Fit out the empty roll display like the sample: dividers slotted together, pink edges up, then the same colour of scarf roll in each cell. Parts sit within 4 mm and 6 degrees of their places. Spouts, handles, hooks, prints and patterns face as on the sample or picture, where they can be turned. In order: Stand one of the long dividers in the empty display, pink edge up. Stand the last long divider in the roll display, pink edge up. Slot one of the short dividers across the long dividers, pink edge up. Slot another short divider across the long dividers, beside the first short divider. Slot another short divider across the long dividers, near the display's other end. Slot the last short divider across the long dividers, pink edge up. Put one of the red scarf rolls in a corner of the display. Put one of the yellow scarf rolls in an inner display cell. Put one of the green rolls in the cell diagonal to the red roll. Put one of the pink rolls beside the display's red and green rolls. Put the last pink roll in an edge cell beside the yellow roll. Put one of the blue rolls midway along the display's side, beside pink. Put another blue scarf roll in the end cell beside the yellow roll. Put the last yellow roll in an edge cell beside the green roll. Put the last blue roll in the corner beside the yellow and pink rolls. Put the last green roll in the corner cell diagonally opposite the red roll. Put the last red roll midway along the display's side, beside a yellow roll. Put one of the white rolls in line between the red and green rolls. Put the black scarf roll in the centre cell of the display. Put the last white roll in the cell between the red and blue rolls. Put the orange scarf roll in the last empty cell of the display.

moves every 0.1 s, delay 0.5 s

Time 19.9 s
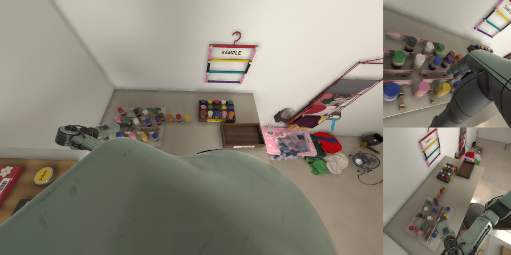C562 R385679333500600500564500577115t519487648i527625649m505626650r484626645e445640272 E540562

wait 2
Ri501500500m501500500r500488501
Ri502500500m502500500r500451492
Ri503500500m502500500r502430465
Rm502500500r503440438
Rr504472445
hold
Rr500500491
Ri500499500r500500497
R501497506500497500500t500504501i500494501m500496500
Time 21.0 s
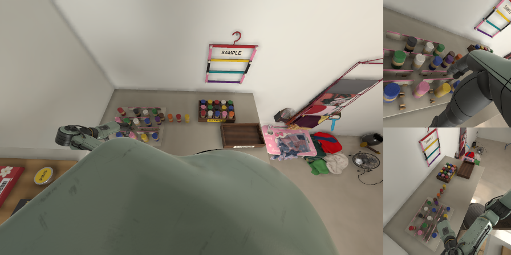C562 R385679333500600500564500577115t519487648i529625649m507626650r483576636e445640272 E540562

R501492515500493500500t500507501i500491501m500493500
R499491522500489500500t500510501i500489500m500490500
R495492525500485500500t500510500i500489500m500489500
R491493525500483500500t500510500i500490500m500489500
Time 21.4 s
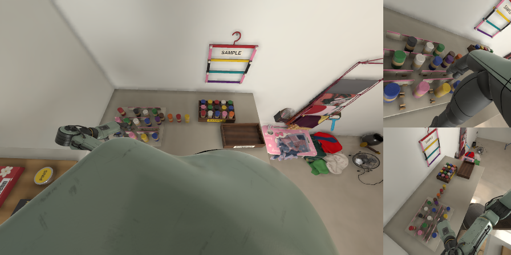C562 R385679333500600500564500577115t519487647i530625649m508626650r487548581e445640272 E540562

R490494522501482501500t500510500i500490500m500489500
R491494520501482501500t500511500i500489500m500489500
R492495519500482500500t500511500i500489500m500489500
R491495520501482501500t500511500i501489500m500489500
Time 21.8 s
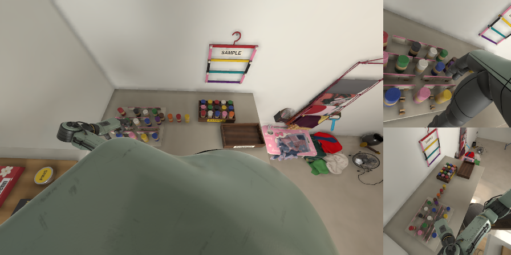C562 R385677339500600500556500583104t520494649i530615650m508619650r487548580e446640274 E540562

R490495520501482501500t500510500i500489500m500489500
R490495521500482501500t500510500i500489500m500489500
R489494522500482501500t500509500i500489500m500489500
R489495523501483501500t500509500i500489500m500489500
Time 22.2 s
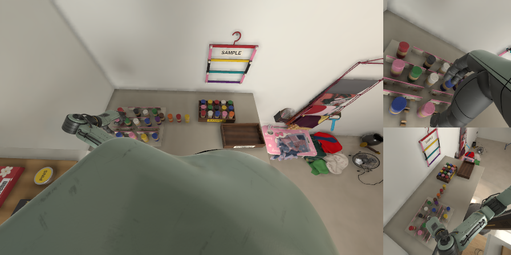C562 R381674349501600499531500595077t520507649i530602650m508605650r487548580e448640278 E540562

R488495524501485501500t500510500i500489500m500489500
R491496519500490501500t500510500i500494500m500489500
R496498508t500511500i500495500m500495500
R499499501t500506500m500495500
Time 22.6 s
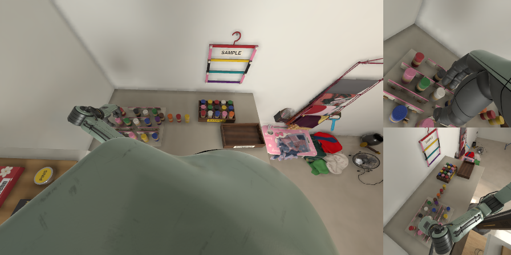C562 R377672358500600499503501600050t520520649i530587650m508591650r487548580e449638282 E540562

Rt500507498i499493498m500495498r500500499
Rt500501500i500499500m500498500r499500500
Rt500501500i500499500
R500501500t501510498i500496499m500496499r500500499
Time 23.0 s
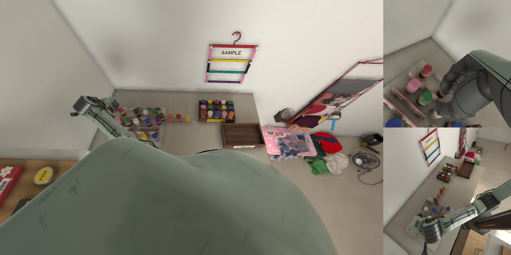C562 R372670368500600500481501598025t520531649i531575650m508577650r487548580e448634288 E540562

R500506500t500501500i500501500m501500500r501500500e500506500
R500513500t499500500m500501500e500514500
R501520500t499496501r500500501e500520500
R500524500e501522499
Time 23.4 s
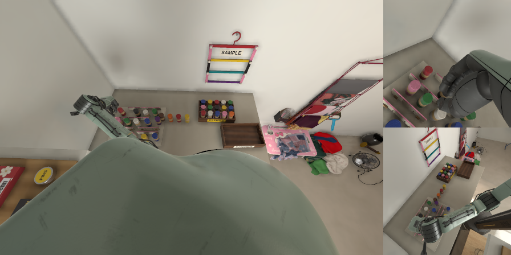C562 R372670369500600500481500598011t520540648i530569649m508571649r487548579e448634289 E540562

R500526500e501522499
R500523500e500521499
R500518500e500520500
R500512500e499519501
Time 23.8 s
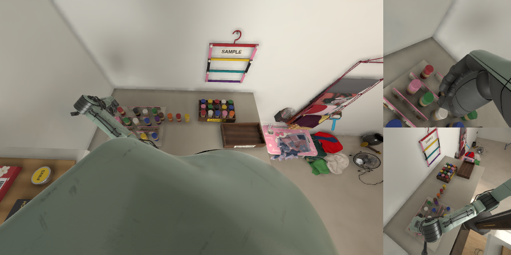C562 R372670368500600500481500598009t520542648i530570650m508571649r487548579e448634289 E540562

R500505500
hold
hold
R501501499
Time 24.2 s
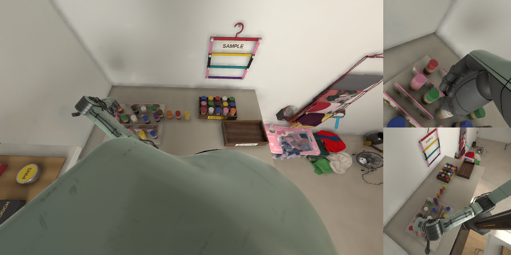C562 R372672368500600500481500598012t519541648i530571650m508572650r487548580e448635288 E540562

hold
hold
R499500499 B501500500
R497500497 B504500500
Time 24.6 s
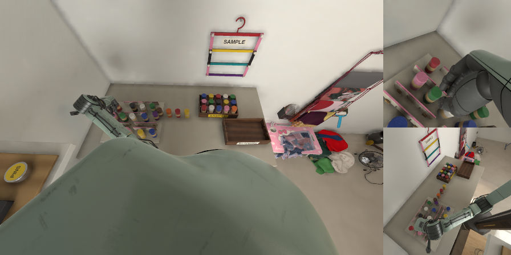C562 R372670369500600500481500598012t519541648i530571650m508572650r487548580e448634289 E540562

R496500495 B506500500
R496500494 B508500500
R495500493 B510500500
R493500491 B512500500
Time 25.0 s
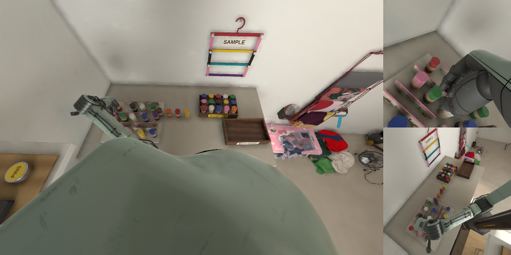C562 R372670368500600500481500598012t519541648i530571650m508572650r487548580e448634289 E540562

R492500490 B513500500
R491500489 B514500500
R491500489 B514500500
R491500488 B515500500
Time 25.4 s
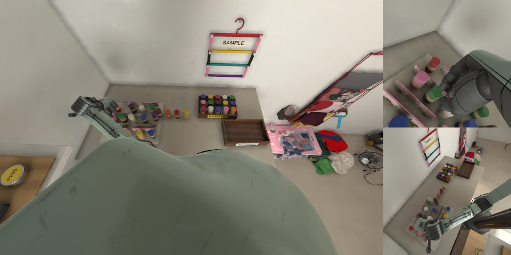C562 R370670366500600500481500598012t519541648i530571650m508572650r487548580e447634287 E540562

R491500488 B515500500
R491500489 B515500500
R491500489 B514500500
R492499490 B513500500
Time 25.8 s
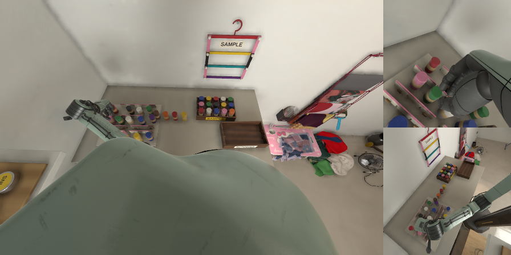C562 R366670361500600500481500598012t519541648i530571650m508572650r487548580e445634285 E540562

R493499491 B511500500
R494500492 B510500500
R495500494 B508500500
R496500496 B506500500
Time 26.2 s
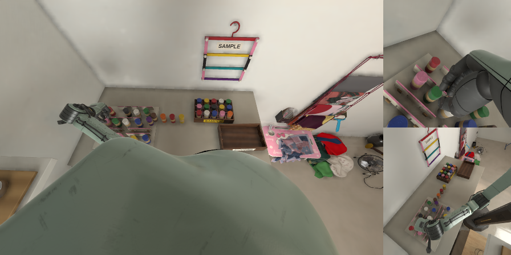C562 R362670356500600500481500598012t519541648i530571650m508572650r487548580e443633283 E540562

R498500497
B501500500
hold
R500499500
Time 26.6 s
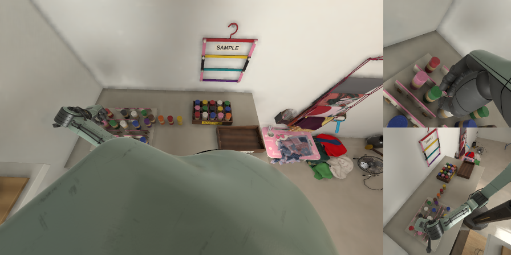C562 R359670353500600500481500598012t519541648i530571650m508572650r487548580e441633281 E540562

R501499501 B500500502
R501500502 B500500503
R501500501 B500500504
R502500502 B500500505
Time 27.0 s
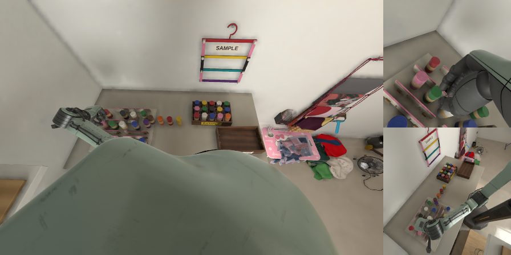C562 R358670352500600500481500598012t519541648i530571650m508572650r487548580e441633281 E540562

R503500503500501500500 B500500506
R504500504 B500500506
R505500505500501500500 B500500507
R506500506500501500500 B500500508
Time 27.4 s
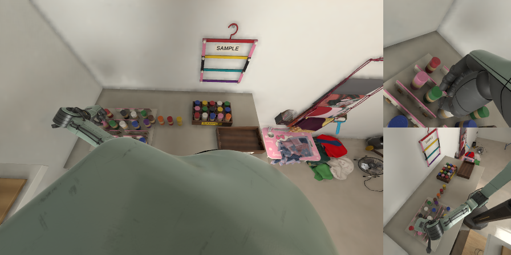C562 R358670352500600500481500598012t519541648i530571650m508572650r487548580e441633281 E540562

R506500506500501500500 B500500509
R507500506500502500500 B500500509
R508499507 B500500510
R508499509500502500500 B500500511
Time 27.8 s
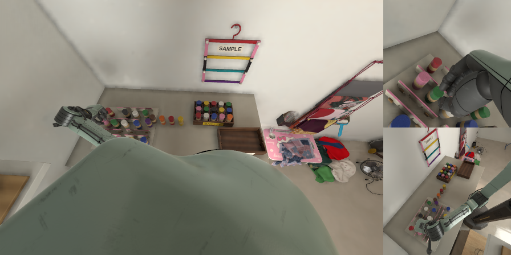C562 R360670354500600500482500598012t519541648i530571650m508572650r487548580e442633282 E540562

R509500509500502500500 B500500512
R510500509501502500500 B500500512
R511500510501502500500 B500500513
R511500511500503499500 B500500514
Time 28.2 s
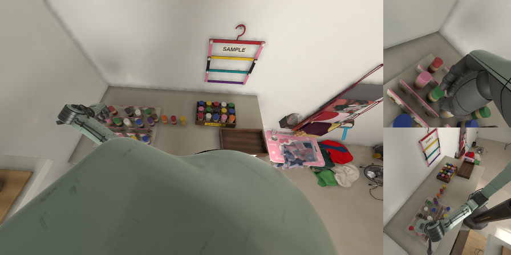C562 R363670356500600500485500599012t519541648i530571650m508572650r487548580e443633283 E540562

R512500511500503499500 B500500514
R513500511500503500500 B500500514
R514500512500503500500 B500500515
R514500512500503500500 B500500517
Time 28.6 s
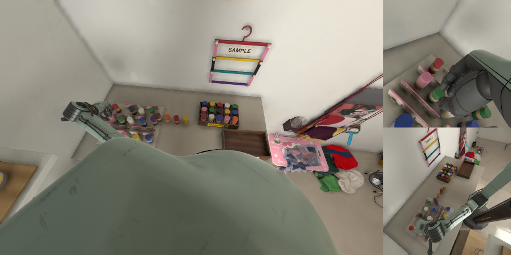C562 R367670361499600500488500599012t519541648i530571650m508572650r487548580e445634285 E540562

R515500512500503500500 B500500517
R515500512500503500500 B500500518
R517499513500503500500 B500500518
R518500514500503500500 B500500518
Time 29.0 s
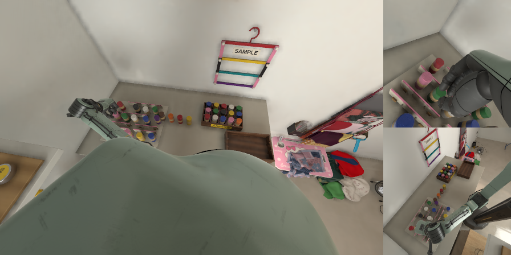C562 R372670366500600500492500600012t519541648i530571650m508572650r487548580e447634287 E540562

R518500514500504500500 B500500519
R518499514500504500500 B500500520
R519500514500504500500 B500500520
R521500514500504500500 B500500520
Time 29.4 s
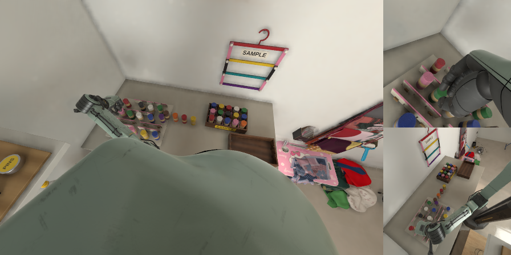C562 R379670371500600500497500600012t519541648i530571650m508572650r487548580e450635289 E540562

R521500514500504500500 B500500521
R522500514500504499500 B500500522
R522500513500504499500 B500500522
R523500513501504500500 B500500522
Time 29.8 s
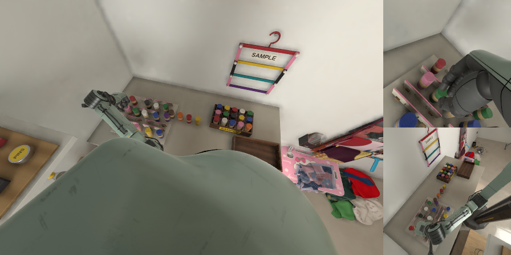C562 R387670378500600500503500600012t519541648i530571650m508572650r487548580e453636292 E540562

R524500514501504500500 B500500522
R525499514500505500500 B500500523
R525499513500505500500 B500500523
R525500513500505500500 B500500524
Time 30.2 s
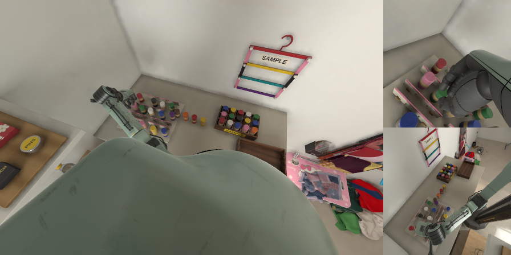C562 R397670384500600500509500600012t519541648i530571650m508572650r487548580e456637294 E540562

R526500513500505500500 B500500524
R527500512500504499500 B500500524
R528500512500504499500 B500500524
R528500512500505500500 B500500524
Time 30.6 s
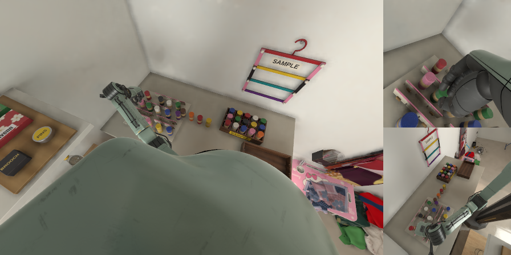C562 R408670390499600500516500599012t519541648i530571650m508572650r487548580e461638297 E540562

R528500511500505500500 B500500524
R529500511500505500500 B500500524
R529500510500505500500 B500500525
R529500510500505499500 B500500525
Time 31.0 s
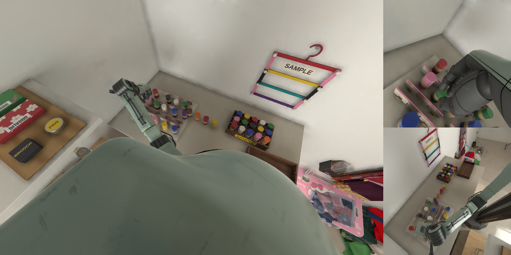C562 R420670396500600500522500597012t519541648i530571650m508572650r487548580e466639299 E540562

R529500509500505499500 B500500525
R529500508500505500500 B500500524
R530500508500505500500 B500500524
R531500508500505500500 B500500525
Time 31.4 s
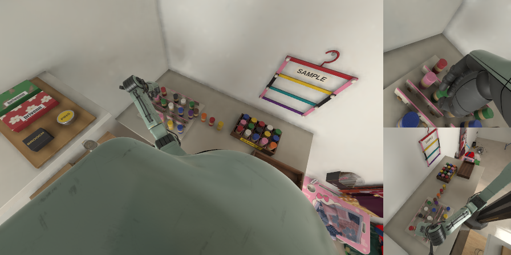C562 R433670401499600500530500595012t519541648i530571650m508572650r487548580e471640301 E540562

R530500507500505500500 B500500525
R530500506500505499500 B500500524
R531499506500505499500 B500500524
R530499505500505500500 B500500524
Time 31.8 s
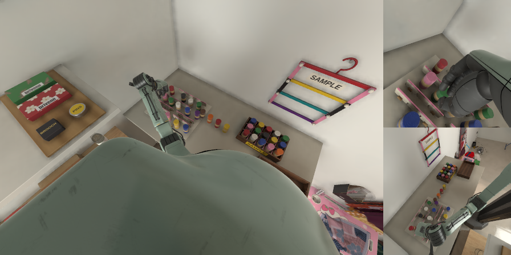C562 R446670405500600500537500593012t519541648i530571650m508572650r487548580e476641303 E540562

R530500505500505500500 B500500524
R530500504500505500500 B500500524
R530500503501504500500 B500500523
R530500503500504499500 B500500523
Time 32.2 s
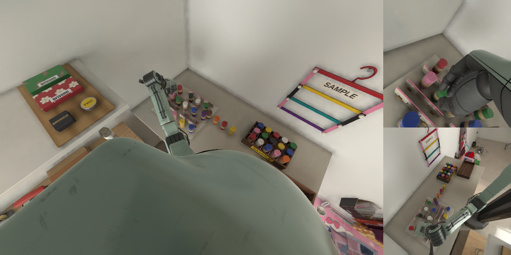C562 R459670408500600500544500590012t519541648i530571650m508572650r487548580e481641304 E540562

R530500502500505499500 B500500523
R529499502500505500500 B500500523
R528500501500505500500 B500500522
R528500501500505500500 B500500521
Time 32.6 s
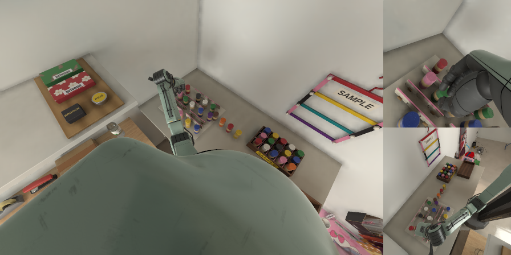C562 R473670410499600500551500586012t519541648i530571650m508572650r487548580e486642305 E540562

R529500500500504500500 B500500521
R528500499500504499500 B500500521
R526500499500504499500 B500500521
R526499499500504500500 B500500520
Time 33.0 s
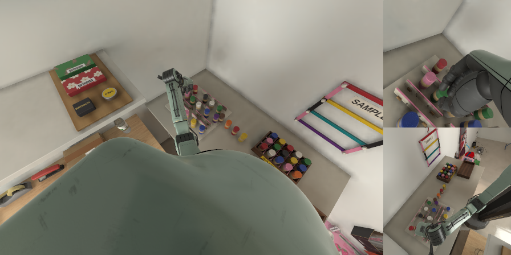C562 R486670411499600500557500582012t519541648i530571650m508572650r487548580e491643305 E540562

R526499499500504500500 B500500519
R526500498500505500500 B500500519
R524501497500504500500 B500500519
R523500497500504499500 B500500518
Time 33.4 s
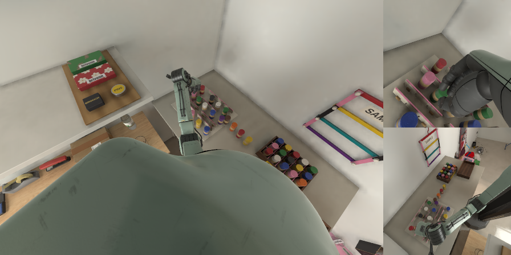C562 R499670411500600500562500578012t519541648i530571650m508572650r487548580e495644305 E540562

R523500497500504499500 B500500517
R523500497500504500500 B500500517
R522500497500503500500 B500500516
R521500496500503500500 B500500515
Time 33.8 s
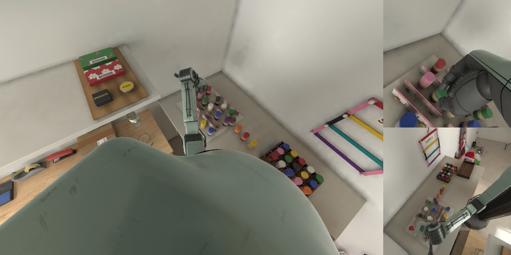C562 R510670410499600500568500574012t519541648i530571650m508572650r487548580e500644305 E540562

R520500496500503500500 B500500515
R519500496500503500500 B500500515
R518500497500503500500 B500500514
R518500496500503500500 B500500512
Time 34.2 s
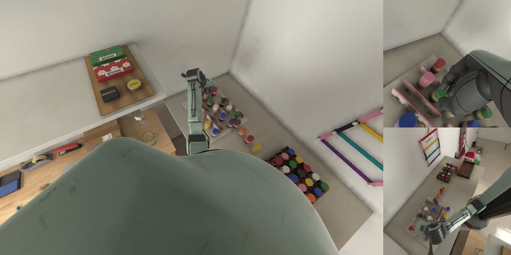C562 R520670409500600500572500570012t519541648i530571650m508572650r487548580e504645304 E540562

R517499496500503499500 B500500512
R517499496500503499500 B500500511
R515500497500502500500 B500500511
R513500497500502500500 B500500510
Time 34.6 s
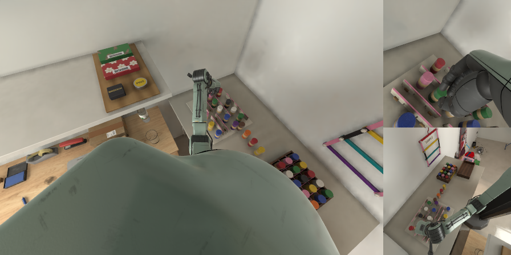C562 R529670407500600500575500566012t519541648i530571650m508572650r487548580e507645304 E540562

R513500496500502500500 B500500509
R512500496500502500500 B500500508
R511500497500502500500 B500500508
R510500497500502500500 B500500507
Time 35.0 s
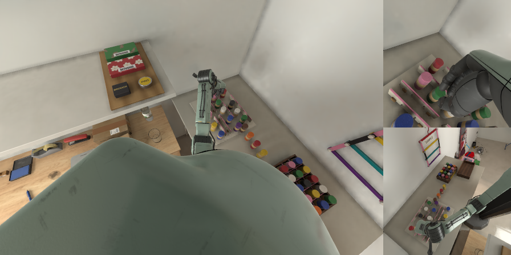C562 R537670405500600500578500563012t519541648i530571650m508572650r487548580e510645303 E540562

R509500497500502500500 B500500506
R508500497 B500500505
R508500498500501500500 B500500504
R507500498 B500500503
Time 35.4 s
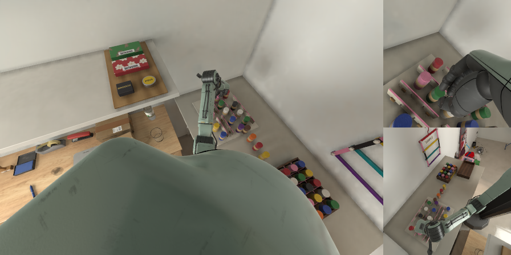C562 R542670404500600500579500561012t519541648i530571650m508572650r487548580e512646303 E540562

R505499498500501500500 B500500503
R504500499
R503500499
R503500499500501500500
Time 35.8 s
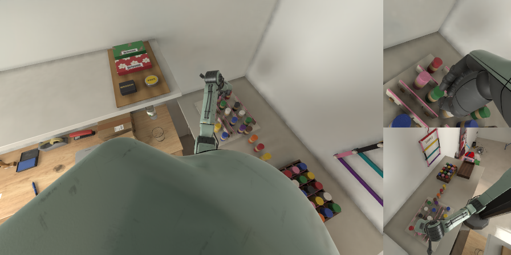C562 R546670403500600500581500559012t519541648i530571650m508572650r487548580e513646302 E540562

R502500499
hold
hold
hold
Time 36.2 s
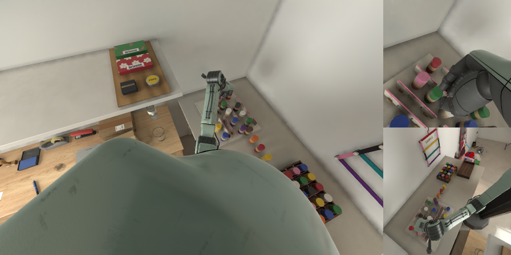C562 R549670402500600500582500558012t519541648i530571650m508572650r487548580e514646302 E540562

E488498
E462495
E429491
E397487
E374483
E363482
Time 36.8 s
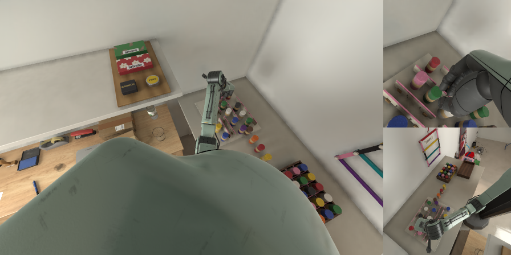C562 R549670402500600500582500557012t519541648i530571650m508572650r487548580e514646302 E540562

E365482
E381484
E409488
E444493
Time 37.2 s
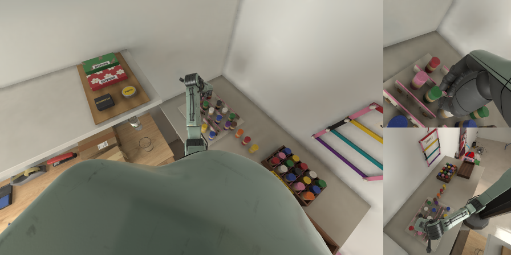C561 R505671409500600500565500576012t519541648i530571650m508572650r487548580e497646304 E525560

hold
hold
hold
hold
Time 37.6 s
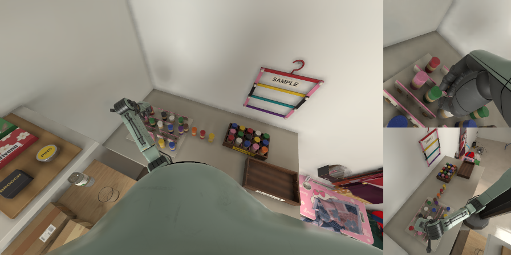C556 R408672384500600500512500599012t519541648i530571650m508572650r487548580e459648291 E491556

hold
hold
R498505508
R495511517
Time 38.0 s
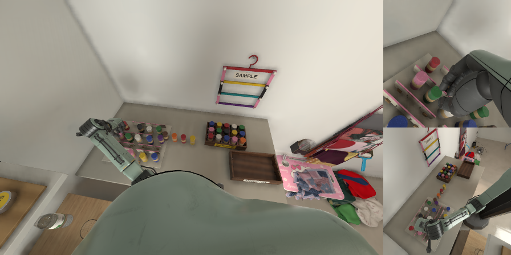C555 R381672363500600500493500600012t519541648i530571650m508572650r487548580e448648282 E480554

R492516526
R490520532
R490522535501499500500
R490522534
R492518529
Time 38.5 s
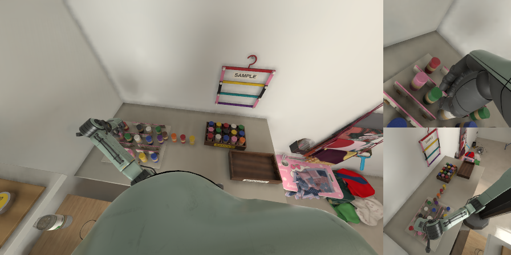C555 R379674366500600500492500600012t519541648i530571650m508572650r487548580e448647283 E480554

R493513522
R497507513
hold
R500500500
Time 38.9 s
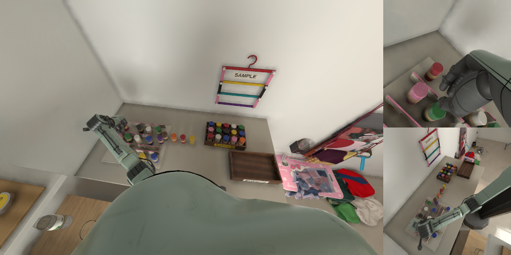C555 R375683379501600499492501600012t519541648i530571650m508572650r487548580e444641290 E480554

hold
R500502500
R499510500
R499519500
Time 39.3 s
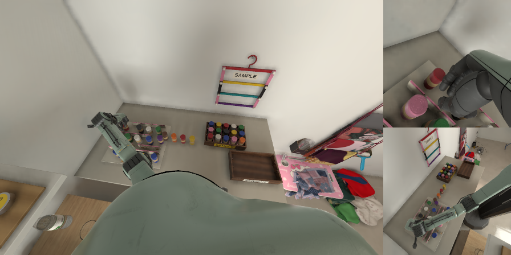C555 R373688387500600500492500600012t519541648i530572650m508572650r487548580e441635297 E480554

R499525500
R499528500
R500526500
R500521500
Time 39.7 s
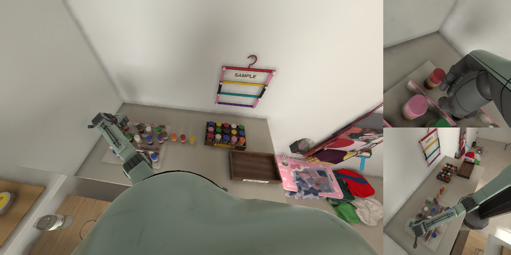C555 R373689388500600500492500600012t519541648i530572650m508572650r487548580e441635297 E480554

R500511500
hold
hold
R501500500t500506500i497494499m498494500
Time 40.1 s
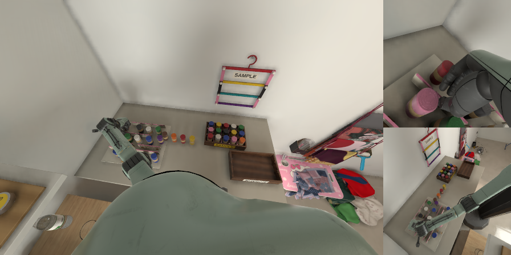C555 R372700387500600500492500600012t519541648i530572650m508572650r487548580e440634297 E480554

Rt503519495i497488495m498488494
Ri497488495m499488494
Rt504520493i499488495m500489494
Rt505525490i499488495m500489493
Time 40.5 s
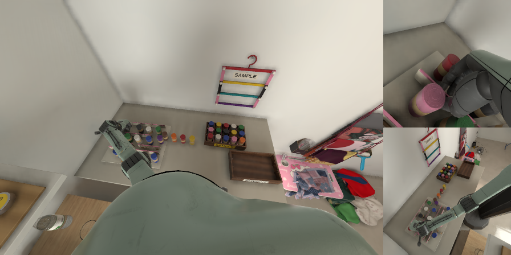C555 R372704387500600500492500600012t519541648i530571650m508572650r487548580e440634298 E480554

Rm500489493
hold
Rt503524489i499487494
hold
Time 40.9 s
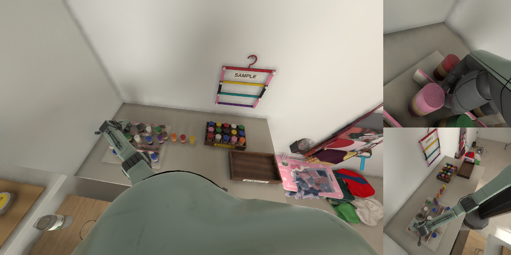C555 R372705388500600500492500600000t520548648i527566648m506564646r487548580e440634297 E480554

hold
R500489500
R500477500
R502464499
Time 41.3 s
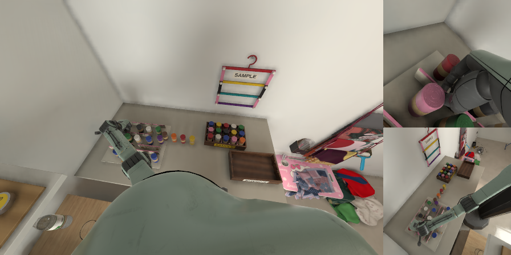C555 R372705388500600500492500600000t521549648i527567648m505562645r487548580e440634298 E480554

R506457498
R517462496
R528472493
R536479491
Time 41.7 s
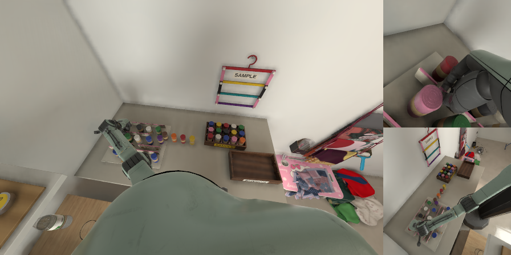C555 R372701387500600500492500600000t521549647i527567648m505562645r487548580e440634297 E480554

R545485489
R552491487499499499500
R553496486
R554498486
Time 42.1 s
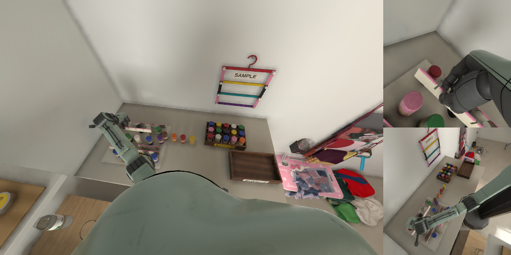C555 R378685386500600501492499600000t521549647i527567648m505562645r487548580e443638295 E480554

R554500486
R553501486
R554501486499499500500
R554500487
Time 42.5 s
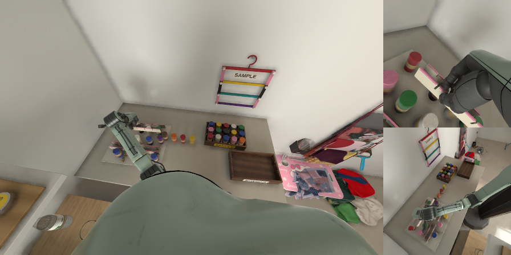C555 R398679381499600501491499600000t521549647i527567648m505562645r487548580e455648289 E480554

R554501487
R554501486
R554500486500499499500
R553500486
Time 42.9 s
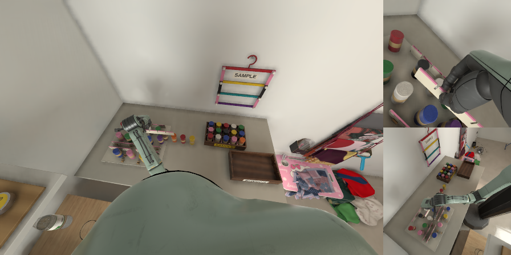C555 R421678374499600501490499600000t521549647i527567648m505562645r487548580e470657280 E480554

R553501486
R553501487
R552501487499499500500
R553500486
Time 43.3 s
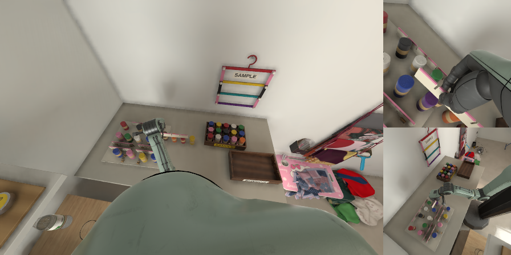C555 R445678368499600500489499599000t521549647i527567648m505562645r487548580e482662270 E480554

R553500486
R552500487500500499500
R552500487
R553500486500499499500
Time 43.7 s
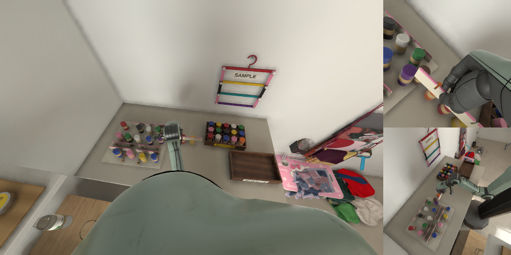C555 R469679362499600501488499599000t521549647i527567648m505562645r487548580e490665260 E480554

R553501486
R553501487
R553500487499500499500
R552500487
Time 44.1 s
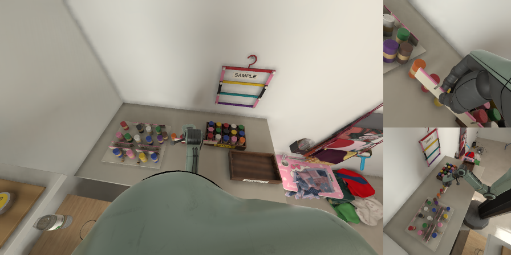C555 R493678355498600501487499599000t521549647i527567648m505562645r487548580e493666253 E480554

R553500487499499500500
R553500487
R553500487
R553500486
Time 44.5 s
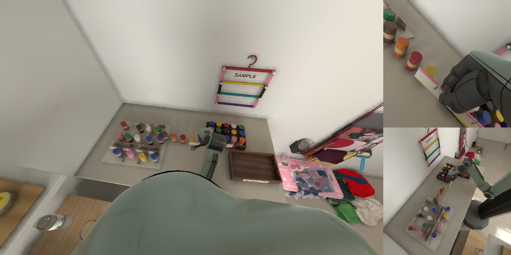C555 R516679349498600501486499599000t521549647i527567648m505562645r487548580e495666252 E480554

R552500486
R552501487499499499500
R552504487
R552508487
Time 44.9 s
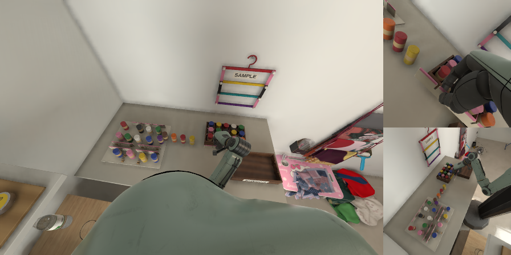C555 R540679343497600501485499599000t521549647i527567648m505562645r487548580e502665256 E480554

R549512487
R541517489
R527522493
R513520497
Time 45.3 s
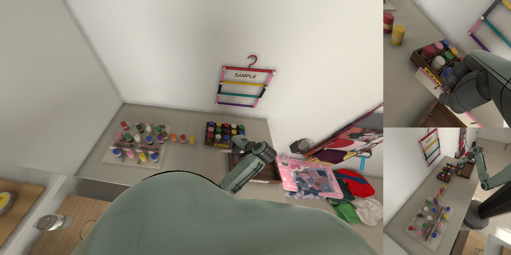C555 R564679336497600500484499599000t521549647i527567648m505562645r487548580e513663261 E480554

R504510499
hold
R499500500
hold
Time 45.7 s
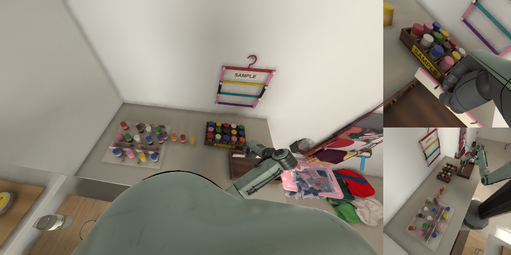C555 R583686331497600500484499599000t521549647i527567648m505562645r487548580e524659263 E480554

hold
hold
R499500501
hold
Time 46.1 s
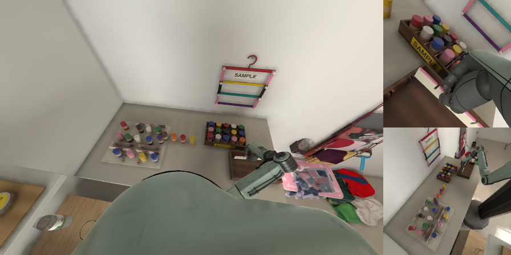C555 R586690330498600500484500599000t521549647i527567648m505562645r487548580e525659262 E480554

hold
R500499500
hold
hold
R498502500499502499500
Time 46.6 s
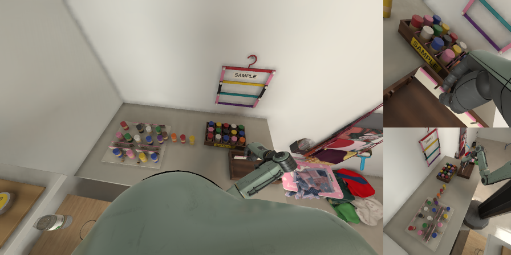C555 R586690331498600500484500599000t521549647i527567648m505562645r487548580e525659262 E480554

R496504500498504498500
R497504500
R498504500499501499500
R499505499
R499505500500500499500
R499504500500500498500
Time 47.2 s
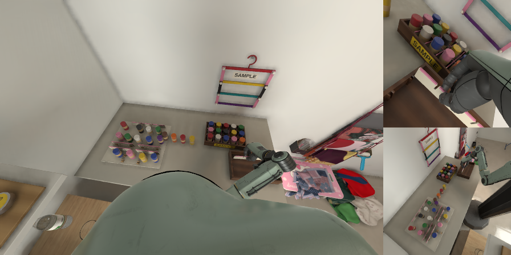C555 R585690331499600499486501599000t521549647i527567648m505562645r487548580e524659262 E480554

R499503500
R498502500
R498502500
R499502500
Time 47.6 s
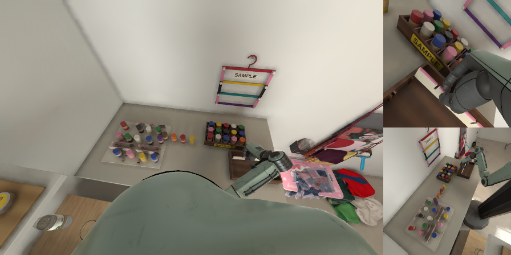C555 R584692330500600497488503599000t521549647i527567648m505562645r487548580e522660262 E480554

R500502500500500501500
R501502500501500502500
R501502500501500502500
R501502500500500502500
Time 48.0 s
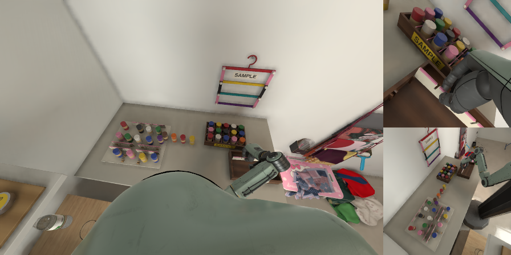C555 R584694331502600497488503599000t521549647i527567648m505562645r487548580e521661261 E480554

R502503500
R501502500500500501500
hold
hold
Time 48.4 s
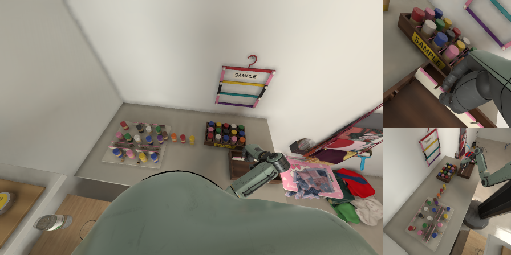C555 R584695331500600498488502599000t521549647i527567648m505562645r487548580e521661261 E480554

R500503500501500501500
R501506500
R501507500
R500507500
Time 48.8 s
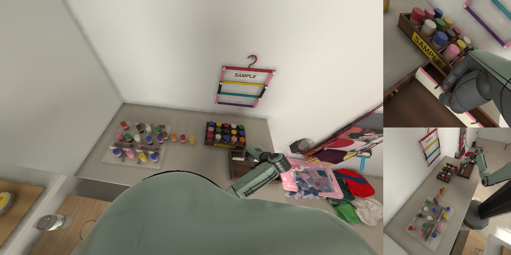C555 R584696331498600498488502599000t521549647i527567648m505562645r487548580e522660261 E480554

R499508500
R499508500
R500508500
R500507500
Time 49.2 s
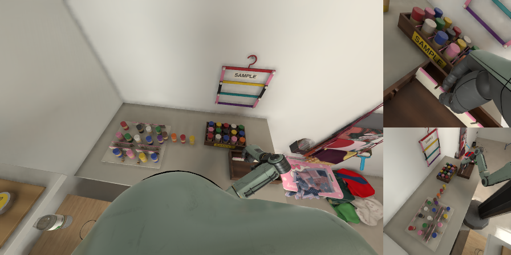C555 R584697331497600499488501599000t521549647i527567648m505562645r487548580e522660261 E480554

R500505500
hold
hold
hold
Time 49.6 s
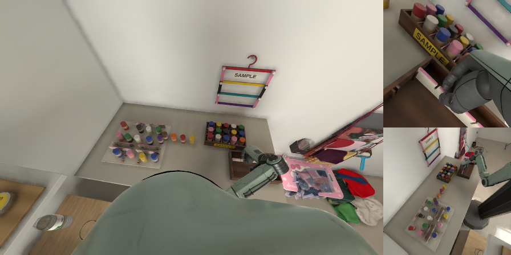C555 R584701330497600499488501599000t521549647i527567648m505562645r487548580e521661261 E480554

R500500501t501512495i500493497m501495497
Rt500499500i500499500m500499500
R500500501i500501500m500501500
hold
Rt500501500i500501500m500501500
R499498500t500500499i500502500m500502500
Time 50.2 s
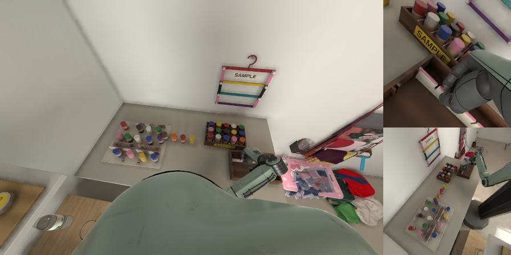C555 R584703330497600499488501599000t521549647i527567648m505562645r487548580e521661261 E480554

R499488500t500496499i500505500m499505500
R497477502t499489500i501509501m501510503
R487470506t499488501i502508502m502510504
R475467511t499493501i503505501m502507503
R463474516i502501501m502504502
R456484519500500500500
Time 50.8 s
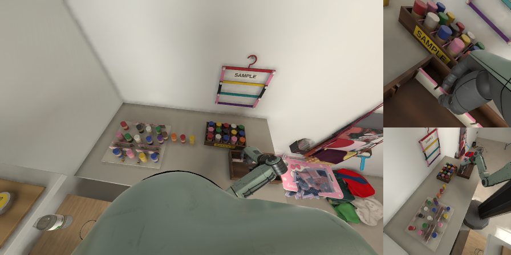C555 R584703331497600499488501599001t521546648i527569648m505564645r487548580e521661261 E480554

R452491520
R452495521500500500500m501501500
R452498521500500499500
R452500521501500499500
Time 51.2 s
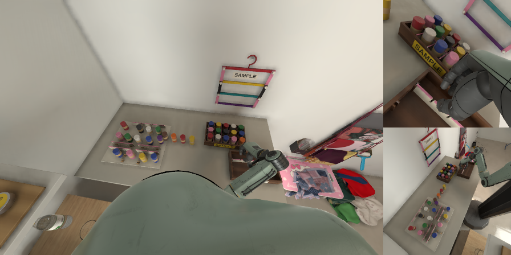C555 R578690334497600499488501599022t520535648i529578650m506575649r487548580e519661262 E480554

R451500521501500499500
R451500521
R452500520500500499500
R452500521
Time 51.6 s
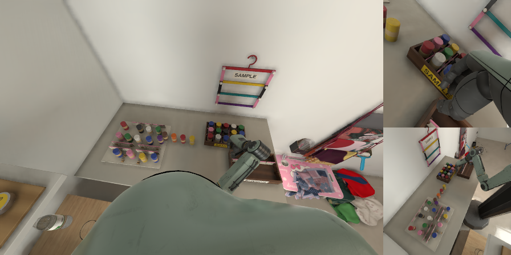C555 R558685343498600499488501599023t520535648i530577650m508577650r487548580e510663261 E480554

R452500521501500499500
R452500521501500499500
R451500521501501499500
R451500521501501499500
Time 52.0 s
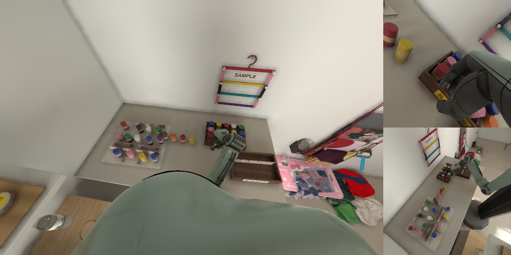C555 R536685352501600499488501599023t520535648i530577650m508577650r487548580e502665259 E480554

R452500521500500499500
R452500521500500499500
R451500521501500498500
R452500521
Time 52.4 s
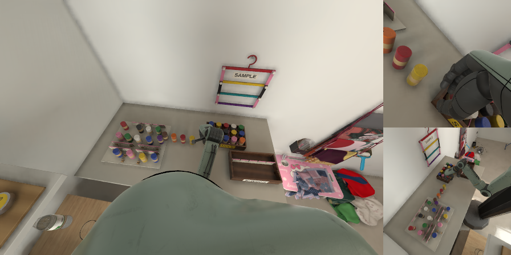C555 R515685362504600498488502599023t520535648i530577650m508577650r487548580e497665260 E480554

R452499521500500499500
R452499521500500499500
R452500521501500499500
R451500521501500499500
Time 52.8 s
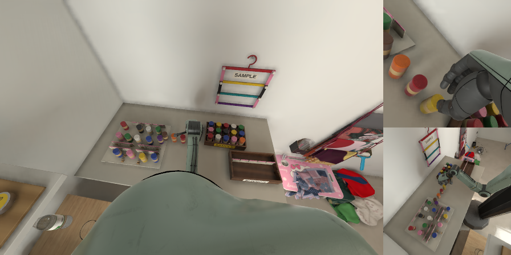C555 R493685371506600498490503599023t520535648i530577650m508577650r487548580e494664266 E480554

R451499521500500499500
R452499521500500499500
R452500521501500499500
R452500521501500499500
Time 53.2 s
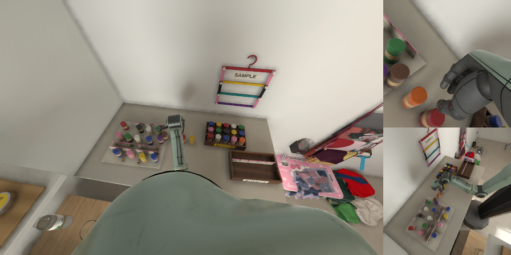C555 R471685381509600498490503599023t520535648i530577650m508577650r487548580e487661275 E480554

R452500521501500499500
R452501521
R452502521500500499500
R455504520
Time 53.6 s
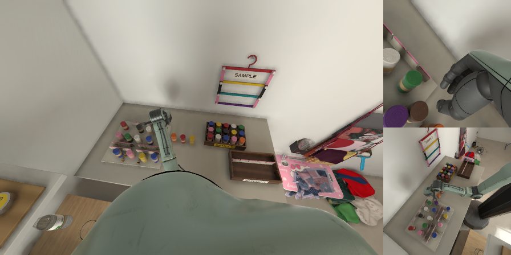C555 R449685391512599498491504599023t520535648i530577650m508577650r487548580e478656286 E480554

R463507517
R473509512
R486505506
R497501502
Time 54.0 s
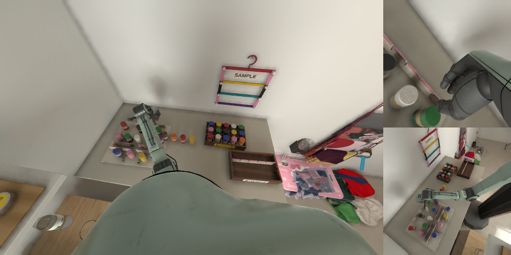C555 R428685400514599498491503600023t520535648i530577650m508577650r487548580e466647297 E480554

hold
hold
hold
hold
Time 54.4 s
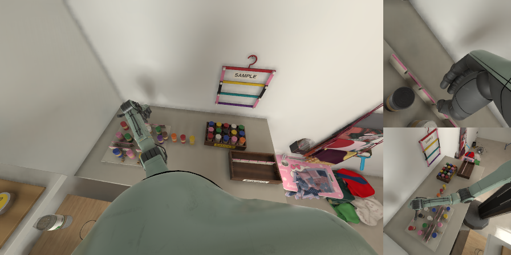C555 R411688407515599497491504600023t520535648i530577650m508577650r487548580e455636306 E480554

R501501500
hold
hold
hold
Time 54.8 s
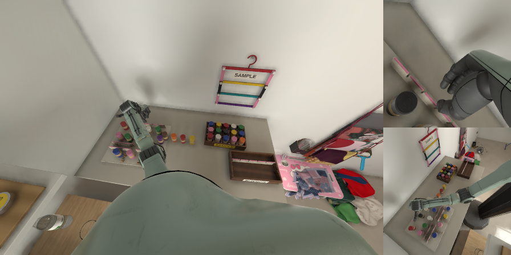C555 R410688408515599498491504600023t520535648i530577650m508577650r487548580e454636307 E480554

R500504500t500502500i500496500m500497500
R500507500t500504500i500494500m500495500
R500507501
R500508501t500503501
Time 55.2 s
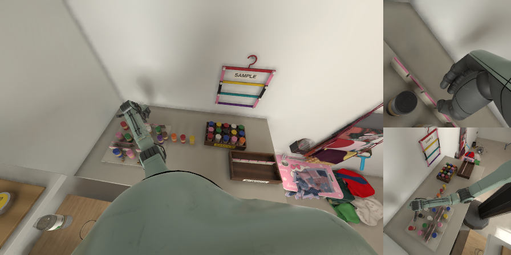C555 R410689408515599498491503600023t520535648i530577650m508577650r487548580e454636307 E480554

R500514500t500501499i500498499
R500521500t500510497i500495498m500495498r500500498
R500522500501500500500t499500500i501500500m500499500r500500501
R500520500t500506499i500498500m500497499r500500499
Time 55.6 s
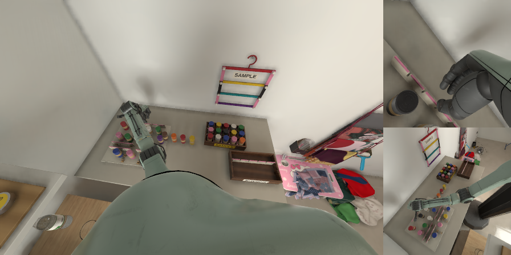C555 R410690408515599498491504600019t520537648i530574650m508575650r487548580e454636307 E480554

R499517500t501511497i499495499m499496498r500500497
R500513500t500498501i500502501m500502501r500500501
R500507500i500504501r500500502
Rt499492503
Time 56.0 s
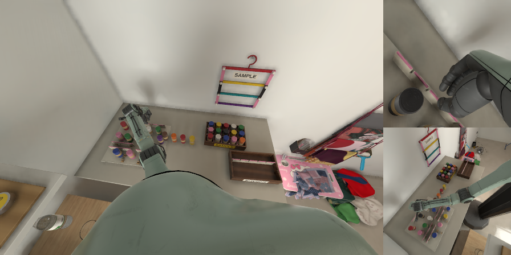C555 R410697408515599498491504600010t520541648i530570649m508571649r487548579e454636307 E480554

R500499500500500500500t500496501
Rt500499500
R500500500t502514497i497493499m498491497
Rt503521495i497488496m498488494
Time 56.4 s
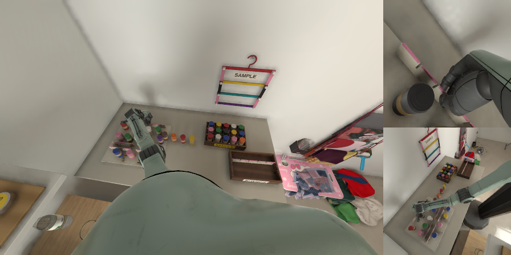C555 R410704408515599498491503600002t520547647i530569650m508568648r487548577e454635307 E480554

Rt503518495i497487495m498488494
Rt503520493i498487495m500488493
Rt505527488i499488495
Rt505529485i499488495m501489493
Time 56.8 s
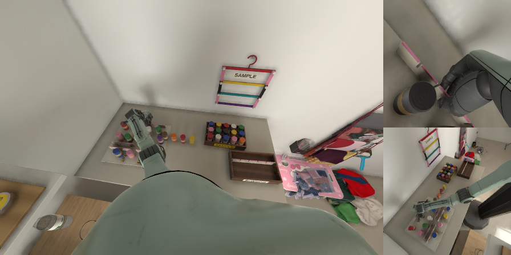C555 R410705408515599498491503600013t519540649i530572650m508572650r487548580e454635307 E480554

Rt505530485m500488493
Rt504528486i499486494
hold
hold
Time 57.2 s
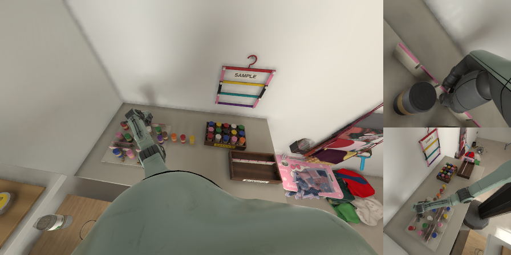C555 R410705408515599498491503600000t520549648i527567649m506564647r487548580e454635307 E480554

R500490500
R500478500
R501466499
R504459497
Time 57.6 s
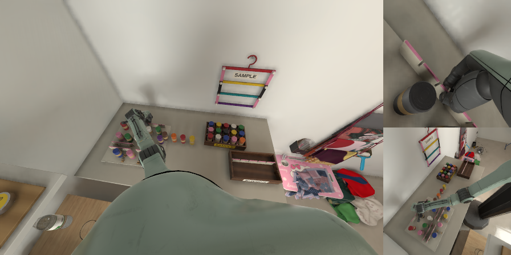C555 R410705408515599498491503600000t521551647i526568649m505564646r487548580e454635307 E480554

R514462493
R525470488
R534477484
R541484481
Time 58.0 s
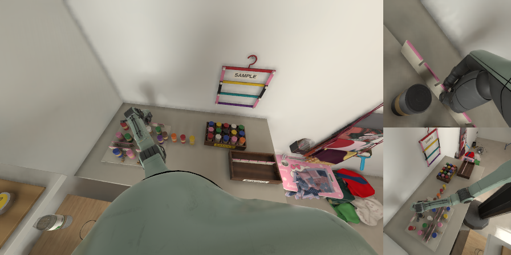C555 R410700408515599499491503600000t521551647i526569649m504563646r487548580e454636306 E480554

R546491478
R548496477
R548498477
R548500476
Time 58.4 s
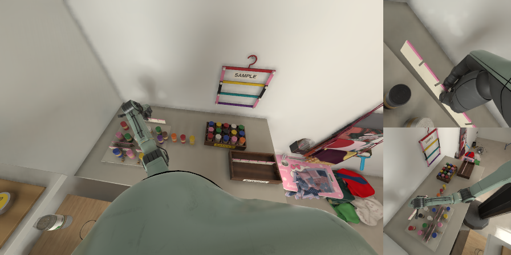C555 R416684405515599499491502600000t521551647i526569649m504563646r487548580e458640303 E480554

R548501476499499499500
R548501477
R549501477
R548501477499500500500
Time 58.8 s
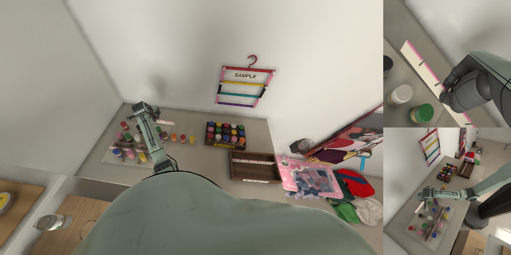C555 R435679396514599499491502600000t521551647i526569649m504563646r487548580e469650294 E480554

R548501477
R548501477
R547501477499499500500
R547500477
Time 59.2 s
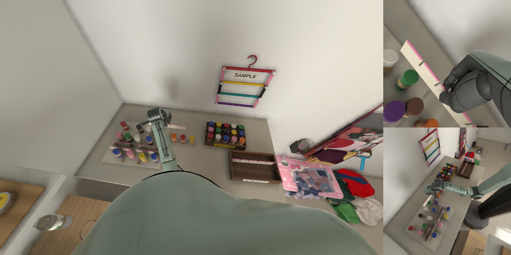C555 R456679385515599499490502599000t521551647i526569649m504563646r487548580e480658283 E480554

R547500477
R547500477
R547500477499499499500
R547500477
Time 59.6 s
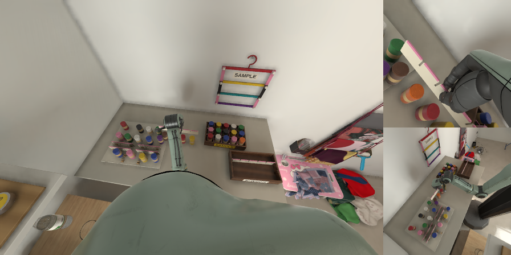C555 R477679375514599499489502599000t521551647i526569649m504563646r487548580e488662272 E480554

R547501477
R547501477
R547500477
R547500477499499500500
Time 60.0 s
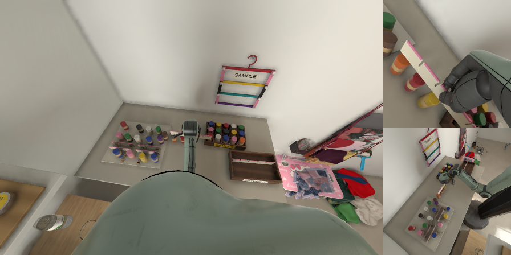C555 R498679364513599499488502599000t521551647i526569649m504563646r487548580e494665262 E480554

R546500478
R547500478
R547500478
R546500477499499499500
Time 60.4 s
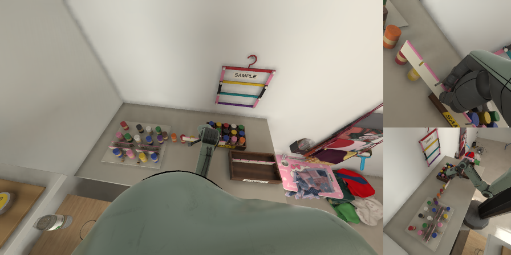C555 R519679354514599499487503599000t521551647i526569649m504563646r487548580e496665256 E480554

R546500477
R547500477
R547500477500500500500
R547500477
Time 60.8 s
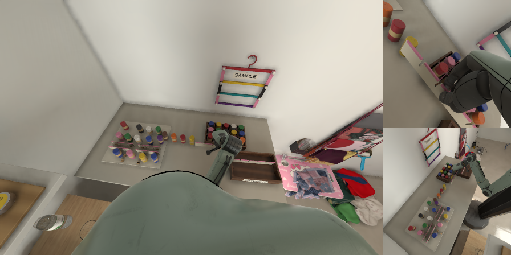C555 R540679343513599499486503599000t521551647i526569649m504563646r487548580e500665255 E480554

R546502478
R546505478
R545509478499500499500
R543514479
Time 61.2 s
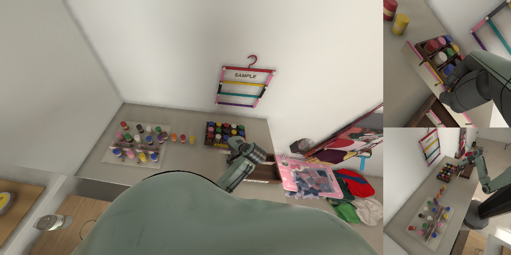C555 R561679333513599499485503599000t521551647i526569649m504563646r487548580e507664257 E480554

R533518484
R520522490
R509518495
hold
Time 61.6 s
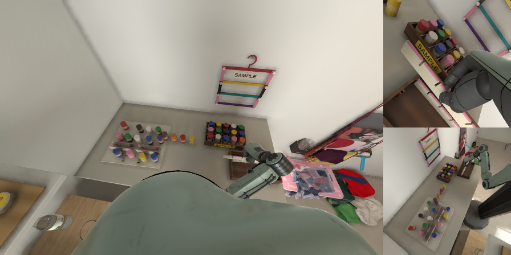C555 R582680323513599500485502599000t521551647i526569649m504563646r487548580e518662258 E480554

hold
hold
R500500500
hold
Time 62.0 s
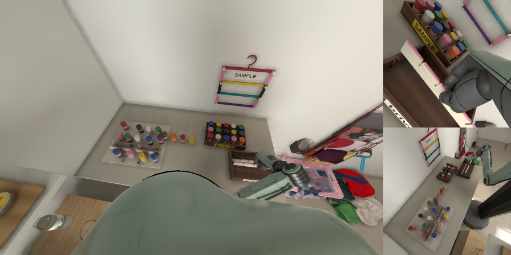C555 R597688315513599499485503599000t521551647i526569649m504563646r487548580e524660257 E480554

R500501500500499500500
R500503499503497500500
R501504498506496499500
R500504498
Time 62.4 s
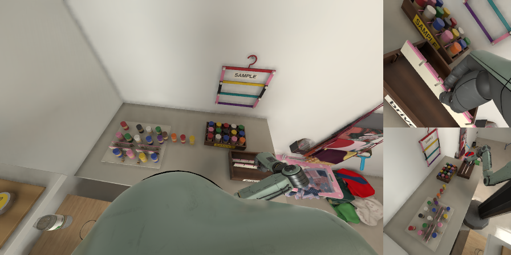C555 R598690315513599499485503599000t521551647i526569649m504563646r487548580e524660257 E480554

R500503499
R499503500500500499500
R499504501500500498500
R499504501
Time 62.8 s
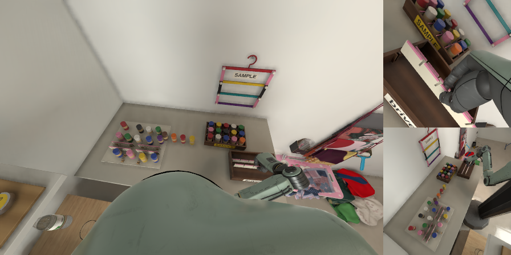C555 R598691315514599502482500598000t521551647i526569649m504563646r487548580e524660257 E480554

R498503500500500499500
R498502500
R498502500500500500500
R499502500500500501500
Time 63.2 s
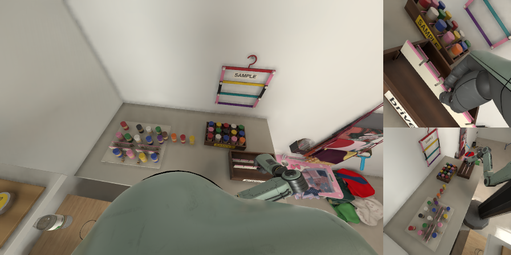C555 R598693314515599505481498598000t521551647i526569649m504563646r487548580e523661256 E480554

R500502500
R501503500500500502500
R501503500500500502500
R501504500500500502500
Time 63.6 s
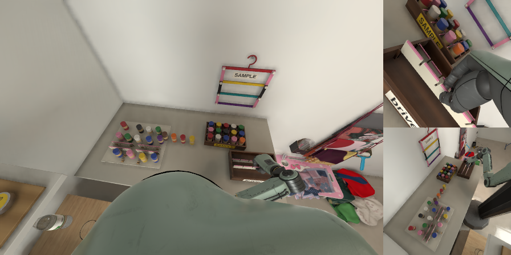C555 R597694315516599505481498598000t521551647i526569649m504563646r487548580e521661255 E480554

R501504500
R501502499500500501500
hold
hold
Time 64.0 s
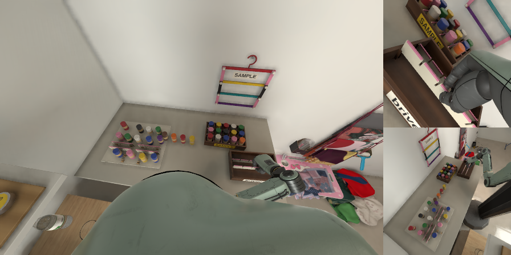C555 R597695315514599505481498598000t521551647i526569649m504563646r487548580e522661255 E480554

R500500500
R500504501
R500509501
R500511500
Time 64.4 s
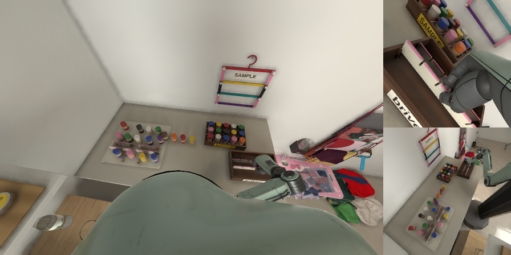C555 R598696314512599505481498598000t521551647i526569649m504563646r487548580e523661255 E480554

R499511500
R499510500
R500509500
R500506500
hold
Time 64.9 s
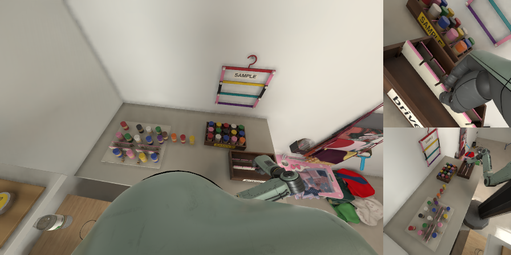C555 R598698315512599505481498598000t521551647i526569649m504563646r487548580e523661255 E480554

hold
hold
hold
hold
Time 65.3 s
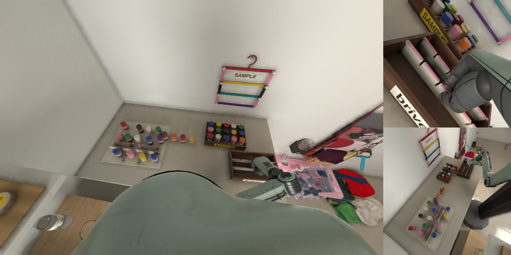C555 R598703315512599505481498598000t522551647i526569649m504563646r487548580e522661255 E480554

R500499500
hold
R500499500
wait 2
R500501501t503521491i500489496m501491496
Rt501507498i500496499m500497499
Rt500499500i500501500m500501500
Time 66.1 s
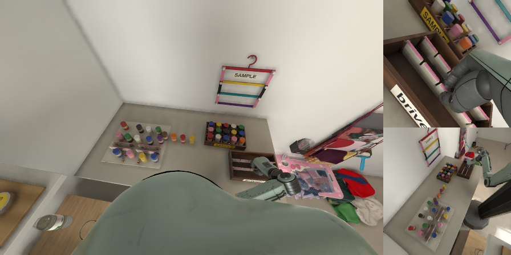C555 R598703315512599505481498598000t522551647i526569649m504563646r487548580e522661255 E480554

R500500501
Ri500501500m500501500
R499498501t500500499i500501500m500501500
R499488501t500498499i499503500m500503500
R497476501t499491500i501507500m500509501
R487467504t498487500i503507500m501511502
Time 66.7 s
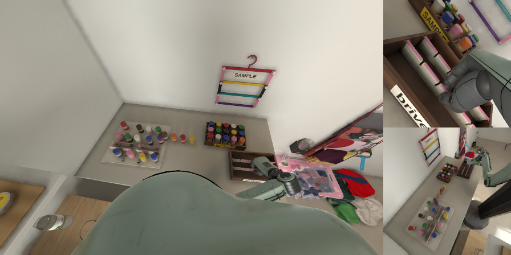C555 R598704315512599505481498598000t522549648i526569650m504563647r487548580e522661255 E480554

R475465508t498490501m503509502
R462473511t499495501i503501500m503504502
R453483514m503502501
R449491515m502501501
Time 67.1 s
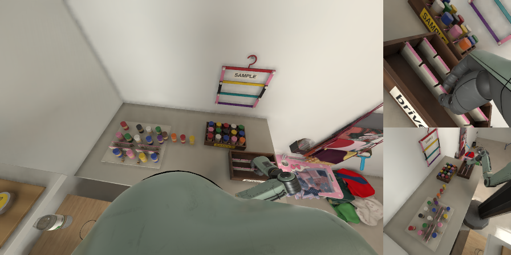C555 R597701315512599505481498598002t522547647i526571650m504565646r487548580e522661255 E480554

R448495516501500501500
R448498516
R449499516501501500500
R449500516
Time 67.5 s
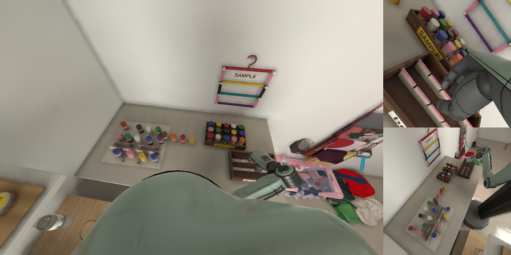C555 R587687318513599505481498598023t520535648i529578650m506576649r487548580e517662256 E480554

R448500516
R448501515501500501500
R449501515
R451500515501501500500
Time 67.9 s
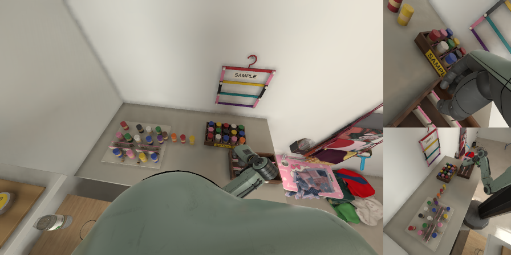C555 R564684326513599505481497598023t520535648i530577650m508577650r487548580e503665252 E480554

R453500514502501500500
R454500513
R454500513501500501500
R455500513501501501500
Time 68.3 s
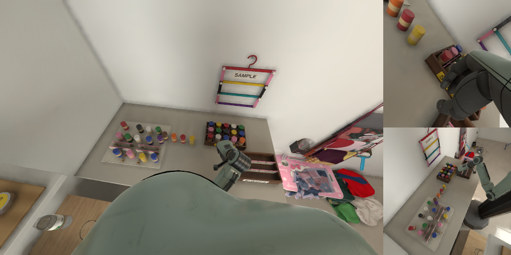C555 R541684333513599505482497598023t520535648i530577650m508577650r487548580e492666244 E480554

R455501513
R455501512
R454500512501500500500
R454500512501501500500
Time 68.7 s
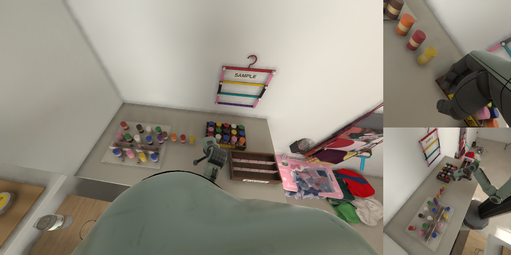C555 R519684339514599506484496599023t520535648i530577650m508577650r487548580e489666237 E480554

R453500511
R451500511501500501500
R449500511501500501500
R448500510501501501500
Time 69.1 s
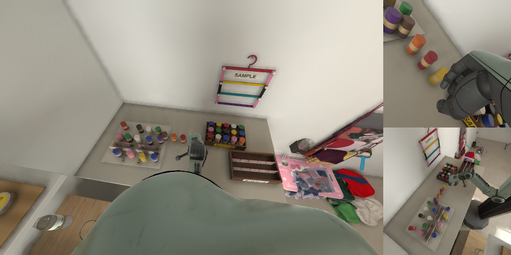C555 R499685345514599506485496599023t520535648i530577650m508577650r487548580e491666235 E480554

R447500509501501500500
R446500508
R446500507
R447500506500501501500
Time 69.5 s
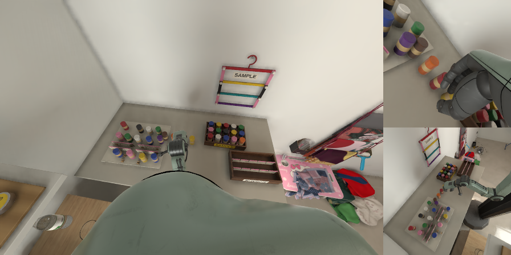C555 R478685350515599507486495599023t520535648i530577650m508577650r487548580e493666241 E480554

R447500506
R447499506501500500500
R447499506501500500500
R446500506
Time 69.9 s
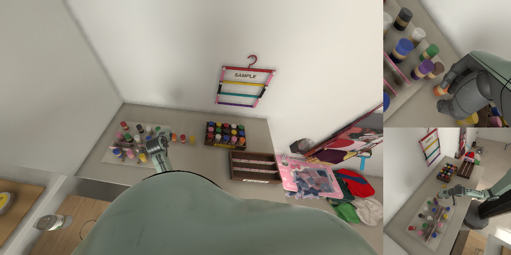C555 R454685354516598508487494599023t520535648i530577650m508577650r487548580e489666251 E480554

R446500506501501501500
R447500506
R447500506
R447500506500500500500
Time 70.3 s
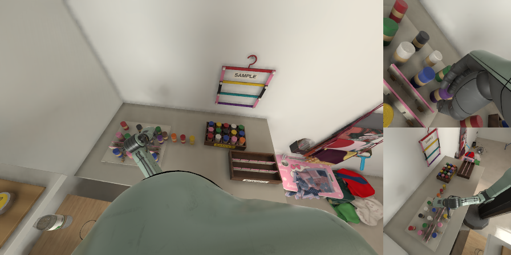C555 R430685357516598509489493599023t520535648i530577650m508577650r487548580e479664262 E480554

R447501506
R448503506501500501500
R456506505
R467509504500500501500
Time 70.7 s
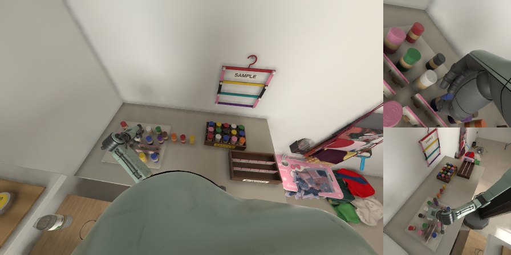C555 R406685360516598509490492599023t520535648i530577650m508577650r487548580e464659271 E480554

R482507503
hold
hold
hold
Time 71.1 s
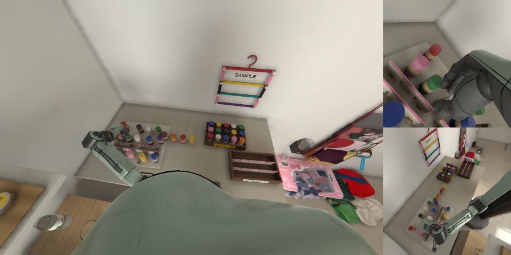C555 R382686363517598510491492599023t520535648i530577650m508577650r487548580e447649278 E480554

hold
hold
R500501500
R500501500
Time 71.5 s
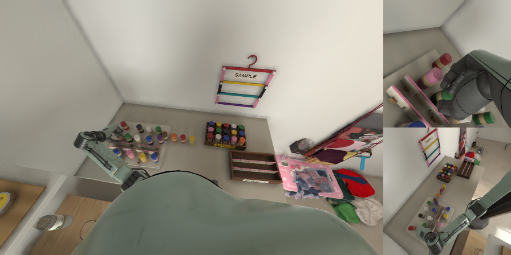C555 R373688364517598509491492599023t520535648i530577650m508577650r487548580e441644281 E480554

hold
hold
R500503500t500502500i501499500m500498500
R501506500t500504500i501497500m500496500
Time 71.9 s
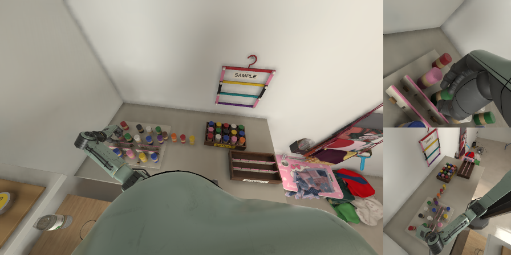C555 R373688364516598510491492599023t520535648i530577650m508577650r487548580e441644281 E480554

R501508501i500497500m500495500
R501509501t500504500i500496500
R500514500t500502500i499500500m500499500r500500499
R500521500t501511497i499495499m500495498r500500497
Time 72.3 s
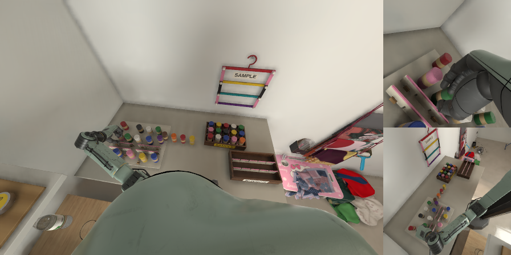C555 R373689364516598510491492599023t520535648i530577650m508577650r487548580e441644281 E480554

R500522500t500501500i500498500m500499500r500500499
R500521500t500506498i500497499m500497499
R500517500t499495502i501502501m500502501r500500502
R500513500t500501500i500499500m500499500r500500501
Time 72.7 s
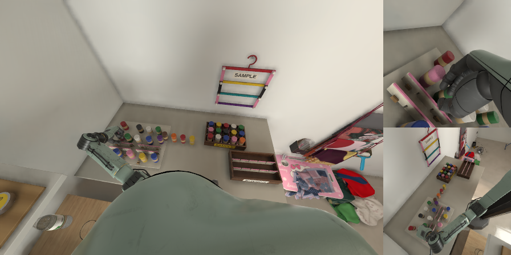C555 R373693364516598510491492599014t520539648i531573650m508572650r487548580e441645280 E480554

R500507500t501508498i499496499m499496499r500500497
R500502500t500498501i500500501m500502501r500500501
Ri500502501m500503501r500500501
Rt499492502i501502501m500504501
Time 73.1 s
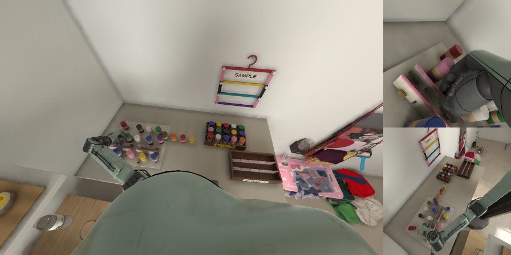C555 R373702364517598509491492599006t520545647i530570649m508569649r487548579e441645280 E480554

Rt501510498i497490497m498488494r500500501
Rt503519495i497488496m498488494
Ri497488495m499488494
Rt504523491i498488495m500489493
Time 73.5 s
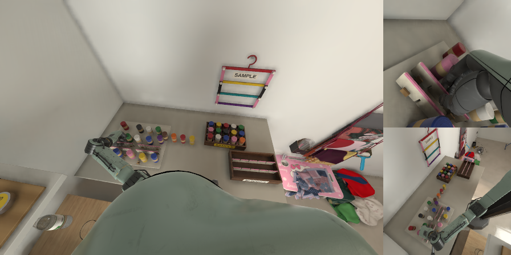C555 R373705365516598510491492599005t520545648i530570650m508569649r487548579e441645281 E480554

Rt505526490
Rt504526489
Rt504525489i499487494
hold
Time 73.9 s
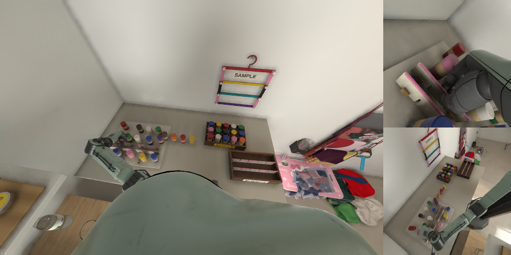C555 R373705365516598510491491599000t520547648i528566649m506563646r487548580e441645280 E480554

hold
hold
R501491500
R502479500
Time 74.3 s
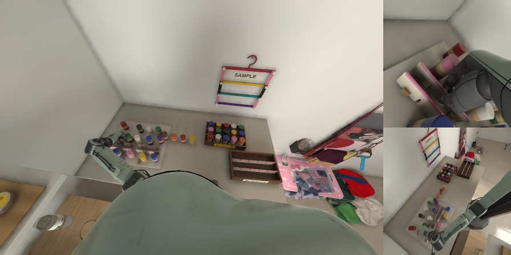C555 R373705365516598510490492599000t521548648i527566649m505562645r487548580e441645280 E480554

R503465500
R508457499
R522461496500501500500
R536471493500502500500
R546481491500504499500
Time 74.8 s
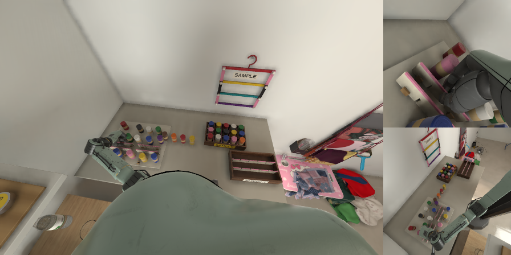C555 R373703364517598510490492599000t521548648i526566648m505562645r487548581e442645280 E480554

R551488491499506499500
R553494490499508500500
R554497490499510500500
R554499490499511500500
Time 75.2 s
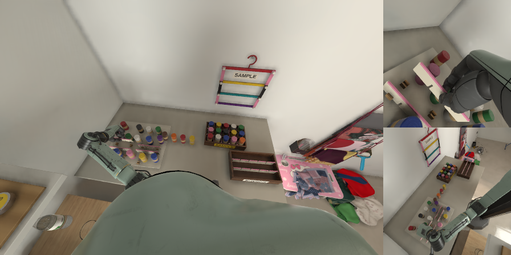C555 R378687363516598510491491599000t521549648i526566648m505562645r487548580e445647279 E480554

R555500490499511500500
R555500490499512500500
R554500490499513500500
R554501490499513500500
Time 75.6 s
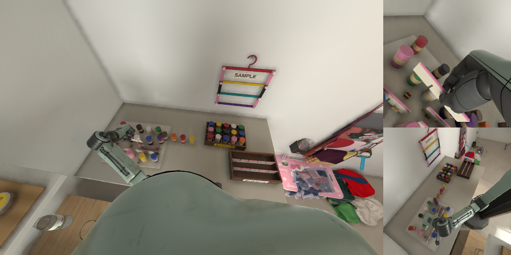C555 R399681359516598508499492600000t521549648i526566648m505562645r487548581e457656273 E480554

R554501490499514500500
R554500490499514500500
R555500490499514500500
R555500490499515500500
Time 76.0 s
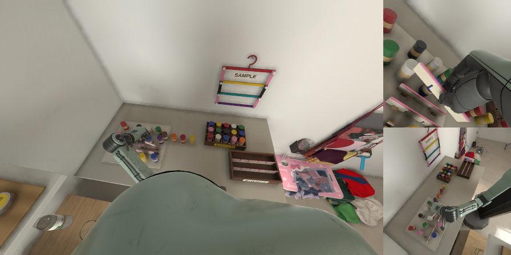C555 R423680354515599505516493598000t521549648i526566648m505562645r487548581e470661267 E480554

R555500489499516500500
R554501489499516500500
R554501490499515500500
R555500490499515500500
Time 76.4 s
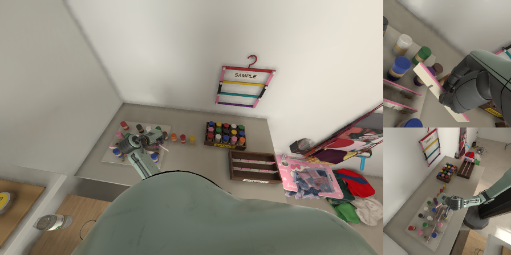C555 R447680349514599501536494593000t521549648i526566648m505562645r487548581e480664260 E480554

R555500489499515500500
R554500489499515500500
R555500490499516500500
R555500490499515500500
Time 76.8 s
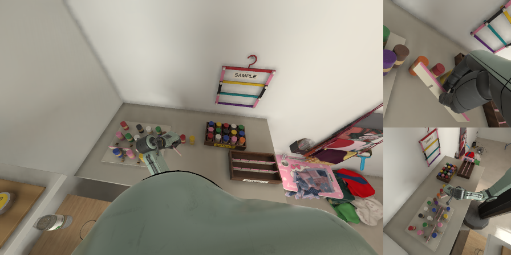C555 R471680344512599496556496583000t521549648i526566648m505562645r487548581e488666254 E480554

R554500490499514499500
R554500489499514499500
R555500489499514500500
R555500490499513500500
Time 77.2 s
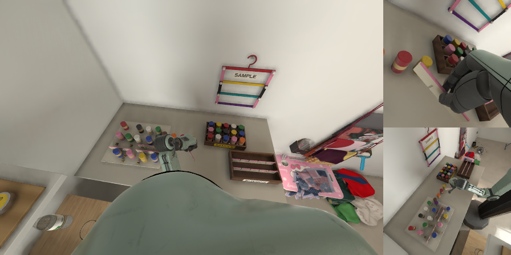C555 R494680340508599493573499568000t521549648i526566648m505562645r487548581e492666248 E480554

R555500490499513499500
R555500489500512499500
R555500489500511499500
R554502489499510499500
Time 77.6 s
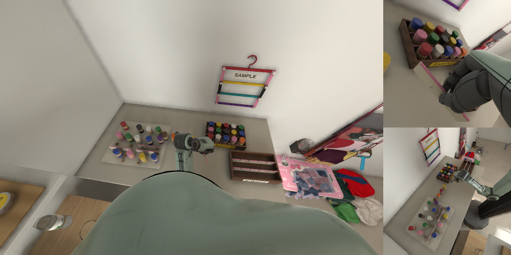C555 R518680335505599490586501550000t521549648i526566648m505561645r487548581e493666247 E480554

R554505490499509500500
R553510490499508500500
R550515490500506499500
R537520492500504499500
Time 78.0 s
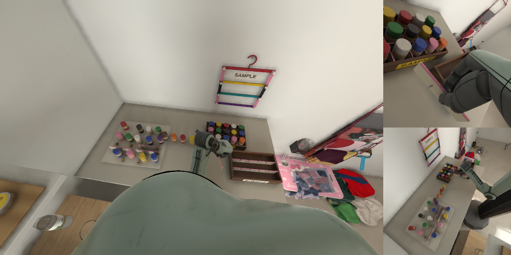C555 R542680330501599488594503533000t521549648i526566648m505561645r487548581e494666251 E480554

R523523495
R511517498
hold
R500501500
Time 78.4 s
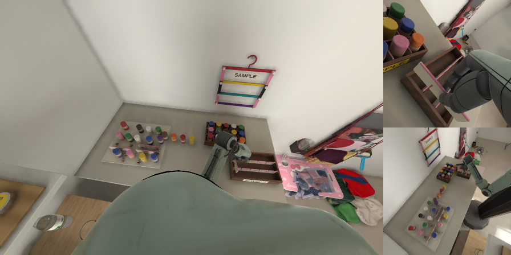C555 R566683325498599487598505519000t521549648i526566648m505561645r487548581e500665257 E480554

hold
hold
R500500500499501500500
R500499501498502501500
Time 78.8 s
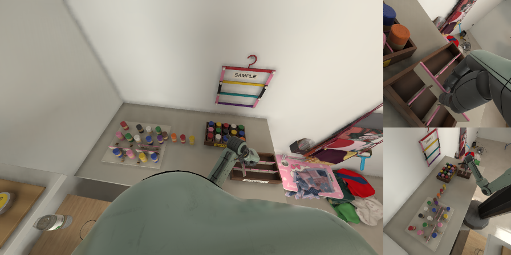C555 R577691323497599487599505516000t521549648i526566648m505561645r487548581e502665257 E480554

R500500502498501501500
R500502501
R500502500499500500500
R500501500498500500500
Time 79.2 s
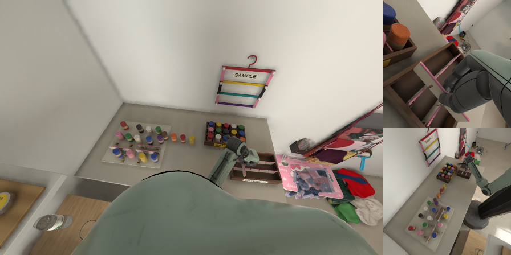C555 R577692323498599487599504516000t521549648i526566648m505561645r487548581e501665257 E480554

R500502501498500500500
R501502502
R501501501
R500502500501500500500
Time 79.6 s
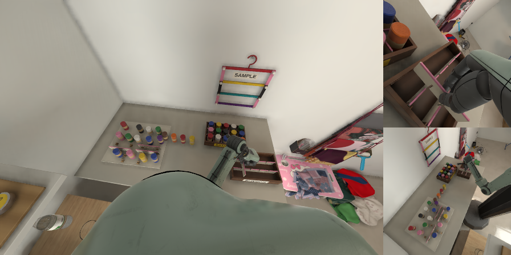C555 R577692323497599485599505514000t521549648i526566648m505561645r487548581e502665258 E480554

R500503500502500500500
R500503499502500500500
R499504498502500500500
R499506499502500500500
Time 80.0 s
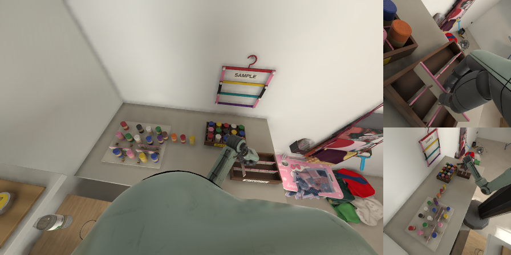C555 R577693323497598482599505514000t521549648i526566648m505561645r487548581e503664259 E480554

R500507499502500500500
R500508499
R500507500501500500500
hold
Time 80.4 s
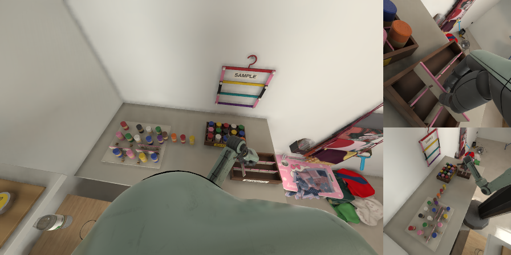C555 R577694323497599484599505514000t521549648i526566648m505561645r487548581e502665258 E480554

hold
hold
R501500499500500501500
R502500498500499503500
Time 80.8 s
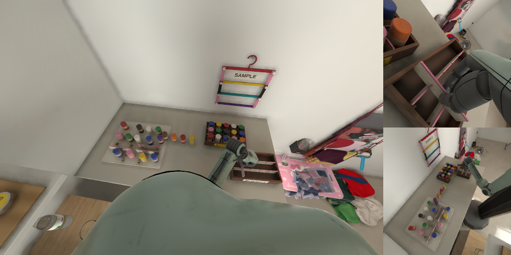C555 R577696323497599487599505514000t521548648i526566648m505561644r487548581e501665256 E480554

R501502499
R500504501499500501500
R500506501
R500507500499499500500
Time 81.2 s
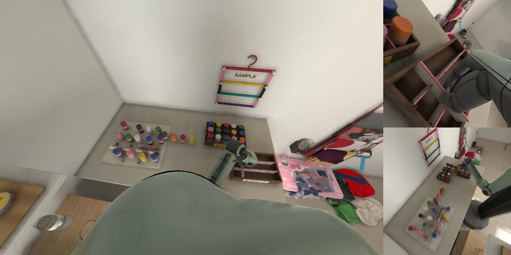C555 R577697323497599488599505514000t521548648i526566648m505561644r487548581e501665256 E480554

R500508500
R500510500500499500500
R500510500
R500509500500499500500
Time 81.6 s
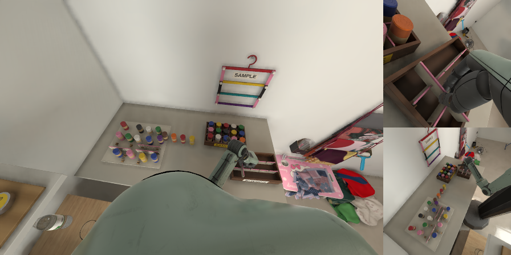C555 R577698323494599487599508515000t521548648i526566648m505561644r487548581e501665257 E480554

hold
hold
hold
R501502500t501513495i500493497m501495497
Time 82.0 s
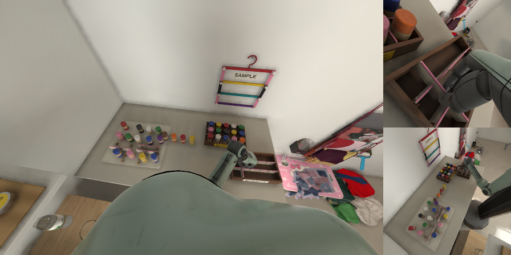C555 R578702323494599486598508516000t521548648i526566648m505561644r487548581e501665256 E480554

R501501500t500501500i500500501m500499500
Rt500499500i500501500m500501500
Ri500501500
Rt500500499i500501499m500502500
R500498500i500502500
R499488500t500496500i500505501m499506501
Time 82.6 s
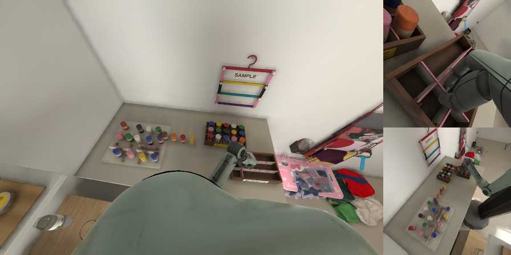C555 R578703323494599486598508517000t522548648i526566648m505561644r487548581e501665256 E480554

R496477501t499489500i502509501m500510503
R484471504t498490500i503508501m502511504
R470471507500499500500t498494501i503505501m502508504r500500499
R458479510501496500500i503502501m502505503
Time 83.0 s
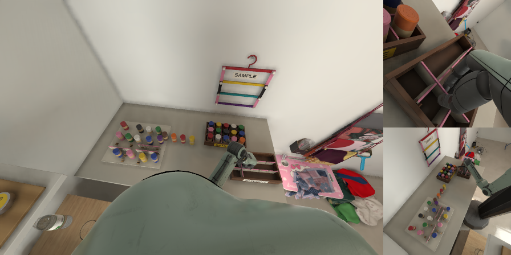C555 R578704323494599486598508517000t522545648i526568648m505562644r487548581e501665255 E480554

R451488511501492501500i502500500
R449495511501489501500m501501501
R449498512502487500500i501499500m501501500
R448500512502485500500
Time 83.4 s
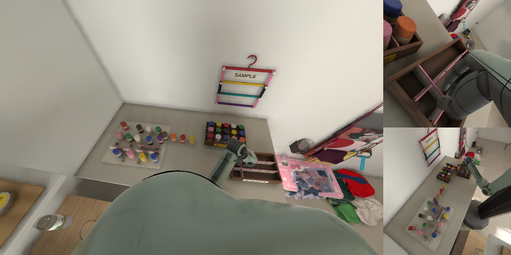C555 R574695324495599487598508517018t521537648i527576649m505572647r487548581e501665257 E480554

R447501511502484501500
R448502511503484501500
R449501511503483501500
R450501511503482501500
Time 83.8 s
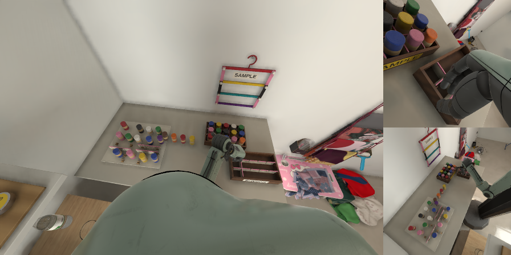C555 R555688328497599488596507528022t519535649i530577649m507577650r487548580e496666252 E480554

R451501511503482501500
R452501511503482501500
R453501510503482501500
R453501510503482500500
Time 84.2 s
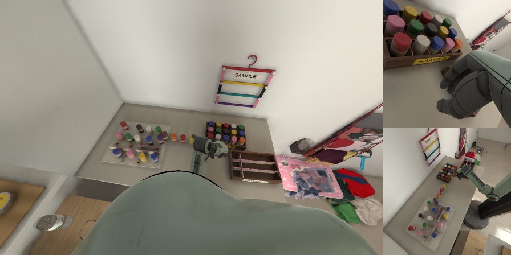C555 R532688334501600491587504550022t519535649i531577650m508577650r487548580e492666244 E480554

R453501510503482500500
R453501510503482501500
R453501511503482501500
R452501511503482501500
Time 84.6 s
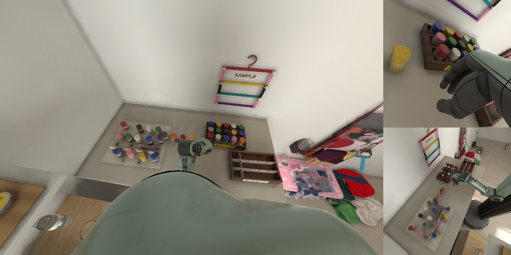C555 R510688339503600495570501571022t519535649i531577650m508577650r487548580e493666239 E480554

R450501511503482501500
R449501511503482500500
R449500511503483500500
R448500512502484501500
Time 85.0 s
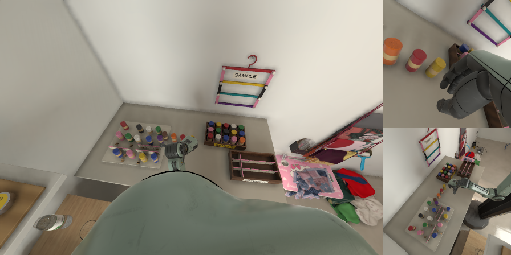C555 R490689343505600500548497587022t519535649i531577650m508577650r487548580e494666238 E480554

R448501512502485501500
R449501512502486501500
R451501511502488501500
R457500509502491501500
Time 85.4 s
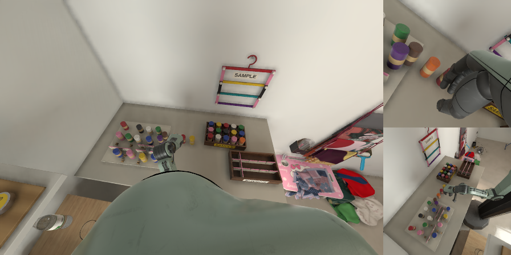C555 R468689349505600506523493597022t519535649i531577650m508577650r487548580e494666242 E480554

R467500507501493501500
R482500504
R494500502
hold
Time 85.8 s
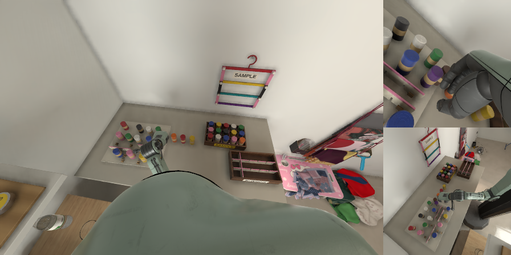C555 R445689354504599510501490600022t519535649i531577650m508577650r487548580e490666250 E480554

hold
R501504499t500503500i500499500m500498500
R500507499t500505500i500496500m500495500
R500507500i500495500
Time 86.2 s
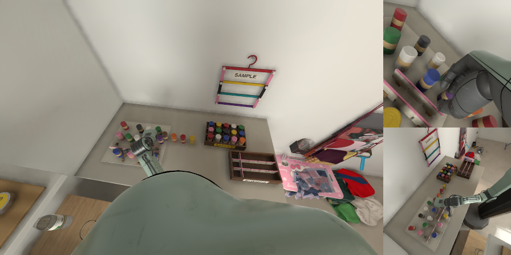C555 R431689357502599512490489599022t519535649i531577650m508577650r487548580e485665256 E480554

R500508500t500504499i500499500m500499500
R500513500t501512496i499495498m500495498r500500498
R500519500t500501500i500499500m500499500r500500501
R500520500t500497501r500500501
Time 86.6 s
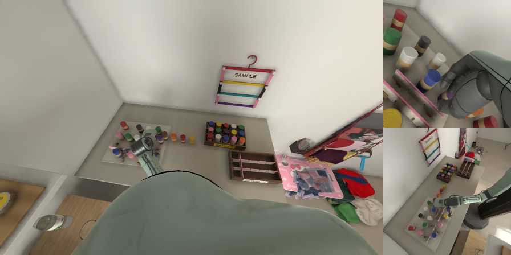C555 R431690357502599512490488599022t519536649i531577650m508577650r487548580e485665256 E480554

R500517500r500500501
R500514500
R500512499
R500507499
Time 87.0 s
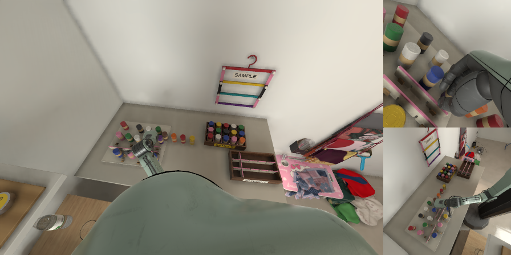C555 R431694357502599512490489599010t520543648i531572649m508573649r487548579e486665254 E480554

hold
hold
hold
hold
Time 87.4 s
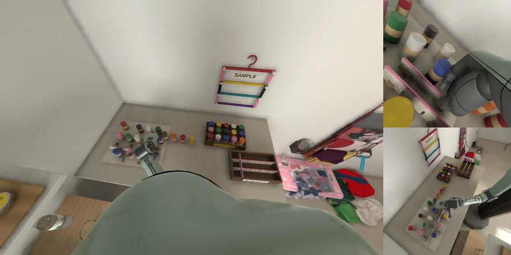C555 R431702357502599512490489599012t520541649i531572650m508572650r487548580e487666253 E480554

hold
R500499500
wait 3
Rt503520495i496488496m498488494
hold
Ri497488495m498488494
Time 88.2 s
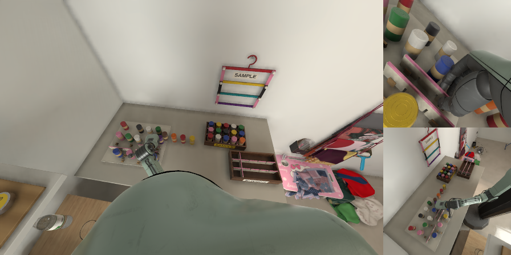C555 R431704357502599512490488599012t520540649i531572650m508572650r487548580e487666252 E480554

Rt504523491i499488495m500489493
Rt504528487m500489493
Rm501489493
Ri499488495m501489493
hold
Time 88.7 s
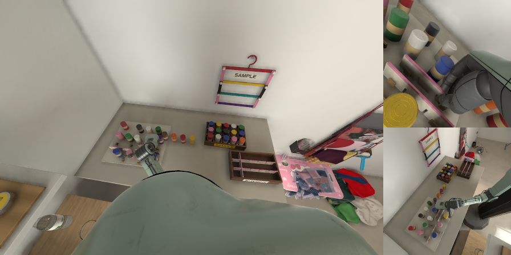C555 R431704357502599512490488599000t521548648i528568649m506564646r487548580e487666252 E480554

hold
R500490501
R501478501
R502465500
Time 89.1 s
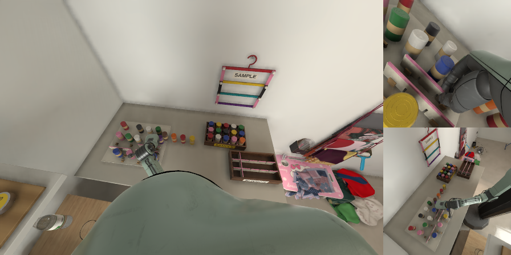C555 R431704357502599512490489599000t521549648i528567648m505563645r487548580e487666252 E480554

R507458499
R522461497500501500500
R537469495500502500500
R547479494500505500500
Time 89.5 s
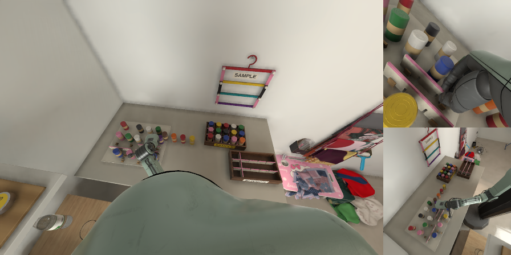C555 R431702357502599512490489599000t522550647i527567648m506563645r487548580e487666253 E480554

R552487494499508500500
R553494494499511500500
R553498493499513500500
R553499493499514500500
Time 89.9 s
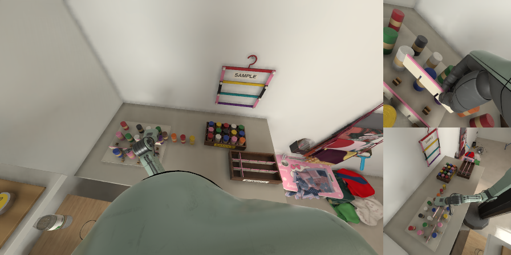C555 R436686356502599512491488599000t522550647i527568648m506563645r487548580e487665254 E480554

R553499493500515500500
R553500493499516501500
R553501493499516501500
R553501491499517500500
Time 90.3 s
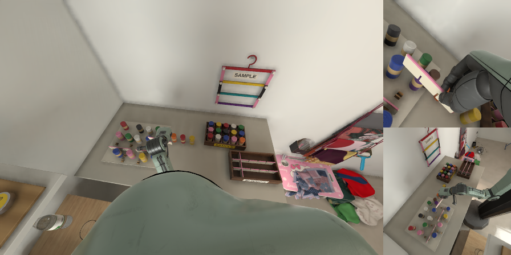C555 R457679354502599511502489599000t522550647i527568648m506563645r487548580e491666248 E480554

R553500490499518500500
R552500489499519500500
R552500487499519500500
R551500486499518500500
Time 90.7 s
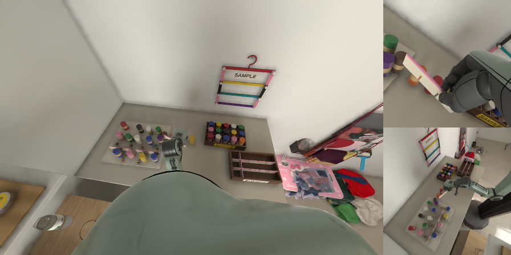C555 R481678350502599510524490596000t522550647i527568648m506563645r487548580e493666241 E480554

R550500486499519500500
R550501485499519500500
R550501483499518501500
R550500482499518501500
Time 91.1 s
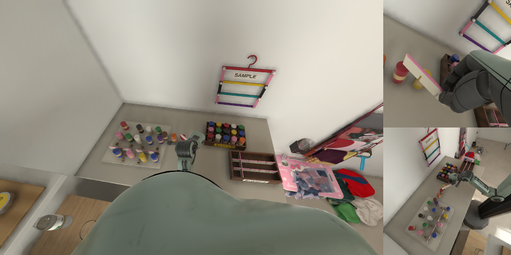C555 R504679346502600508549492587000t522550647i527568648m506563645r487548580e493666238 E480554

R551500481499518500500
R551500481499518500500
R550500481499517500500
R550501480498515500500
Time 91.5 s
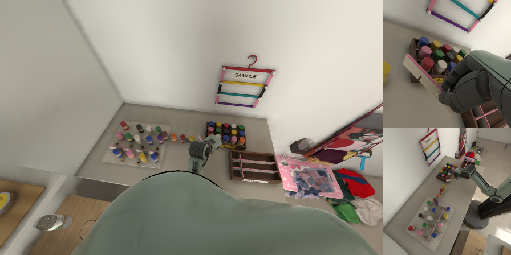C555 R527679339502600506571494570000t522550647i527568648m506563645r487548580e491666238 E480554

R550501480499514500500
R550503479499514500500
R550506479499513500500
R548511481499510499500
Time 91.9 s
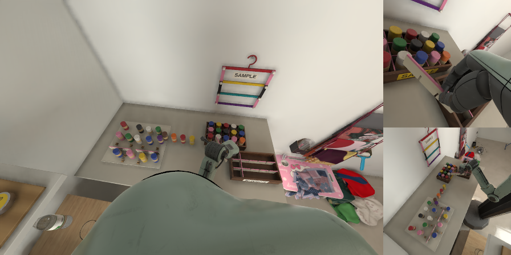C555 R549678331501600505587497548000t522550647i527568648m506563645r487548580e492666243 E480554

R544516482499507499500
R531521487499504499500
R518523493500502499500
R508515497
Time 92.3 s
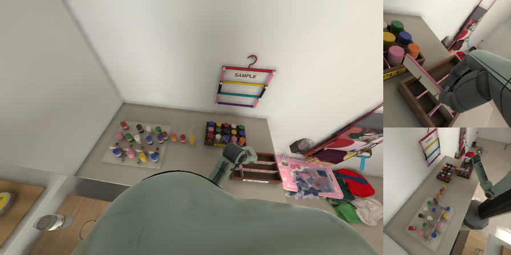C555 R571679321500600503596499528000t522550647i527568648m506563645r487548580e496666249 E480554

hold
hold
hold
R499502499499499499500
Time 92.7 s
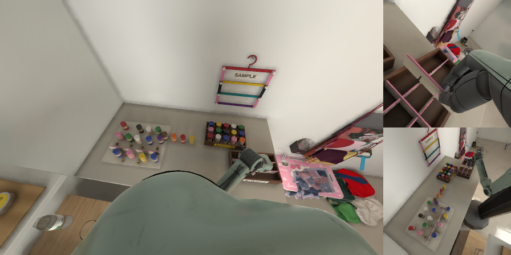C555 R589686314499600502598500518000t522550647i527568648m506563645r487548580e501665252 E480554

R499503498499498498500
R499503498
R499502499
R500501501499500500500
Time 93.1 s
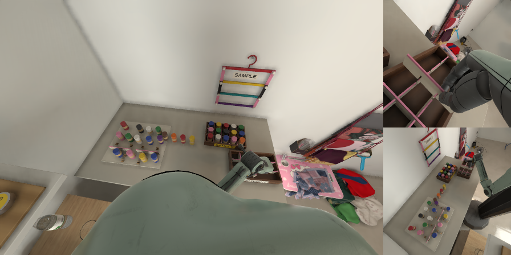C555 R591690313500600502599499517000t522550647i527568648m506563645r487548580e500666251 E480554

R501501501498500500500
R501501501498500500500
R500502502
R499502501
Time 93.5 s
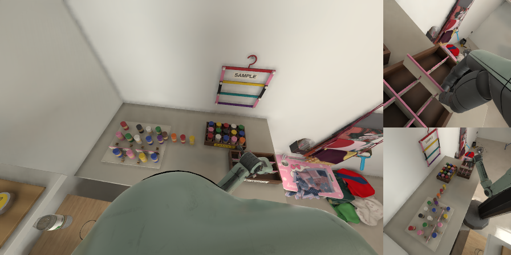C555 R591691313502600502598498519000t522550647i527568648m506563645r487548580e499666250 E480554

R499502500501500500500
R500503500502500500500
R500504499503500500500
R500505499
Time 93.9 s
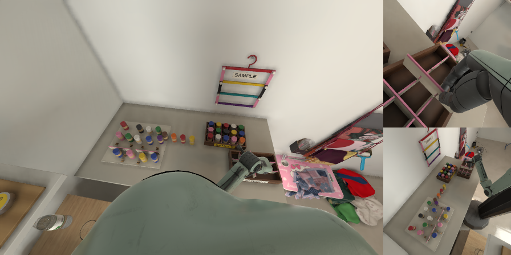C555 R591691313502600499598498519000t522550647i527568648m506563645r487548580e499666251 E480554

R500507498502500500500
R500509499502500500500
R500509499
R500506499501500500500
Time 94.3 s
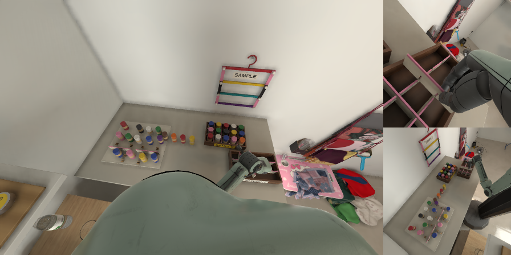C555 R591693313502600501598498519000t522550647i527568648m506563645r487548580e499666250 E480554

R499504500
hold
hold
R500501500500500501500
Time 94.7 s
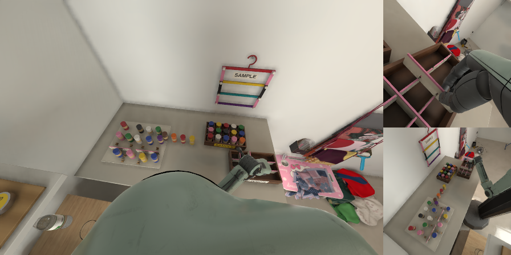C555 R591695313502600504598497519000t522550647i527568648m506562645r487548580e497666249 E480554

R500501500500500502500
R500503500498500501500
R500506501497500501500
R500507501
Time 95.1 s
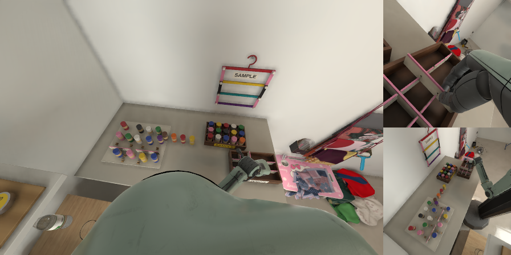C555 R591696313502600505598497519000t522550647i527568648m506562644r487548580e497666248 E480554

R500506501
hold
R500504500
hold
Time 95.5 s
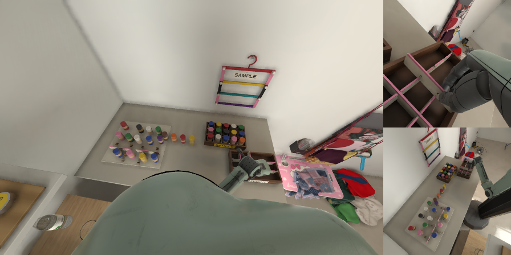C555 R591697313501600504598498519000t522550647i527568648m506562644r487548580e497666249 E480554

hold
R500501501
R500499501498500501500
R501498501
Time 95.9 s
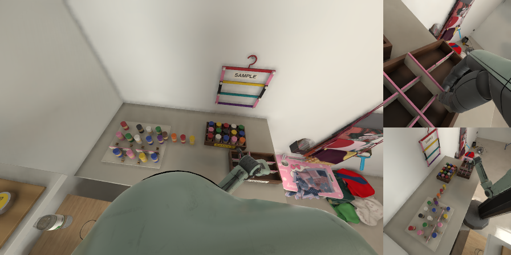C555 R591698313500600503598499519000t522550647i527568648m506562644r487548580e498666249 E480554

R500498501498500500500
R500500501
R500502501
R500503501
R500505501
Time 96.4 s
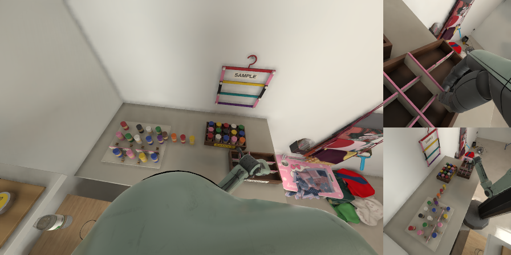C555 R591698313500600502598500519000t522550647i527568648m506562644r487548580e498666250 E480554

hold
hold
hold
R501501500499500501500
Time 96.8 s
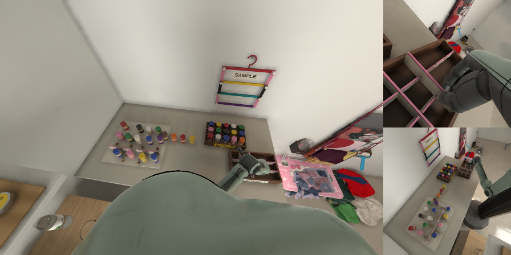C555 R591698313500600500598500519000t522550647i527568648m506562644r487548580e499666250 E480554

R501499500498500501500
R501498501498500501500
R500498501498500500500
R499501501498500500500
R500503501
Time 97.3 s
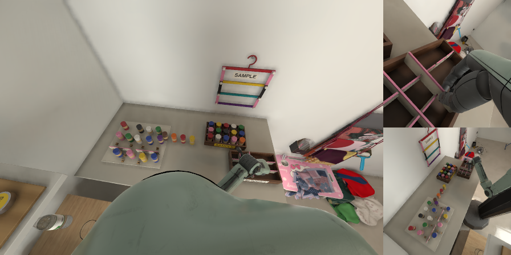C555 R591698313500600501598500518000t522550647i527568648m506562644r487548580e499666250 E480554

R500504501
R500505501
hold
hold
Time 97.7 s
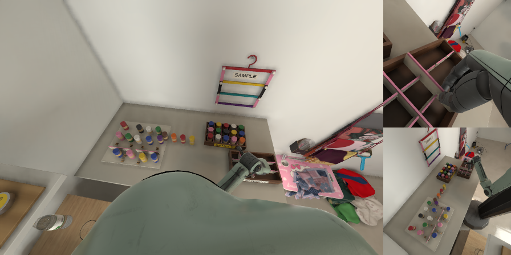C555 R591697313499600498598501519000t522550647i527568648m506562644r487548580e500666251 E480554

R501502501t502520491i500490496m500492495
R501501501t501507498i500497499m500497499
R501501501t500499500i500501500m500501500
R501501501
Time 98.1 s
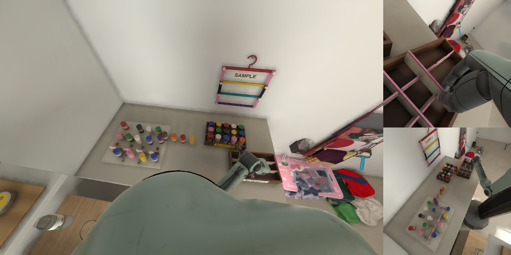C555 R591698313499600497598501518000t522550647i527568648m506562644r487548580e500666252 E480554

Ri500501500m500501500
R500499501t500500499i500501500m500501500
R500492500t500498499i500504500m500503500
R500485501500501500500t499491500i500509501m500510502
R498483506501506500500t498488501i502509501m501512504
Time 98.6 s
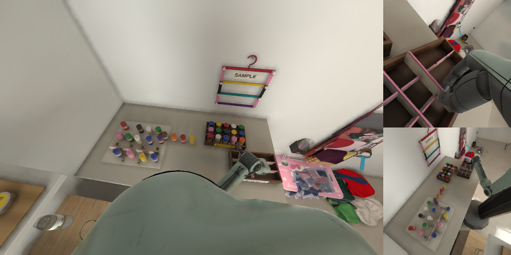C555 R591698313499600497598502518000t522548648i527568648m506563645r487548580e500666252 E480554

R495485512501510499500t498491501i503506501
R493491516501513499500m502505503
R492498517501515499500i501499500m501501501
R493504516501512499500
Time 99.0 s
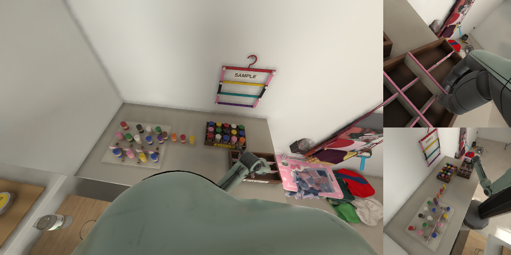C555 R591697313499600497598502518002t522547647i527570648m506565645r487548580e501666252 E480554

R495508514501508500500i501498500
R497509508
R499509502500501500500m500501500
R500509500
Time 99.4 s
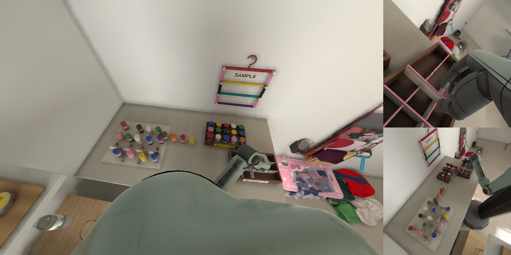C555 R589691318500600499600500505023t520536648i530579650m507576649r487548580e503665256 E480554

R499511500i500502501
R499511500
R500510500
hold
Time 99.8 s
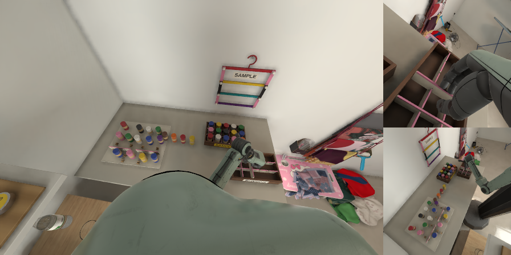C555 R587693324501600500600499491022t520535648i531577649m508577649r487548580e504664259 E480554

hold
R500501499m501500501
hold
R500499500i500498500
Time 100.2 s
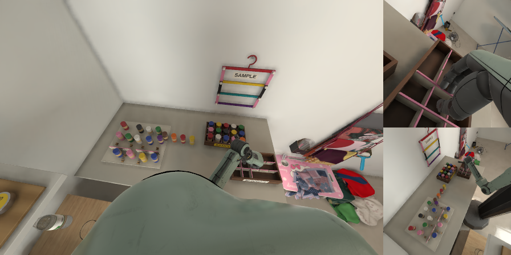C555 R587697324501600500600499491023t520535648i531577650m508578649r487548580e504665258 E480554

R497489501t499504500i500495500m500497501
R492478501i500495500m500496501
R479473503500499500500i500496500m500496500
R465475505500498501500t500499500i500499499m500499499
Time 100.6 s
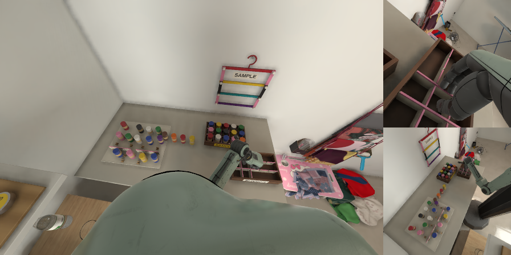C555 R587698324501600500600499491022t520535648i531577650m508576649r487548580e503665258 E480554

R454482506500496501500t501506498i499496498m499496498r500500498
R449489507501493501500t500499500i500499500m500499500r499500500
R447494508501491502500t500500501i500501500m500500501r500500501
R447498507501490502500t501508498i500497499m500497499r500500499
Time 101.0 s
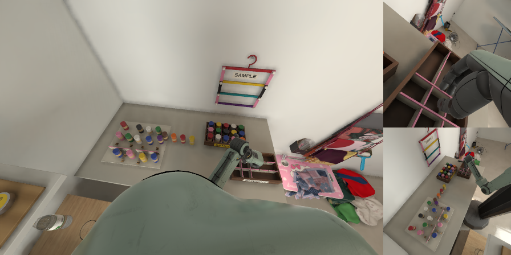C555 R584692324501600500600499491015t519539648i531573650m509574650r487548580e503665259 E480554

R447500507502488502500t502521493i498491497m499490496r500500496
R447501507502487503500t500499500i500502501m500501500r500500501
R447501507502487503500t500497501i500503501m500501500r500500501
R447501507502486503500t499489504i501505502m500506503r500500503
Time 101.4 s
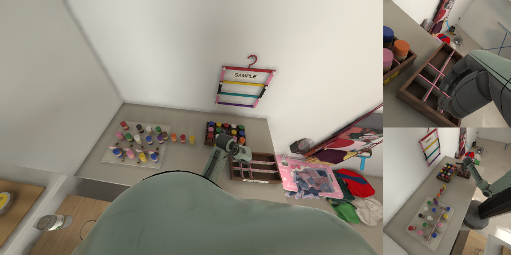C555 R564684327500600501600500499011t520541648i530570649m508571649r486548579e498665255 E480554

R447501508503485503500
R447501508503485503500
R446501507502484503500
R446501507502484503500
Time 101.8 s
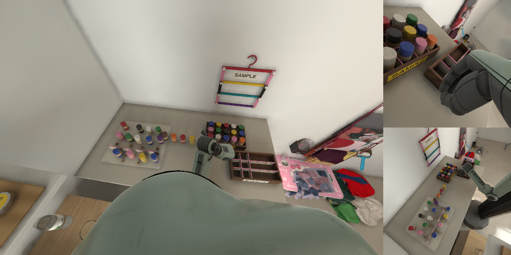C555 R540684330498600503599501517000t520548646i530568649m508567648r486548578e493666246 E480554

R447500508503483503500
R447500508503483503500
R447501508503483503500
R447501508503483503500
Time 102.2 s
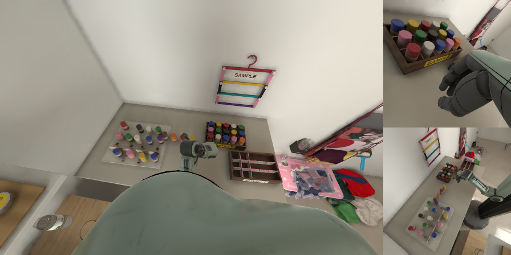C555 R516684334494600506592503538011t519541649i530572650m508571650r486548580e492666239 E480554

R447501507503482503500
R447501508503482503500
R447500508502483504500
R447500508502483503500
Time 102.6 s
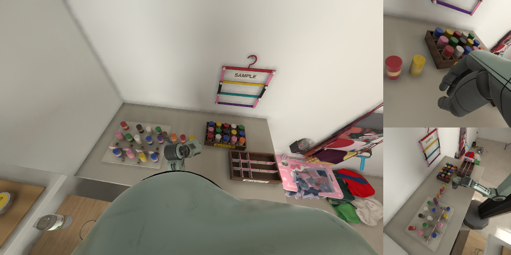C555 R492684337490599508580503560011t519541649i530572650m508571650r486548580e495666236 E480554

R446501508503483503500
R446501508503483503500
R447500508503484503500
R446500508503484503500
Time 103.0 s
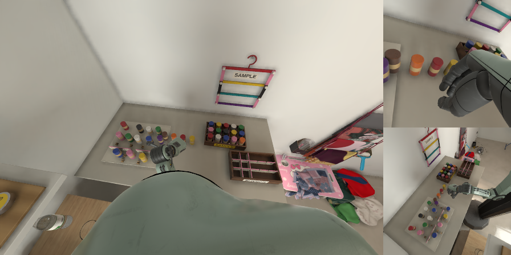C555 R469685341485599509561502579011t519541649i530572650m508571650r486548580e496666239 E480554

R446501508502485503500
R447501508502486503500
R447500509502486502500
R446500508502486502500
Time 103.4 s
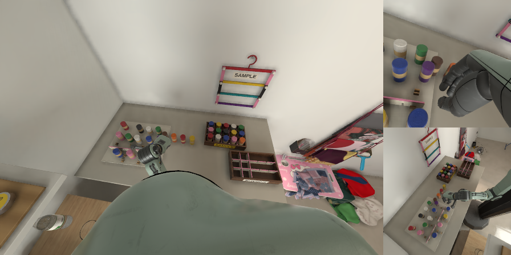C555 R445685344480598508539500592011t519541649i530572650m508571650r486548580e493666245 E480554

R446501508503488502500
R446502508502489502500
R447502508502490502500
R449504508502491502500
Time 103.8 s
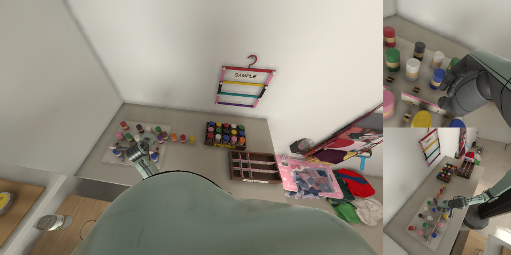C555 R421685348476597506518498598011t519541649i530572650m508571650r486548580e486666252 E480554

R458507506501493502500
R469509505
R483507502
R495502501501499501500
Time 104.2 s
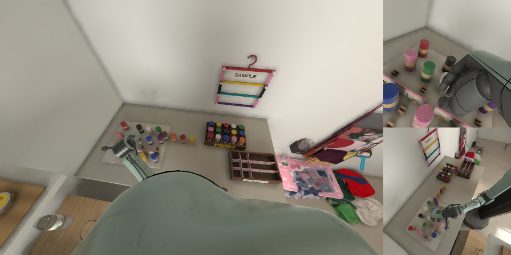C555 R397685351473596504500496600011t519541649i530572650m508571650r486548580e476663261 E480554

hold
hold
R500509500
R499520501
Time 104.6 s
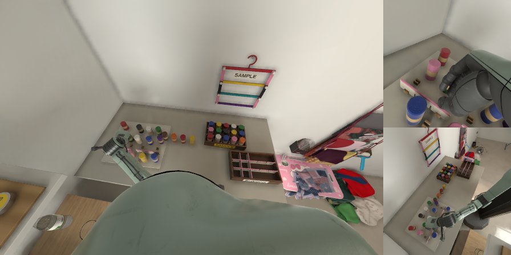C555 R381688354472596503492494600011t519541649i530572650m508571650r486548580e467660267 E480554

R499526500
R500526500500500501500
R500524500
R501519500
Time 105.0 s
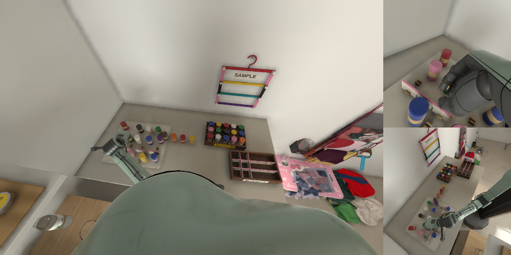C555 R380689354471596504492493599011t519541649i530572650m508571650r486548580e466660268 E480554

R501511500
R500503500
hold
hold
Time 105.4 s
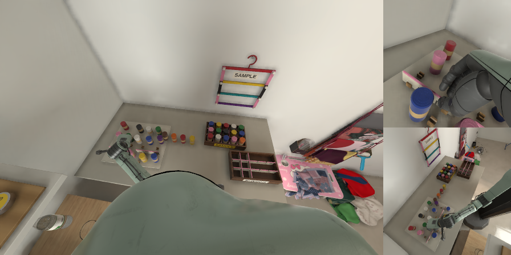C555 R380700354471596503492494599011t519541649i530572650m508571650r486548580e468661266 E480554

Rt501510499i497493499m498491497
Rt503519495i497488495m498488494
Ri497488495m499488494
Rt504522492i498488495m500490494
Rt505527488i499488495m501489493
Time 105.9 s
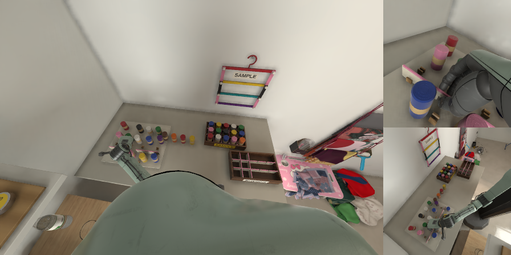C555 R380704354470595504492494599011t519541649i530572650m508571650r486548580e469661266 E480554

hold
Ri500487494
Rm499489493
hold
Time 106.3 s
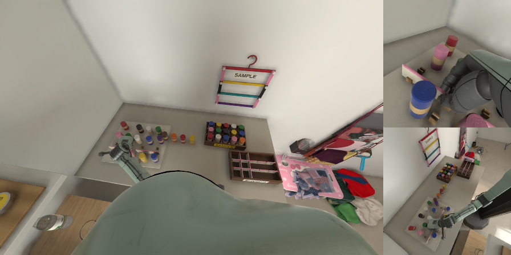C555 R380704354471595504492494599000t520548648i528567648m506563646r486548580e469661266 E480554

hold
R500489500
R501477500
R503464501
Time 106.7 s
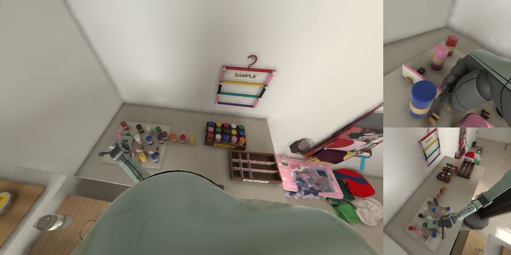C555 R380704354471595504492494599000t522549648i528567648m507563646r486548580e469661266 E480554

R508457500
R523461500
R539470501500501500500
R549480500500504500500
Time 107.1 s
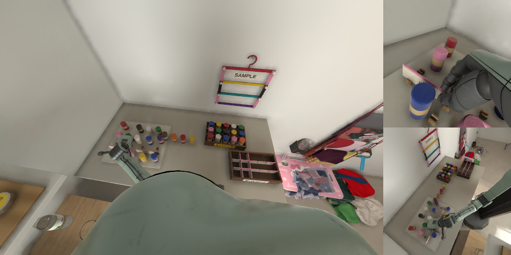C555 R380701354470595504492494599000t522549647i528567648m504562645r486548580e469661266 E480554

R553488500499505499500
R554495500499506499500
R554499500500508500500
R555500500500509500500
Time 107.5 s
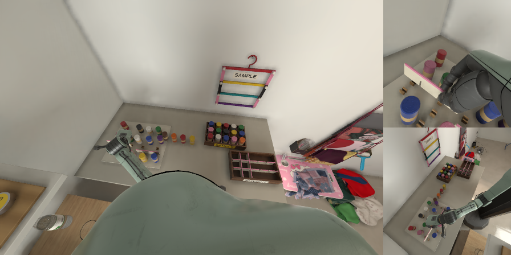C555 R388684354470595504492493599000t522550647i528568648m504562645r486548580e470661266 E480554

R556500500500509499500
R556501500500509499500
R555501500500510499500
R555501500500510499500
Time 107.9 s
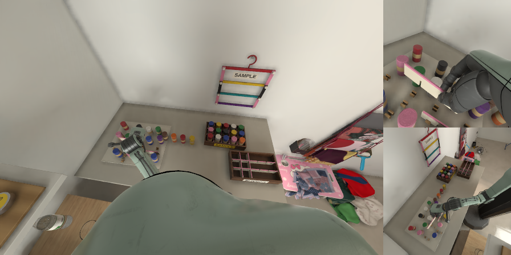C555 R411679354471595506501494600000t522550647i528568648m504562645r486548580e480664261 E480554

R555501500500511499500
R555501500500512499500
R555501500500512499500
R555501499500512499500
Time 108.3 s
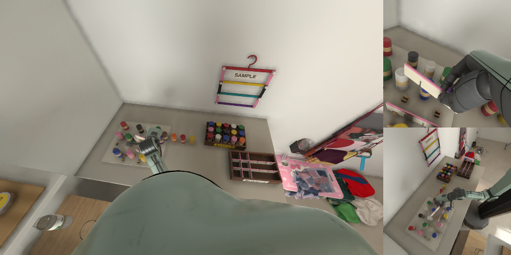C555 R436679354471595510514493599000t522550647i528568648m504562645r486548580e489666251 E480554

R555501498500512499500
R554500496500513499500
R554500494501513499500
R554501492501513499500
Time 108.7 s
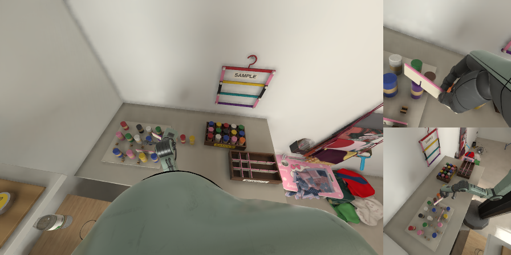C555 R460679354474595515531493595000t522550647i528568648m504562645r486548580e493666243 E480554

R554501489500513499500
R554501488500513499500
R554501487500513499500
R553501486500514499500
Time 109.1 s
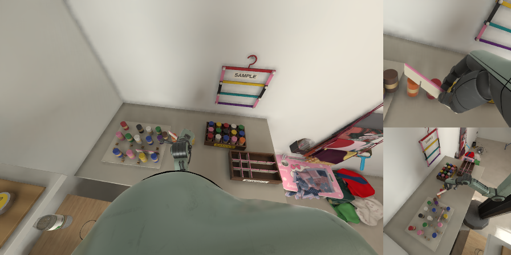C555 R484679353477595520548493588000t522550647i528568648m504562645r486548580e494666237 E480554

R553500485500514499500
R553500484500513499500
R552500484500513499500
R552500483500513499500
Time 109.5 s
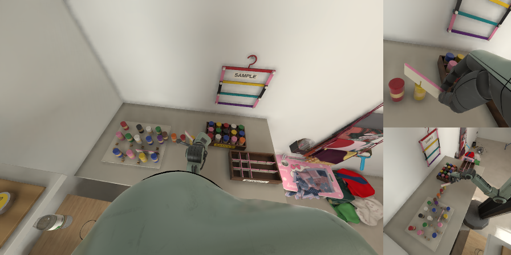C555 R508679348481595524563493577000t522550647i528568648m504562645r486548580e491665232 E480554

R552501482500512499500
R552501482500512499500
R552500482499512499500
R552500481499511499500
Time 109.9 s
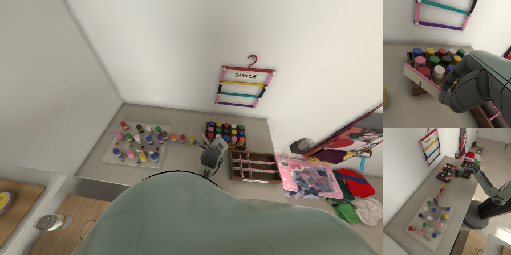C555 R532679342486595528577493563000t522550647i528568648m504562645r486548580e487665232 E480554

R551501481500511499500
R551501481500511499500
R552500481500510499500
R552500480500510499500
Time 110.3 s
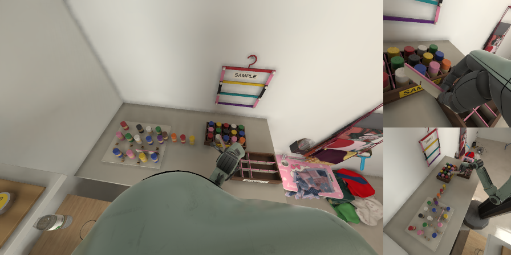C555 R555679334491595530587493548000t522550647i528568648m504562645r486548580e486666237 E480554

R552501481499509499500
R552503481499508499500
R551506481500508499500
R549511482500507499500
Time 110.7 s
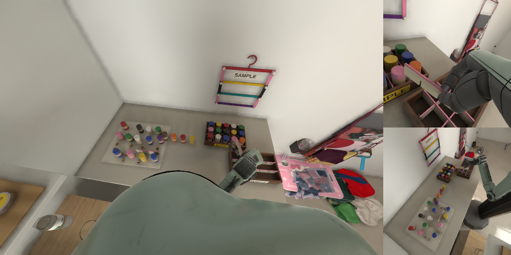C555 R577679325496595531594493534000t522550647i528568648m504562645r486548580e491666244 E480554

R545516483499506499500
R534522487
R520523493
R508515497
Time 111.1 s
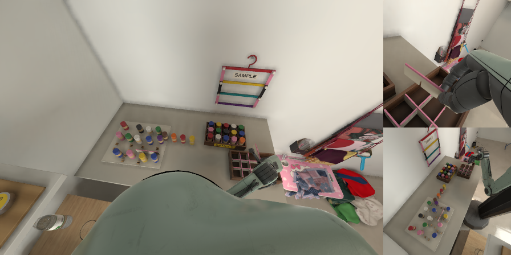C555 R600680317500595532597493522000t522550647i528568648m504562645r486548580e502665250 E480554

R502505499
hold
hold
R500503500
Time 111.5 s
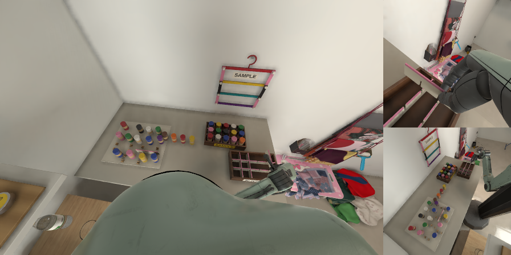C555 R617688310502595531598493516000t522550647i528568648m504562645r486548580e511664253 E480554

R499505500500499499500
R499505500
hold
R500501500499500500500
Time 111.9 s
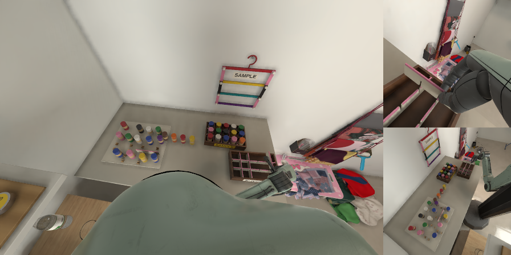C555 R619690310503595531598492516000t522550647i528568648m504562645r486548580e512664252 E480554

R500501501498500500500
R500501502
R500501501499500500500
R500502501500500500500
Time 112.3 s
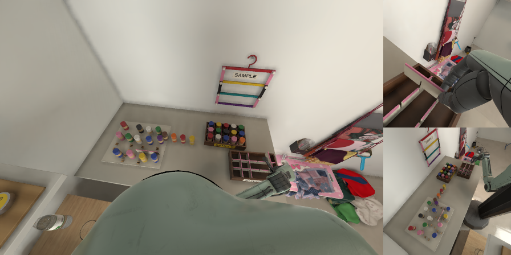C555 R618692310503595531598491517000t522550647i528568648m504562645r486548580e511664252 E480554

R500502501501500500500
R500503500502500500500
R500505500502500500500
R500507499503500500500
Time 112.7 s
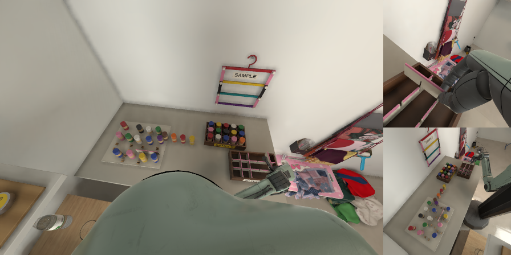C555 R618693310503596529598492517000t522550647i528568648m504562645r486548580e511664252 E480554

R499508499
R499509500502500500500
R500509500
R500507500
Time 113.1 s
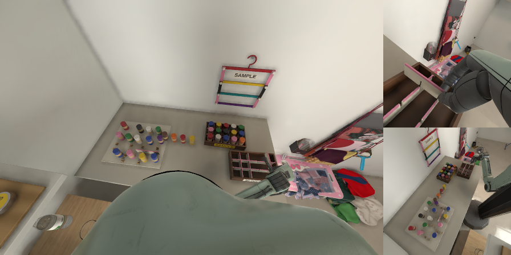C555 R619694310503595530598491517000t522550647i528568648m504562645r486548580e511664253 E480554

hold
hold
hold
R500501501500500501500
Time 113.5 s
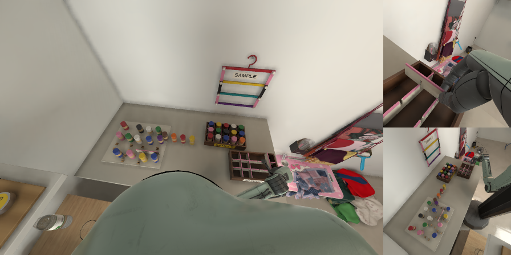C555 R619697310504594534598490516000t522550647i528568648m504561645r486548580e509665251 E480554

hold
R500503501500499501500
R500506501
R500507501
R500506501
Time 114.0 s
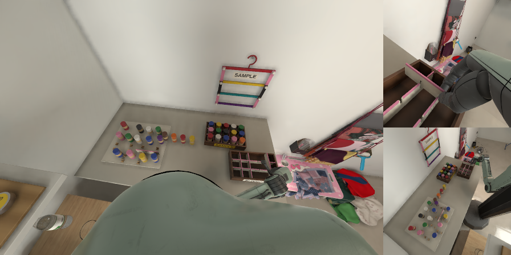C555 R619698310504594534598490516000t522550647i528568648m504561645r486548580e509665251 E480554

R500505501
hold
Ri499489496
R500504502499500501500
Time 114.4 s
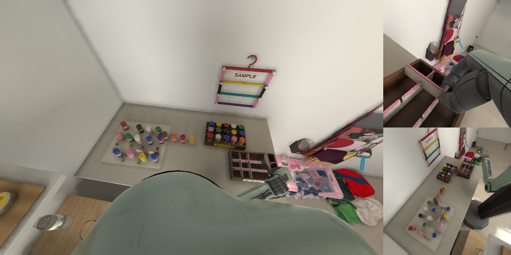C555 R619698310502594534598492517000t522550647i528568648m504561645r486548580e509664251 E480554

hold
hold
R501501501499499500500
R501499501499498500500i500492497
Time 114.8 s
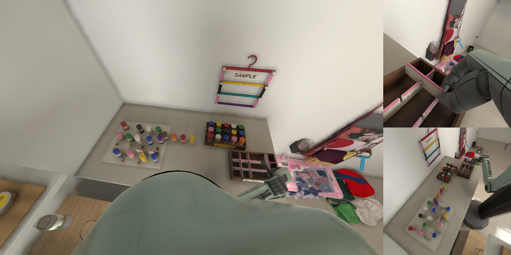C555 R619699310502594535598491517000t523549648i528567648m504561645r486548580e509665251 E480554

R501498502498498501500
R501497502497499501500
R501499502
R500503502
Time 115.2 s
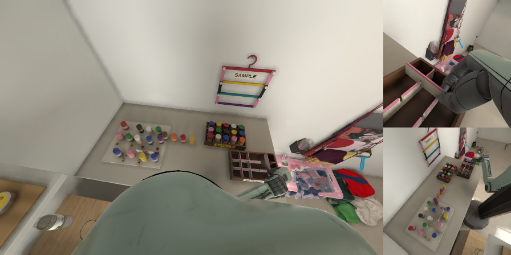C555 R619699310502594534598492517000t523549647i528568648m504561645r486548580e510664252 E480554

R500504501
R500506501
hold
Ri499492497
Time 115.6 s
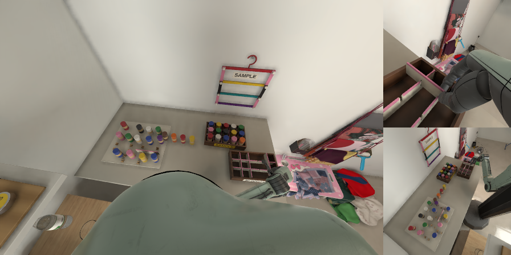C555 R619698310501595531598493519000t523550647i528569649m504561645r486548580e511664252 E480554

hold
hold
R500503500503499499500
R500501499505499499500
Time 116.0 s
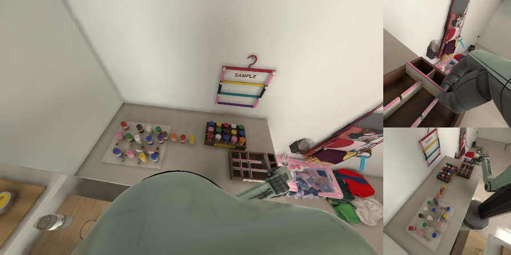C555 R619699310501595531598493519000t523550647i528569648m504561644r486548580e511664252 E480554

R500501500504499499500
R500501500501500500500
R500502501498500500500
R501503503495500500500
R501504502
hold
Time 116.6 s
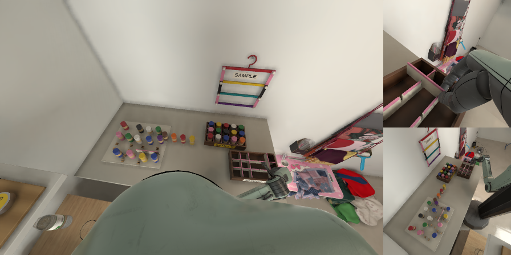C555 R619699310501593536598491520000t523550647i528569649m504561644r486548580e510664251 E480554

hold
R501501502499499500500
R500499502499498499500
R500498502
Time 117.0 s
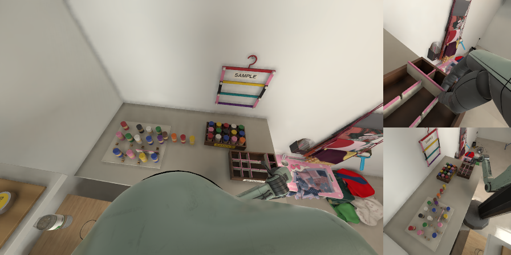C555 R619699310502595532597491521000t523550647i528569648m504561644r486548580e510664252 E480554

hold
R500500501
R500502501
R501504501
R500505501
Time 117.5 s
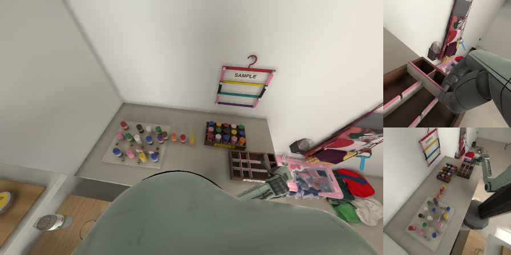C555 R619699310502595531597491522000t523550647i528569649m504561644r486548580e510664252 E480554

R500505501499500500500
hold
hold
R500499501500499500500
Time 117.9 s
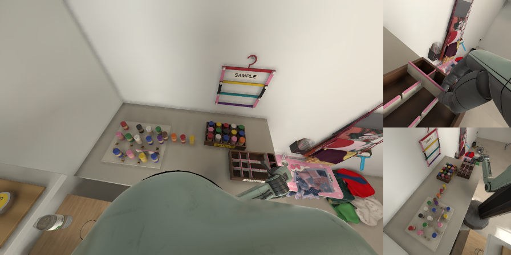C555 R619699310502595531597490523000t523550647i528569649m504561644r486548580e510664252 E480554

R500495501501498500500
R500495501
hold
hold
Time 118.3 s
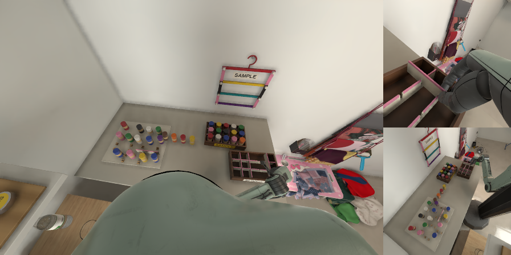C555 R619699310502595531597490523000t523550647i528569649m504561644r486548580e510664252 E480554

hold
R501499499501500501500
R501499498502500501500
R501499498503500500500
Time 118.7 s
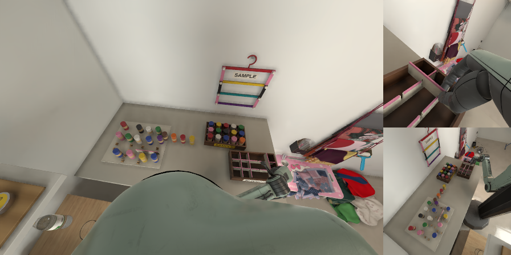C555 R618698310502595532596490524000t523550647i528570649m504561644r486548580e510664251 E480554

R500500498503500500500
hold
hold
hold
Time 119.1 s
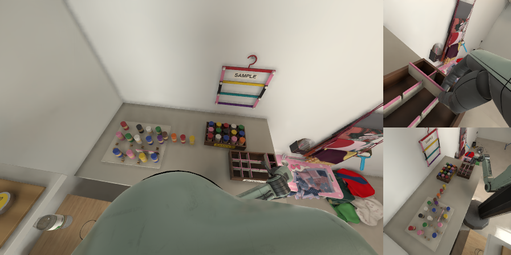C555 R618697310501595532597490524000t524550647i528570649m504561644r486548580e510664251 E480554

R500499500499497498500
R500499500498495497500
R500500500499496498500
R500501500
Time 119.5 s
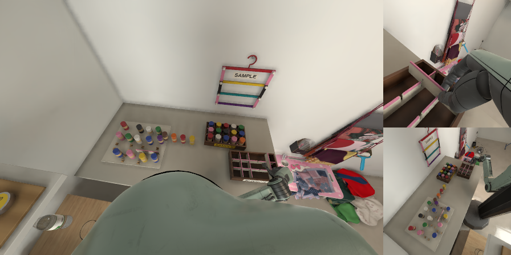C555 R619697310501593536597490524000t524551647i528570649m504560644r486548580e510664251 E480554

R500503500
R500504501
R500505501
R500505500
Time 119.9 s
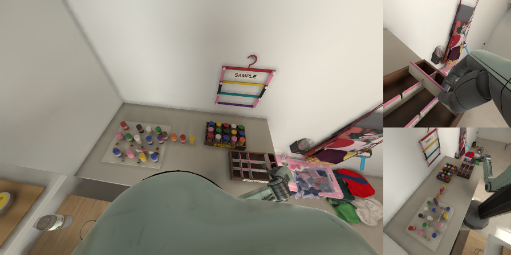C555 R619697309502594534595488528000t524551647i528570649m504560644r486548580e510664251 E480554

hold
R499503500499500500500
R500502501
hold
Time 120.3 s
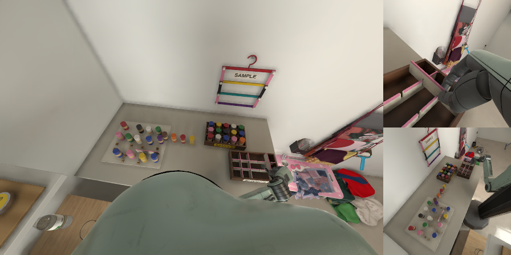C555 R619698310502594534595488529000t524551647i528571649m504560644r486548580e510664251 E480554

hold
R499501501498499498500
R499501501496498495500
R499500501497498496500
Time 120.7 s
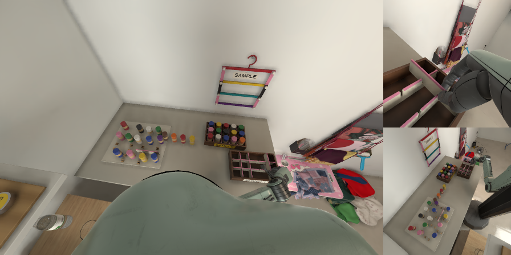C555 R619699310502594534595487529000t525551647i528571649m504560644r486548580e510664251 E480554

hold
R500501501499500500500
hold
hold
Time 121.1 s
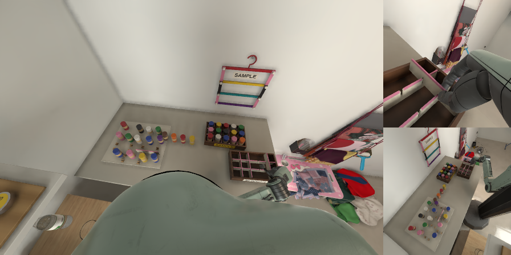C555 R618699310504595532594486531000t525551647i528571649m504560644r486548580e509665251 E480554

R500500501t500520491i500491497m501492496
R501500501t500508497i500496499m501497498
Rt500499500i499500500m501500500
Ri500501500m500501500
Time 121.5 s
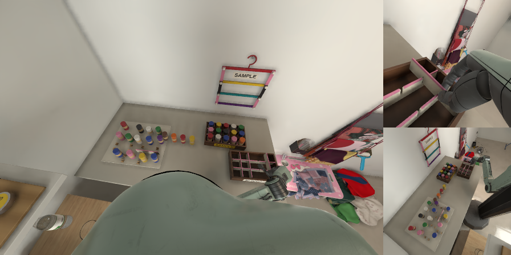C555 R618699310506595530593484532000t525552647i528571649m504560644r486548580e508665251 E480554

Ri500501500m500501500
R500499501t500500499i500501500m499501500
R500492501t500499500i500502500m500502500
R500485501t499492500i500507500m499509501
R499482502497504501500t496486501i502508500m501512503
R499483505494509503500t496489501i502506500m501511504
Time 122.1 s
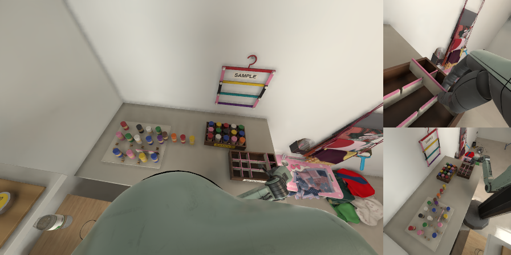C555 R619699310506595530593484532000t525549647i528572649m505561645r486548580e509665251 E480554

R498488509493511503500t496493501i502501500m503507503
R496495511492512504500m503503502
R496498512491513504500i501498500
R497499512491513504500i500497501m502501501
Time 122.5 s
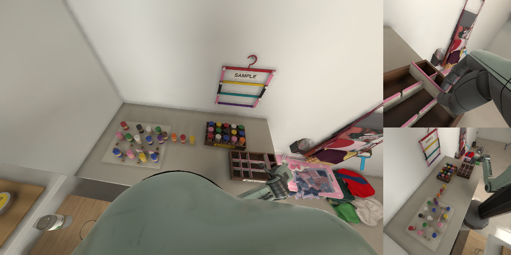C555 R619696310506595530593484532004t525547647i528575649m504565645r486548580e509664251 E480554

R497499513491513504500
R496501513492512503500
R496503513493510502500
R496506511495507502500
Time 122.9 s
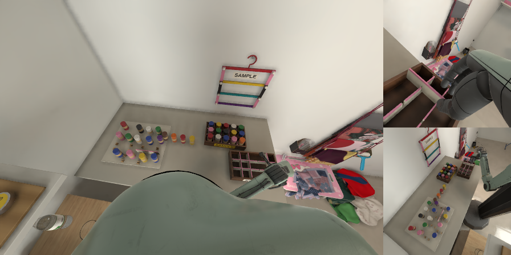C555 R617691313505598519598492518023t520536648i530580649m506576649r486548580e513664255 E480554

R498509507
R500510502499501501500
R499509499i501501500
R499511500i501502500
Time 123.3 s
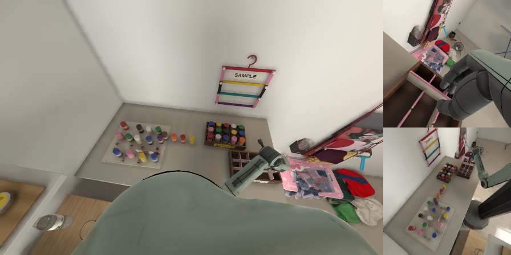C555 R616691318502600505600498498023t520535648i530577650m508577650r486548580e518661263 E480554

R499513500
R499511500
R500505500
hold
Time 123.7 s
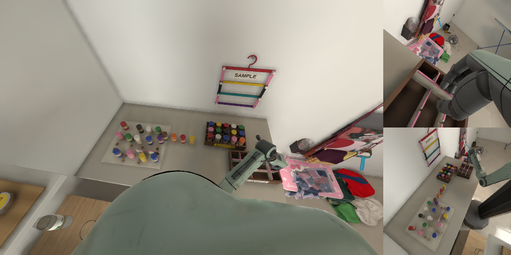C555 R615694321501600500600499491022t520535648i530575650m508577650r486548580e520660267 E480554

Rm500502501
hold
R499503500m500503501
R499504500
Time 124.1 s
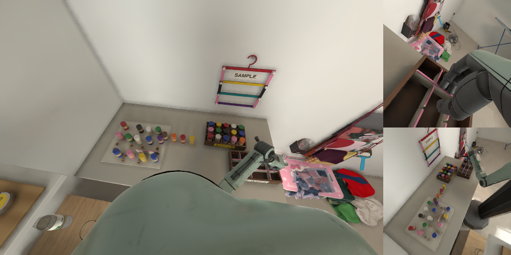C555 R615697321500600500600500491022t520535648i531577650m508576649r486548580e519660266 E480554

R499506499m500503502
hold
Rm500504502
Rm500504502
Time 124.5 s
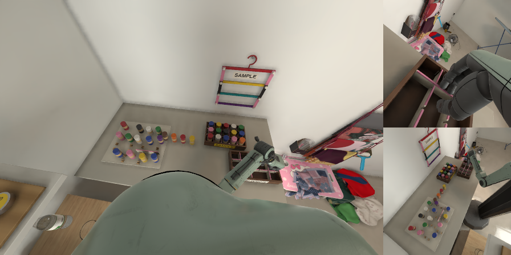C555 R615698321500600500600500491022t520535648i531577650m508576649r486548580e519660266 E480554

Rm500505503
R499502499i500499500m500502502
R497492500t500504500i500495500m500498501
R492482500m500496500
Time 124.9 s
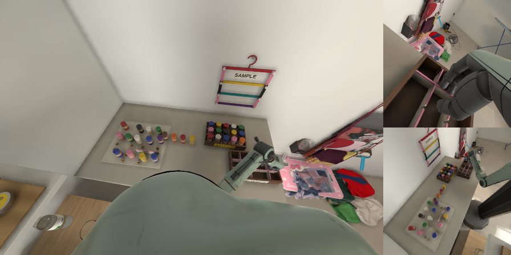C555 R615698321501600500600499491022t520535648i531577650m508576649r486548580e519660266 E480554

R478476503501499500500i500496500
R462478505501497500500t500499500i500499500m500499500
R453484506500495501500t500507498i499496499m500497499r500500498
R449491506500492502500t499500500i500499500m500499500r500500499
R448497507501490503500
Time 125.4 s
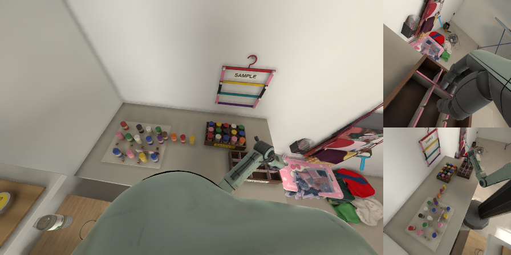C555 R614696321500600500600500491019t520537648i531575650m508576650r486548580e519660266 E480554

R448500507501489503500t501508498i499496499m500496499r500500499
R448501507502488503500t500499500i500501500m500500501r500500501
R447501507502487503500t500501500i500499500m500499500
R447500507502486503500t499496502i501503501m500502501
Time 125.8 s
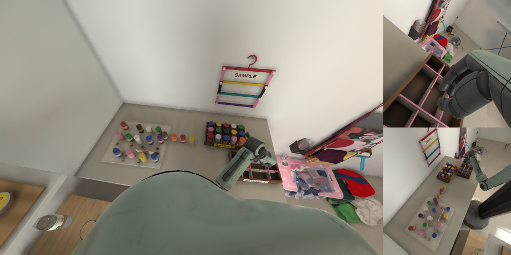C555 R597687323500600501600500497011t520541647i530571649m508572649r486548579e512663264 E480554

R448500507502485504500
R448501507501484504500
R448501507502484504500m500501500
R447500507502483504500
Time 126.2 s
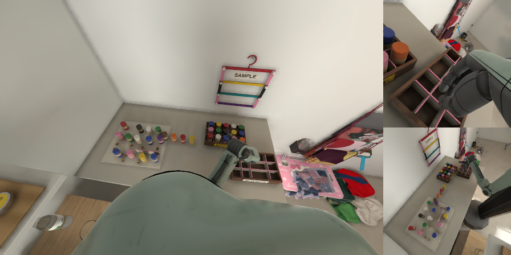C555 R573687327497600503599503514007t520543647i530570649m508570649r486548579e500665255 E480554

R447500507502483504500
R448501508502483504500
R448501508503482504500
R447500507503482504500
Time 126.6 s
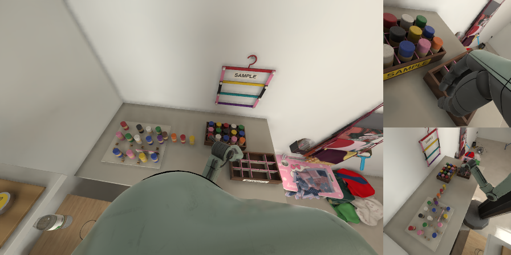C555 R550687330492600504593506536012t519540649i531571650m508571650r486548580e493666245 E480554

R447500507502482504500
R447501508502482505500
R447501508502482505500
R447500508502482504500
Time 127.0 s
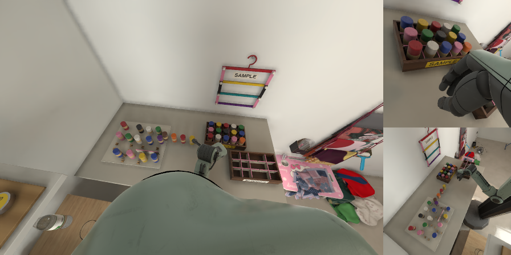C555 R526687333487599504580508559012t519540649i531571650m508572650r486548580e490666236 E480554

R448500508503483504500
R448500508503483504500
R447500508502483504500
R446500508502484504500
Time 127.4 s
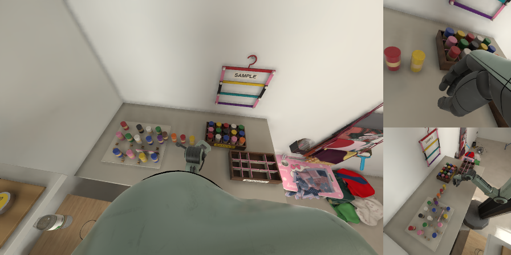C555 R503687336481598502561510579012t519540649i531571650m508572650r486548580e491665231 E480554

R447500508502485504500
R447500509502485504500
R447500508502486504500
R447500508502487504500
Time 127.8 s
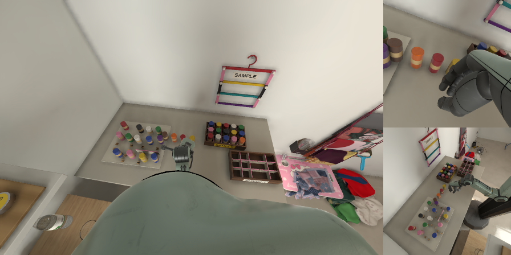C555 R479687340477597500538509592012t519540649i531571650m508572650r486548580e494665231 E480554

R447500508501488503500
R447500508501489503500
R449500508502490503500
R457500507501492502500
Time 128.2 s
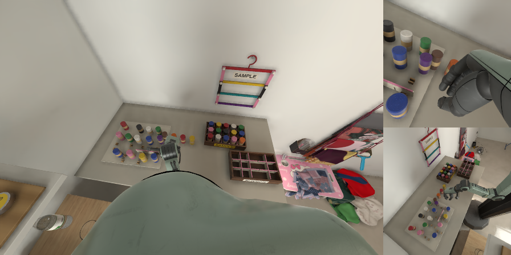C555 R456687343473596497516508598012t519540649i531571650m508572650r486548580e495666238 E480554

R466499505501495502500
R481499503
R494500501500499501500
hold
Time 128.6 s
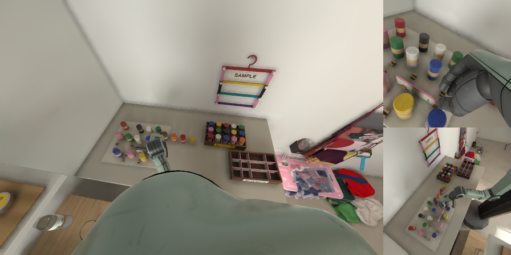C555 R432688346471595493498506600012t519540649i531571650m508572650r486548580e491666248 E480554

hold
R501507502
R501514503
R501519503
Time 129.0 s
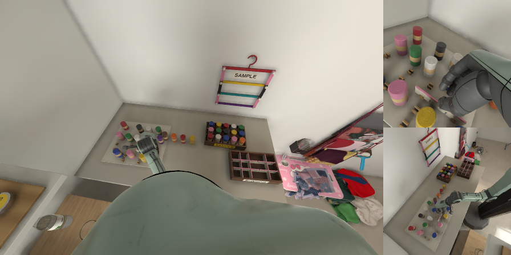C555 R421688348470595492492505600012t519540649i531571650m508572650r486548580e487665254 E480554

R500523502
R500524500
R500523500
R500519500
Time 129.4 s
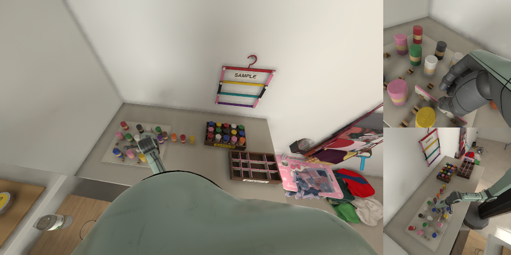C555 R421690348470595492491506599012t519540649i531571650m508572650r486548580e487665255 E480554

R501515500
R501508500
R500502500
hold
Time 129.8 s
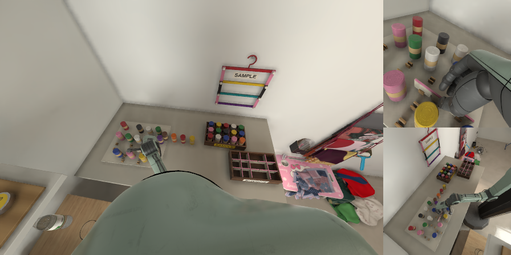C555 R421700349470595492491506599012t519540649i531571650m508572650r486548580e488666253 E480554

hold
Rt503520495i496488495m498488494
hold
Ri497488495m498488494
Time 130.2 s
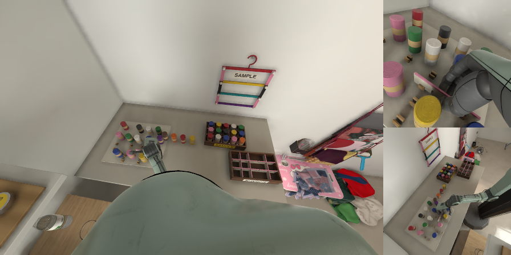C555 R421705349469595492491505599012t519540649i531571650m508572650r486548580e489666251 E480554

Rt504523491i498488495m500489493
Rt505525490i499488495m500489493
Rt505525489m501489493
Rm501489493
Rt503524490
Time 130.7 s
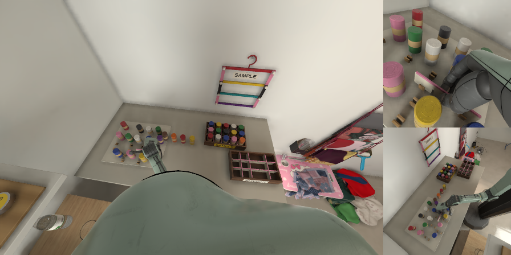C555 R421705349469595492491505599000t520548648i528567648m506563646r486548580e489666251 E480554

hold
hold
R500490500
R502479500
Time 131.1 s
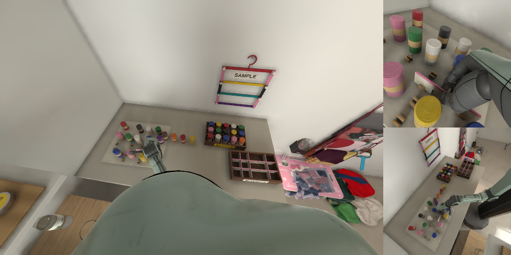C555 R421705349469595492491505599000t521549648i527567648m505562645r486548580e489666251 E480554

R512471500
R524468499
R537474499500502500500
R547483498500505500500
R552491498500507500500
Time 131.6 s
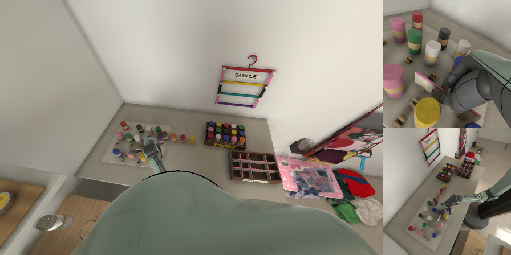C555 R421702349469595492491505599000t521549648i527567648m505562645r486548580e489666251 E480554

R553495498501509499500
R553498498501510498500
R552500498500511499500
R552501498500512499500
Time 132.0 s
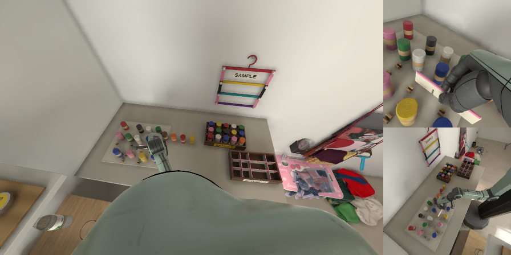C555 R434690349469595494494505600000t521549648i527567648m505562644r486548580e490666250 E480554

R553502498501513498500
R554501497501514498500
R553501497501515498500
R553501497501515498500
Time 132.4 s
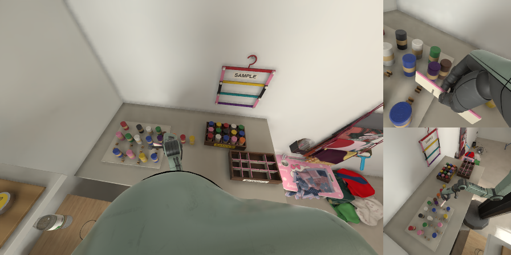C555 R457687348469595499508503600000t521549648i527567648m505562644r486548580e494666241 E480554

R553501496501515498500
R552501495501516498500
R552501494501516498500
R552501492501516498500
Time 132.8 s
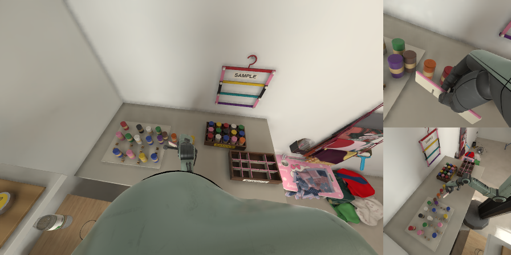C555 R481688347470595506528502596000t521549648i527567648m505562644r486548580e493665234 E480554

R552501491500517498500
R552501490500517498500
R552501489501516498500
R552501489501516498500
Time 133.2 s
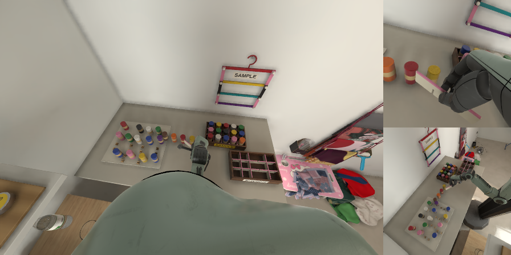C555 R504688345474595515549500587000t521549648i527567648m505562644r486548580e490665230 E480554

R551501488501516498500
R551501488501516498500
R551501487500516498500
R551501486500515498500
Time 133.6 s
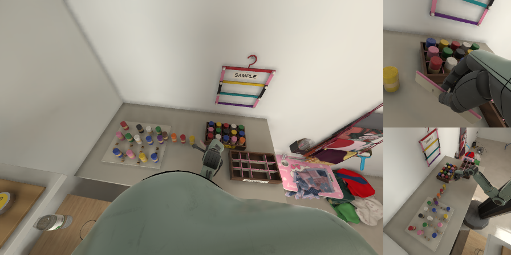C555 R527688341480596521569498572000t521549648i527567648m505562644r486548580e487665231 E480554

R551501486501514498500
R551501486501514498500
R551500486500513498500
R551501486500512498500
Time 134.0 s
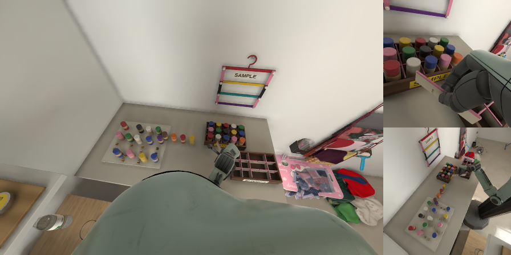C555 R550688336487595527584496554000t521549648i527567648m505562644r486548580e486665235 E480554

R551503487500511499500
R550504487500510499500
R548504487500509498500
R539507489500506499500
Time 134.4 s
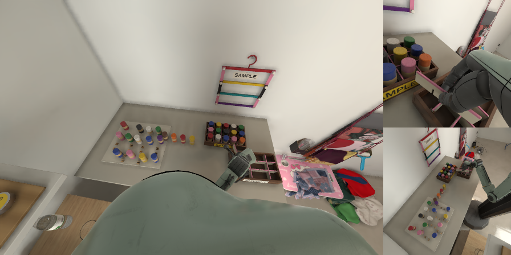C555 R573688330494595531593494535000t521549648i527567648m505562644r486548580e489666242 E480554

R528509493500504499500
R515507496
hold
hold
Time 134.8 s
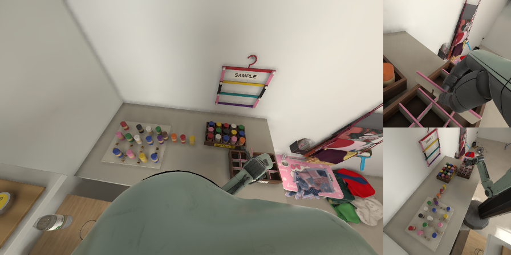C555 R595689324500595532598493520000t521549648i527567648m505562644r486548580e498666249 E480554

hold
hold
R500500500498501503500
R499500499497501506500
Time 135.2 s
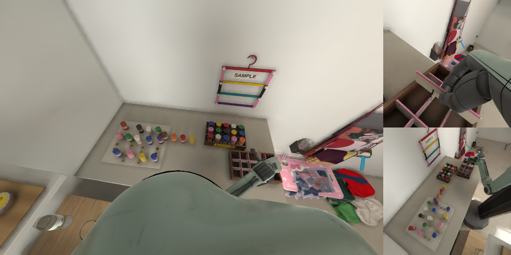C555 R606692321502595532598493516000t521549648i527567648m505562644r486548580e504665252 E480554

R499500499
R500501499499500501500
R500502500498500500500
R499501501498500500500
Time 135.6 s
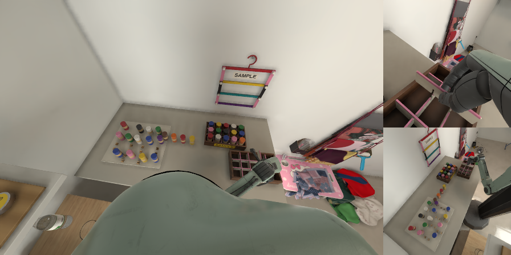C555 R606692321502595531599493515000t521549648i527567648m505562644r486548580e504665252 E480554

R500501501498500500500
R501502501
R500502501
R499502501502500500500
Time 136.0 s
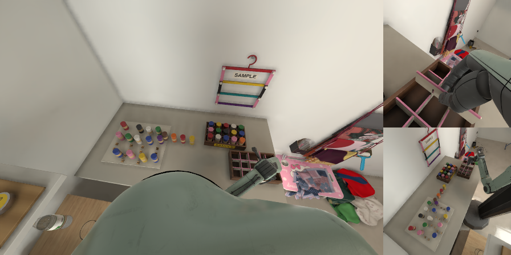C555 R605692320498596528599498515000t521549648i527567648m505562644r486548580e506665253 E480554

R499503500
R500503499502500500500
R500505499503500500500
R500507498
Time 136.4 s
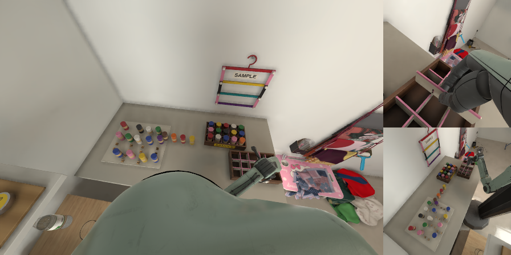C555 R605693321498597526599498515000t521549648i527567648m505562644r486548580e507665254 E480554

R500507499502500500500
R500508500
R500506500
hold
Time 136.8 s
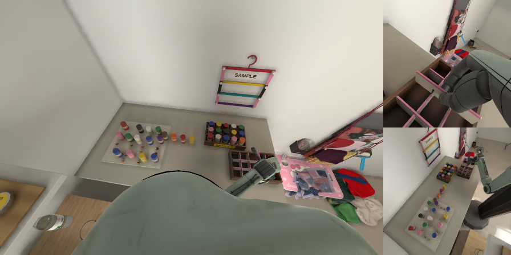C555 R605694321498596529599498515000t521549648i527567648m505562644r486548580e506665253 E480554

hold
R500504501
R500506501499498501500
R501507500
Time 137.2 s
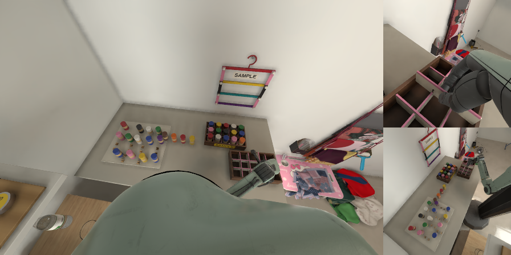C555 R605697321498595532599498515000t522549648i527567648m506562644r486548580e505665252 E480554

R501507500500499500500
R500508500500498500500
R499510500500498500500
R500510500
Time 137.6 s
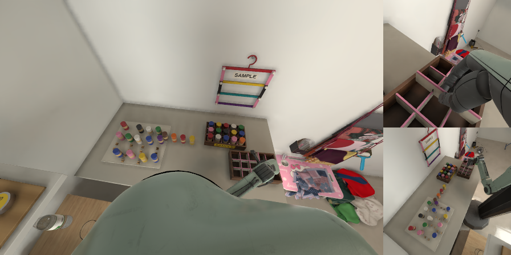C555 R605698321497595531599498515000t522549648i527567648m506562644r486548580e505665252 E480554

R500509500
hold
hold
R500502500
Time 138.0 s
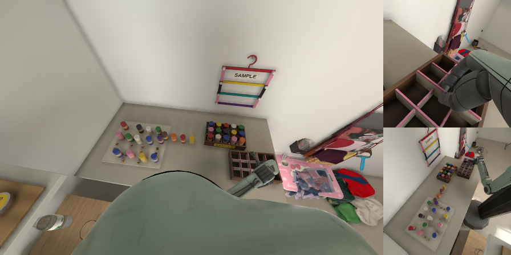C555 R605701321496595531598498518000t522549648i527567648m506561644r486548580e505665252 E480554

hold
Rt501518493i500491497m501492496
R500501501t500506498i500497499m500497499
R501501501t500499500i500501500m499500500
Rm499501500
Ri500501500
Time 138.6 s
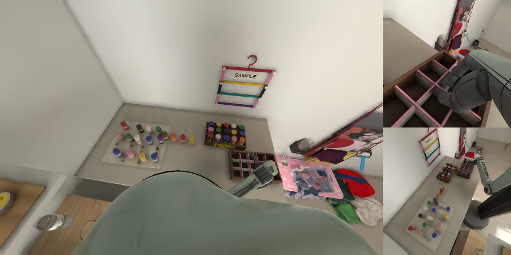C555 R605704321496595531598498519000t522549648i527567648m506561644r486548580e505665252 E480554

Rt500500499i500501500m500502500
R500497500t500498500i499503500m500503500
R500490500t499491500i500509501m501509502
R500483500t498489500i502510501m502511504
R500479500i503507501m502510504
R500479500t498496500i503502501m502506503
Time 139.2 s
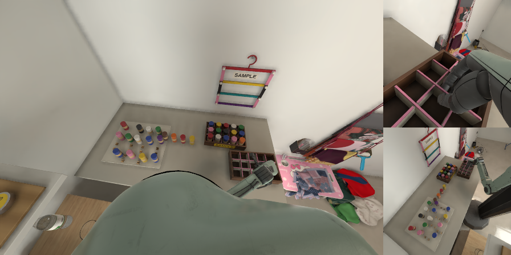C555 R605704321496595531598498519000t522546648i527569648m505562644r486548580e505665252 E480554

R500487500
R500497500500499500500i501498500
hold
hold
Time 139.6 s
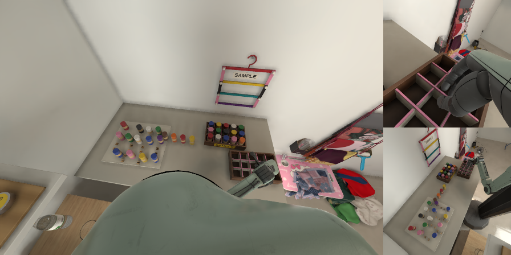C555 R605700321496595531598498519015t521539648i527577649m506571646r486548580e505665252 E480554

hold
Rt500495501i500507502m500497498
Rt499481503i497523504m499483484
Rt500466502i494537501m499476462
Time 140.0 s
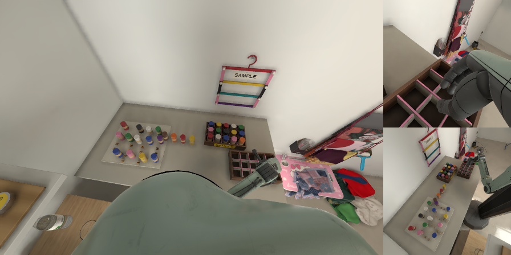C555 R605694321496595531598498519023t520535648i530578650m508576649r486548580e506665253 E480554

Rt501463499i490538496m500484453
Rt501470496i493525495m501493460
Ri495512497m501500479
Rt500492498m501499491
Rm500500497
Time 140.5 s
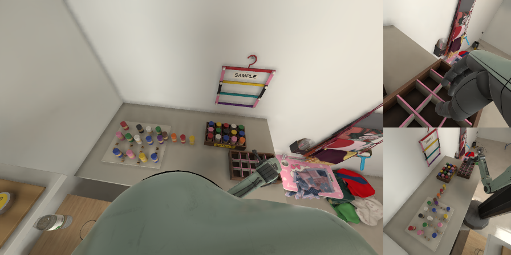C555 R606695321496595531598498519036t519524651i529593653m507565639r486548580e506665253 E480554

hold
R498494501t500509501i500497501
R493484502t500513501i500494501
R482479506t500514501i500491501
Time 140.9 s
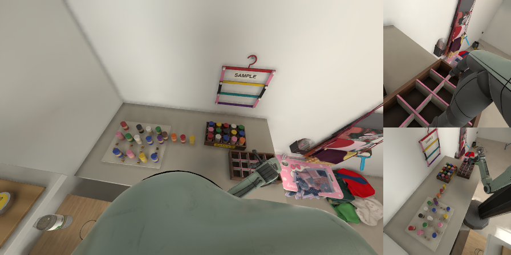C555 R606695321496595531598498519081t520489648i520625648m508553592r486548580e506665253 E480554

R468481510500499500500t500512500i500490500
R458486514500498500500t500511500i500490499
R453491516500497501500t499511500i499490500
R451496517500496501500t499511500i499490500
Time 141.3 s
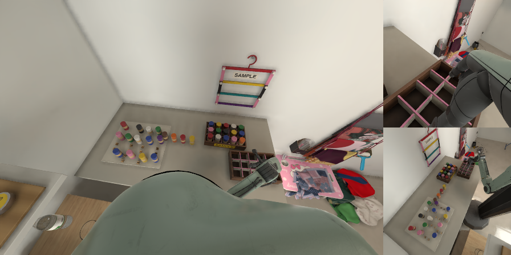C555 R605692321496595531598498519076t520492648i520622650m508553590r486548580e506665253 E480554

R451500517501495501500t500511500i500489500
R451501517501494502500t500503500i500489500
R451500517501494502500t500502500i500495500
R451500517501494501500t500502500i500496500
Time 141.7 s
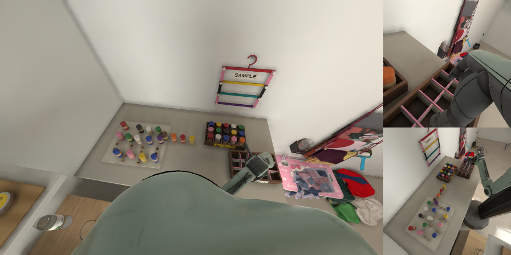C555 R590685326496595531598497521053t520508648i520608650m508553590r486548580e501666251 E480554

R450501517501493501500t500503500i500497500
R450501516500493502500i500495500m500500499r500500499
R451500516500493502500t501512498i501486498m500500497r500500497
R451500517501493502500t501500500i500499500m501500500r501500500
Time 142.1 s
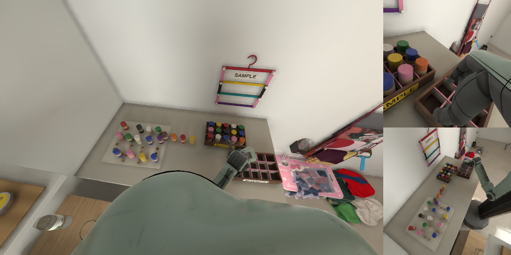C555 R568684334493595531596498528037t519517649i519595650m508553590r486548580e492666245 E480554

R451500518501493502500t500499500i500503500m500500501r500500501
R451501518501492502500i499507501
R451501517501492502500
R451500517501492502500
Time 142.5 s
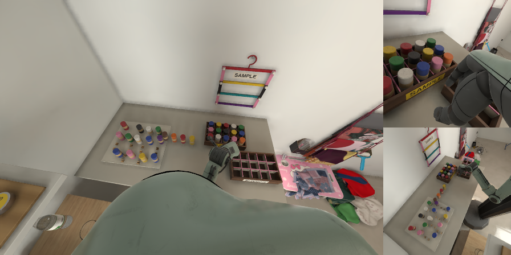C555 R545684341489595530593499537032t519520649i520591650m508553589r486548579e489666238 E480554

R451500517501492502500
R451500517501492501500
R451500518501491501500
R451501518501491502500
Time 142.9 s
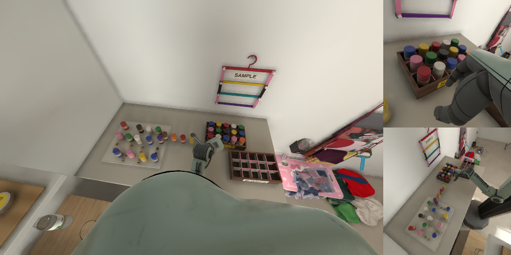C555 R523685349485594530588500547031t520521648i520591650m508553589r486548580e490666236 E480554

R451500518501492502500
R451500517501492502500
R451500518500491502500
R451500518500491502500
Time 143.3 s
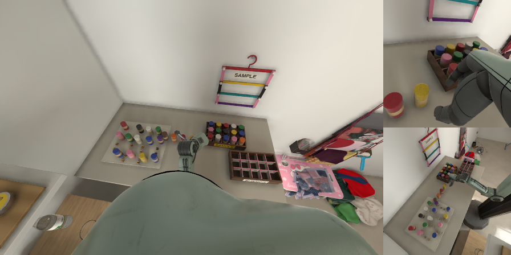C555 R501684356481594529583499556032t520521648i519592650m508553589r486548580e493666239 E480554

R451500517501492502500
R451500517501492502500
R451500517501492502500
R451500517501492501500
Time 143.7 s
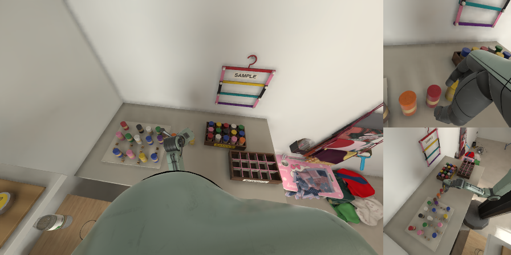C555 R479685363476593528575500566032t520521648i519592650m508553589r486548580e492666246 E480554

R451499518501492501500
R451499518501493502500
R451500517501493502500
R451500517501493501500
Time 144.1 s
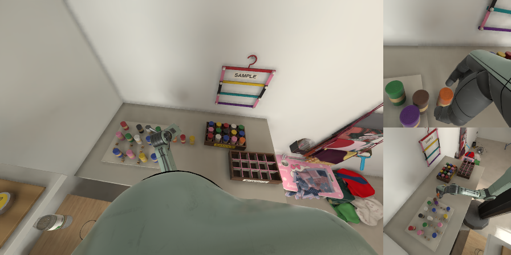C555 R457685371471592525566501575032t520521648i519592650m508553589r486548580e488665256 E480554

R452499517501493501500
R452499517501493501500
R451500518500494501500
R451500518500494502500
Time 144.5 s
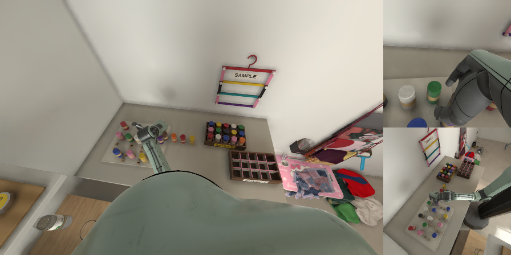C555 R434685379467592523557501582032t520521648i519592650m508553589r486548580e480663267 E480554

R451499517501494502500
R452500517501495501500
R451500517501495501500
R453501517501495501500
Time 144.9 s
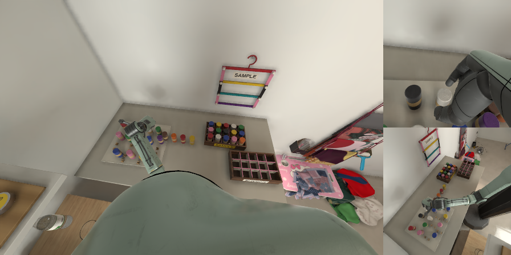C555 R412685386464591520548500587032t520521648i519592650m508553589r486548580e471658277 E480554

R455502517501496501500
R460504515501497501500
R467507512
R478508509
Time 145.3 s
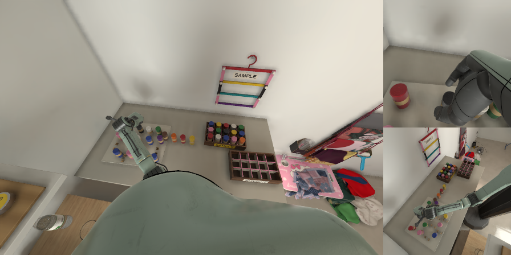C555 R390685394461591517541501591032t520521648i519592650m508553589r486548580e458650288 E480554

R490504505
R499501501500499500500
hold
hold
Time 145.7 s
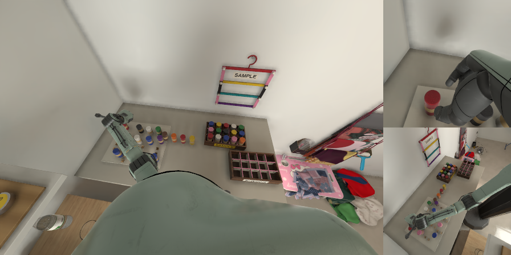C555 R370687400460590515536500593032t520521648i519592650m508553589r486548580e446638297 E480554

R501510503t500503501i500497500
R501519504t500505501i500494500
R501519502t500505500
R501514501t500505500i500494500
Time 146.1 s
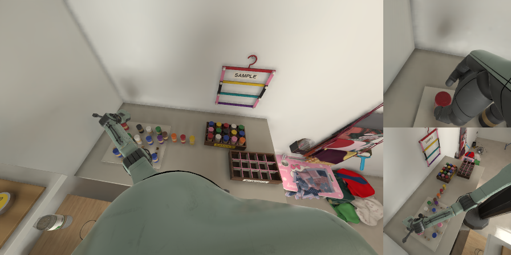C555 R366688402460590515535500594032t520521648i519592650m508553589r486548580e441632300 E480554

R500508500501501501500t500505500i501494500
R500503500t500504500i501494500
R500501500500500500500t500500499i500498500
R500500500t500504499i500495499m500500499r500500499
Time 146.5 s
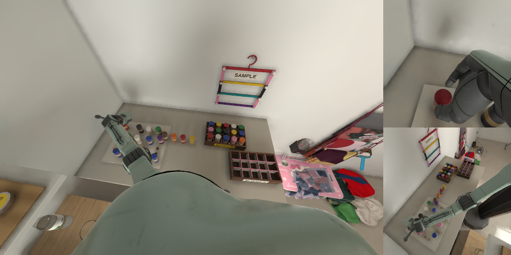C555 R367694403460590515535500594027t520524649i520588650m508552589r486548580e441631301 E480554

R500493500t500508498i500492498m500500496r500500496
R500483500
R501470499t501509498i501492498m500500496r500500496
R504463498t501508499m500500496r500500497
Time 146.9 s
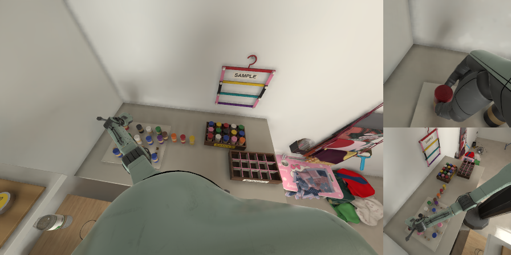C555 R366697403459590516535500594021t520528649i520584651m508552589r486548580e440630302 E480554

R513466495m500500496r500500497
R521472491m500500496r500501497
R527478488m500500496r500501497
R535483485
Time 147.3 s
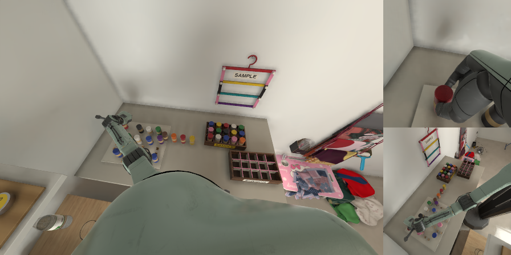C555 R367691403459590515535500594020t519528648i520582650m508553586r486548576e441631301 E480554

R542489482500501500500m500500497r500501497
R545494480
R548497479499501500500m500501498r500501498
R549499478499502500500
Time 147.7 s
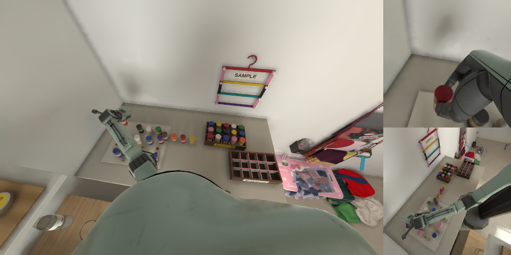C555 R373677400459590516535500594020t520528649i520582650m508553581r486549572e445637298 E480554

R549500479m500501499r500501499
R549501479500501499500
R549502478500502499500
R549501478499502500500
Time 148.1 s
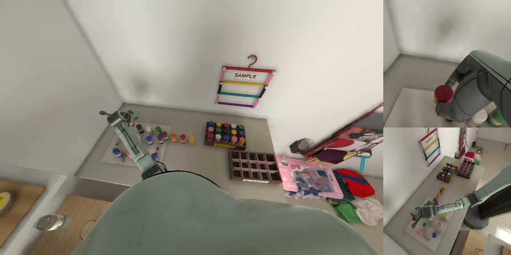C555 R391672391459590516536500593020t520528649i520582650m508553577r486550569e457649289 E480554

R549501478499502500500
R549501479500502499500
R549501479500503499500
R549501478
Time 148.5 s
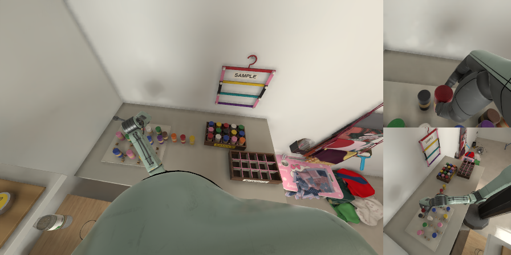C555 R413672382459590518539499592021t520528649i520582650m508554576r486551568e470658278 E480554

R548501478499502500500
R549501479499503500500
R549501479500503499500
R548501478500502499500
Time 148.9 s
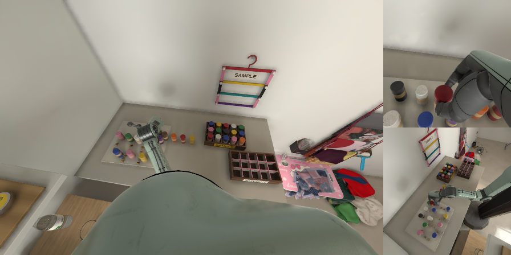C555 R435672372460590519541499591021t520528649i520582650m508554576r486551568e482663266 E480554

R548501478499502500500
R548501479499503500500
R548501479500503499500
R546500480500503499500
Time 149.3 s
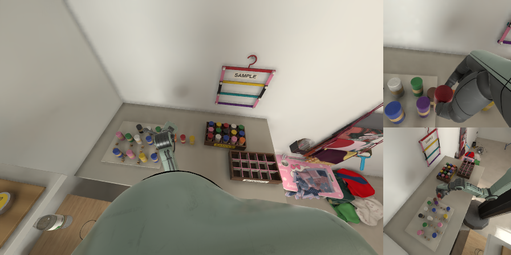C555 R456672362460590520545500589021t520528649i520582650m508554576r486551568e490666252 E480554

R544500480
R543501481500502499500
R541501482500503499500
R540501482
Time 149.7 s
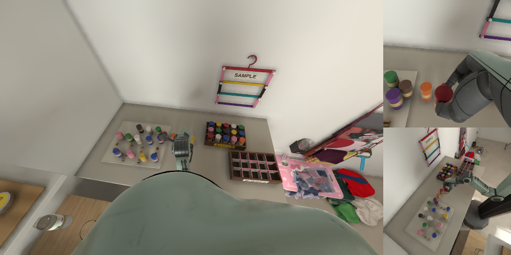C555 R478672352461590521548500588021t520528649i520582650m508554576r486551568e493666239 E480554

R539501482499502499500
R540500483
R540500483499502500500
R540500483500502500500
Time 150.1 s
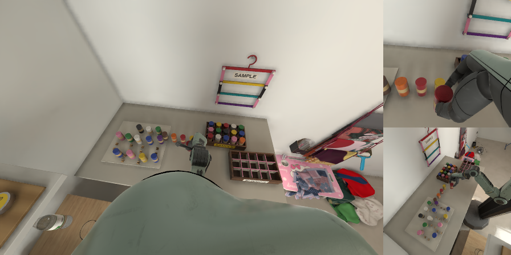C555 R497672343462590523551500586021t520528649i520582650m508554576r486551568e489665230 E480554

R541500482500502499500
R543501481499502499500
R545501480499502500500
R547501480499502500500
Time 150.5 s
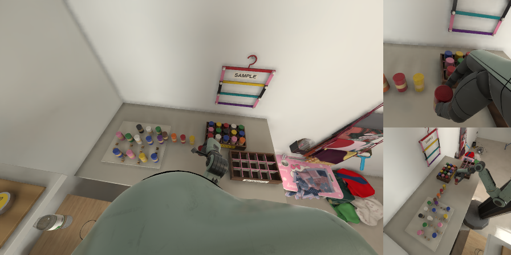C555 R515673335463590524553500585021t520528649i520582650m508554576r486551568e484665230 E480554

R548502479
R548504479499501499500
R547508479499502499500
R545513480
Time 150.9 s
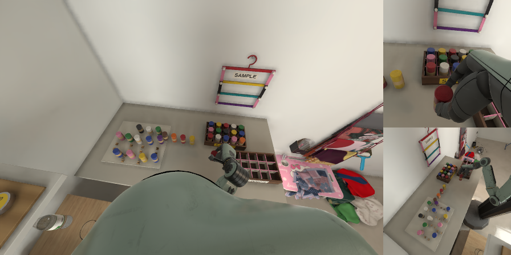C555 R534673327463590525555499583021t520528649i520582650m508554576r486551568e483665237 E480554

R538518484
R526523489
R513521494
R504510498
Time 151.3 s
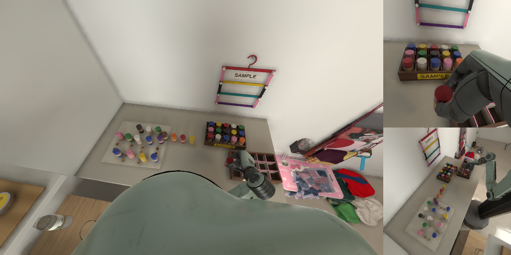C555 R555674317464590526557499582021t520528649i520582650m508554576r486551568e492666244 E480554

hold
hold
hold
R500507501
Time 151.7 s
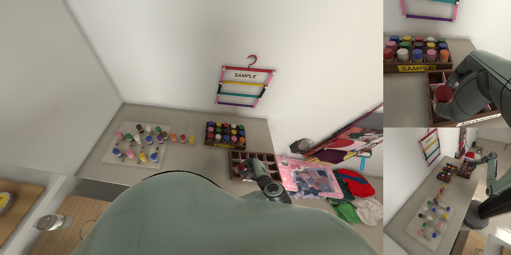C555 R569683310464590526558500582021t520528649i520582650m508554576r486551568e499666247 E480554

R499514502
R499519501
R499520500
R500517500
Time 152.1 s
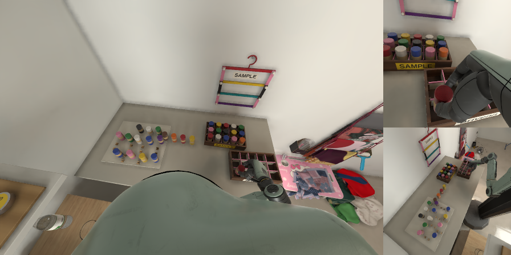C555 R570684310465590525558500582021t520528649i520582650m508554576r486551568e500666247 E480554

R500512500
R500506500
hold
hold
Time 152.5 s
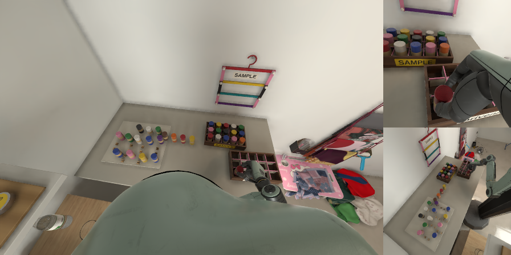C555 R570691311464590525558500582021t520528649i520582650m508554576r486551568e498666246 E480554

R500501500t501504499i501496499
Rt500501500i500499500
Rt500499500i500501500
hold
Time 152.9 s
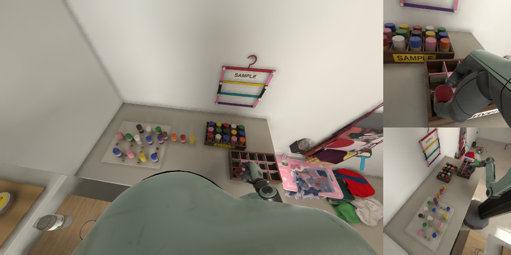C555 R570695311465590525558500582021t520528649i520582650m508554576r486551568e496666246 E480554

Rt500499500i500501500
R500499501t500498500i500501500
R499489501t500495500i500505500m500500501r500500501
R495478503t500493500i500507500m500499506r500498505
R483477511t500495500m500498509r500499506
R470481519500499499500t500498500m500498509r500499506
R460488525500497498500m500500507r500499506
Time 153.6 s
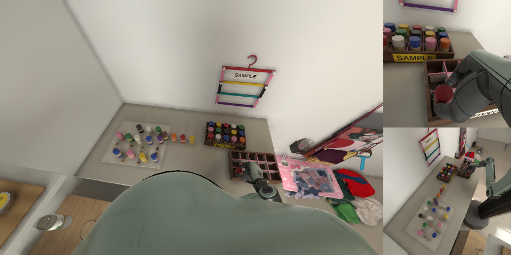C555 R570695311465590525558500581023t520527649i520584650m508554576r486551568e496666246 E480554

R456494527500495498500r500499505
R456498528500494498500m500501503r500499504
R457500528500494497500
R457500527500493497500
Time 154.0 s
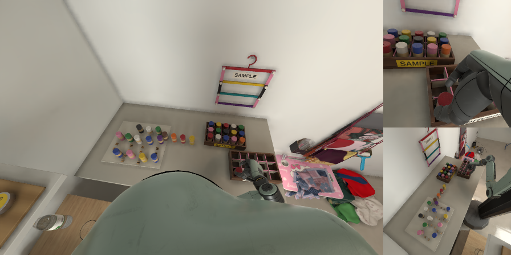C555 R567688313465590525558500581032t520521649i520590650m508553582r486550572e495666246 E480554

R457499527500493497500
R458499527500493496500
R457500526500492496500
R457500525500492496500
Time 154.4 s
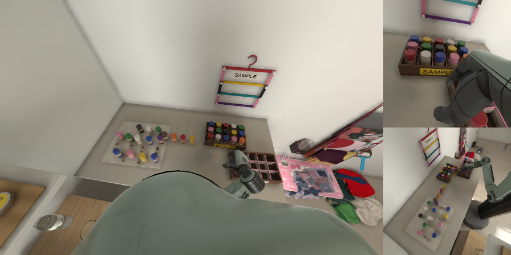C555 R548684325467592522553499585032t520521649i520591650m508552589r486549578e488666242 E480554

R456500524499492496500
R455500522499492496500
R454500520500491496500
R452500518500491495500
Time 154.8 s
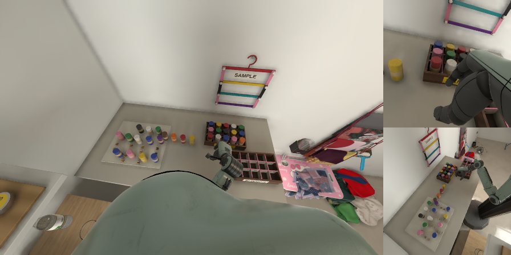C555 R529684337471594517543497590032t520521649i520591650m508553589r486548579e486666237 E480554

R450500515499491495500
R448500511499491496500
R448500507499491496500
R448500502499491496500
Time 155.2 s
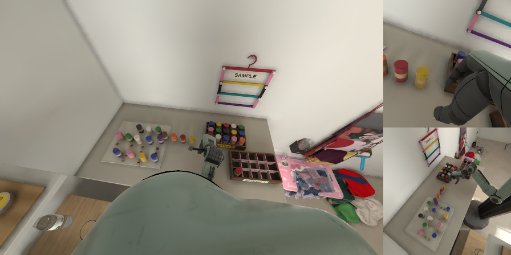C555 R510684347476596512532496595032t520521649i520591650m508553589r486548579e489666237 E480554

R448500497499491496500
R448500492499491496500
R449499488499491496500
R450499485499492496500
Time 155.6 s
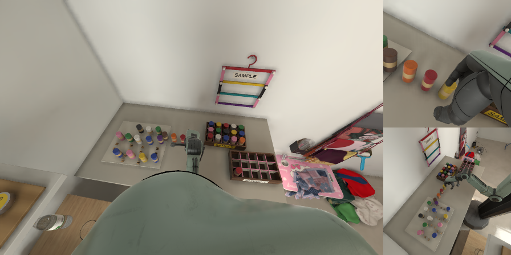C555 R488684353482598507518496598032t520521649i520591650m508553589r486548579e492666241 E480554

R451500484499493497500
R451501484499493497500
R450501484499493497500
R451502484499494498500
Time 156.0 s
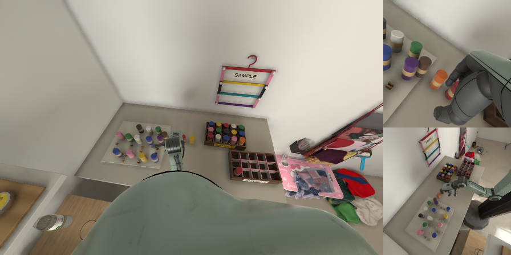C555 R465684352489599504504497600032t520521649i520591650m508553589r486548579e493666244 E480554

R452503485499495498500
R458506487499496498500
R467509489499497499500
R480508493
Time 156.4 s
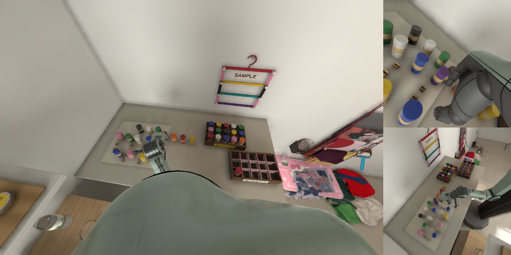C555 R443684345496600502493498600032t520521649i520591650m508553589r486548579e491666248 E480554

hold
R500500500
hold
Rt500501500
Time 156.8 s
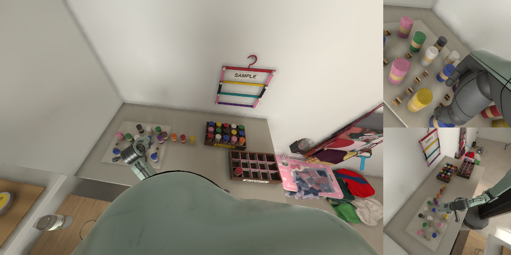C555 R422686339500600501485499599032t520521649i520591650m508553589r486548579e485665253 E480554

R500506499t500504500i500496500
R500516498t500505500i500495500
R501520498t500505500
R501516499t500504500i500495500
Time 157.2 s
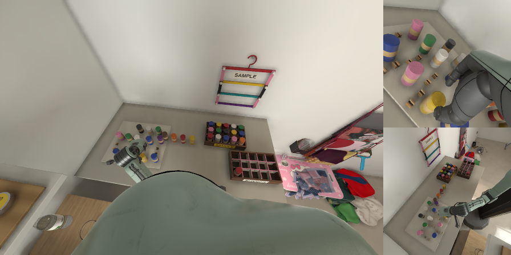C555 R417688337500600500484500599032t520521649i520591650m508553589r486548579e483665254 E480554

R500510500t500504500i500495500
R500505500t500504500
R500502500t500501500i500495500
Rt500503499i500497499
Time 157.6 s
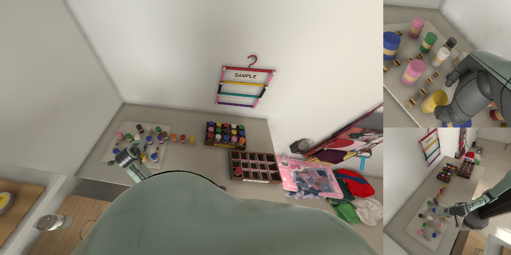C555 R417691336500600500484500599028t520523649i520589650m508553589r486548579e485665253 E480554

R500496500t500507498i500493498m500500496r500500497
R500488500i501493498
R500475500t501508499m500500496r500500496
R500463500m500500496r500500497
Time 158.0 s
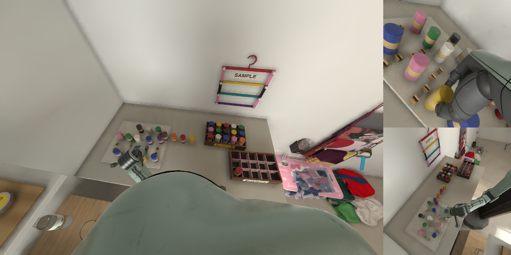C555 R417696336500600500484500599022t520527649i520584650m508553589r486548579e486666251 E480554

R507458501m500500496r500500497
R518459501499500500500m500500496r500500497
R532469501t500507499m500500496r500501497
R545483502
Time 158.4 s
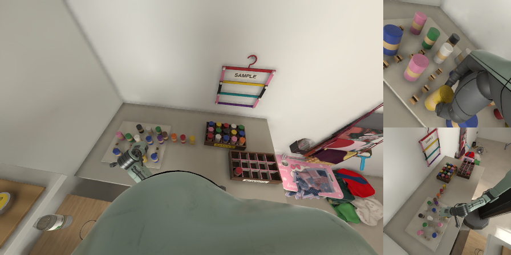C555 R417694336500600500484500599020t519528648i520583650m508553586r486549577e485666252 E480554

R552493502500501500500m500500497r500501497
R554498502500502500500m500501497r500501497
R554500502500502499500
R554501503500502499500m500501498r500501498
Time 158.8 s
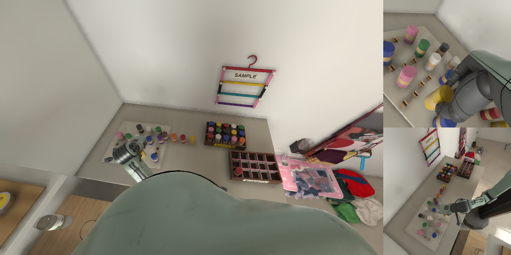C555 R421677336500600500484500599020t520528649i520583650m508553582r486549573e482665255 E480554

R552501503500502499500
R550500502500502499500
R548500501500502499500
R548500501500503499500
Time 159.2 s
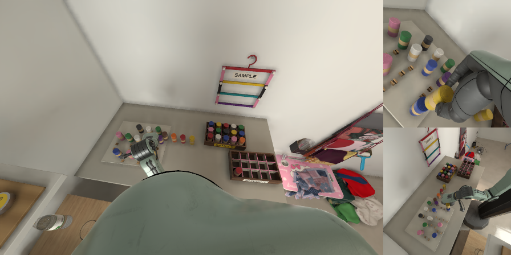C555 R442672337499600500485500599020t520528649i520583650m508553578r486550570e489666250 E480554

R548500502500503499500
R548501502500502499500
R548501501500502499500
R548500500500503499500
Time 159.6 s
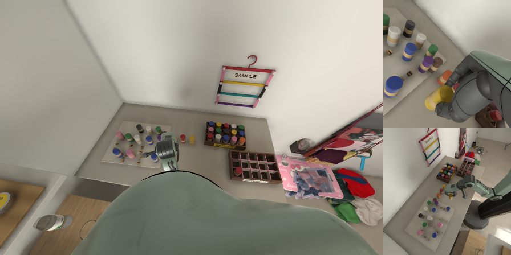C555 R466672338499600500488500599021t520528649i520583650m508554576r486551568e493666242 E480554

R549500499500503499500
R549500498500503499500
R550500498500503499500
R551500498499503499500
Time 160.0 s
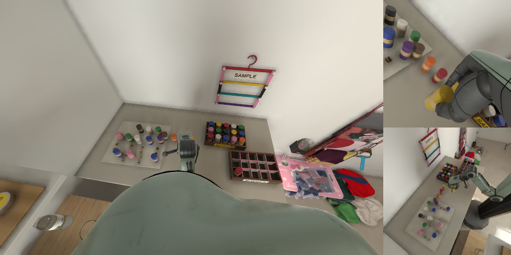C555 R487672338499600500491500600021t520528649i520583650m508554576r486551568e492666240 E480554

R553500497499503499500
R553500495
R553500493500503499500
R552500492500503499500
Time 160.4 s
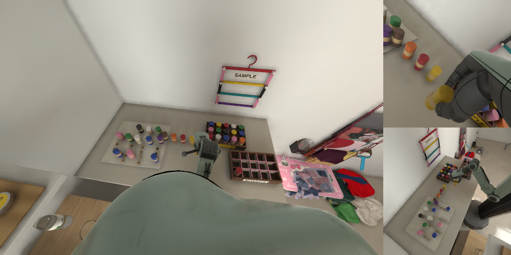C555 R509672338499600500495500600021t519528649i520583650m508554576r486551568e492666243 E480554

R552500491499503499500
R552500491499503499500
R552500491500502499500
R552500490500502499500
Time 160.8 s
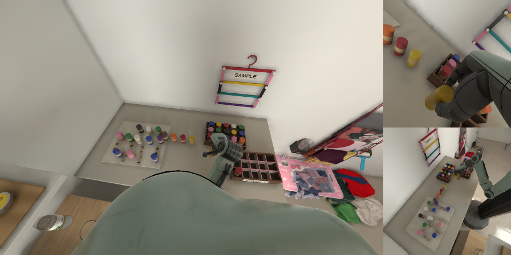C555 R533672336499600500499500600021t519528649i520583650m508554576r486551568e497666251 E480554

R552500490499503499500
R552500490
R552499491500502499500
R552500491500502499500
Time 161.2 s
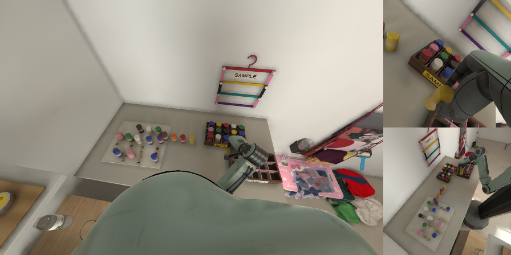C555 R556673332499600500503500600021t520528649i520583650m508554576r486551568e507664257 E480554

R552501490500502499500
R550506490500502499500
R547513491
R533521494
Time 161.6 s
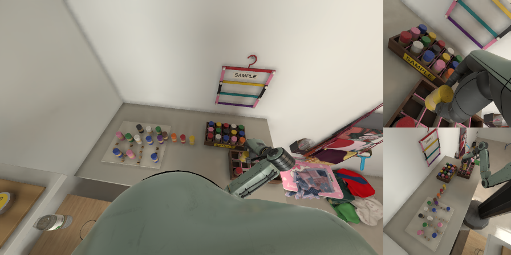C555 R580673327499600500506500600021t519528649i520583650m508554576r486551568e521661261 E480554

R515527498
R504521500
R499508500
R498501500500501499500
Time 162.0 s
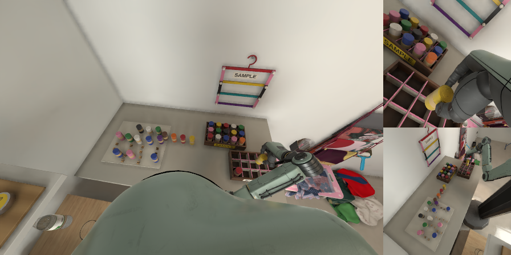C555 R603674323498600500509500600021t519528649i520583650m508554576r486551568e535655263 E480554

hold
hold
R500505501
R499512501
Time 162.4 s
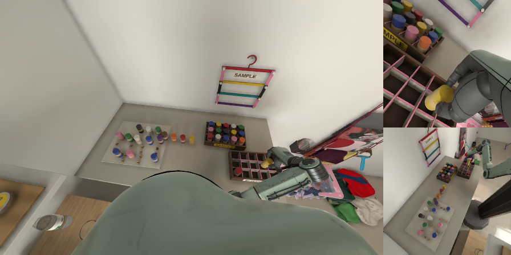C555 R613684321499600500509500600021t519528649i520583650m508554576r486551568e539653262 E480554

R499517500
R499519500
R500517500
R500514500
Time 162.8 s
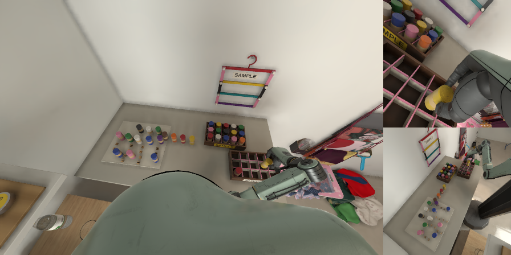C555 R612684321500600500510500600021t519528649i520583650m508554576r486551568e538654262 E480554

R500508500
hold
hold
R499501500t501505499i500496499r500501500
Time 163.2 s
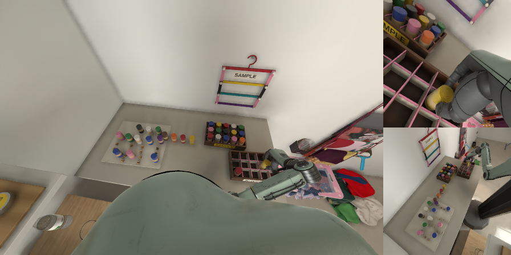C555 R612691321499600500510500600021t519528649i520583650m508554576r486551568e537655261 E480554

Rt500501500i500499500r500501500
R500501500t500499500i500501500r500499500
Rr500499500
Rt500499500i500501500
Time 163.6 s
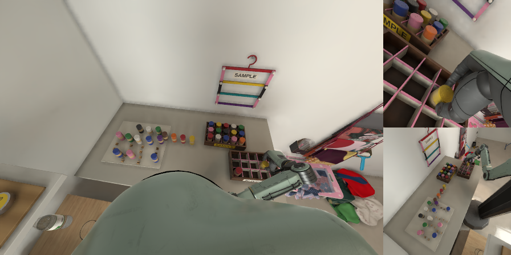C555 R612695321500600500510500600021t519528649i520583650m508554576r486551568e536655261 E480554

R500498500t500499500i500501500
R498488500t500496500i500504500
R494477501t500493500i500506500m500499505r500499504
R478476505t500494500m500499507r500499506
R461481509t500497500m500500507r500499506
R451489512i500501500m500500507r500499507
R447496512500501500500m500500506r500499506
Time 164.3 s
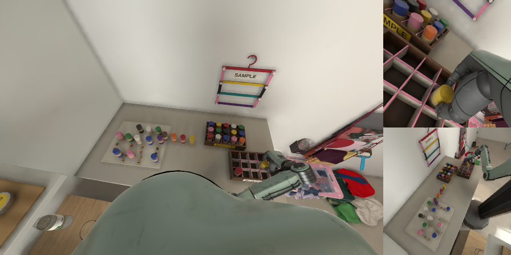C555 R612695321500600500510500600024t519527649i520585650m508554576r486551568e536655261 E480554

R447500512i500501500m500499505
R447501512500501501500r500500502
R447500512500502501500m500500502
R447500512
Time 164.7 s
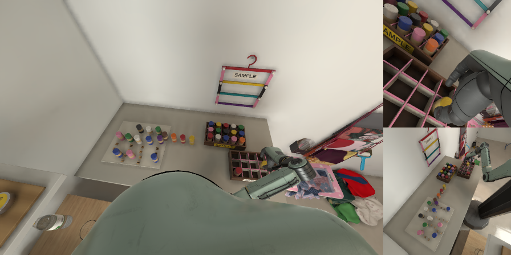C555 R603685323500600500510500599032t519521649i520591650m508553582r486549573e530657261 E480554

R447500512500501501500
R447500512500502501500
R448501512
R448501512501501501500
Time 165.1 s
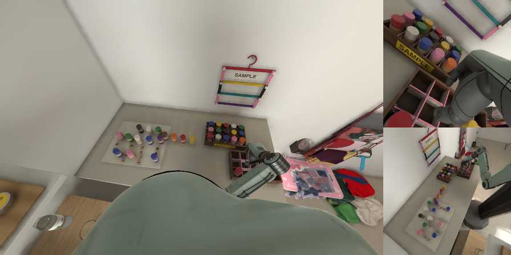C555 R580684329501600500512500599032t519520649i520592650m508552589r486548579e514663258 E480554

R448500513501502501500
R448500512500502501500
R450500511500502501500
R451500511
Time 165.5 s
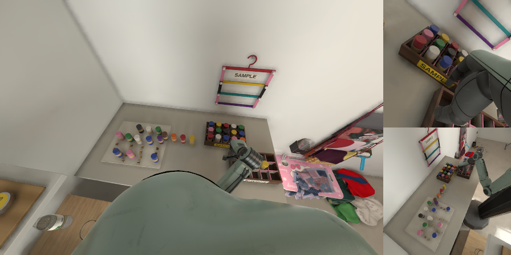C555 R556684334500600499515501599033t519520649i520592650m508553590r486549579e500666252 E480554

R452500511501501500500
R453500511501502501500
R453500511501502501500
R452500512500502501500
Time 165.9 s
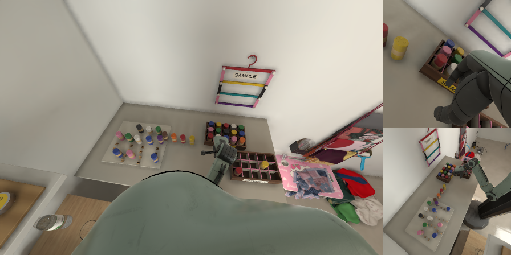C555 R532684340500600499518501598033t519520649i520592650m508553590r486549579e492666244 E480554

R451500512500502501500
R451500512
R450500511500501501500
R449499511500502501500
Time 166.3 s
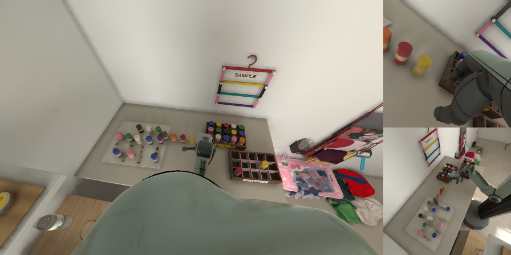C555 R510685345500600500521500598033t519520649i520592650m508553590r486549579e491666240 E480554

R448500512500502501500
R447500513500502501500
R447500512500502500500
R448500512500502500500
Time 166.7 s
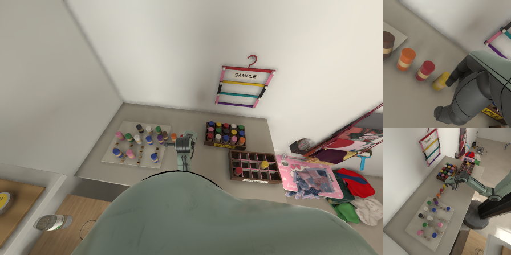C555 R489685350501600500524500597033t519520649i520592650m508553590r486549579e493666243 E480554

R448500512
R447500512500501501500
R448500512500502501500
R448499512500502501500
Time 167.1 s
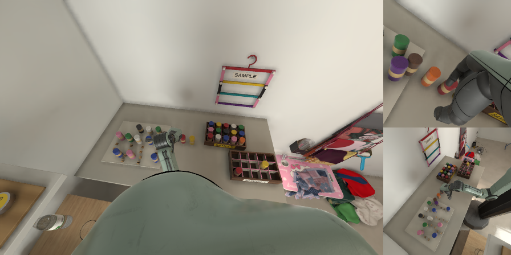C555 R465685356500600500527500596033t519520649i520592650m508553590r486549579e489666254 E480554

R447499512500501501500
R448500512500501501500
R448500512
R448500512501501501500
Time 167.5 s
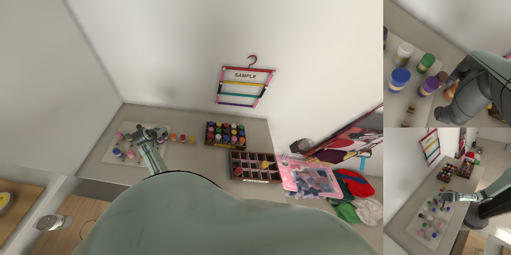C555 R441685361501600500530500595033t519520649i520592650m508553590r486549579e479663266 E480554

R448501512501502501500
R448502512
R452504511
R462508509500500501500
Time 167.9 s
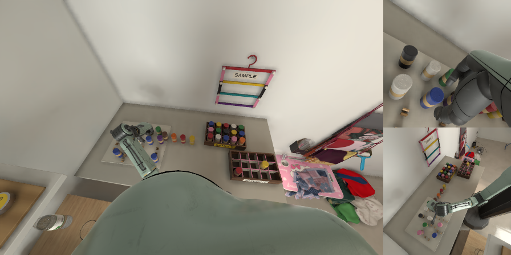C555 R418685367501600499533500595033t519520649i520592650m508553590r486549579e465657276 E480554

R475509506
R489505503
hold
hold
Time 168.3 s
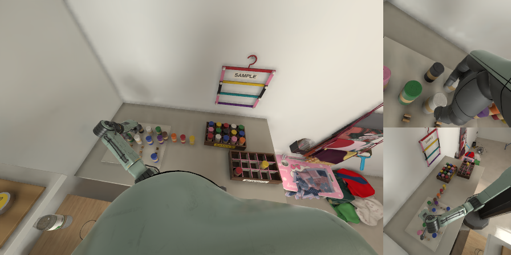C555 R394685372501600500535500594033t519520649i520592650m508553590r486549579e449647285 E480554

hold
R500509501t501503500i500498500
R501518502t501505500i500496500
R501518501t500505500
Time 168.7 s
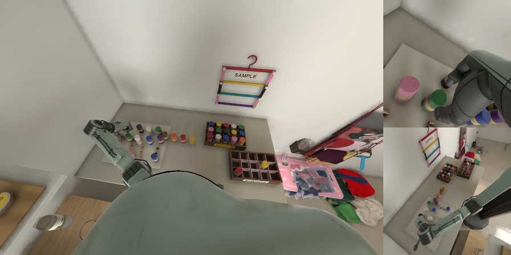C555 R382688375500600500535500594033t519520649i520592650m508553590r486549579e441640289 E480554

R501514500t500505500i500496500
R501508500t500504500i500496500
R500504500t500504500
Rt500504500i500496500
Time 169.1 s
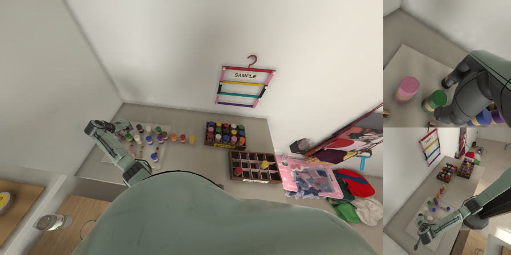C555 R382690375500600500535500594032t519521649i520592650m508553590r486549579e441640289 E480554

R500499500t500504500i500496500
R501492500t500501500i499500500
R501483500t500504499i500497499m500500498r500500499
R500470500t500507498i501493499m500499496r500500496
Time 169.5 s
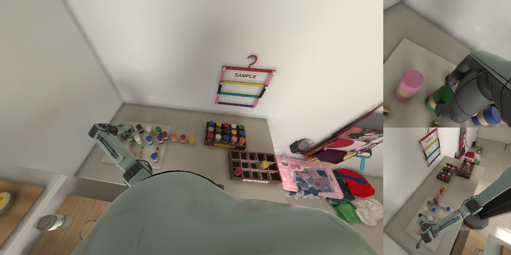C555 R383696375500600500535500594024t520527649i520587650m508553590r486549579e441640289 E480554

R501460499
R510458497t500507499i501492499m500500496r500500496
R523462495m500500496r500500497
R537475491m500500496r500500497
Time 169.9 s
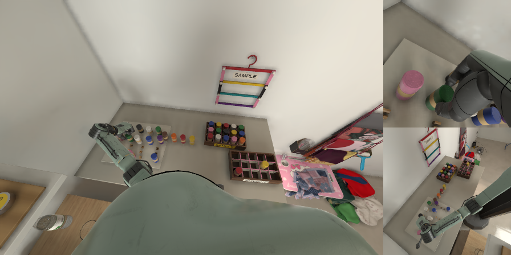C555 R383695375500600500535500594021t520529649i520585650m508553590r486549579e441640289 E480554

R547488488m500500496r500501497
R552496487
R553499487m500500496r500501497
R553501487
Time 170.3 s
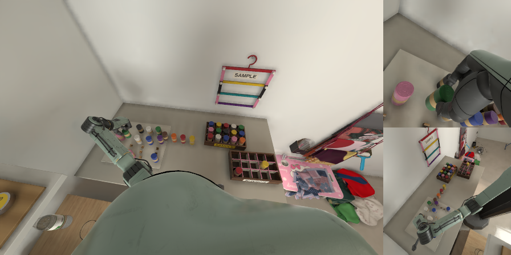C555 R384679375499600500535500594019t520530648i520584650m508552585r486549575e442640289 E480554

R552502487m500501497r500501497
R552502487
R553501487
R553500487
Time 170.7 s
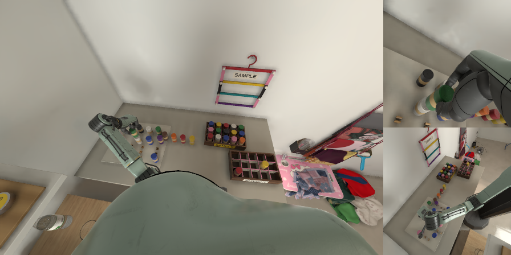C555 R403672370499600500534500594019t519530649i520584650m508552580r486549571e453649284 E480554

R552500487
R551501487
R551501487500501499500
R552500487
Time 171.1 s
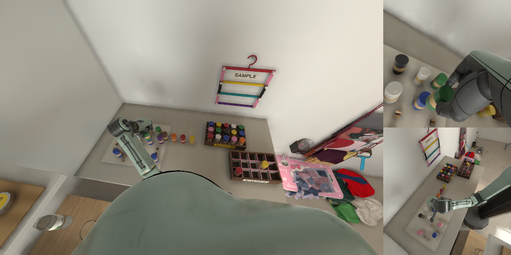C555 R426672364499600500534500594020t519530649i520584650m508553577r486551568e467658276 E480554

R552500487
R551500487
R551500487
R551500487
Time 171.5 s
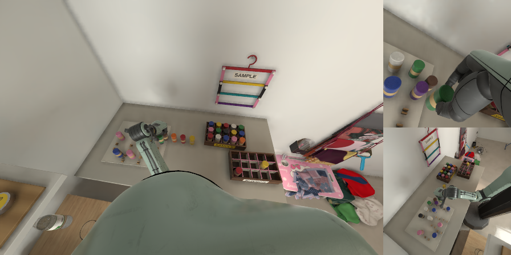C555 R450672358499600500534500594020t519530649i520584650m508553577r486551568e480663267 E480554

R551501487
R550501487
R550500488
R548500488
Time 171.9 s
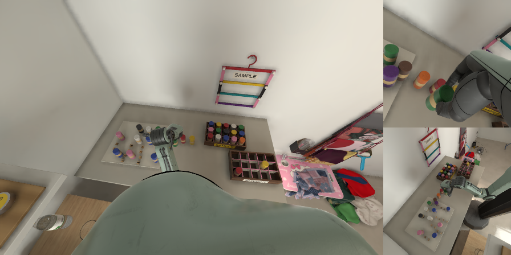C555 R473672352499600500535500594020t519530649i520584650m508553577r486551568e489665256 E480554

R546500489
R547500488
R547500488
R547500488
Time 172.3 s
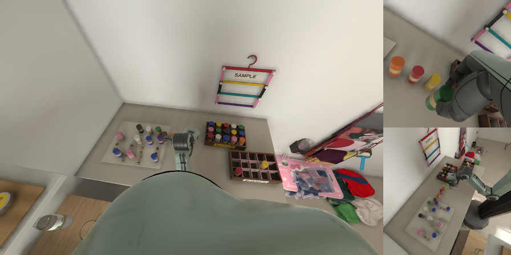C555 R496672346499600500535500594020t519530649i520584650m508553577r486551568e493666247 E480554

R548500488
R549500488
R550500488
R551500487
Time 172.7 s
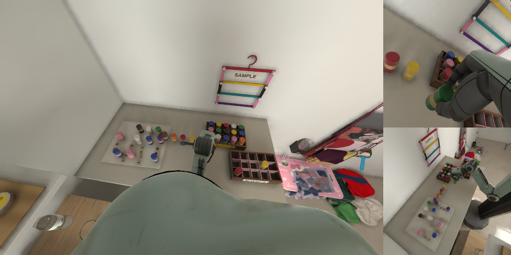C555 R517672341499600500535500594020t519530649i520584650m508553577r486551568e493666244 E480554

R551500487
R551500487
R551500487499500499500
R550504488
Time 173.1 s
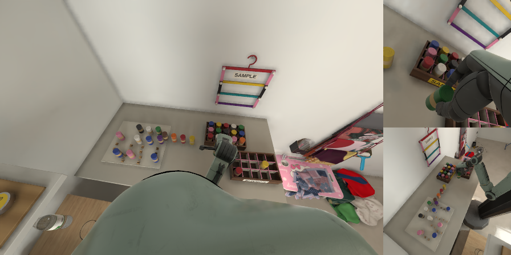C555 R539672335499600501535500594020t519530649i520584650m508553577r486551568e495666248 E480554

R548511489
R538519490
R520526494
R507523499
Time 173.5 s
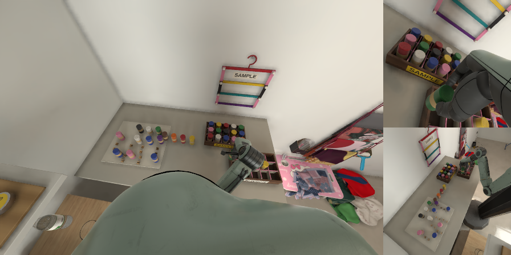C555 R562672329499600501535500594020t519530649i520584650m508553577r486551568e503665254 E480554

R500511500
R498503500
hold
R500500500
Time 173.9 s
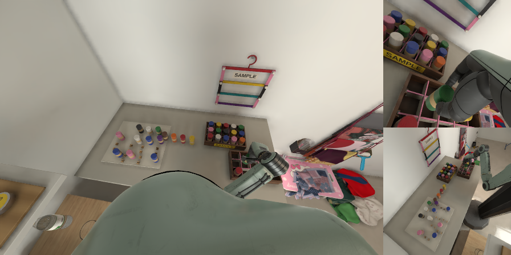C555 R582677324499600500535500594020t519530649i520584650m508553577r486551568e513663257 E480554

R500503500
R500510501
R500516502
R500519501
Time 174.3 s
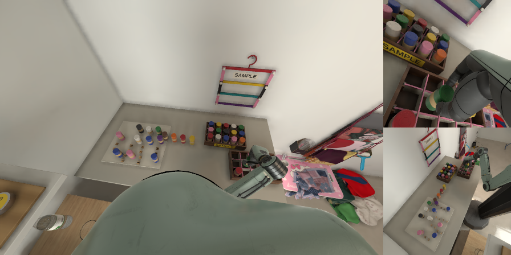C555 R584683323499600500535500594020t519530649i520584650m508553577r486551568e512664255 E480554

R500519500
R500516500
R500511500
hold
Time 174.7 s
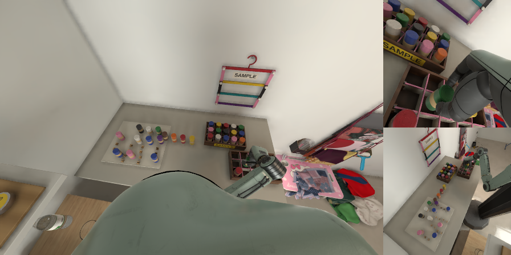C555 R584686324500600500535500594020t519530649i520584650m508553577r486551568e511664255 E480554

hold
hold
R500501500t501506499i501494499m500501499r500501499
Rt500502500i500498500m500500499r500501500
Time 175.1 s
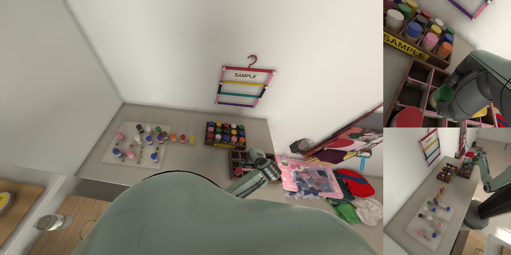C555 R584694324499600500535500594020t519530649i520584650m508553577r486551568e508664254 E480554

Rt500499500i500501500m500499500r500499500
Rm500499501r500499501
Rt500499500i500501500
R500499500t500499500i500501500
R498489500t500497500i500503500
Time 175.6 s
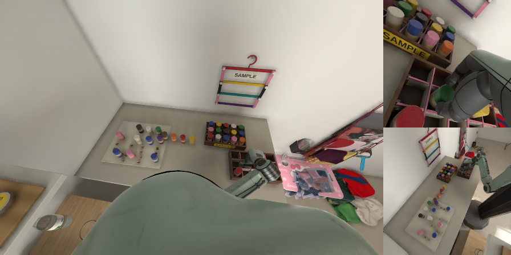C555 R585695324500600500535500594020t519530649i520584650m508554576r486551567e508665254 E480554

R495478501t500493500i500506500m500500503r500499503
R481476505i500506500m500500507r500499506
R464480509i500503500m500499508r500498507
R454488511500499500500m500500507r500499507
R450496512m500500506r500499505
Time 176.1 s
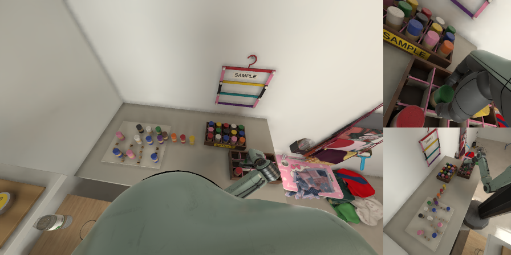C555 R584694324500600500535500594023t519527649i520586650m508553577r486550568e508665254 E480554

R449499513500499500500
R450500513500498501500r500500502
R450501512
R449501512501498501500
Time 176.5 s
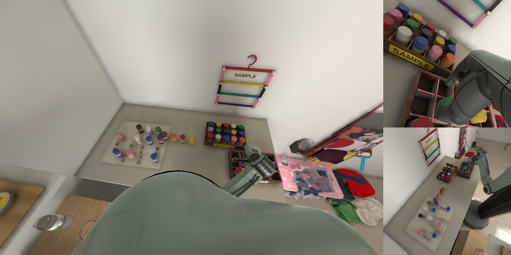C555 R573685327500600500535500594032t519521649i520592650m508552584r486549575e505665253 E480554

R449500513
R450500513500498501500
R450500512500497501500
R450500513
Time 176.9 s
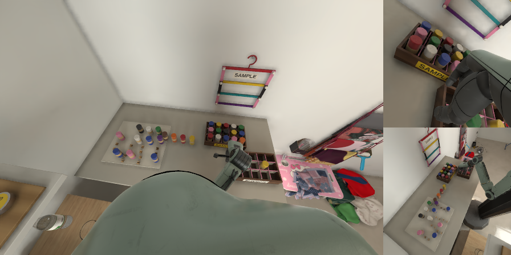C555 R551684333500600500533500594032t519521649i520592650m508552589r486548579e495666247 E480554

R451500513500498501500
R452500512500497501500
R451500512
R450500513501498501500
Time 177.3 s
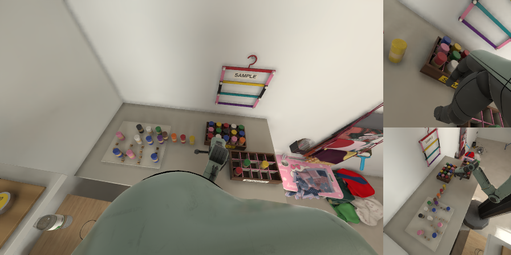C555 R528684338501600500531500595032t519521649i520592650m508552589r486548580e490666240 E480554

R450500513501497501500
R450501512500497501500
R449500513
R449500513500498501500
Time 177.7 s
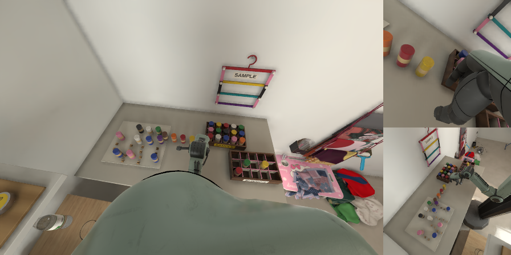C555 R506685344501600499527500596032t519521649i520592650m508552589r486548580e491666238 E480554

R450500513500497501500
R450500513500497501500
R450500513500497501500
R450500512500497501500
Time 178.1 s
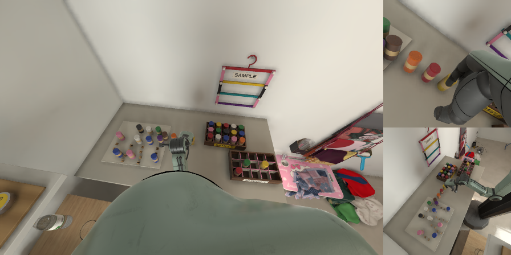C555 R483685350501600500524500597032t519521649i520592650m508552589r486548580e493666242 E480554

R450500512
R450500513500498501500
R450500513500497501500
R450499512
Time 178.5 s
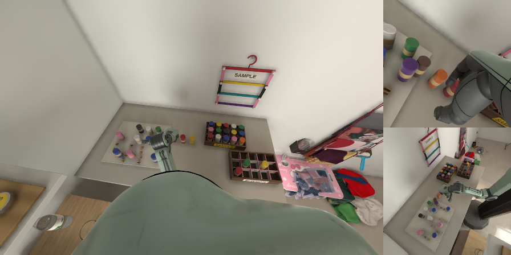C555 R460685355501600500521500598032t519521649i520592650m508552589r486548580e489666253 E480554

R450499512500498500500
R449500513500497500500
R450500513
R450499512501498501500
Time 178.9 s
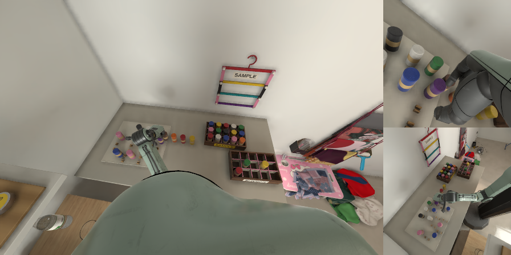C555 R438685361500600500518500598032t519521649i520592650m508552589r486548580e481664264 E480554

R450500512501498501500
R450500513500498501500
R450500513500498501500
R450501513
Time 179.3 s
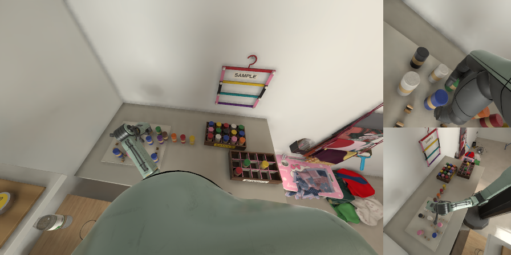C555 R415685367501600499514500599032t519521649i520592650m508552589r486548580e468659274 E480554

R453502512501499501500
R457502511
R463505509500499501500
R469508508
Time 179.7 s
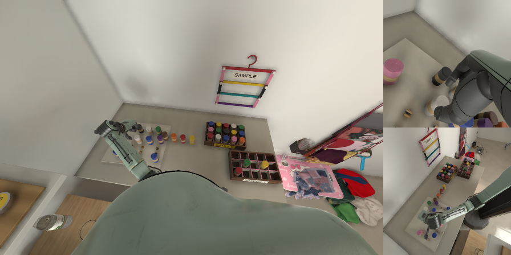C555 R392685373501600499512500599032t519521649i520592650m508552589r486548580e454650283 E480554

R480508506
hold
hold
R502500500
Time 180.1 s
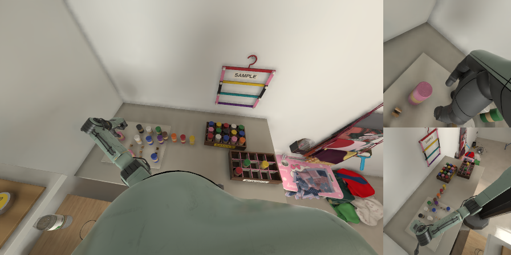C555 R372686378501600500510500599032t519521649i520592650m508552589r486548580e439638291 E480554

Rt500501500
R500506500t500505500i500496500
R500515500t500506500i500495500
R500518500501499500500i500495500
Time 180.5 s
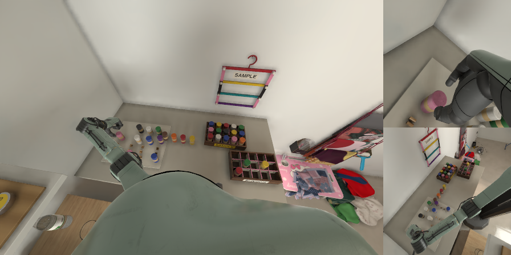C555 R365688379501600499510500600032t519521649i520592650m508552589r486548580e432629294 E480554

R500515500t500505500i500495500
R501510500500500501500t500505500i500495500
R500505500t500505500i500495500
R500503500t500502499i500498499
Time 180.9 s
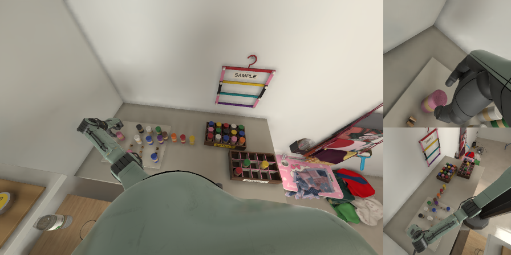C555 R364690379500600500510500600029t519523649i520590650m508552589r486548580e432630294 E480554

Rt501505499i501495499m500500499r500500499
R500497500t501508498i501492498m500500496r500500496
R500488500
R501475500m500500496r500500496
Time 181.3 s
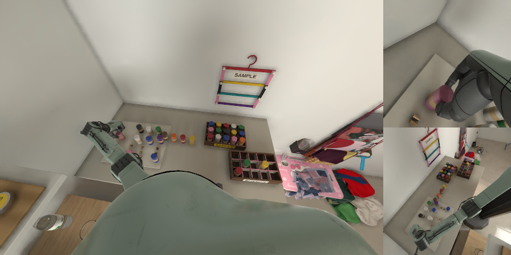C555 R364696379500600500509500600021t519528649i520584650m508552589r486548580e432630294 E480554

R502464499m500500496r500500497
R510462497m500500496r500500497
R521469495m500500496r500501497
R528476493m500500496r500501497
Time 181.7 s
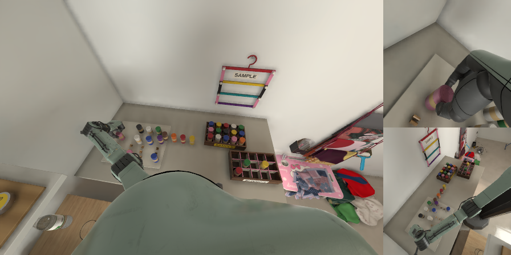C555 R365695379500600500509500600020t519529649i520584650m508553587r486548577e433630294 E480554

R536482491500501499500
R544487489500503499500m500500497r500501497
R549492488499504499500
R551496487499504499500m500501498r500501498
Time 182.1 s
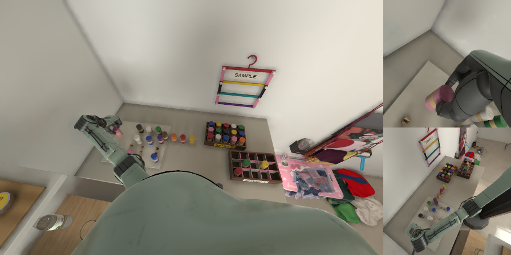C555 R368680379499600501509499600020t519529649i520584650m509553582r486548573e434633293 E480554

R553499487499505499500
R552501487499506499500r500502499
R552501487499506499500
R552501487499506499500
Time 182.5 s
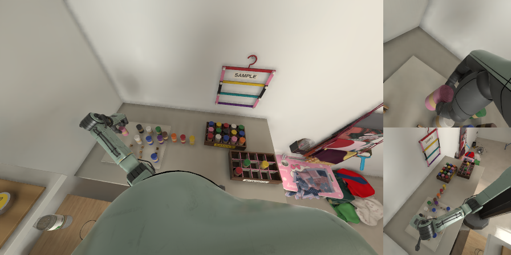C555 R384673374499600501512499599020t519529649i520584650m509553578r486550570e444642289 E480554

R552501487500506499500
R553501487500507499500
R553501487499507499500
R552501487499507499500
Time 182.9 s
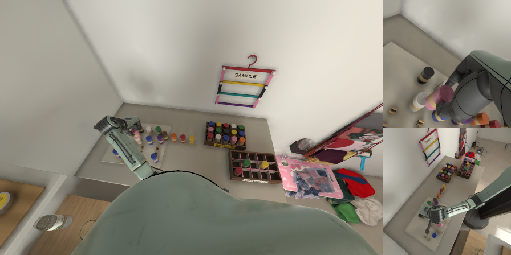C555 R407672368499600501519500598020t519529649i520584650m509554576r486551568e457652282 E480554

R552501487500508499500
R552501487500508499500
R552501487499507499500
R553501487499508499500
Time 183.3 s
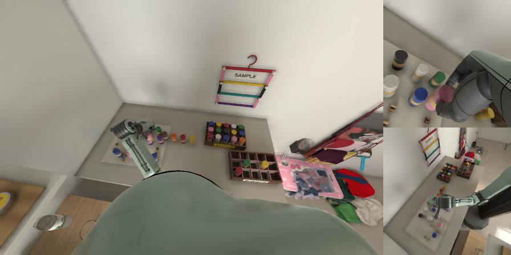C555 R430672362499600501529500596020t519529649i520584650m509554576r486552568e470659274 E480554

R552501487500508499500
R551500487500508499500
R552500487500508499500
R552501487500508499500
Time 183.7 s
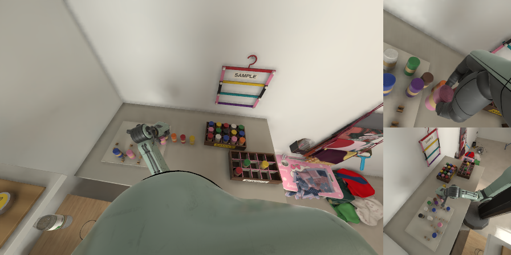C555 R453672356499600501539500592020t519529649i520584650m509554576r486552568e480663266 E480554

R552501487499507499500
R552500487499507499500
R551500487500508499500
R552501487500508499500
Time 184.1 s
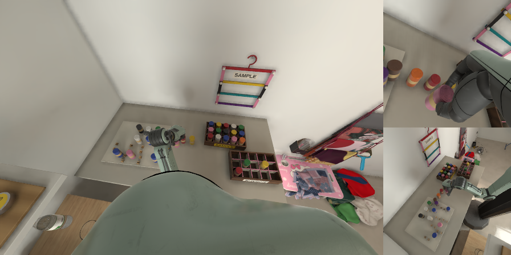C555 R476672350499600501550500587020t519529649i520584650m509554576r486552568e488665257 E480554

R552501487500507499500
R552500487500507499500
R551500487500506498500
R551500487500506498500
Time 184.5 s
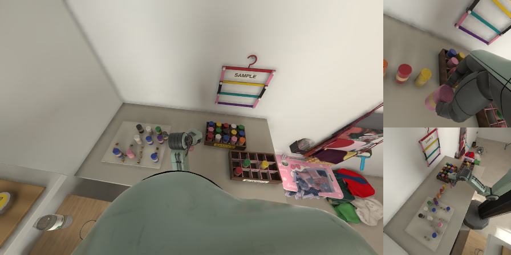C555 R499672344499600500559501581020t519529649i520584650m509554576r486552568e492666249 E480554

R552501487500506499500
R552501487500506499500
R552503487500505499500
R552505488500505499500
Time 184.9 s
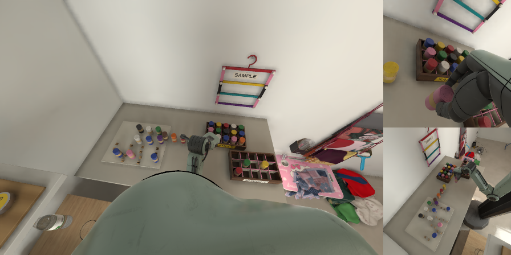C555 R522672338499600500567501574020t519529649i520584650m509554576r486552568e493666245 E480554

R550509488499505499500
R547515488
R537520491500502499500
R523524495
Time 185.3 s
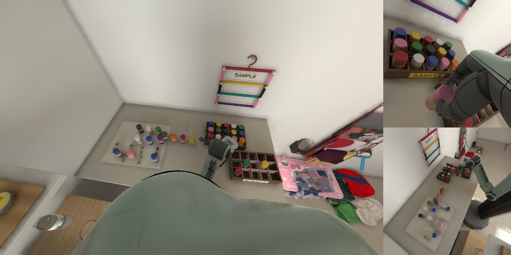C555 R545673332499600501573500568020t519529649i520584650m509554576r486552568e493666246 E480554

R510518498
hold
R500501500
R500500500500500499500
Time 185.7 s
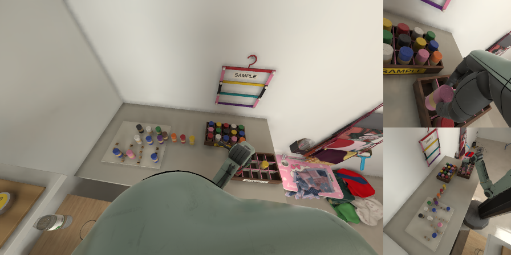C555 R566678326499600500576501564020t519529649i520584650m509554576r486552568e497666250 E480554

hold
hold
R500505500
R500513499
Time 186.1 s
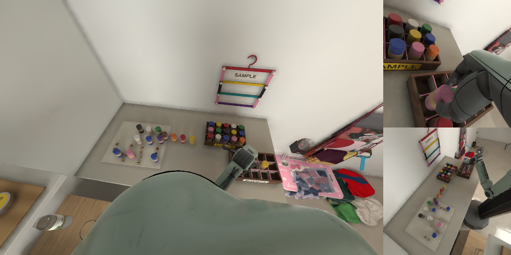C555 R571684326499600500577500564020t519529649i520584650m509554576r486552568e497666249 E480554

R500518498
R500520499
R500518499
R500513500
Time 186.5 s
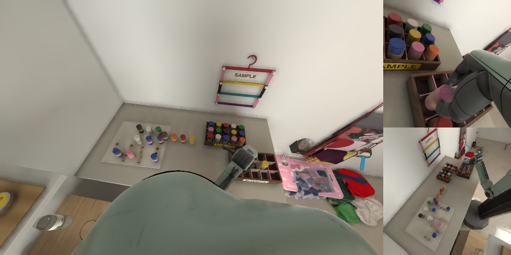C555 R571684326500600500577500564020t519529649i520584650m509554576r486552568e496666249 E480554

R500507500
hold
hold
R500501500t500506499i501494499
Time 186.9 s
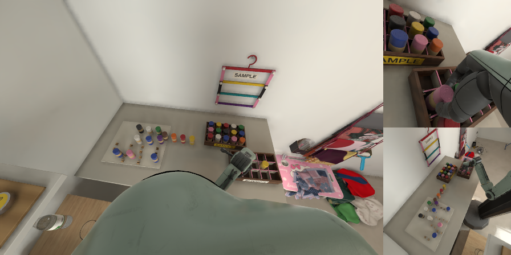C555 R571692325500600500577500564020t519529649i520584650m509554576r486552568e494666246 E480554

Rt500503500i500497500
Rt500499500i500501500
hold
Rt500499500i500501500
R500499500t500499500i500501500
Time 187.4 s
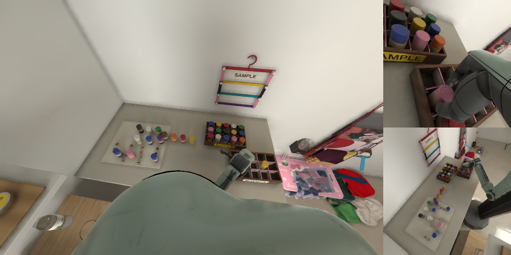C555 R571695325500600500577500564020t519529649i520583650m509554576r486552568e493666245 E480554

R499489500t500498500i500502500
R496477501t500493500i500506500m500499503r500499502
R483472504m500499507r500497507
R468473507500499500500m500498509r500497508
R457480509500498500500m499500507r500498508
R451489511500496501500m499500506r500499505
R448496511500495501500r500500503
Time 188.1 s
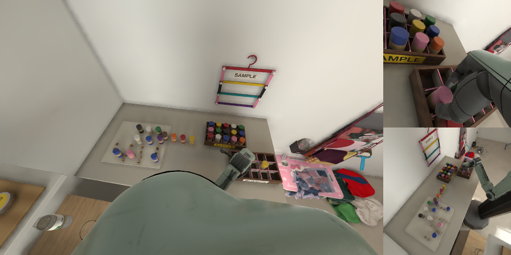C555 R570692325500600500577500564024t519526649i520586650m509554576r486552568e493666245 E480554

R448499511500494501500m500500503r500500502
R449500511500493501500
R448500511500493501500
R448500511500493501500
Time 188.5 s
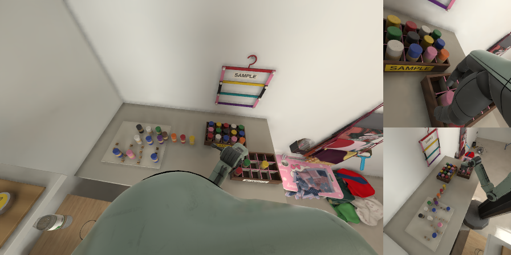C555 R555681328501600501576499565032t519521649i520591650m508552586r486549577e492666244 E480554

R448501511500492501500
R448501511500491501500
R448501510500491501500
R447500509500491501500
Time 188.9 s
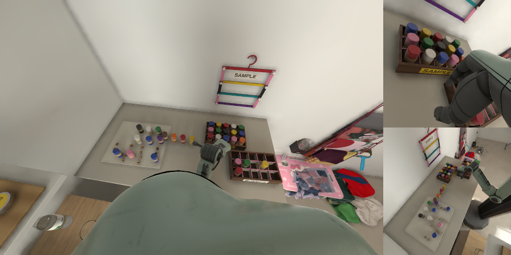C555 R532680333501600500569499572032t519520649i520592650m508552589r486549579e490666238 E480554

R447500509500491501500
R447501508499491501500
R447501507499491502500
R447501506500491502500
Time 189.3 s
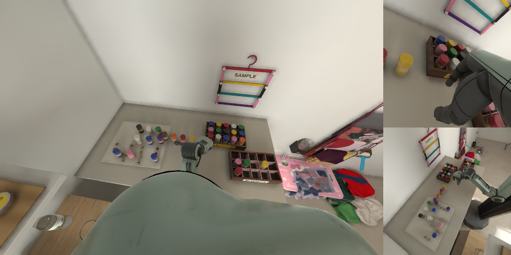C555 R509681338501600500560499580032t519520649i520592650m508552589r486549580e492666236 E480554

R447500505500491501500
R447500504500491501500
R447501503500491501500
R446501501500491501500
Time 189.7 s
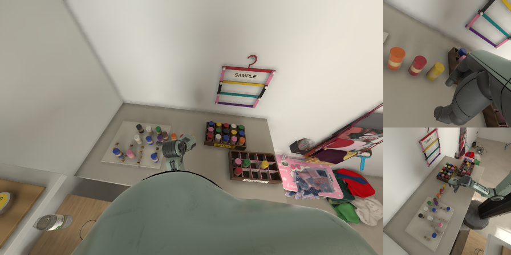C555 R486681342501600500549499587032t519520649i520592650m508552589r486549580e494666240 E480554

R446500500500491501500
R447500499499491501500
R447500499499492501500
R447500499500492501500
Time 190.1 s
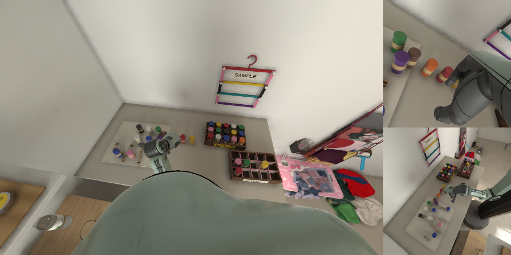C555 R463681344501600500537499593032t519520649i520592650m508552589r486549580e491666247 E480554

R446501498500493501500
R447502498500494501500
R448503499500494501500
R448506499500494501500
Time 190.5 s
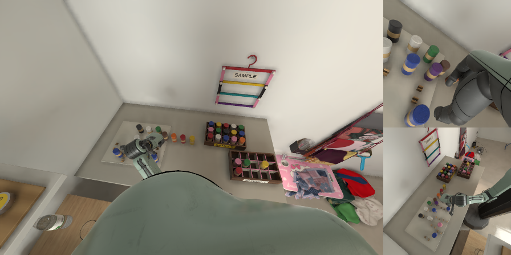C555 R439681343501600500525500597032t519520649i520592650m508552589r486549580e485665255 E480554

R451509499500495501500
R462514499
R475517499
R488511500
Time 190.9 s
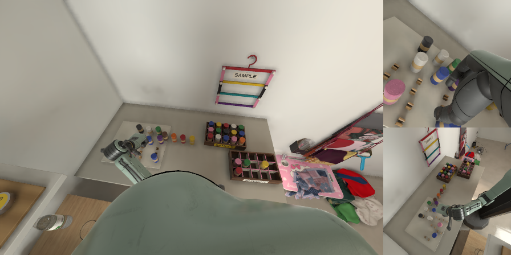C555 R415681343501600500515499599032t519520649i520592650m508552589r486549580e474663261 E480554

R497503500
hold
hold
R500510500t501502500i500499500
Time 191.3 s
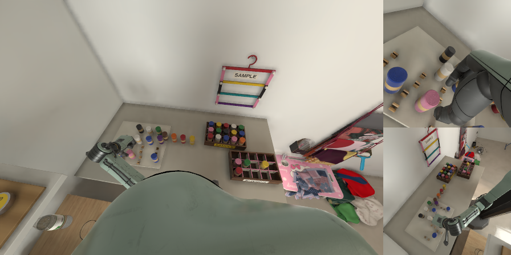C555 R396686342501600500510499600032t519520649i520592650m508552589r486549580e464660265 E480554

R500519500499499500500t501505500i500495500
R501519500t500505500
R501513500t500505500i500495500
R500508500t500504500i500495500
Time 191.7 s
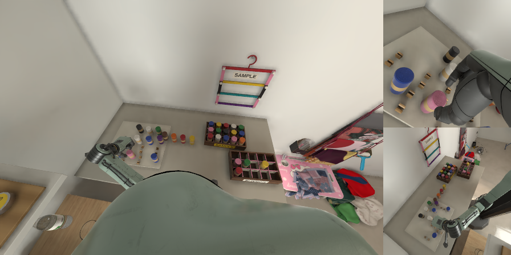C555 R394688342500600501510499600032t519520649i520592650m508552589r486549580e462659265 E480554

R500504500t500504500i500495500
Rt500504500i500495500
R500499500t500499500i500498500
R500492500t500503499i500496499
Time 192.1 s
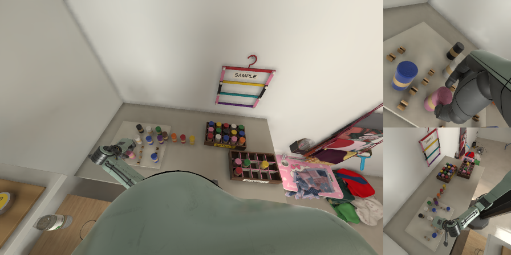C555 R394695342500600499509501600026t520525649i520588650m508552589r486549580e464660265 E480554

R500482500t501508498i501493498m500500497r500500497
R502469500m500500496r500500496
R506460500t500508499i501493499
R520460499m500500496r500500497
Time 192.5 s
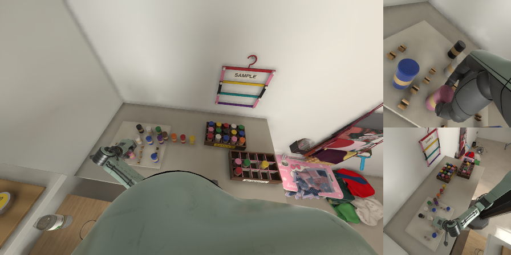C555 R394697342500600500509500600021t520528649i520584650m508552589r486549580e465660264 E480554

R536467499500501500500m500500496r500500497
R547478498500502500500m500500496r500500497
R553486497500503500500m500500496r500501497
R555493498500504499500m500500496r500501497
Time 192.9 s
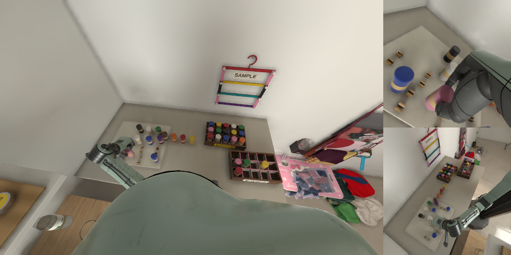C555 R395686342500600500509500600020t520528648i520583650m508552586r486549576e463660265 E480554

R555497498499505499500
R555500497499505499500m500501497r500501497
R556501497500505499500
R555500497500506499500
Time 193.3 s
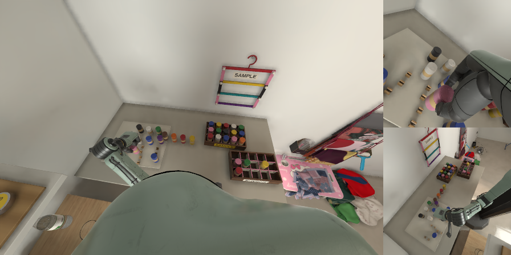C555 R411673341499600500511500599020t520529649i520583650m508552581r487549573e468661264 E480554

R555500497500506499500m500501499r500502498
R555501498500507499500
R554501498500507499500
R555500497500507499500
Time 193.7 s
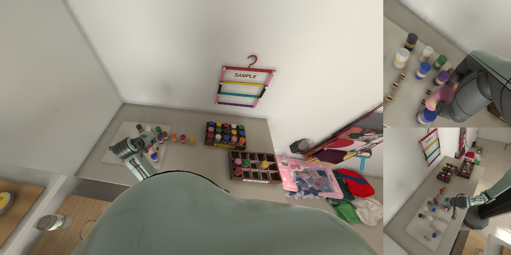C555 R436672340499600500518500598020t520529649i520583650m508553577r486550569e480664258 E480554

R555500497500507499500
R555500496500507499500
R554501495500508499500
R552501494500508499500
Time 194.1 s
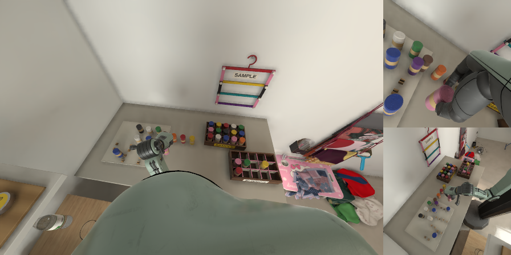C555 R460672339499600500527500596021t520529649i520583650m508554576r486552567e490666249 E480554

R550500493500507498500
R550500492500507498500
R549500492500507499500
R549500491500507499500
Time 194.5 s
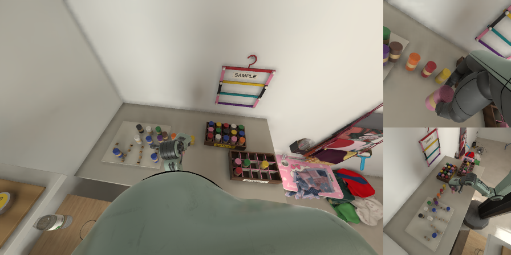C555 R485672337499600500537501593021t520529649i520583650m508554576r486552567e494666241 E480554

R549501491500507499500
R550501490500507499500
R550500490500507499500
R551500489500507499500
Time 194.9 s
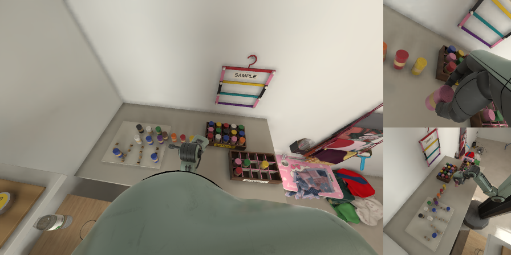C555 R507672333499600500547501588021t520529649i520583650m508554576r486552567e492666236 E480554

R553500488500507499500
R554500488500507499500
R554500488500507499500
R553500487499507499500
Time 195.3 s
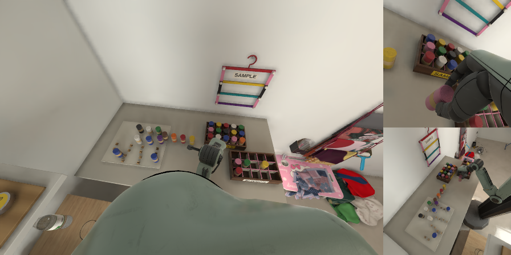C555 R529672329499600500555501583021t520529649i520583650m508554576r486552567e490666237 E480554

R553500487499507499500
R553500487500506499500
R554500487500506499500
R554501486500506499500
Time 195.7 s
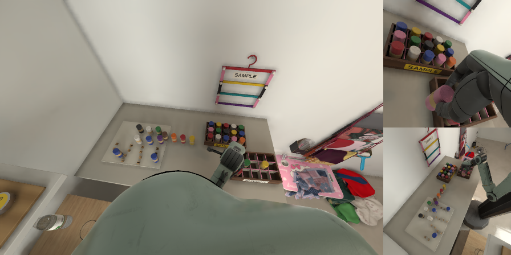C555 R552672323499600500564501577021t520529649i520583650m508554576r486552567e492666244 E480554

R553503486500505499500
R552507487499504499500
R551512488499504499500
R544517490500503499500
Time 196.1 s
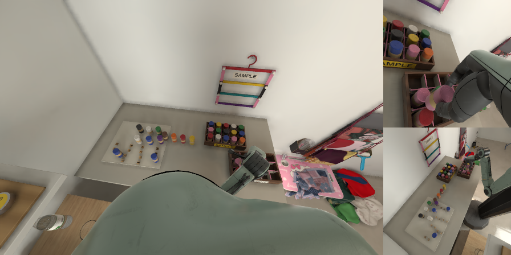C555 R576672317499600500571501571021t520529649i520583650m508554576r486552567e501666251 E480554

R530522493
R517522496
R506513499
R501503500t502507499
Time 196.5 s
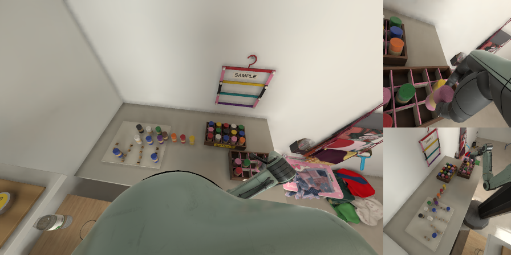C555 R599675311499600500576501565021t520529649i520583650m508554576r486552567e514663256 E480554

hold
R500500500500500499500
hold
hold
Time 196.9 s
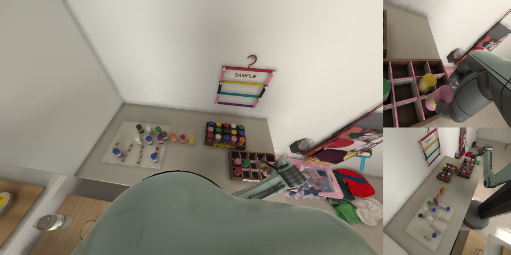C555 R611683308499600500577501564021t519529649i520583650m508554576r486552567e519662256 E480554

R499507499
R499515498
R499519498
R499520499t499507499
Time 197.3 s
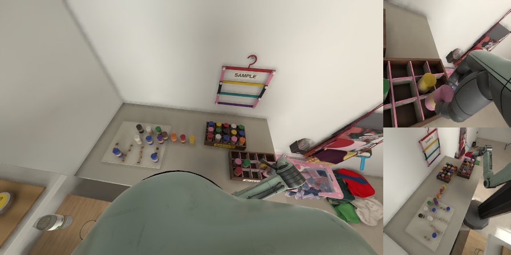C555 R611683308500600500577500564021t521529649i520583650m508554576r486552567e519662256 E480554

R500517500
R500512500
R500507500
hold
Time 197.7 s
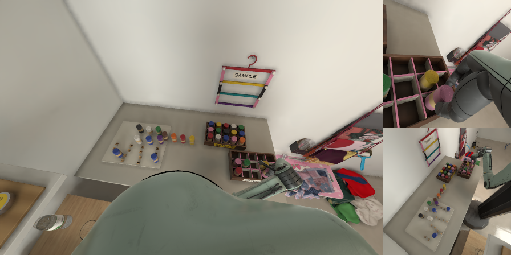C555 R611688307500600500577500564021t521529649i520583650m508554576r486552567e517662255 E480554

hold
Rt500505499i500494499
R500501500t500502500i500498500
Rt500499500i500501500
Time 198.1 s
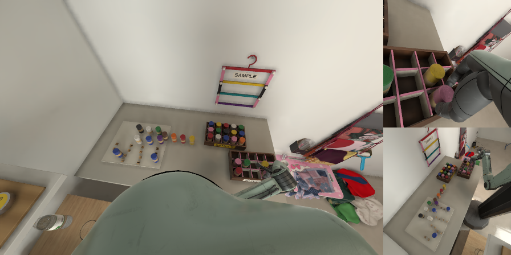C555 R611695307500600500577500564021t520529649i520583650m508554576r486552567e515663254 E480554

hold
Rt500499500i500501500
R499498500t500499500i500501500
R499488500t500497500i500503500
R496477502t500494500i500506500m500499504r500498504
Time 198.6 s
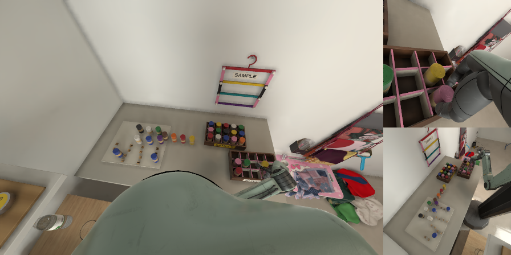C555 R611695307500600500577500564021t520528649i520583650m508554576r486552567e515663254 E480554

R483472508t500494500i500506500m500499507r500498506
R469473514m500500507r500499506
R459481518500498500500m500500507r500499507
R453489520500496501500m500500506r500499506
R451495521500495501500m500499505r500498505
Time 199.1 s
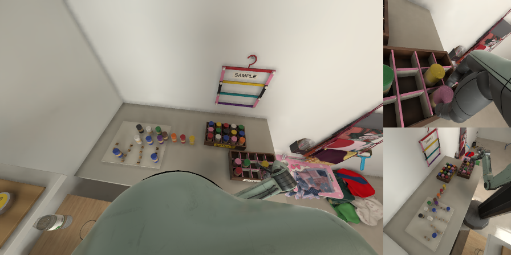C555 R611693307500600500577500564024t520526649i520586650m508554576r486552567e515663254 E480554

R450499521500494501500r500499503
R450500521500493501500m500500502
R450500522500493501500
R451501522500493501500
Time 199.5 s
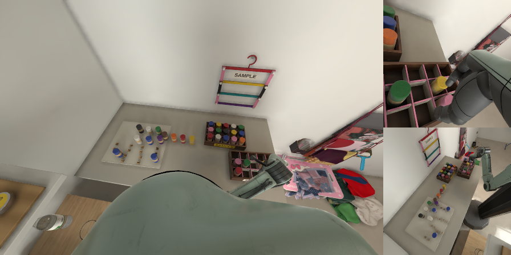C555 R599682313501600500576499565033t519521649i520592650m508553584r486550574e510664254 E480554

R451501521500492501500
R450501520500491501500
R450500519501491501500
R449500516501492501500
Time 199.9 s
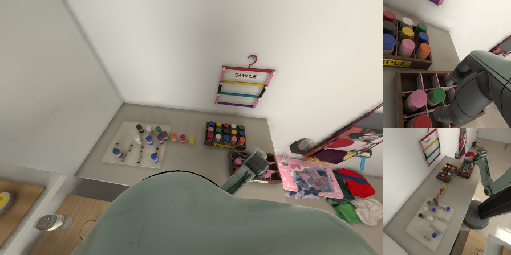C555 R577680322501600500570500571032t519520649i520592650m508552589r487548579e500666251 E480554

R448500514500492501500
R448501511500491501500
R448501509500490501500
R447501506500491501500
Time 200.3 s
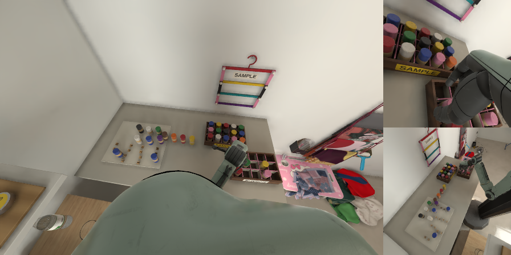C555 R555680332501600499561500579033t519520649i520592650m508553589r487548580e494666246 E480554

R446500504501491501500
R446500502501491501500
R447500501500491501500
R447500500500491502500
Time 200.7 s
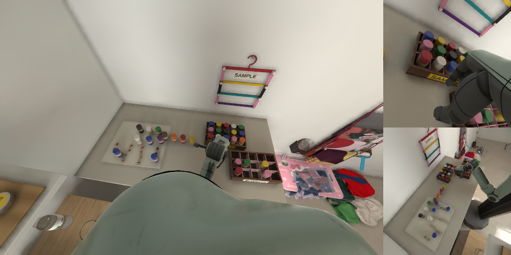C555 R532680338501600500551500586033t519520649i520592650m508553589r487548580e491666241 E480554

R446501499500491502500
R446501497500492501500
R446500496500492501500
R446500496500492501500
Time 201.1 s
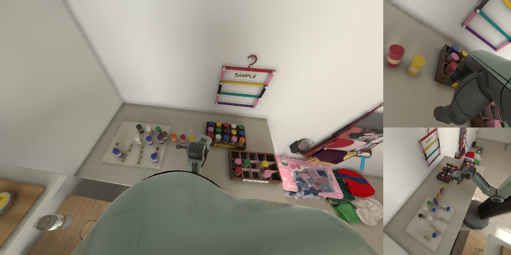C555 R508680340501600500538499592033t519520649i520592650m508553589r487548580e492666236 E480554

R446501496499493501500
R446502496499494501500
R447503496500494501500
R447506496500494501500
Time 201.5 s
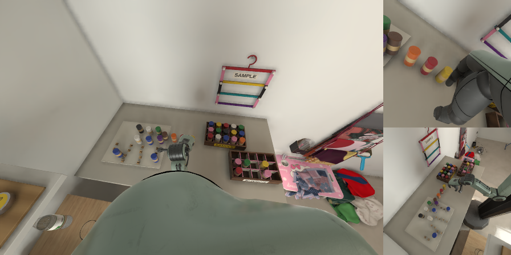C555 R484681339501600500526500596033t519520649i520592650m508553589r487548580e495666235 E480554

R450509496499495501500
R461514497
R474518499500499501500
R487512500
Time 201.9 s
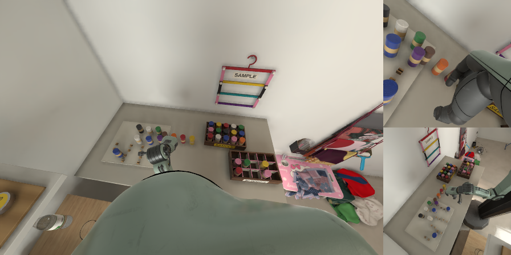C555 R460681337501600500516500599033t519520649i520592650m508553589r487548580e495666241 E480554

hold
hold
hold
R500510500500500501500t500503500i500498500
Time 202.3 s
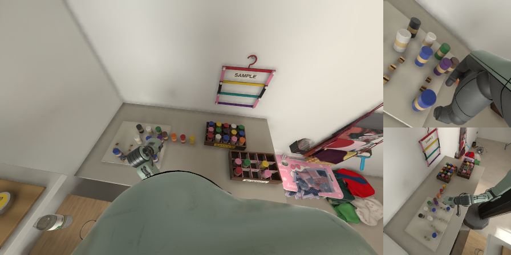C555 R439685335501600500510500600033t519520649i520592650m508553589r487548580e491666247 E480554

R500519499t500506500i500494500
R501519499
R500514500t500505500i500494500
R500509500t500505500i500494500
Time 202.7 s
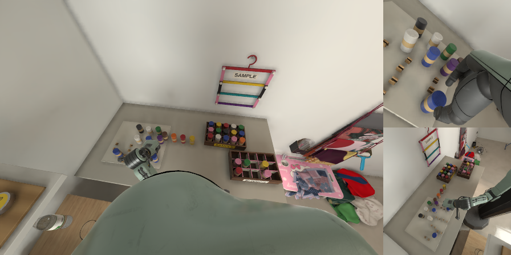C555 R436688336501600500509500600033t519520649i520592650m508553589r487548580e490666248 E480554

R500504500t500505500i500494500
Rt500501500i500497500
R500499500t500504499i500496499m500500499
R500492500t500508498i501492498m500500496r500500497
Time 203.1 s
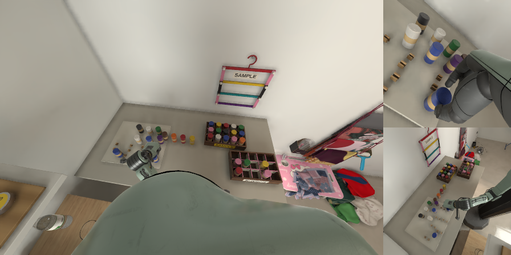C555 R436694335500600500510500600026t520525649i520587650m508553589r487548580e492666245 E480554

R500483500r500500496
R500470500t500509498i501491498m500500496
R502459500t501509498m500500496r500500497
R513457500m500500496r500500497
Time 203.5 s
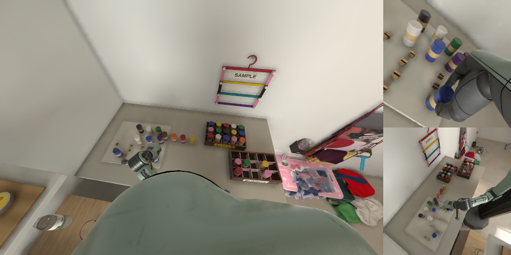C555 R436696335500600500509500600021t520528649i520583651m508553589r487548580e493666245 E480554

R526462500m500500496r500500497
R540475500m500500496r500501497
R550489499500501500500m500500496r500501497
R555497498500502500500
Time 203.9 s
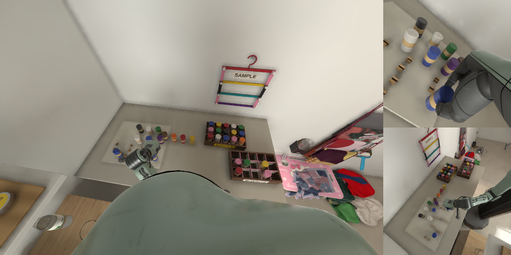C555 R436686335499600500510500600020t519528649i520582650m508553585r487549576e491666247 E480554

R554499498500503499500m500501497r500501497
R551500499
R548501499500502499500
R546501499500503499500r500502498
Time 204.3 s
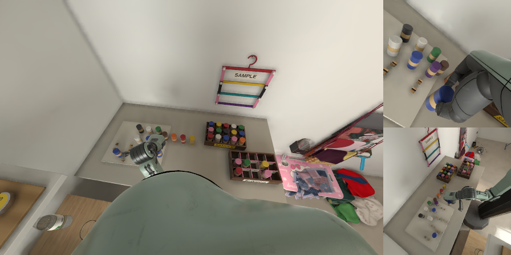C555 R450673335499600500509500600020t519529649i520582650m508553580r487549572e490666248 E480554

R545500499500503499500
R543500498500503499500
R543500497500503499500
R543500497500503499500
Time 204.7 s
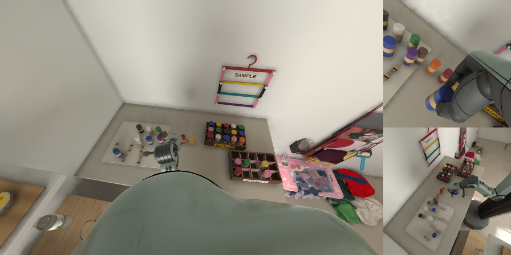C555 R473672334499600500512500599020t519529649i520582650m508554576r486550569e495666239 E480554

R543500497
R543500496500502499500
R543500495500503499500
R544500494500503499500
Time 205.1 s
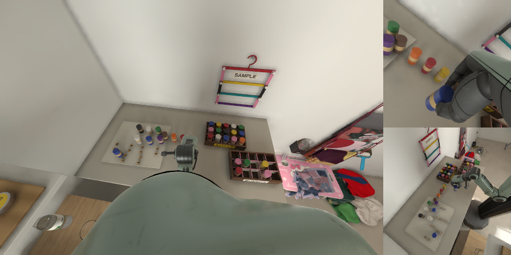C555 R493672333499600500517500599020t519529649i520582650m508554576r486552567e493665234 E480554

R546501493500503499500
R548501491499504499500
R549500489499504499500
R551500488500503499500
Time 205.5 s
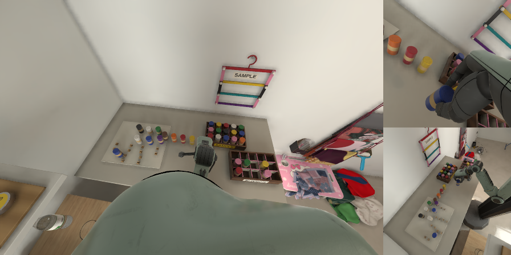C555 R512672331499600500520500598020t519529649i520582650m508554576r486552567e490665235 E480554

R552500486500503499500
R552500485499503499500
R551500485499503499500
R552500485499503499500
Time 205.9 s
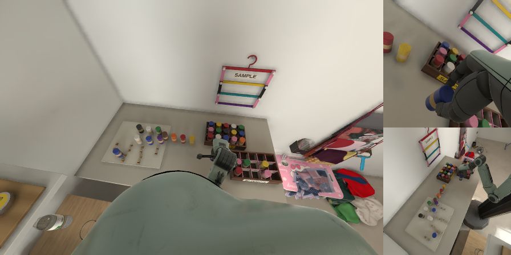C555 R533673328499600500525500597020t519529649i520582650m508554576r486552567e490666241 E480554

R552500484500503499500
R551500484500503499500
R551501485
R550507485499502499500
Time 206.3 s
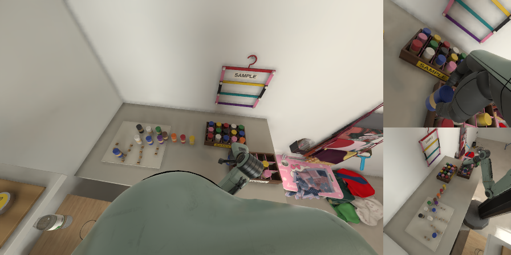C555 R557673321499600500529500596020t519529649i520582650m508554576r486552567e496666248 E480554

R546514486
R532522490
R514527496500501499500
R502520499
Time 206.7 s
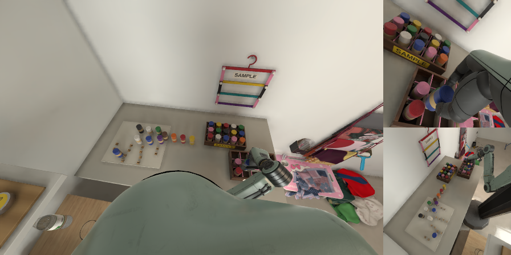C555 R580673314499600501533500595020t519529649i520582650m508554576r486552567e509664253 E480554

R499508500
hold
hold
R499506501
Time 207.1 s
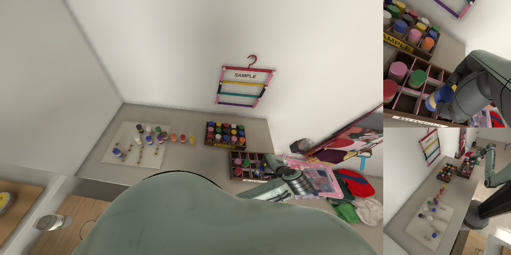C555 R597680309499600500534500594020t519529649i520582650m508554576r486552567e519662254 E480554

R498513501
R498518500
R499520500
R500517500
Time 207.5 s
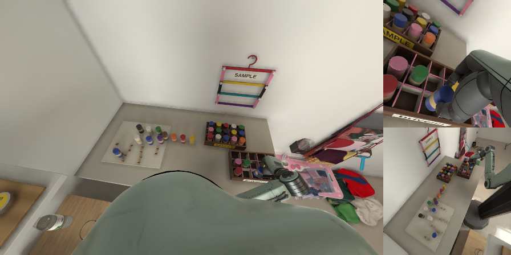C555 R597684309500600500535500594020t519529649i520582650m508554576r486552567e518662253 E480554

R500512500
R500506500
hold
hold
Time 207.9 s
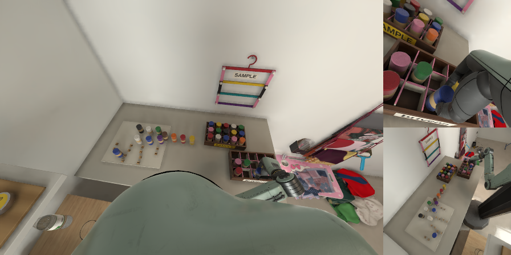C555 R597690309500600500535500594020t519529649i520582650m508554576r486552567e516663253 E480554

Rt501506499i501493499
R500501500t500502500i500498500
Rt500499500i500501500
hold
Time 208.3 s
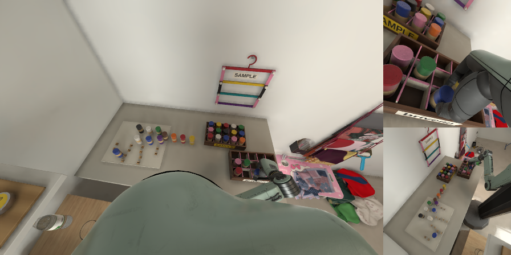C555 R597695309500600500535500594020t519529649i520582650m508554576r486552567e514664252 E480554

Rt500499500i500501500
R500498500i500501500
R498488500t500497500i500503500
R494478501t500494500i500507500m500499504r500498504
R480476507m500500507r500498506
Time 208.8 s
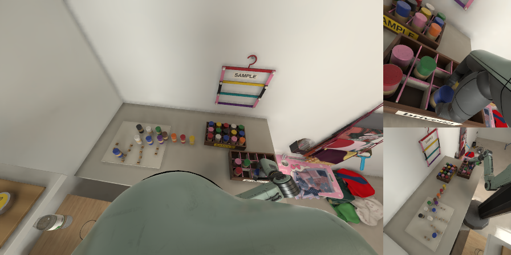C555 R597695309500600500535500594022t519527649i520584650m508554576r486552567e514664252 E480554

R464480513m500500507r500499506
R454489516500499501500m500500507r500499507
R450495517500498501500m500499506r500499506
R450499517m500499505r500498505
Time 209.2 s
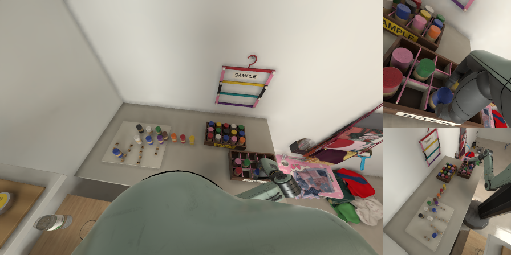C555 R596691309500600500535500594025t519525649i520586650m508554576r486552567e514663252 E480554

R450500517500499500500r500499503
R450500517500498500500
R450500517501498501500m500500501
R450500517501498501500
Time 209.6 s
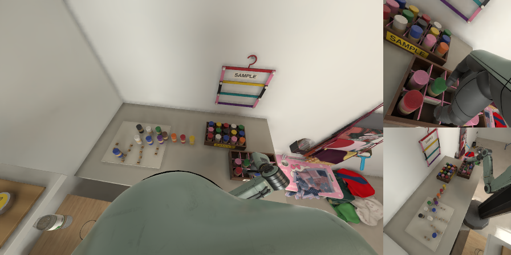C555 R580684315500600500534500594032t519521649i520591650m508553585r487550575e507665251 E480554

R449500517500498501500
R451500517501498501500
R452501516501498501500
R453500515501498501500
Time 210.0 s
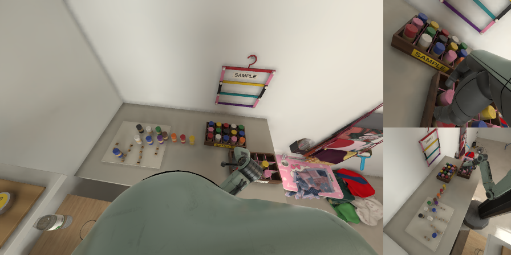C555 R557684322501600499532501595032t519520649i520591650m508552589r487548579e494666246 E480554

R454500515500498501500
R454500515500497501500
R454500514
R454500513501498501500
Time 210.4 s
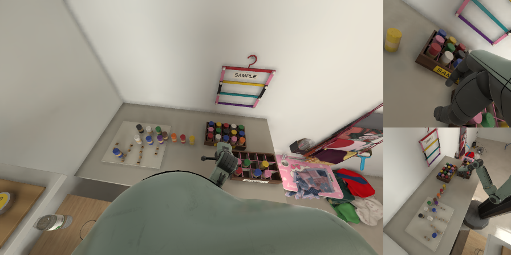C555 R535684330500600500530500596032t519520649i520591650m508552589r487548580e487666238 E480554

R453500513501497501500
R453500512
R452500512500498501500
R451500511500497501500
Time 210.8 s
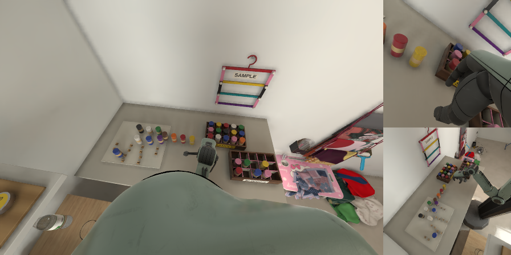C555 R514684337500600499526501596032t519520649i520591650m508552589r487548580e489665233 E480554

R449500510
R448499509500498501500
R447500507500497501500
R447500505500497501500
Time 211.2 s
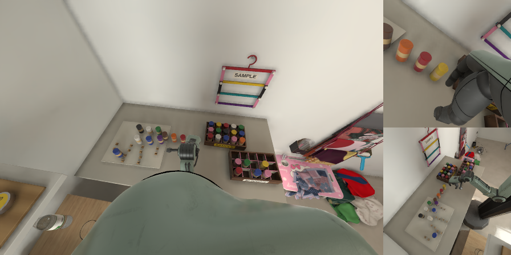C555 R493684342500600500524500597032t519520649i520591650m508552589r487548580e493666235 E480554

R448500503500497501500
R448499501
R447499499500498501500
R447500498500497501500
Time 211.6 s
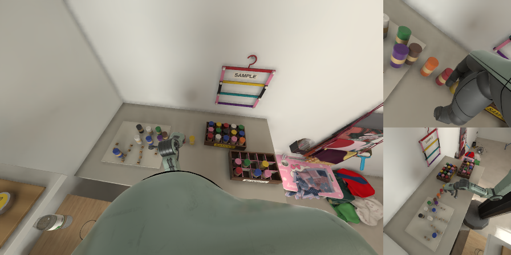C555 R470684347500600500520500598032t519520649i520591650m508552589r487548580e493666243 E480554

R447500497
R447500497499498501500
R447500498
R448500498500498500500
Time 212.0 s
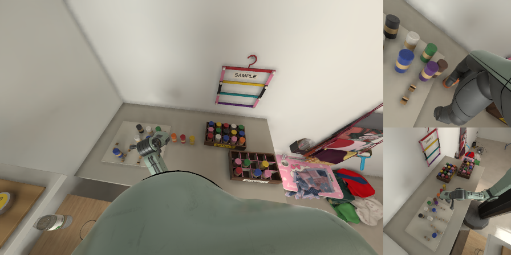C555 R446684348500600500517500599032t519520649i520591650m508552589r487548580e488666252 E480554

R448499498500497500500
R448499498
R447500498500498501500
R447501498
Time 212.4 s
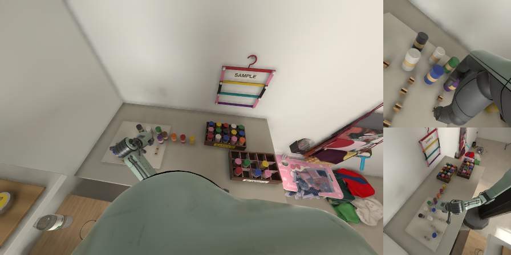C555 R422684347500600500514500599032t519520649i520591650m508552589r487548580e478664260 E480554

R448502497500499501500
R452504497500499501500
R461507498
R473509499
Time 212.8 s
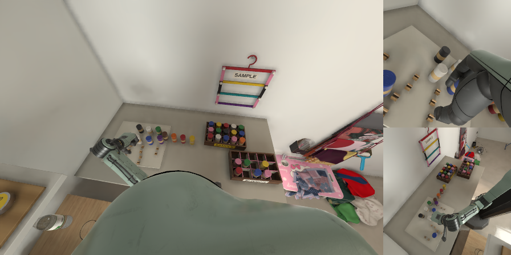C555 R398684346501600500511500599032t519520649i520591650m508552589r487548580e465660267 E480554

R487505500
R498501501
hold
hold
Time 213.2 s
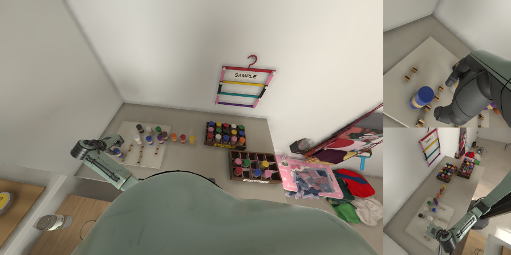C555 R376685345501600500510500600032t519520649i520591650m508552589r487548580e450653271 E480554

R501511501500499501500t500503500i500497500
R501521501t500505500i500494500
R502521501t500505500
R501514501t500505500i500494500
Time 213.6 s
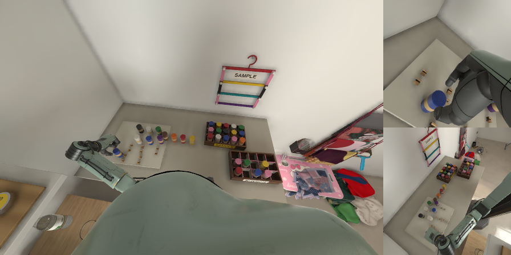C555 R371687345500600500510500600032t519520649i520591650m508552589r487548580e445650272 E480554

R500508500t500504500i500494500
R500504500t500504500i500494500
Rt500500499i500498500
R500500500t501504499i501495499m500500499r500500499
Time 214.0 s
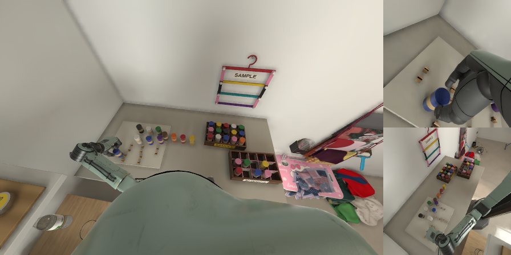C555 R371693345500600500509500600027t519524649i520587650m508552589r487548580e446651272 E480554

R500493500t501508499i501491498m500500496r500500496
R500482500i501492498
R500469500t500509499i501492498m500500496r500500496
R500458500m500500496r500500497
R501451500m500500496r500500497
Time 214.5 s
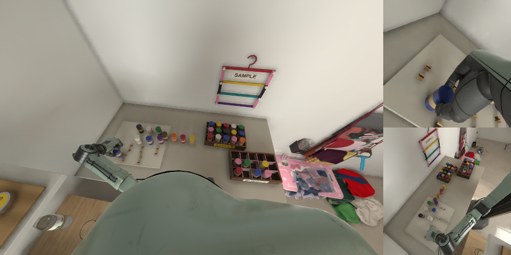C555 R371696345499600500509500600022t519527649i520583651m508552589r487548580e447651272 E480554

R505450500m500500496r500501497
R521460500
R539473500m500500496r500501497
R550486500
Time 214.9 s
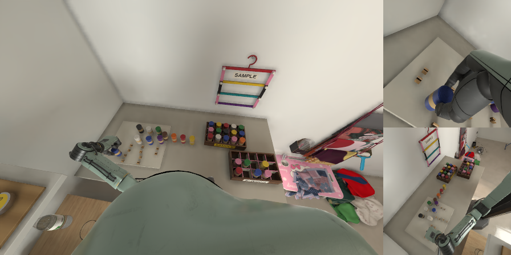C555 R371689345499600500509500600020t520527649i520581650m508552585r487548575e446651272 E480554

R554494500m500500497r500501497
R555500500m500501498
R555502500
R555501500t501508498m500501499r500501499
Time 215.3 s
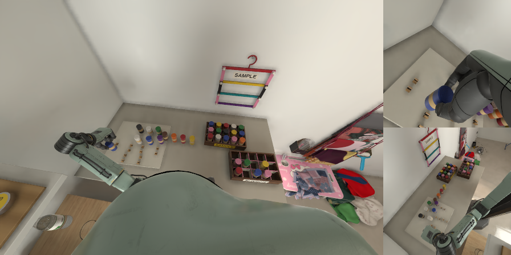C555 R376668345499600500509500600020t519527649i520581650m508552581r487549572e444649274 E480554

R555501500
R555501500
R554501500
R554501500
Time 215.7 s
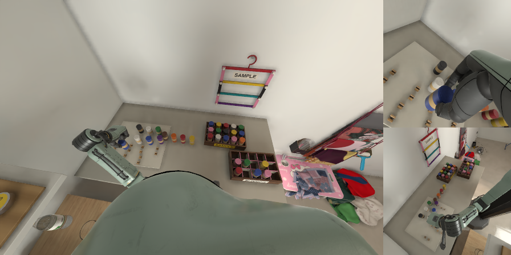C555 R398664345498600500508500600021t519527649i520581650m508553577r487550569e457656272 E480554

R554501500
R554500500
R554500500
R553500500
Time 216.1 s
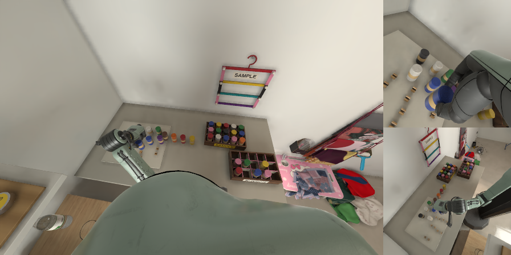C555 R422665345498600500508500600021t519528648i520582650m508554576r486551568e472662266 E480554

R553501500
R552500499
R551500499
R550501498
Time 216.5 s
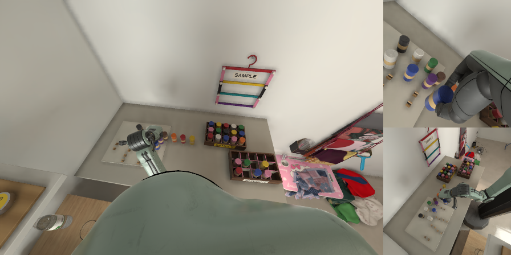C555 R447665345499600500508500600021t520527648i520581650m508554576r486551568e484665260 E480554

R549500497
R548500496
R547500496
R547500495
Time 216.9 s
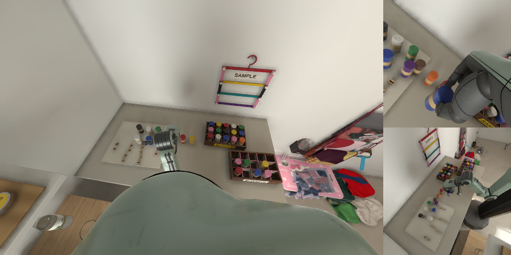C555 R471665344498600500508500600021t520527648i520581650m508554576r486551568e490666253 E480554

R547500495
R548500494
R549500494
R551501493
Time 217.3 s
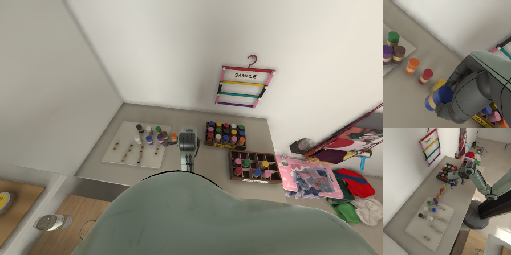C555 R493665343498600500508500600021t520527648i520581650m508554576r486551568e493666249 E480554

R552500492
R552500492
R553500492
R553500491
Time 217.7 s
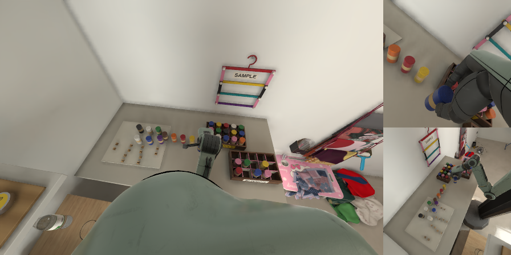C555 R514665340498600500508500600021t520527648i520581650m508554576r486551568e495666251 E480554

R552500491
R552500491
R553500491
R553500491
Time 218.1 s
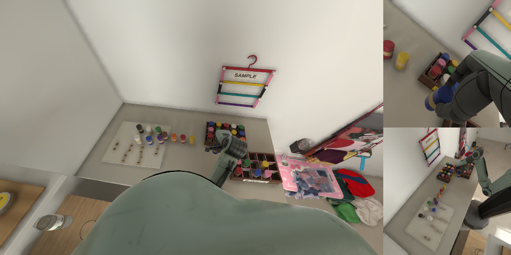C555 R538665337498600500508500600021t520527648i520581650m508554576r486551568e501665256 E480554

R552500491
R552500491
R552500491
R553500490
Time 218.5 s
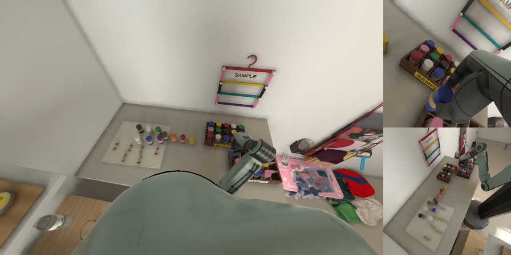C555 R561665333498600500508500600021t520527648i520581650m508554576r486551568e513663261 E480554

R553500490
R553500491500501498500
R552503491
R548510492
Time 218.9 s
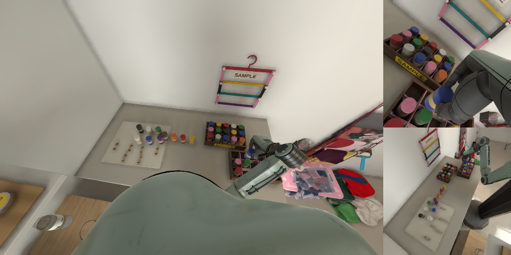C555 R585666328498600500508500600021t520527648i520581650m508554576r486551568e527658264 E480554

R536524494500500499500
R523536496
R510538499
R501531500
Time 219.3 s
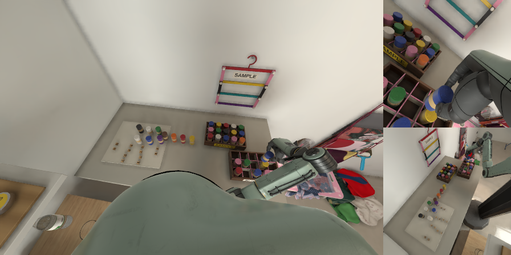C555 R609666324499600500509500600021t520527648i520581650m508554576r486551568e543650265 E480554

R497518501
R498505501
hold
hold
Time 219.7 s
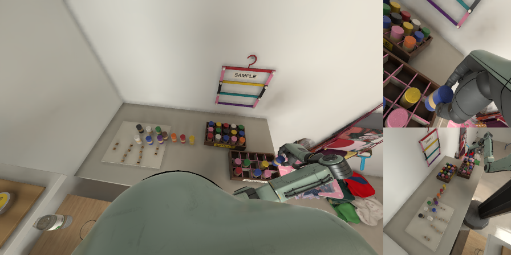C555 R626676321498600500508500600021t520527648i520581650m508554576r486551568e552645265 E480554

hold
R500501500
R499506499
R499512497
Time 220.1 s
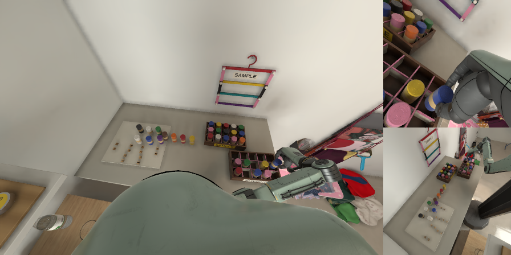C555 R627684321499600500509500600021t520527648i520581650m508554576r486551568e550646264 E480554

R499517497
R499518499
R500515500
R500511500
R500506500
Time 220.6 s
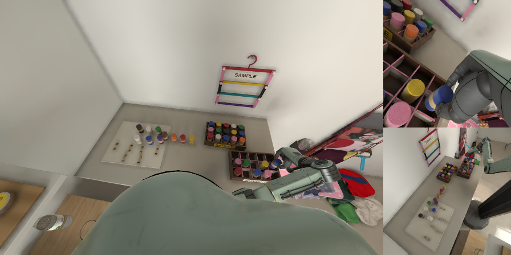C555 R626686321500600500509500600021t520527648i520581650m508554576r486551568e549647264 E480554

hold
hold
hold
R499500500t500504499i500496499
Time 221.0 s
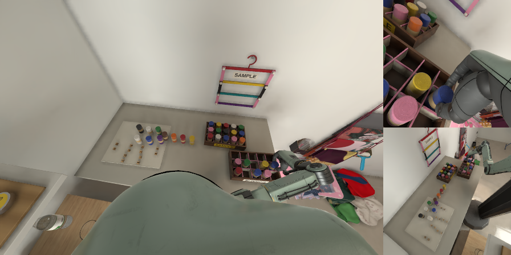C555 R626693320499600500509500600021t520527648i520581650m508554576r486551568e548648263 E480554

R499501500t499500500i500499500
Rt500499500i500501500
hold
Rt500499500i500501500
R500499500i500501500
R499489500t500495500i499506500m500500501r500500501
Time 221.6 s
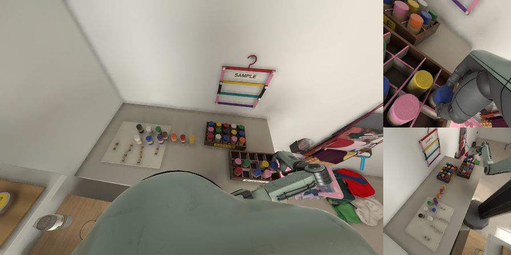C555 R626695320500600500509500600021t519527648i520582650m508554576r486551568e548648263 E480554

R496478501t501493500i500508500m500499506r500498505
R485473506t501495500m500500507r500499506
R471475512500501500500t500499500m500500507r500499506
R460482516500502500500i500501500m499500507r500499506
R454490518500503501500m499499506r500499505
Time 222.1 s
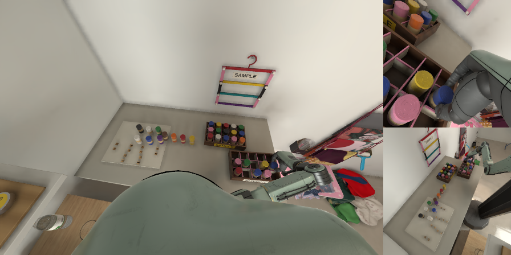C555 R626694320499600500509500600024t519525648i520584650m508554576r486551568e548648263 E480554

R452496519500504501500r500499504
R452499518500505501500m500500502
R452500519500506501500
R453500519500506500500r500500501
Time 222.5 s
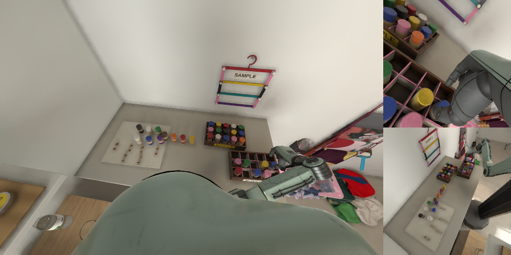C555 R617683324500600500510500599033t520520648i520591650m508553584r487550574e544650264 E480554

R453500519500506500500
R453500518500507501500
R452500518500507501500
R453500519501507500500
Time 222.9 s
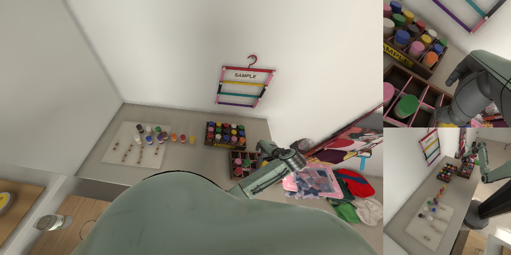C555 R596681332500600500517500598032t519521648i520592650m508552589r487549579e528658264 E480554

R453500518501507500500
R452500518500507501500
R453500519500507501500
R453500519500507500500
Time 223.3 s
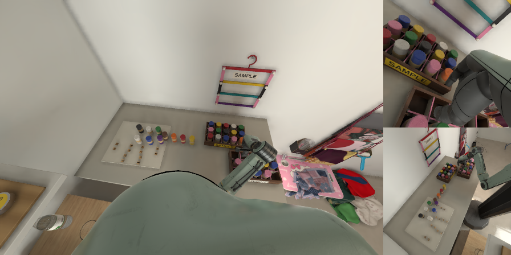C555 R575681340500600499528501596032t519521648i520592650m508553589r487549580e514662262 E480554

R453501518500507500500
R453500518501507501500
R453500519501506501500
R453501519500506501500
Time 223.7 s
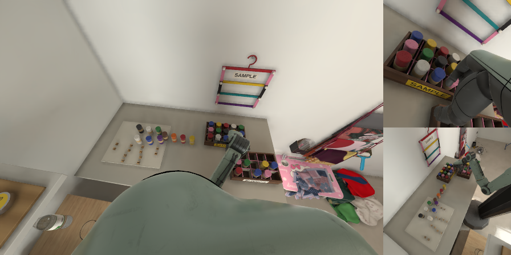C555 R553681349500600500539500592032t519521648i520592650m508553589r487549580e503665258 E480554

R452502519500505501500
R453503518500504500500
R454507518500504500500
R457511517500504501500
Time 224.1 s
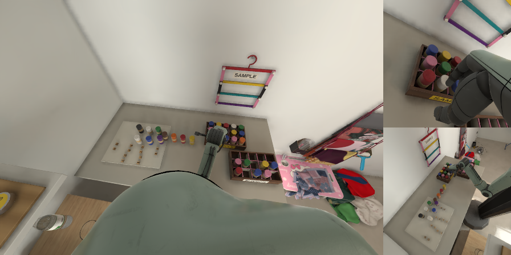C555 R532681357500600500549500587032t519521648i520592650m508553589r487549580e497665257 E480554

R468516512
R480518508
R491512504
hold
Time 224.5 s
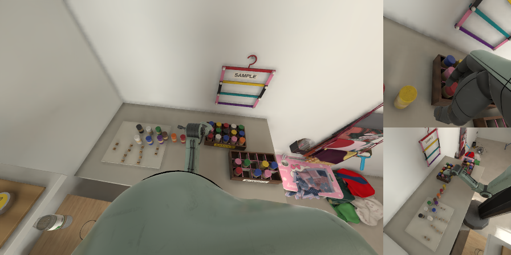C555 R511683366501600500556500583032t519521648i520592650m508553589r487549580e494665261 E480554

R500501499
hold
hold
hold
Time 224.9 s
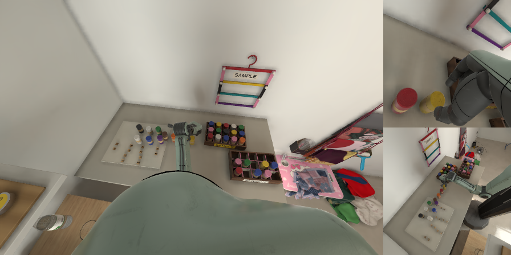C555 R498689371500600499558500581032t519521648i520592650m508553589r487549580e491664264 E480554

R501509500t500503500i500496500
R501519499t500505500i500495500
R501519499i500495500
R500514500501500500500t500504500i500495500
R500508500t500503500i500494500
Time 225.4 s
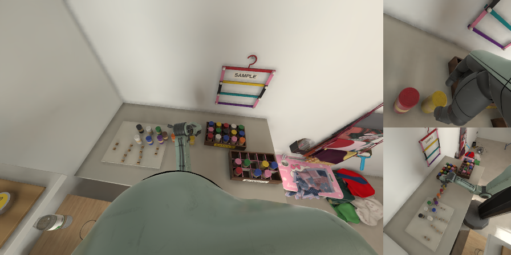C555 R498690371500600500558500582032t519521648i520592650m508553589r487549580e491664264 E480554

R500504500t500503500i500494500
Rt500504500i500494500
R500499500t500501500i500497499
R500493500t500505499i501494498m500500498r500500498
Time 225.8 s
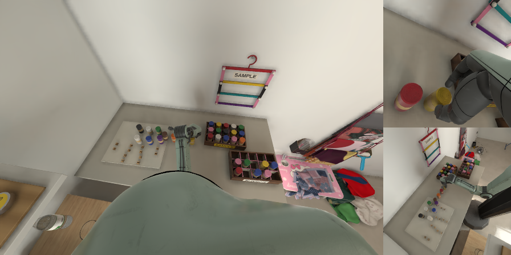C555 R498696371500600499558501582026t520525648i520588650m508553589r487549580e491665262 E480554

R500484500t500507499i501492498m500500496r500500496
R500472500i501493499
R501462500t501508499m500500496r500500496
R505456498m500500496r500500497
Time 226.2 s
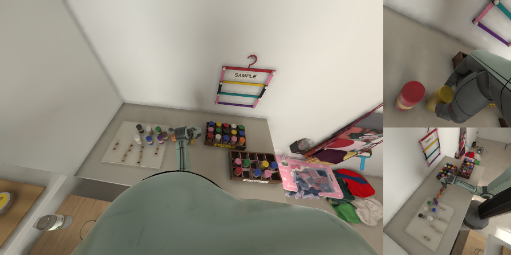C555 R498698371500600500558500582022t520527649i520583651m508553589r487549580e491665261 E480554

R512457495m500500496r500500497
R526468491499502500500m500500496r500501497
R540482486499504500500
R547492483500506500500i501492498m500500496r500501497
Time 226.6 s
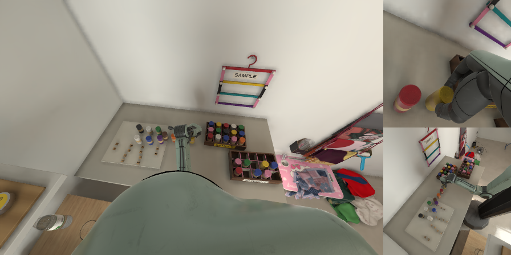C555 R499691371500600500558500582021t519527649i520581650m508553586r487549576e491664263 E480554

R548498482500508500500
R548500482500509499500m500501497r500501497
R548500482499510499500
R547500482499510499500
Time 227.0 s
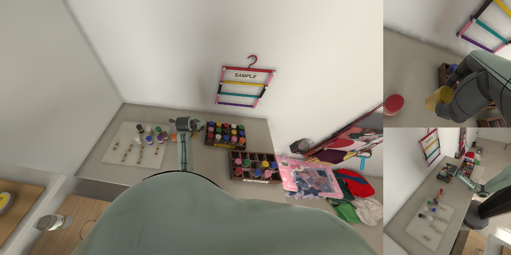C555 R505674368500600500559500581021t520527649i520582650m508553581r487549573e492663269 E480554

R548500483500511499500i501493499r500501499
R548501483500511499500
R548500482500511499500
R548500482500511499500
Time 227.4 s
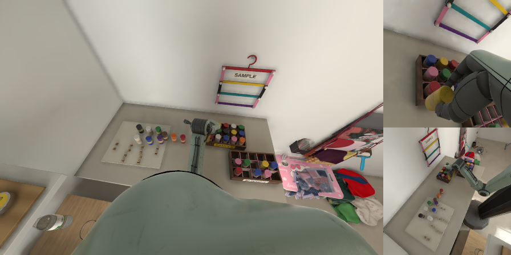C555 R526672360499600501567500574021t520527649i520581650m508553577r487550569e496664265 E480554

R548500483499511499500
R547501483499510499500
R547503483500508499500
R545509484500507499500
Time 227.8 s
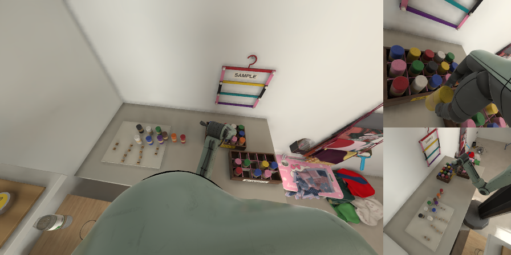C555 R547672352499600500578500562021t520527649i520582650m508554576r487551568e500664264 E480554

R539516485500505499500
R525523491500503499500
R510526497
R501517500
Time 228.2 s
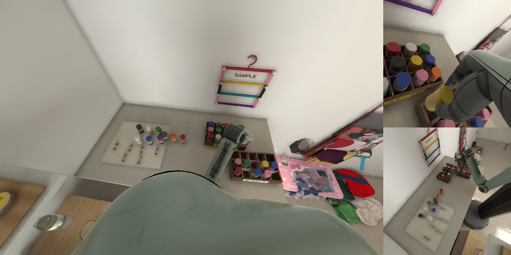C555 R569672344499600500587501549021t520527649i520582650m508554576r487552568e506663266 E480554

hold
hold
R500500500
R500501500
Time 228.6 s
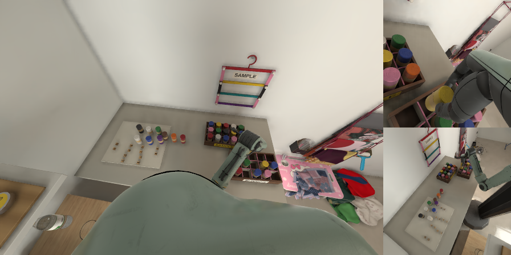C555 R585679338499600500591501542021t520527649i520582650m508554576r487552568e510663265 E480554

R501507500
R501514499
R500519499
R500521500
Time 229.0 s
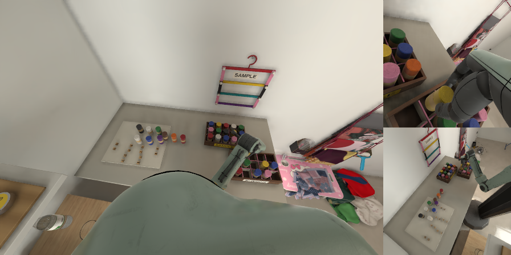C555 R586683338500600500591500541021t520527649i520582650m508554576r487552568e509663263 E480554

R500518500
R500513500
R500506500
hold
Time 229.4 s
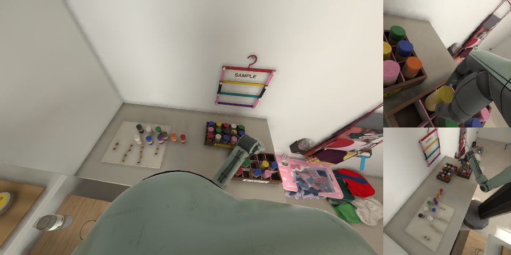C555 R586687338500600500591500541021t520527649i520582650m508554576r487552568e508663262 E480554

hold
R500501500t500504499i500496499
Rt499500500i500499500
Rt500499500i500501500
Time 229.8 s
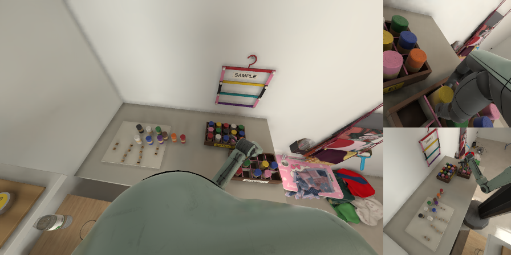C555 R586694338500600500591500541021t520527649i520582650m508554576r487552568e506664260 E480554

Rt500499500
Rt500499500i500501500
R500499500t500499500i500501500
R499488500t500495500i499505500m500500501r500500501
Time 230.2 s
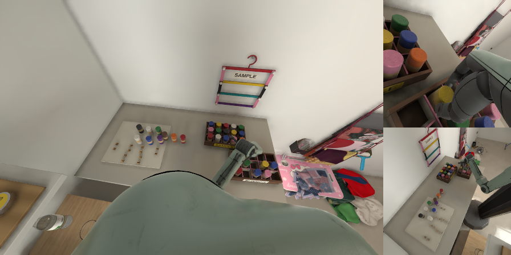C555 R586695338500600500591500541021t520527649i520582650m508554576r487552568e506664260 E480554

R497476500t500493500i499509500m500499506r500498505
R486470503500499500500t500495500m500500507r500499506
R472471505t500499500i500504500m500500507r500499506
R459480507500498500500m500500507r500499506
R450491509500496500500m500499506r500499505
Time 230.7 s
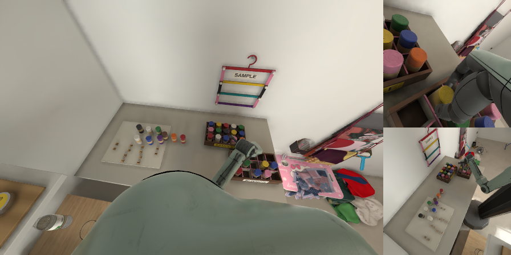C555 R586694337500600500591500541024t519525649i520584650m508554576r487552568e506664260 E480554

R447498510499494501500r500499504
R446500510499493501500m500500502
R446501510500493501500
R447501510500493501500
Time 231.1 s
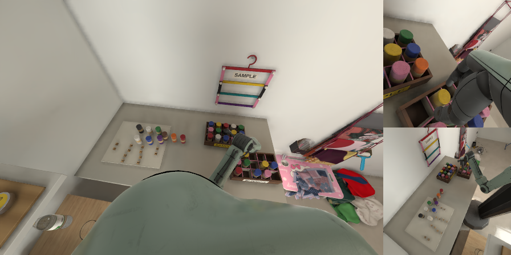C555 R577682339500600501591499543033t519520649i519592650m508553584r487550574e505664261 E480554

R447500510500492501500
R446501510500491501500
R447501510500491501500
R447501510500491501500
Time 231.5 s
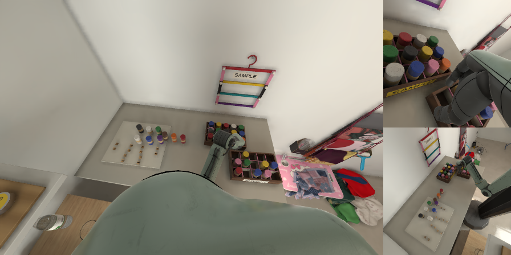C555 R554680344501600500586499550032t519521649i519592650m508552589r487549579e499665257 E480554

R446501510500491501500
R446501510500490501500
R447500511500490501500
R446500511500490501500
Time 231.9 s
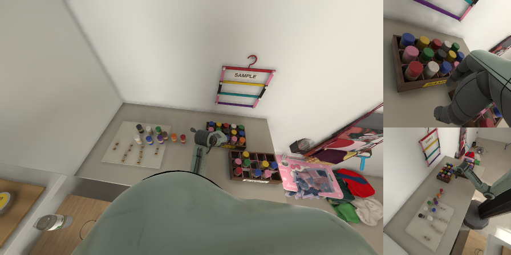C555 R530681348501600500579499561032t519521649i519592650m508553589r487549579e494666253 E480554

R446501510500490501500
R446501510500490502500
R447500510500491502500
R447500511500491501500
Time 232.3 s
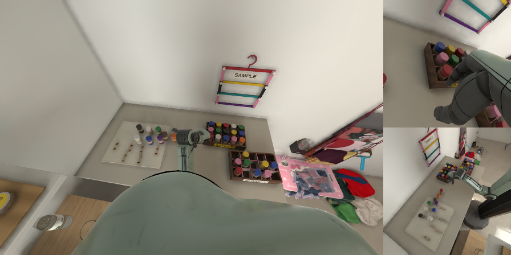C555 R507681353501600500570499571032t519521649i519592650m508553589r487549579e492666253 E480554

R446501511499491501500
R446500510499491501500
R447500510500492501500
R447500510501492501500
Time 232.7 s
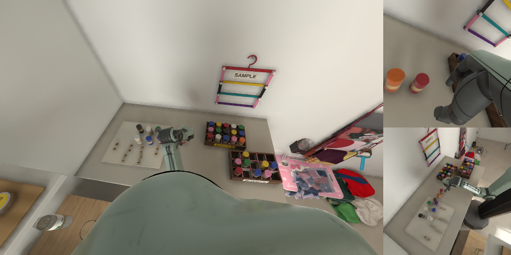C555 R483681357501600500559499581032t519521649i519592650m508553589r487549579e490665257 E480554

R447500510500493501500
R447501510500494501500
R447504510500494501500
R451508509500495501500
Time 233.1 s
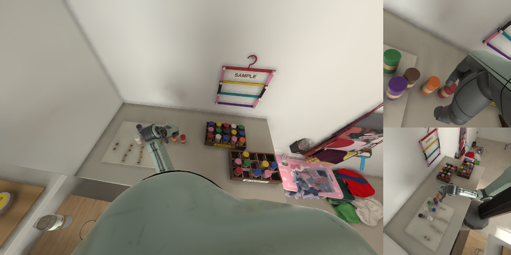C555 R459681362501600500548500588032t519521649i519592650m508553589r487549579e483664264 E480554

R463515507500497501500
R477520505
R490514502501499501500
hold
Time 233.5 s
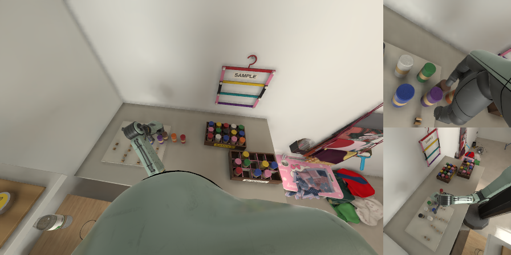C555 R435681366501600500539500592032t519521649i519592650m508553589r487549579e474661272 E480554

hold
hold
R500510501t500502500i500497500
R500519502t500505500i500493500
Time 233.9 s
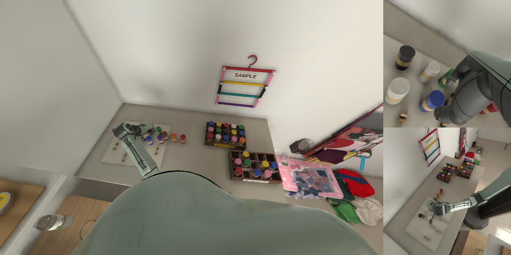C555 R421688369501600499535500594032t519521649i519592650m508553589r487549579e467657277 E480554

R501519501t500505500
R500514500t500505500i500493500
R500508500t500504500i501493500
R500504500t500504500i501493500
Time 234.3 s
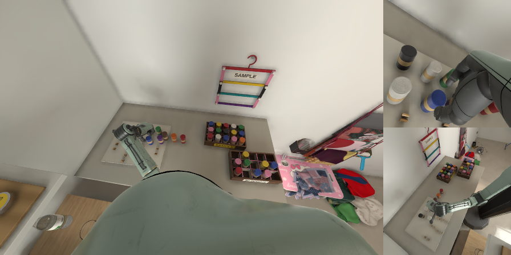C555 R421689369500600500535500594032t519521649i519592650m508553589r487549579e467658276 E480554

Rt500500499i500497500
R500500500t500504499i500494498m500500499r500500499
R500493500t501508498i501491497m500500496r500500496
R500484500i501492498
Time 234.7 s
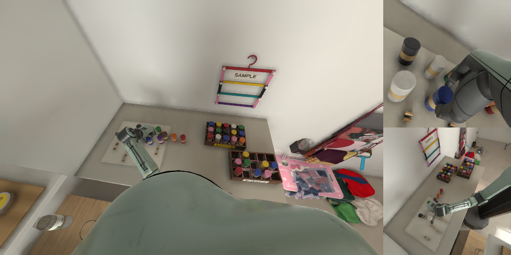C555 R421696369500600500535500594023t519526649i520584651m508553589r487549579e468658275 E480554

R500472500t501509499m500500496r500500496
R501462499m500500496r500500497
R509458498m500500496r500500497
R519460497m500500496r500501497
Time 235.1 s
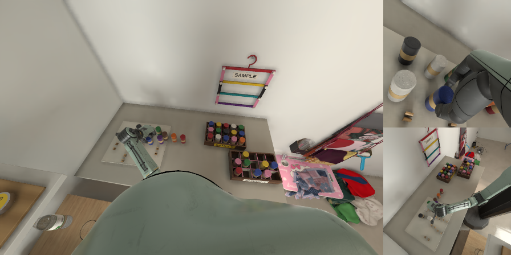C555 R421696369500600500535500594022t519526648i520581650m508553589r487549579e468658275 E480554

R533473494499502500500
R545487491499503499500m500500496r500501497
R551495490499503499500
R551499490500504500500m500500497r500501497
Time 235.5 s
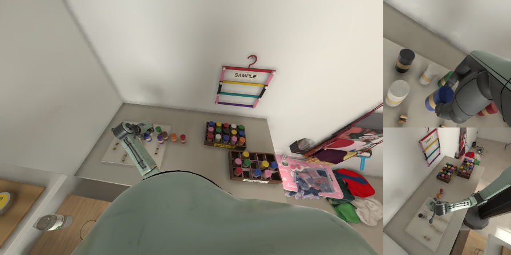C555 R422682369500600501535500594021t520527649i520581650m508553583r487549574e466657277 E480554

R551501490500505500500m500501498
R551501490500505499500
R550500490499506499500
R550500490499506499500
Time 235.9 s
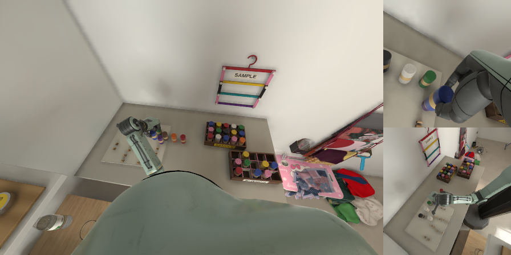C555 R438672366500600500537500593021t520527649i520581650m508553579r487550570e471659276 E480554

R551500491500506499500
R551500490500506499500
R550500490500507499500
R550501490500507499500
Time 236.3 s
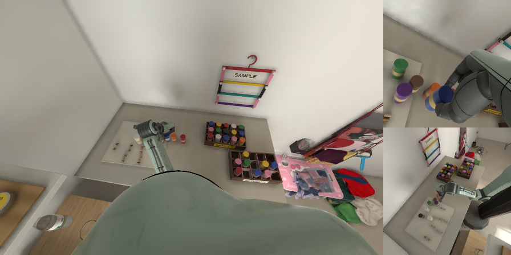C555 R460672361499600500544500590021t520527649i520581650m508554576r487551568e481663268 E480554

R550501490500507499500
R550500491500507499500
R550500490500507499500
R551499490500507499500
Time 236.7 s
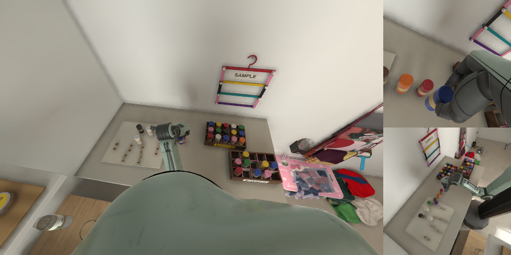C555 R483672357499600500552501585021t520527649i520581650m508554576r487551568e488665262 E480554

R551500491500506499500
R550500491500506499500
R550500490500506499500
R550500490500506499500
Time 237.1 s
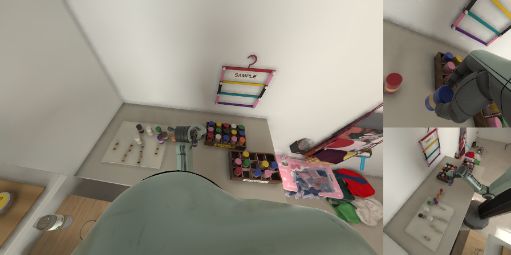C555 R506672352499600500561501579021t520527649i520581650m508554576r487551568e492665257 E480554

R550500490500506499500
R550500491500505499500
R550500491500505499500
R550502491500505499500
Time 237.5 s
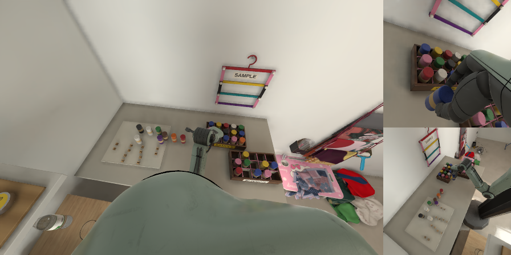C555 R528672348499600500568501573021t520527649i520581650m508554576r487551568e495666255 E480554

R547509491500504499500
R542516492
R527523495500501499500
R510526498
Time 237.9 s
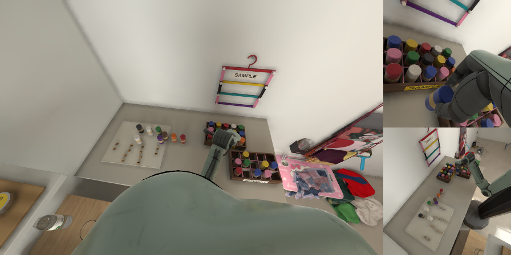C555 R551672343499600500574501568021t520527649i520581650m508554576r487551568e499665257 E480554

R501517500
R499505501
hold
hold
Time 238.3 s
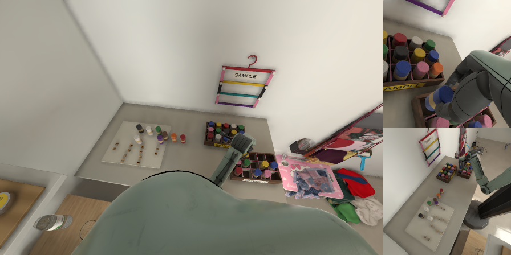C555 R571677339499600500577501564021t520527649i520581650m508554576r487551568e504664260 E480554

R500507500
R499515499
R499519499
R500519500500500499500
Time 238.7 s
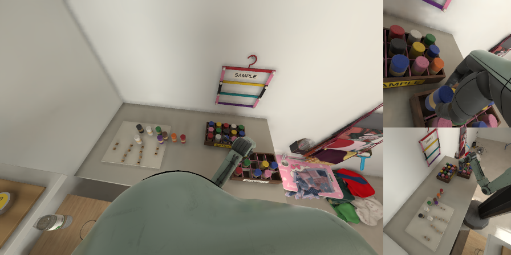C555 R572683339500600500577500564021t520527649i520581650m508554576r487551568e503665257 E480554

R500517499
R500513499
R500507500
hold
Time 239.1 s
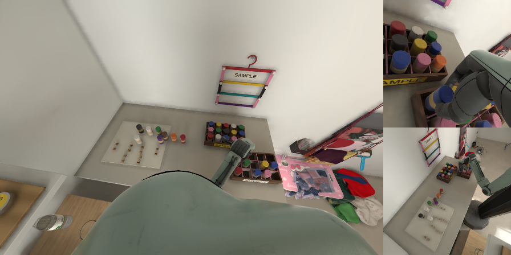C555 R572688339499600500577500564021t520527649i520581650m508554576r487551568e502665256 E480554

hold
R500500500t500506499i501494499r500501500
R500501500t500502500i500498500
Rt500499500i500501500r500499500
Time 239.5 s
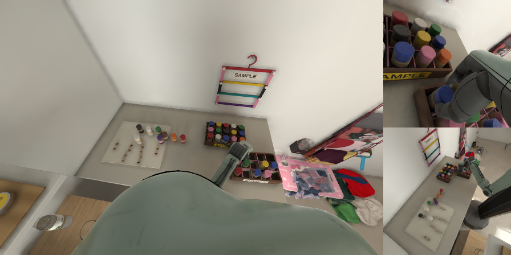C555 R572695339500600500577500564021t520527649i520581650m508554576r487551568e500665253 E480554

Rr500499500
Rt500499500i500501500
R500498500t500499500
R499488500t500497500i499503500
R495477502t500494500i499508500m500499504r500499503
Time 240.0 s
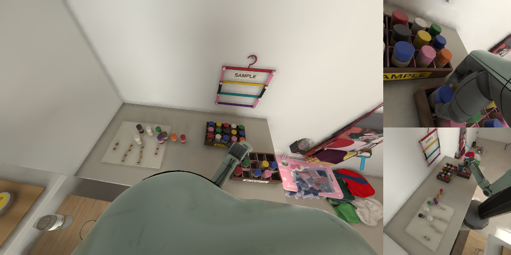C555 R572695339500600500577500564022t520527649i520582650m508554576r487552568e500665253 E480554

R482472507t500494500i500508500m500498508r500499506
R468473512t500497500m500498509r500498509
R457481516m500500507r500499507
R451490518500498501500m500501505r500499505
R450496519500497501500m500501504r500500503
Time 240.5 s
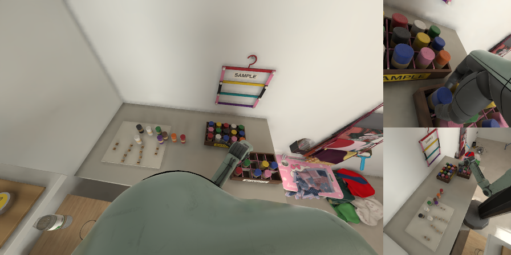C555 R572691339500600500577500564026t519524649i519585650m508554576r487550568e500665254 E480554

R450499519500497501500
R450500519500497501500
R450500519500497501500
R449500519500497501500
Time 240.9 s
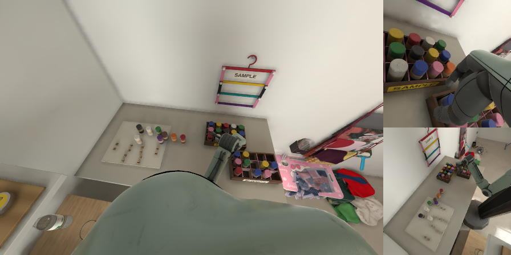C555 R556681345501600500577499564033t519520649i520592650m508552586r487548577e499665256 E480554

R449500519500496501500
R450501519500496501500
R450501519500496501500
R450500519500496501500
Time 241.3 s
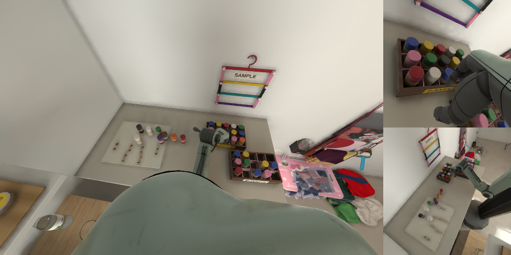C555 R534681353501600500574499567033t519520649i520592650m508553589r487548579e496665256 E480554

R450500519500496501500
R450500518500496501500
R450500519500496501500
R450500519500496501500
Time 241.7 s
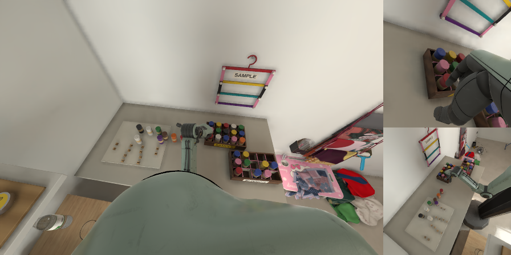C555 R511681362501600500570499571033t519520649i520592650m508553589r487548579e493665261 E480554

R450500519500496500500
R450500518500497500500
R450500518500497501500
R450501519500497501500
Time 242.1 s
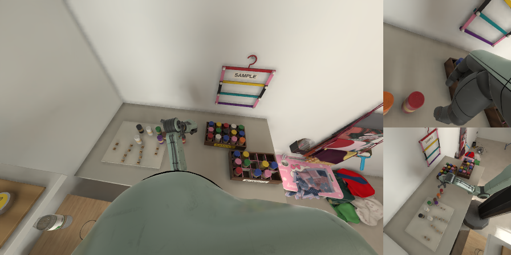C555 R488681370501600500566500575033t519520649i520592650m508553589r487548579e488663268 E480554

R450503519500497501500
R451506518500497501500
R454509517
R464514514501499501500
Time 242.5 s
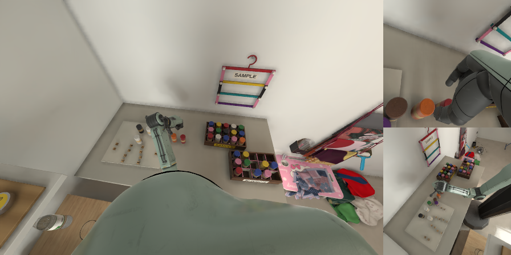C555 R466681379501600499562500578033t519520649i520592650m508553589r487548579e480660278 E480554

R476517509
R489511504
R498503501
hold
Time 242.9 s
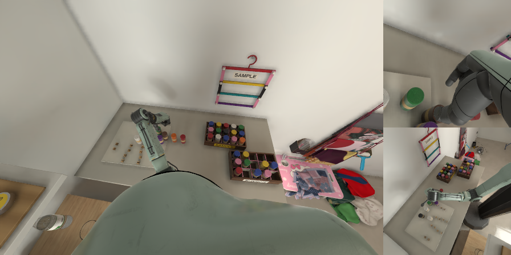C555 R444683387501600499559500581033t519520649i520592650m508553589r487548579e470654288 E480554

hold
R501510500t500502500i500497500
R502518499t500505500i500494500
R502518499t500505500i500494500
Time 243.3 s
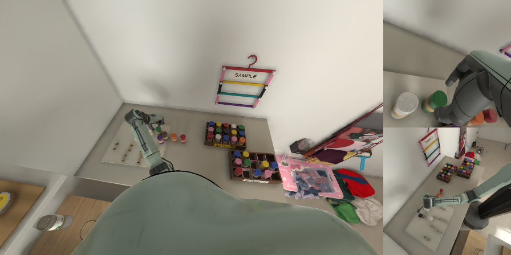C555 R434689391501600499558500581033t519520649i520592650m508553589r487548579e464650292 E480554

R501513500t500505500i500493500
R500508500t500504500i500493500
R500504500t500504500i501493500
Rt500501500i500498500
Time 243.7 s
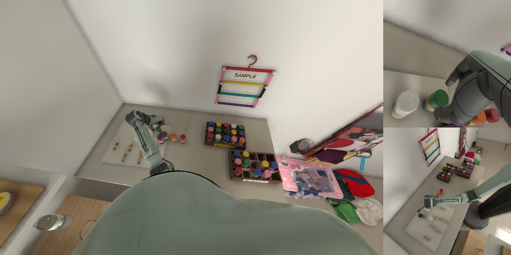C555 R435692390500600499558500581031t519521649i520591650m508553589r487548579e464650292 E480554

R500499500t500503499i501495498
R500492500t501507499i501491498m500500496r500500497
R500483500t501508498i501491498r500500496
R500469500
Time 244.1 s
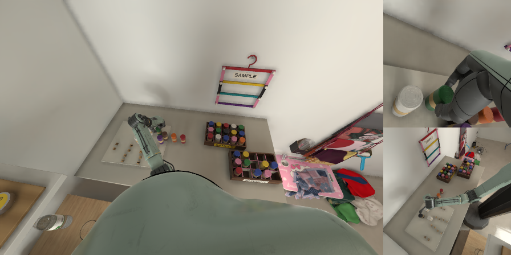C555 R435697390500600500558500581022t519526649i520583651m508553589r487548579e465651290 E480554

R502459499t501509498m500500496r500500497
R512457497r500500497
R524462493t501508499m500500496r500500497
R538476489500501500500m500500496r500501497
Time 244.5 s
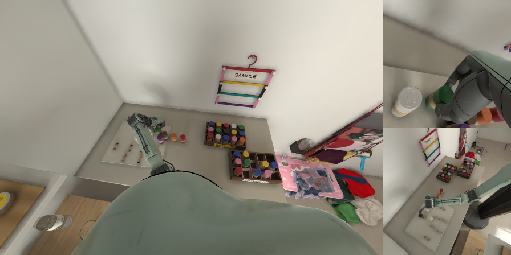C555 R435694390500600500558500581022t519526649i520581650m508553587r487548578e465651290 E480554

R549489486500502500500r500501497
R553497485499503499500m500500496r500501497
R553499485499503499500
R552501485500503499500m500501497r500501498
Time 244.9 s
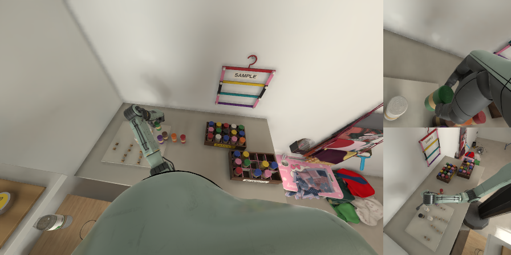C555 R439677389500600500558500581021t520527648i520581650m508553583r487548574e465650292 E480554

R552501485500504499500
R552500485499505500500
R552500485499505500500r500501499
R552501485500504499500
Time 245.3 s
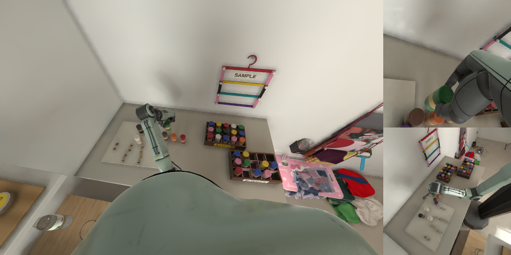C555 R459672383500600500561500579021t520526649i520581650m509553578r487550570e473655288 E480554

R552500485500505499500
R552500485500505499500
R552500485500505499500
R552500485500505499500
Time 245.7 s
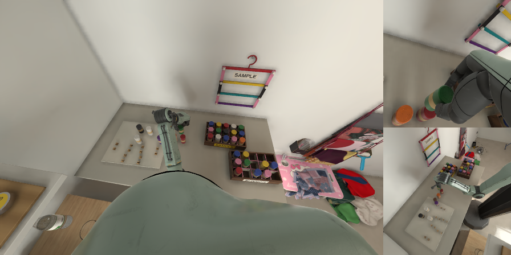C555 R483672376499600500566501575022t520526649i520581650m509554576r487550568e483659280 E480554

R552500485500505499500
R551499485500506499500
R551500485499506499500
R552500485499505499500
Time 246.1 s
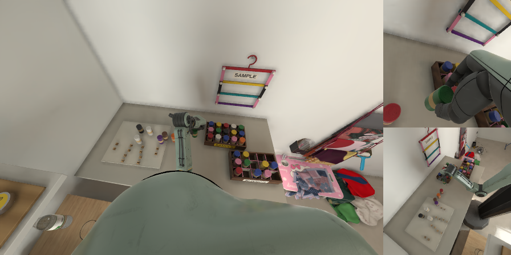C555 R506672369499600500571500571022t520526649i520581650m509554576r487551568e491662274 E480554

R552500485500505499500
R552500485500506499500
R551500485500506499500
R551500485500505499500
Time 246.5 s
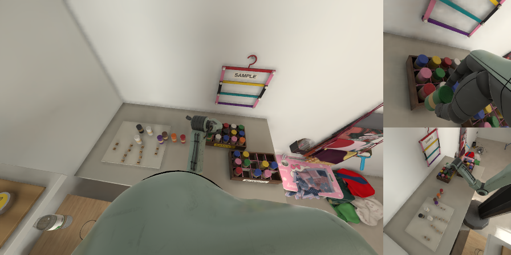C555 R530672363500600500576500565022t520526649i520581650m509554576r487551568e496663270 E480554

R552499486500505499500
R552499486500505499500
R552500485500505499500
R552500485500505499500
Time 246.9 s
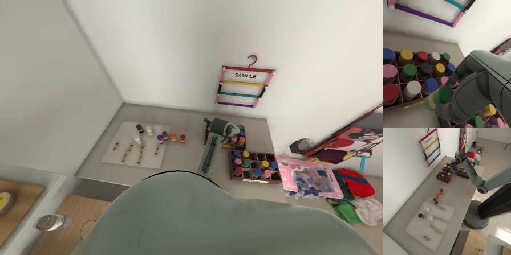C555 R553672356500600500581501558022t520526649i520581650m509554576r487551568e502663269 E480554

R551499485500504499500
R551499485500504499500
R552500485500504499500
R552500486500504499500
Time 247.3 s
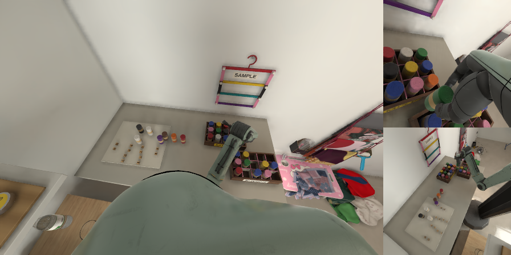C555 R577672349500600500585500552022t520526649i520581650m509554576r487551568e510661270 E480554

R551501486500503499500
R549507486500503499500
R544515487
R529523492
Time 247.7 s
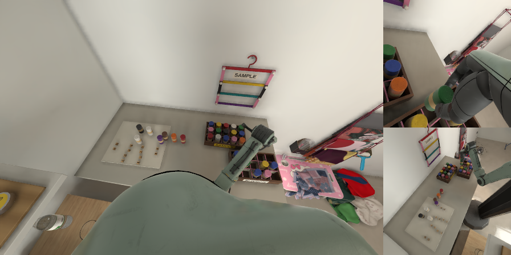C555 R600672342500600500589501546022t520526649i520581650m509554576r487551568e520658272 E480554

R512527497
R501518500
hold
R499500501
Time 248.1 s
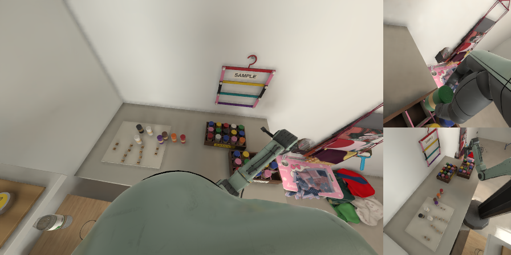C555 R622675335499600499591501542022t520526649i520581650m509554576r487551568e532654274 E480554

hold
R500502501
R499507500
R498514500
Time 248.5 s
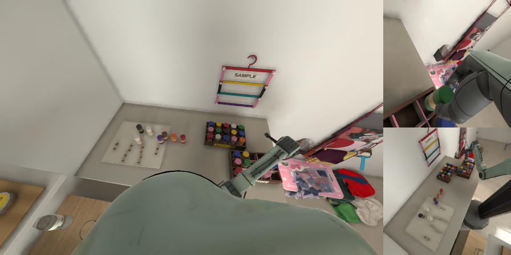C555 R628683333500600500591500542022t520526649i520581650m509554576r487551568e534653272 E480554

R499519500
R499520500
R500517500
R500512500
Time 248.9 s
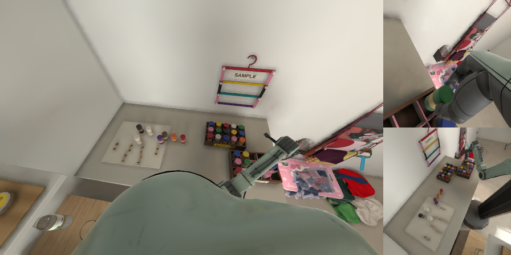C555 R628684334500600500591500542022t520526649i520581650m509554576r487551568e534653272 E480554

R500507499
hold
hold
hold
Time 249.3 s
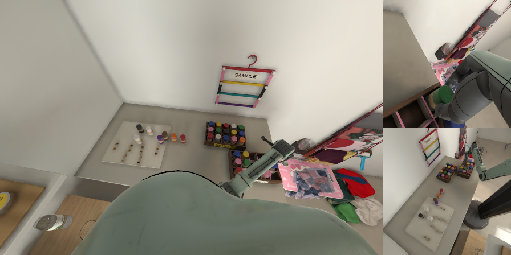C555 R628692334500600499591500542022t520526649i520581650m509554576r487551568e532654271 E480554

R499500500t500504499i500496499
R499501500t501500500i500499500
Rt500499500i500501500
hold
Rt500499500i500501500
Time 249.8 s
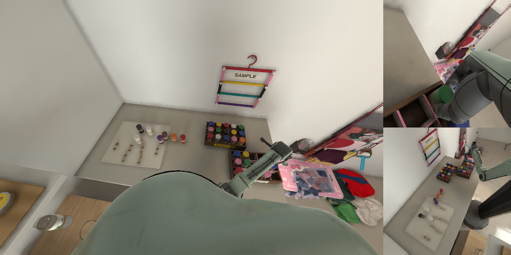C555 R628695334500600500591500542022t520526649i520581650m509554576r487551568e532655271 E480554

R500498500t500499500i500501500
R500488500t500495500i500505500m500500501r500500501
R498477501t500493500i500509500m500499506r500498506
R485472504t500495500m500498509r500499506
R471473508t500499500m500498509r500499506
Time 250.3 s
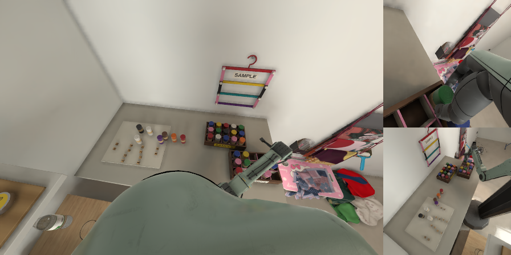C555 R628695334500600500591500542024t520525649i520583650m509554576r487551568e531655271 E480554

R459482511500498501500m499500507r500499506
R452492513500497501500m499501505r500499505
R449498514500496500500t500501500r500499504
R449500514500495500500
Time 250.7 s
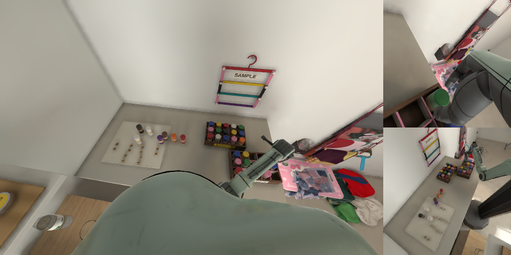C555 R626688334501600500591500542032t520520649i520589650m509553579r487550571e532654271 E480554

R449501514500495501500
R448501514499494501500
R449500514499494501500
R449500514500494501500
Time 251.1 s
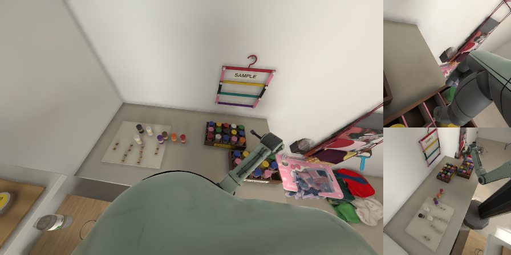C555 R608682339501600500590499545033t520520649i520592650m508552588r487549578e524658270 E480554

R449501514500493501500
R449501514500493501500
R449500514500493501500
R449500514500493501500
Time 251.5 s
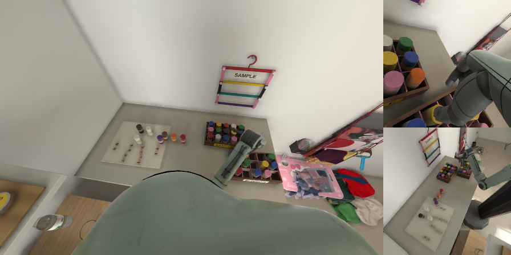C555 R585682345501600500586499552033t520520649i520592650m508553589r487548579e512662267 E480554

R450500514500493501500
R450500514500493501500
R450500514500493501500
R449501514500493501500
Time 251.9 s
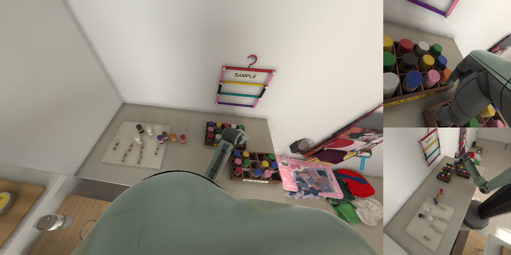C555 R562682352501600500580499560033t520520649i520592650m508553589r487548579e504664264 E480554

R449501514500493501500
R449500514500494501500
R450500514500494501500
R450500514500494501500
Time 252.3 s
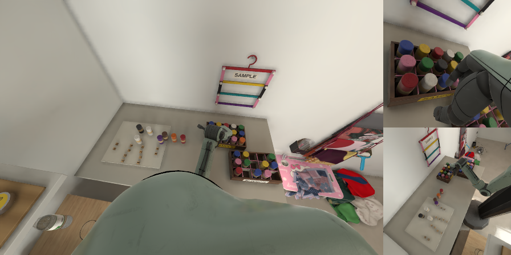C555 R540681358501600500573499568033t520520649i520592650m508553589r487548579e498665262 E480554

R450500514500495501500
R450501514500495501500
R451505513500496501500
R455510512501497501500
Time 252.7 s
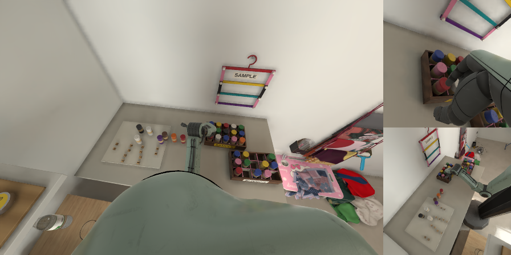C555 R517682364501600500566500575033t520520649i520592650m508553589r487548579e494665262 E480554

R467517509501498501500
R481521505500499501500
R493515502
hold
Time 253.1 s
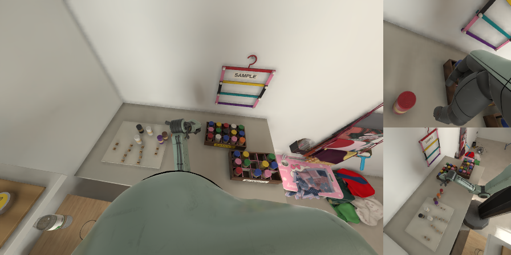C555 R494682370501600500560500580033t520520649i520592650m508553589r487548579e490664267 E480554

hold
hold
R500509498t500501500i500498500
R500518498t500505500i500495500
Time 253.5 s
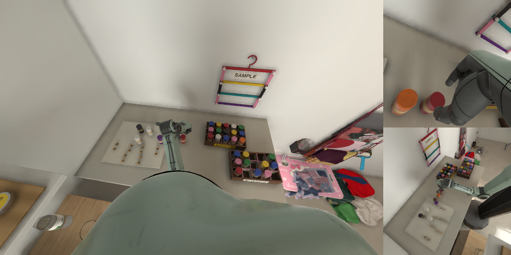C555 R482690374501600500558500581033t520520649i520592650m508553589r487548579e487663269 E480554

R500519499i500494500
R501514499i500494500
R500509499t500504500i500494500
R500504500i500494500
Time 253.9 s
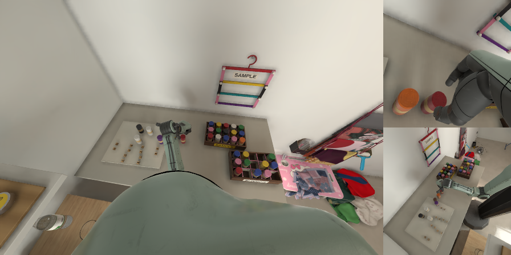C555 R482690374500600500558500581033t520520649i520592650m508553589r487548579e487663268 E480554

Rt499504500i500494500
R500498500t500499500i500498500
R500491500t500503499i500495498m500500499r500500499
R500482500t501508499i501492498m500500496r500500496
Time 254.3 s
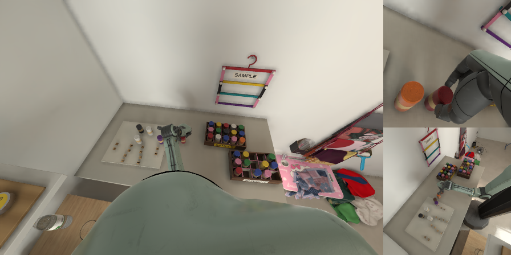C555 R482698373500600500558500581025t520525649i520586650m508553589r487548579e487664266 E480554

R500470500
R500459500t501509499m500500496r500500496
R500451500m500500496r500500497
R503449499i501492498r500500497
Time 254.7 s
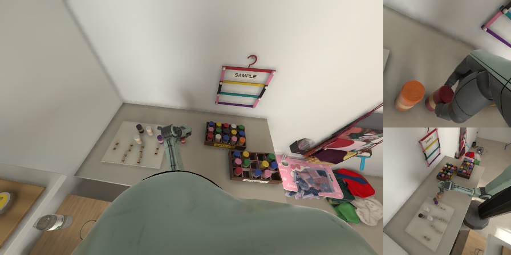C555 R482698373500600500558500581023t520526649i520582651m508553589r487548579e488664265 E480554

R517456495m500500496r500501497
R533468490
R545482486t500507499m500500496r500501497
R551492484
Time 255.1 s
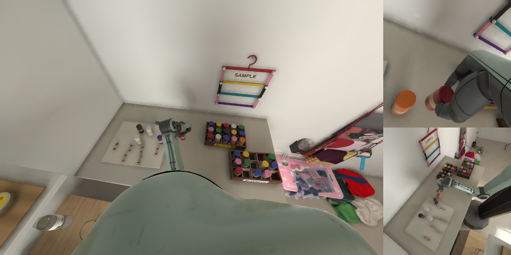C555 R482683373500600501558500581021t520527649i520582650m508553585r487548575e487663269 E480554

R553498484m500500497r500501497
R552500485m500501498
R551500484
R551500484t501508498i501493499m500501499r500501499
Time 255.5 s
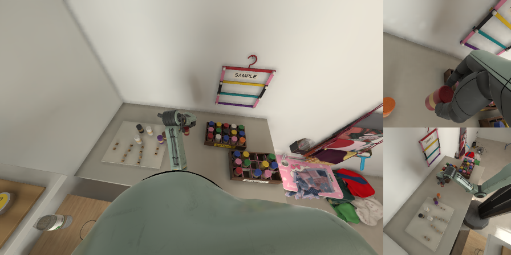C555 R492665370500600501558500581021t520527649i520581650m508553580r487549571e487661276 E480554

R552500484
R552500484
R552500484
R551500484
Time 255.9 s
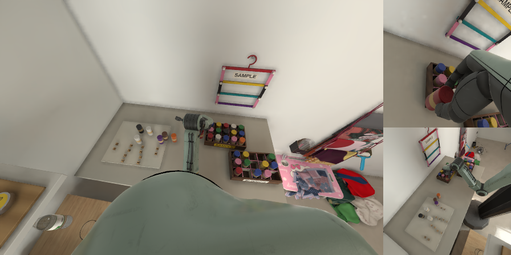C555 R515665363499600500558500581021t520527649i520581650m508554577r487550568e494663271 E480554

R551500484
R552500484
R552500484
R551500484
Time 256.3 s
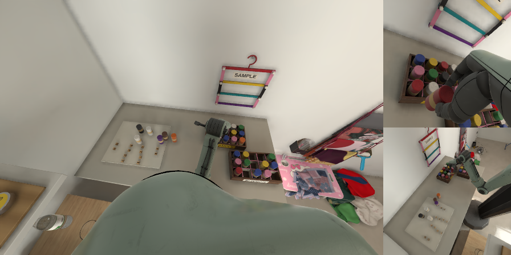C555 R538665355499600500558500581021t520528648i520582650m508554576r487551567e500663268 E480554

R551500484
R552500484
R551503484
R548509485
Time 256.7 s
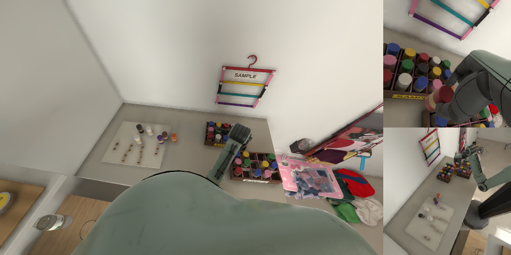C555 R562665348499600500558500581021t520528648i520582650m508554576r487551567e508662267 E480554

R538522489
R524535493
R511538496500500499500
R502533499
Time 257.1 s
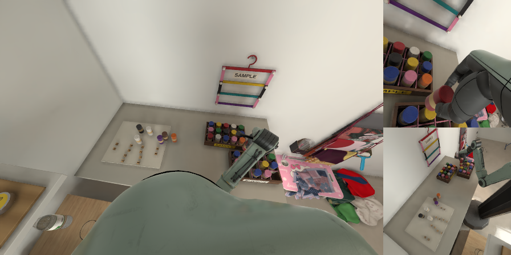C555 R585665341499600500558500581021t520528648i520582650m508554576r487551567e519660268 E480554

R498520501
R498506501
hold
R499500500
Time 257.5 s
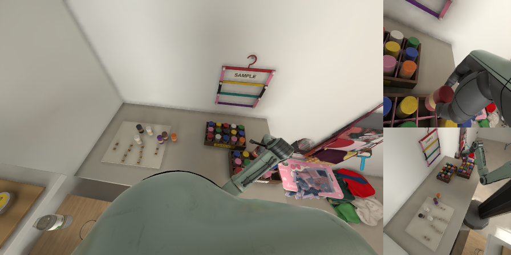C555 R600677336499600500558501581021t520528648i520582650m508554576r487551567e524659267 E480554

hold
hold
R499507500
R499514500
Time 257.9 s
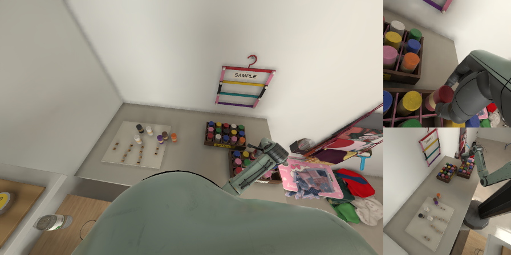C555 R600684336500600500558500581021t520528648i520582650m508554576r487551567e521660264 E480554

R499519500
R500519501
R500517500
R499513500
R499507500
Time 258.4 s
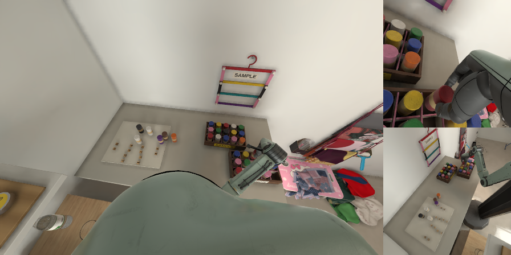C555 R600686336500600500558500581021t520528648i520582650m508554576r487551567e521660264 E480554

hold
hold
R500500500t500503499i500496499
Rt500501500i500499500
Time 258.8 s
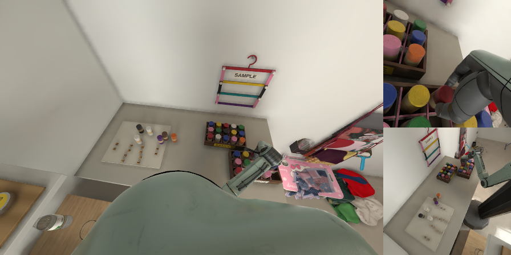C555 R600694336500600500558500581021t520528648i520582650m508554576r487551567e518661263 E480554

Rt500499500i500501500
R500500500i500501500
Rt500499500i500501500
R500498500t500499500i500501500
R499489500t500495500i500505500m500500501r500500501
R495479501t500493500i499508500m500499506r500498506
R481476505t500495500m500498509r500499506
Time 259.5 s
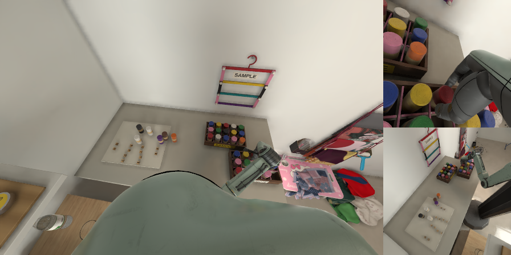C555 R599695336500600500558500581023t520526648i520583650m508554576r487551567e518661262 E480554

R465480510t500498500m500498509r500499506
R455489513t500501500m500500507r500499506
R451495514m500500505r500499505
R450499515r500499504
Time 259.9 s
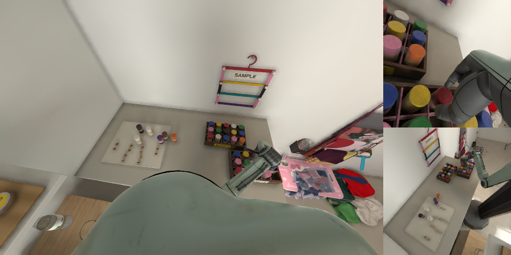C555 R599692336500600500558500581028t520523648i520586650m508554576r487551568e518661262 E480554

R451500515
R451500514
R450500514
R450501515
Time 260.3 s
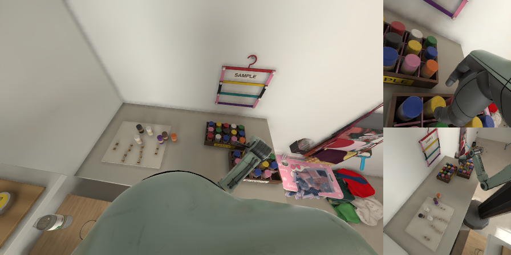C555 R583684341500600500558500581032t519520648i519592650m508552587r487549577e513663262 E480554

R450501515
R450500515
R450500514
R451500514
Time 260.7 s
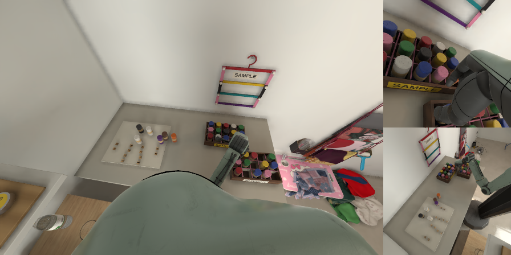C555 R561684348501600500558500581032t520521648i519592650m508552589r487548579e503665258 E480554

R451500515
R451500515
R450500515
R450500515
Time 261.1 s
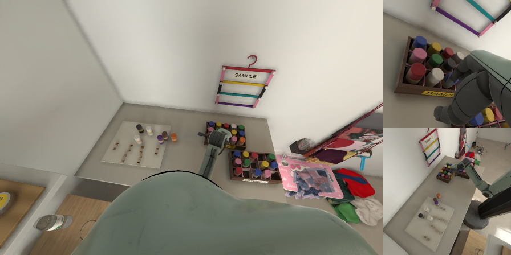C555 R538684354501600500558500581032t520521648i519592650m508552589r487548579e497665256 E480554

R451500514
R451500514
R450500515
R450500515
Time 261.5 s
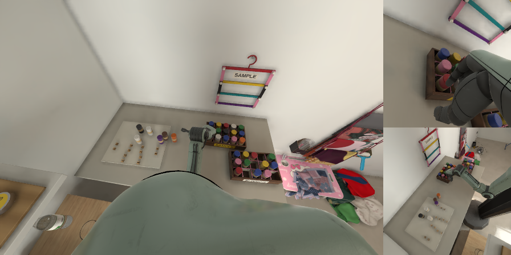C555 R516684361501600500558500581032t520521648i519592650m508552589r487548579e494665257 E480554

R450500514
R450500514
R451499515
R451499515
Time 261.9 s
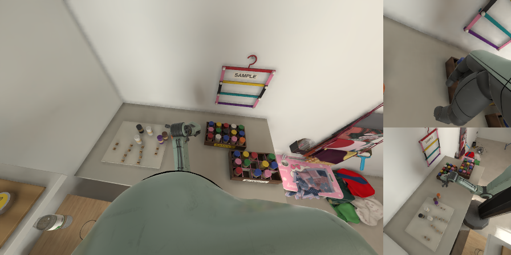C555 R494684368501600500558500581032t520521648i519592650m508552589r487548579e491665263 E480554

R451500514
R451500514
R450500514
R450500514
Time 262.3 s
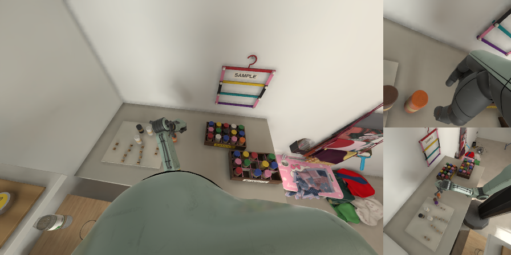C555 R471684374501600500558500581032t520521648i519592650m508552589r487548579e484662271 E480554

R451500515
R452502514
R453504513
R461507511
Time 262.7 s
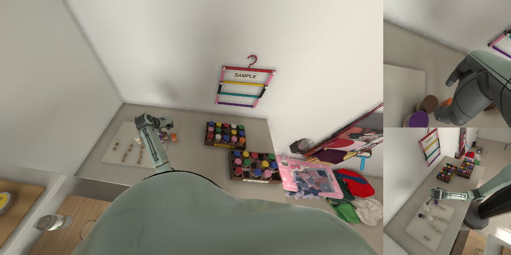C555 R449684381501600500558500581032t520521648i519592650m508552589r487548579e474658281 E480554

R472508508
R486506504
hold
hold
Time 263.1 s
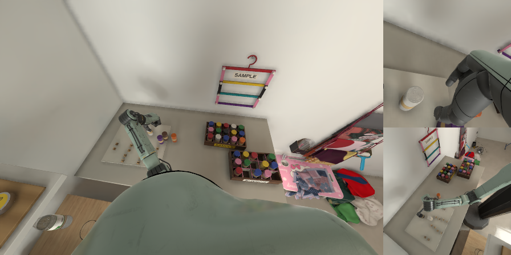C555 R427685387501600500558500581032t520521648i519592650m508552589r487548579e462650291 E480554

hold
R501509502t500501500i500497499
R501519503500499500500t500505500i500494499
R501519501i500494500
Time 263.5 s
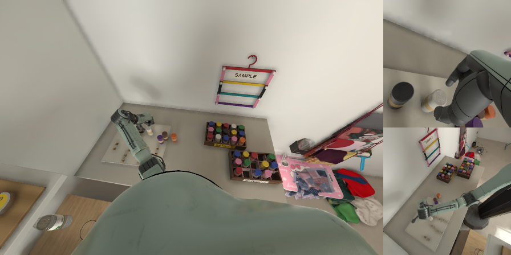C555 R417688390501600500558500581032t520521648i519592650m508552589r487548579e454644295 E480554

R501514500
R501508500t500503500i501496500
R500503500t500503500i501495500
R500501500t500503500i501495500
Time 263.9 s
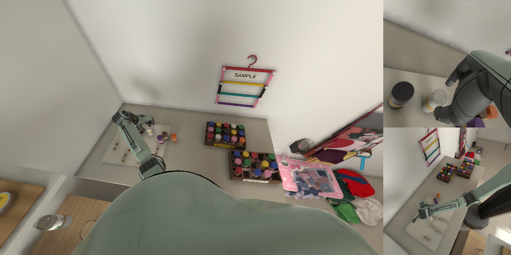C555 R417691391500600500558500581031t520521648i519590650m508552589r487548579e454644296 E480554

R500500500t500504500i500499500
R501493500t500502499i500497499
R501483499t500506499i500494498m500500497r500500497
R500470500i500492498m500500496r500500496
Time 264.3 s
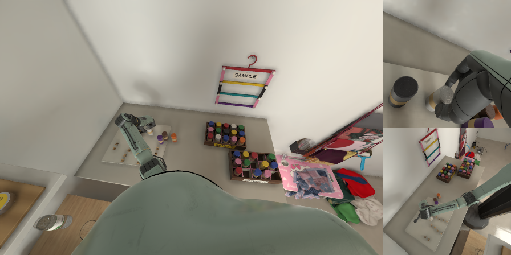C555 R417696391500600500557500582023t520526648i520585650m508552589r487548579e455644295 E480554

R500460500t500507499
R500452500i501494499m500500496r500500497
R503450499m500500496r500500497
R518459495m500500496r500500497
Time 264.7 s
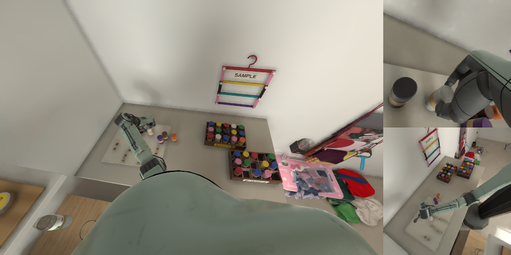C555 R417694391500600500558500582021t520527648i520583650m508552589r487548579e455644295 E480554

R536472491499501500500m500500496r500501497
R547485488m500500496r500501497
R551493486500502500500
R552499486m500501497r500501497
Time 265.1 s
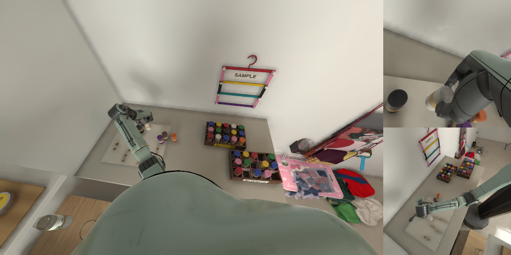C555 R417675391500600500557500582020t520528648i520582649m508552584r487549575e454643297 E480554

R552501486499502499500
R551501486499502499500
R551501486500502499500m500501499r500502499
R552501486500502499500
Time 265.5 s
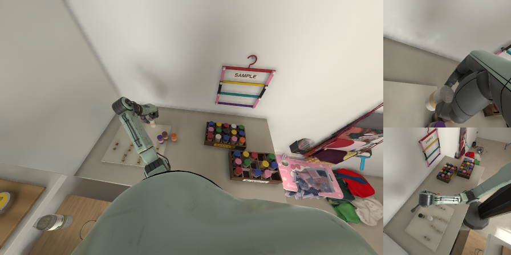C555 R433665386499600500558500581020t519528648i520582650m508552579r487550571e459646296 E480554

R552500486499502499500
R551500486499503500500
R551501486
R551501486500502499500
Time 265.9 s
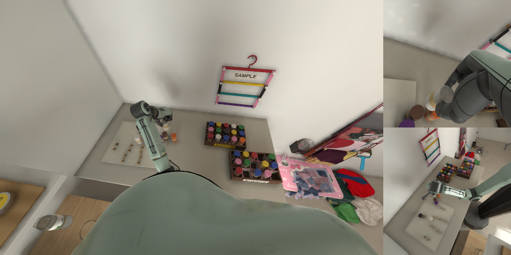C555 R456664380499600500561500580021t519528648i520582650m508553576r487550568e471654289 E480554

R551500486500503499500
R551500486500503499500
R551500486500503499500
R550500486
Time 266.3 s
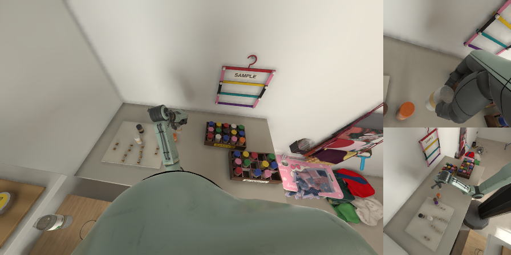C555 R479665373499600500563501577021t519528648i520582650m508554576r487552568e481658282 E480554

R550500486500502499500
R551500486499503499500
R551500486500503499500
R551500486500503499500
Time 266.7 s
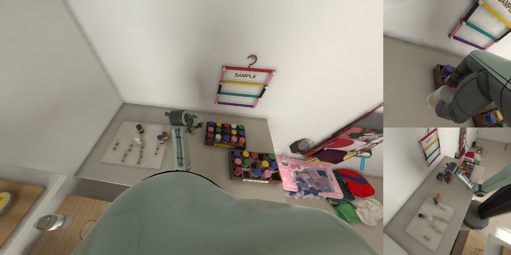C555 R502665367499600500566500575021t519528648i520582650m508554576r487552568e490661276 E480554

R550500486500503499500
R550500487500503499500
R551500486500503499500
R551500486
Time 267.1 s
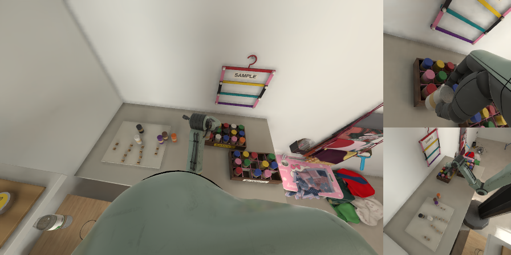C555 R525665361499600500569501573021t519528648i520582650m508554576r487552568e496663271 E480554

R551499486500502499500
R550499486500503500500
R550500486
R551500486500502499500
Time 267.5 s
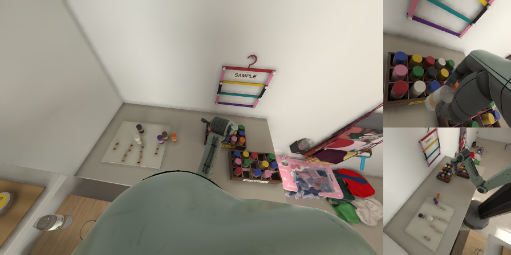C555 R548665354499600500572500570021t519528648i520582650m508554576r487552568e503663270 E480554

R550500486
R550500486500502499500
R551500486500502499500
R550504486500502499500
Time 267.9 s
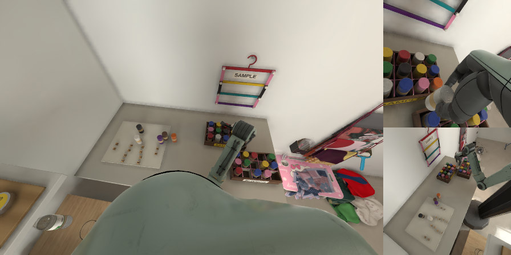C555 R571665348499600500574501568021t519528648i520582650m508554576r487552568e511661270 E480554

R547509487
R536523490500501499500
R523535494
R509538497
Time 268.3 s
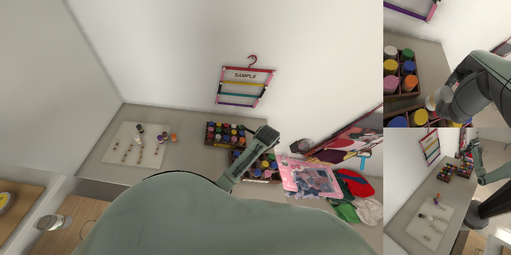C555 R594665341499600500575501566021t519528648i520582650m508554576r487552568e521658272 E480554

R501532500
R498519501
hold
hold
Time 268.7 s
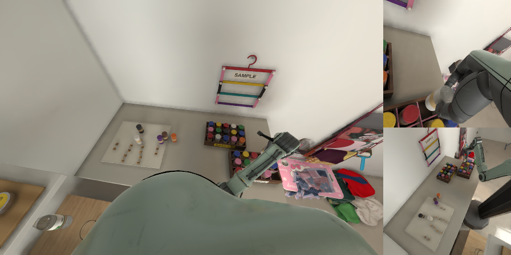C555 R612673336499600500577501564021t519528648i520582650m508554576r487552568e530655271 E480554

hold
hold
hold
hold
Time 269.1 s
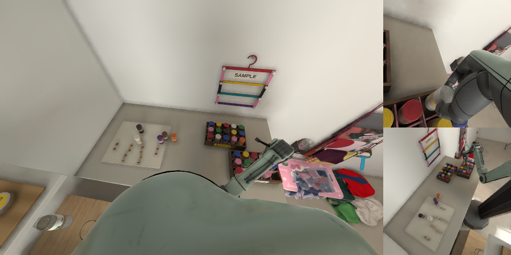C555 R614684336499600500577501564021t519528648i520582650m508554576r487552568e528657268 E480554

R499500501
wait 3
R500506497
R500514496
R499519497
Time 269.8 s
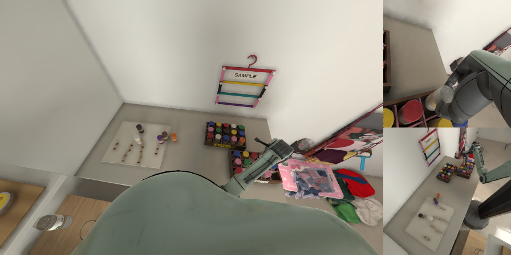C555 R614684336500600500577500564021t519528648i520582650m508554576r487552568e527657268 E480554

R499520498
R500517499
R500513499
hold
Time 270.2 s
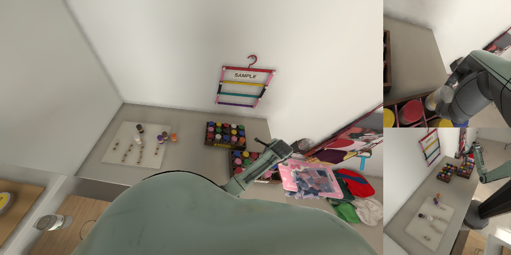C555 R614685336500600500577500564021t519528648i520582650m508554576r487552568e527657268 E480554

R500502500
R500500500
hold
Rt501505499i500495499
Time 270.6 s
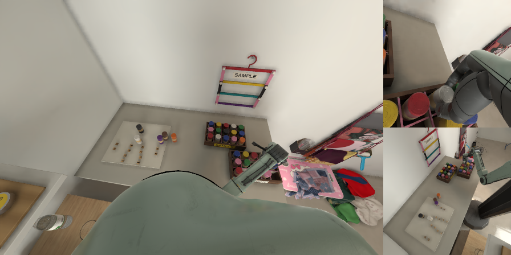C555 R613693335500600500577500564021t519528648i520582650m508554576r487552568e525659266 E480554

R500501500t500502500i500498500
Rt500499500i500501500
hold
Rt500499500i500501500
Rt500499500i500501500
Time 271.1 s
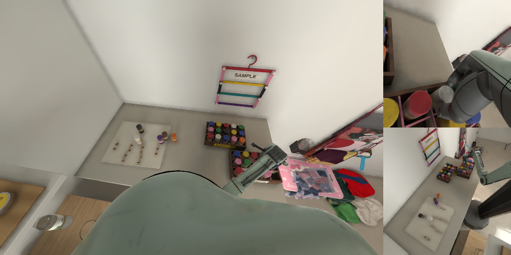C555 R614695335500600500577500564021t519528648i520582650m508554576r487552568e524659266 E480554

R499499500t500497500i500503500
R499488500t500494500i500506500m500499504r500498503
R496477501t500495500i500506500m500500507r500497507
R483472505m500500507r500497508
R469473509m500500507r500498507
R458480512500499500500m500499506r500499505
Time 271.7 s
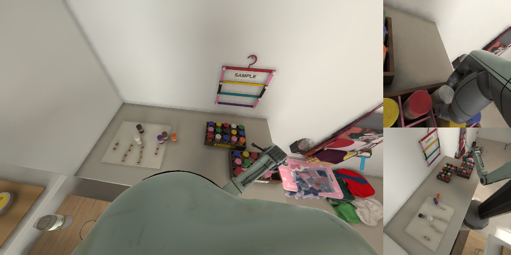C555 R614695335500600500577500564024t519526648i520584650m508554576r487552568e524659266 E480554

R452488513500498500500m500499505
R449495514499497501500r500500502
R449498514500497501500m500500502
R449500514500497501500
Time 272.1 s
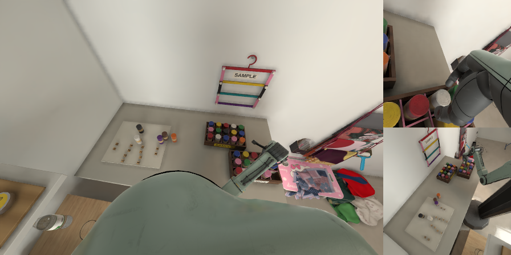C555 R610687336500600500577500564032t519521648i520591650m508554582r487549574e523659266 E480554

R449501514500497501500
R449500514500497501500
R449500514500496501500
R450500514500496501500
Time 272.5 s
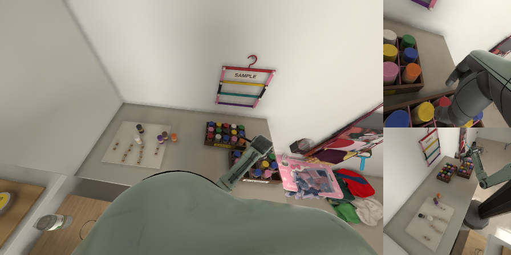C555 R590680341500600500575500566032t519521648i520591650m508552589r487548579e514662265 E480554

R450501514500496501500
R450500514500496501500
R449500514500495501500
R449500514500495501500
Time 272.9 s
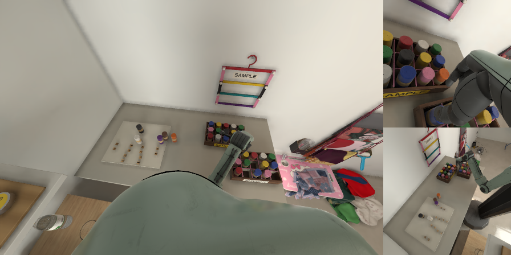C555 R567680348500600500572500569032t519521648i520591650m508553590r487548579e505664262 E480554

R450500514500496501500
R450500514500495501500
R450500515500495501500
R450500514500495501500
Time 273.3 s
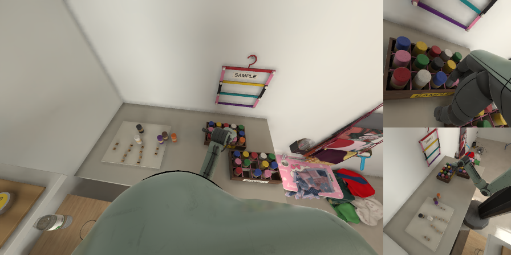C555 R545680354500600500568500573032t519521648i520591650m508553590r487548579e498665259 E480554

R450500514500495501500
R450500514500495501500
R450499514500495501500
R450500514500495501500
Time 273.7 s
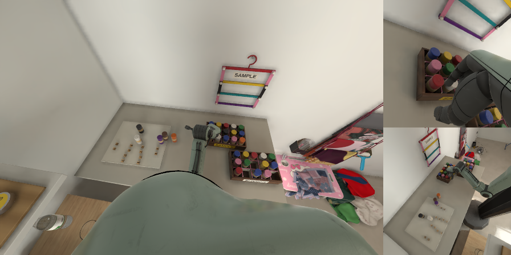C555 R522680360500600500562500578032t519521648i520591650m508553590r487548579e495665260 E480554

R450500514500496501500
R450500514500496500500
R449499514501495500500
R449500514500495501500
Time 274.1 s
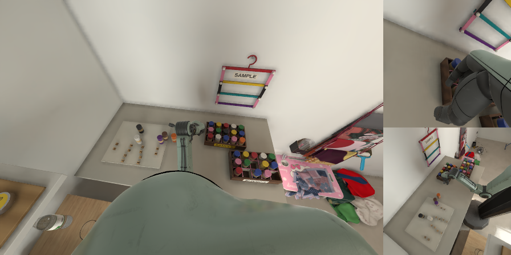C555 R499680367500600500557500582032t519521648i520591650m508553590r487548579e491664264 E480554

R450500513500496501500
R450499514500496501500
R450499514500496501500
R450500514501496501500
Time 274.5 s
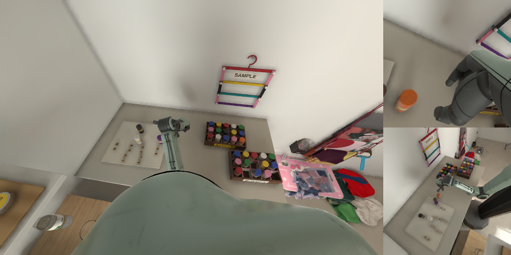C555 R477680373501600500551500586032t519521648i520591650m508553590r487548579e485662271 E480554

R450500513501496501500
R450499513500496501500
R450500514500497501500
R450501514500497500500
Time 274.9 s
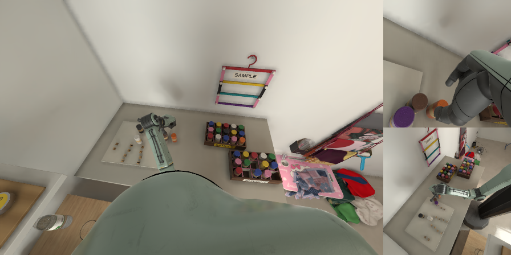C555 R454680379501600500545500589032t519521648i520591650m508553590r487548579e477659280 E480554

R451502514501497500500
R451505514501497501500
R454509513
R465514510500499501500
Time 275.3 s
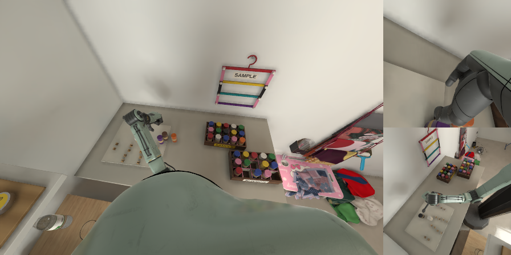C555 R431680386500600500540500592032t519521648i520591650m508553590r487548579e466653288 E480554

R477517507
R489511503501499501500
R498503501
hold
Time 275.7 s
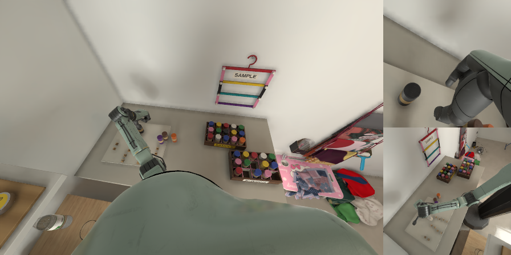C555 R409682392501600500536500593032t519521648i520591650m508553590r487548579e453643296 E480554

hold
hold
hold
hold
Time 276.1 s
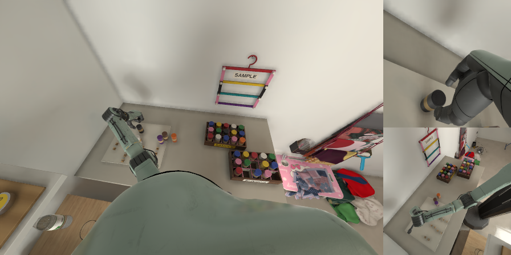C555 R397687395501600500535500594032t519521648i520591650m508553590r487548579e446636300 E480554

R501500500
hold
hold
hold
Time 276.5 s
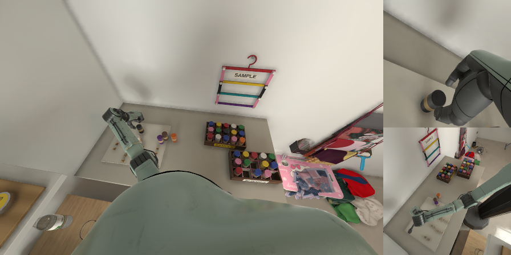C555 R397688395500600500535500594032t519521648i520591650m508553590r487548579e446637300 E480554

R500511501t500503500i499497500
R499520501t500505500i499496500
R500519501i500496500
R500514501t500504500i500495500
R500509500t500503500
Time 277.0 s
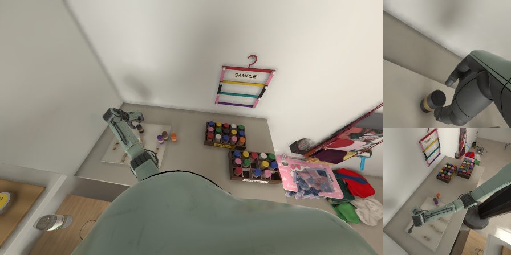C555 R397688395500600500535500594032t519521648i520591650m508553590r487548579e446637300 E480554

Rt500503500i500496500
R500501500t500503500i501496500
R500499500t500504500i501496500
R500492500t500501500i500498500
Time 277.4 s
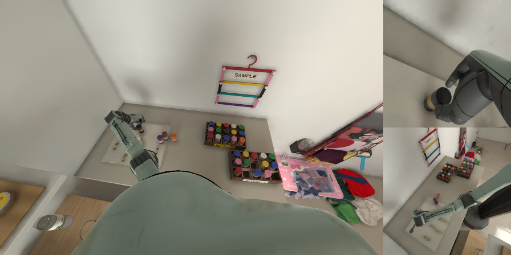C555 R397694396500600500535500594027t519525648i519588650m508553590r487548579e446637300 E480554

R500483500t500505499i500495499m500500498r500501498
R500471500t500507498i500493498m500499496r500500496
R501460499t501507499
R501453500t501508499i501492499m500500496r500500497
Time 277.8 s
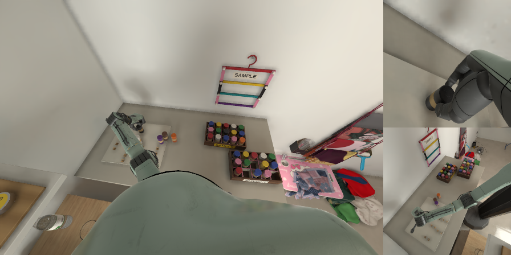C555 R397697396500600500535500594022t520527649i520584650m508553590r487548579e446636300 E480554

R503451499m500500496r500500497
R517459494499501500500m500500496r500500497
R533471489499502500500m500500496r500500497
R545484485500502499500m500500496r500501497
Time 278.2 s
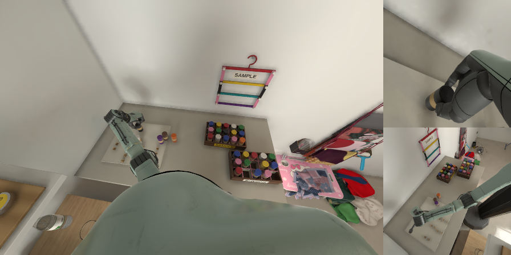C555 R397689396500600500535500594020t519528648i520583650m508552588r487549577e446637300 E480554

R549493482500503499500
R550499482499503499500m500500497r500501497
R550501482499503499500
R550501482499504499500m500501498r500501498
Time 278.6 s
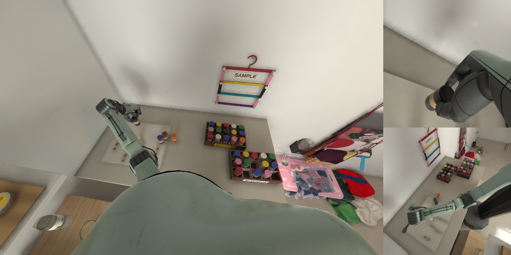C555 R400669394499600500535500594020t520529649i520583650m508552583r487548573e447636301 E480554

R551501482499504499500
R551501482499504499500m500502499r500502499
R550501482500504500500
R550501483500504500500
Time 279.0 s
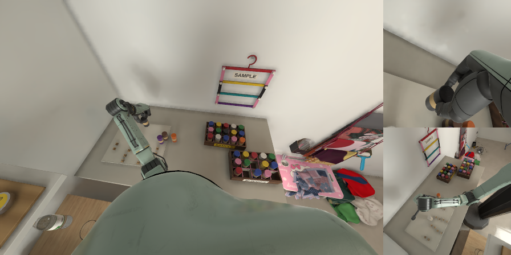C555 R421664387499600501538500592020t520528649i520583650m508552578r487550570e457646294 E480554

R550501483499504499500
R550501482499505499500
R550501482499505499500
R550500482499505499500
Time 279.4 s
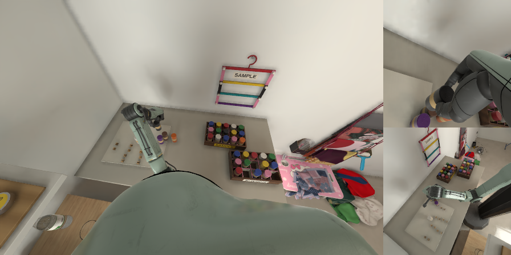C555 R443664379499600500544500590020t520529649i520583650m508553576r487551568e469654287 E480554

R550500482500505499500
R550501482500505499500
R550501482499504499500
R550500483499504499500
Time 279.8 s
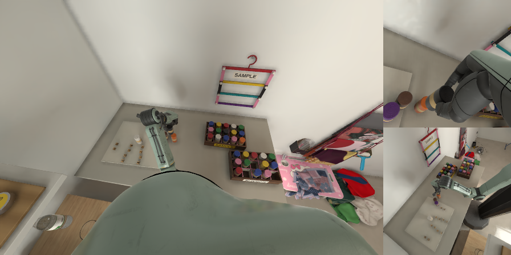C555 R465665371499600500549500587021t520529649i520583650m508554576r487552568e480659278 E480554

R549500483500505499500
R549500482500505499500
R549500482500505499500
R549500482500505499500
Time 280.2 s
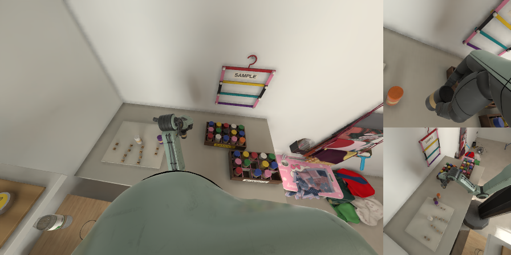C555 R487665363499600500555500583021t520529649i520583650m508554576r487552568e488663270 E480554

R549500482500505499500
R549500482500505499500
R549500483499505499500
R549500483499504499500
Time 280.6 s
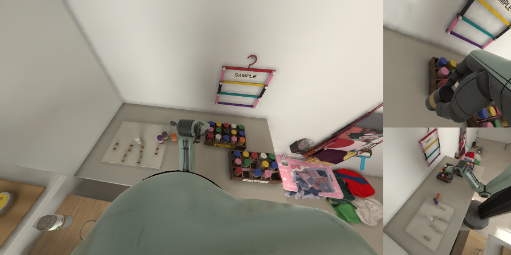C555 R510665355499600500561500579021t520529649i520583650m508554576r487552568e493664264 E480554

R550500482500504499500
R549500482500504499500
R549500482500504499500
R549500483500504499500
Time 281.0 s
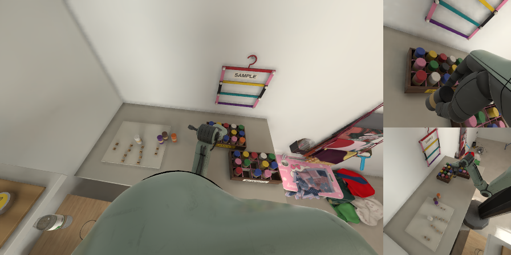C555 R532665346499600501566500575021t520529649i520583650m508554576r487552568e497665259 E480554

R549500483500504499500
R549500482499504499500
R549500482500503499500
R549504483500503499500
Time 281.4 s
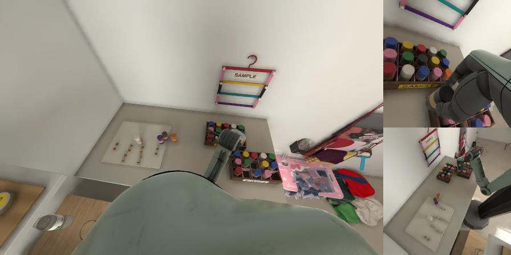C555 R554665338499600500571500571021t520529649i520583650m508554576r487552568e502665260 E480554

R546510483
R535523488500502499500
R521535493
R508537497
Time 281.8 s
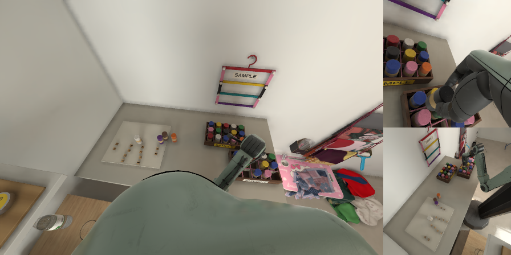C555 R576665330499600500575501566021t520529649i520583650m508554576r487552568e510663261 E480554

R501532499
R499519501
hold
hold
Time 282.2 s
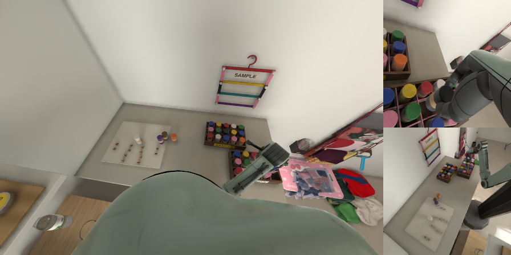C555 R596670323499600500577501564021t520529649i520583650m508554576r487552568e517662261 E480554

R499500500
hold
hold
hold
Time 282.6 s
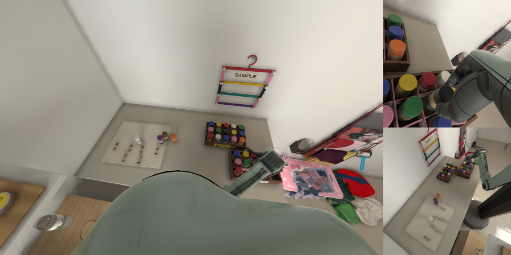C555 R598683322500600500577500564021t520529649i520583650m508554576r487552568e513663258 E480554

R500499500
hold
hold
hold
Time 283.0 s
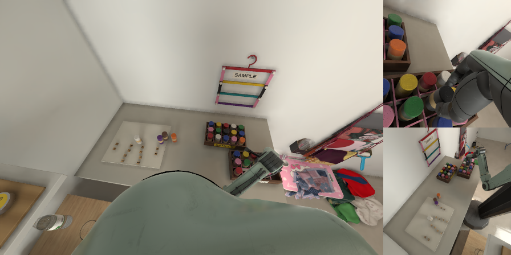C555 R598684322500600500577500563021t520529649i520583650m508554576r487552568e512663258 E480554

R500507500
R500515500
R500519500
R500520500
R500518500
R500513500
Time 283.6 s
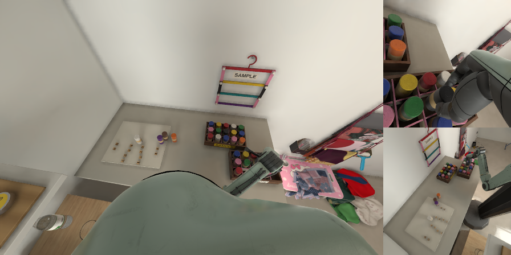C555 R598684322500600500577500563021t520529649i520583650m508554576r487552568e512663258 E480554

R500506500
R499502500
hold
hold
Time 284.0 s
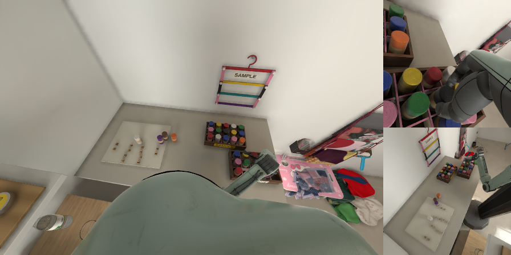C555 R598692322500600500577500563021t520529649i520583650m508554576r487552568e510664256 E480554

R500501500t501506499i501494499
Rt500502500i500498500
R500501500t500499500i500501500
hold
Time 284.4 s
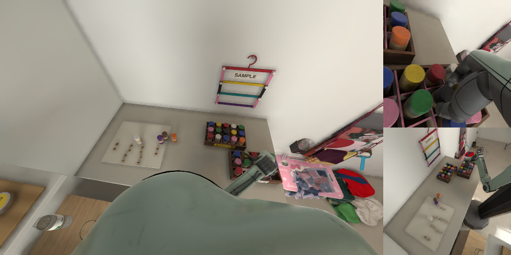C555 R598695322500600500577500563021t520529649i520583650m508554576r487552568e509664255 E480554

Rt500499500i500501500
R500499500t500499500i500501500
R499488500t500497500i499503500
R496476501t500494500i500507500m500499504r500499503
R482472504m500500507r500499506
R468473508m500500507r500499506
R457480511500498500500m500500507r500499507
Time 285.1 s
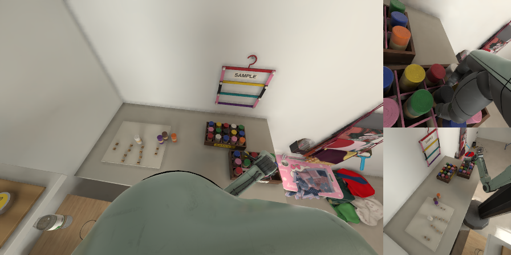C555 R598695322500600500577500563023t519527649i520585650m508554576r487552568e509664255 E480554

R450488512500497501500m500499506r500498505
R448495513499497501500m500499505r500498505
R448499513499497501500
R448500513500496501500
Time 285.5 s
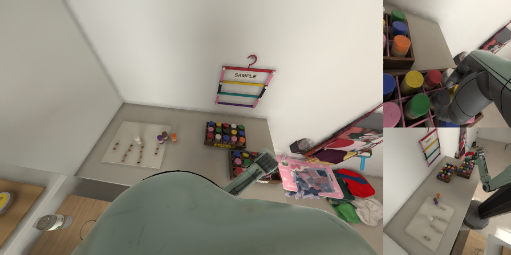C555 R594687323500600500577500563031t519522649i519591650m508553580r487551570e509664256 E480554

R447500513500496501500
R447500513500496501500
R448500513501495501500
R448501513501495501500
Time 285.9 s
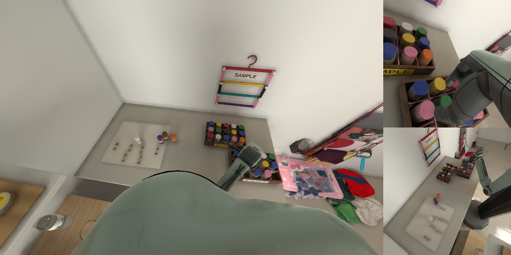C555 R574680328501600500575500566032t519521649i520592650m508553588r487549578e501665253 E480554

R448501513500495501500m500500501
R448500513500495501500
R448500513500495501500
R448501513500495501500
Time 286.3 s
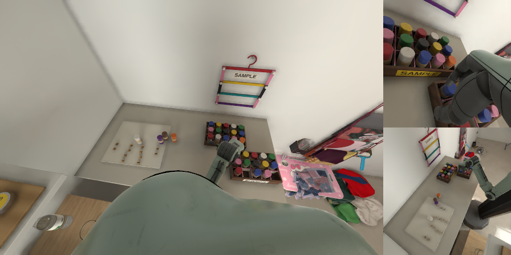C555 R551680334501600499572500570032t519521649i520592650m508553589r487548579e494666246 E480554

R448501513500494501500
R448500513500494502500
R448500513500494502500
R448500514500494501500
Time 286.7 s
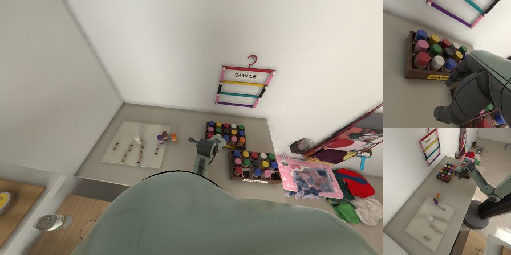C555 R527680340501600500566499575032t519521649i520592650m508553590r487548579e492666242 E480554

R448500514500495501500
R447500514500495501500
R448500513500494501500
R448500513500494501500
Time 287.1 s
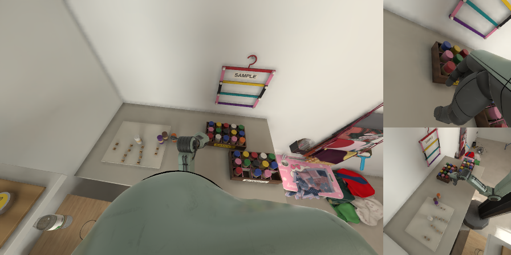C555 R504680346501600500560500580032t519521649i520592650m508553590r487548579e493666244 E480554

R448500513500495501500
R448500513500495501500
R448500513500495501500
R449500513500495501500
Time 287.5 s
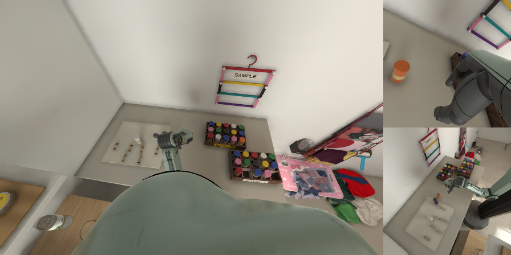C555 R481680352501600500554499584032t519521649i520592650m508553590r487548579e490666252 E480554

R449500513500496501500
R448499513500496501500
R448500513500496501500
R449501513500496501500
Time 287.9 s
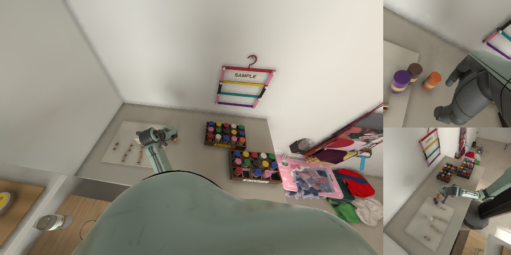C555 R458680357501600500547499588032t519521649i520592650m508553590r487548579e483664262 E480554

R449502513500496501500
R450505512500497501500
R453509512500498501500
R463514510501498501500
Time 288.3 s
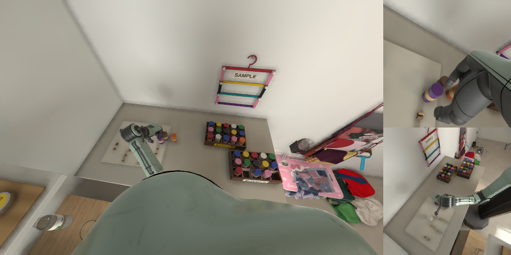C555 R434680363501600500541500591032t519521649i520592650m508553590r487548579e472660272 E480554

R476517507
R489511503
R498504501
hold
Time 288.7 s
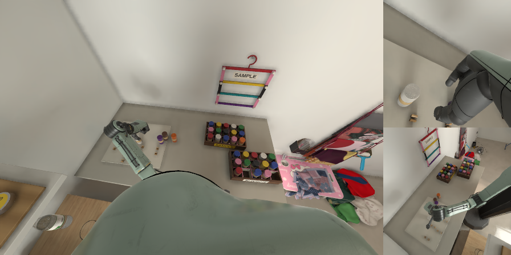C555 R411682369501600499536500593032t519521649i520592650m508553590r487548579e459654280 E480554

hold
hold
hold
R501500500
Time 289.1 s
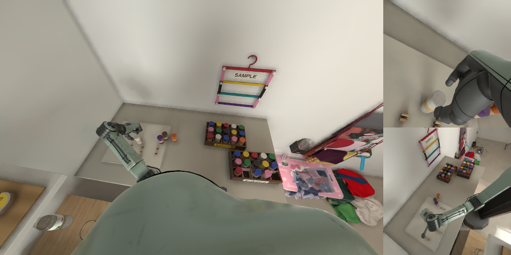C555 R399688372500600500535500594032t519521649i520592650m508553590r487548579e453650283 E480554

hold
hold
hold
R500510500t500504500i500495500
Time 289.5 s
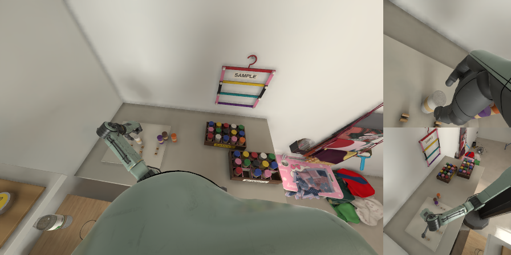C555 R399688372500600500535500594032t519521649i520592650m508553590r487548579e453650283 E480554

R501519500t500505500i500494500
R501520500t500505500i500494500
R500514500t500505500i500494500
R500508500t500504500i500493500
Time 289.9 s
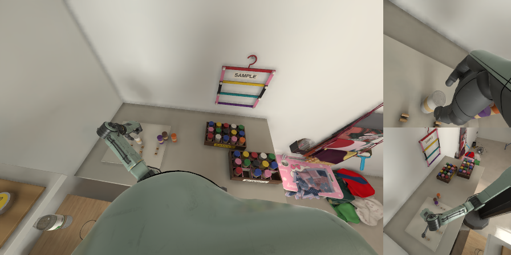C555 R399688372500600500535500594032t519521649i520592650m508553590r487548579e453650283 E480554

R500503500500500500500t500504500i501493500
R500501500t500501499i500497499
R500500500t501505499i501494499m500500498r500500499
R500493500t501508498i501492498m500499496r500500496
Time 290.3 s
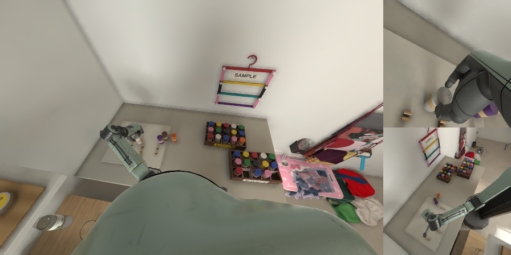C555 R400695372500600500535500594025t519525649i520586650m508553590r487548579e454651282 E480554

R500483500
R500469500t501509499i501492498m500500496r500500496
R500459500m500500496r500500497
R501452500m500500496r500500497
R504450499m500500496r500501497
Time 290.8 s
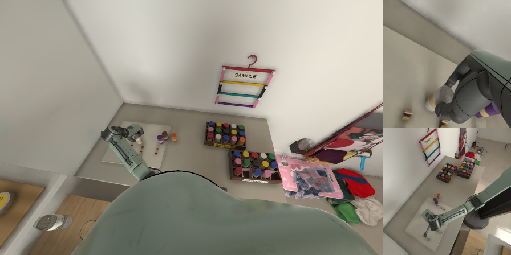C555 R400696372500600500535500594022t519527649i520582650m508553589r487548579e454651282 E480554

R519459496499501500500m500500496r500501497
R537472493499502500500
R548485490500503499500m500500496r500501497
R553495489500503499500
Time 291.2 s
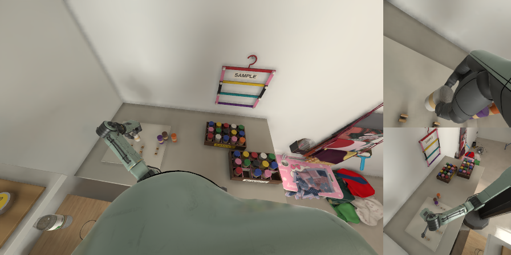C555 R400684372500600500535500594020t520527649i520581650m508552584r487548574e453650284 E480554

R554500488499503499500
R553501489499504499500m500502499r499502498
R553501489499504499500
R553501489500504499500
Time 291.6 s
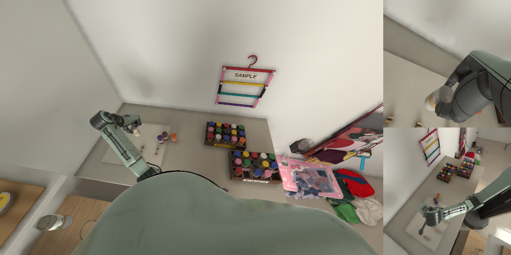C555 R408666370499600500536500593020t520527649i520581650m509552579r487549571e454649285 E480554

R553501489500505499500
R554501488499505499500
R553501488499505499500
R552500488500505500500
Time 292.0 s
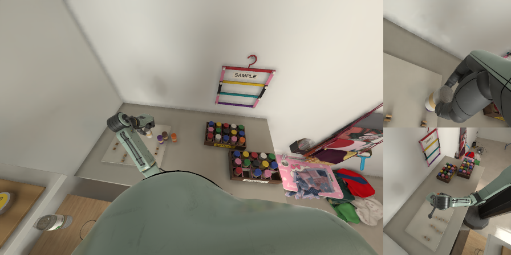C555 R431664365500600500541500591020t520527649i520581650m509553576r487551568e466656279 E480554

R552500487500505499500
R552500486500505499500
R552500485500505499500
R551501484500505499500
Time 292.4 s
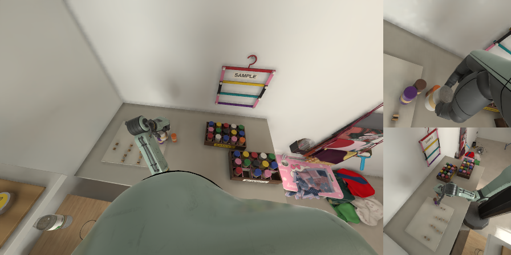C555 R455664360500600500546500589021t520527649i520581650m509554576r486552567e477661273 E480554

R550501483500506499500
R550500481499506499500
R550500481499505499500
R550500481500505499500
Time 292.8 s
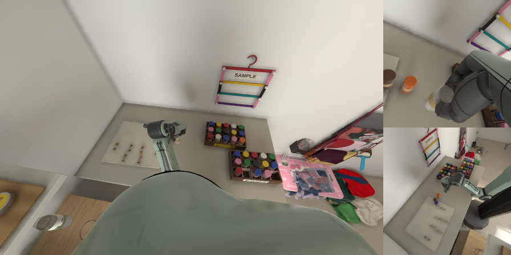C555 R478664354499600500553500585021t520527649i520581650m509554576r486552567e486664265 E480554

R550500480500506499500
R549500479500505499500
R548500480500505499500
R547500480500505499500
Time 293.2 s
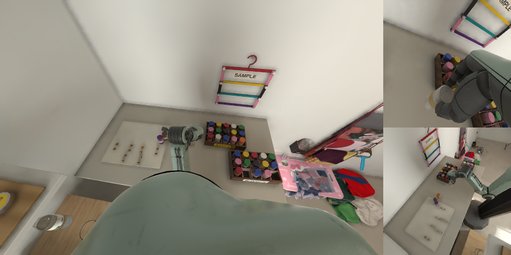C555 R501664346499600500560501580021t520527649i520581650m509554576r486552567e492665256 E480554

R546500480499505499500
R546500480499505499500
R547500479500504499500
R548500479500504499500
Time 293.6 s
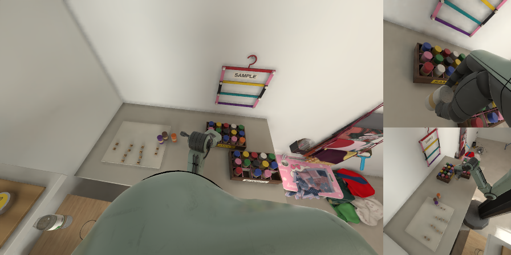C555 R523664337499600500566501576021t520527649i520581650m509554576r486552567e494666250 E480554

R549500478500504499500
R549500478499504499500
R548503479499503499500
R547508480500503499500
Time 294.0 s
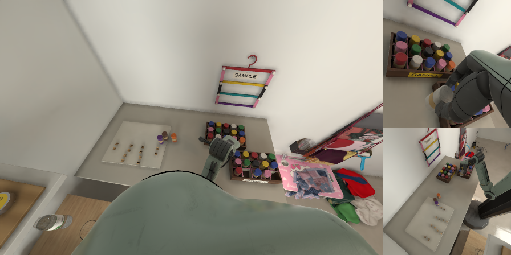C555 R544664328499600500571501570021t520527649i520581650m509554576r486552567e495666249 E480554

R538520483
R525534488
R512538495499501498500
R503534499
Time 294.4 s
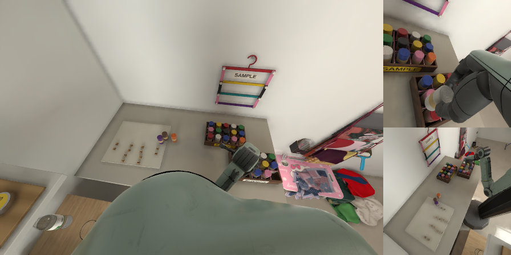C555 R565664318499600500575501566021t520527649i520581650m509554576r486552567e500666252 E480554

R499522501500500499500
hold
R499502501
hold
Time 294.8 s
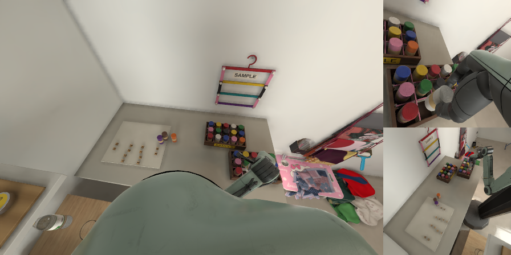C555 R582673310499600500576501564021t520527649i520581650m509554576r486552567e502665251 E480554

R499500500
hold
hold
R500499500
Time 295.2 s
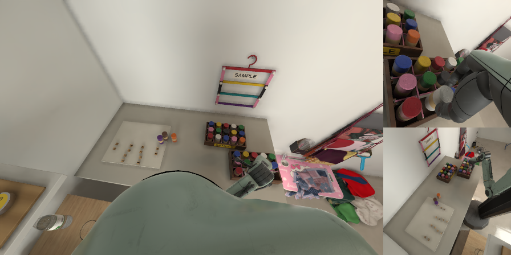C555 R583683309500600500577500564021t520527649i520581650m509554576r486552567e498666248 E480554

hold
hold
R500507500
R500515501
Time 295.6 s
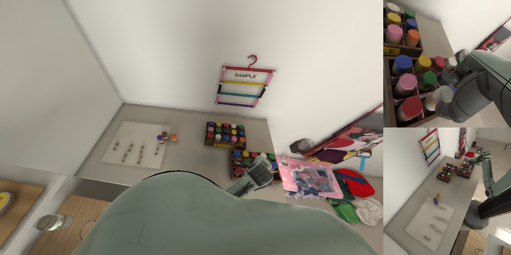C555 R583683310500600500577500564021t520527649i520581650m509554576r486552567e498666248 E480554

R500520500
R500521500
R500517500
R499513500
R500507500
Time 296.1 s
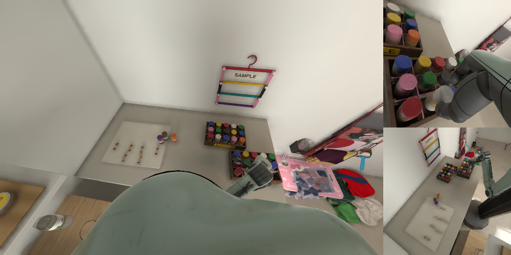C555 R583684310500600500577500564021t520527649i520581650m509554576r486552567e497666248 E480554

hold
hold
hold
hold
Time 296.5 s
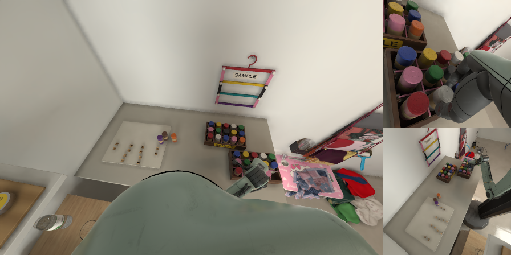C555 R583693310500600500577500564021t520527649i520581650m509554576r486552567e494666246 E480554

hold
hold
hold
R501501500t500504499i501496499
Rt501500500i500499500
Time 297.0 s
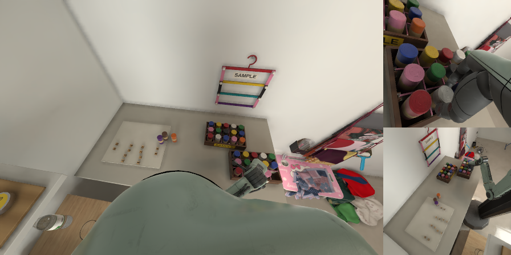C555 R583695310500600500577500564021t520527649i520581650m509554576r486552567e493666245 E480554

R500501500t500499500i500501500
hold
Rt500499500i500501500
R500498500t500499500i500501500
R499488501t500495500i500505500m500500501r500500501
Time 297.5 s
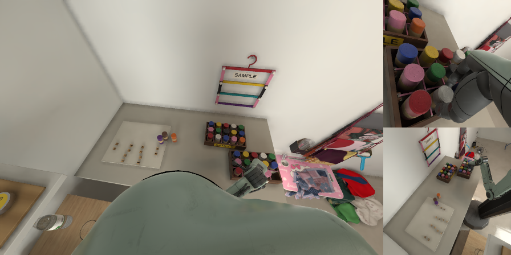C555 R583695310500600500577500564021t520527649i520582650m509554576r486552567e493666245 E480554

R496477503t500493500i500509500m500499506r500498505
R483472509t500495500m500498509r501496508
R469474517t500498500i500504500m500498509r501497508
R459482523500499500500m499500507r500499507
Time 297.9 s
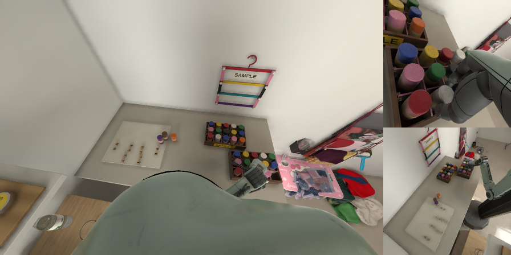C555 R583695310500600500577500564024t520526649i520583650m509554576r486552567e493666245 E480554

R454490525500498500500t500501500r500500505
R453496526500497501500m500500503
R453499526500497501500
R453501526500497501500m500500501
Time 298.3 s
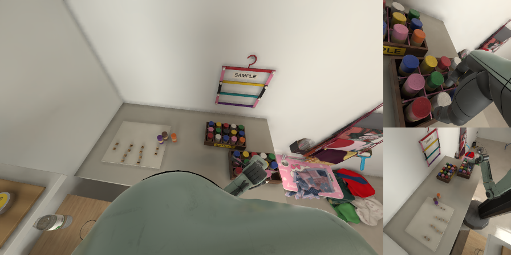C555 R578685313500600500577500564033t520520649i520592650m509552583r486549573e494666246 E480554

R453501526500496501500
R453500527501496501500
R453500527501496501500
R453500526500495501500
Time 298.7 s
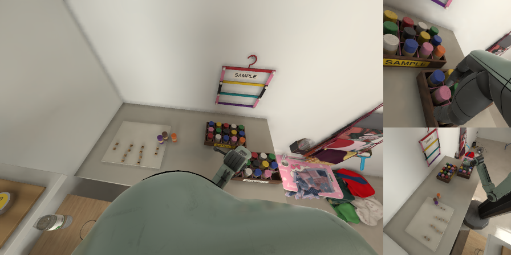C555 R558681324501600500575500566032t520521649i520592650m508552589r487548579e491666243 E480554

R453500526500495501500
R453501527500496502500
R453501527500496502500
R453500527500496501500
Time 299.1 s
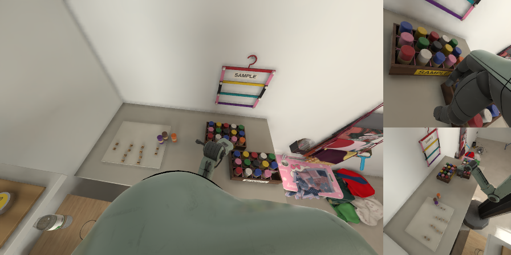C555 R537681336501600500572499570032t520521649i520592650m508552589r487548579e491666241 E480554

R453500527501496501500
R453500526501496501500
R453500526500496501500
R453501527500496501500
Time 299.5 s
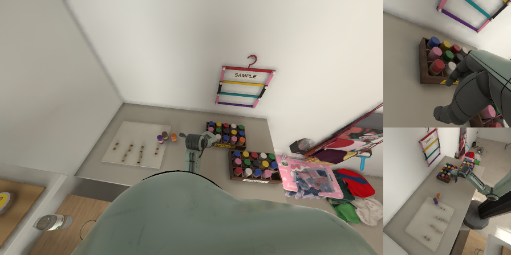C555 R516681348501600499567500574032t520521649i520592650m508552589r487548579e493666247 E480554

R453503527500497501500
R454505526500497501500
R457508524
R467514519501499501500
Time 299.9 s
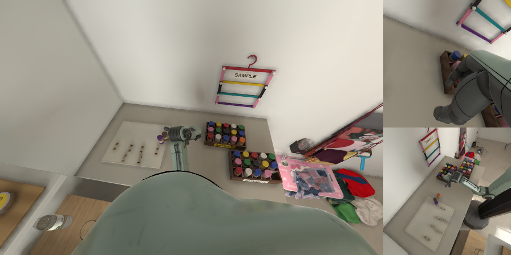C555 R494681360501600500562500578032t520521649i520592650m508552589r487548579e491665257 E480554

R478517513
R489512506
hold
R501500499500499500500
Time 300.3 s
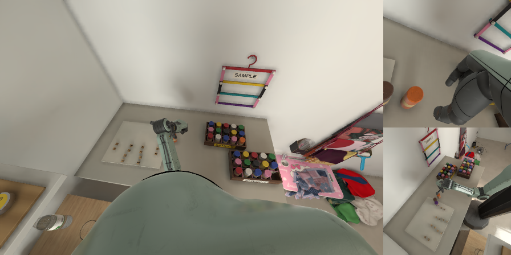C555 R473683371500600499559501581032t520521649i520592650m508552589r487548579e485663270 E480554

hold
hold
R500513500t500502500i500498500
R500524499t500505500i500494500
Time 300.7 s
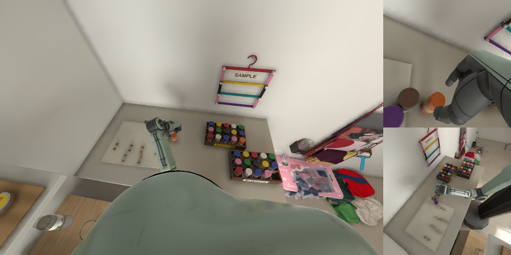C555 R465689376500600500559500581032t520521649i520592650m508552589r487548579e481661274 E480554

R500523499
R500515500t500505500i500494500
R500509500t500504500i500494500
Rt500504500i500494500
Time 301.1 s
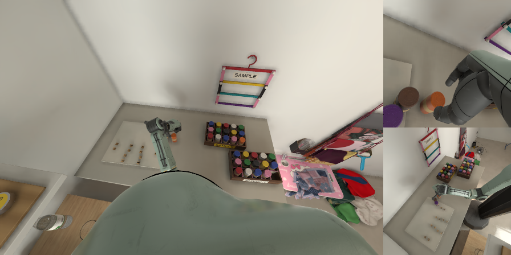C555 R465689376500600500558500582032t520521649i520592650m508552589r487548579e481661274 E480554

Rt499504500i500494500
Rt500502499i500496499
R500493500t500506498i501493498m500500497r500500498
R500484500t501508498i501492498m500500496r500500496
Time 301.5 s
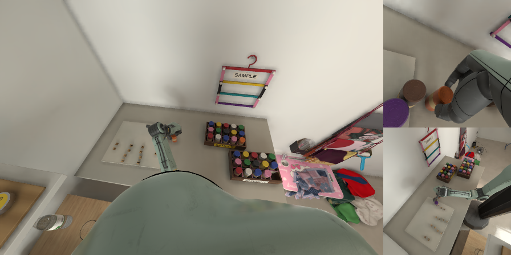C555 R465698376500600499558500582024t520526649i520585650m508552589r487548579e482662272 E480554

R500471500t501509498
R501460500t501509499m500500496r500500496
R500453500m500500496r500500497
R502451499i501492498m500500496r500500497
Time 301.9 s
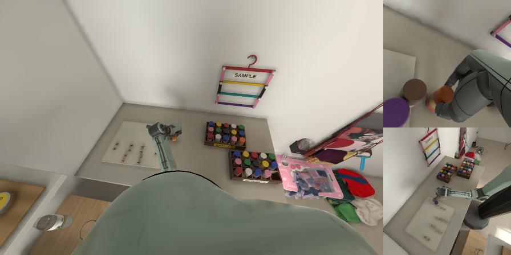C555 R465698376500600500558500582021t520527649i520582650m508552589r487548579e482662271 E480554

R513456495500501500500m500500496r500501497
R526464489
R537478484500501500500t501508499m500500496r500501497
R545491481499502500500
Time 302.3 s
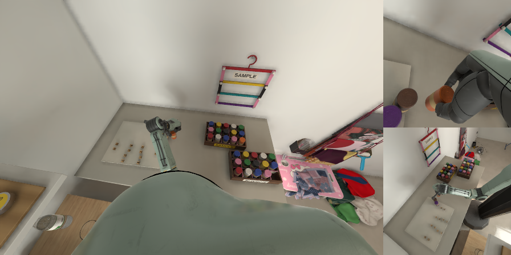C555 R465684376500600500558500582020t520528648i520582650m508553584r487549574e481661274 E480554

R548497479m500501497r500501497
R548499479500502499500
R548501479500502499500
R548501479499502499500r500501499
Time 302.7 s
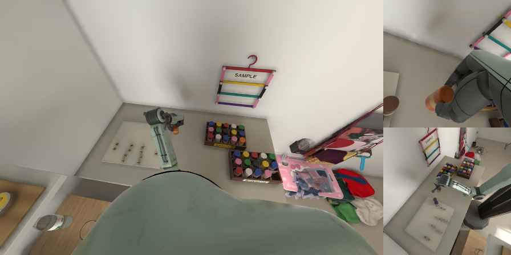C555 R473666372500600501559500581020t520528649i520582650m508553580r487549571e481659279 E480554

R548500479499503499500
R548500480500503500500
R547500480500503500500
R547500479500503499500
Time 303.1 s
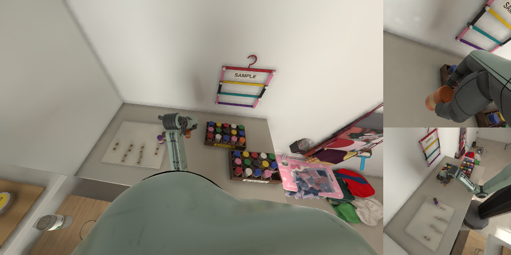C555 R494665363499600501561500579021t520528649i520582650m508554576r487551568e488662272 E480554

R547500479500503499500
R547500480500503499500
R548500480499503499500
R548500479499503499500
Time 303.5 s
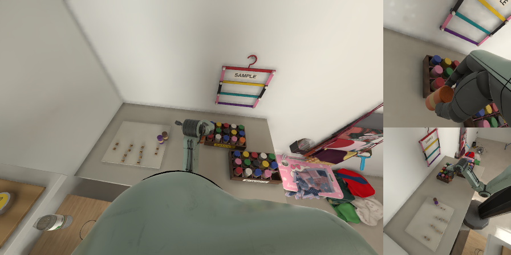C555 R516665354499600500564501577021t520528649i520582650m508554576r487551567e494664264 E480554

R547500479500503499500
R547500480500503499500
R547500480500503499500
R548500479500503499500
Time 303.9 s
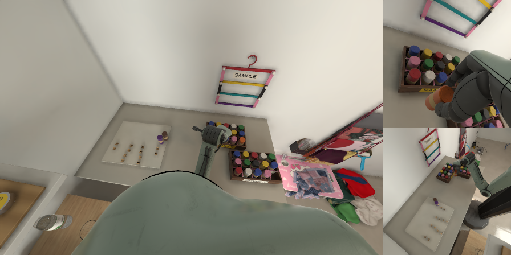C555 R537665344499600500567500574021t520528649i520582650m508554576r487551567e498665259 E480554

R548500479500503499500
R547500480499503499500
R547500480499503499500
R547500480500503499500
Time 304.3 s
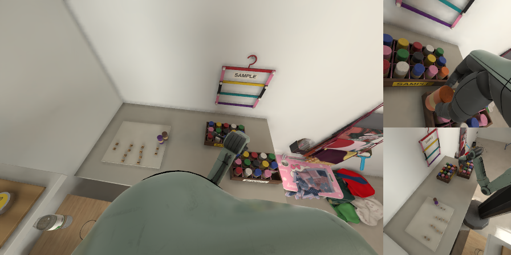C555 R558665335499600500570500572021t520528649i520582650m508554576r487551567e502665259 E480554

R548500479500503499500
R548500479
R547499479500502499500
R547500480500502499500
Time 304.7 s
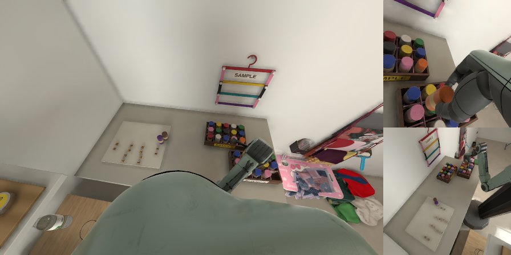C555 R580665326499600500573501569021t520528649i520582650m508554576r487551567e510664260 E480554

R547504480500502499500
R544510481500502499500
R533523486
R520535491
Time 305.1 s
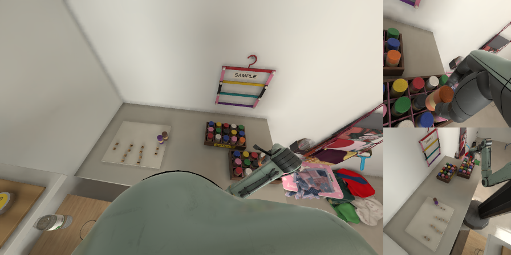C555 R601665316499600500575500566021t520528649i520582650m508554576r487551567e521661261 E480554

R508538496
R500532500
R498518501
hold
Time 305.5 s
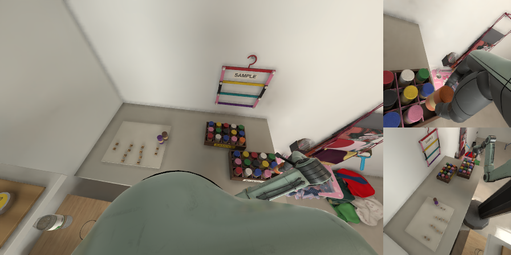C555 R621669307499600500577500564021t520528649i520582650m508554576r487551567e532657260 E480554

hold
R499500500
hold
R499500500
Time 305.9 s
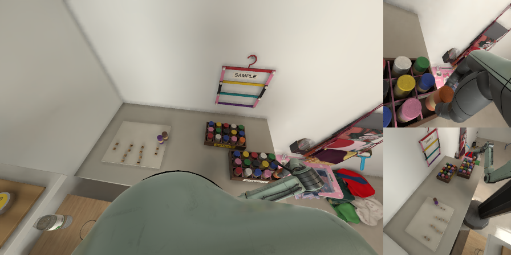C555 R625683306499600500577500564021t520528649i520582650m508554576r487551567e530658257 E480554

R499500500
hold
hold
R499507500
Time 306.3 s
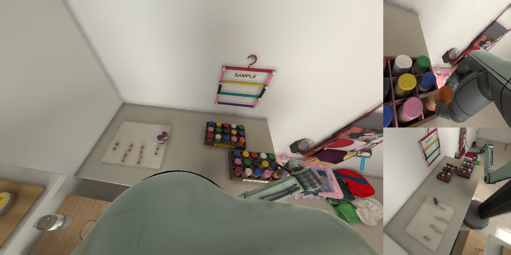C555 R625684306500600500577500564021t520528649i520582650m508554576r487551567e529658257 E480554

R499514501
R500519501
R500520500
R500517499
R500511499
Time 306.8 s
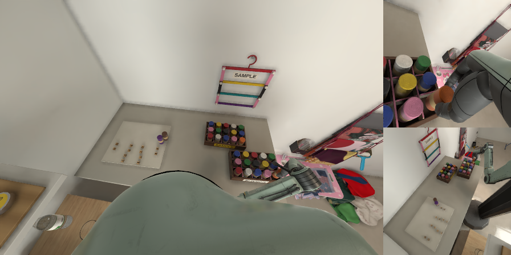C555 R625684306500600500577500564021t520528649i520582650m508554576r487551567e529659257 E480554

R500506500
hold
hold
hold
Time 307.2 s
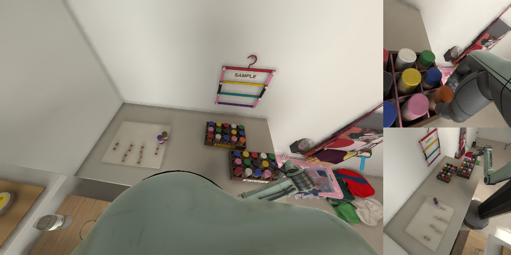C555 R625692306500600500577500564021t520528649i520582650m508554576r487551567e527659256 E480554

hold
hold
hold
hold
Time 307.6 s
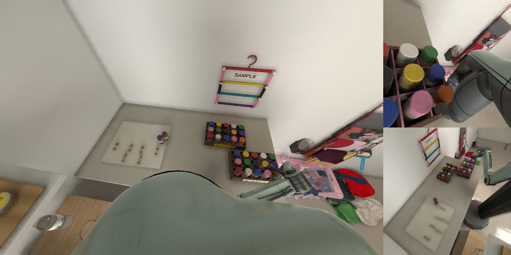C555 R625695306500600500577500564021t520528649i520582650m508554576r487551567e526660256 E480554

Rt500504499i500496499
R500501500t500499500i500499500
Ri500501500
hold
Rt500499500i500501500
R500498499i500501500
R501488499t500495500i500505500m500500501r500500501
R503477497t500494500i500508500m500499506r500498506
R509467490m500500507r500497508
R515461482t500498500m500500507r500497508
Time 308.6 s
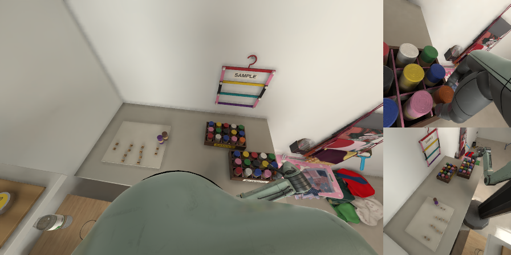C555 R625695306500600500577500564023t520526649i520583650m508554576r487551567e526660256 E480554

R518459478m500500507r500499506
R519460478m500499506r500500504
R516466481r500500503
R512474486m500500502
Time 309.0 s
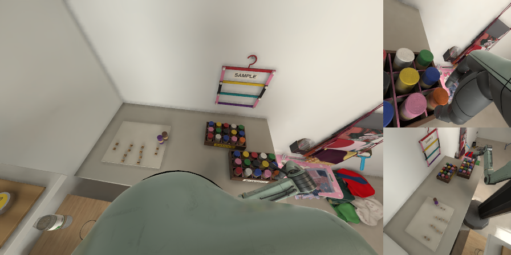C555 R626688304500600500577500564031t520521649i520590650m508553580r487550571e527659256 E480554

R506485493r500500501
R502495497
hold
hold
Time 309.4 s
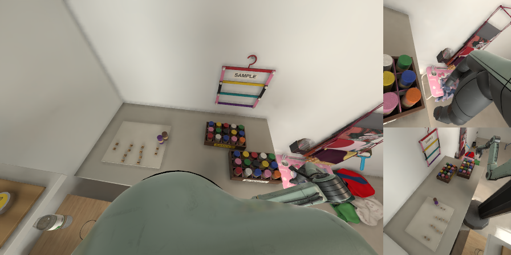C555 R634670295500600501577499564033t520520649i520592650m508552588r487548578e538655256 E480554

hold
hold
hold
hold
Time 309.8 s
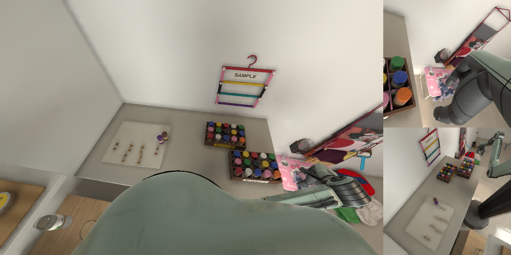C555 R636665292500600500577500564033t520520649i520592650m508553589r487548580e544652255 E480554

hold
hold
hold
hold
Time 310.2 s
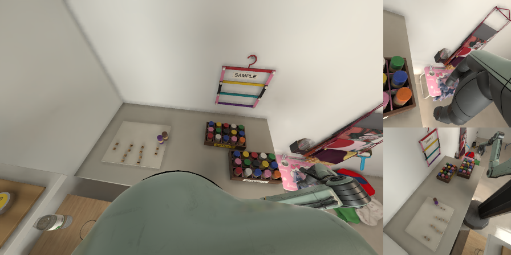C555 R636665292500600500577500564033t520520649i520592650m508553589r487548580e544652255 E480554

hold
hold
hold
hold
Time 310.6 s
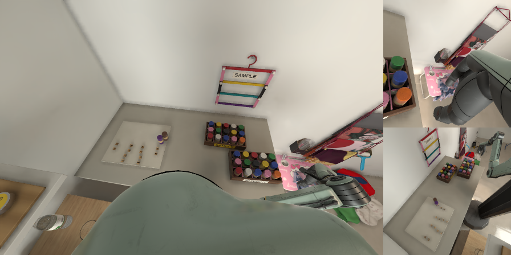C555 R636665292500600500577500564033t520520649i520592650m508553589r487548580e544652255 E480554

done
